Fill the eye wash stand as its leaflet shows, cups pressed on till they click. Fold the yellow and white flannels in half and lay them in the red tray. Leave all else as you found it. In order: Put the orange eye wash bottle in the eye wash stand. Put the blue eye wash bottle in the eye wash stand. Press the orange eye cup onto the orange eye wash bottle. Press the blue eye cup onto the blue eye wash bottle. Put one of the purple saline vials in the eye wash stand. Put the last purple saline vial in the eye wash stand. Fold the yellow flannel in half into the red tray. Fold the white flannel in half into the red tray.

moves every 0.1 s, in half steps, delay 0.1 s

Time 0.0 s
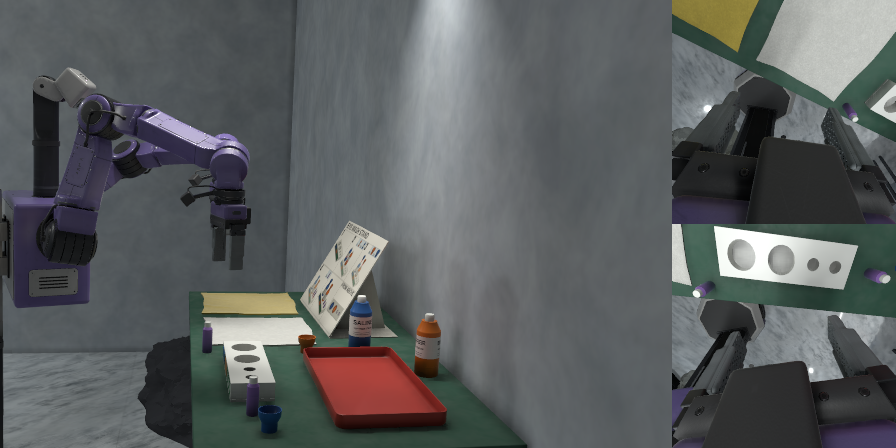C507 R445575638500600500548500412094e368499667 L425573745500600500548500412094e351528783

hold
R500496500 L500496500
R500486500e500486500 L500484500e500486500
R500470500e500468500 L500470500e500468500
R498452500e500452500 L500452500e500452500
R498438500e498446500 L498440500e498444498
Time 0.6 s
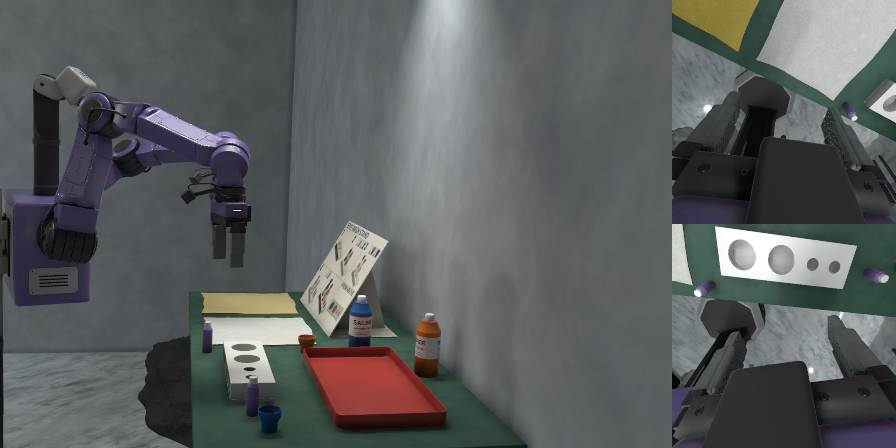C507 R445572638500600500548500412094e368497667 L425570744500600500548500412094e351526783

R498434500e496446500 L498434500e498442496
R500438500e498446500 L498438500e498444496
R500444500e500448500 L500444500e500446498
R500448500e500448500 L500448500e500448500
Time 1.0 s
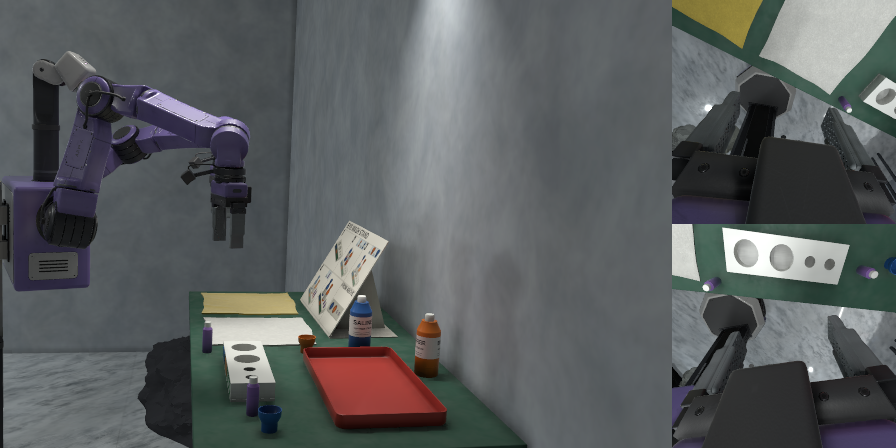C507 R444562638500600500548500412094e368488667 L425560744500600500548500412094e351516782

R500450500e500448500 L500450500e500450502
R500448500e500448500 L500448500e500450502
R500448500e500448500 L500448502e500448500
R500448500e500448500 L500448502e500448500
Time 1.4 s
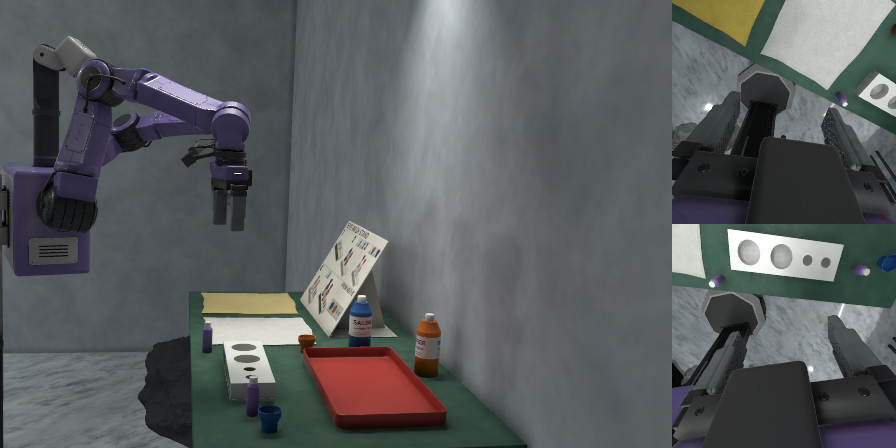C507 R445553638500600500548500412094e368479667 L425551744500600500548500412094e351508782

R500450500e500448500 L500450500e500448500
R500458500e502448500 L500458500e502452504
R500470500e504458500 L500470500e502462506
hold
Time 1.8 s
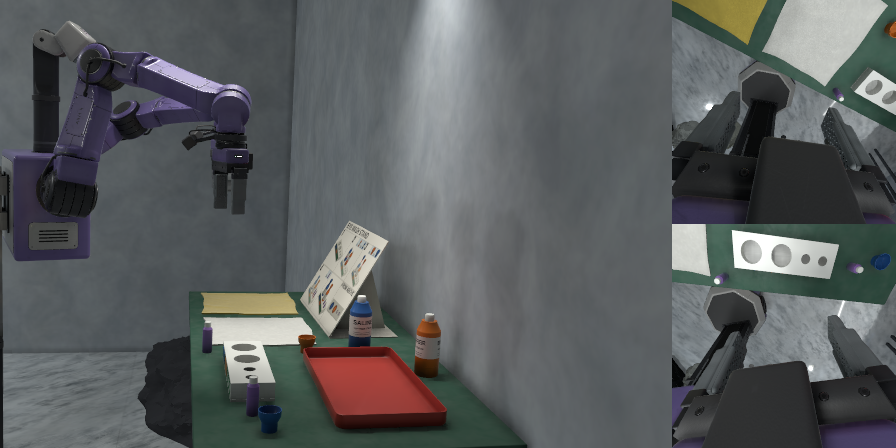C507 R445544638500600500548500412094e368468667 L425542744500600500548500412094e351497783

R500496502
hold
hold
hold
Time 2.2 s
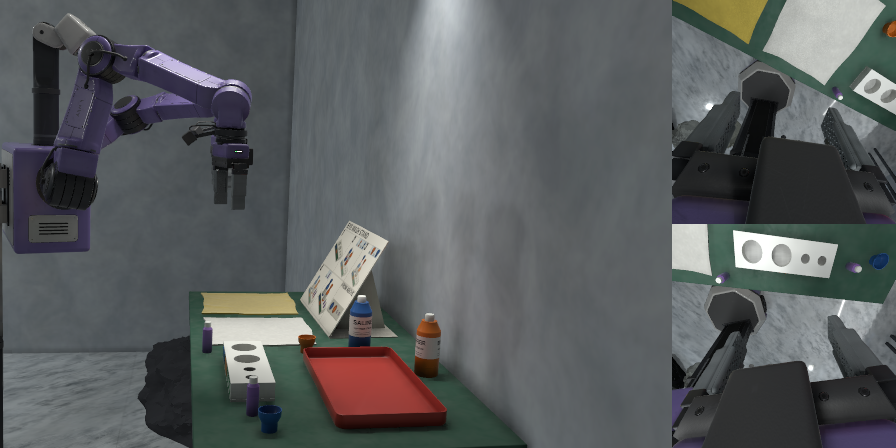C507 R445543638500600500548500412094e368467667 L425541745500600500548500412094e351496783

hold
B507500500
L500500500 B520500500
R504500502 B534500500
B546500500
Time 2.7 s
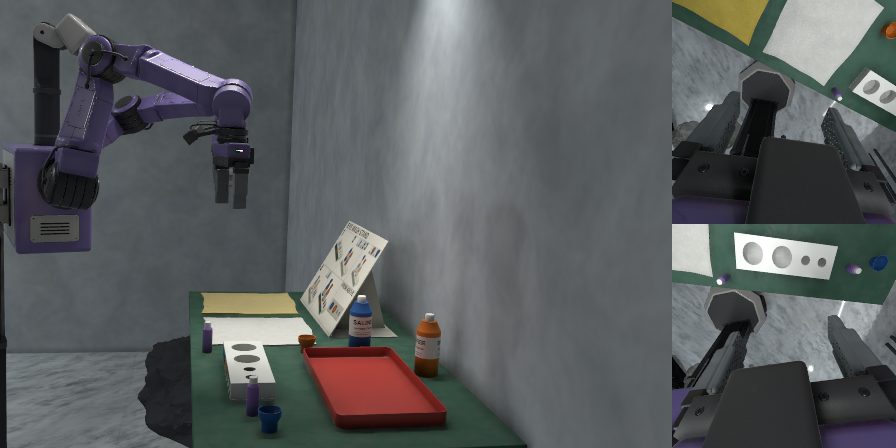C507 R447542640501600500548500412094e375467671 L428540746501600500548500412094e358496787

B556500499
B561500499
B561500499
B557500500
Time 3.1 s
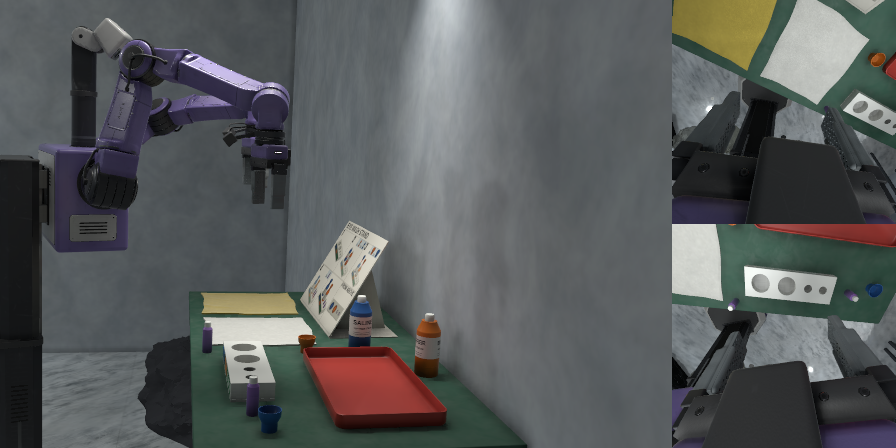C507 R470543652500600500548500412094e396467683 L451541758500600500548500412094e379496798

B549500500
B538500500
B523500500
hold
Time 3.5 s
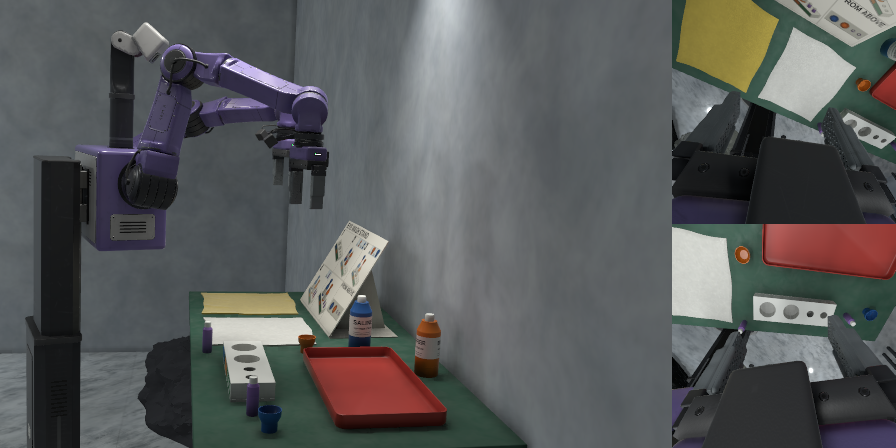C507 R486543661500600500548500412094e409467690 L467541767500600500548500412094e392496805

hold
hold
hold
hold
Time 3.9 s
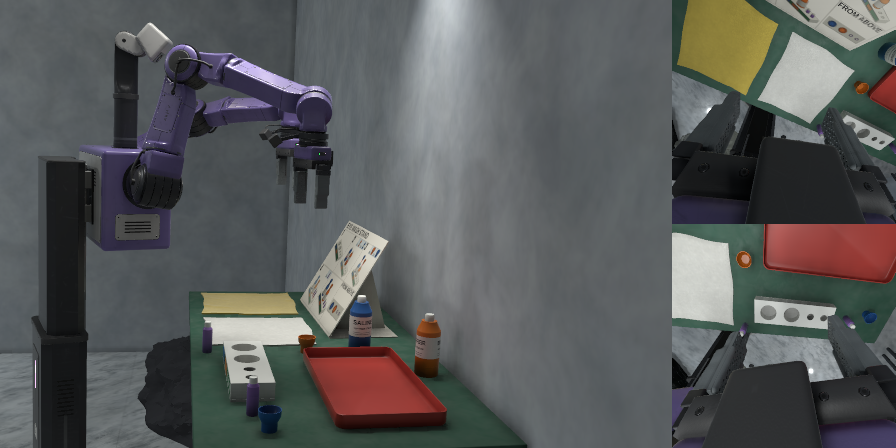C507 R486543661500600500548500412094e411467691 L467540767500600500548500412094e394496806

hold
hold
hold
hold
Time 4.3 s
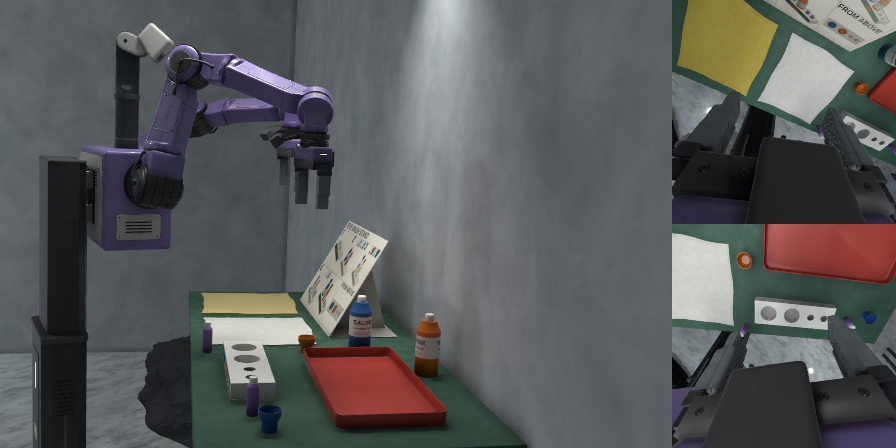C507 R488543662500600500548500412094e411467691 L469541768500600500548500412094e394496806

hold
hold
hold
R522518501502504496500e525508515
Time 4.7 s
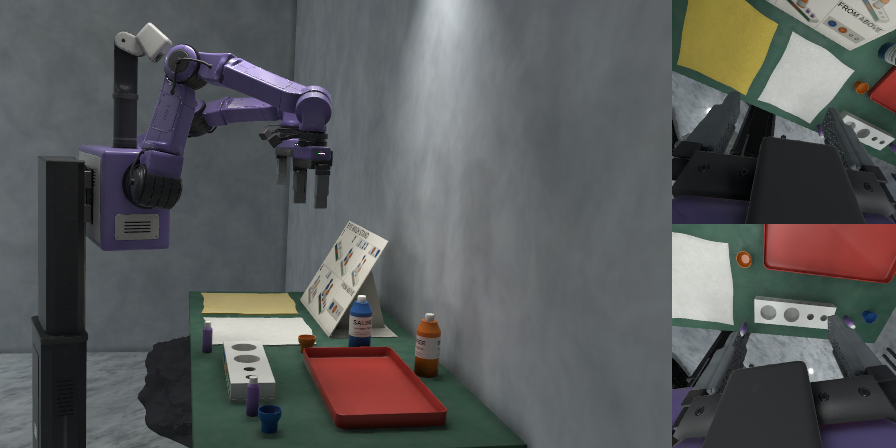C507 R487543661500600500548500412094e411467691 L468541768500600500548500412094e394496806

R546536500504510494500e554520531
R580560502505516488500e584532531
R606576502507520486490e597538513
R620588502507524482500
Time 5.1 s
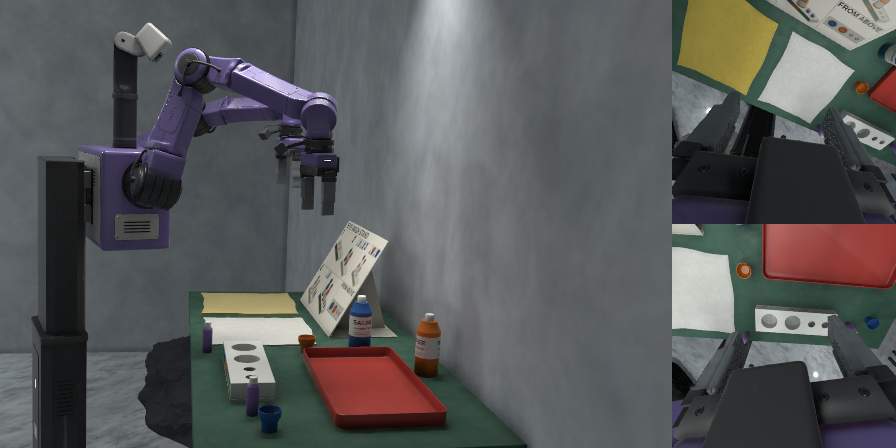C507 R493548661503600502544500410094e418470694 L467541768500600500548500412094e394496806

R624594501507526482500
R624594501505526480500
R624594501505526478500
R626592503505526478500
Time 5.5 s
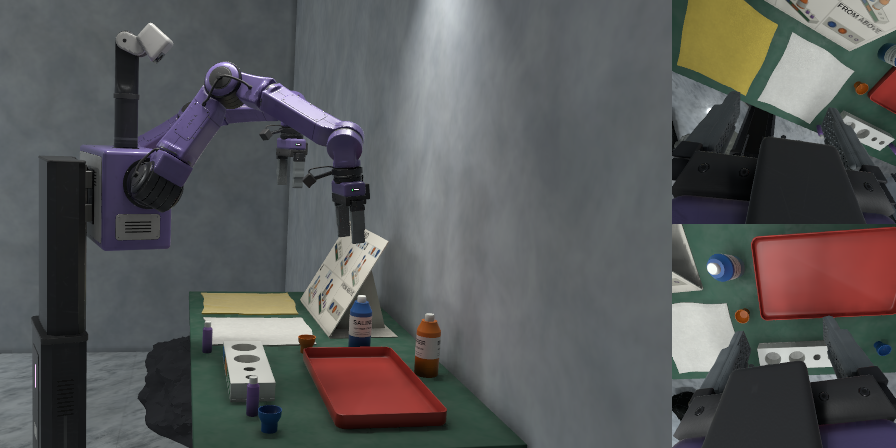C507 R516565662513599504529500404084e440481691 L468541768500600500548500412094e394496806

R628592503505526478500e587580487
R628592501503526478500
R626594499503526478500
R624592499501526478500
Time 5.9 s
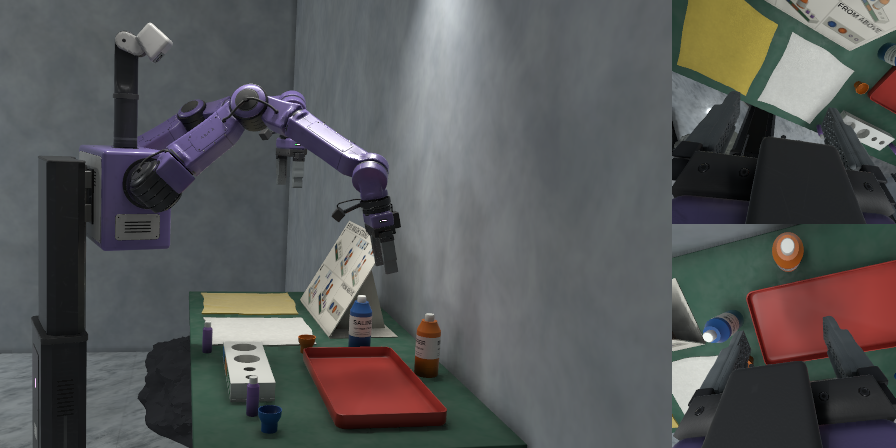C507 R535579662524597504517500401084e451491689 L468541768500600500548500412094e394496806

R620588498501524478500
R606576500501522480500
R586560501501518484500
R554536501501510488500
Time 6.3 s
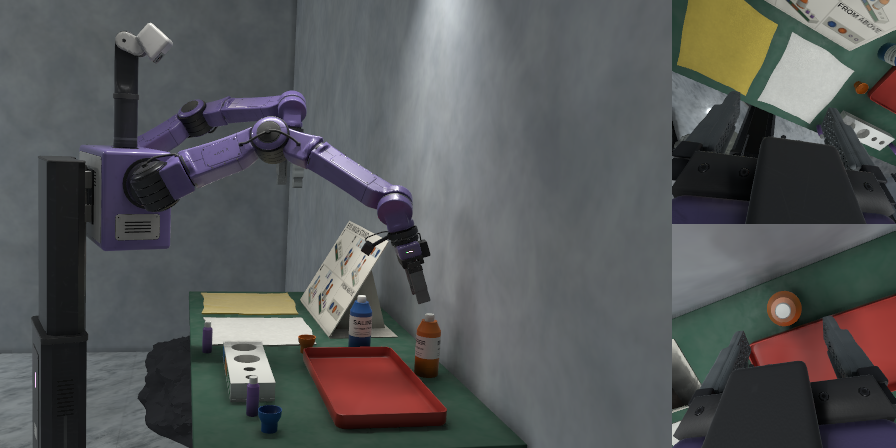C507 R555594661534594501502500400084e463510686 L468541768500600500548500412094e394496806

R526516501
hold
hold
hold
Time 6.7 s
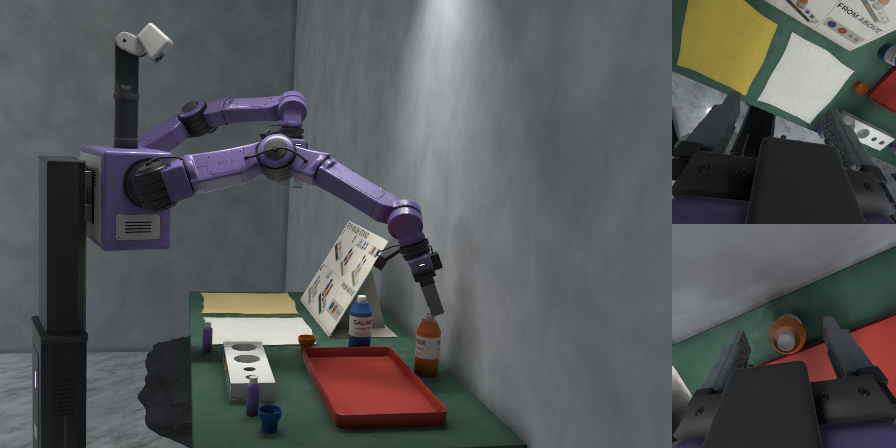C507 R562599661538592499498500400084e466518685 L468541768500600500548500412094e394496806

hold
hold
R500524500
R500550500
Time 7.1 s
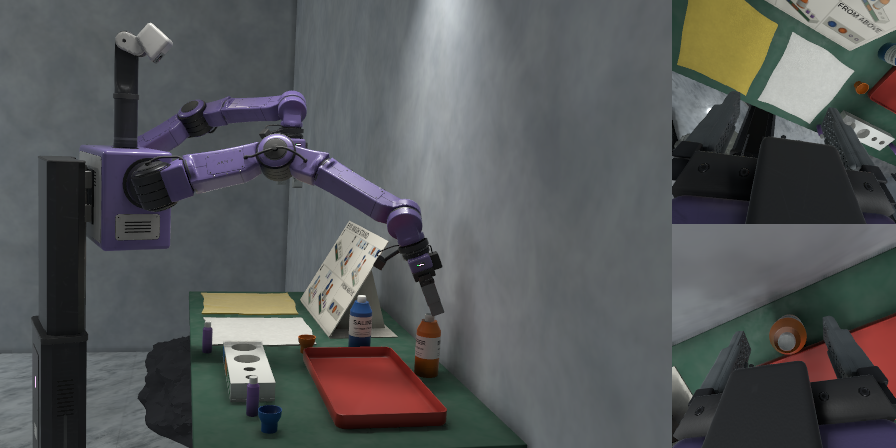C507 R562599661539592499498500400084e466518685 L468541768500600500548500412094e394496806

R498578498
R500588498
R500588498e510562499
R500578500
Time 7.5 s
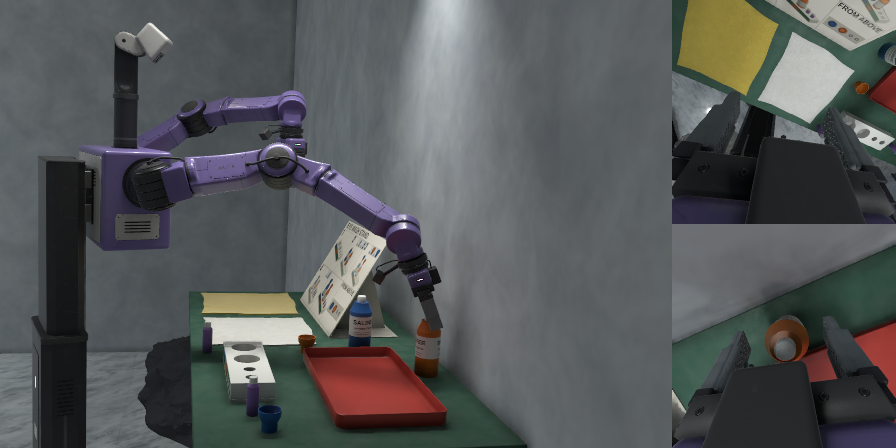C507 R562609661539592499498500400084e467524684 L468541768500600500548500412094e394496806

R498552500
hold
hold
R498500500500502500460
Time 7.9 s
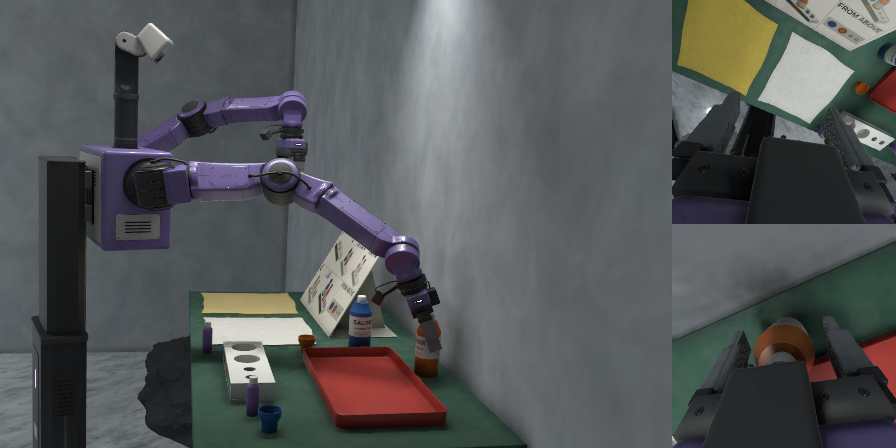C507 R562620661539592499498500400084e468532684 L468541768500600500548500412094e394496806

hold
R500500500500500500500
hold
hold
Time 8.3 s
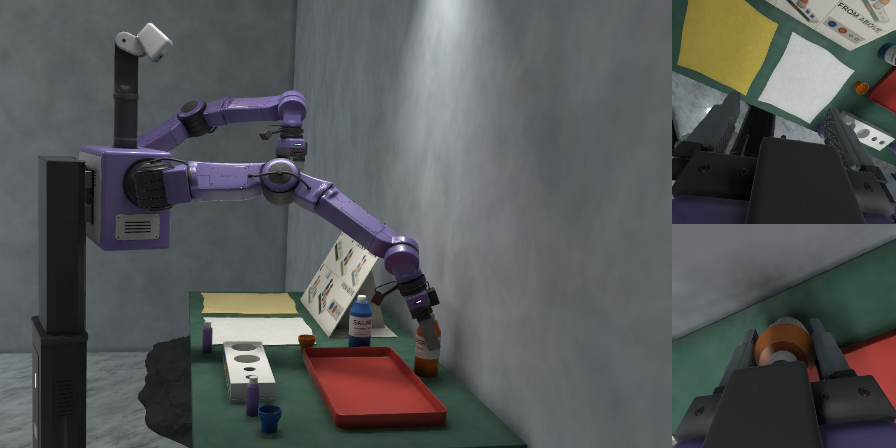C507 R562620661539592499498500400057e468532684 L468541768500600500548500412094e394496806

hold
L500502500
L504510504504500498500
L509524515508500496500
L517542525515502491500
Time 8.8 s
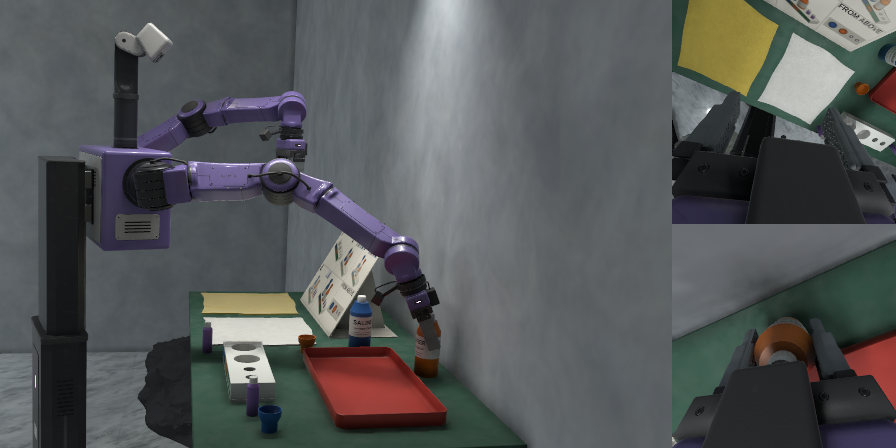C507 R562620661539592499498500400057e468532684 L468542768501600501548501412094e394496806

L524560535521504487500
L528578544527508483500
L531596552531512480500e503512514
L531612554533516478500e503514518
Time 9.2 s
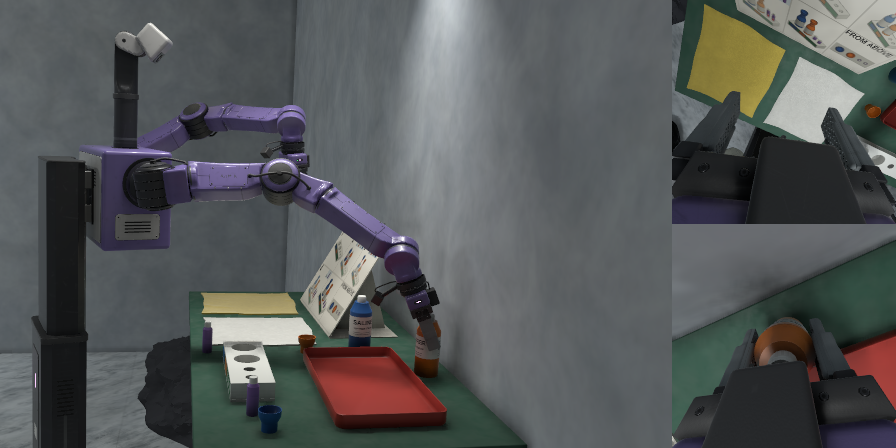C507 R562620661539592499498500400057e468532684 L472552774508599513546508412094e395498808

L529626554533522476500e503518520
L523638547530530472500e504524528
L518648535524538467500
L507658512514546463500
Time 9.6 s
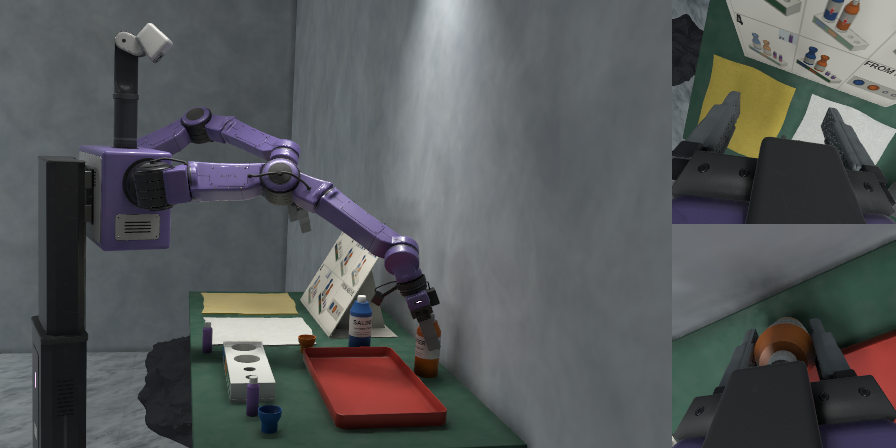C507 R562620661539592499498500400057e468532684 L477574783526592529536519409094e396501811

L497654482502554462500
L504618458490562455500e498536544
L529554445485566447500e490516536
L545496438483572443500e482498529
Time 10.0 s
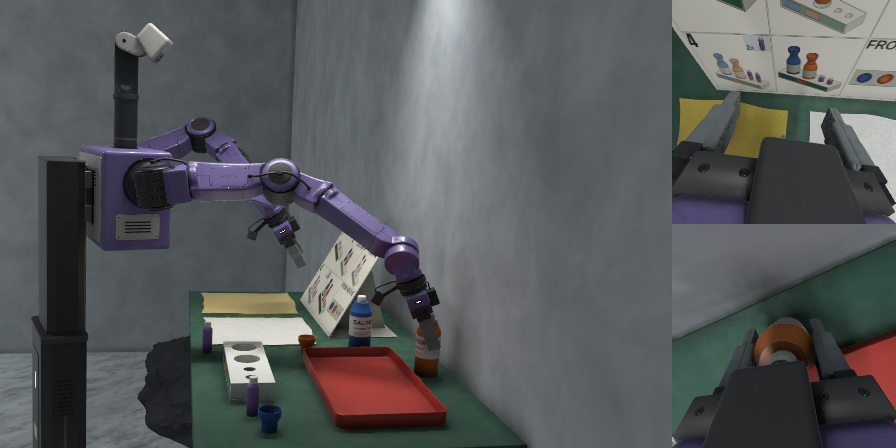C507 R562620661539592499498500400057e468532684 L479597781554582518510515402094e396509819

L536468430483578449500e479490527
L506470424484584463500e477486525
L466490426489588481500e477484523
L427516436496588498500e477484523
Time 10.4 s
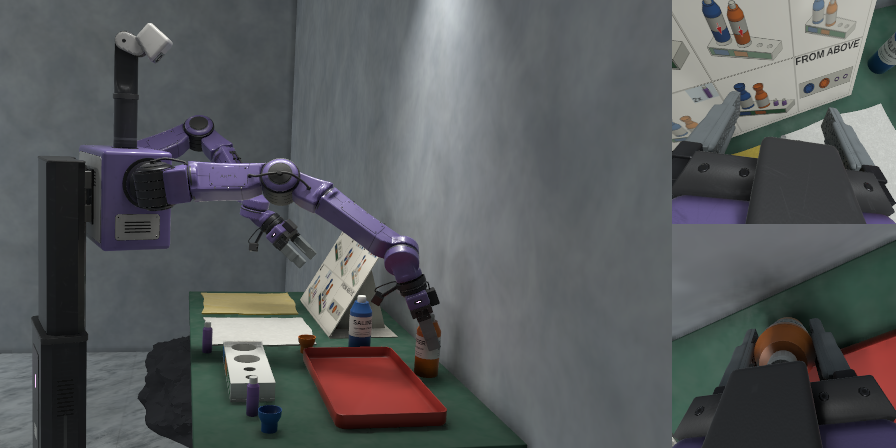C507 R562620661539592499498500400057e468532684 L484594769575564481469508405094e393508823

L394542458507584514500e477486523
L371562487517580527500e477488521
L359574518528572538500e477488519
L357578550536562542500e477488517
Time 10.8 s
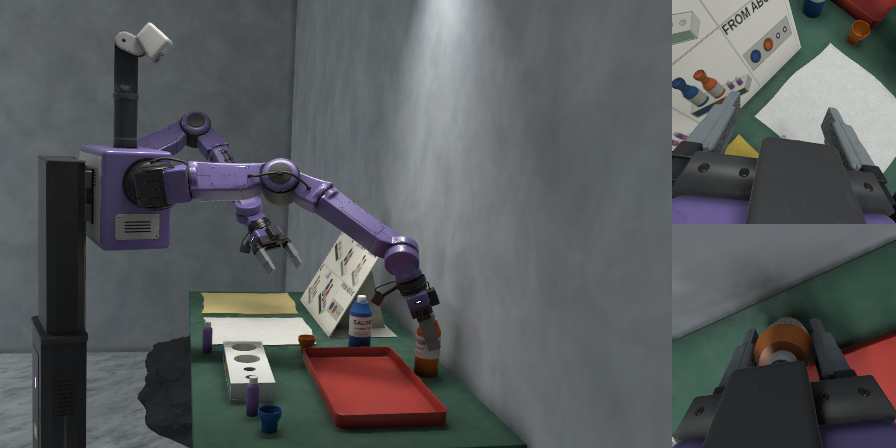C507 R562620661539592499498500400057e468532684 L466601763552571452428507431094e390505827

L361580583546554543500e479488515
L372576607554544541500e481488515
L392562618556536535500e483490511
L411548621554528531500e486490507
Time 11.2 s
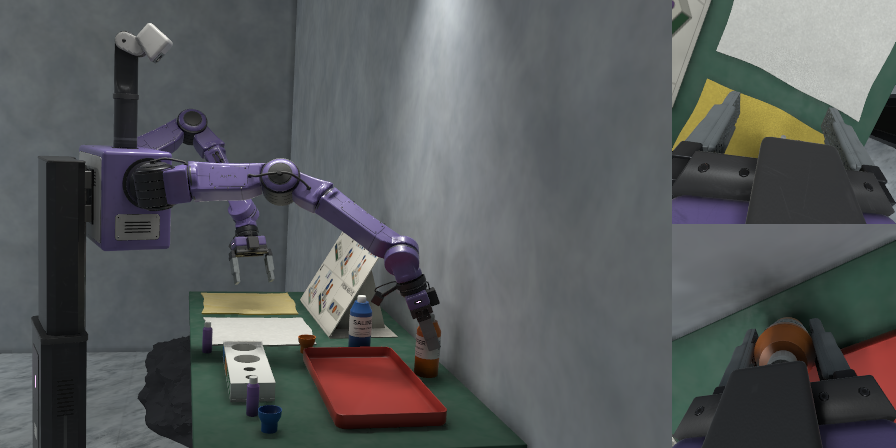C507 R562620661539592499498500400057e468532684 L443614776520590461409502458094e386503830

L428534618553520525500e488492505
L444522605547516519500e490492505
L459514590539512512500e492494504
L474508571532508510500e496496502
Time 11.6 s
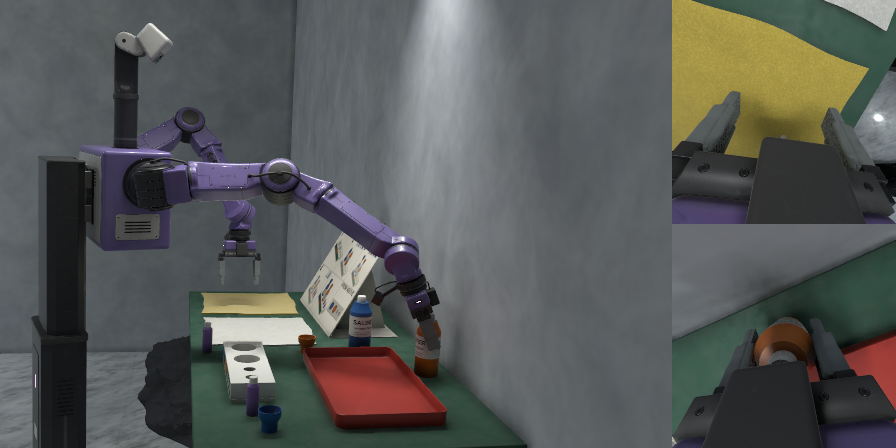C507 R562620661539592499498500400057e468532684 L431620795503599487405499470094e383502832

L485504549522506505500e498496500
L493500528514502503500e500496498
Le500498498
hold
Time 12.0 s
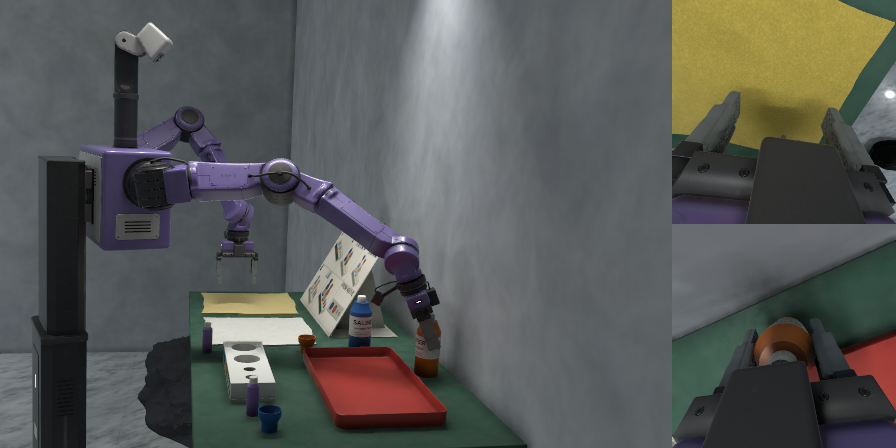C507 R562620661539592499498500400057e468532684 L428620803500600499404500473094e382501832

hold
hold
R496472502500496500500
R488444501500490500500
R466418506500472500500
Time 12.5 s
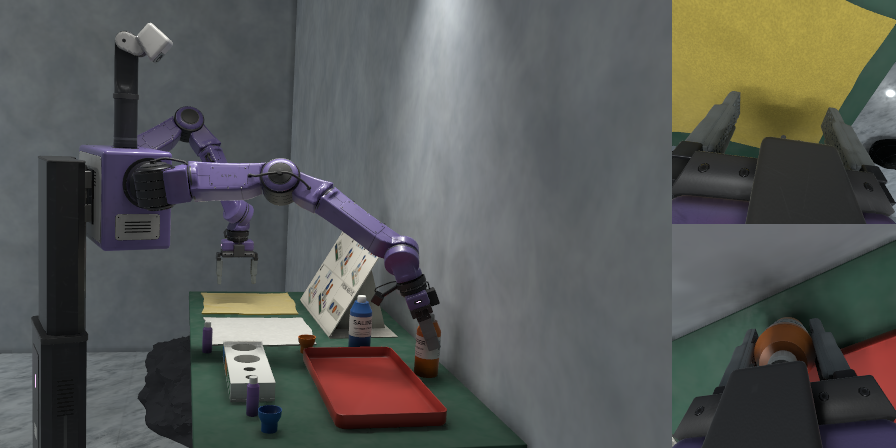C507 R562619661539592499498500400057e468531684 L428620803500600500404500472094e382501832

R435416509500452500500
R415434513500436500500
R407460515500430500500
R407482515500428502500
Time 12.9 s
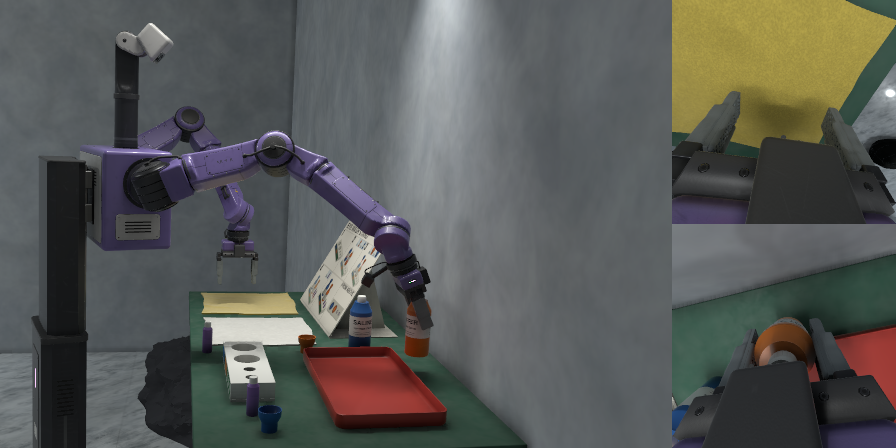C507 R554607662539592508521499402057e464513682 L428620803500600500404500472094e382501832

R407494515500426502500e467442444
R405498513500426502500e467452444
R405496513502428502500e469460446
R407496513502430500500e471466450
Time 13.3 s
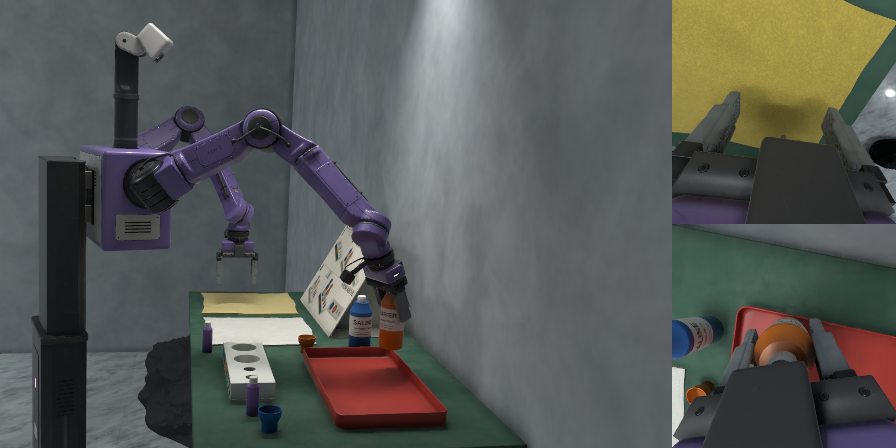C507 R538605664532592522559499419057e458501672 L428620803500600500404500472094e382501832

R415496511502436500500e474474459
R442498507500456500500e481484473
R470498502500476500500
hold
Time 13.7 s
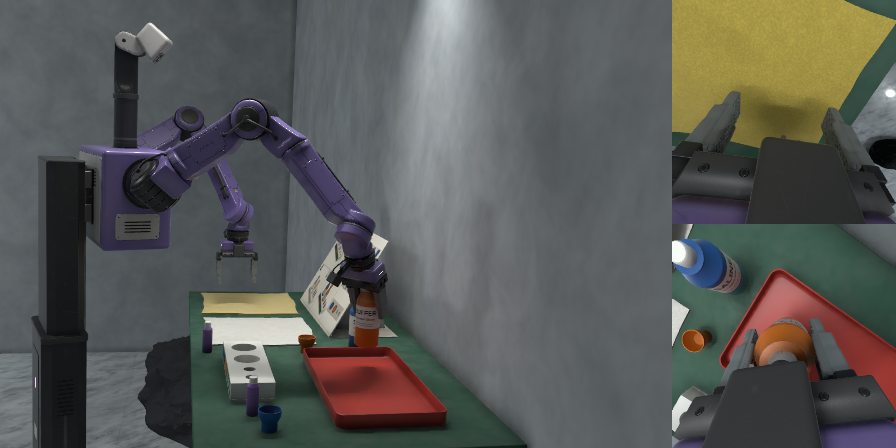C507 R524604666522592533584500446057e453496665 L428620803500600500404500472094e382501832

hold
hold
hold
B496500500
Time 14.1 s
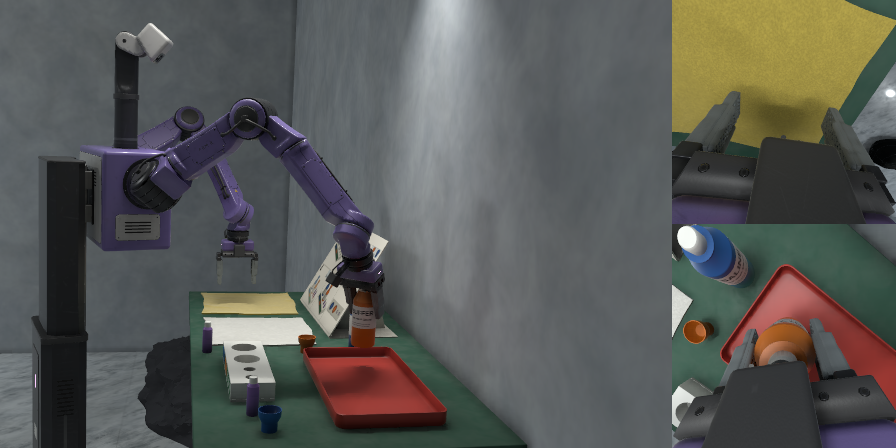C507 R523604667520592534586500449057e453496664 L428620803500600500404500472094e382501832

B483500500
B468500500
B457500500
B454500500
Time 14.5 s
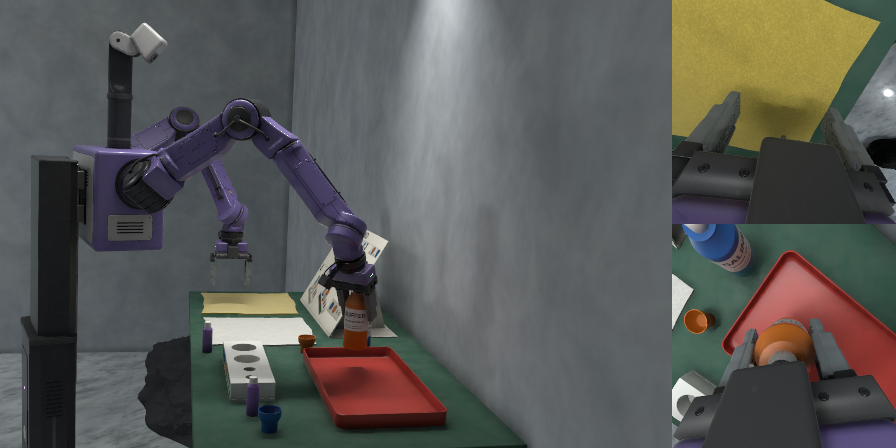C507 R514605661520592533586500449057e443496659 L419621798500600500404500472094e372501826

B460500500
B475500501
B491500497
B499500484
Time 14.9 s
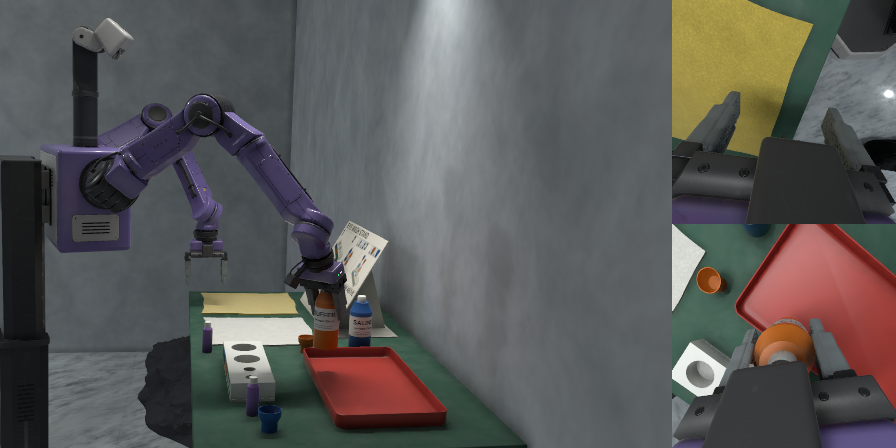C507 R501604655521592534586499449057e433496653 L407620791501600501404501472094e362501821

B500500468
R496498496 L500498496 B499500461
R491494489 L494494492500502500500 B499500469
hold
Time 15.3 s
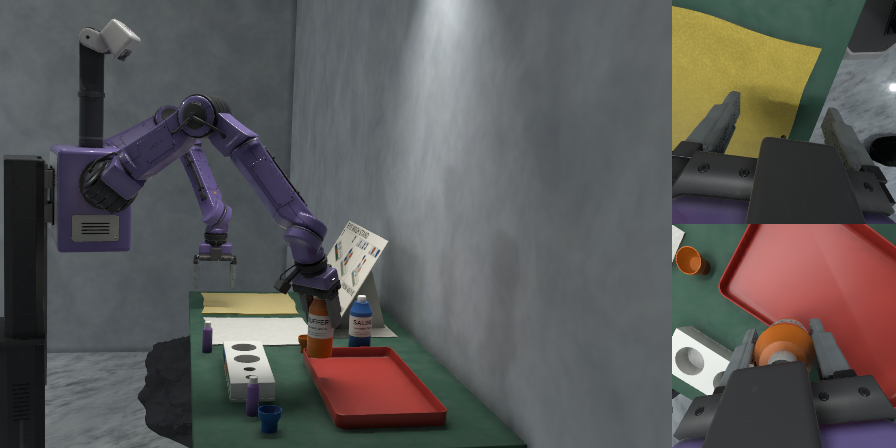C507 R497605641523592532581500442057e428496646 L415620785500600500402500481094e370501818

R502496506 L500502506
hold
hold
hold
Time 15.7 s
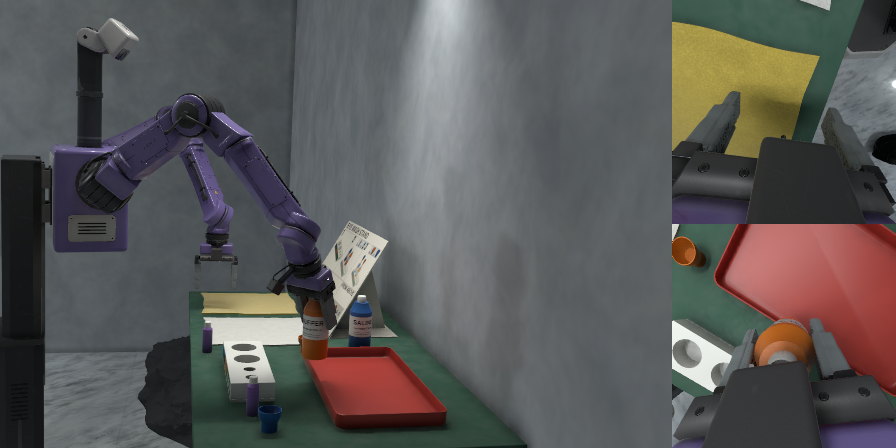C507 R496604640523592531581500441057e426496643 L415621785500600499402500483094e372502818

hold
hold
hold
R500498504
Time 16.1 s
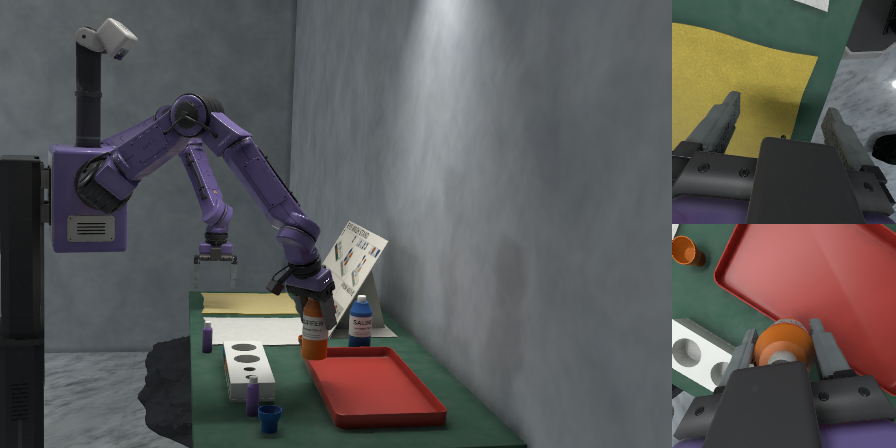C507 R496604639523592532581500441057e426496643 L415620784500600500402500483094e372502818

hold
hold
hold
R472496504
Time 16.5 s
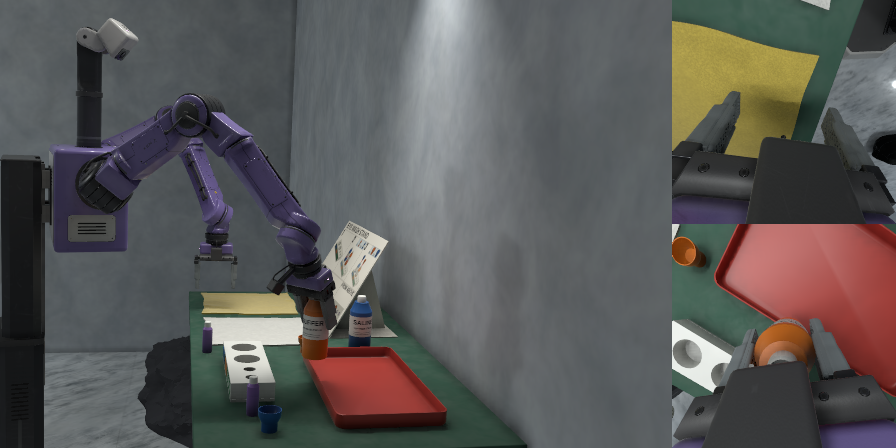C507 R496604639523592532581500441057e426496643 L415620784500600500402500483094e372502818

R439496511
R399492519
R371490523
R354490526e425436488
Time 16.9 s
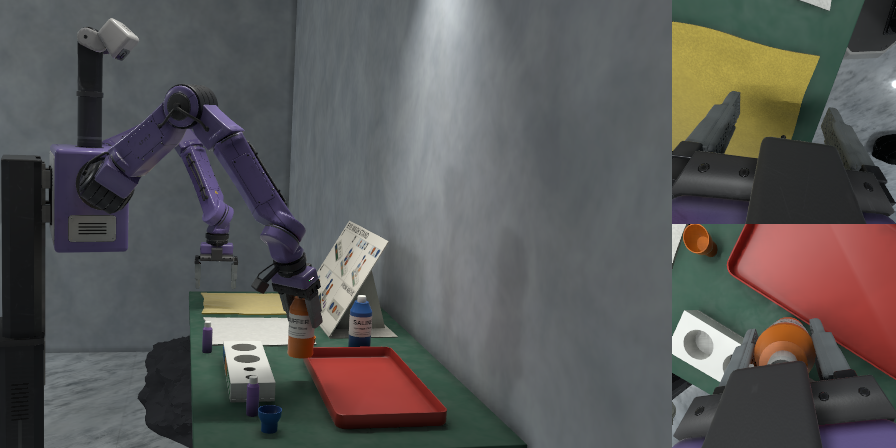C507 R485604641524592531580499441057e422491642 L415621784500600500402500483094e372502818

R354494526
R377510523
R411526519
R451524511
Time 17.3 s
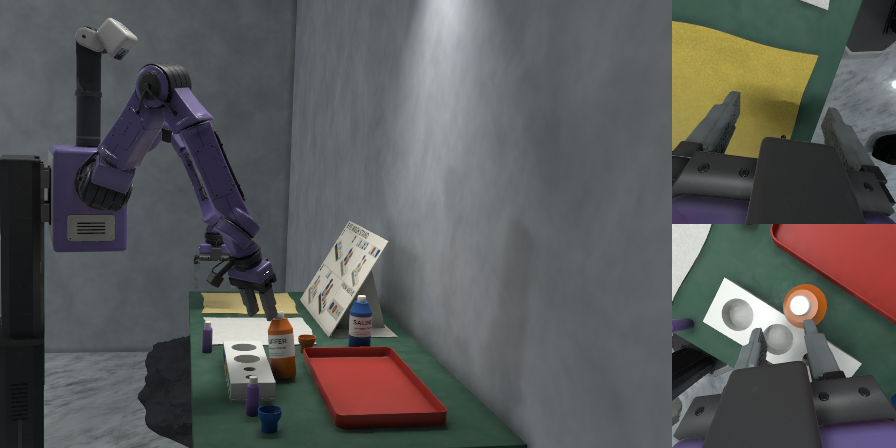C507 R463604645524592531580499441044e409481639 L415620784500600500402500483094e372502818

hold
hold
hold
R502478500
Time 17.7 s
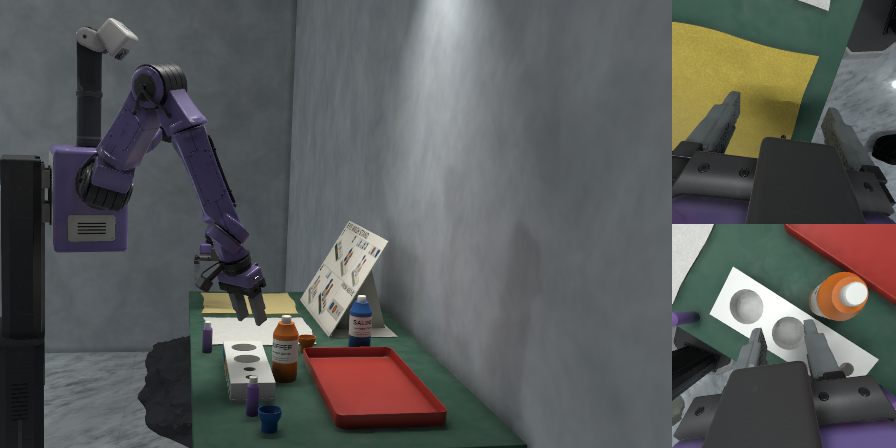C507 R459606646524592532581500441044e407481636 L415620784500600500402500483094e372502818

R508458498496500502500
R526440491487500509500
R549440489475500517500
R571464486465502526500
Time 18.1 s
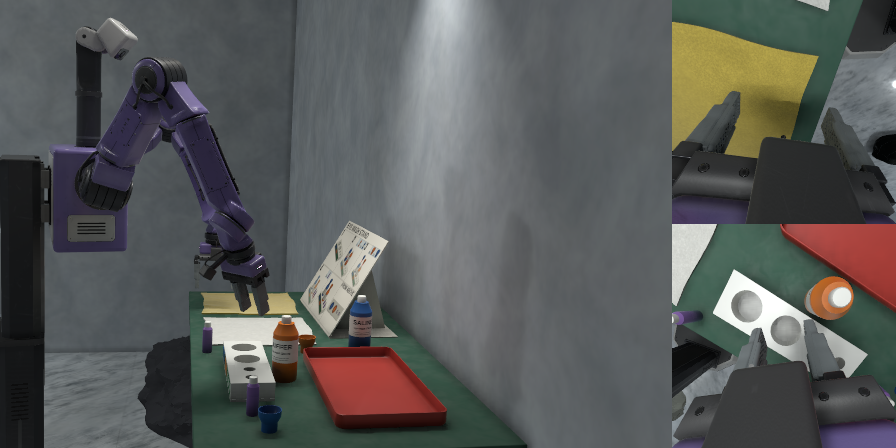C507 R462598645520595526581499441044e407477648 L415620784500600500402500483094e372502818

R583492486460502530540
R579514486462502530500
R567522488469500524500
R541516490479500515500
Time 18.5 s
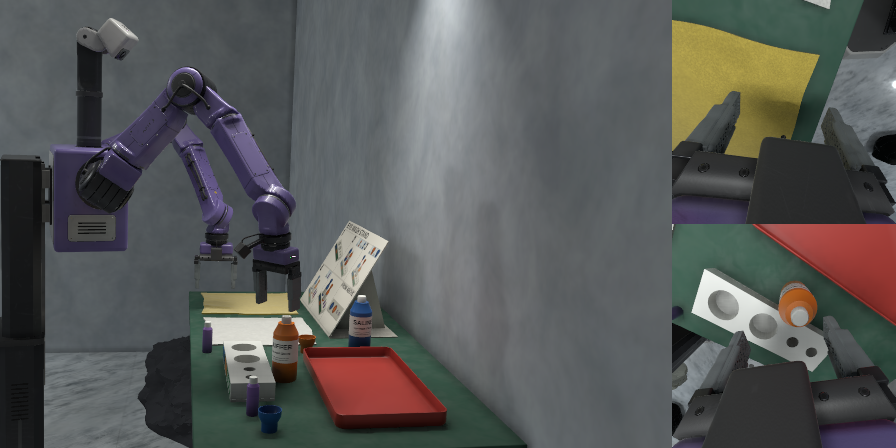C507 R474597643504600506580500440084e418482666 L415621784500600500402500483094e372501818

hold
hold
hold
hold
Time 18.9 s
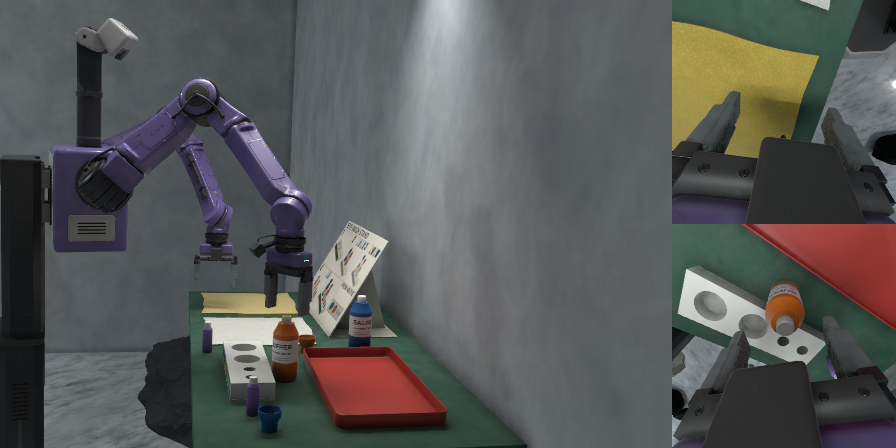C507 R477599642500600500580500440084e423488673 L415620784500600500402500483094e372502818

hold
R500526500e514514503
R500552500
R500578498
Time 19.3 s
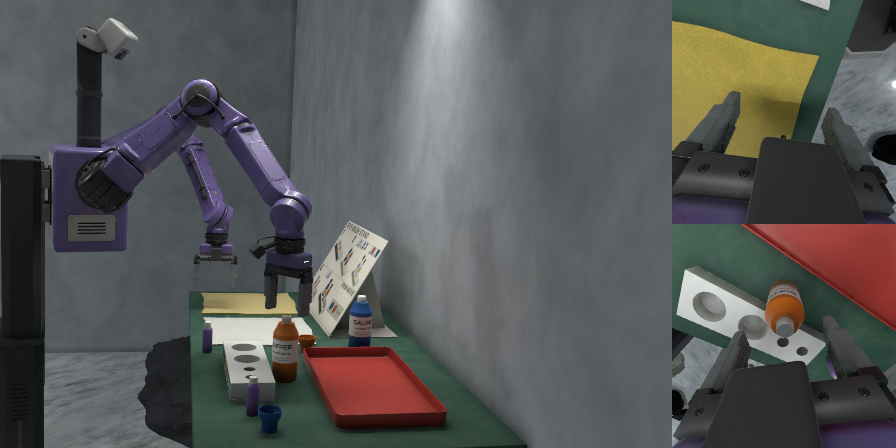C507 R477601642500600500580500440084e424488673 L415620784500600500402500483094e372502818

R502588498
R502588498
R500580498
R500552500
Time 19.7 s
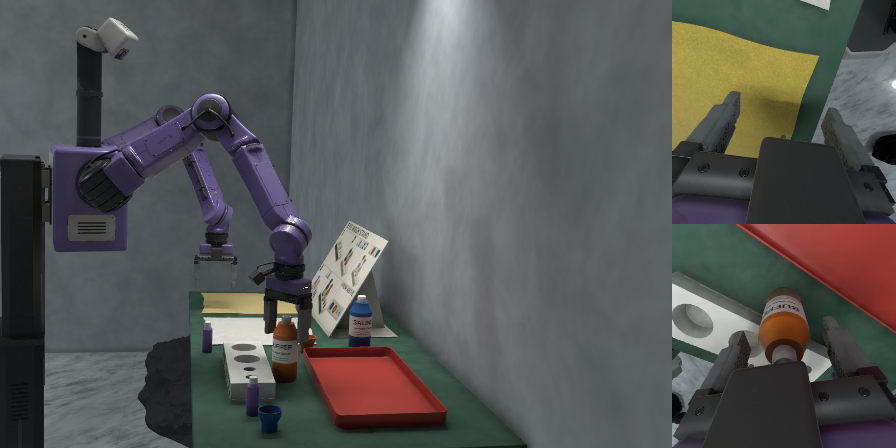C507 R478616641499600500580500440084e430496671 L415620784500600500402500483094e372501818

R498526500
hold
R498500500500500500460
R500500500500500500460
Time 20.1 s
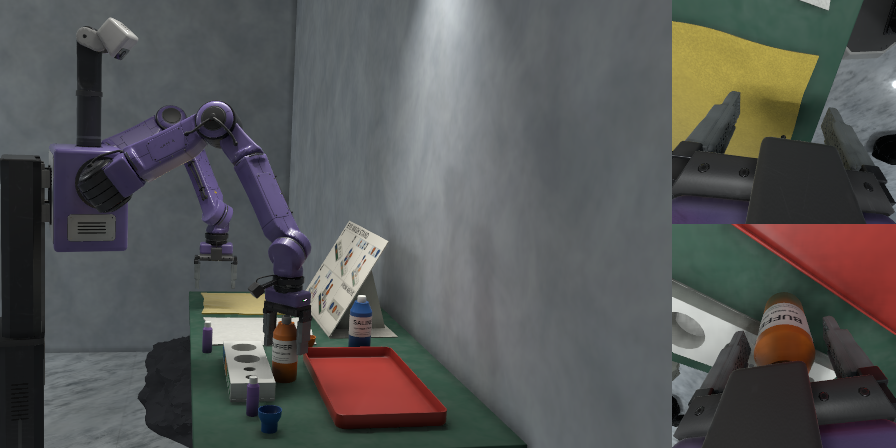C507 R478621641500600500580500440084e433500669 L415620784500600500402500483094e372501818

R500500500500500500463
R500500500
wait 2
R496474500
R490448501e475464515
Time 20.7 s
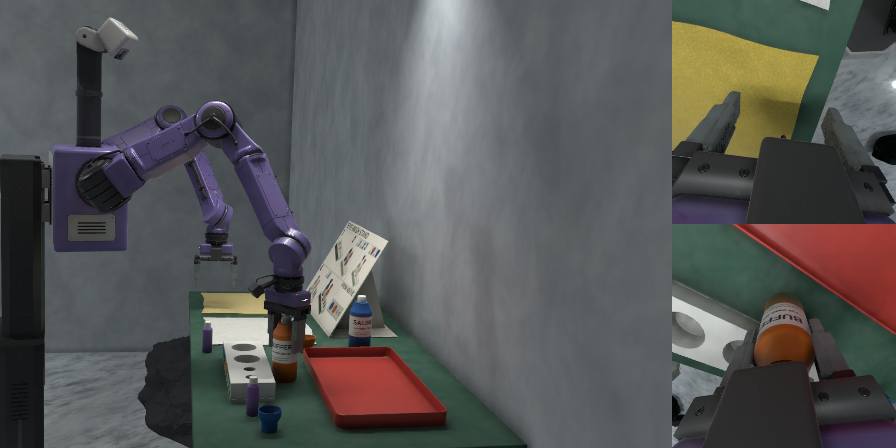C507 R478620641500600500580500440056e433500669 L415620784500600500402500483094e372501818

R468416502e451436521
R440404507e432422526
R407418507e425420520
R387450508e429432514
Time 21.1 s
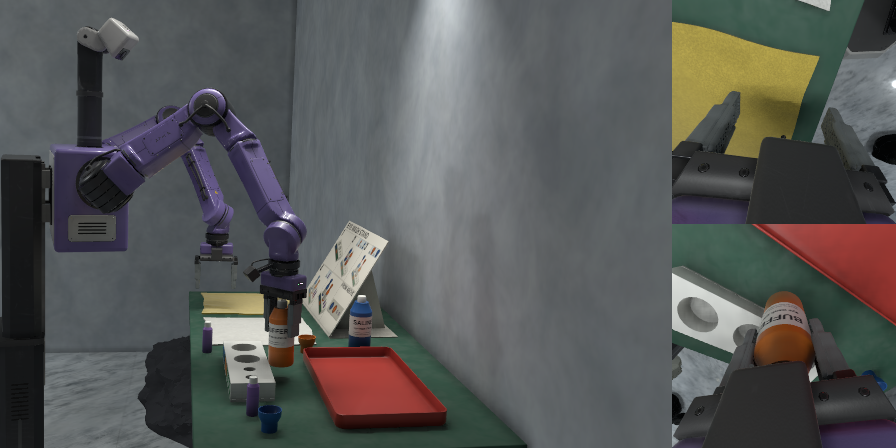C507 R472608642501600500580499440056e423488673 L415621784500600500402500483094e372502818

R405496507e460462500
R438530503e493492490
R470534500
hold
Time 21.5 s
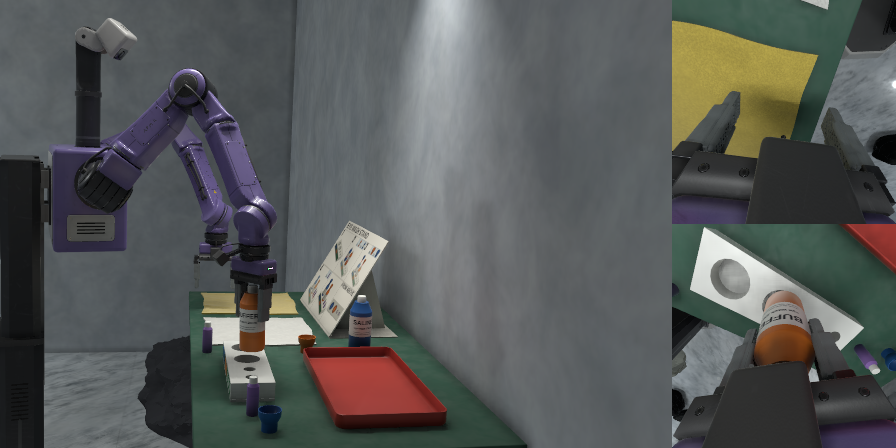C507 R458606643500600500580500440056e418483672 L415620784500600500402500483094e372502818

hold
hold
hold
hold
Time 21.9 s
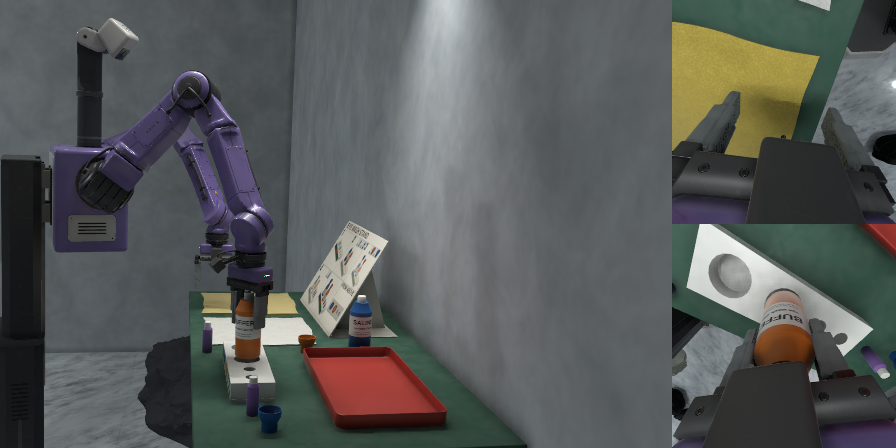C507 R456608643500600500580500440056e419484672 L415620784500600500402500483094e372502818

R500502500
R500506502
R498510502
R498512502
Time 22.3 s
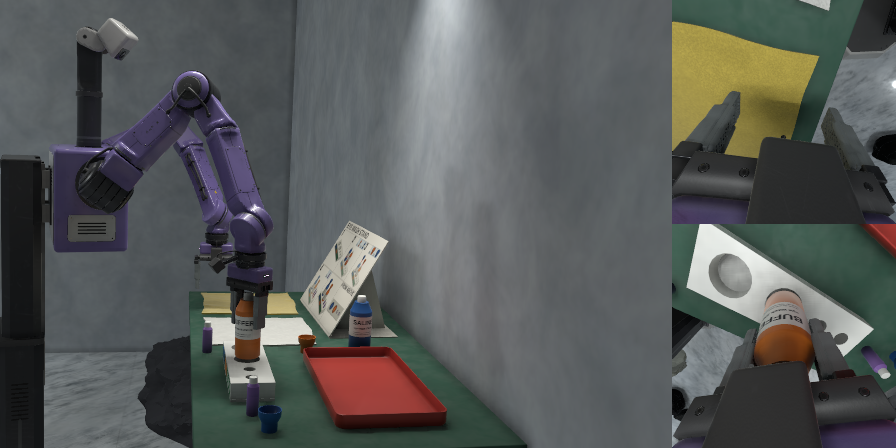C507 R456609643500600500580500440056e419484671 L415620784500600500402500483094e372502818

R498512500
R500512500
R500512500
R498512500
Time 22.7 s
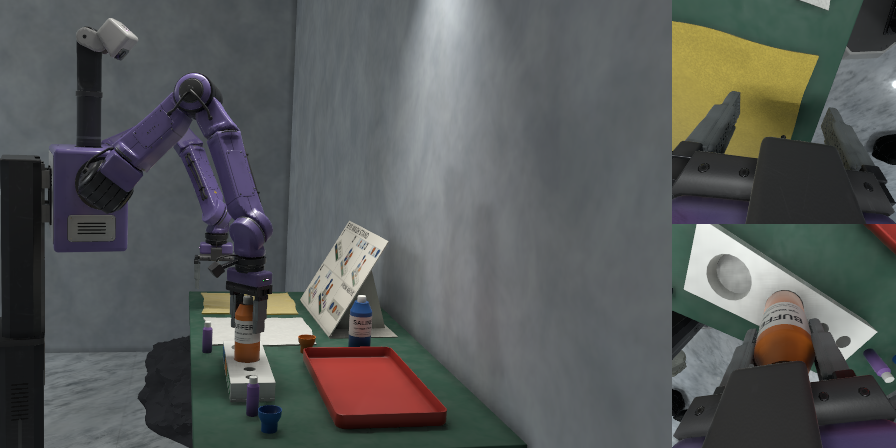C507 R456611643500600500580500440056e421485670 L415620784500600500402500483094e372502818

R498512500
R498512500
R500512502
R500512502
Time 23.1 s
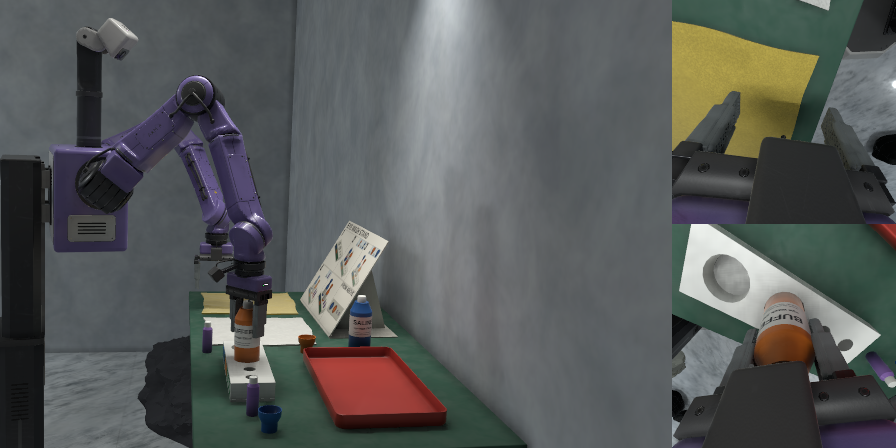C507 R456614643500600500580500440056e422486669 L415620784500600500402500483094e372502818

R500512502
R498512500
R498512500
R500512500
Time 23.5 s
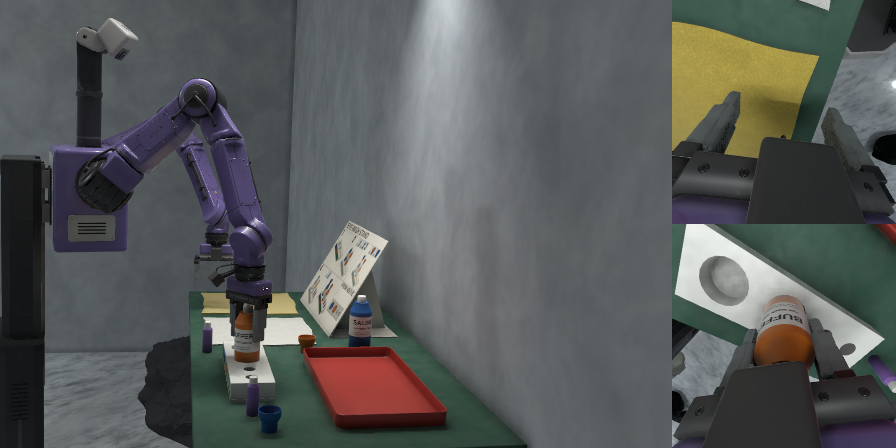C507 R456616643500600500580500440056e424488668 L415620784500600500402500483094e372502818

R500512500
R500512500
R498510500
hold
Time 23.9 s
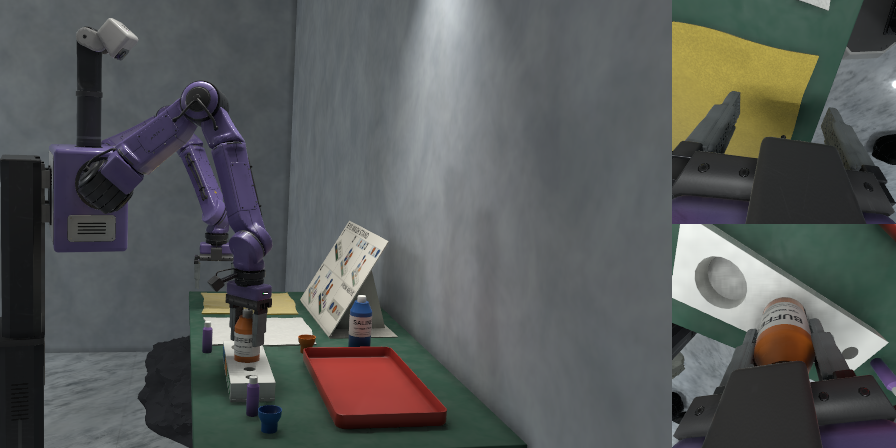C507 R456619643500600500580500440056e425489667 L415620784500600500402500483094e372502818

R500498500
hold
R500498500
hold
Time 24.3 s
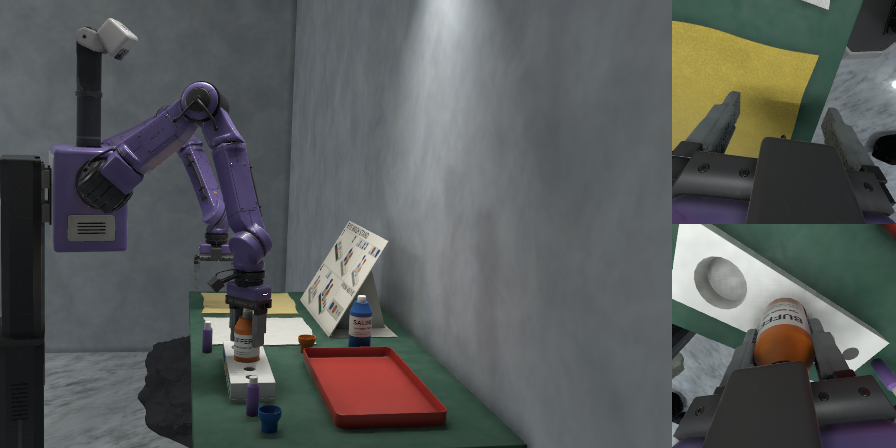C507 R456619643500600500580500440056e425490667 L415620784500600500402500483094e372502818

hold
hold
R500498500500500500514
R500500500
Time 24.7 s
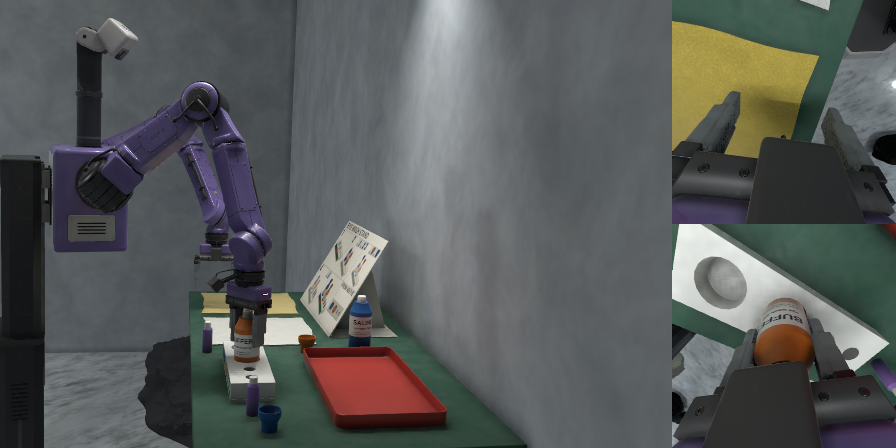C507 R456619643500600500580500440058e425489667 L415620784500600500402500483094e372502818

hold
hold
hold
R498470500
R504440504
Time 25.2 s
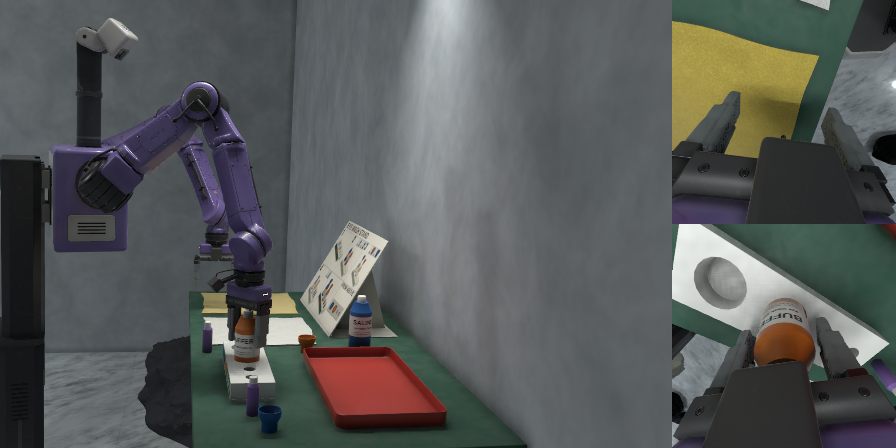C507 R456619643500600500580500440070e425490667 L415620784500600500402500483094e372502818

R527414523502506498500
R553412549504514496500
R586434579506520494500e483496563
R609462596506524494515e505518562
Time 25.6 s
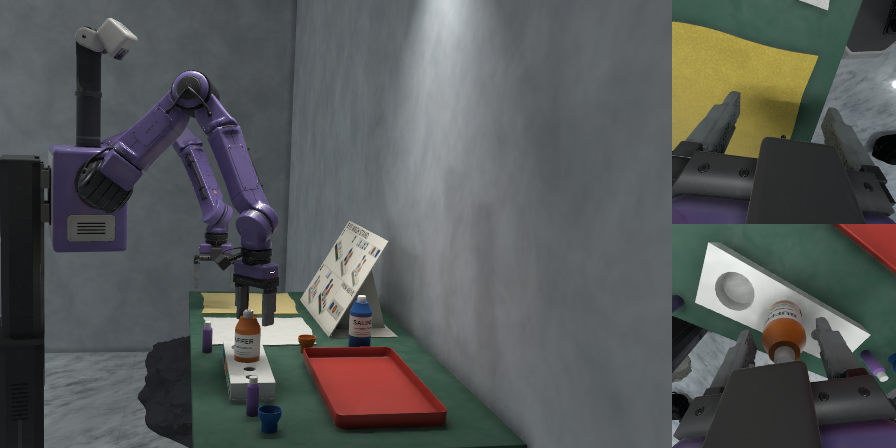C507 R462605648502600501577500436070e419484673 L415620784500600500402500483094e372502818

R620484607508528494500e523536559
R622492609508528492500e527544552
R622492609509528490500e529550548
R622492609509528490500e530554544
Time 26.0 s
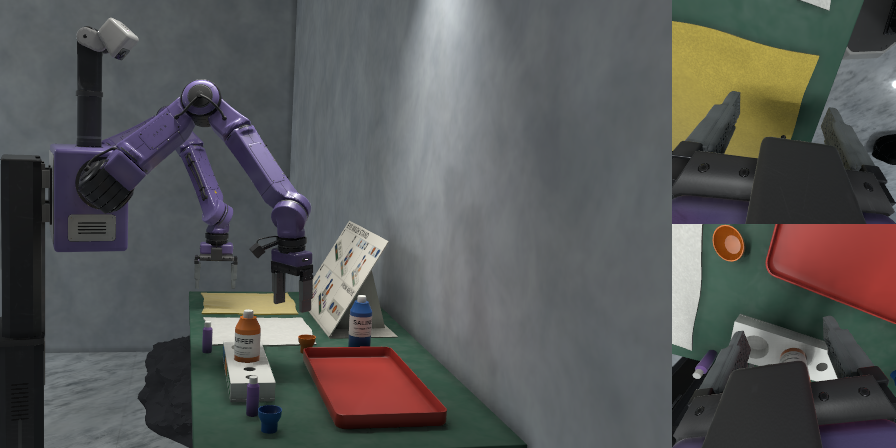C507 R482602665505600504566500425085e421488683 L415620784500600500402500483094e372501818

R622490611509528490500e532560540
R624492611509528490500
R624492609507528488500
R623492605507528488500
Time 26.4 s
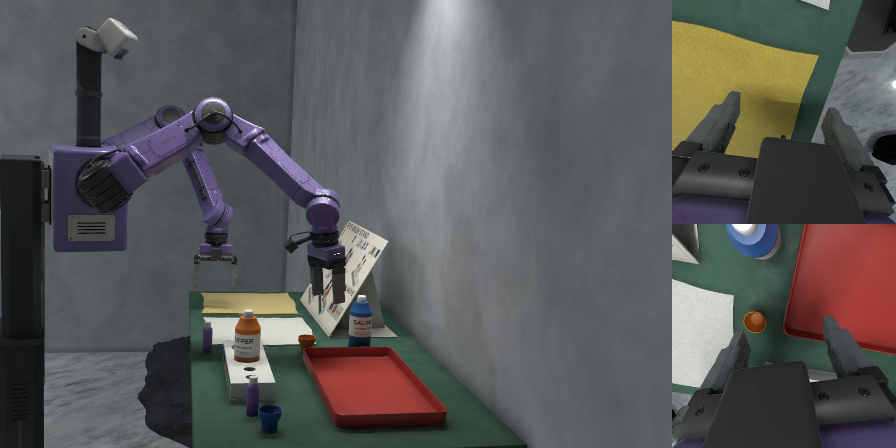C507 R503600684511599507553500415085e426498691 L415620784500600500402500483094e372501818

R605492592505526490500
R584492575505520490500
R554496545
R527498519502506494500
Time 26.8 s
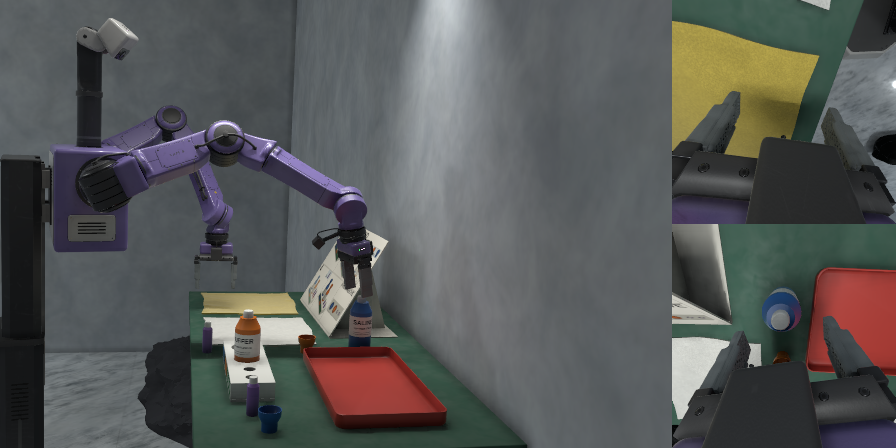C507 R520599699517598507541500409085e432511694 L415620784500600500402500483094e372501818

hold
hold
hold
hold
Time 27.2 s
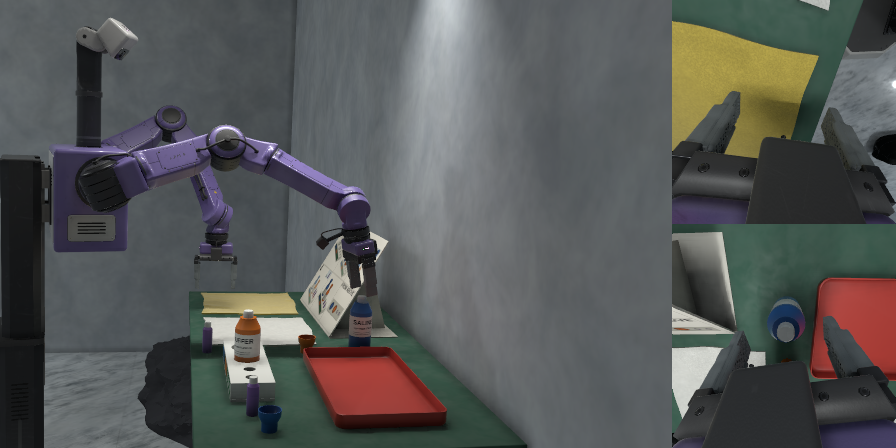C507 R522599700519598508539500408085e434514694 L415620784500600500402500483094e372502818

R502524500
R502552500
R502578500e518552503
R504588500e516558501
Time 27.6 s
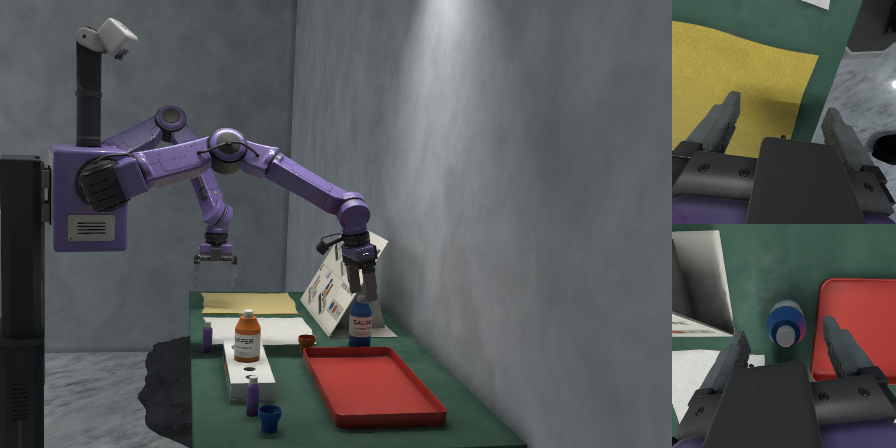C507 R522604700519598508539500408085e434516693 L415620784500600500402500483094e372502818

R502588500e516560501
R502578498
R500552498500500500500
R500526498
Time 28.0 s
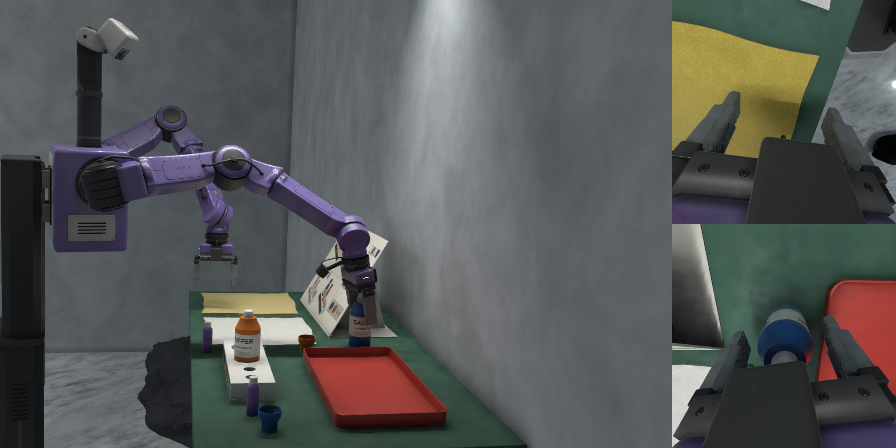C507 R522618700518598508539500408085e437526693 L415620784500600500402500483094e372501818

hold
R498502500500500500460
R498500500500500500460
R500500500500500500460
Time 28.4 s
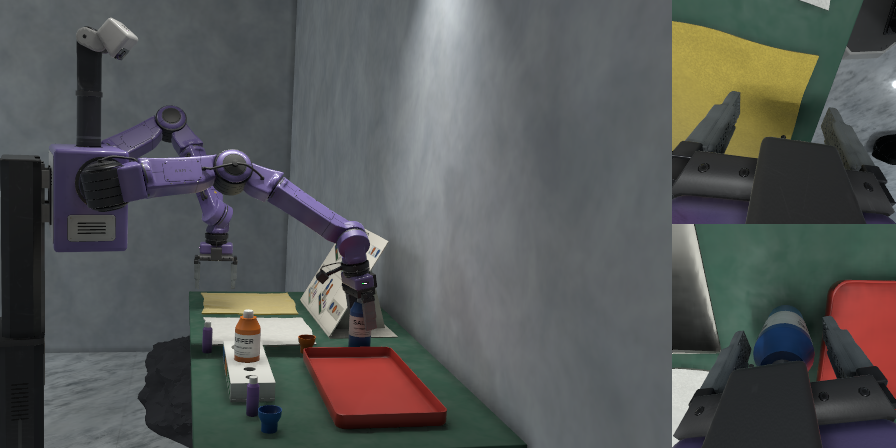C507 R522620700518598508539500408056e438528693 L415620784500600500402500483094e372502818

R500500500500500500484
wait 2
R496472498
R488444493500494500500
R463416482500484500500
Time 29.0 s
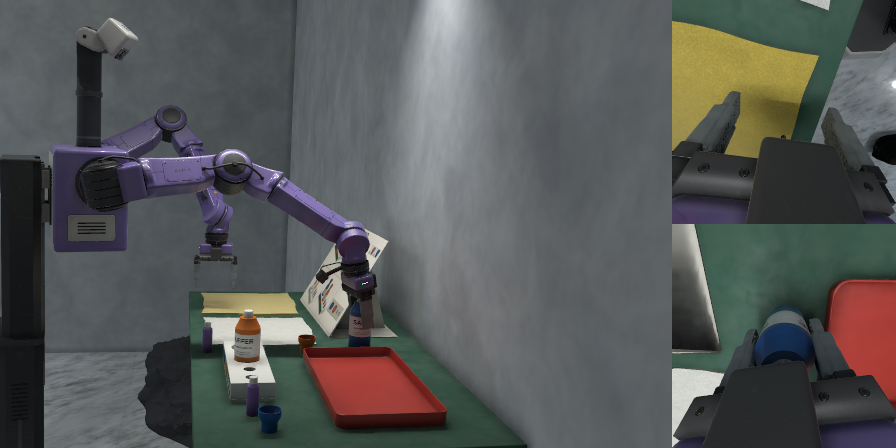C507 R522620700518598508539500408056e437528693 L415620784500600500402500483094e372502818

R430408466500470500500
R395426450500456500500e448366491
R373452439500446500500e445374477
R361476432500442502500
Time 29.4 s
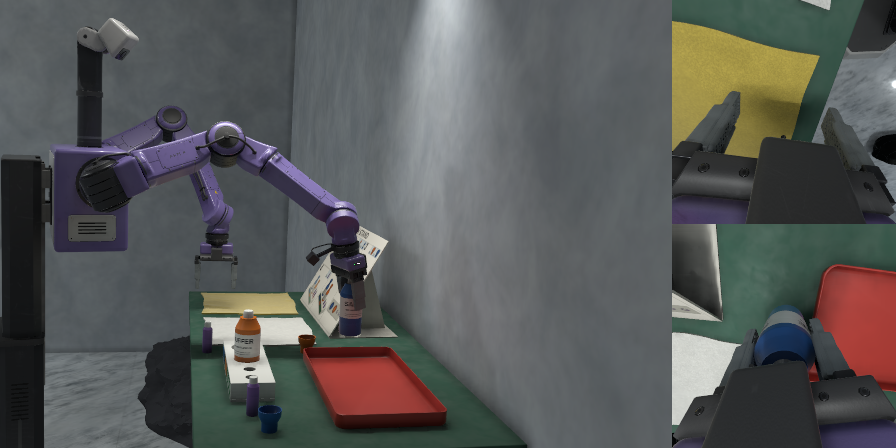C507 R513606695518598510552500414056e431509693 L415620784500600500402500483094e372502818

R360486430500440502500
R358490430500440502500
R355492432500438502500e454422427
R355490432500438502500
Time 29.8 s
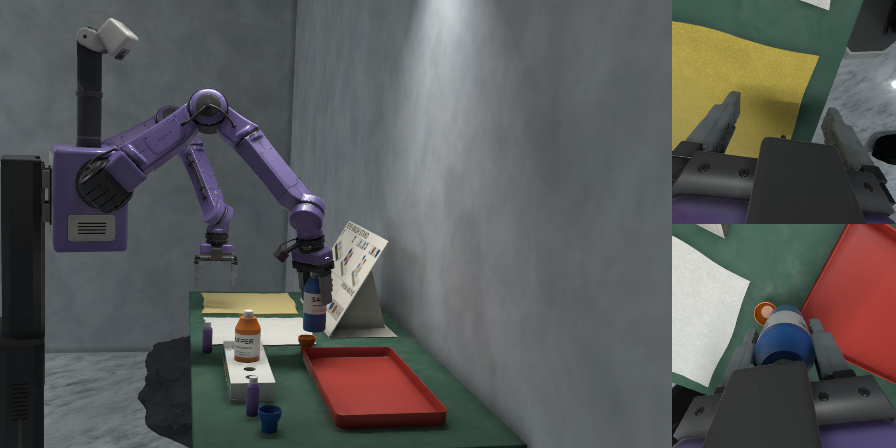C507 R487603682513598516580499440056e421487681 L415620784500600500402500483094e372502818

R355492432498438502500
R359496432500440502500
R369506437500444502500
R401526451500458502500e483488439
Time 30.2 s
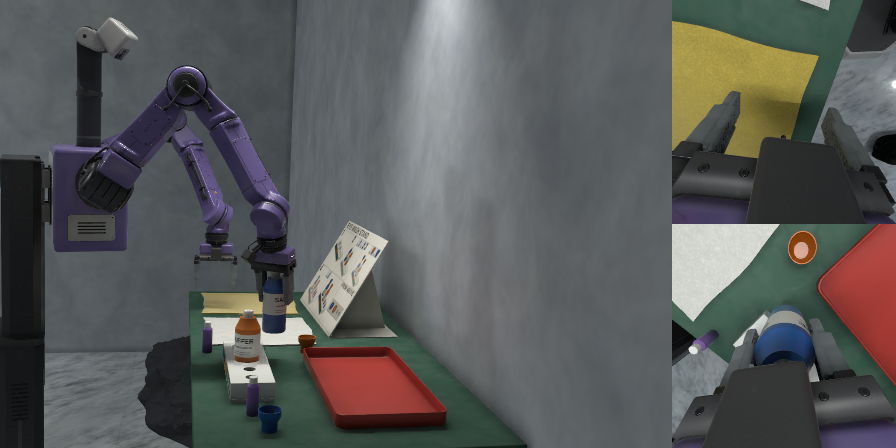C507 R466602672507598519595499468056e414479671 L415620784500600500402500483094e372502818

R436544469500472502500
R469540486
R488522495
hold
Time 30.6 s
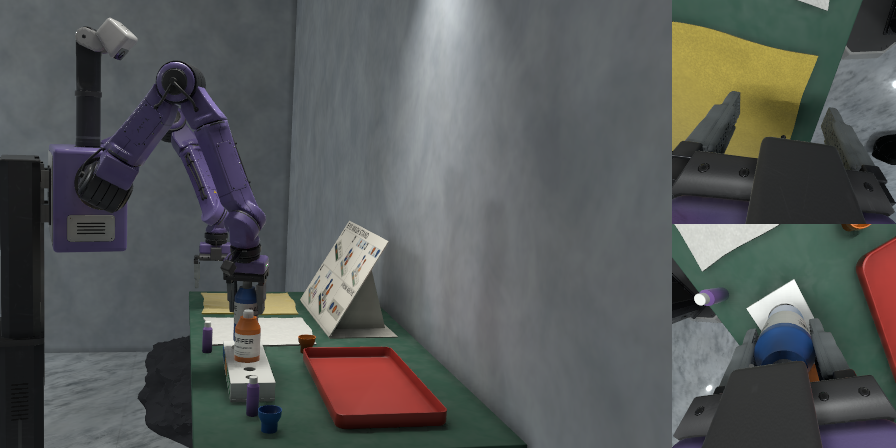C507 R453607666503598520599500487056e413479662 L415620784500600500402500483094e372502818

hold
hold
hold
R500500500
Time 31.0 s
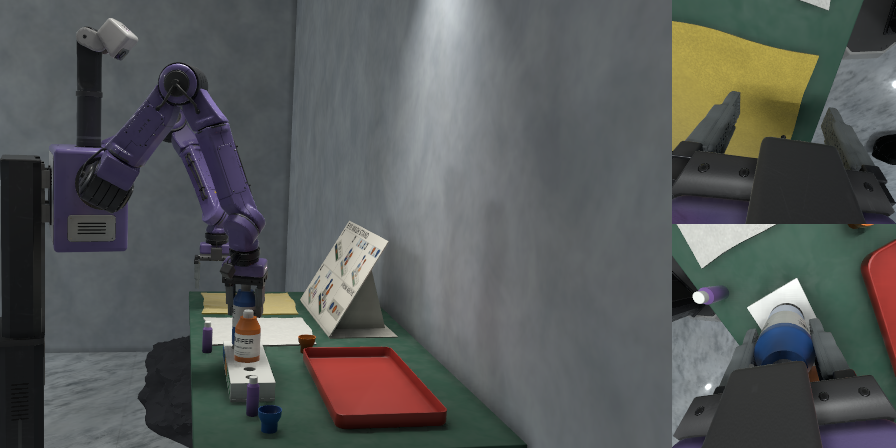C507 R452608666502598520599500488056e414479661 L415620784500600500402500483094e372502818

R500504500
R500508500
R500510500
R500512500
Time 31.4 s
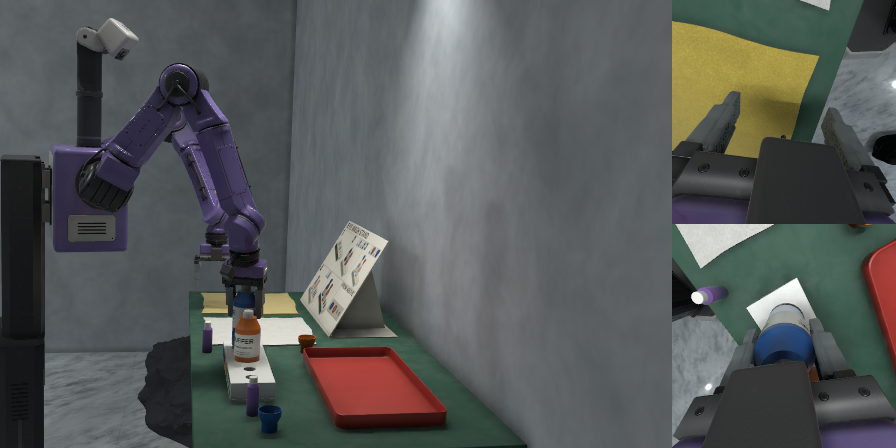C507 R452609666502598520599500488056e415480661 L415620784500600500402500483094e372502818

R500512500
R500512500
R500512500
R500512500
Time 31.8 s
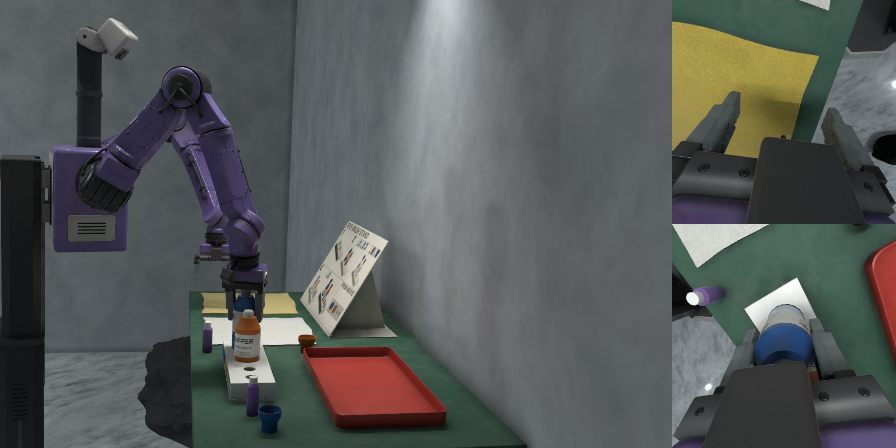C507 R452612666502598520599500488056e416481660 L415620784500600500402500483094e372502818

R498512500
R498512500
R498512500
R500512500
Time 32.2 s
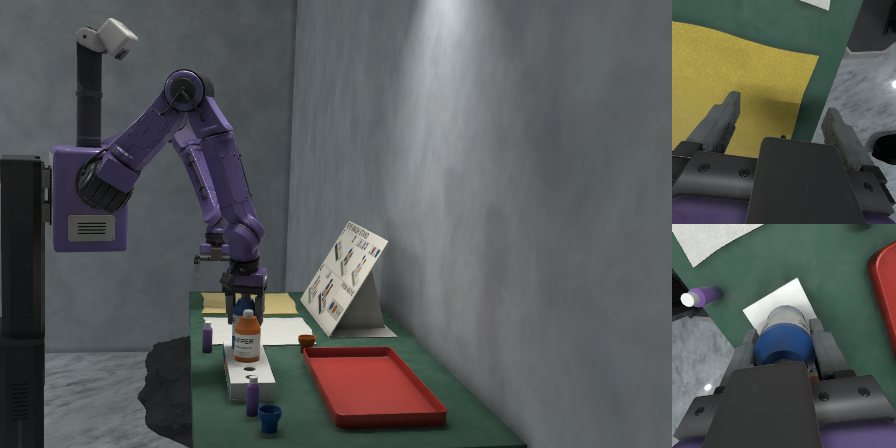C507 R452614666502598520599500488056e419483658 L415620784500600500402500483094e372502818

R500512500
R500514500
R498514500
R498512500
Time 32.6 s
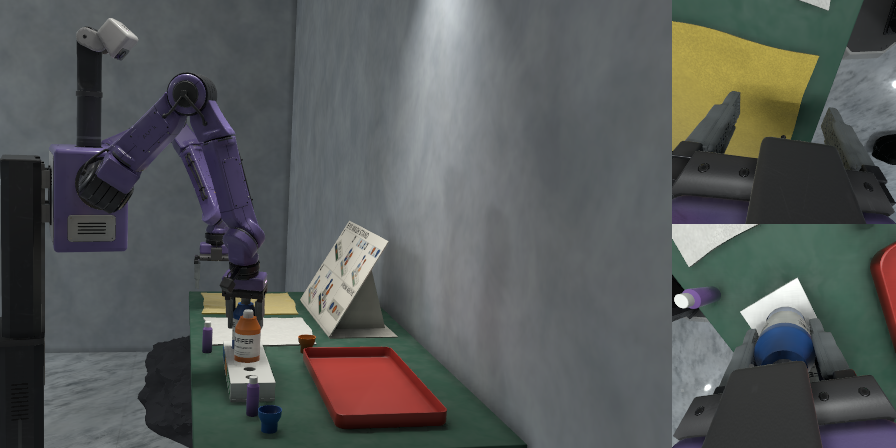C507 R453616666502598520599500488056e420485657 L415620784500600500402500483094e372502818

R500512500
R500510500
hold
R500498500
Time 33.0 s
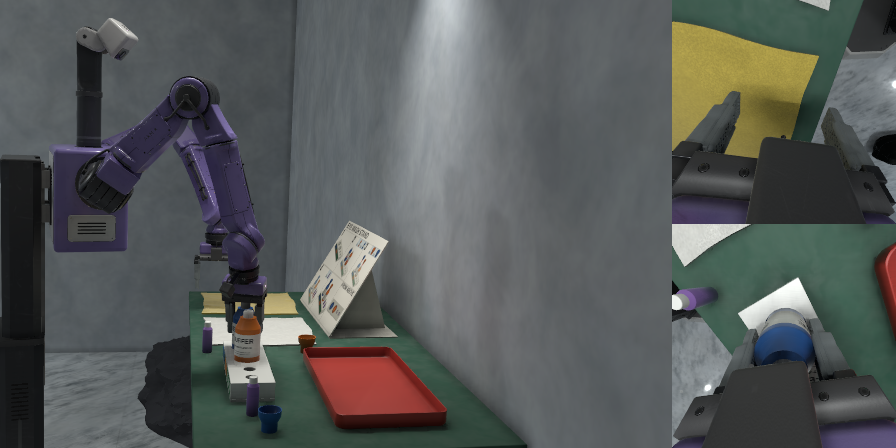C507 R452619666502598520599500488056e421486656 L415620784500600500402500483094e372502818

hold
hold
hold
hold
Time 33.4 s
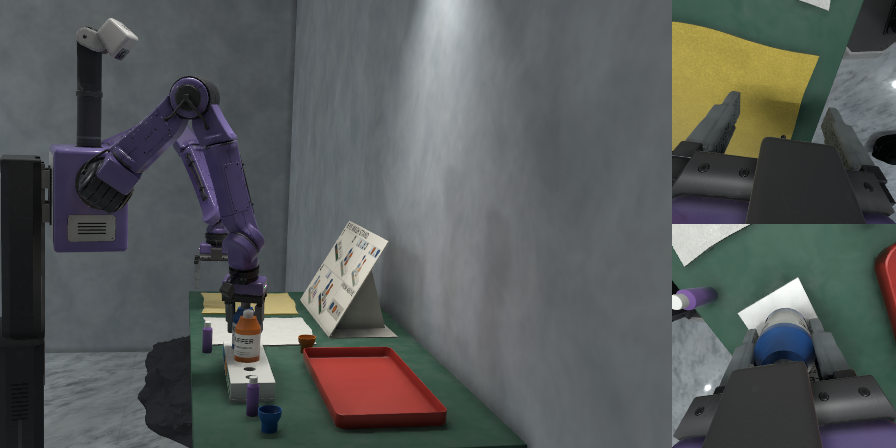C507 R453619666502598520599500488056e421486656 L415620784500600500402500483094e372502818

hold
R500500502500500500513
hold
hold
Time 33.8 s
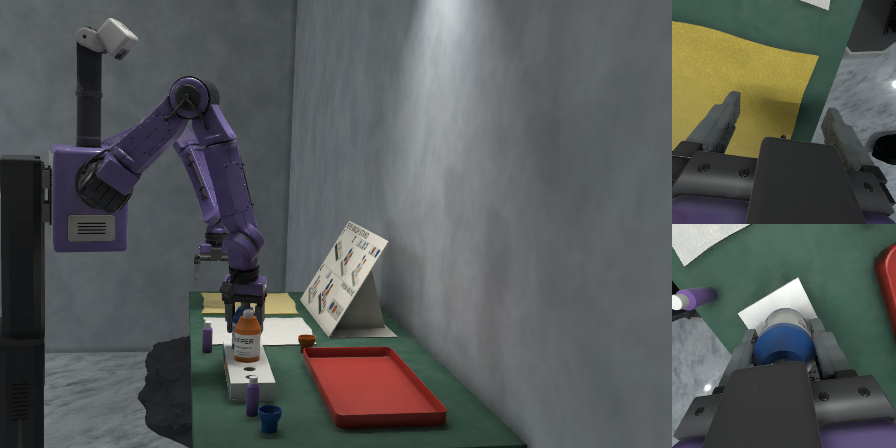C507 R453619666502598520599500488070e421486656 L415620784500600500402500483094e372502818

hold
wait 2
R498472500
R500444504
R504428532496500500500
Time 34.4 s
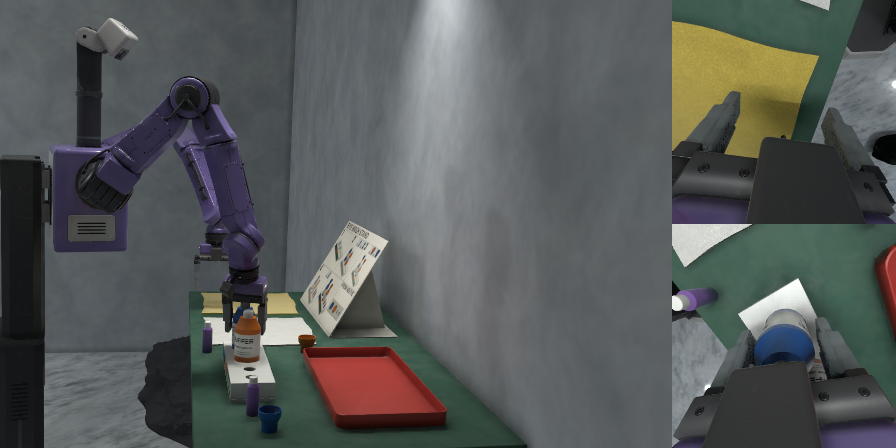C507 R452618666502598520599500488069e421486657 L415620784500600500402500483094e372502818

R510436567492500500500
R533472594486500501500
R556510605484500503503e515532635
R589538593484500503500
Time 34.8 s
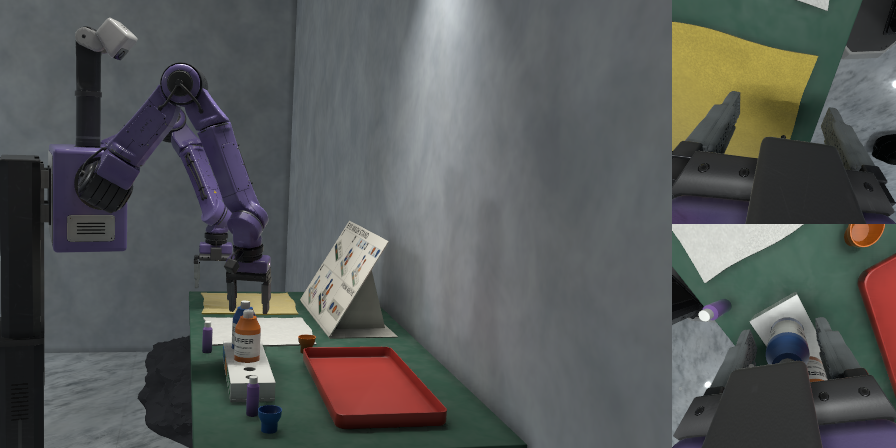C507 R455607674503599516599499488069e414479670 L415620784500600500402500483094e372502818

R614548572484498503500
R631546551484498501500
R632544539486500501500
R609546530488500499500
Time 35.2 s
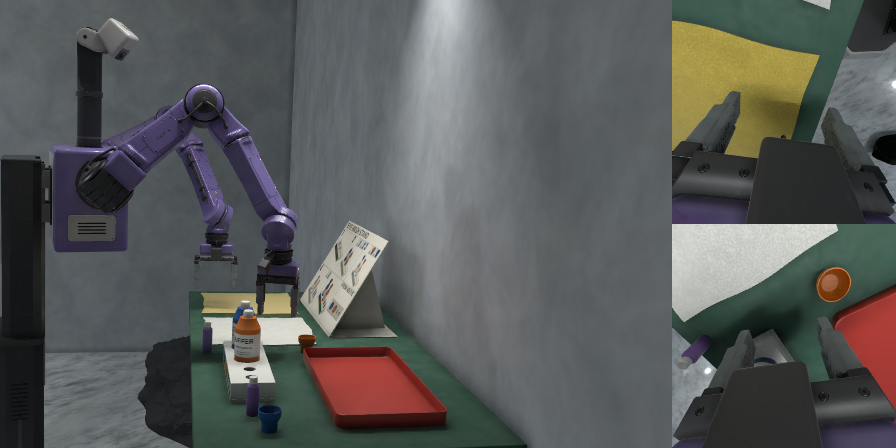C507 R475615689500600505599501488072e424496691 L415620784500600500402500483094e372502818

R575548520e539580528
R542538510496500498500e523552517
hold
hold
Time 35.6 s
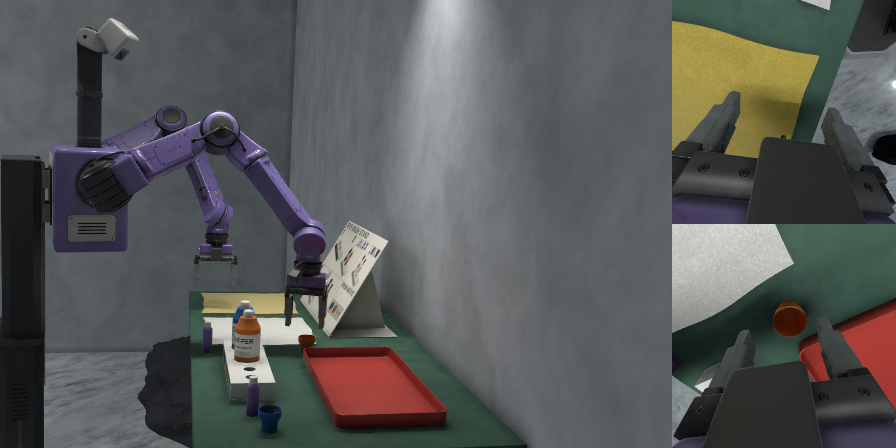C507 R487622692499600500599501488072e429506695 L415620784500600500402500483094e372502818

hold
hold
hold
hold
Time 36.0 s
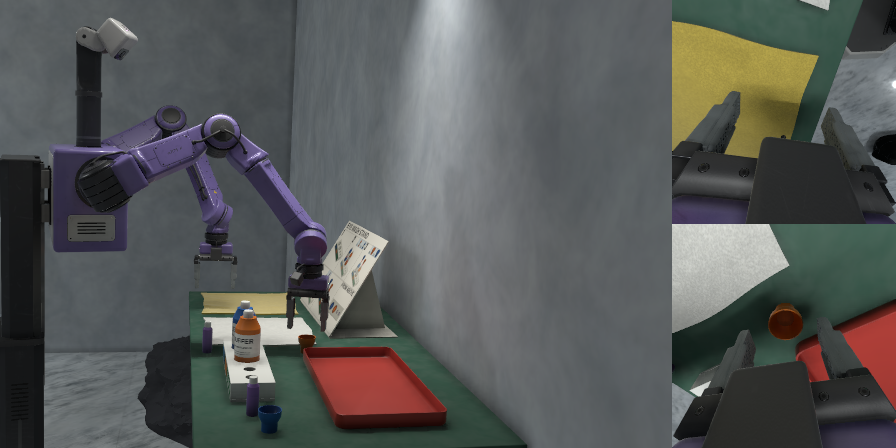C507 R487623692500600500599500488072e430507695 L415620784500600500402500483094e372502818

R502522498
R502544498
R502564496
R502564496
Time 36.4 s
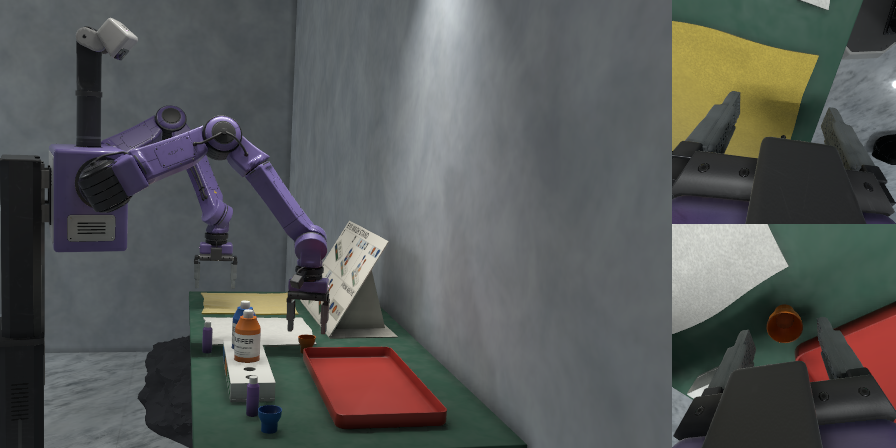C507 R488626692500600500599500488072e431509695 L415620784500600500402500483094e372502818

R502546498
hold
hold
R498500500500500500460
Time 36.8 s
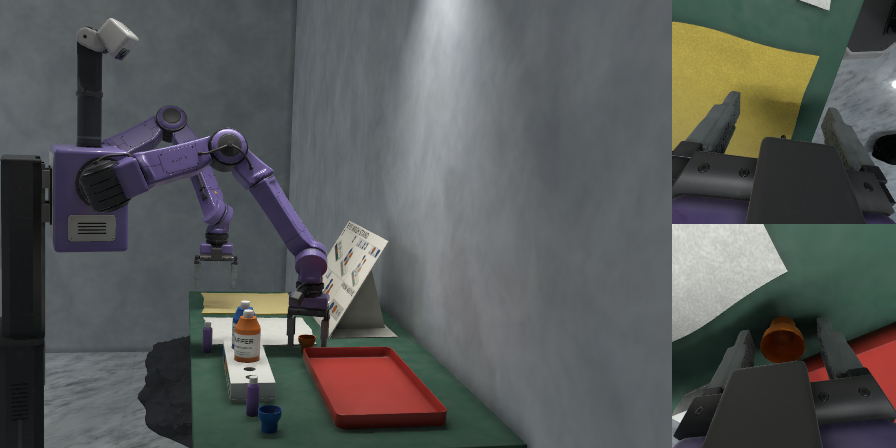C507 R488634692500600500599500488072e434515694 L415620784500600500402500483094e372502818

R498500500500500500460
R500500500500500500460
R500500500500500500489
hold
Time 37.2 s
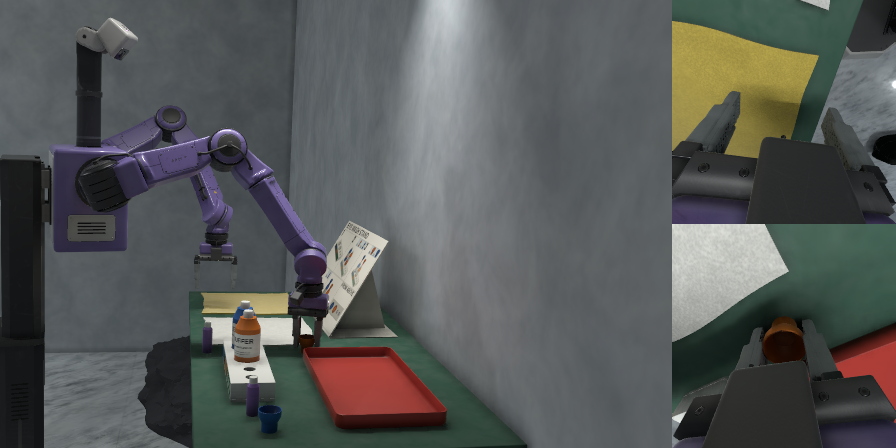C507 R488634692500600500599500488042e434515694 L415620784500600500402500483094e372502818

hold
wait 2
R498470498
R496436494
R491394485e462420498
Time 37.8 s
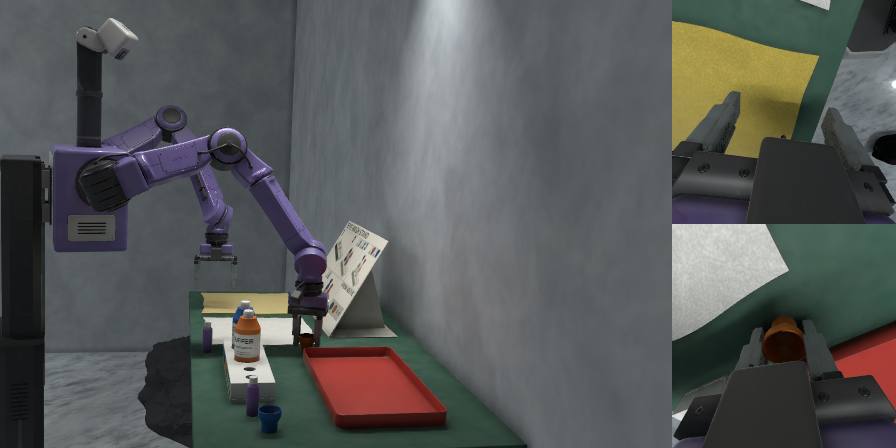C507 R488630691500600500599500488042e432512694 L415620784500600500402500483094e372502818

R480370471e450404493
R467362450
R454368429
R441388407
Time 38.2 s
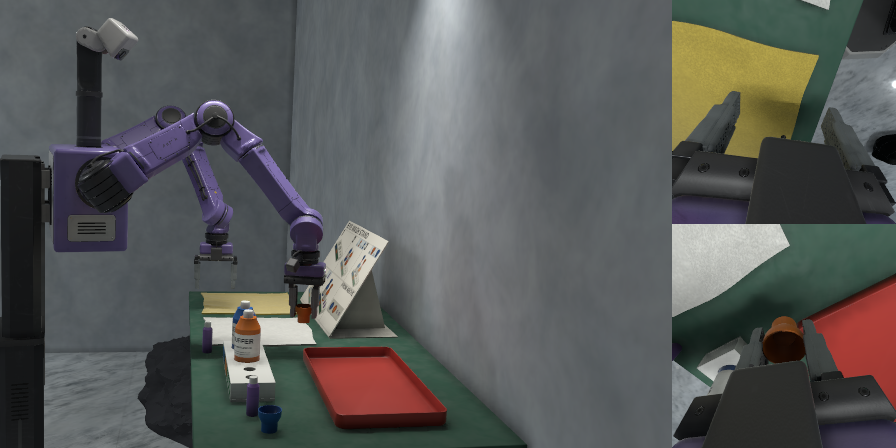C507 R483608685501600500599499488042e423494691 L415620784500600500402500483094e372502818

R430410390
R420434378e445430445
R415454371
R413468367
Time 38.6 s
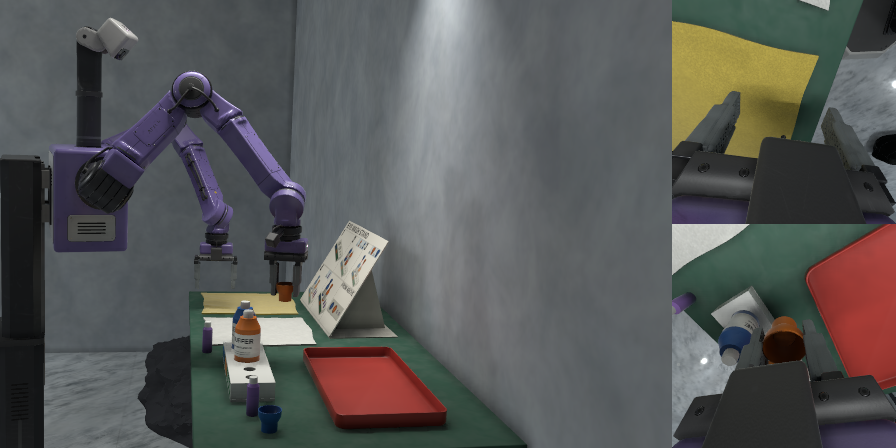C507 R473596668501600500599499488042e415483684 L415620784500600500402500483094e372502818

R415478369
R428496390
R446514417
R469518452
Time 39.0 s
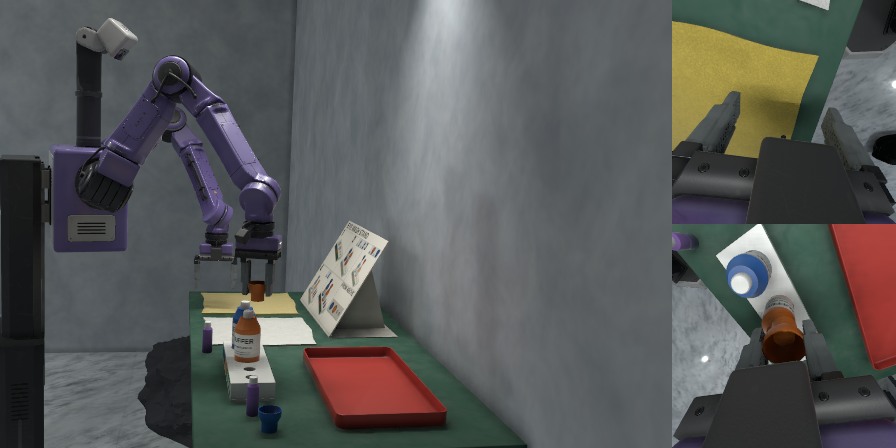C507 R459593648501600501599499488042e408476673 L415620784500600500402500483094e372502818

hold
hold
hold
R498500500
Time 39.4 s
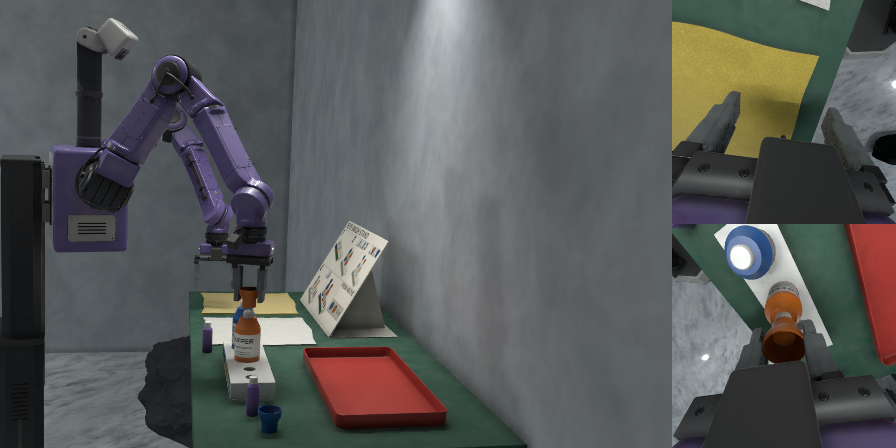C507 R457595643500600500599500488042e409476669 L415620784500600500402500483094e372502818

hold
R500504498
R500508498e506504504
R500512498
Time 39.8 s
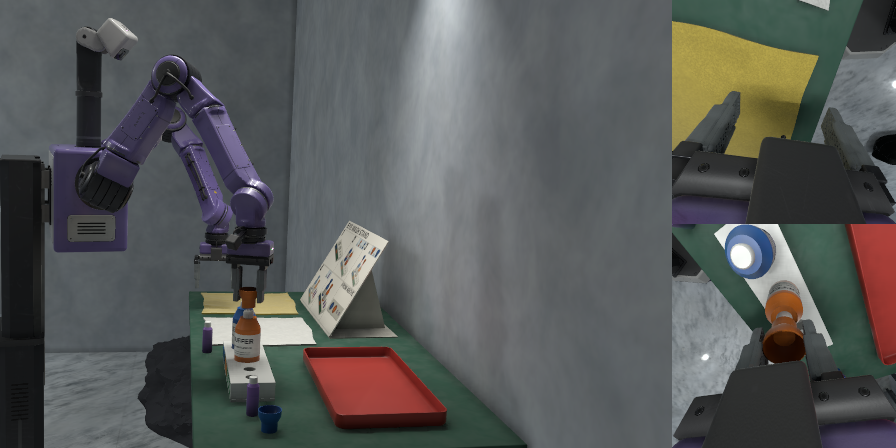C507 R456595643500600500599500488042e409476669 L415620784500600500402500483094e372502818

R498512500
R498514500
R498514500
R500514500
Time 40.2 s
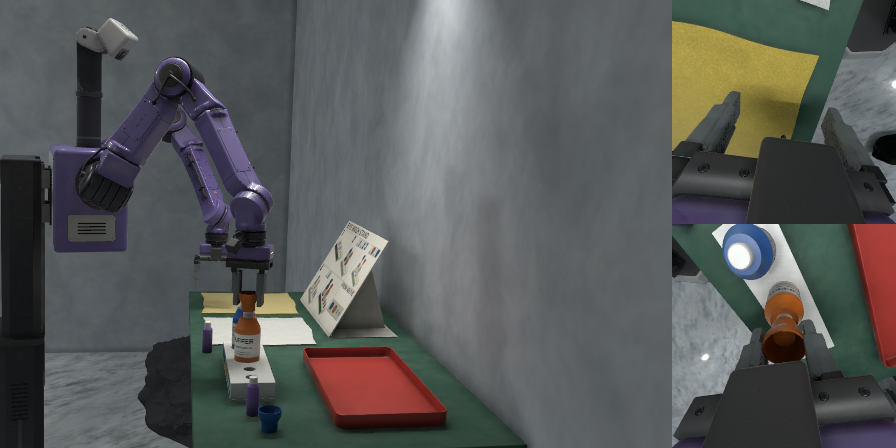C507 R456597643500600500599500488042e410477669 L415620784500600500402500483094e372502818

R500514500
R500514500
R500514500
R500514500
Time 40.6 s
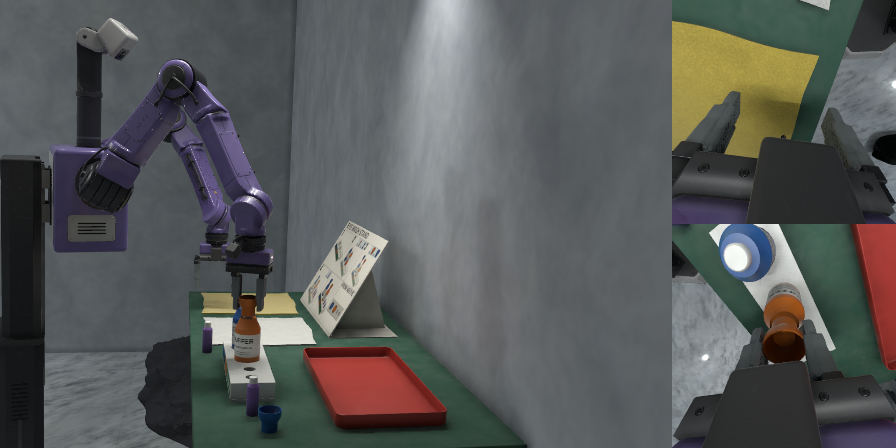C507 R456600643500600500599500488042e412478668 L415620784500600500402500483094e372502818

R498514500
R498516500
R498518498500500500500
R500516498
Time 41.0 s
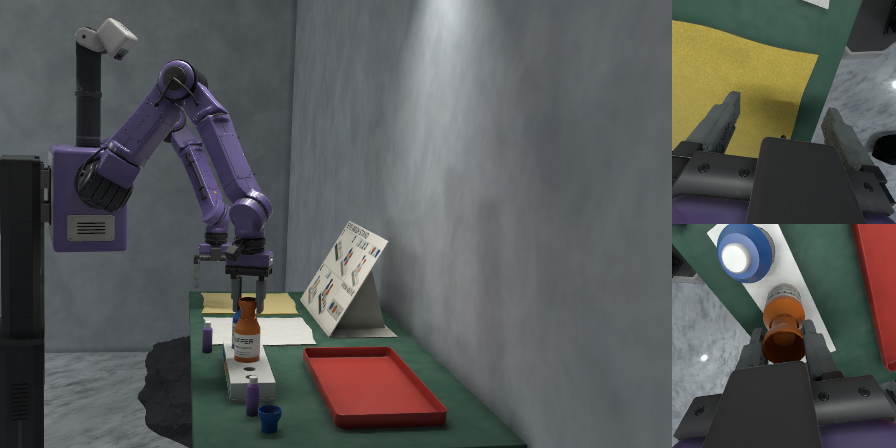C507 R456601643501600500599499488042e413478668 L415620784500600500402500483094e372502818

R500502498
hold
hold
hold
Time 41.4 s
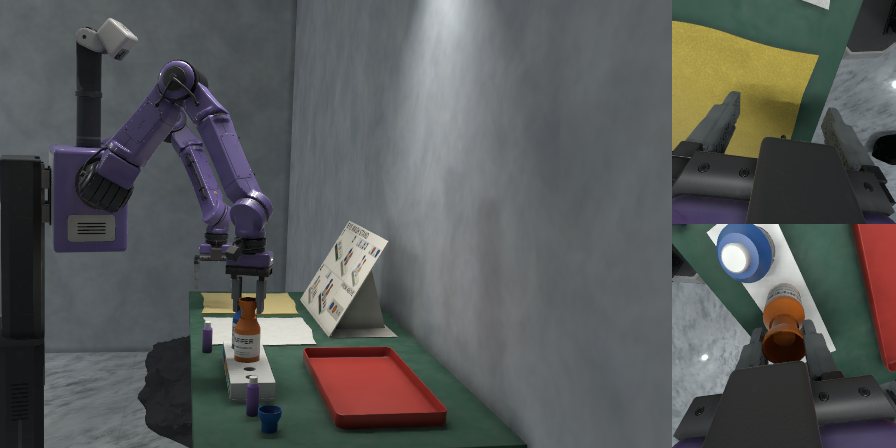C507 R456601643500600500599500488042e413478668 L415620784500600500402500483094e372502818

hold
hold
R500502500500500500516
hold
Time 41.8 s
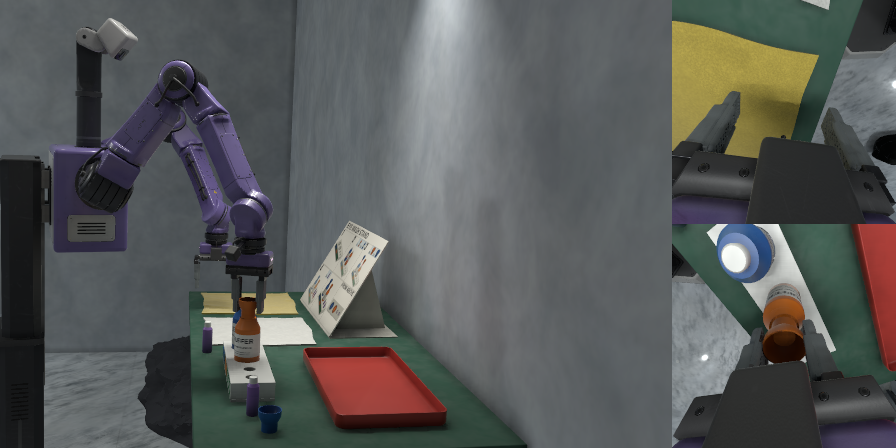C507 R456601643500600500599500488042e413478668 L415620784500600500402500483094e372502818

hold
hold
hold
hold
R498472494
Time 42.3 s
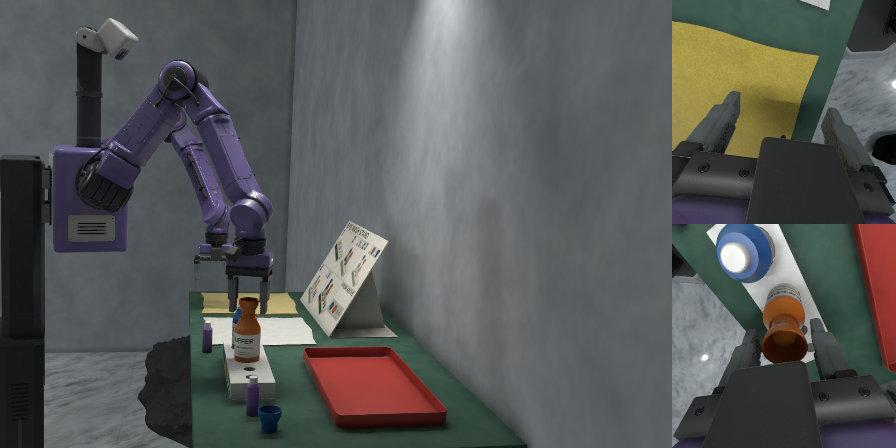C507 R456601643500600500599500488058e413479668 L415620784500600500402500483094e372502818

R499448484
R501442448
R503460410
R504498380e520514433
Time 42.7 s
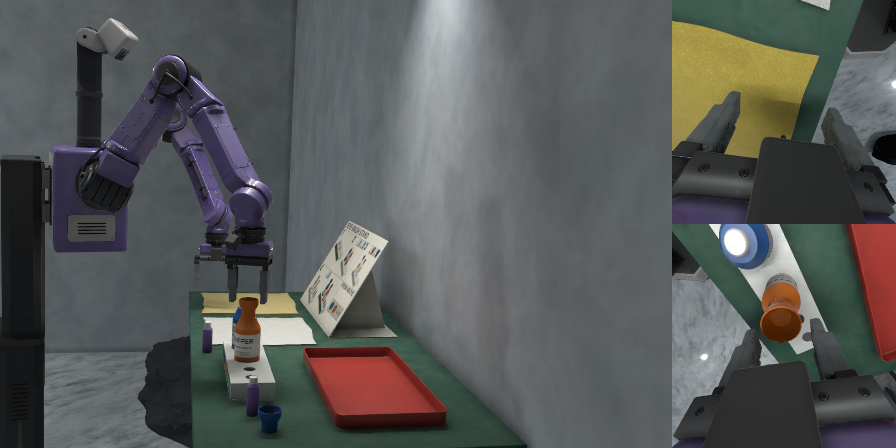C507 R456593636501600500599499488058e408476665 L415620784500600500402500483094e372502818

R507534364500500500514e539532416
R507556360
R506564358
R507566360498500500500
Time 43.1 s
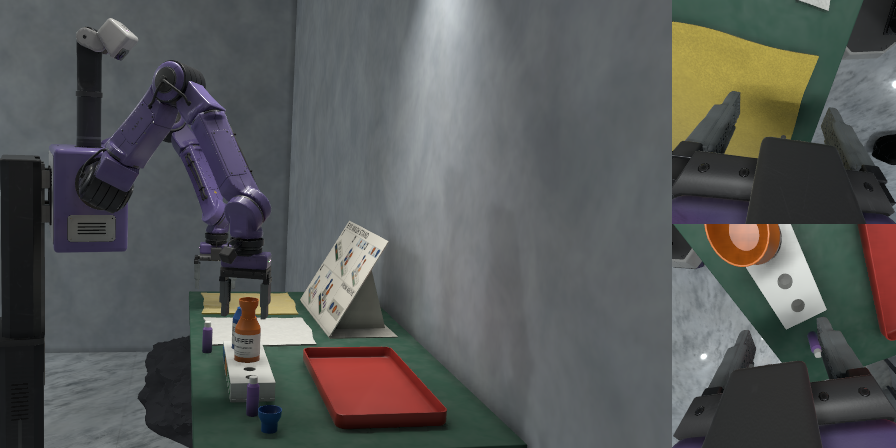C507 R457599616500600501599500488072e413480654 L415620784500600500402500483094e372502818

R513566363
R529568365
R547570370e538600418
R564570381
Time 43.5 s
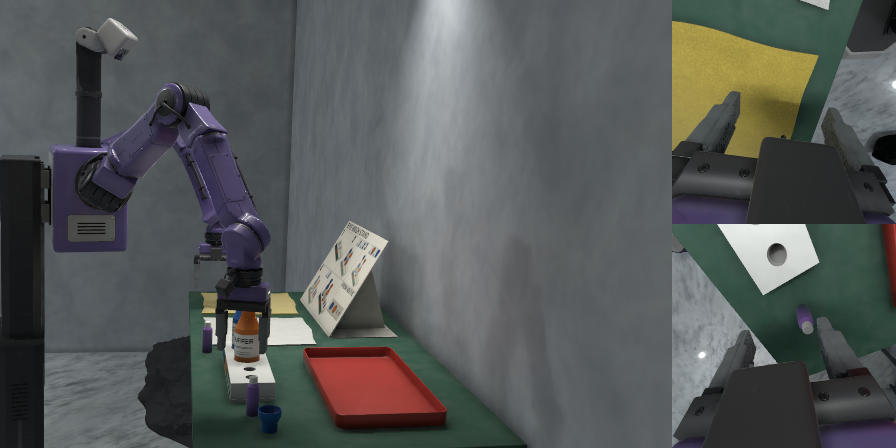C507 R460610593500600501599500488072e419492636 L415620784500600500402500483094e372502818

R576566392
R575556412
R562542429
R540526456
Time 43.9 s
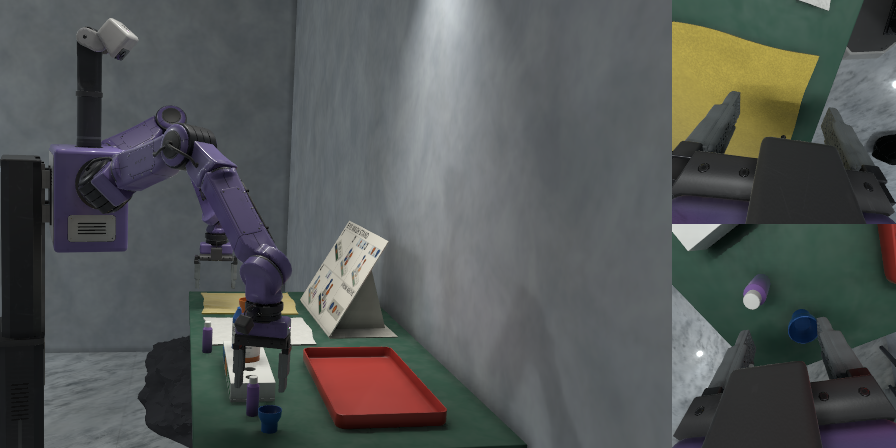C507 R473621574499600501599501488072e426517622 L415620784500600500402500483094e372502818

hold
R508502494498500498500
hold
hold
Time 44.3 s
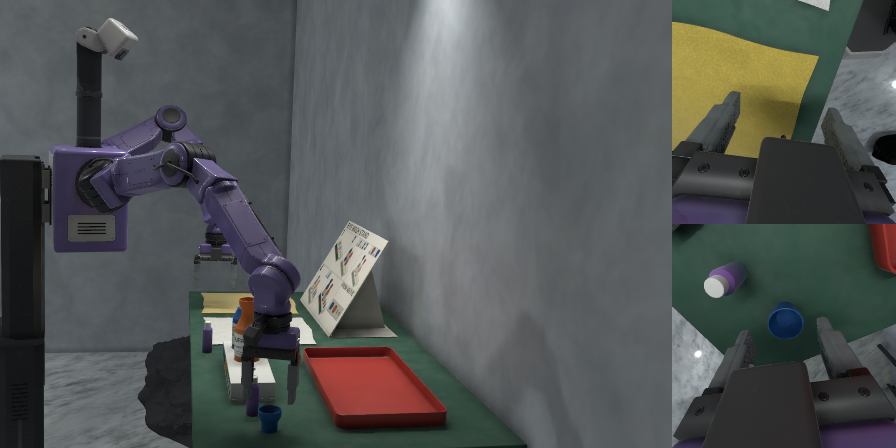C507 R476623571500600500599500488072e426521621 L415620784500600500402500483094e372502818

hold
R502524502
R502546502
R502564502
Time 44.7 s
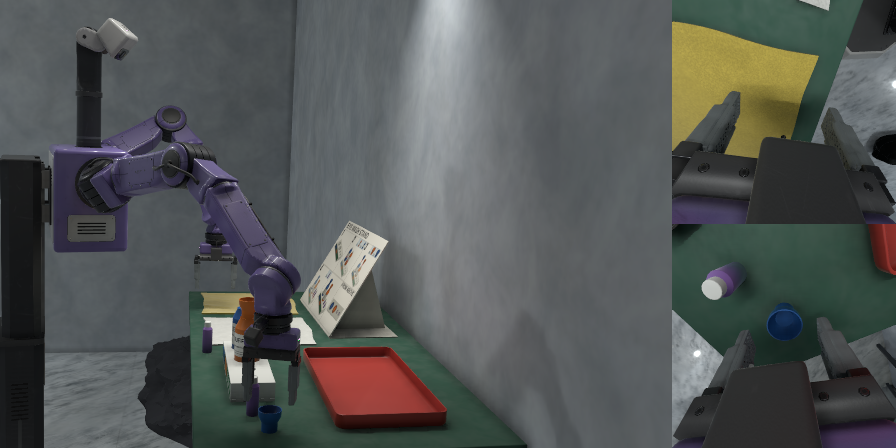C507 R476625572500600500599500488072e426522621 L415620784500600500402500483094e372502818

R502564500
R502546500
R500524500
hold
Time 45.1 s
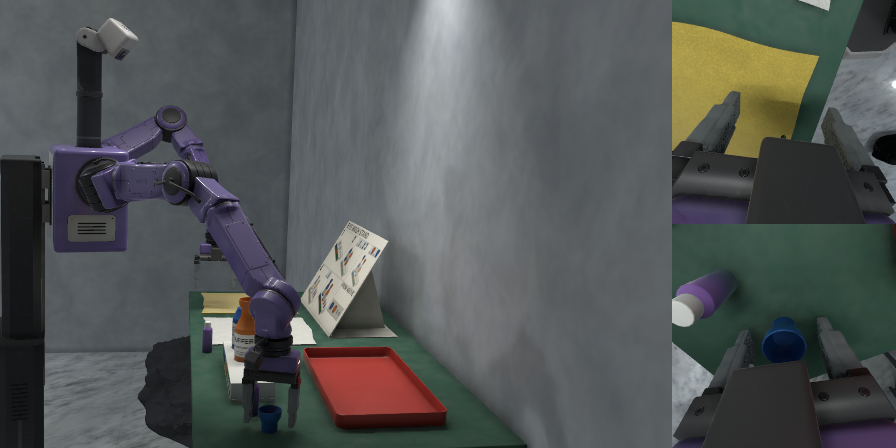C507 R476635572500600500599500488072e427531620 L415620784500600500402500483094e372502818

R500500502500500500460
R500498502500500500460
R500500500500500500460
hold
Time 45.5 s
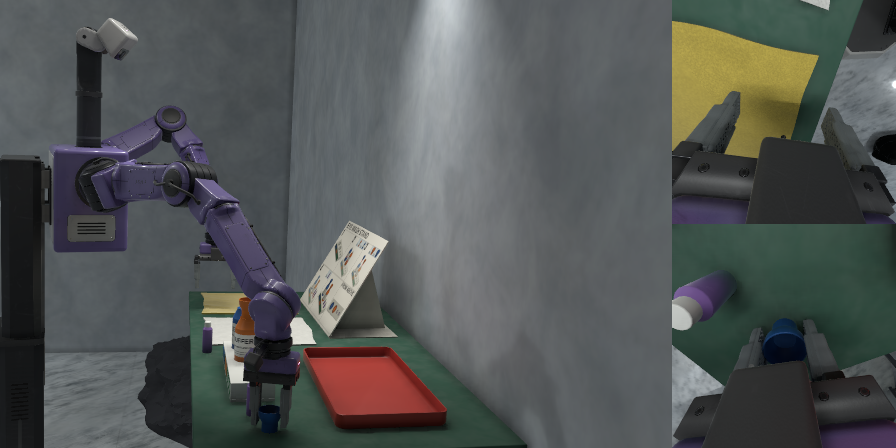C507 R476635572500600500599500488043e427531620 L415620784500600500402500483094e372502818

R500500500
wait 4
R500470502
R500438506
R497396516e495408522
R491372526e490388536
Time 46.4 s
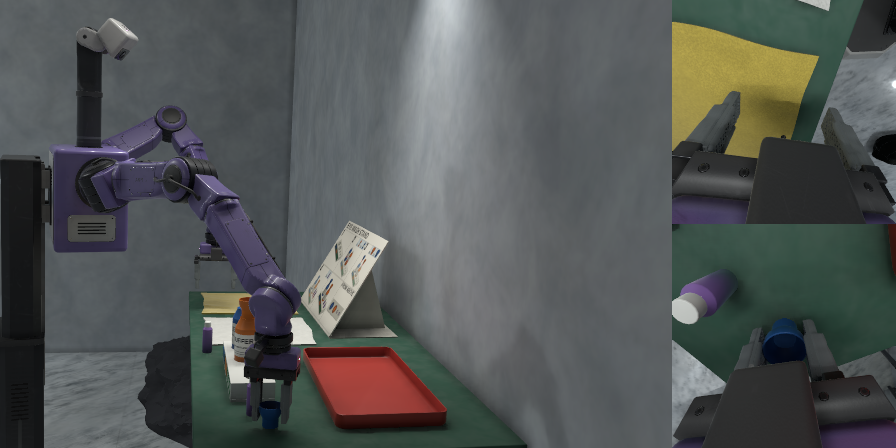C507 R477631572500600500599500488043e427527620 L415620784500600500402500483094e372502818

R486358543
R479358561
R473372585
R468388602
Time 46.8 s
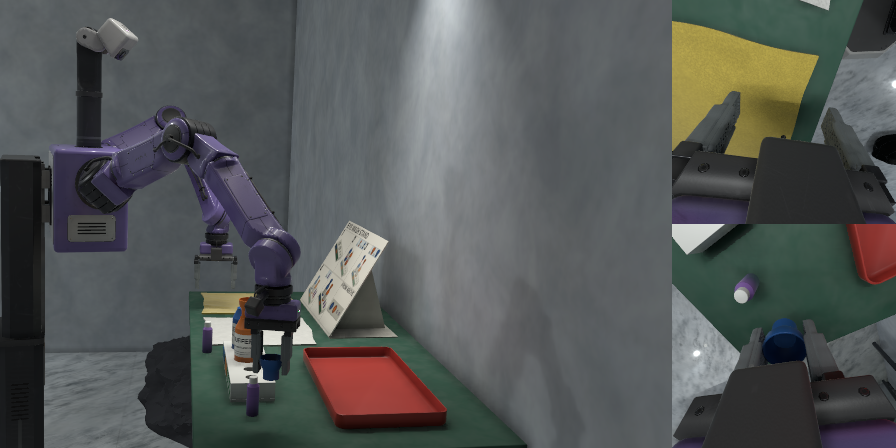C507 R475609579501600499599499488043e425506627 L415620784500600500402500483094e372502818

R465410622
R463428634e459408600
R458450644e458422602
R458466650e456434602
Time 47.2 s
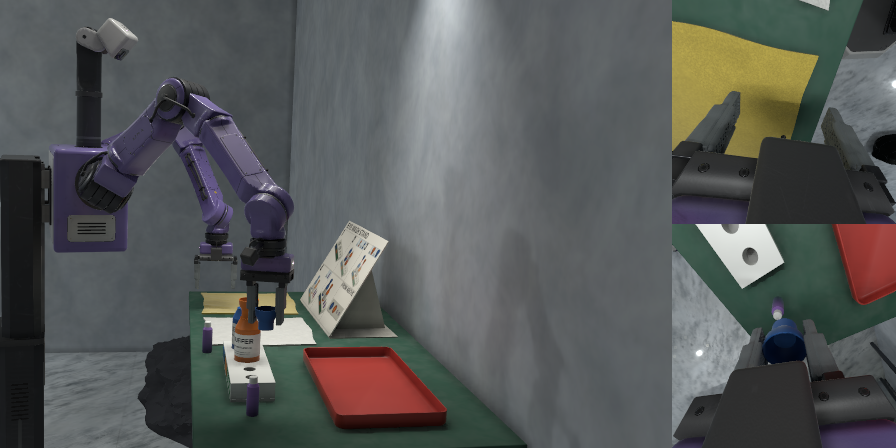C507 R469591600501600499599499488043e416484646 L415620784500600500402500483094e372502818

R456478654e455444598
R458482654e453454596
R458484654e449462595
R458486654e445468593
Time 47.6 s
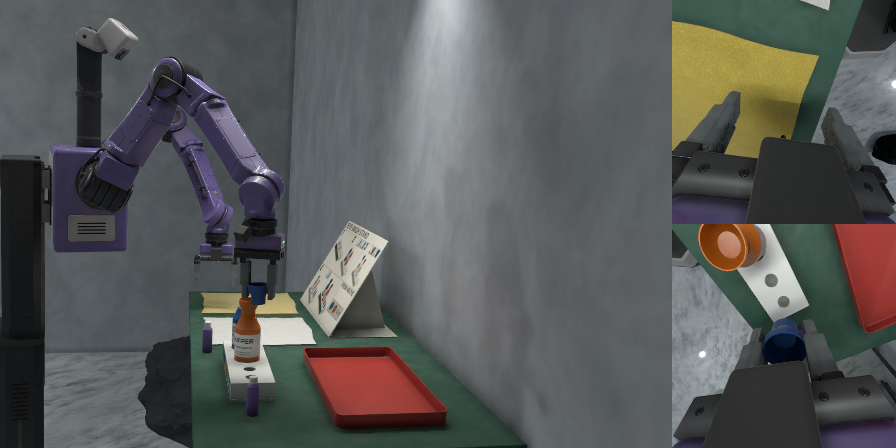C507 R462586626501600499599499488043e408475663 L415620784500600500402500483094e372502818

R458488656e439474591
R458492652e441482585
R463514634e458494568
R468538610e485504549
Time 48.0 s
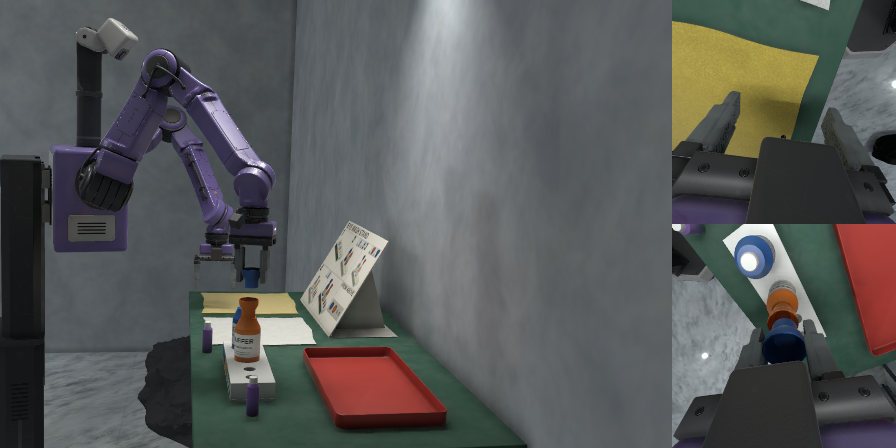C507 R457584649501600499599499488043e400472675 L415620784500600500402500483094e372502818

R478558573e515512527
R488564541
R495550518
hold
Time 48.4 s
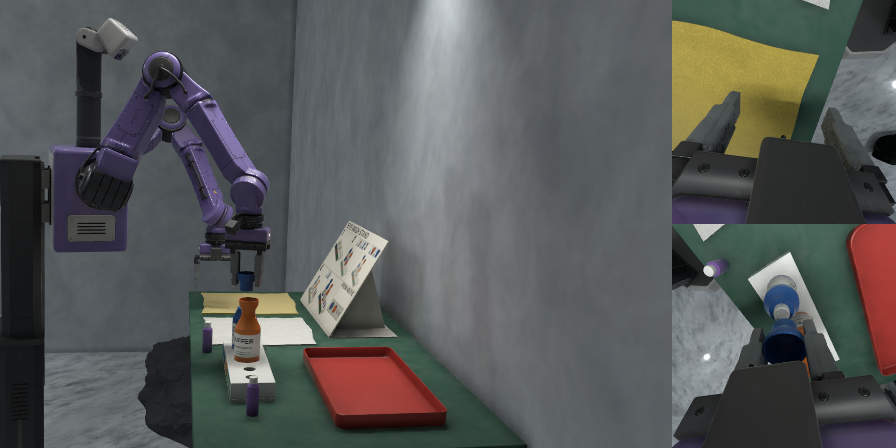C507 R452593664500600499599500488043e402474681 L415620784500600500402500483094e372502818

R498508502
hold
hold
hold
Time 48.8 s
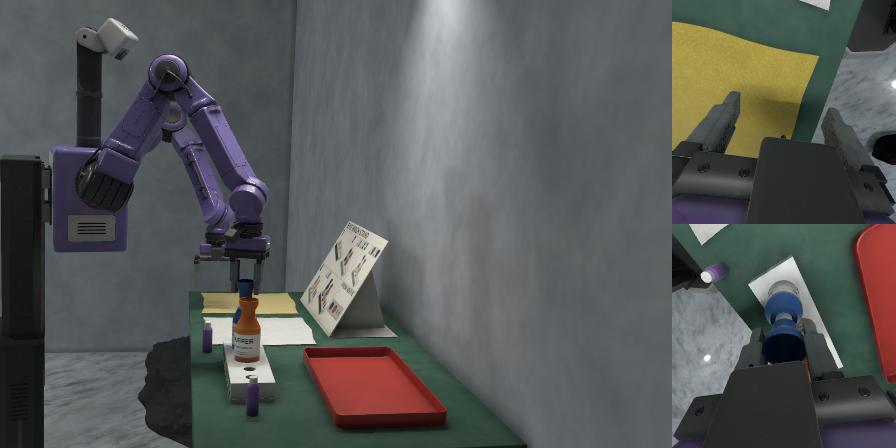C507 R452595664500600500599500488043e403475681 L415620784500600500402500483094e372502818

R502504500
R500508500
R500512500
R500512500
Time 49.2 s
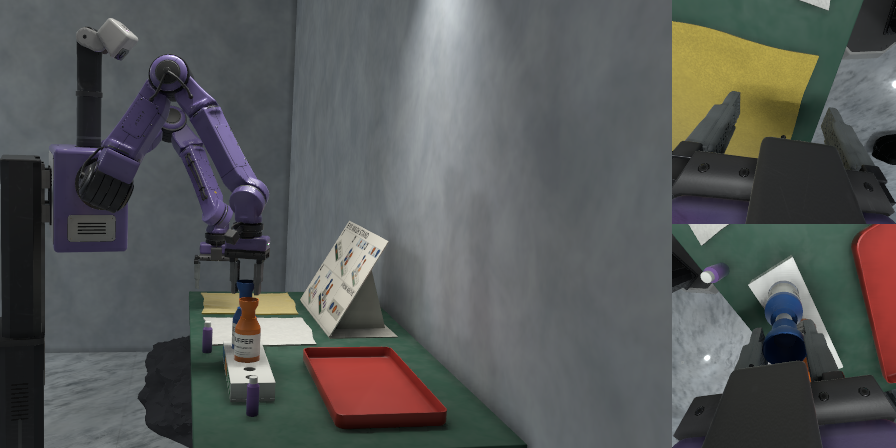C507 R452596664500600500599500488043e403475681 L415620784500600500402500483094e372502818

R500514500
R500514500
R500514500
R500514500
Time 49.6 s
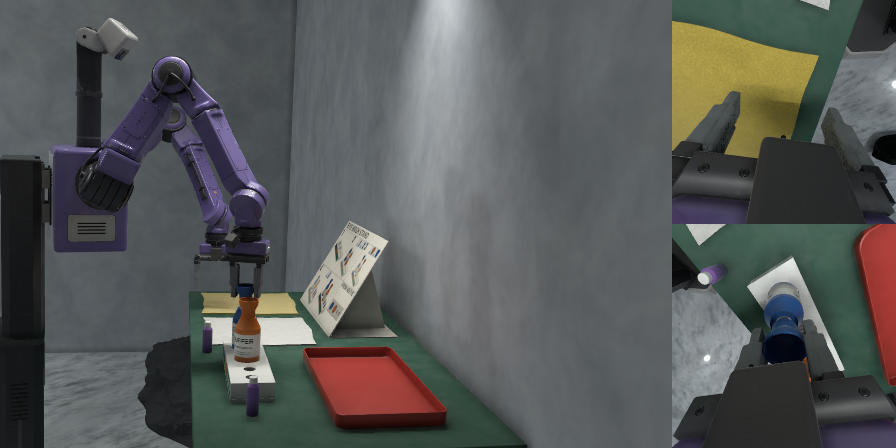C507 R452598664500600500599500488043e405476681 L415620784500600500402500483094e372502818

R500514500
R498514500
R498514500
R500514500
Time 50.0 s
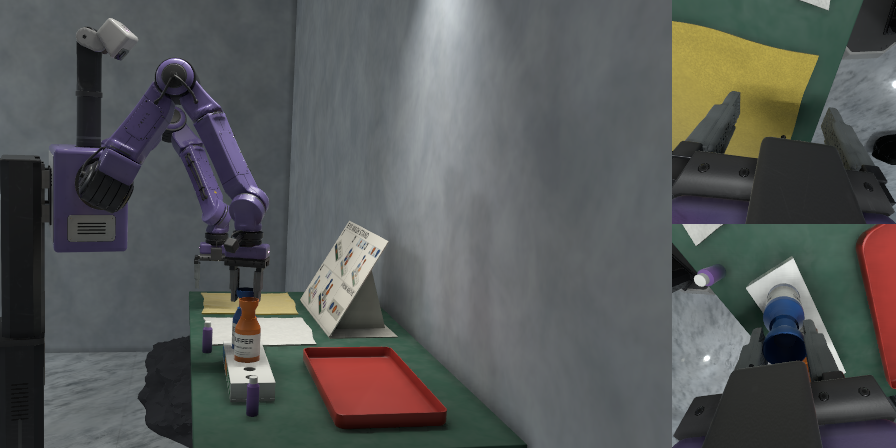C507 R452601664500600500599500488043e407477680 L415620784500600500402500483094e372502818

R500516500
R500516500
R502502500
hold
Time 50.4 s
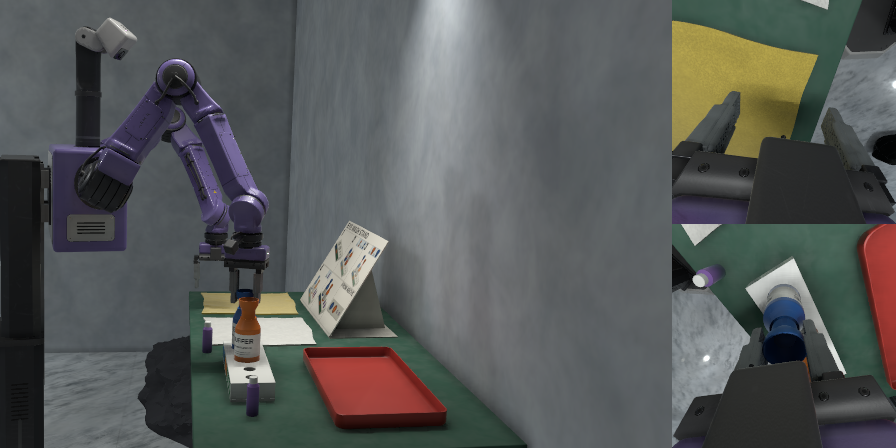C507 R452601664500600500599500488043e408477680 L415620784500600500402500483094e372502818

hold
R500502500
hold
hold
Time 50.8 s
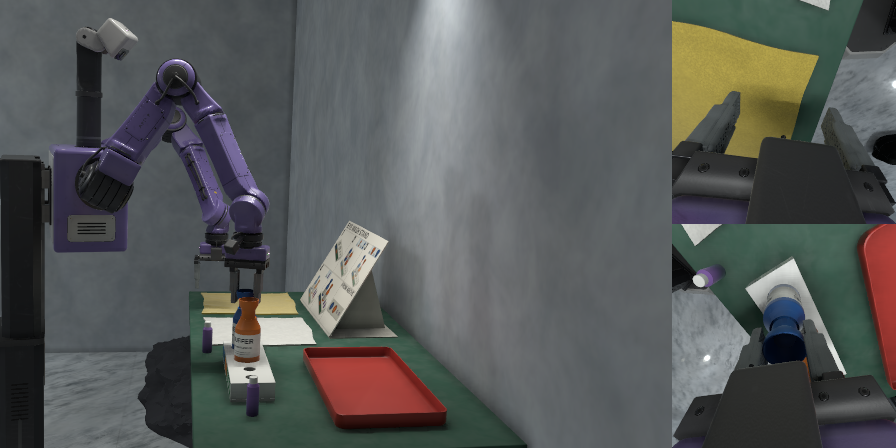C507 R452601664500600500599500488043e408477680 L415620784500600500402500483094e372502818

R500502500500500500515
hold
hold
hold
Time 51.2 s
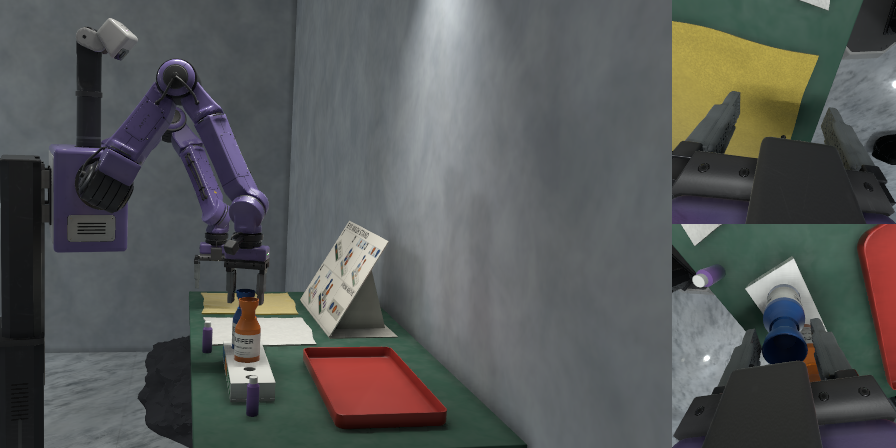C507 R452602664500600500599500488058e408477680 L415620784500600500402500483094e372502818

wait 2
Re499496490
Re500492470
Re501490450
Re501490440
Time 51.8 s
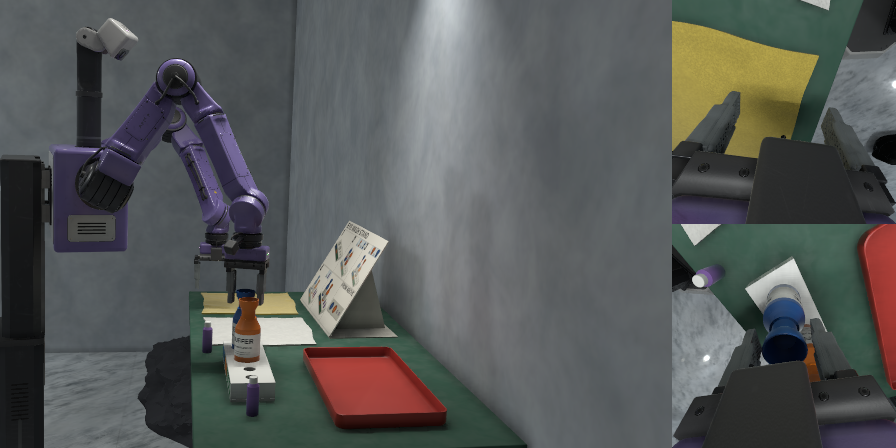C507 R452601664500600500599500488058e408476676 L415620784500600500402500483094e372502818

Re499492438
Re499496438
R500486500e489492447
R500458500e464480466
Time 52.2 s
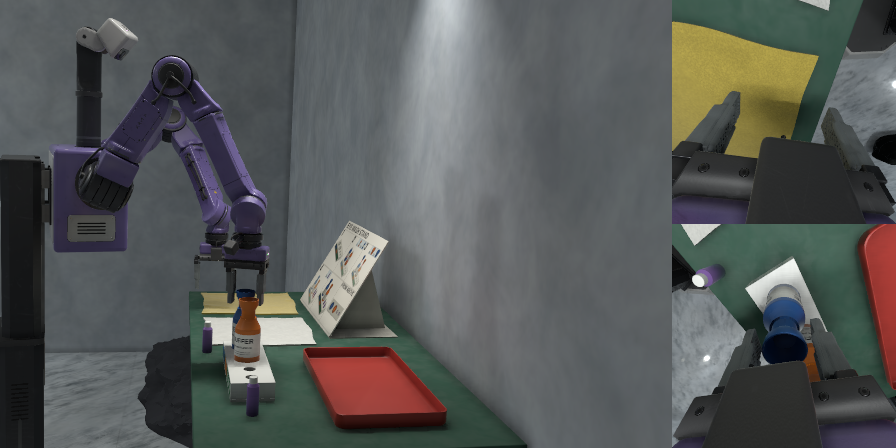C507 R452601664500600500599500488058e407475665 L415620784500600500402500483094e372502818

R490432505496508500500e440470503
R473420519486526501500
R454432532478542505500
R440462543471554510500
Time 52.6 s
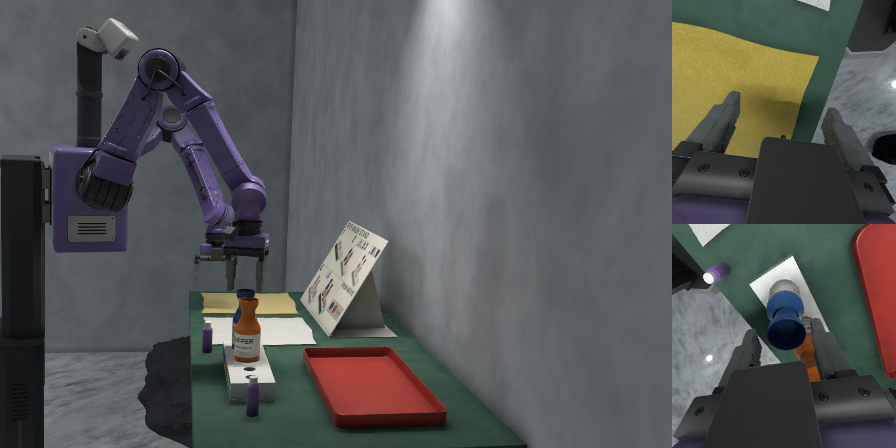C507 R451592665500600497599500483058e399471667 L415620784500600500402500483094e372502818

R433490547469560512500e460510616
R429508548469564516500e479520599
R427520548469564518500e502520566
R425534548471564522500e530522536
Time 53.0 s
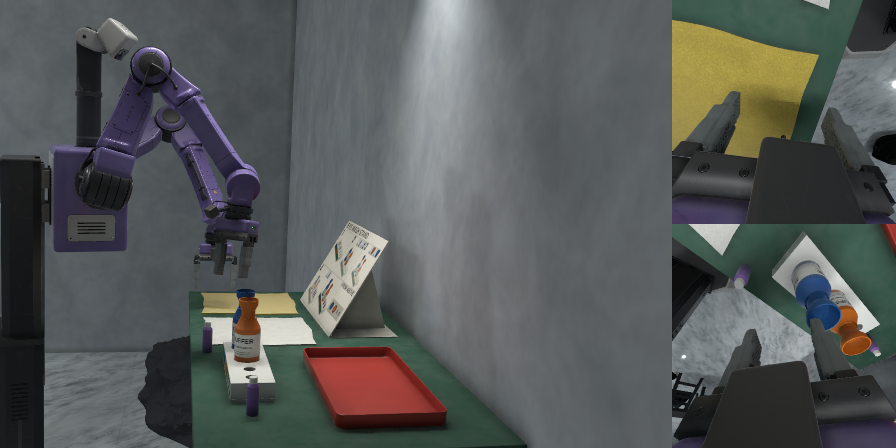C507 R439588674489597480585499448058e390472689 L415620784500600500402500483094e372502818

R432552544477558523500e557528521
R448570537483546519500e571540524
R467582526489530513500
R483586515
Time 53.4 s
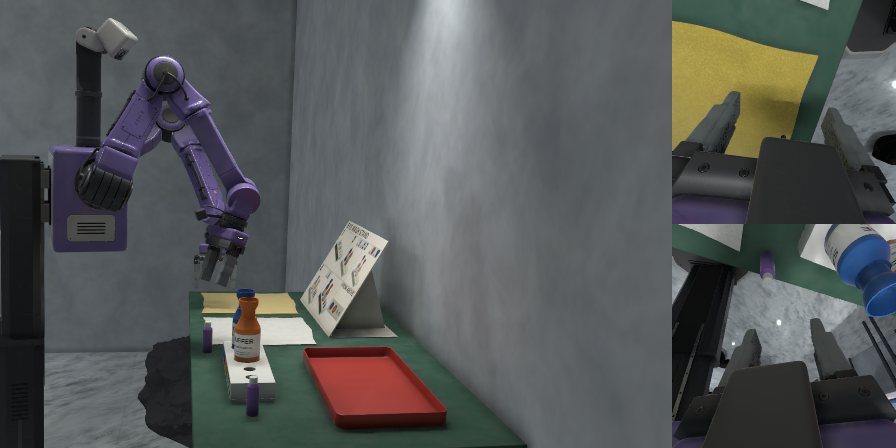C507 R429597681470592474565499424058e401478693 L415620784500600500402500483094e372502818

R492582506
R496576502
R498562500
R500538500
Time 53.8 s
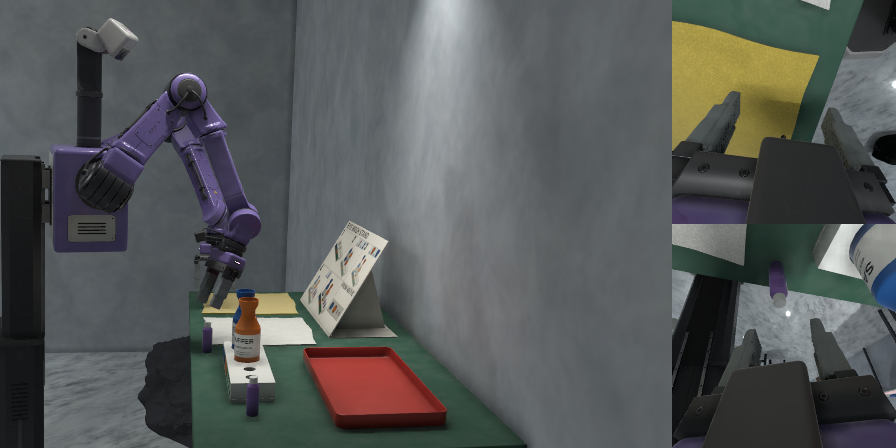C507 R427609682466590473562500421058e409484696 L415620784500600500402500483094e372502818

hold
R500504500
hold
hold
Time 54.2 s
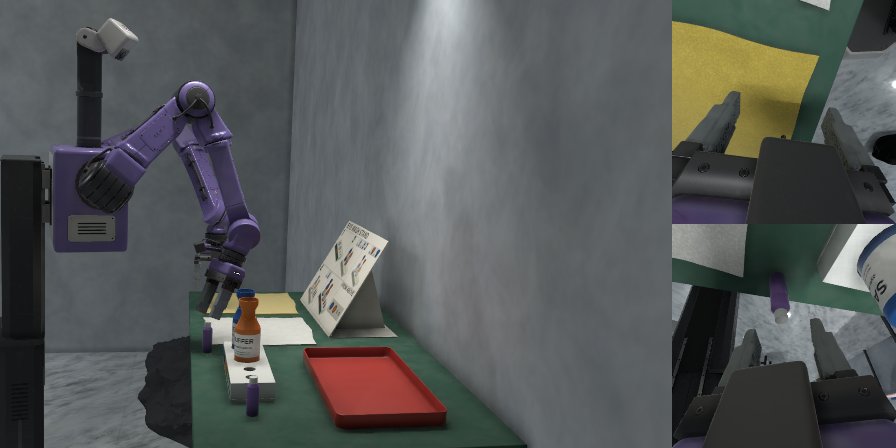C507 R427614682467591474562500421058e412487697 L415620784500600500402500483094e372502818

R500524500
R500548500
R498566500
R498566500
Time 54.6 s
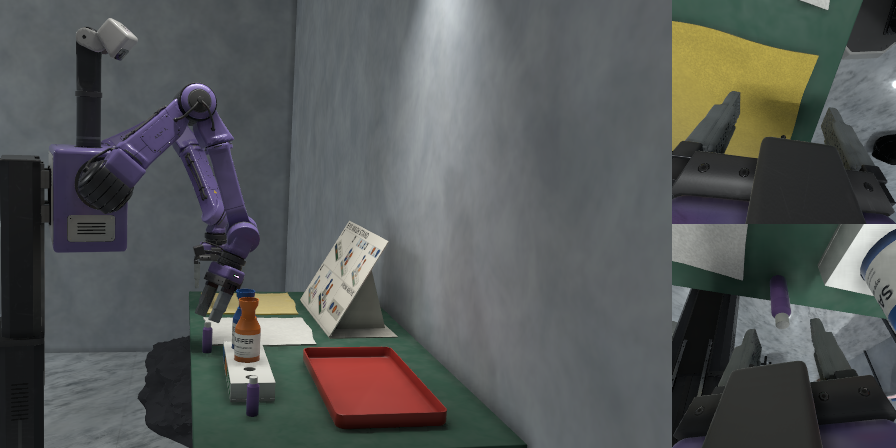C507 R427619682467591474562500421058e416492699 L415620784500600500402500483094e372502818

R498546500
R500524500
hold
R500502500500500500460
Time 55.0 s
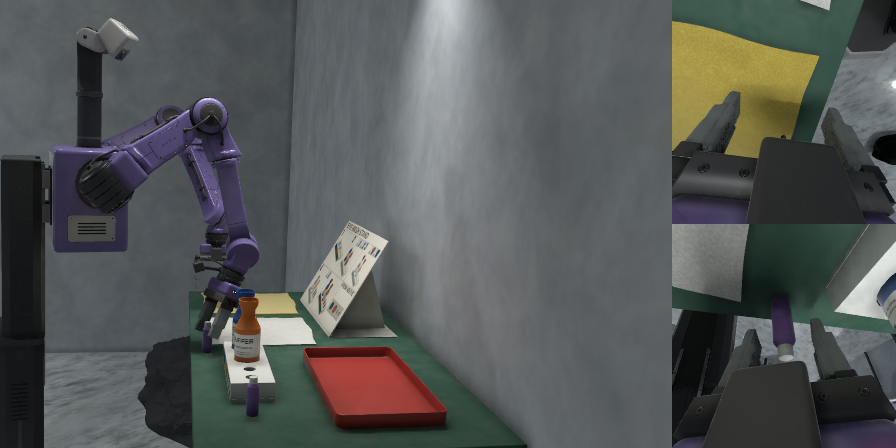C507 R427627682467591474562500421058e420497700 L415620784500600500402500483094e372502818

R500500500500500500460
R500500500500500500460
R500500500500500500490
hold
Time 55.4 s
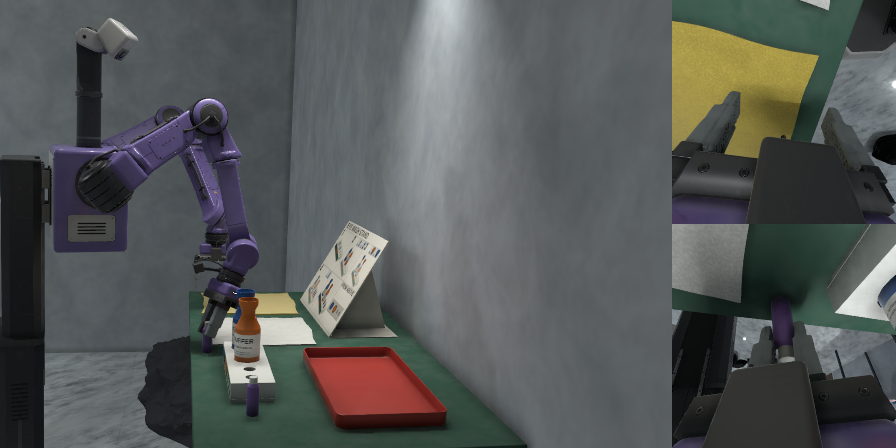C507 R427627682467591474562500421023e420497700 L415620784500600500402500483094e372502818

hold
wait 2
R500472498500502500500
R500440494500504500500
R501404480500510500500
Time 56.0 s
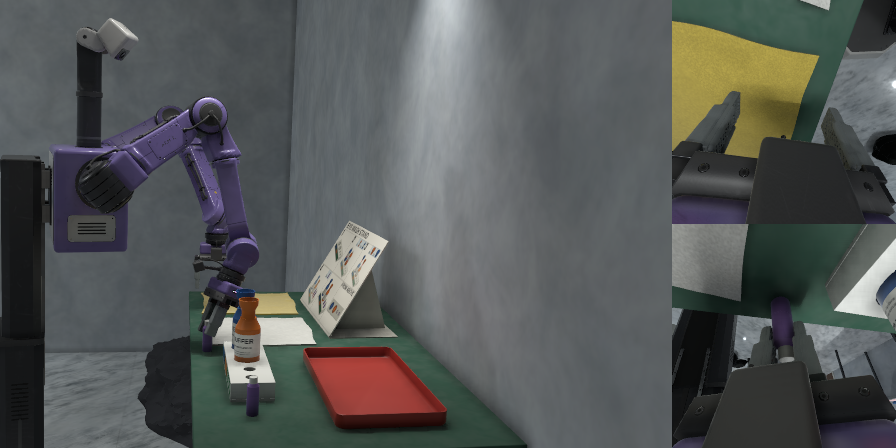C507 R427625682467591474562500421023e419496700 L415620784500600500402500483094e372502818

R498382462500518500500
R500380434500532500500e439418437
R501392408500544502500e450432429
R504418384500554502500e476456425
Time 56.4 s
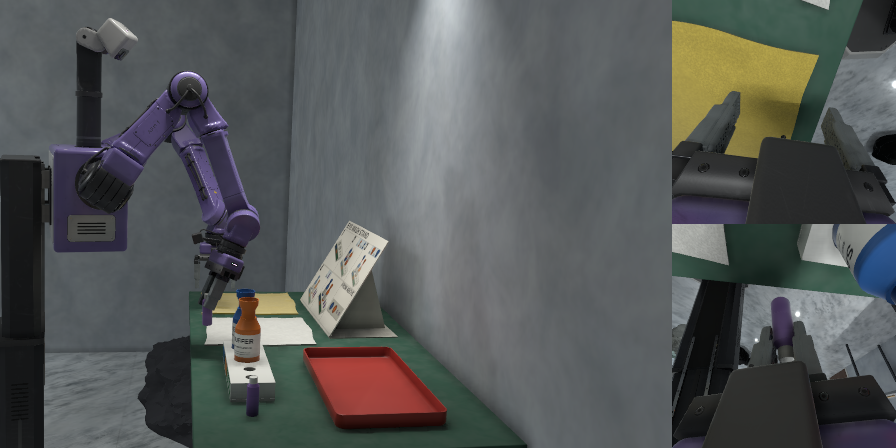C507 R427606675465591478551499414023e410482692 L415620784500600500402500483094e372502818

R505442370500562502500e498474422
R509462364500566502500
R513474363500568502500
R525480369498568502500
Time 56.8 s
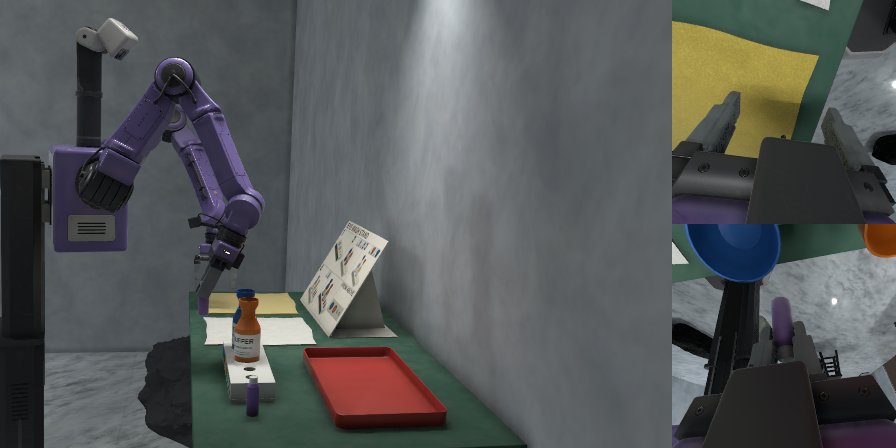C507 R428596653459591493518501402023e407476678 L415620784500600500402500483094e372502818

R538482380498570502500
R565482401498570502500
R588486421498570500500
R607500444498566500500
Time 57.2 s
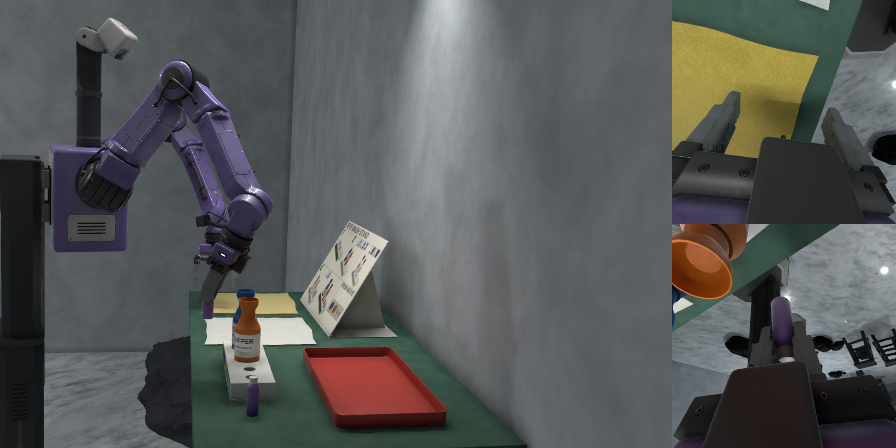C507 R436592634459590511477501403023e414479664 L415620784500600500402500483094e372502818

R614520462498560500500
R599548477498546500500
R575570486500534498500
R546582492500522498500
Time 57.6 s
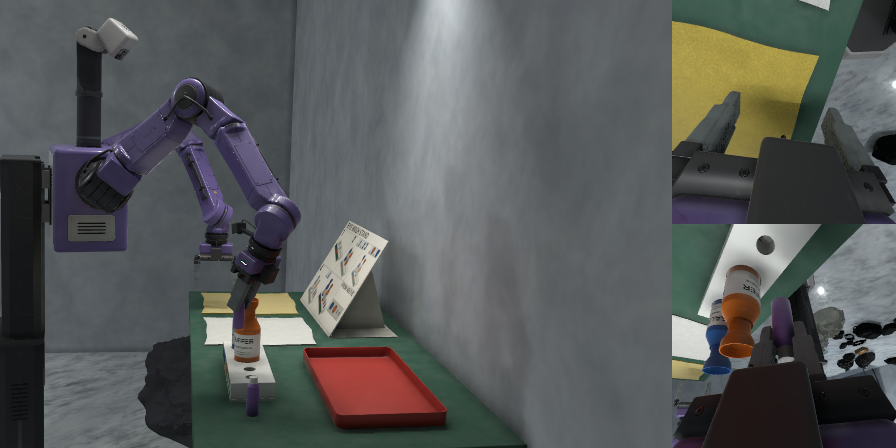C507 R455598628464590523445500416023e426492652 L415620784500600500402500483094e372501818

R528584496500514498500
R514578497
R506568500
R502546500
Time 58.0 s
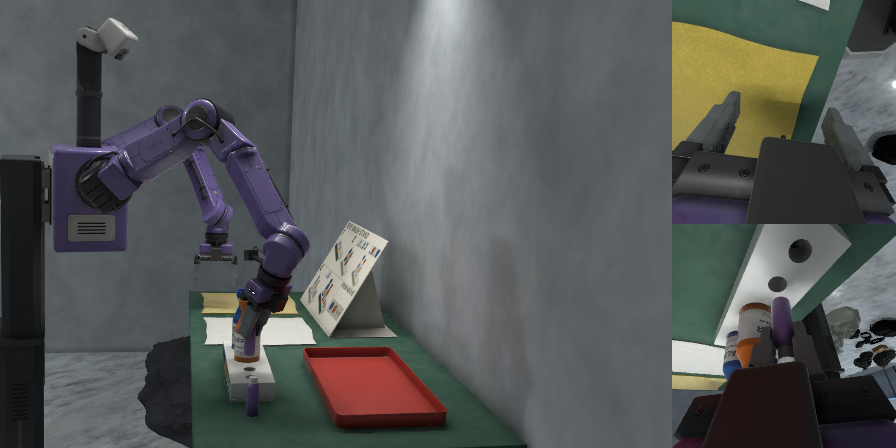C507 R459610627465590526440500420023e431500649 L415620784500600500402500483094e372502818

hold
hold
hold
hold
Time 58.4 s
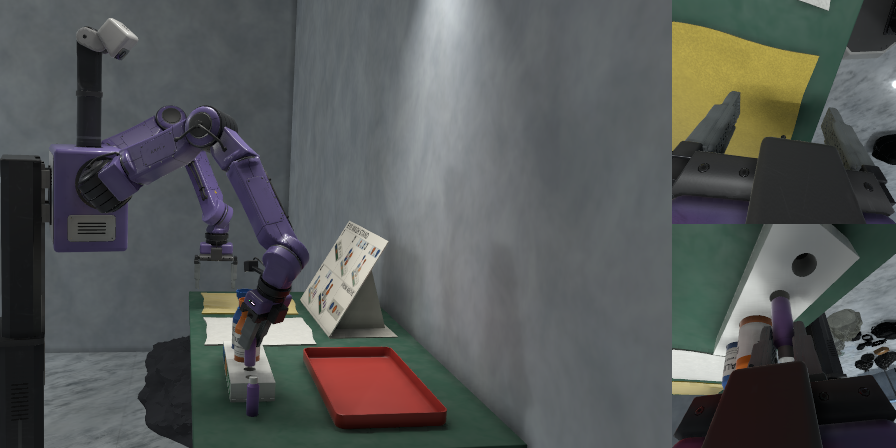C507 R459614627466590526440500420023e432503648 L415620784500600500402500483094e372502818

hold
R500502500
R500508500
R500512500
R500514500
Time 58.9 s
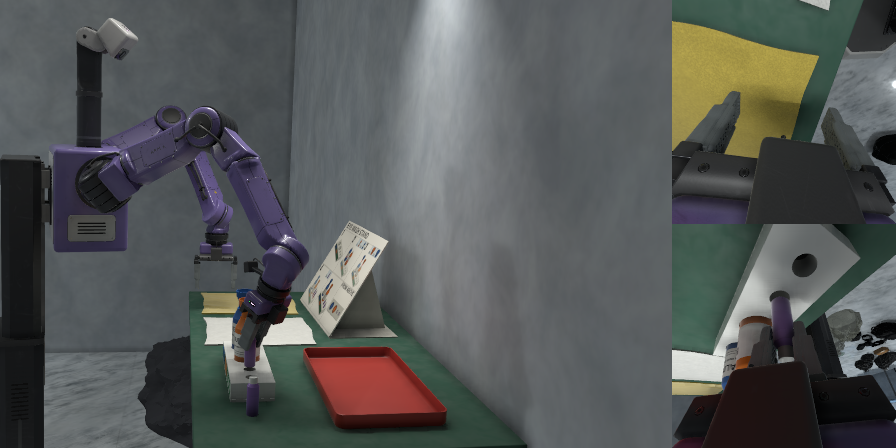C507 R459615627466590526440500420023e433503648 L415620784500600500402500483094e372502818

R500514500
R500514500
R500514500
R500514500e508512504
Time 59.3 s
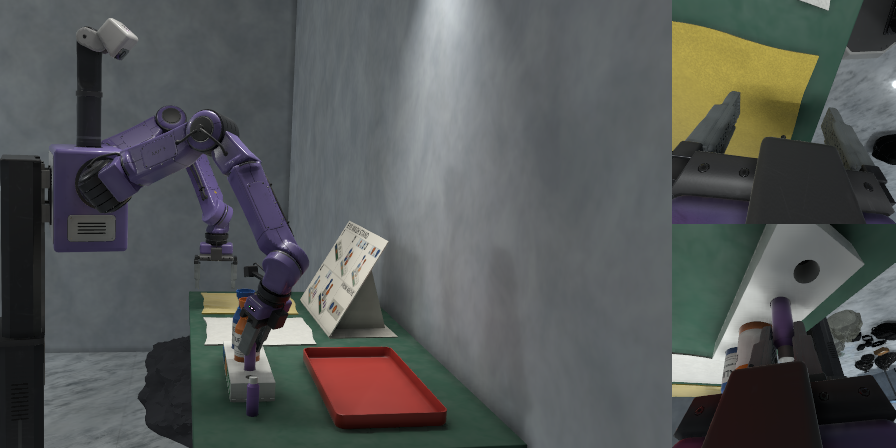C507 R459618627466590526440500420023e433505647 L415620784500600500402500483094e372502818

R500514500
R500514500
R500514500
R500514500
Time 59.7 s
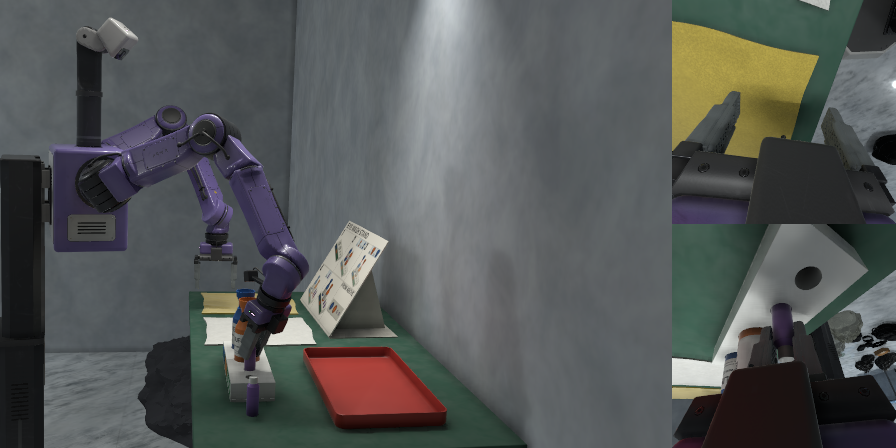C507 R459620627466590526440500420023e435507648 L415620784500600500402500483094e372501818

R500514500
R500514500
R500514500
R500514500
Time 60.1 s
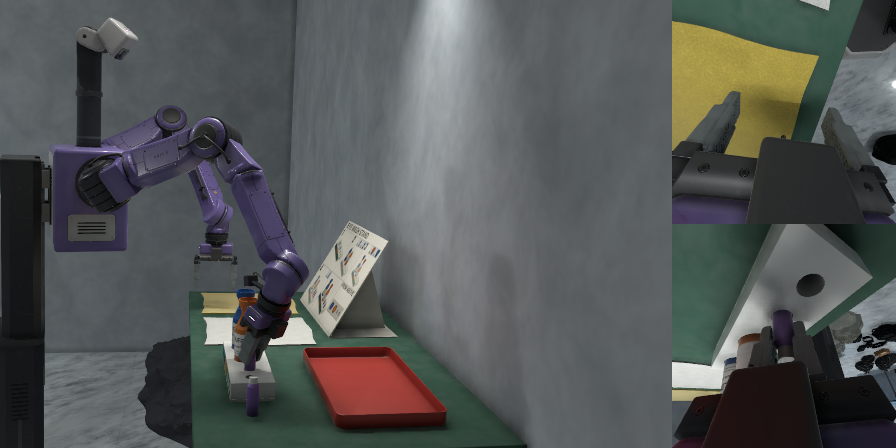C507 R459623627466590526440500420023e435509647 L415620784500600500402500483094e372501818

R500514500
R500514500
R500512500
R500508500
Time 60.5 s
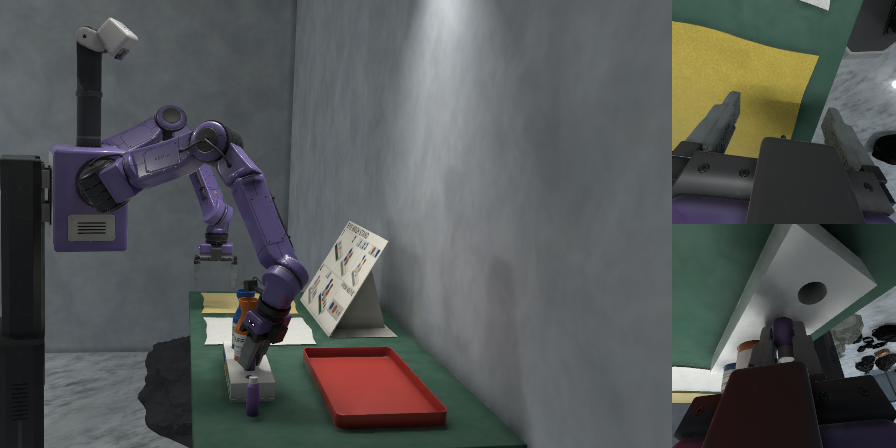C507 R459625627466590526440500420023e436511647 L415620784500600500402500483094e372501818

R500500500
hold
hold
hold
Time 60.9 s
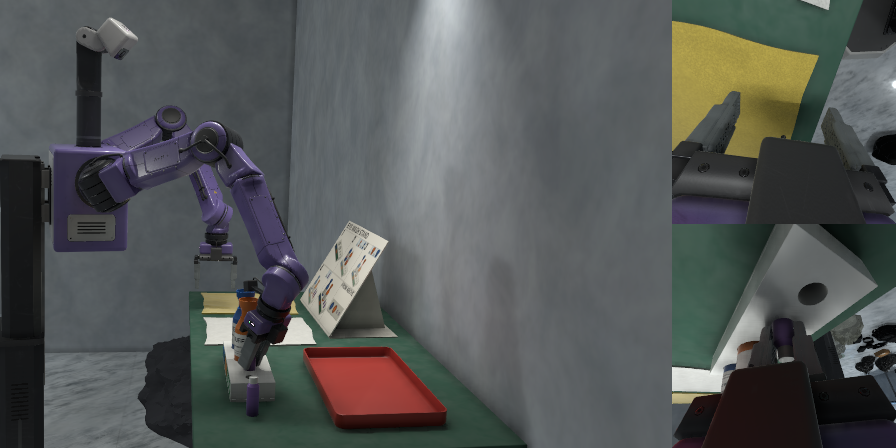C507 R459625627466590526440500420023e436511646 L415620784500600500402500483094e372502818

hold
hold
R500500500500500500515
hold
hold
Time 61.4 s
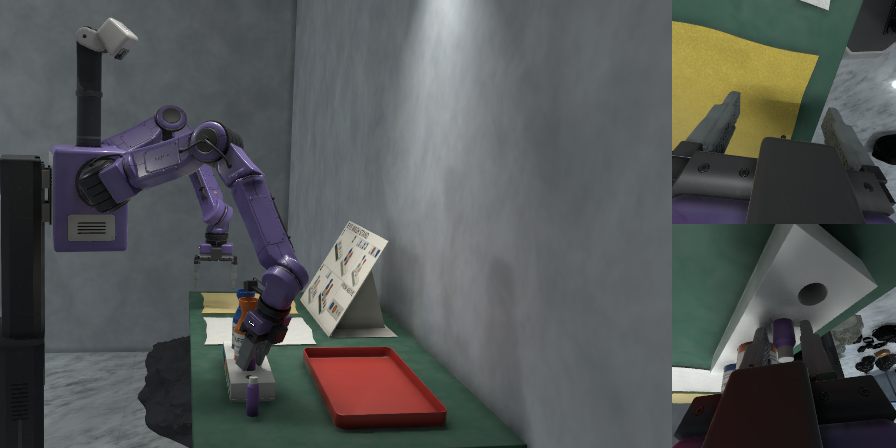C507 R459625627466590526440500420038e436511646 L415620784500600500402500483094e372501818

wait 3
R506478494498496498500
R517460487496486494500
R538454472493470488500
R554464457491454483500
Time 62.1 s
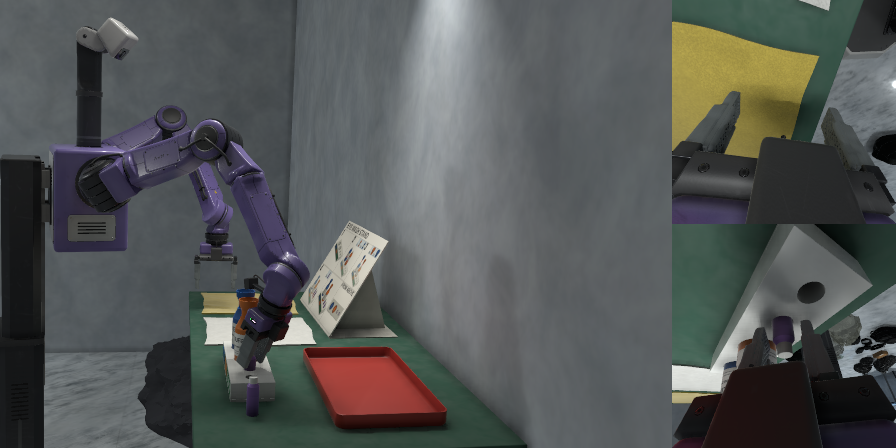C507 R460623626466591524442500418038e435509647 L415620784500600500402500483094e372501818

R559476441489444479500
R552482433491440477518
R532482426491438475500
R512480421493438474500
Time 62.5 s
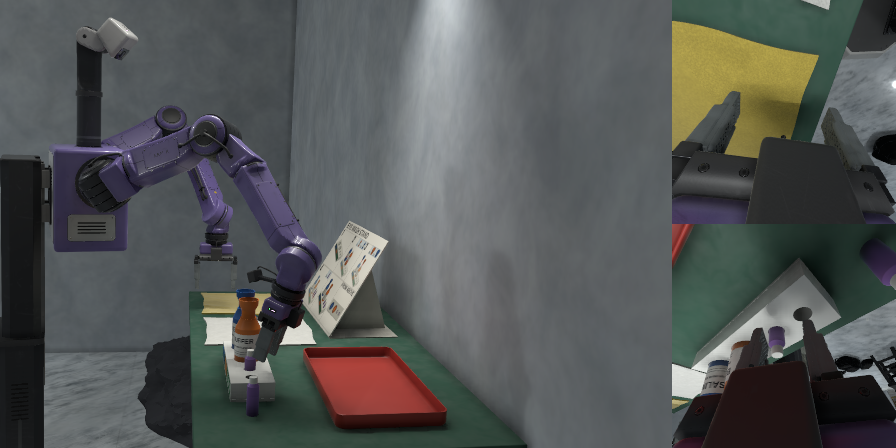C507 R469617617472595510468501405056e435508648 L415620784500600500402500483094e372501818

R493480415497438474500
R483478413499440474500
R479480413501440474500
R479484415503442474500
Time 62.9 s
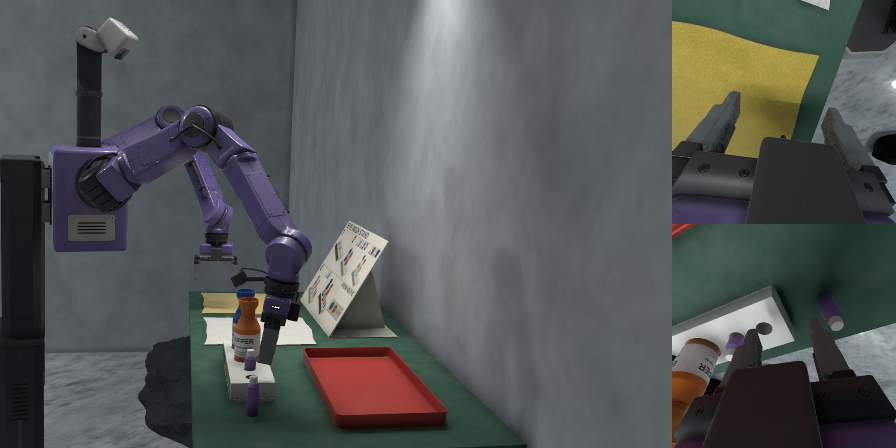C507 R470614603485599500505501400056e430502641 L415620784500600500402500483094e372502818

R480500431503450480500
R483514449503462484500
R490518471502476492500
hold
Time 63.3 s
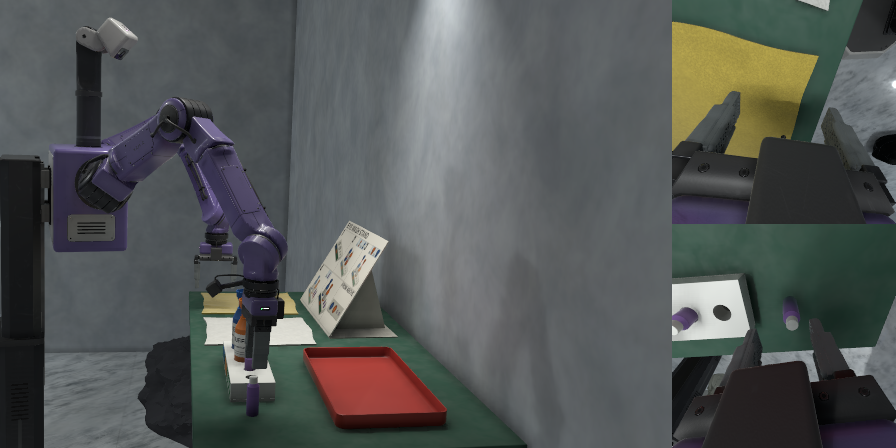C507 R466613591498600500534500406056e422499630 L415620784500600500402500483094e372502818

hold
R500500500
hold
hold
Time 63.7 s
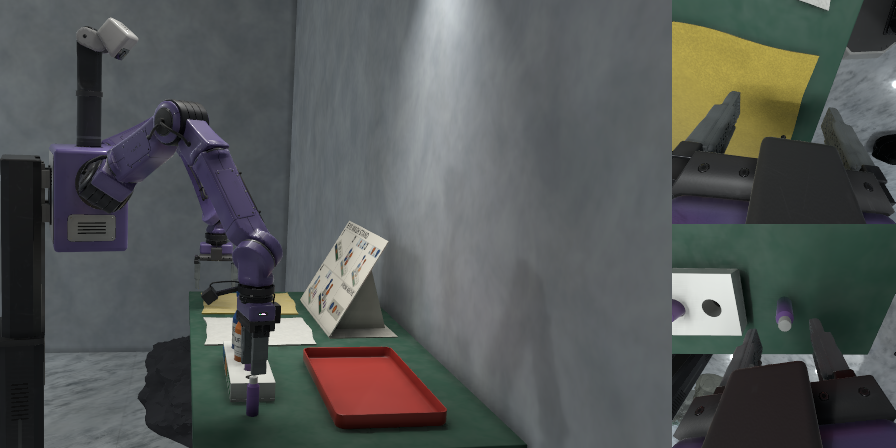C507 R466615589500600500539500408056e420500627 L415620784500600500402500483094e372501818

R500522500
R500548498
R500568498
R502568498
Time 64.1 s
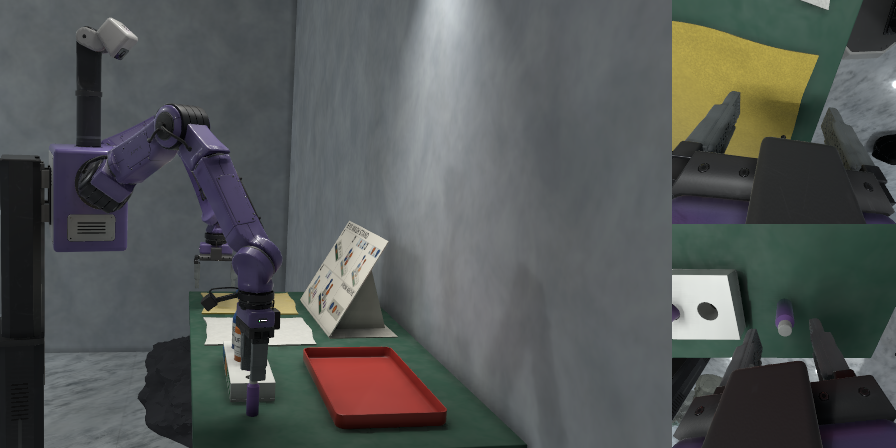C507 R466621589500600500539500408056e422504626 L415620784500600500402500483094e372501818

R502548500
hold
hold
R498500502500500498460
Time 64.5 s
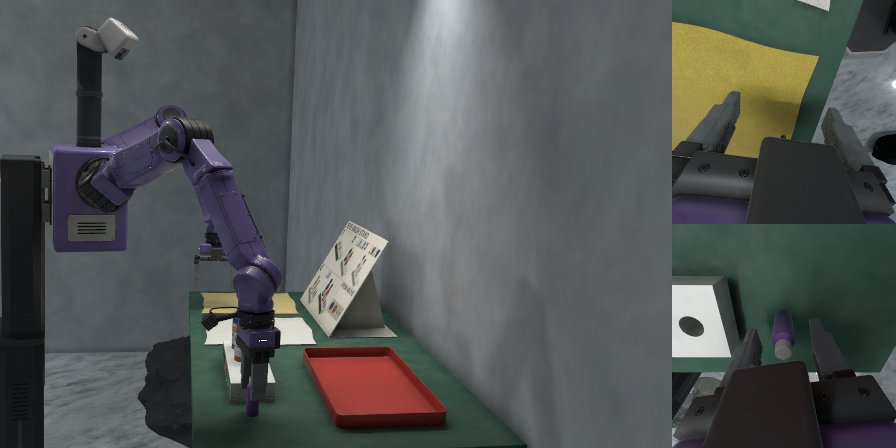C507 R466627589500600500539500408056e424509624 L415620784500600500402500483094e372501818

R498500500500500498460
R500500500500500500461
hold
hold
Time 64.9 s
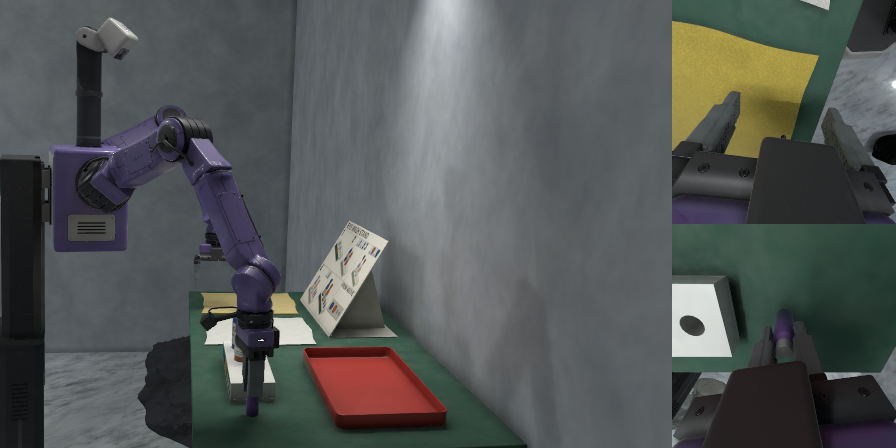C507 R466627589500600500539500408023e423509624 L415620784500600500402500483094e372501818

R500500500
hold
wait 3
R500472504500496500500
R497444512500490500500
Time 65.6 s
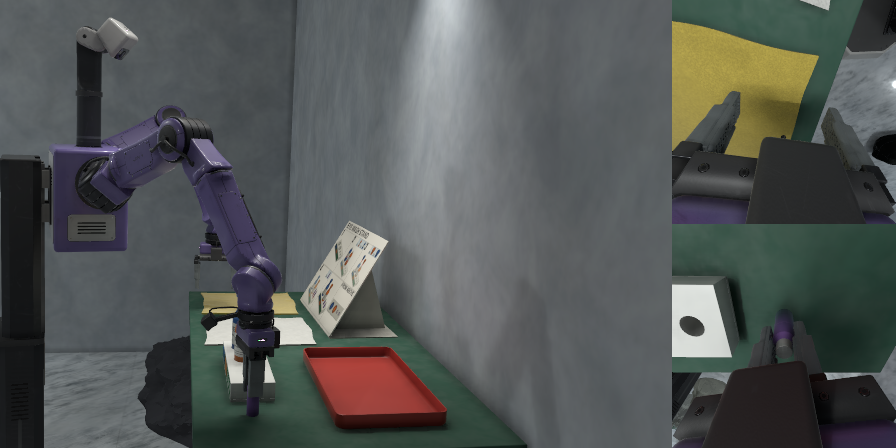C507 R466627589500600500539500408023e423509624 L415620784500600500402500483094e372501818

R496422534500470500500e480432533
R491420556500452500500
R488438571500438500500
R488462577500432500500
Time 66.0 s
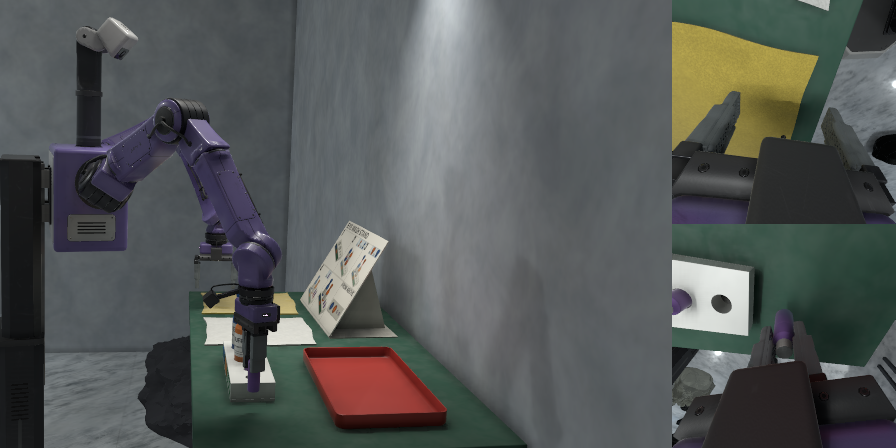C507 R465615595501600500555500417023e421499628 L415620784500600500402500483094e372501818

R488482579500428502500
R490496576500430502500
R490512568500438500500
R493524556500450500500
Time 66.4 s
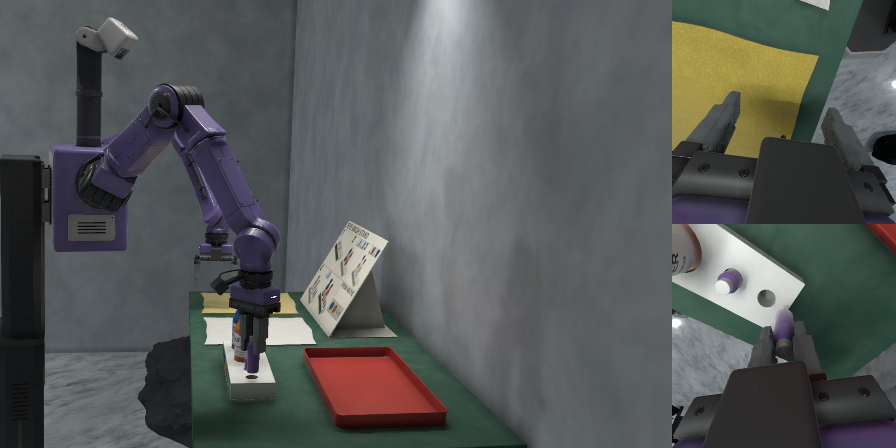C507 R464612608500600500584500446023e417492632 L415620784500600500402500483094e372501818

R494522536502468500500
hold
hold
hold
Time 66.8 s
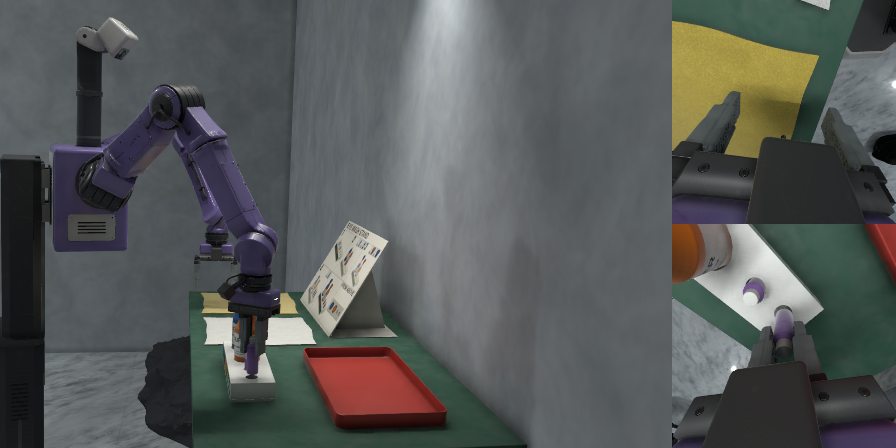C507 R463615614500600500593500462023e417492633 L415620784500600500402500483094e372501818

hold
hold
R500502502
R500508500
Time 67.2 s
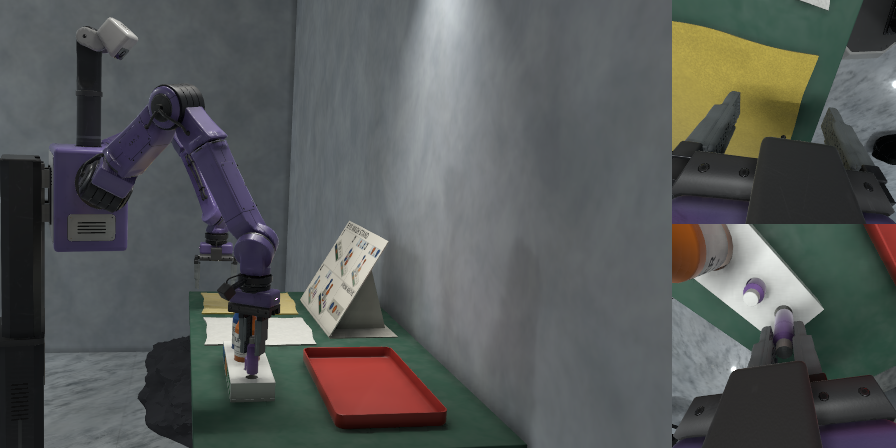C507 R463615614500600500593500462023e417492632 L415620784500600500402500483094e372501818

R498512500
R498514500
R498514500
R498514500
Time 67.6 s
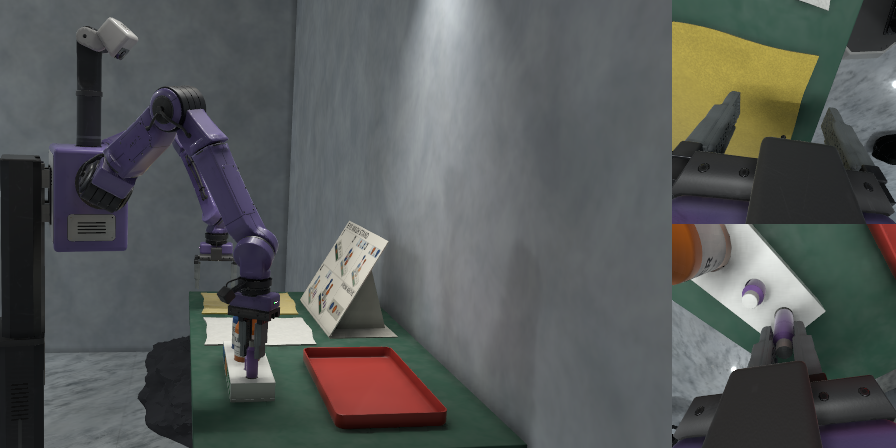C507 R463617614500600500593500462023e418493632 L415620784500600500402500483094e372501818

R500514500
R500514500
R500514500
R500514500
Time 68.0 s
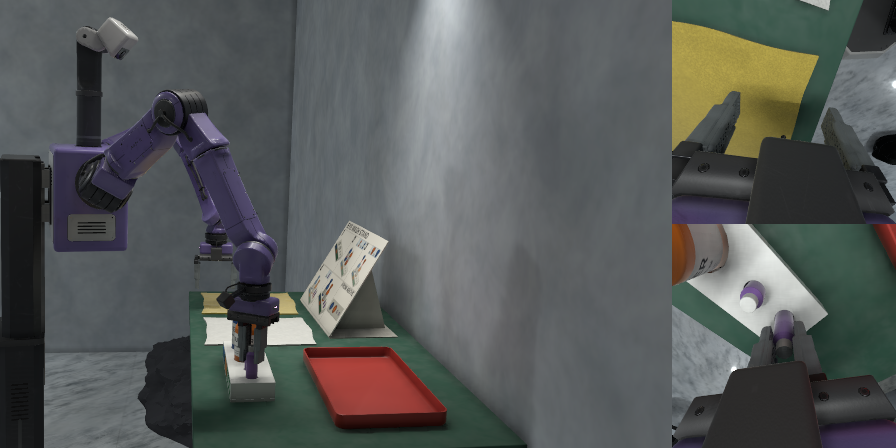C507 R462619614500600500593500462023e419494631 L415620784500600500402500483094e372501818

R500514500
R500514500
R500514500
R500514500
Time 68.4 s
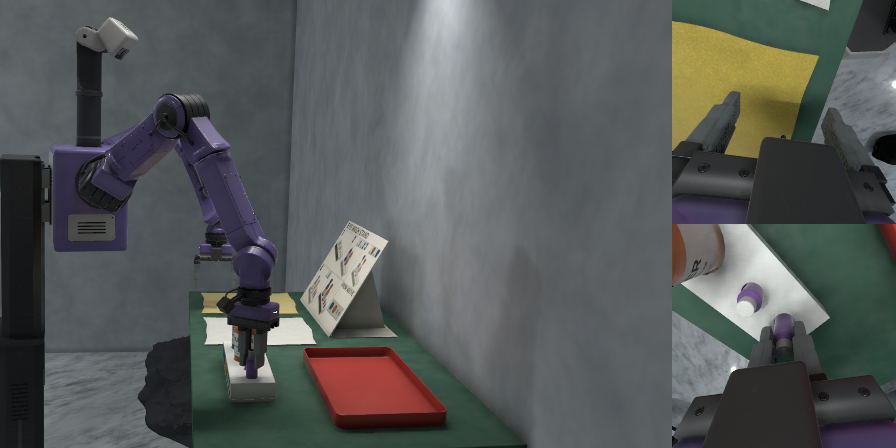C507 R463622614500600500593500462023e420496631 L415620784500600500402500483094e372501818

R498514500
R498514500
R500514502
R500514502
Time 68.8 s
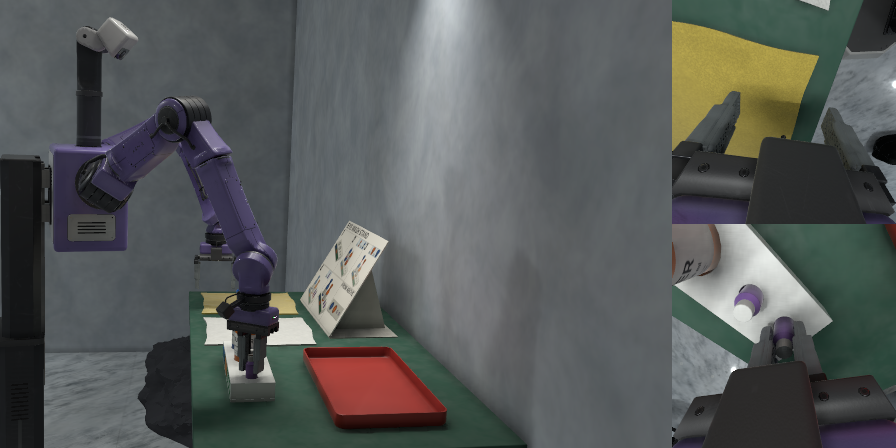C507 R462624613500600500593500462023e421498630 L415620784500600500402500483094e372501818

hold
hold
R500500500
R500500500500500500500
hold
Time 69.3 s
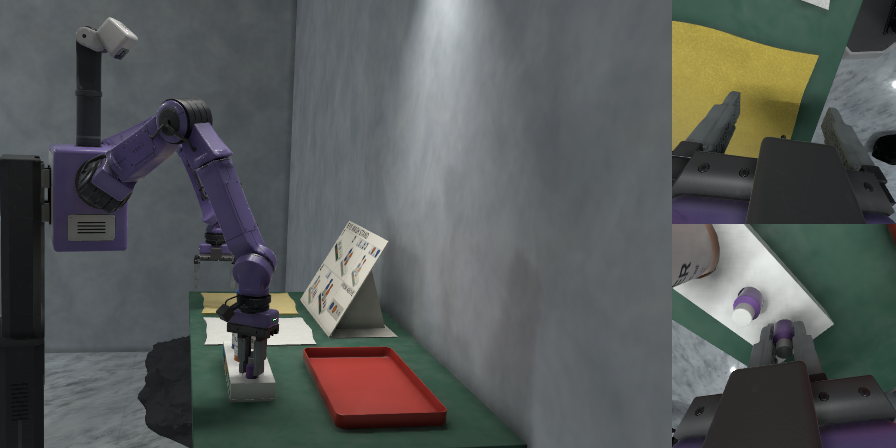C507 R462625614500600500593500462023e422499630 L415620784500600500402500483094e372501818

hold
hold
hold
R500500500500500500515
hold
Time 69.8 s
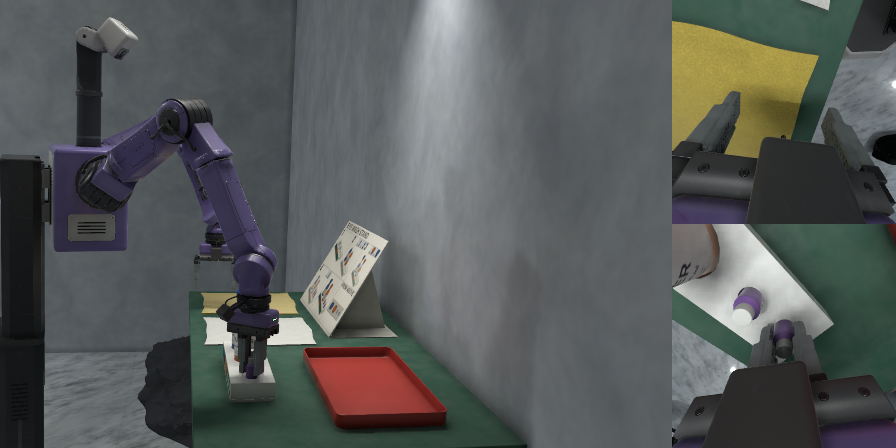C507 R462625614500600500593500462023e422499630 L415620784500600500402500483094e372501818

hold
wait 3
R500470500 L509508525
R502436504 L519516553
R509394517500498500500 L531526590
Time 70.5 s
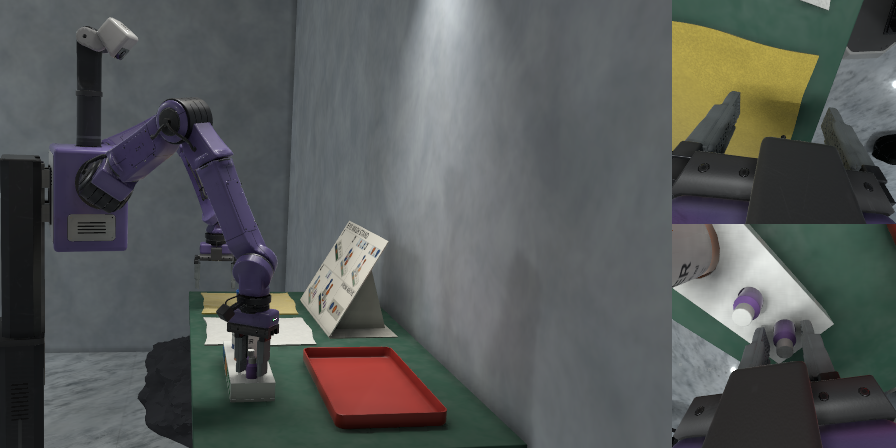C507 R463623613500600500593500462038e420496631 L416621786500600500402500483094e372503819

R516370535498496500500 L538534616500498500460
R531370562498494500500 L543538632500498500460
R545390589500492500500 L547540639500500498463
R560432613500488502500 L547540639e483572549
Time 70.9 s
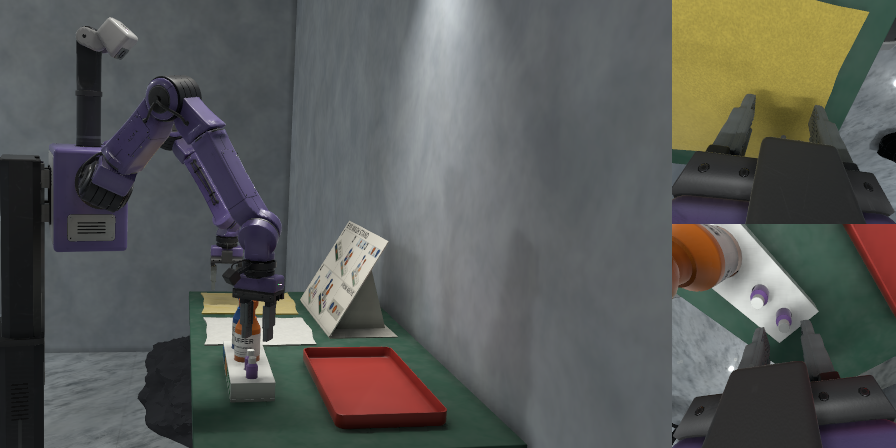C507 R465605618501600500593499464038e414486637 L422626802499600500402499482053e370509826

R571472630500486502503 L547540635502500498500e488572539
R570508642500486502500 L540536618502498500500
R566528646502486500500 L533528596
R552538651502486500500 L521516559
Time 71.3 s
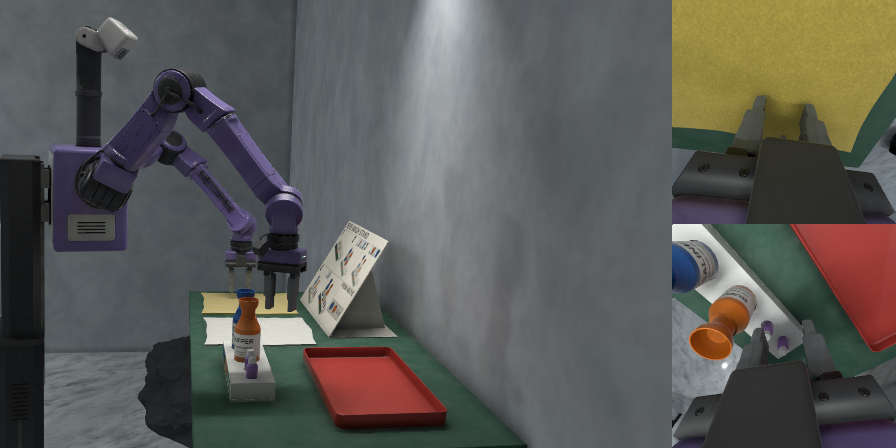C507 R476597639500600499596499471041e417483649 L429632824500600500402500482040e368521833

R538540652502486500500
R522540655502484500500
R508540657502484498500
R494542658502484498500
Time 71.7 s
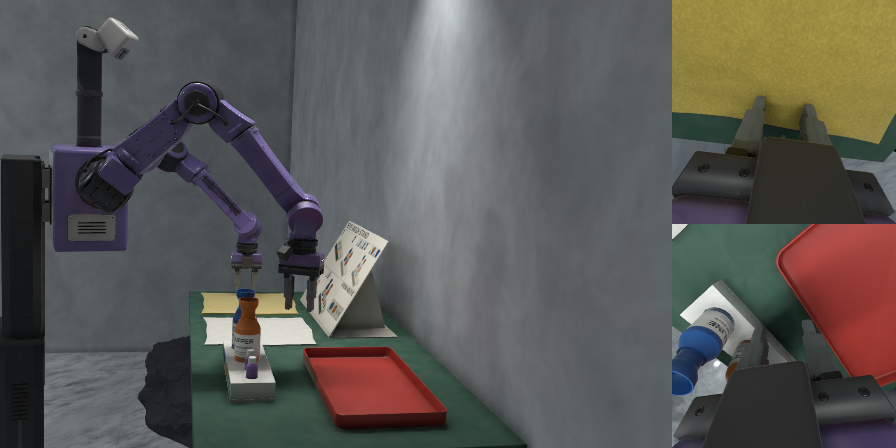C507 R484604664500600499598500479041e425489662 L432634832500600500402500481040e368525834

R480542657500486500500e509524595
R466540656500486500500e501522598
R456538654502486500500e493522596 L500500500
R446538649502486498500e485520591
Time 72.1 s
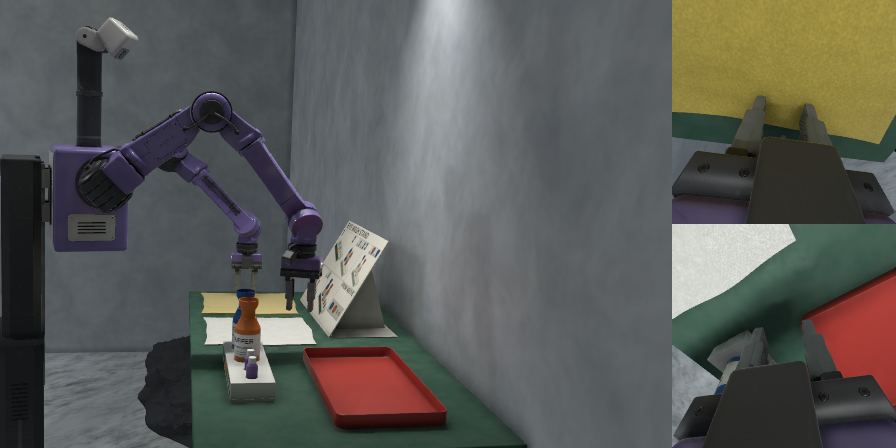C507 R482611691500600499599500487041e427493677 L432634832500600500402500481040e368525834

R438538647502486500500
R434538645500486500500
R434538645500486500500
R432538643502486500500
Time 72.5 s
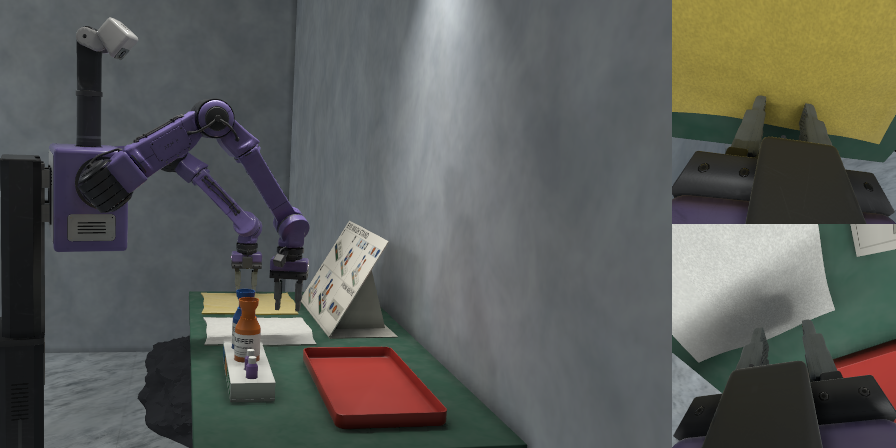C507 R471618719500600499600500497041e424499697 L432634832500600500402500481040e368525834

R432538645502486500500e478540571
R432538643502486500500e489546555
R432538643500486500500e500556544
R434536643502486500500e504564538
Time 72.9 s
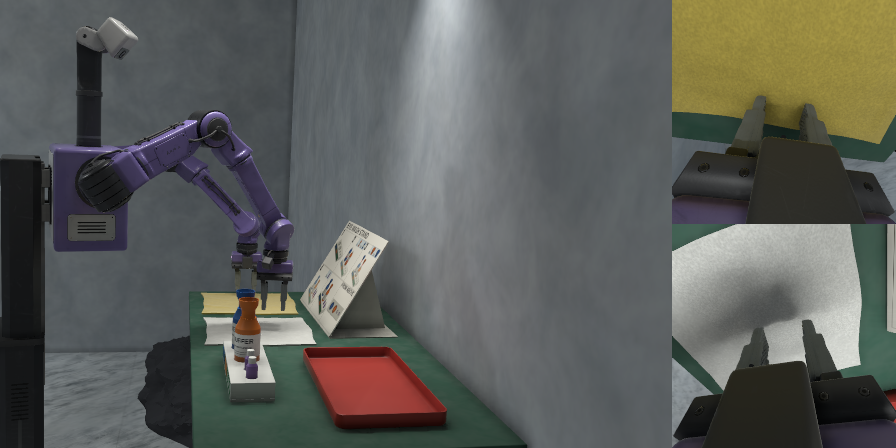C507 R461624741500600499600500504041e421504706 L432634832500600500402500481040e368525834

R434536645502486500500e506576536
R434536645502486500500e506590536
R434534641502486498500e502598536
R443530621502488498500e496598536
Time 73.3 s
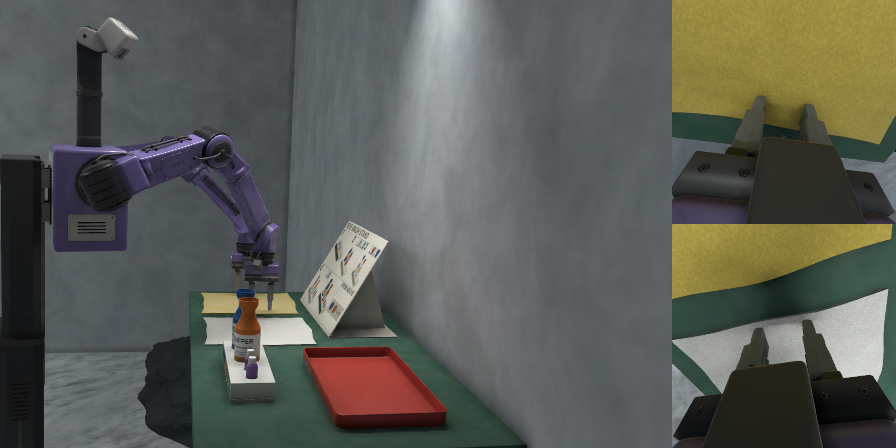C507 R450630765499600499599501512041e422516713 L432634832500600500402500481040e368525834

R457524596502492498500e490586530
R475516559e491558520
Re496528508
R498502508
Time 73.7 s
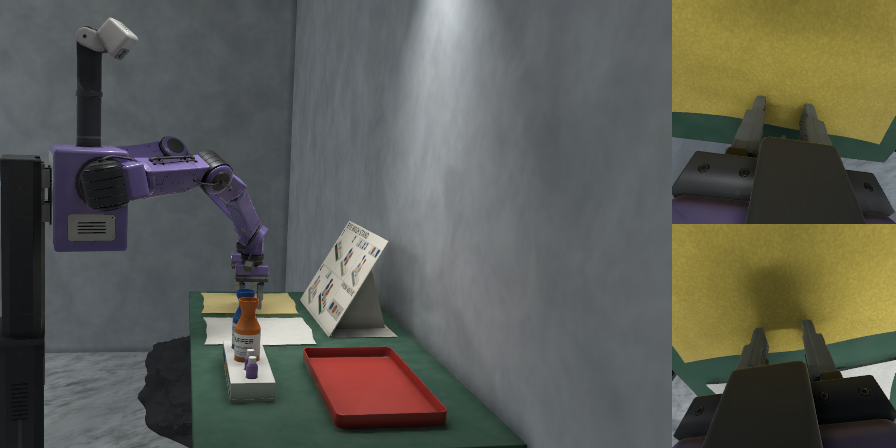C507 R442635783500600499598500518041e420531718 L432634832500600500402500481040e368525834

R500500500500498500500
hold
hold
hold
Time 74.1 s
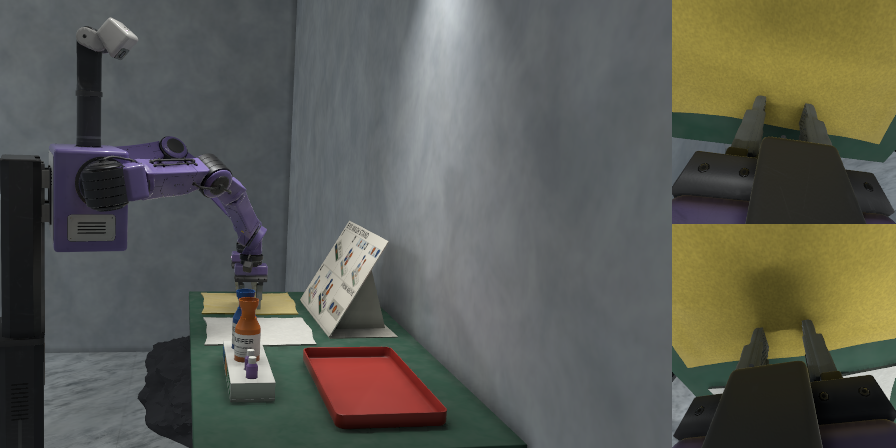C507 R441635784500600500598500519041e420533718 L432634832500600500402500481040e368525834

R502504498 L502504498
R504510494500502500500 L506510496500502500500
R506514494 L506516494
R504514496 L504514496
R502510498 L502510498
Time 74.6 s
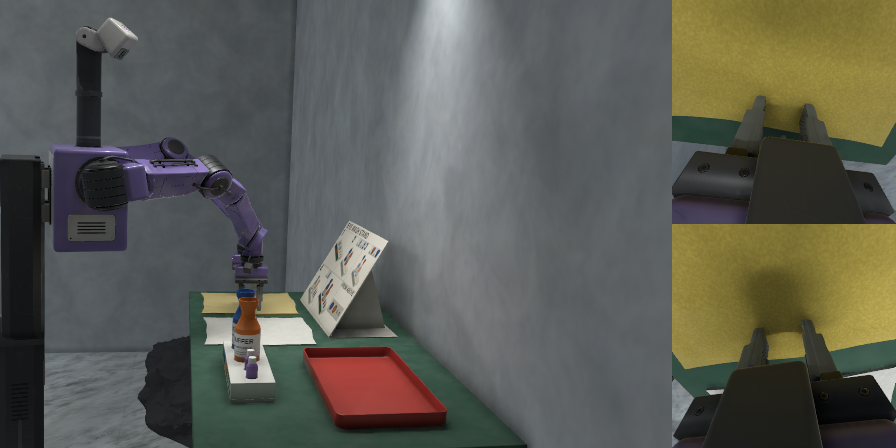C507 R442636784500600499598500518041e420534718 L433636831500600500402500482040e369526833

R502508498500500498497 L502508498
hold
R502506498500500500500
hold
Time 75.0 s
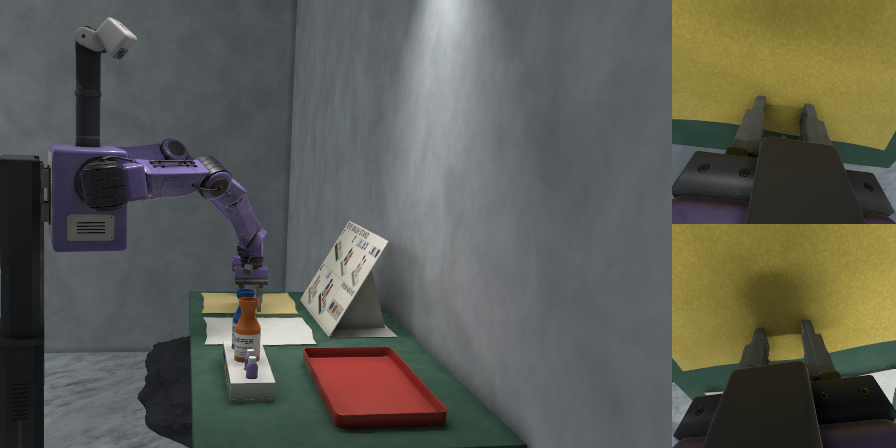C507 R442637784501600500598500518039e420534718 L433637831500600500402500482040e370527833

hold
R502506498500500500490 L502506500500500500490
R502506498498500500490 L502506500500500500490
R500506500498500500490 L500506500500500500490
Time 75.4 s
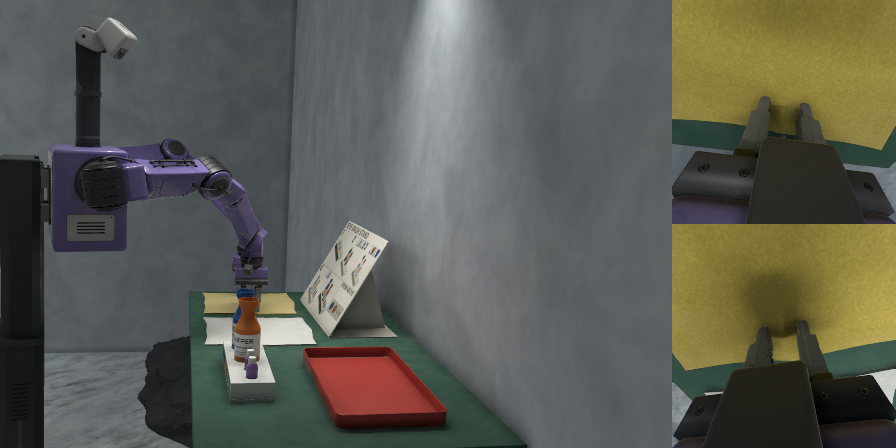C507 R442637784500600500598500518030e421534718 L433637831500600500402500482031e370527833

hold
L500506500498500500497
hold
R500506500500500500490 L500506500500500500490
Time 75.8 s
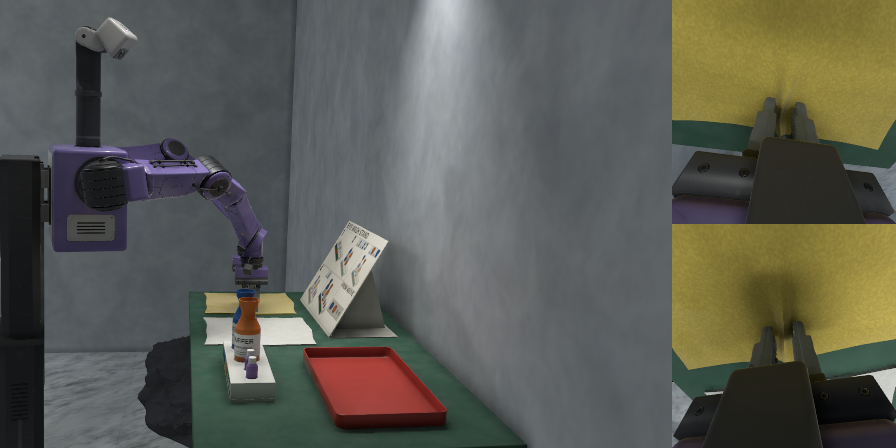C507 R442637784501600500598500518022e420534718 L433637831500600500402500482021e369527833

R500506500500500500490 L500506500500500500490
R502506500500500502493 L500508500500500500494
R502506500500500502493 L500508500500500502494
L500506500500500502494
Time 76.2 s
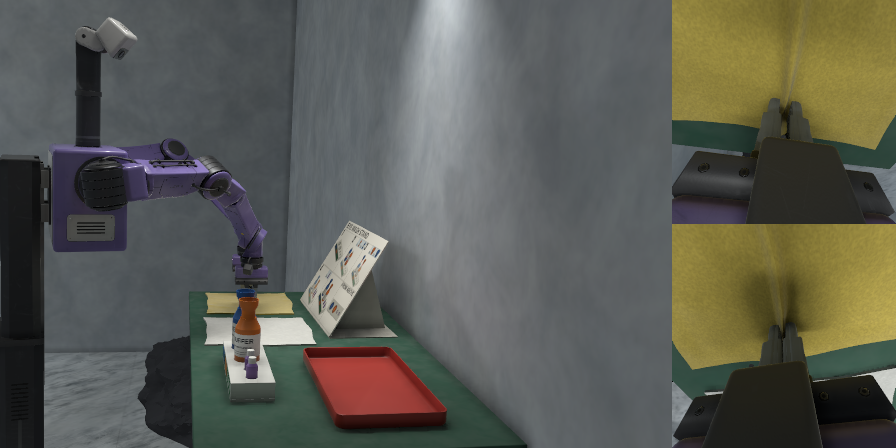C507 R442637784500600500598500518006e420534718 L433637831501600500402501482006e369527833

hold
L500508500
R500506500500500500490
L498508500498500500490
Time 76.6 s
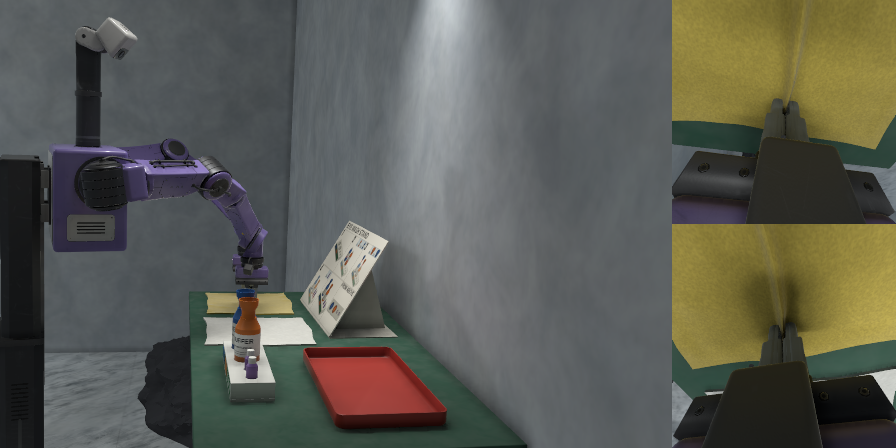C507 R442637784500600500598500518005e421534718 L433637831500600500402500483005e370527833

hold
L498506500
hold
hold
R500480500e511488489 L498480500
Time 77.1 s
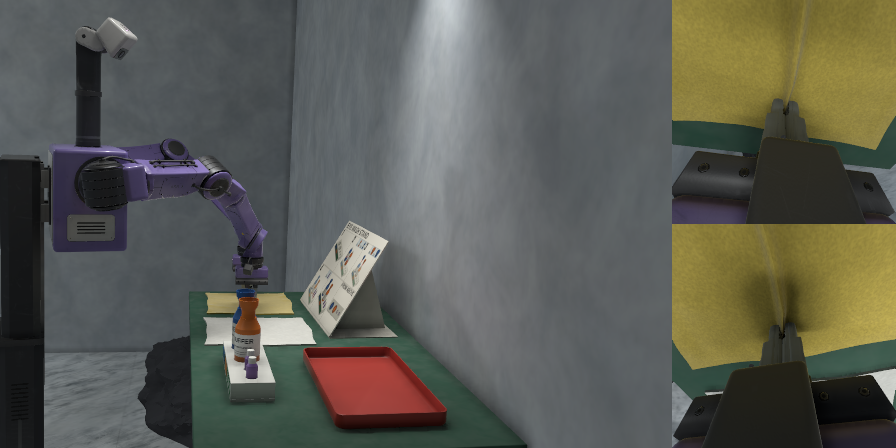C507 R442637784500600500598500518005e421534718 L433637831501600500402501483004e369527833

R502448500e519470479 L500450500
R502406500e524444469 L500408500
R502376498e516422467 L502378498
R509358488500498498500e512410465 L507360486502498500500
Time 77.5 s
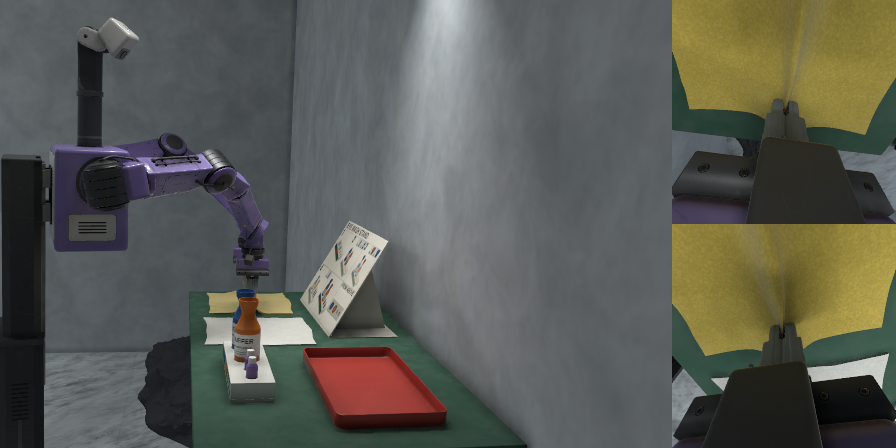C507 R442627784500600500598500518005e423529715 L433627831501600500402500482004e367523834

R521358477500498496500e508404454 L519360475502496498500
R545374454500496492500e511408441 L541374450502496492500
R568396432501494488500e510410430 L560394425503494488500
R587422411503492482500 L575422404503492484500
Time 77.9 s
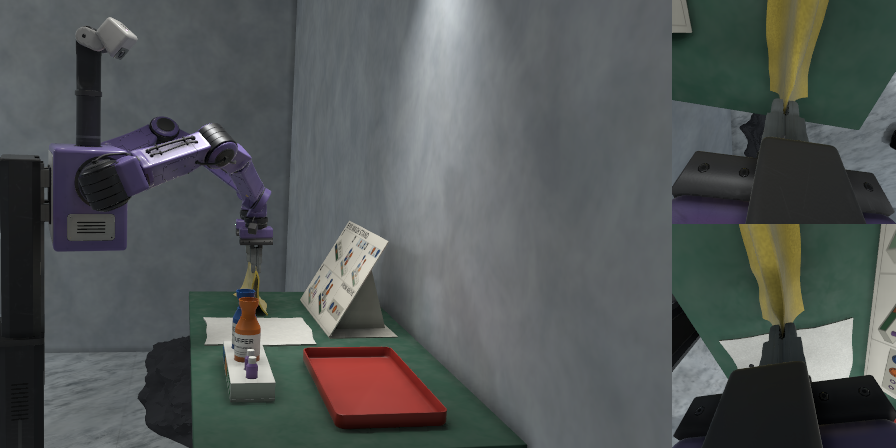C507 R447604779504600501598496519005e425513708 L437605826504600501402504481004e363510833

R598442397503492480500 L584444392505492480500
R602456391503492480500 L588458389505492478500
R602464391503492480500 L590464389505492478500
R602464391505490478500 L590466389505492478500e552488425
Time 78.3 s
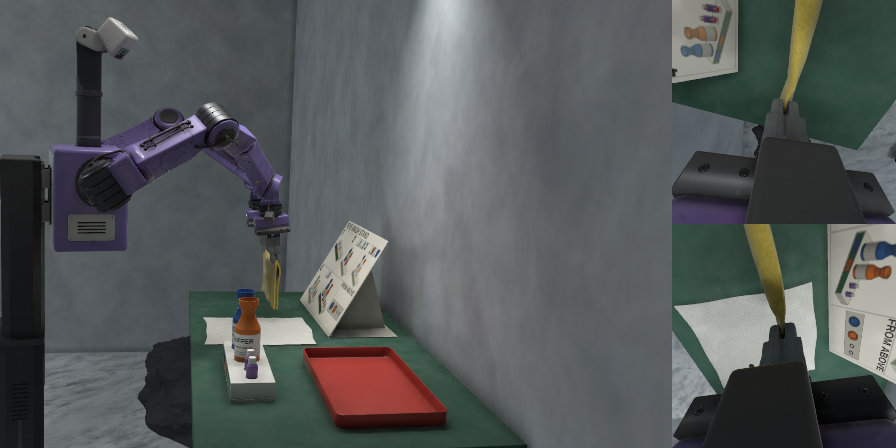C507 R463594762515599504596485523005e427501694 L451595808514599504404514476004e369503823

R602464391505490478500e513472403 L590466389505490476500e550492421
R602464391505490478500e511480400 L588466389505492476500
R602464391505492478500e507486402 L588464387507492476500
R602464391507492478500e505492404 L588464389507492476500
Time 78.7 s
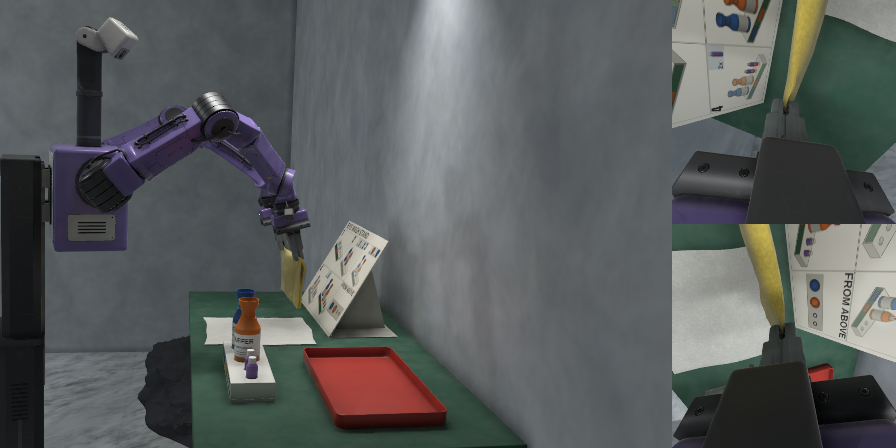C507 R480588744526596508592472528005e429496677 L466589789526596508408527472004e378501809

R602464393507492478500e503498404 L588464389507490476500
R600464395507492478500e501506406 L588466391507492478500
R598466397507492478500 L586466394507492478500
R585468410507492480500 L575470408507494480500
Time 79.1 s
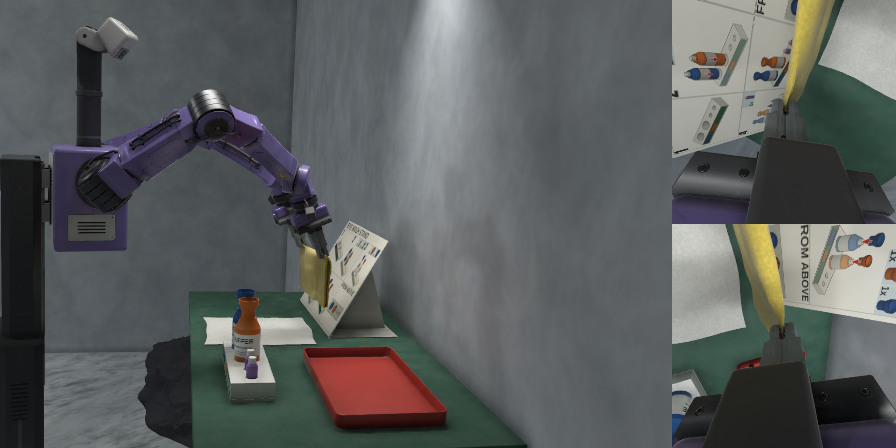C507 R497582726537592514586460531005e430495661 L481583770536592514413539469004e386504792

R568476428505494484500 L560474427505494482500
R542484456 L537484454
hold
hold
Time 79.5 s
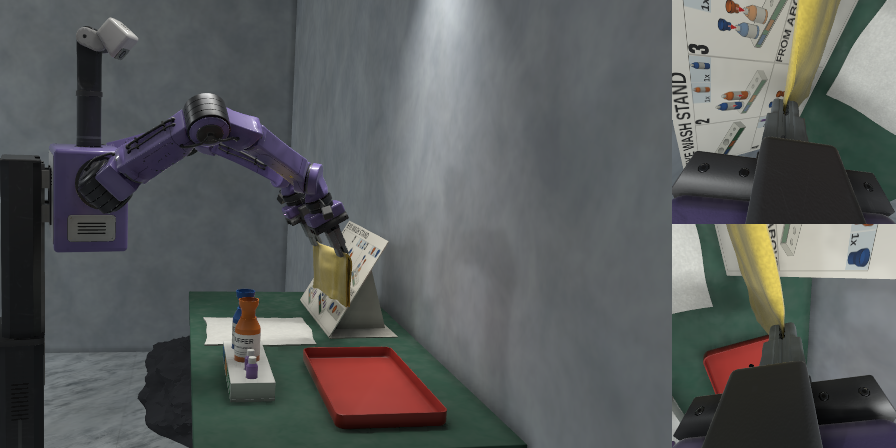C507 R508578713544588518582453533005e430498649 L490579758544588517418547468004e390511777

hold
hold
hold
hold
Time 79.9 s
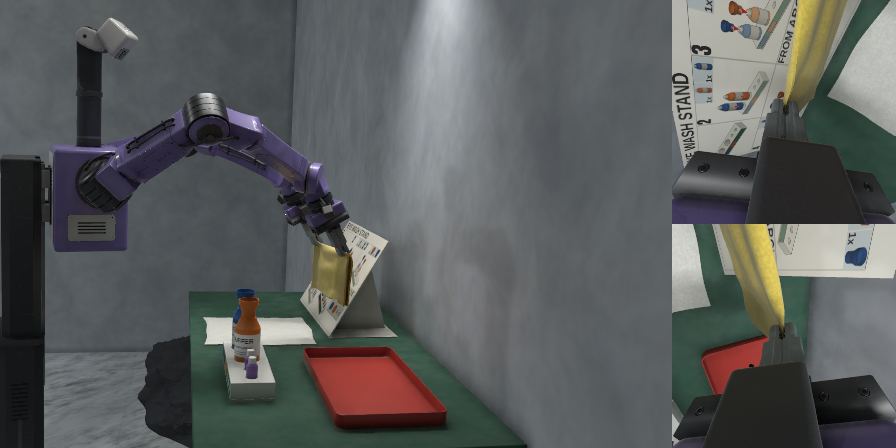C507 R508578714544588517582452533005e430498649 L491579758544588517418547467004e390510777

B500500498
B500500492
B500500484
B500500476
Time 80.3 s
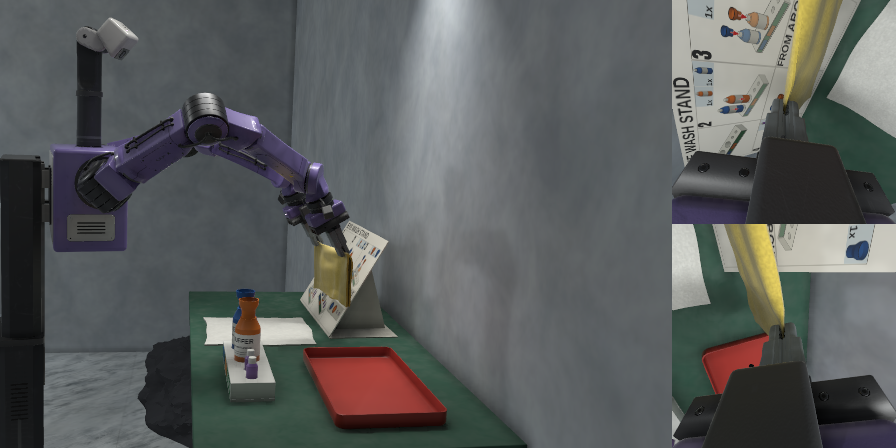C507 R508578710545588516582453531005e428498647 L491579755544588516417547469004e391510776

R500500496 L500500496 B500500468
B500500461
R500500496 L500500496 B500500454
B500500448
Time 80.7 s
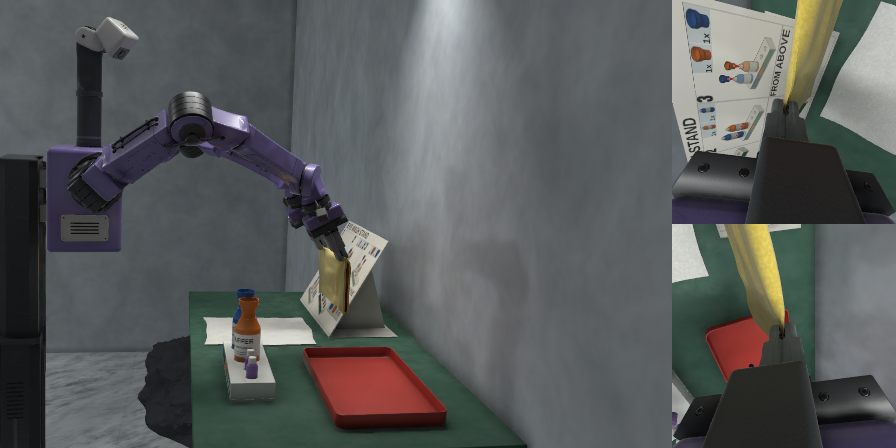C507 R507578690546588511585452522005e420498637 L495579737546588511415547478004e398511769

R498498498 B500500442
B500500437
R498498498 L498498498 B500500432
R498500498 L498498498 B500500427
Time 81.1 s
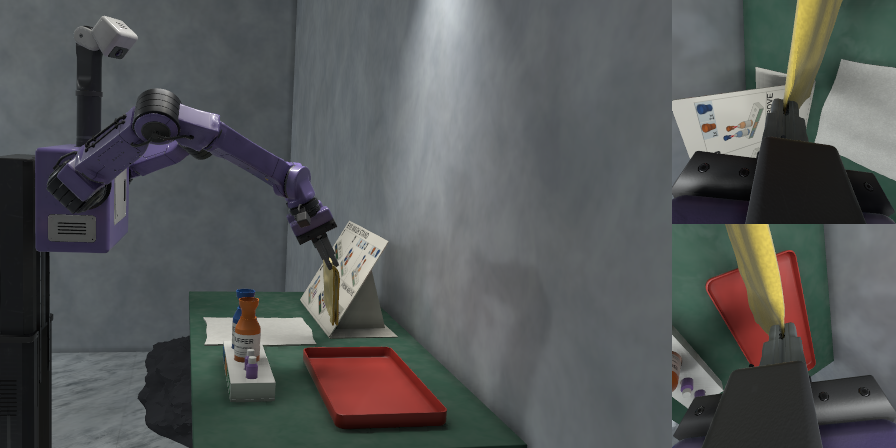C507 R501578663547588504588452508005e409498625 L496579711547588504412547492004e404511760

B500500423
B500500420
B500500417
R498498500 B500500415
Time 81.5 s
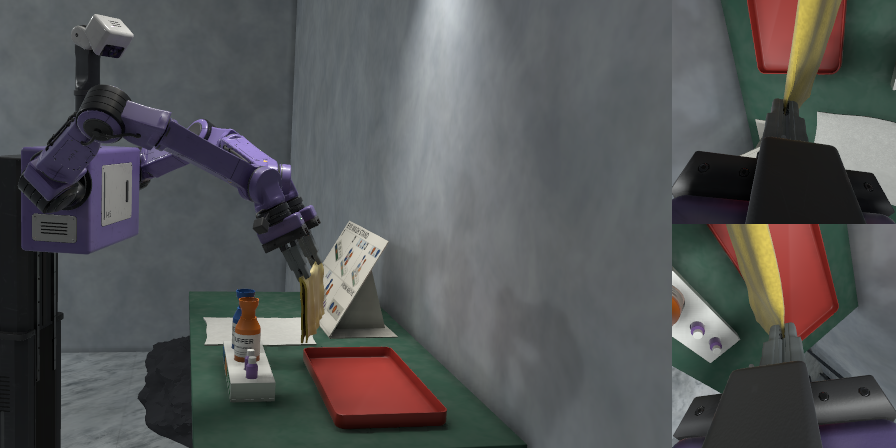C507 R485578626547588493587452488005e387498610 L491579673547588493413547512004e412511742

B500500414
R498498500 B500500413
R498498500500502500500 B500500413
B500500414
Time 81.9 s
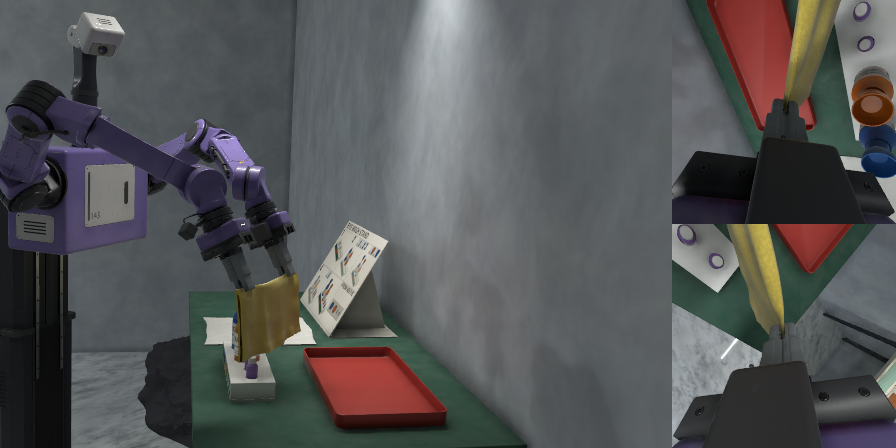C507 R453578586543588480580452464005e352498598 L473579629543588480420547536004e417511715

B500500416
R500500502 B500500418
B500500421
B500500425
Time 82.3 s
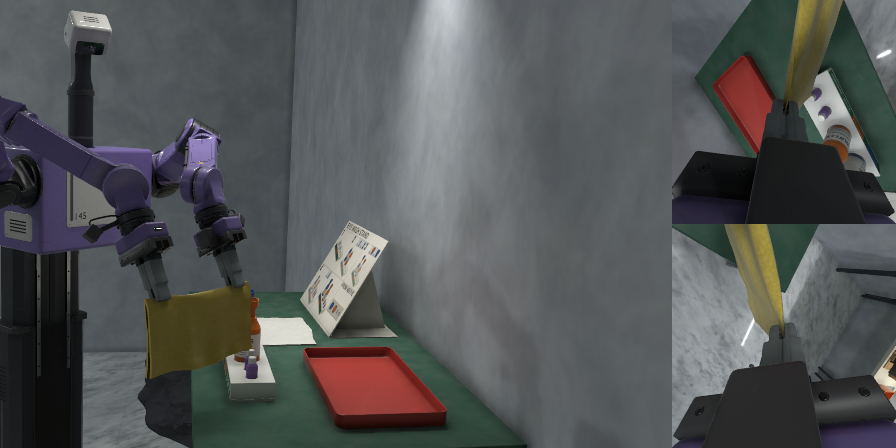C507 R423578563538588471571452447005e330497596 L451579601538588472429547552004e415511700

B500500429
B500500433
B500500439
R502498502 B500500445
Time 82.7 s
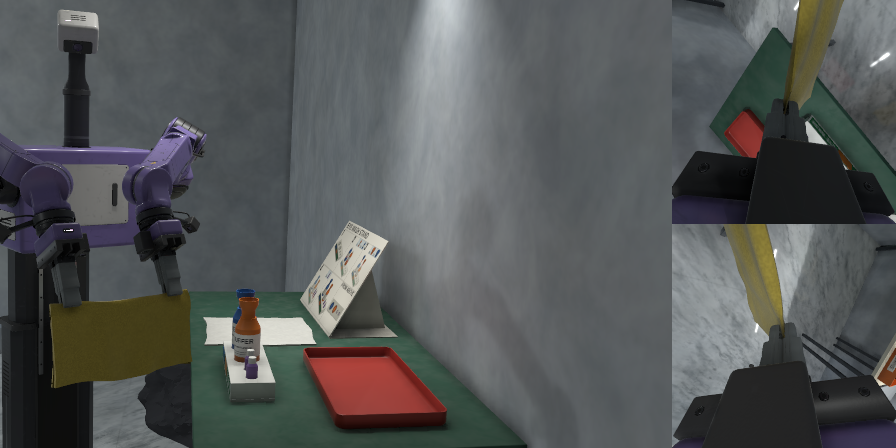C507 R390578547531588464558452434005e305497599 L425579579531588465441547566004e410511682

B500500451
B500500457
L504500502 B500500465
B500500472
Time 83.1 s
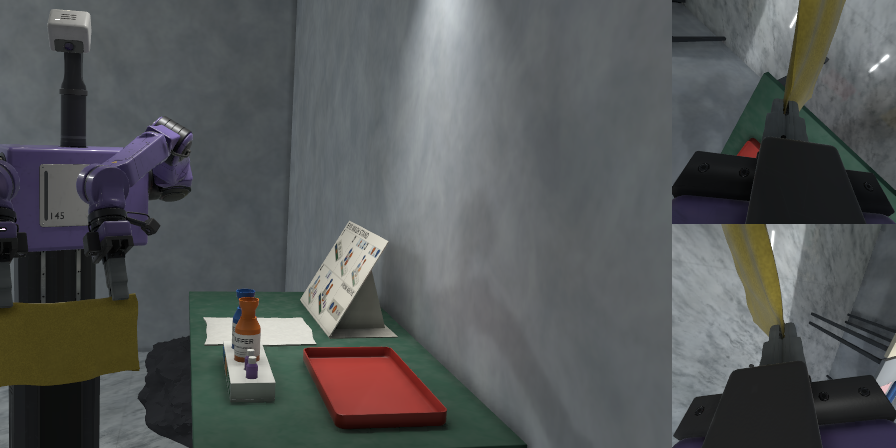C507 R366578541526588460549452427004e288497604 L406579567526588461451547573004e404511671

R504500500 B500500480
B500500487
R506500502 L504498502
B506500499
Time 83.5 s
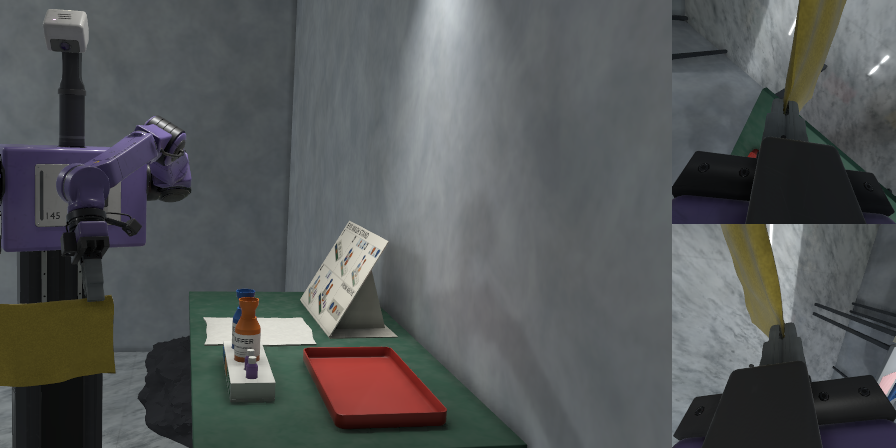C507 R357578539524588459545452424004e281497607 L398579563524588459455547576004e402511666

R502498502 B516500501
R502500496500500500500 B528500501
L504508492 B538500501
B547500500
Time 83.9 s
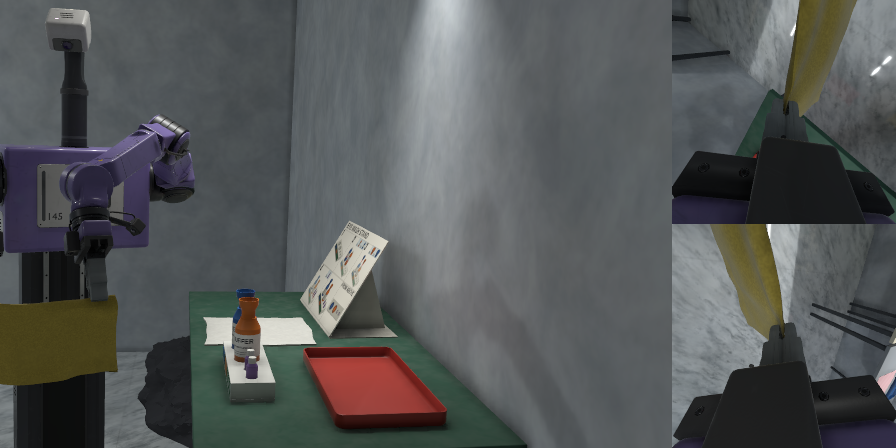C507 R361577533524588458545452425004e285497602 L402578558524588459455548575004e405510661

B555500500
B562500500
B566500500
B567500500
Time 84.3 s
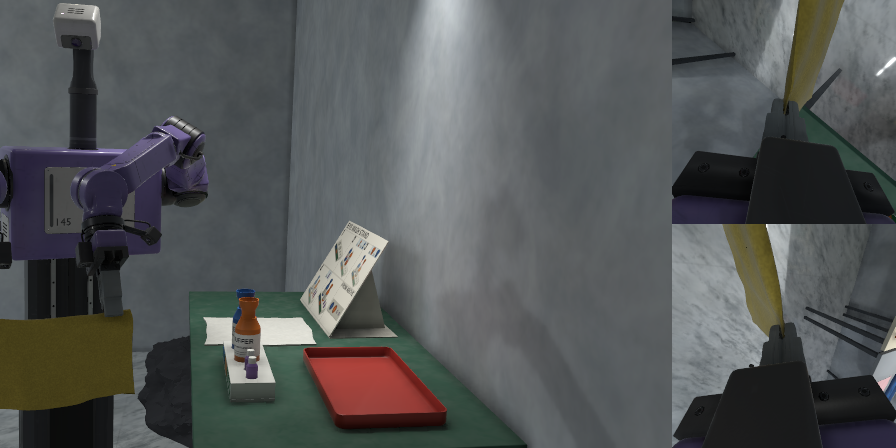C507 R374578512524588459545452424004e296497583 L415579537524588459455548576004e417510642

B566500500
B564500500
L498498502500500498500 B559500500
R498498504 B552500500
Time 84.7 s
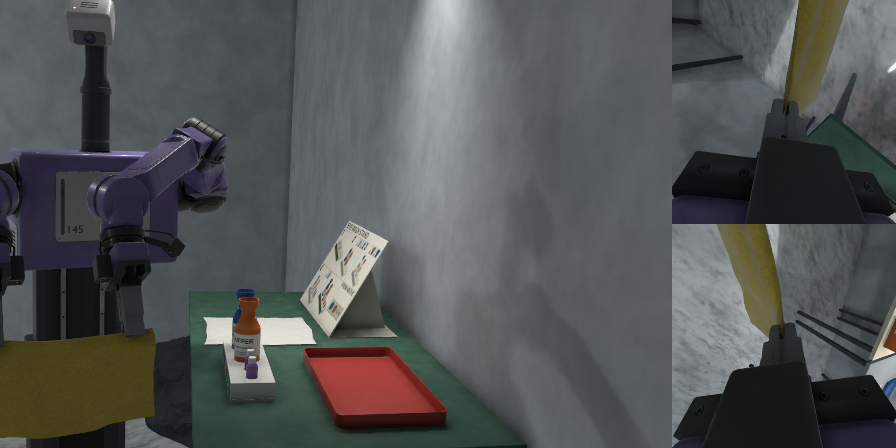C507 R389578488524588459545452424004e311497559 L430580513524588459455547576004e432510618

B544500500
B534500500
L498496506 B523500500
B511500500
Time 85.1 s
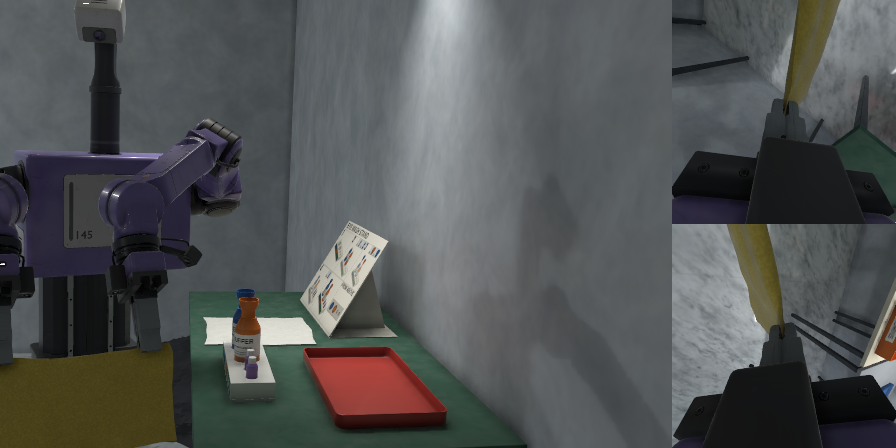C507 R398579473524588459545453424004e321497543 L439580498524588460455547576004e441511602

B503500503
B500500509
B500500518
B500500527
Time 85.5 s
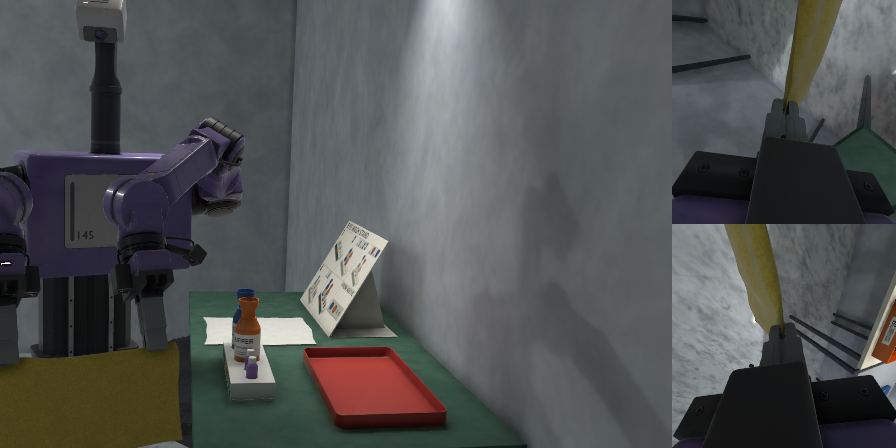C507 R401578473525588459546452425004e324497540 L442579499526588460454548575004e443511600

R508502498 L508502498 B500500535
B500500542
B500500549
B499500556
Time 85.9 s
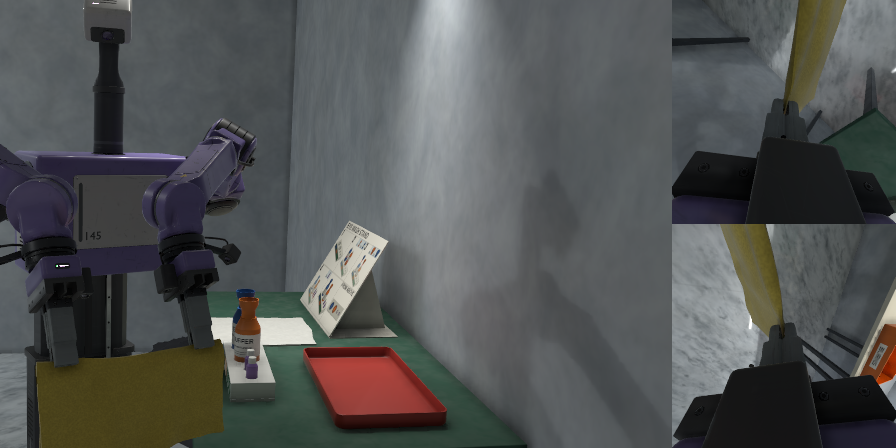C507 R421578477529588462554452430004e335497536 L459579507529588463446547570004e448510607

R502498502500498500500 B499500563
L502500502 B500500569
B501500573
B500500577
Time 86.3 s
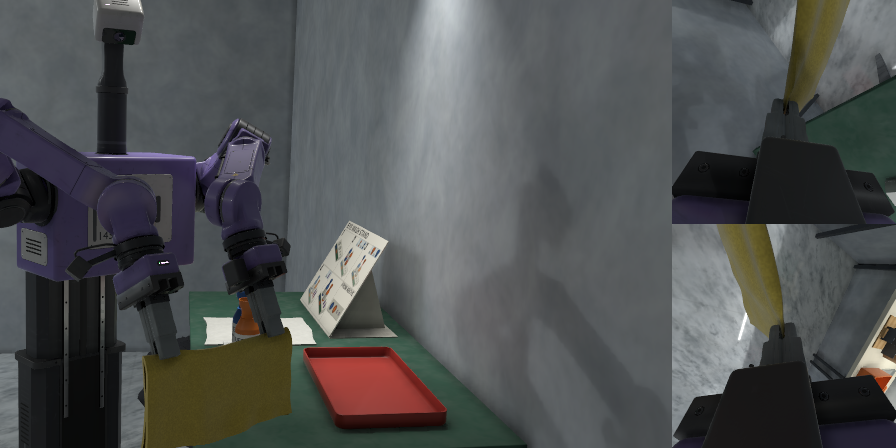C507 R452578490536588469566452442004e356498531 L483579526536588469434548558004e454510622

L502500502 B500500580
L500498504500498500500 B500500583
B500500585
R500500502 B500500586
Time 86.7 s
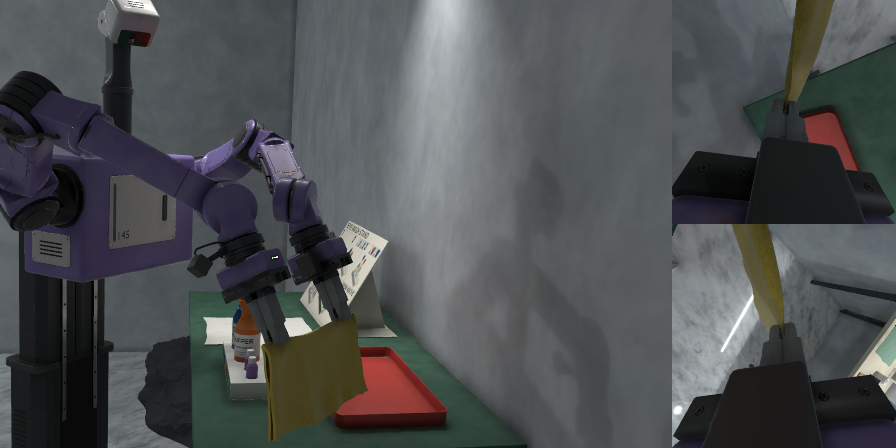C507 R492578517543588479579452462004e391498531 L512579560543588480421547538004e459510647

B500500585
B500500584
B500500583
B500500580
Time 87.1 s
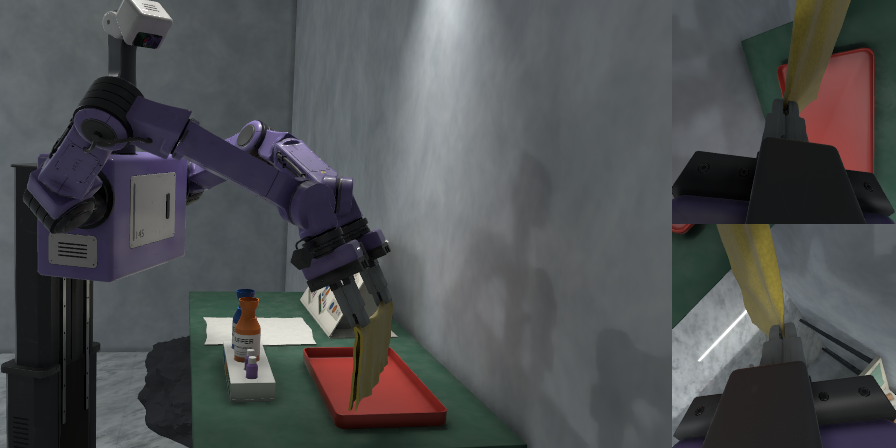C507 R518578546546588489586453480004e412498537 L528579592546588490414547520004e457510663

B500500576
B500500572
B500500567
L498500498 B500500561
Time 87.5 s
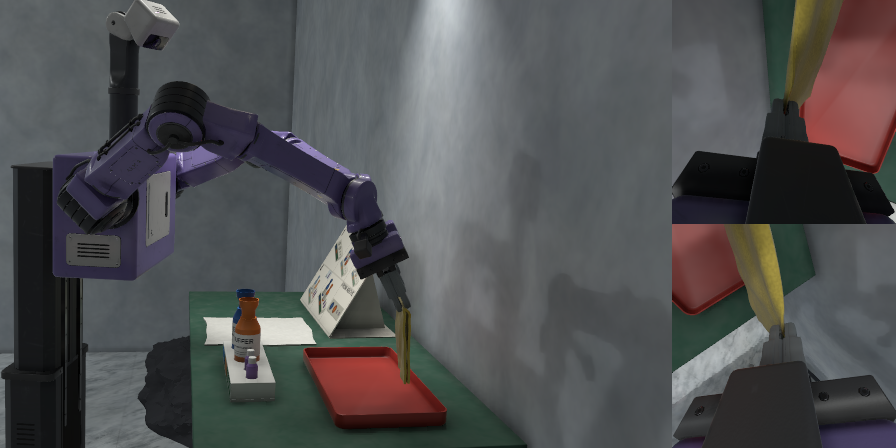C507 R537578580548588499588452499004e436498549 L537579628547588500412547501004e452510682

R498498498 B500500555
B500500548
B500500540
L500498498 B500500532
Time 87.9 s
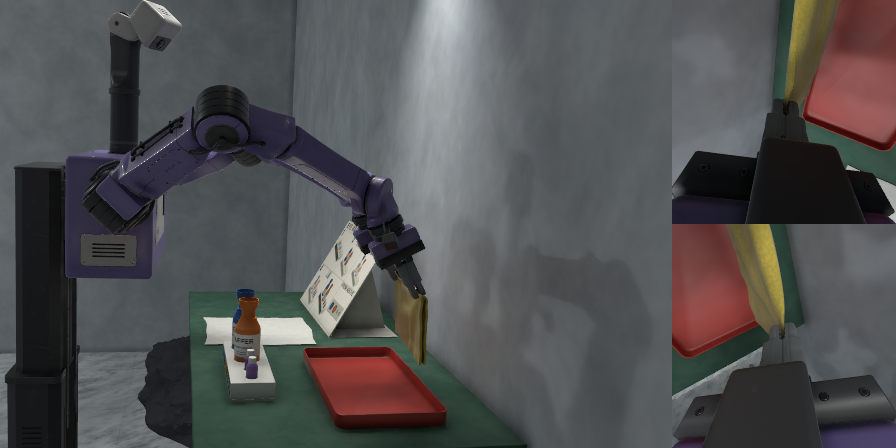C507 R545578606547588507587452513004e452498561 L538579654547588507413547487004e445510694

B500500524
R498500496 B500500516
L500500496 B500500508
hold
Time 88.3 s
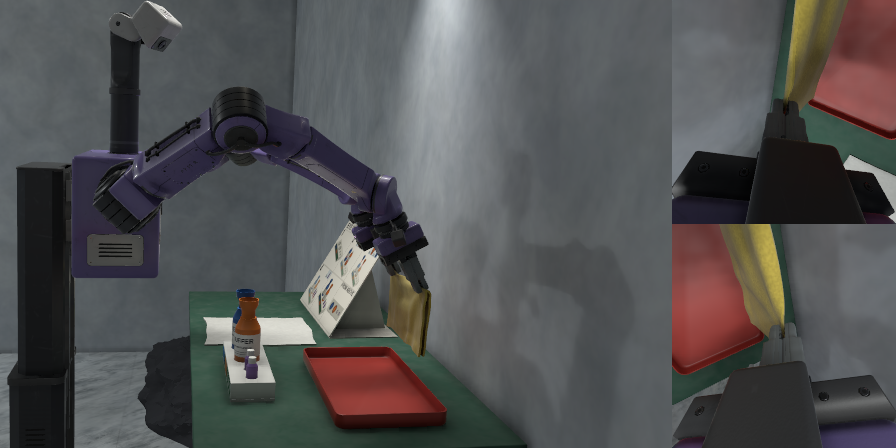C507 R547578617547588510586452518004e458498567 L537579664546588510414547482004e442511699

hold
R500498498
hold
L498500502498500500500
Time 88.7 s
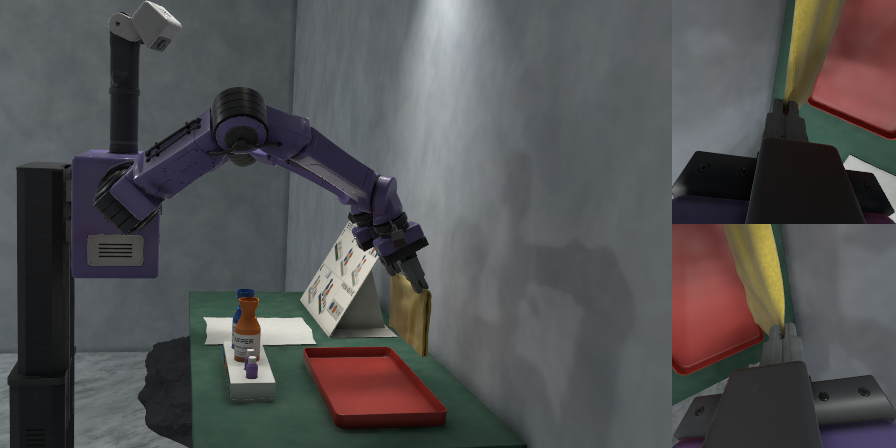C507 R547578617547588510586452518004e459498567 L537579664546588511414547482004e441511699

L498498500
hold
L500498500500500500500
hold
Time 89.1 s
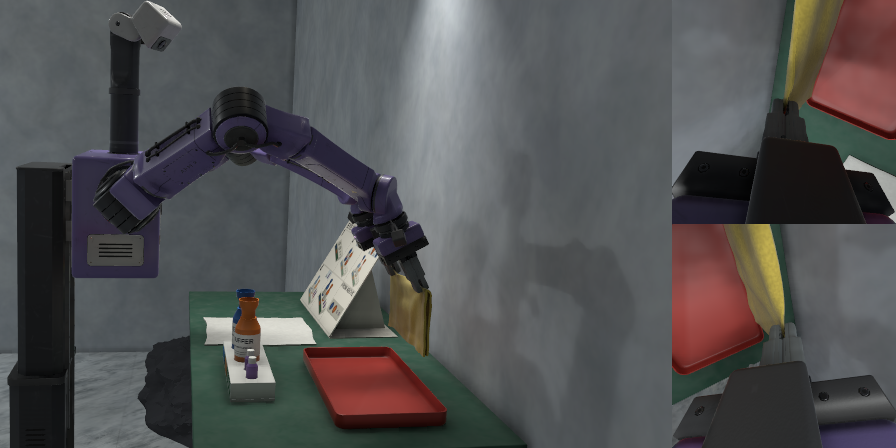C507 R547578617547588510586452518004e458498567 L537579664546588510414547481004e441510700

hold
hold
R493522488 L493520488e504510502
R485550475500502500500 L487544475500502498500e510522507
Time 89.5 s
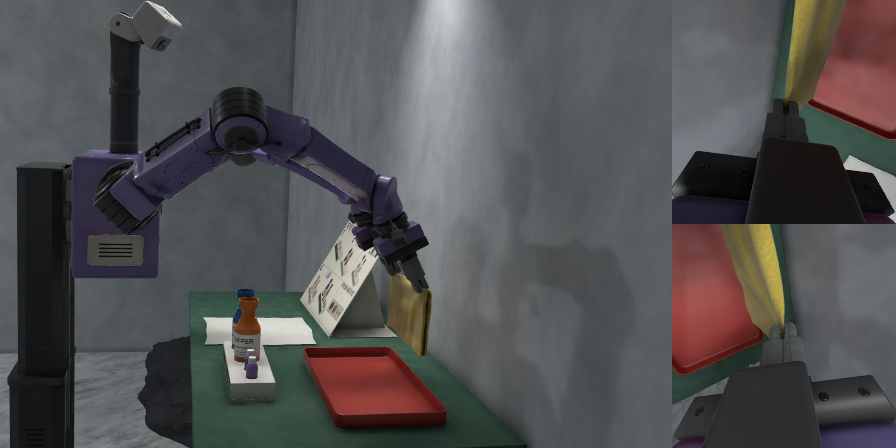C507 R547579617547588510586452518004e458498567 L537580664546588510414547482004e442511700

R482584471 L485580473e516540507
R485606477 L487602479e520556509
R485612487 L485610489e518556509
R480604495 L480604495e515552513
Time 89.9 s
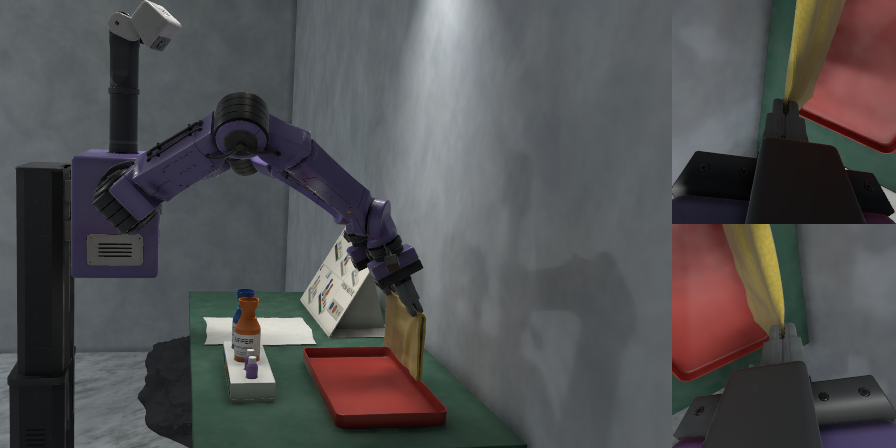C507 R545595613547588510586452517004e461501567 L535595660547588510414548483004e445519701

R462584494 L464584494
R444566491 L446568491e503506514
R433554486 L433554488500500500500e501494518
R429550484 L427550486e499490514
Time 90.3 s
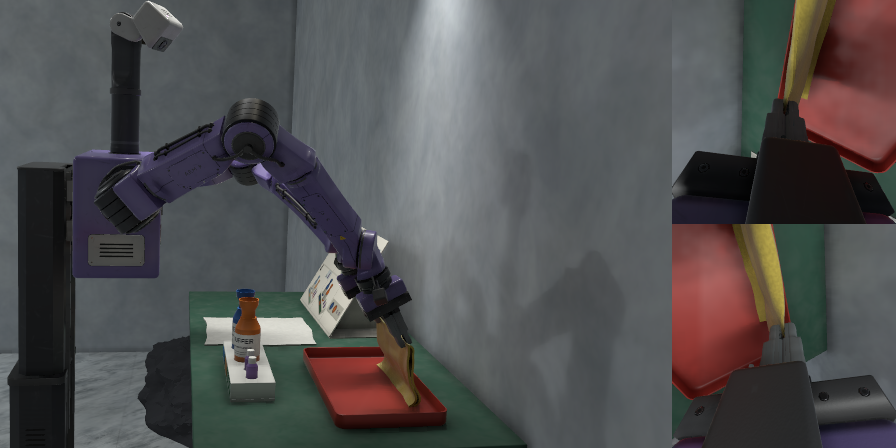C507 R539607612547588509586452518004e463502570 L529607659547588510414548483004e446522702

R429552484 L429550484e501498514
R431556486 L433554486e501504510
R435560486 L435560486e505520514
R439564487 L439564487e506526508
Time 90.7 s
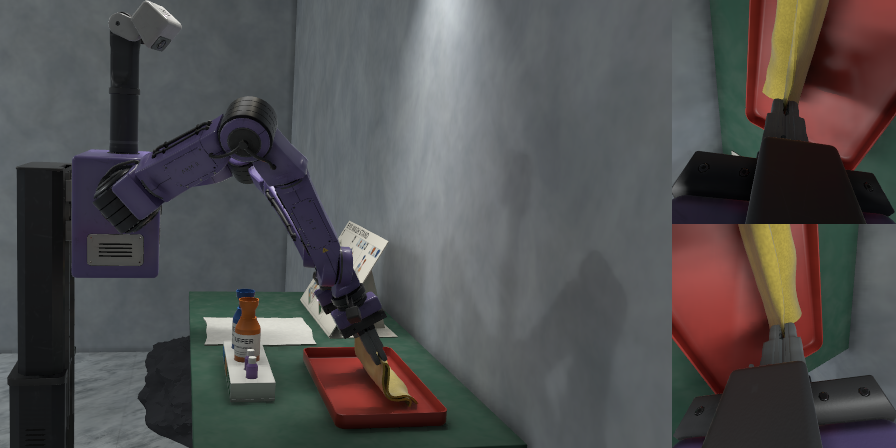C507 R525617609547588509586453518004e462503567 L515617656547588509414548483004e446522705

R443564489 L441566487e507538512
R445566489 L445566489e508542508
R449564489 L449566489e506544506
R454560492 L454560492e505548510
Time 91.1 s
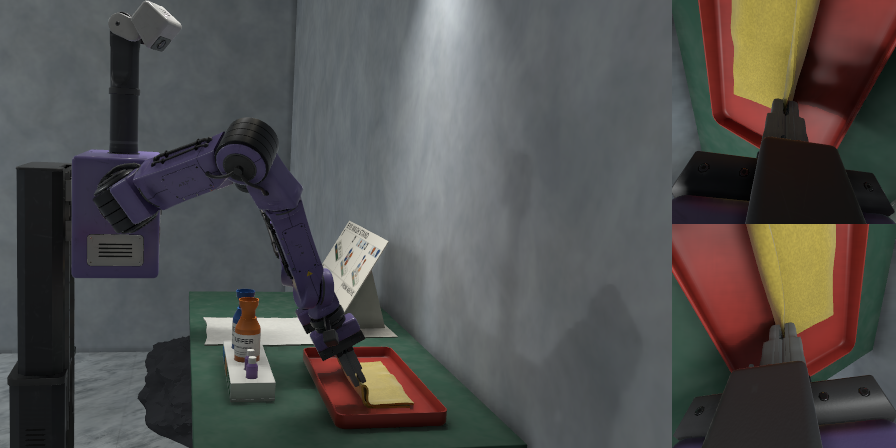C507 R517627607547588509586453517004e463510560 L507627654547588510414548483004e447527707

R468540494 L468542494
hold
R494506500
R498502500
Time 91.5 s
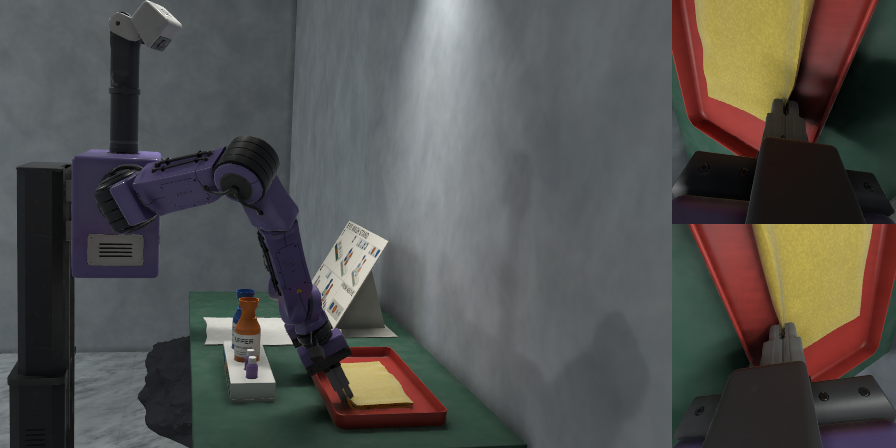C507 R512633606547588510586452517004e463518556 L502634653547588510414548483004e448533708

hold
hold
R500500500500502500522 L500500500500500500522
hold
hold
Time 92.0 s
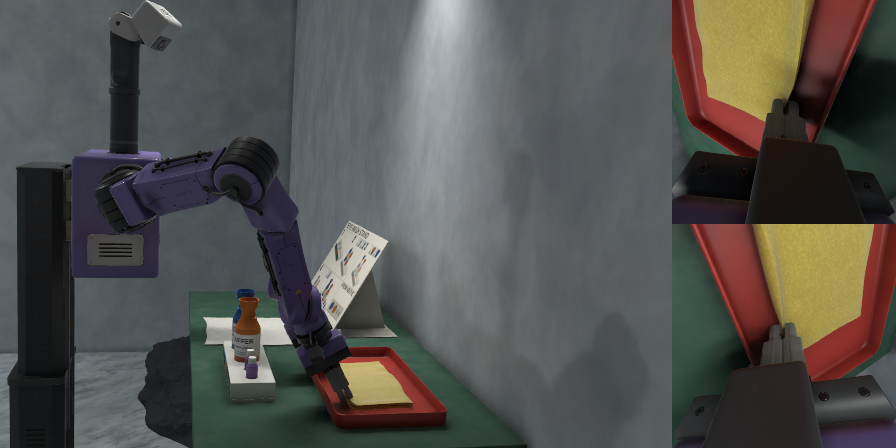C507 R512633606547588509586452517012e463518556 L502634653547588510414548483006e448533708

hold
hold
hold
R498472504 L498472504
R495446514500500502500 L495446514500500502500
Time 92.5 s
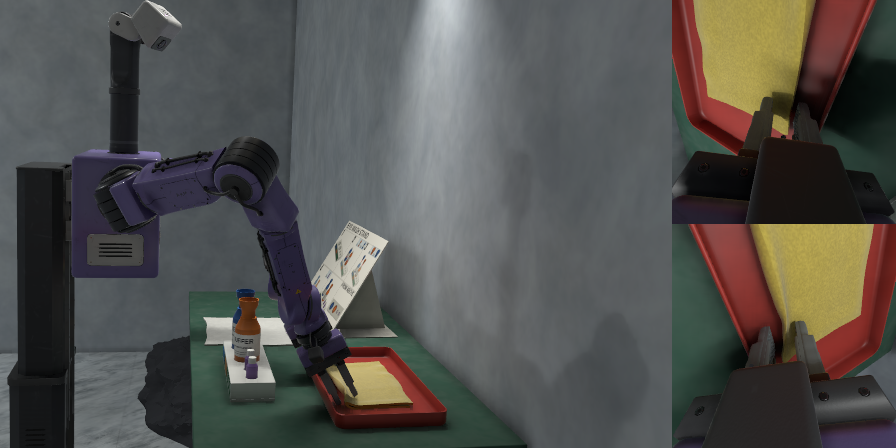C507 R512633606547588509586452517026e463518556 L502634653547588510414548483026e448533708

R486424543500500506500 L486424545498500506500e493438560
R472424577497500510500 L472424581497500510500e485430591
R462446612495500514500 L462448614497502514500e476438617
R455476634495500516514 L457476634497502518514e469458625
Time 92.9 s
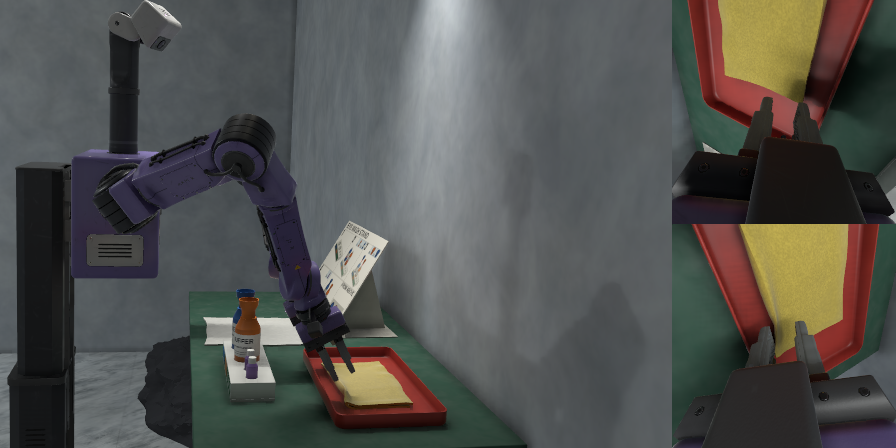C507 R508621617543590509588456517026e463506565 L498621664543590508412544483026e446521721

R450500644495500518500 L454500644497502520500e461474626
R448510645497500520500 L452508646497500520500e453484626
R448510645497502520500 L450512646497500520500e445488621
R448510645497502518500 L448510647497500520500e436494619
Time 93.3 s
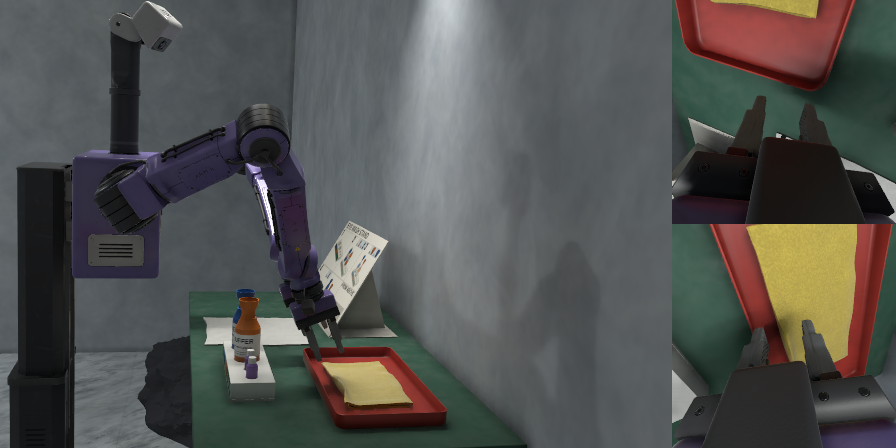C507 R501621638534594506592465518040e467504582 L492621686535594506408535483040e441518737

R446510647497500518500 L446512649497500520500e428498612
R444510647497500518500 L446512647497500520500e420504608
R440510643499500520500 L442512645497502520500
R434510639499500520500 L434514641497502520500
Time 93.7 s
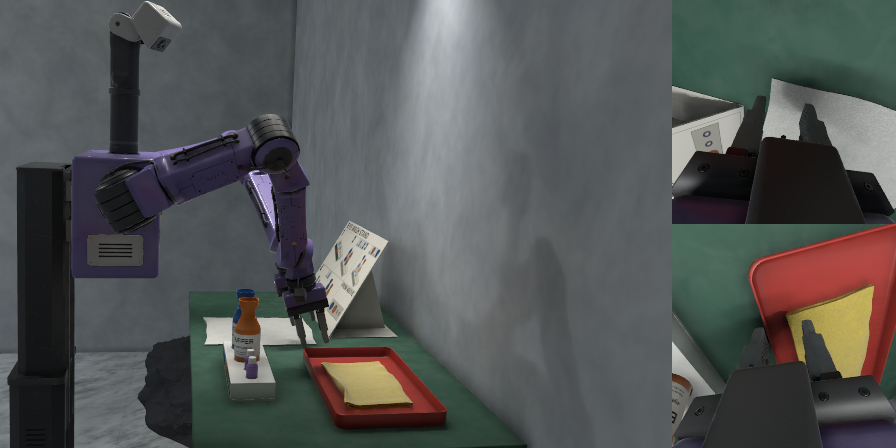C507 R493623663525597504595475518040e469508602 L483623710524597504405525482040e429517756

R425510634499500520500e491550592 L425514636497502520500e401512585
R417508632497502518500e485552591 L415512632497500520500e394518578
R407508625497502518500 L407512627497500520500e386522572
R399510619497502518500 L401514623497500520500e383524562
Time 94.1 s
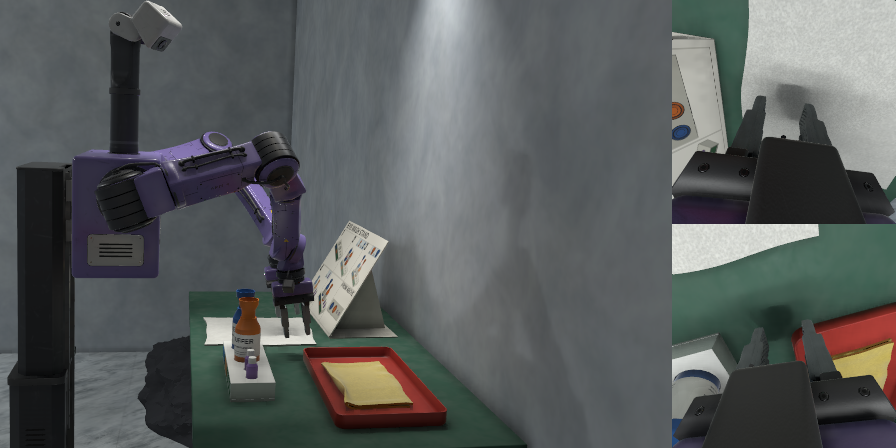C507 R478625689512599501598488517040e467518622 L469625736512599502402513483040e408520775

R396516611499500518500 L396518615497500520500e381530552
R398522601499500518500e470572571 L398524601497502520500e390536540
R420540574499500514500e481586547 L420542574
R449552545e493594524 L448556545499502510500e467520512
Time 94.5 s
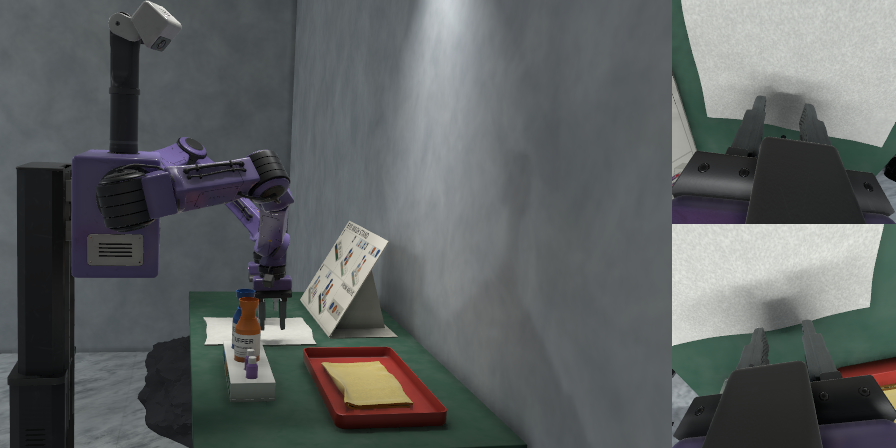C507 R463627705503600500599498517040e463526633 L455627752503600500402503483040e393524782

R479544519e500568508 L475546523502500506500e502516502
R494526506e500534502 L490526507
R500508500502500500500
L496502500
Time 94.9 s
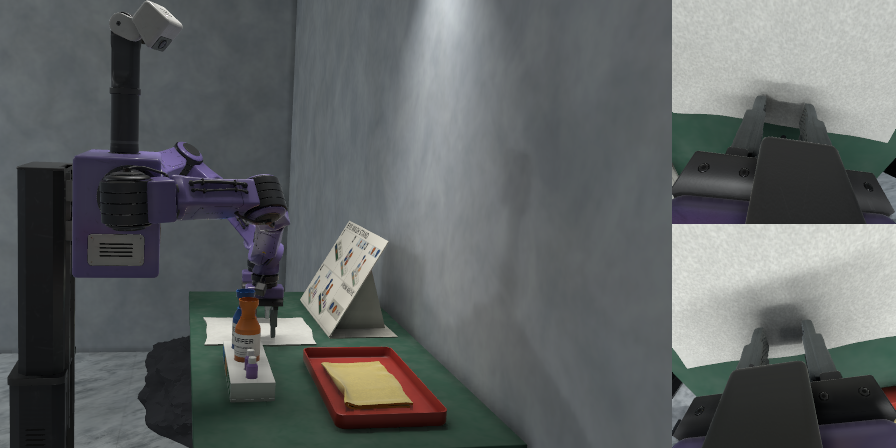C507 R459634709500600500599500517040e462538636 L450634757500600500401500483040e389528783

hold
hold
R500504496 L500504498
R498512492 L498510492
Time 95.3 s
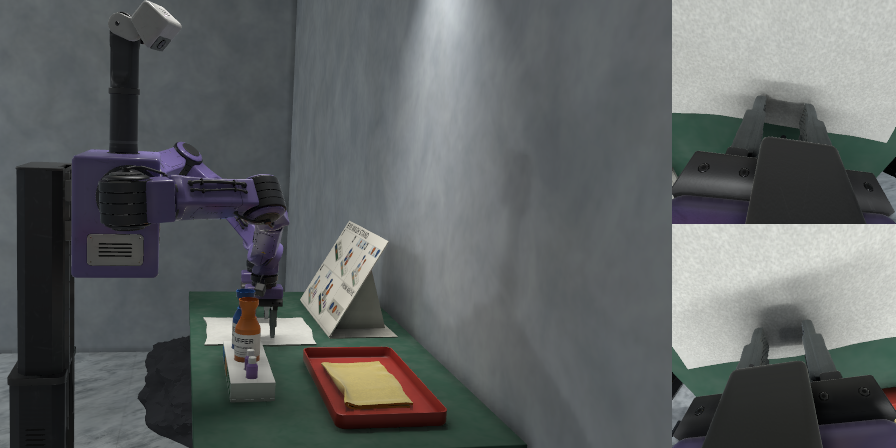C507 R458634709500600500599500517040e462538636 L450635757500600500401500483040e389528783

R497514490500502500500 L499514490
R496514492 L498512492
R498510496 L500510496
hold
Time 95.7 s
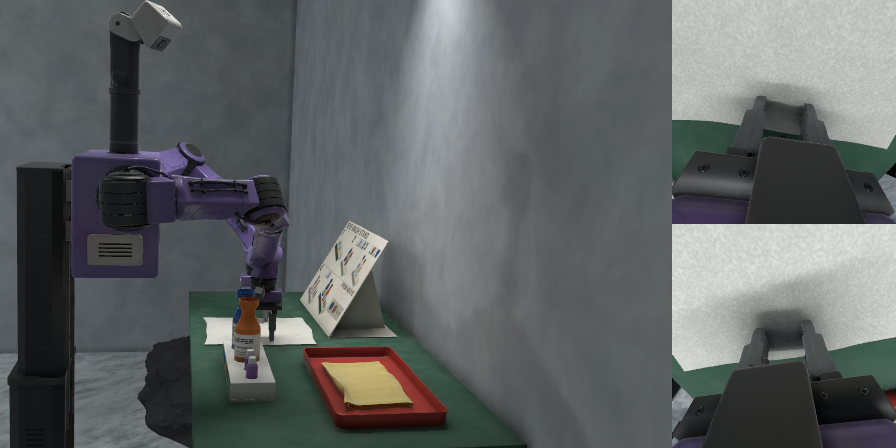C507 R458636708500600500599500516040e462539635 L450637756500600500401500483040e391528783

R500506500 L500506498
R500508500
hold
hold
R500506500500500500490 L500504498498500500490
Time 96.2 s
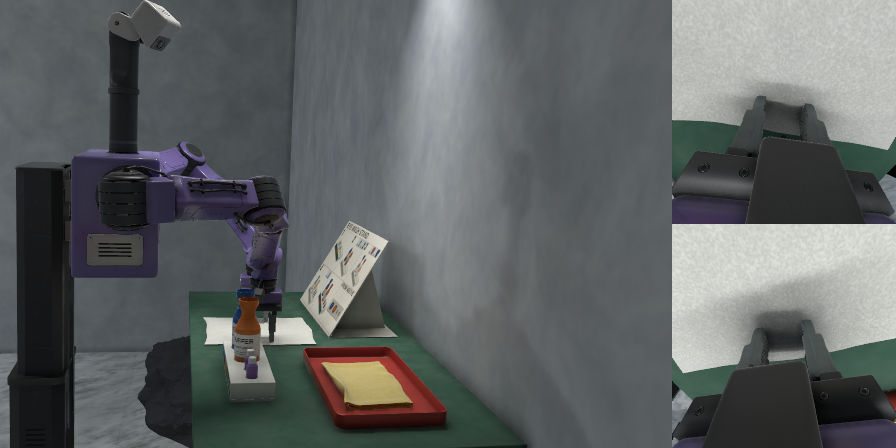C507 R458637708500600500599500516040e462539636 L450637756500600501401500483040e392528783

R500506500500500500490 L500504498498500500490
R500504498500500500490 L500504498498500500490
L500506500500500500490
R500506498500500502497
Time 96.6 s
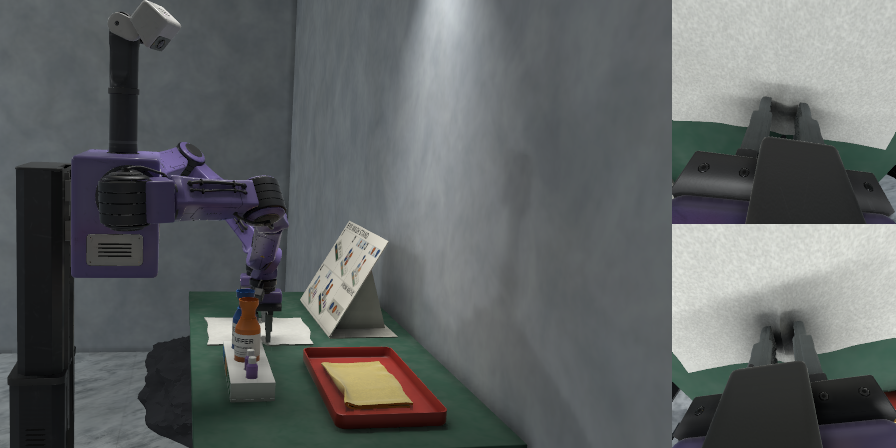C507 R458637708500600500599500516023e462539636 L450637755500600500401500484029e391528783

L500504500500500500497
hold
hold
R502506500498498500490 L500504502500500502490
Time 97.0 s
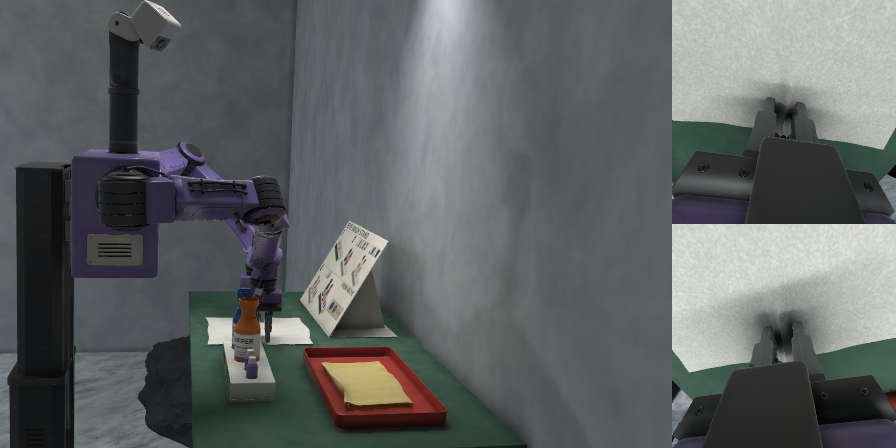C507 R458637708500600501599500516021e462539635 L450637755500600500401500484021e391528783

R502504500498498500490 L500506502500500502490
R500506500498500500494 L500506502500500500494
R500506500500500500494 L500504502500500500494
hold
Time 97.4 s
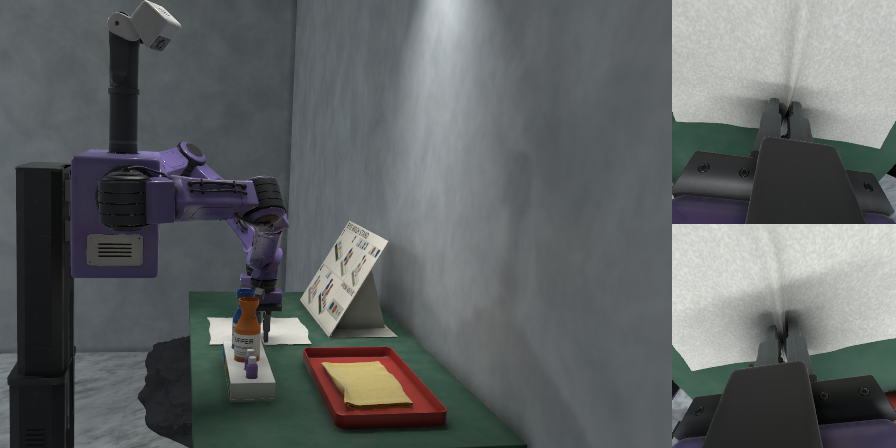C507 R458637708500600500599500516006e462539636 L450637755500600500401500484007e392528783

L500506502
hold
hold
L500506502500500500490
hold
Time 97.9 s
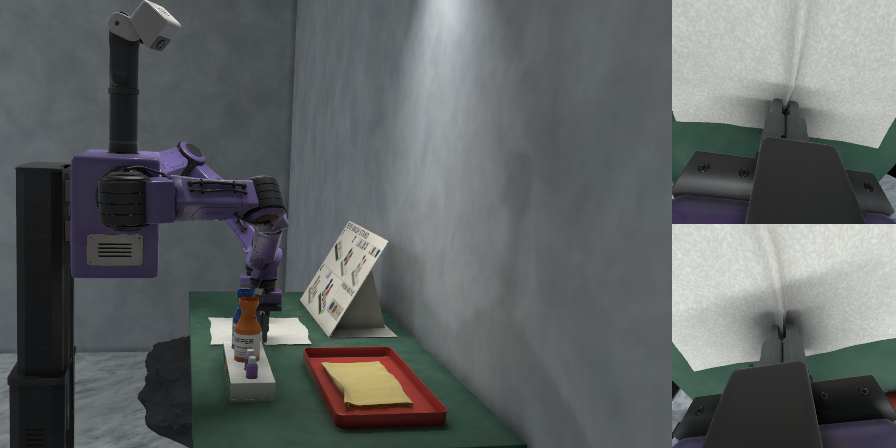C507 R458637708500600500599500516006e462539636 L449637755500600500401500484006e392528783

hold
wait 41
R502476500 L502476502
R502442500 L502442502
R504396500500500500490e511434481 L504396502e440486507
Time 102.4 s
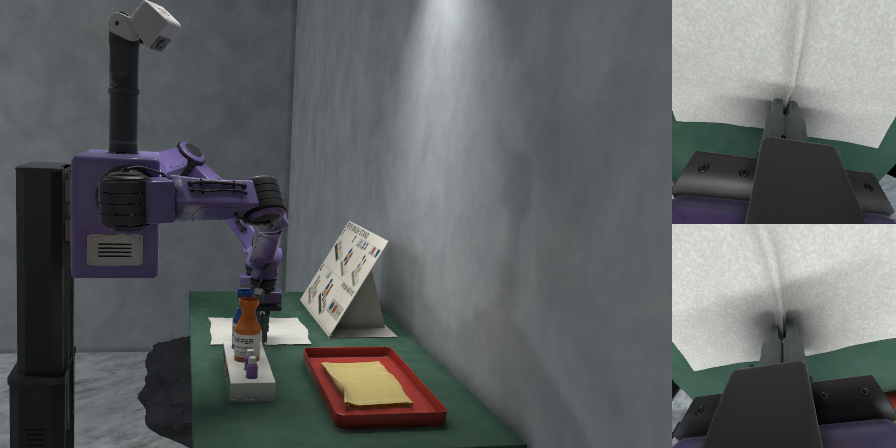C507 R458636708500600500599500516006e462539636 L449636755500600500401500484004e391528783

R502364494e509418472 L504364496e429488508
R513348483498500498500e512410459 L513350485500500500500
R530352466498500496500e513408445 L530352468500500498500
R559376441500500492500e520420425 L559376443500500494500
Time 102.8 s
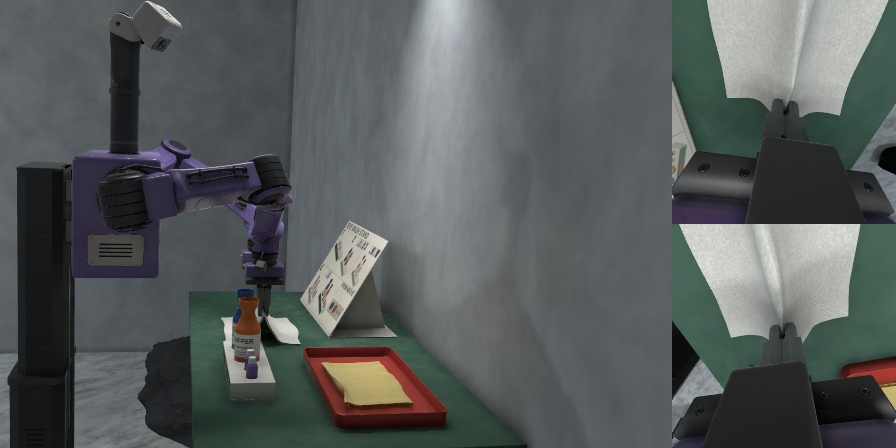C507 R459616707501600501599499516005e464526631 L451616755501600500401501484004e380526784

R587406417501500488500e523430405 L584406418503500490500
R606442398501498486500e528452393 L604442399503500486500
R614470386501498484500e526468389 L612470386503498484500
R616490382501498482500e522482387 L617488380501498482500
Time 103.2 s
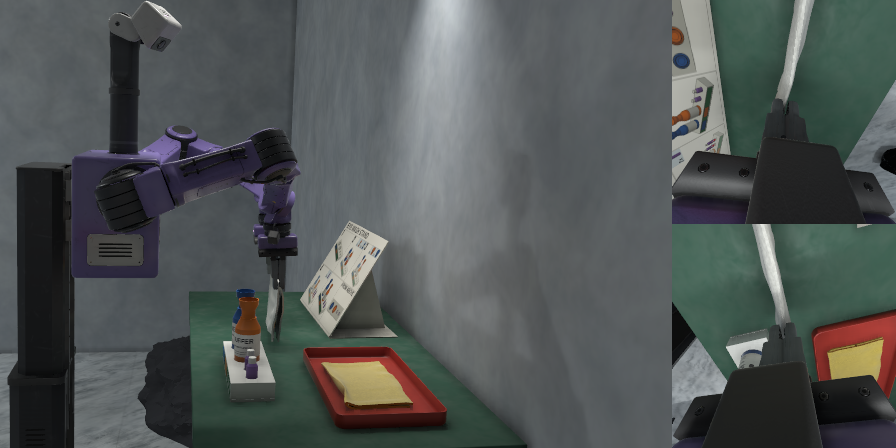C507 R471598696507600502598493516005e468513616 L462598744506600502402506483004e390513779

R618498382501500480500e516490387 L617498380501498480500
R616500382501500480500e512500388 L617500380501500478500
R616498382501500482500 L617500380503500478500
R616498382501498482500 L617498378503500480500
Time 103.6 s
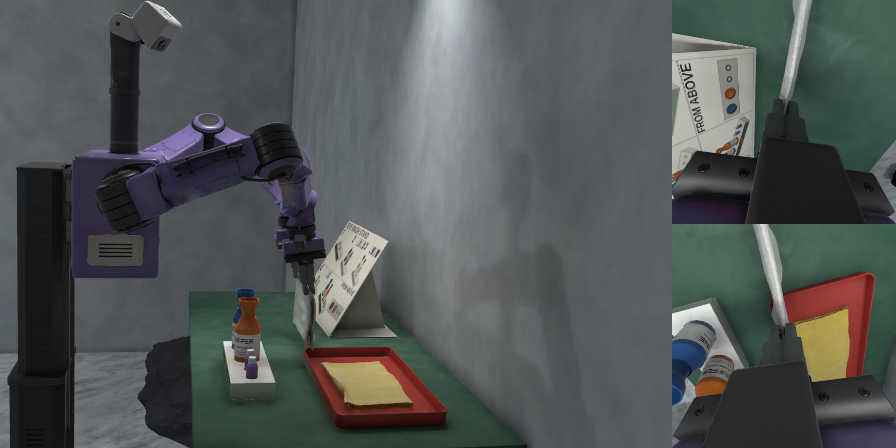C507 R491597676517598503597482517005e471511597 L482597724516599503403516482004e412506766

R619498380501498480500e496514396 L617498378503498480500e600506395
R619500380501498480500 L617498380503498480500e590516393
R616500382503500480500 L616498382503500478500e582526390
R616498382503500480500 L616498382503500478500e574532384
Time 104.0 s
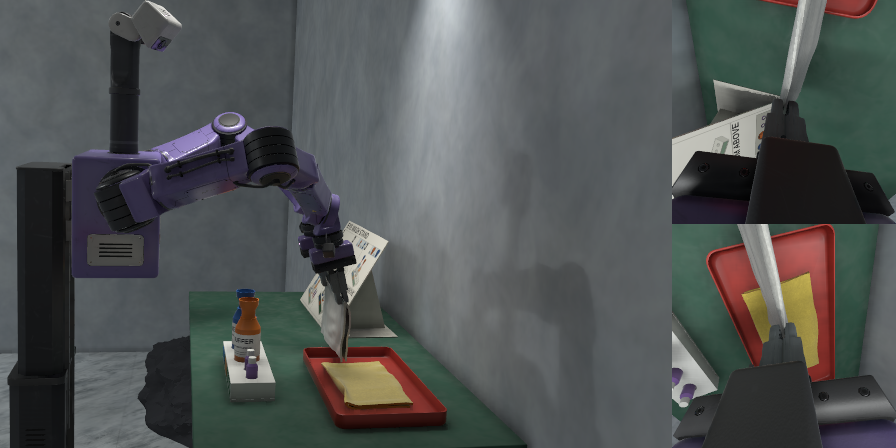C507 R513597653529596505594471518005e470515574 L504597701527596506406528482004e433507744

R616498382503500480500 L617498380503500478500e567540379
R616498382503500480500 L617498380503498480500e559552373
R616500382501498482500 L616498382503498480500e549562368
R610508386503498482500 L610508386503498480500e539578366
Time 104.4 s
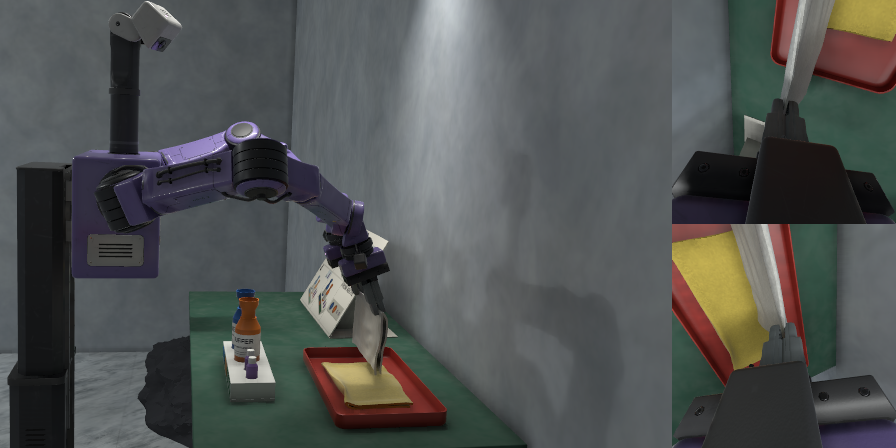C507 R533596633539592507590461518005e467520562 L523597681537593508409538482004e444515723

R598518393503500482500 L594518393503500480500e527586371
R552540419501500486500 L550540419503500484500
R507554448 L505554446
R461558472 L462558470
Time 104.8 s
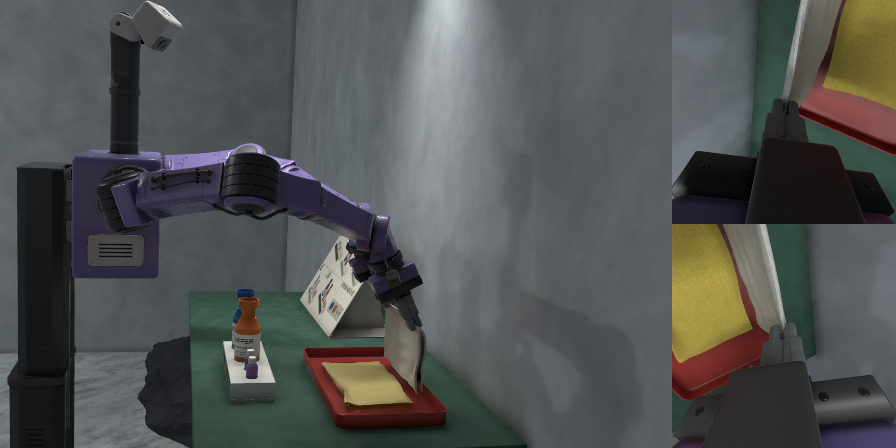C507 R546599617545589509587454518005e465524556 L537600665544589509412545482004e447526707

R437552485500500498500 L437554483
R425552488 L425552486500500498500
R425554486 L425556486e496478506
R429560484 L429562486
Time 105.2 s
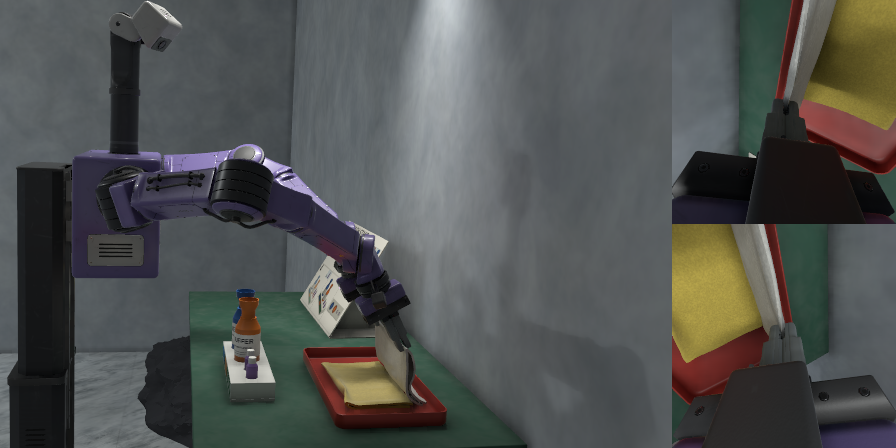C507 R538609613547588509586452518005e462526550 L528609661547588509414548482004e446524706

R435564486e482528471 L433564486e502506502
R439568489 L437568489e504518502
R441570489 L439570489e506530508
R443568489 L443566489e508538506
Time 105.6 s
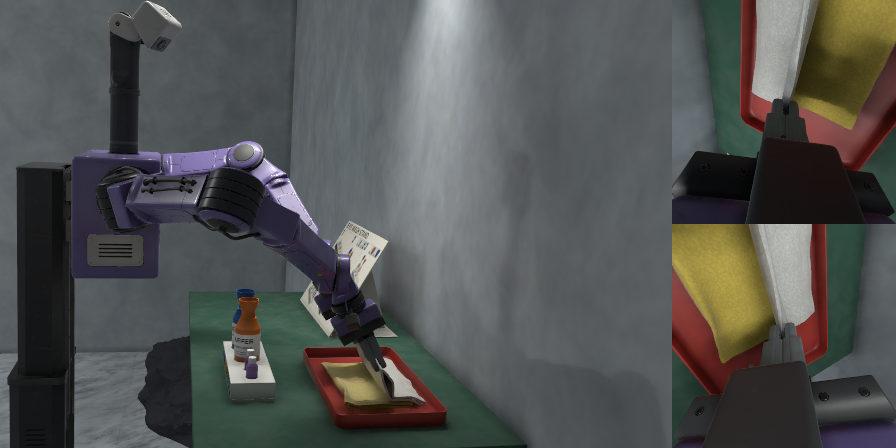C507 R525621611547588509586452518005e458532545 L515622658547588509414547482004e447525706

R449560487 L449560489e506534500
R464540492 L466540492
R482520497 L482522497
hold
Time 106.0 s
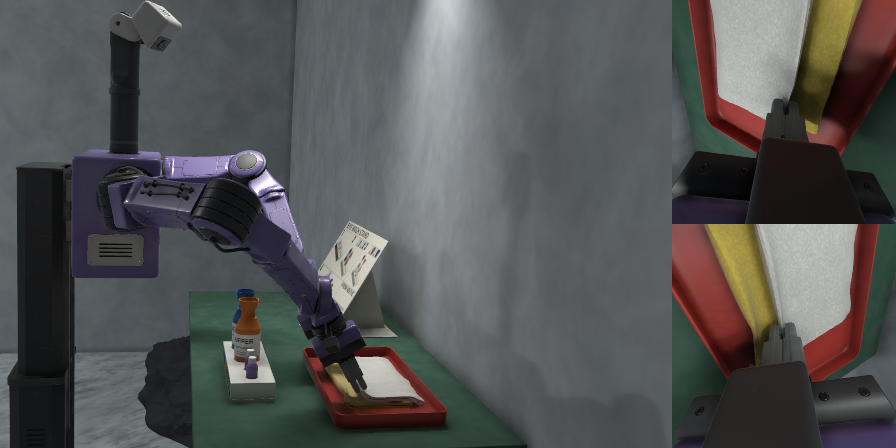C507 R518630609547588509586452518005e457535544 L508630657547588509414548482004e447529707

R498502500
hold
hold
R500500498502500500522 L500498500500500500522
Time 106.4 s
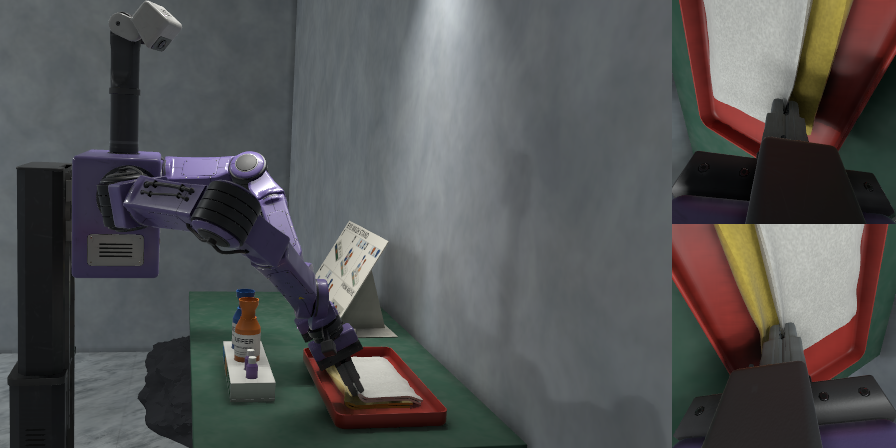C507 R517631609547588509586452518005e457535544 L507631656547588509414548482004e447530706

hold
R500498500
hold
hold
hold
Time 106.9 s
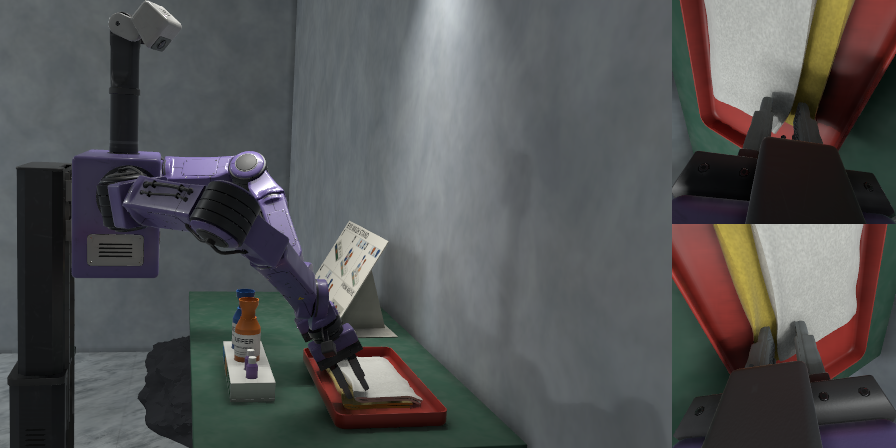C507 R517631609547588510586452517027e457535543 L507631656547588509414548482026e447529706

R500474500 L498472500
R496444500 L494444500500500502500
R474410495498500506500 L476410495500500506500e489434525
R446392491497500514500 L449394489497500514500e484424535
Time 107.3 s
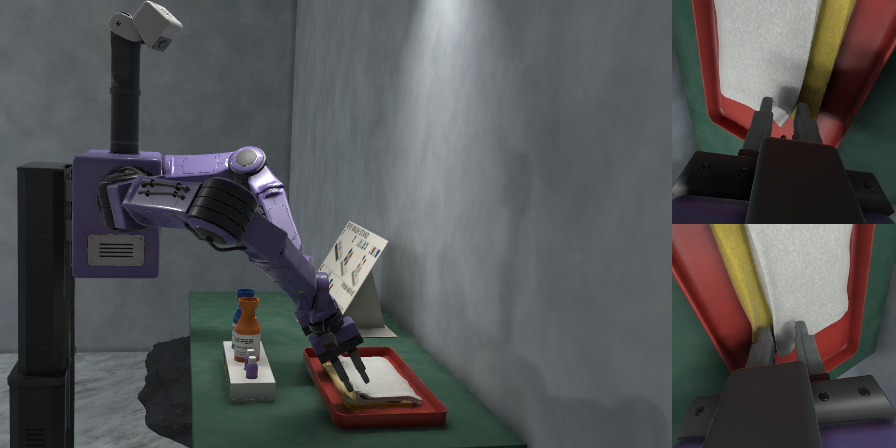C507 R517625609547588510586452517027e456534542 L507626656546588509414547482026e447526707

R417390486495500522500 L419390484495500520500e480422539
R399398481495500526534 L401396481495500526534e476424539
R403418481495500526500 L403414481495500526500e476438531
R419436484495500522500 L419434484497500522500e481454523
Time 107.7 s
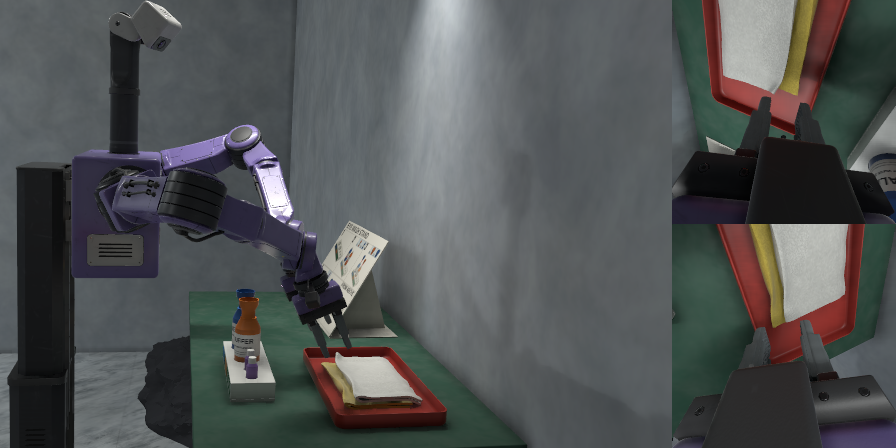C507 R504607606537593507591462518052e446530534 L494608654536593507409537481046e444513713

R448462491495500516500 L449460489
L476482495500500508500
hold
hold
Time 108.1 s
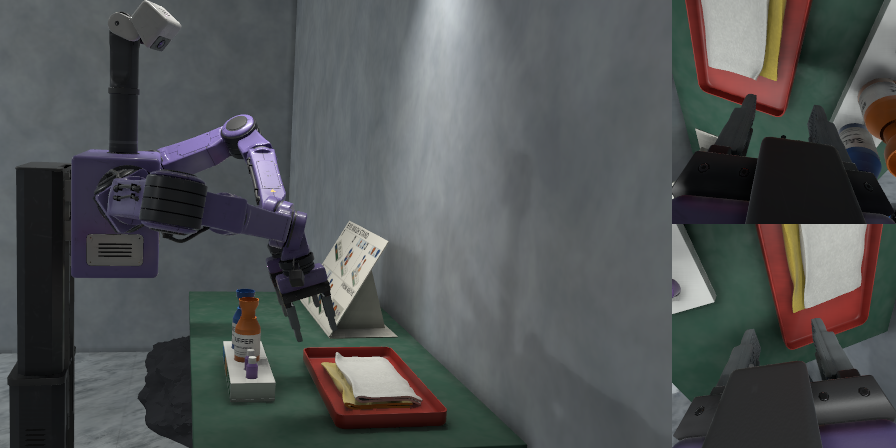C507 R495601604529595506594470519061e439530530 L485601652529595505406530481060e441507716

hold
hold
hold
hold
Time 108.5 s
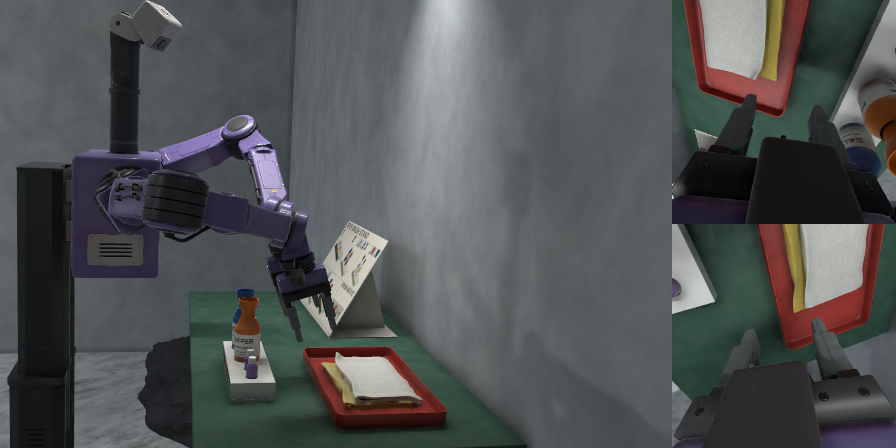C507 R495601604529596505594471519061e440530530 L485601652529596505406529481060e441507716

hold
R500500500 L500472500
L500442500
L500408500e477460517
L498392500e473456521
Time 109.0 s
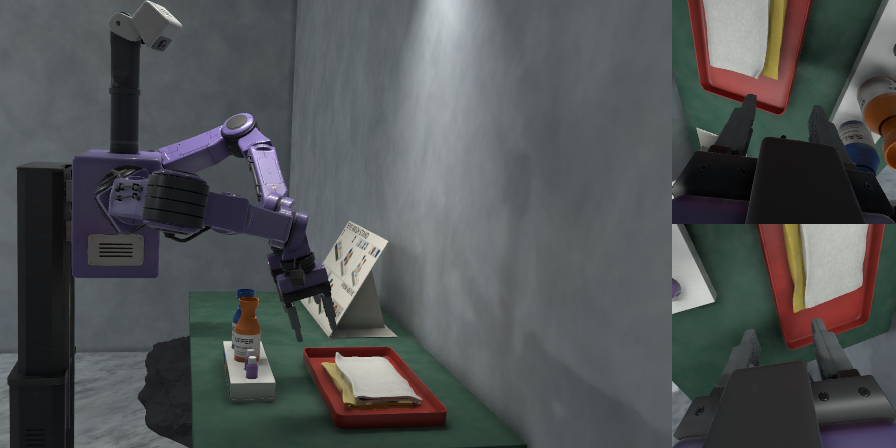C507 R495601604529596505594471519061e440530530 L486597652529596505406529481060e440505717

L500392502e473458519
L500406502e475464513
L502440500
L500470500
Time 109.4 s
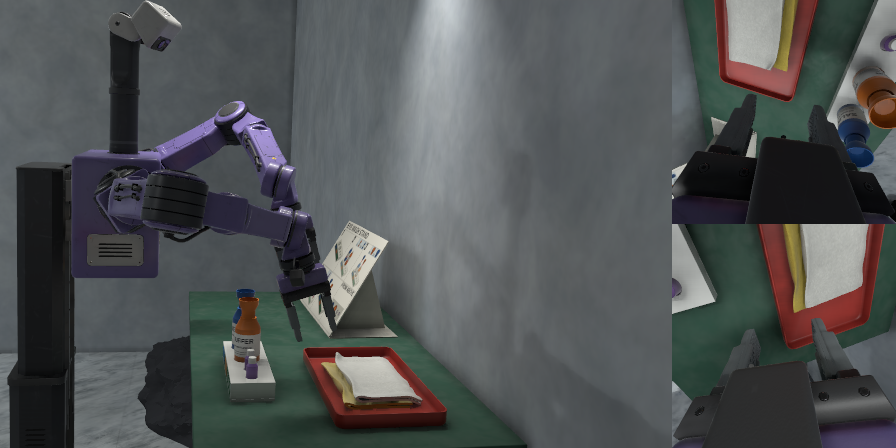C507 R495601604529596505594471519061e440530530 L486580652529596505406529481060e436498720

hold
hold
hold
hold
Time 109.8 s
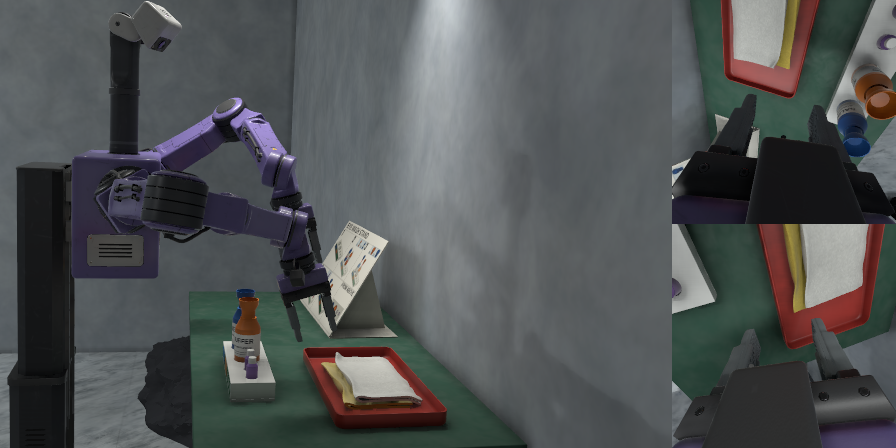C507 R495601604529596505594471519061e440530530 L486576652529596505406529481060e435497721

hold
hold
hold
hold
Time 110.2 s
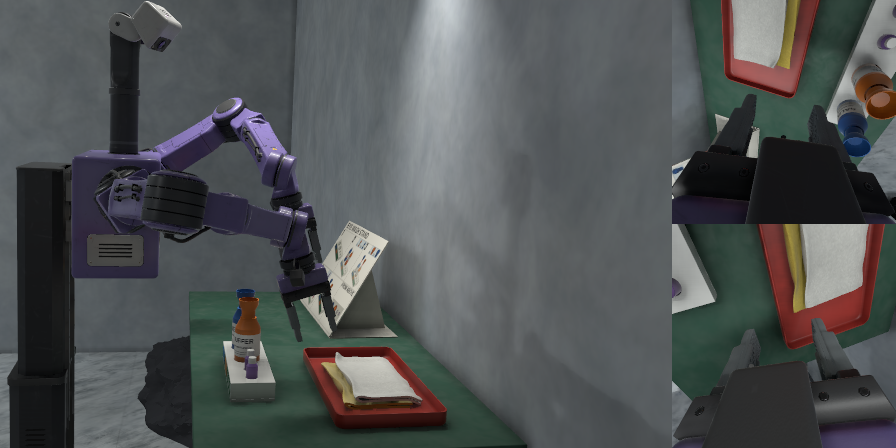C507 R495601604529596505594471519061e440530530 L486576652529596506406529481060e435497721

L500500500
hold
hold
hold
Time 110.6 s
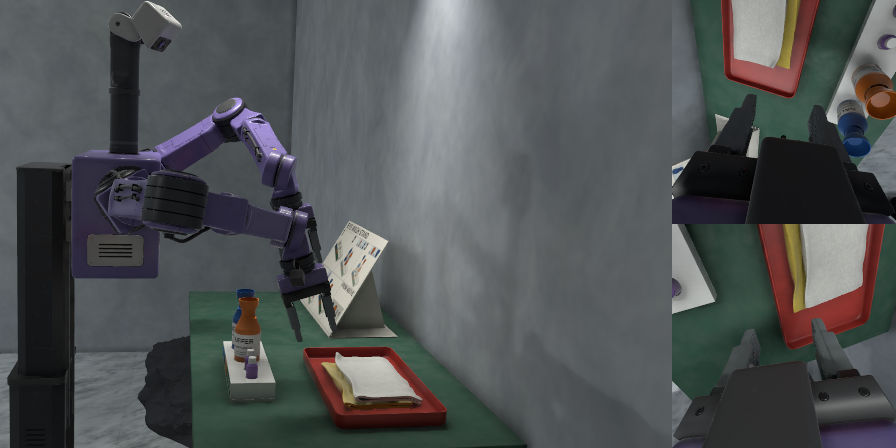C507 R495601604529596505594471519061e440530530 L486576652529596506406529481060e435497721

done
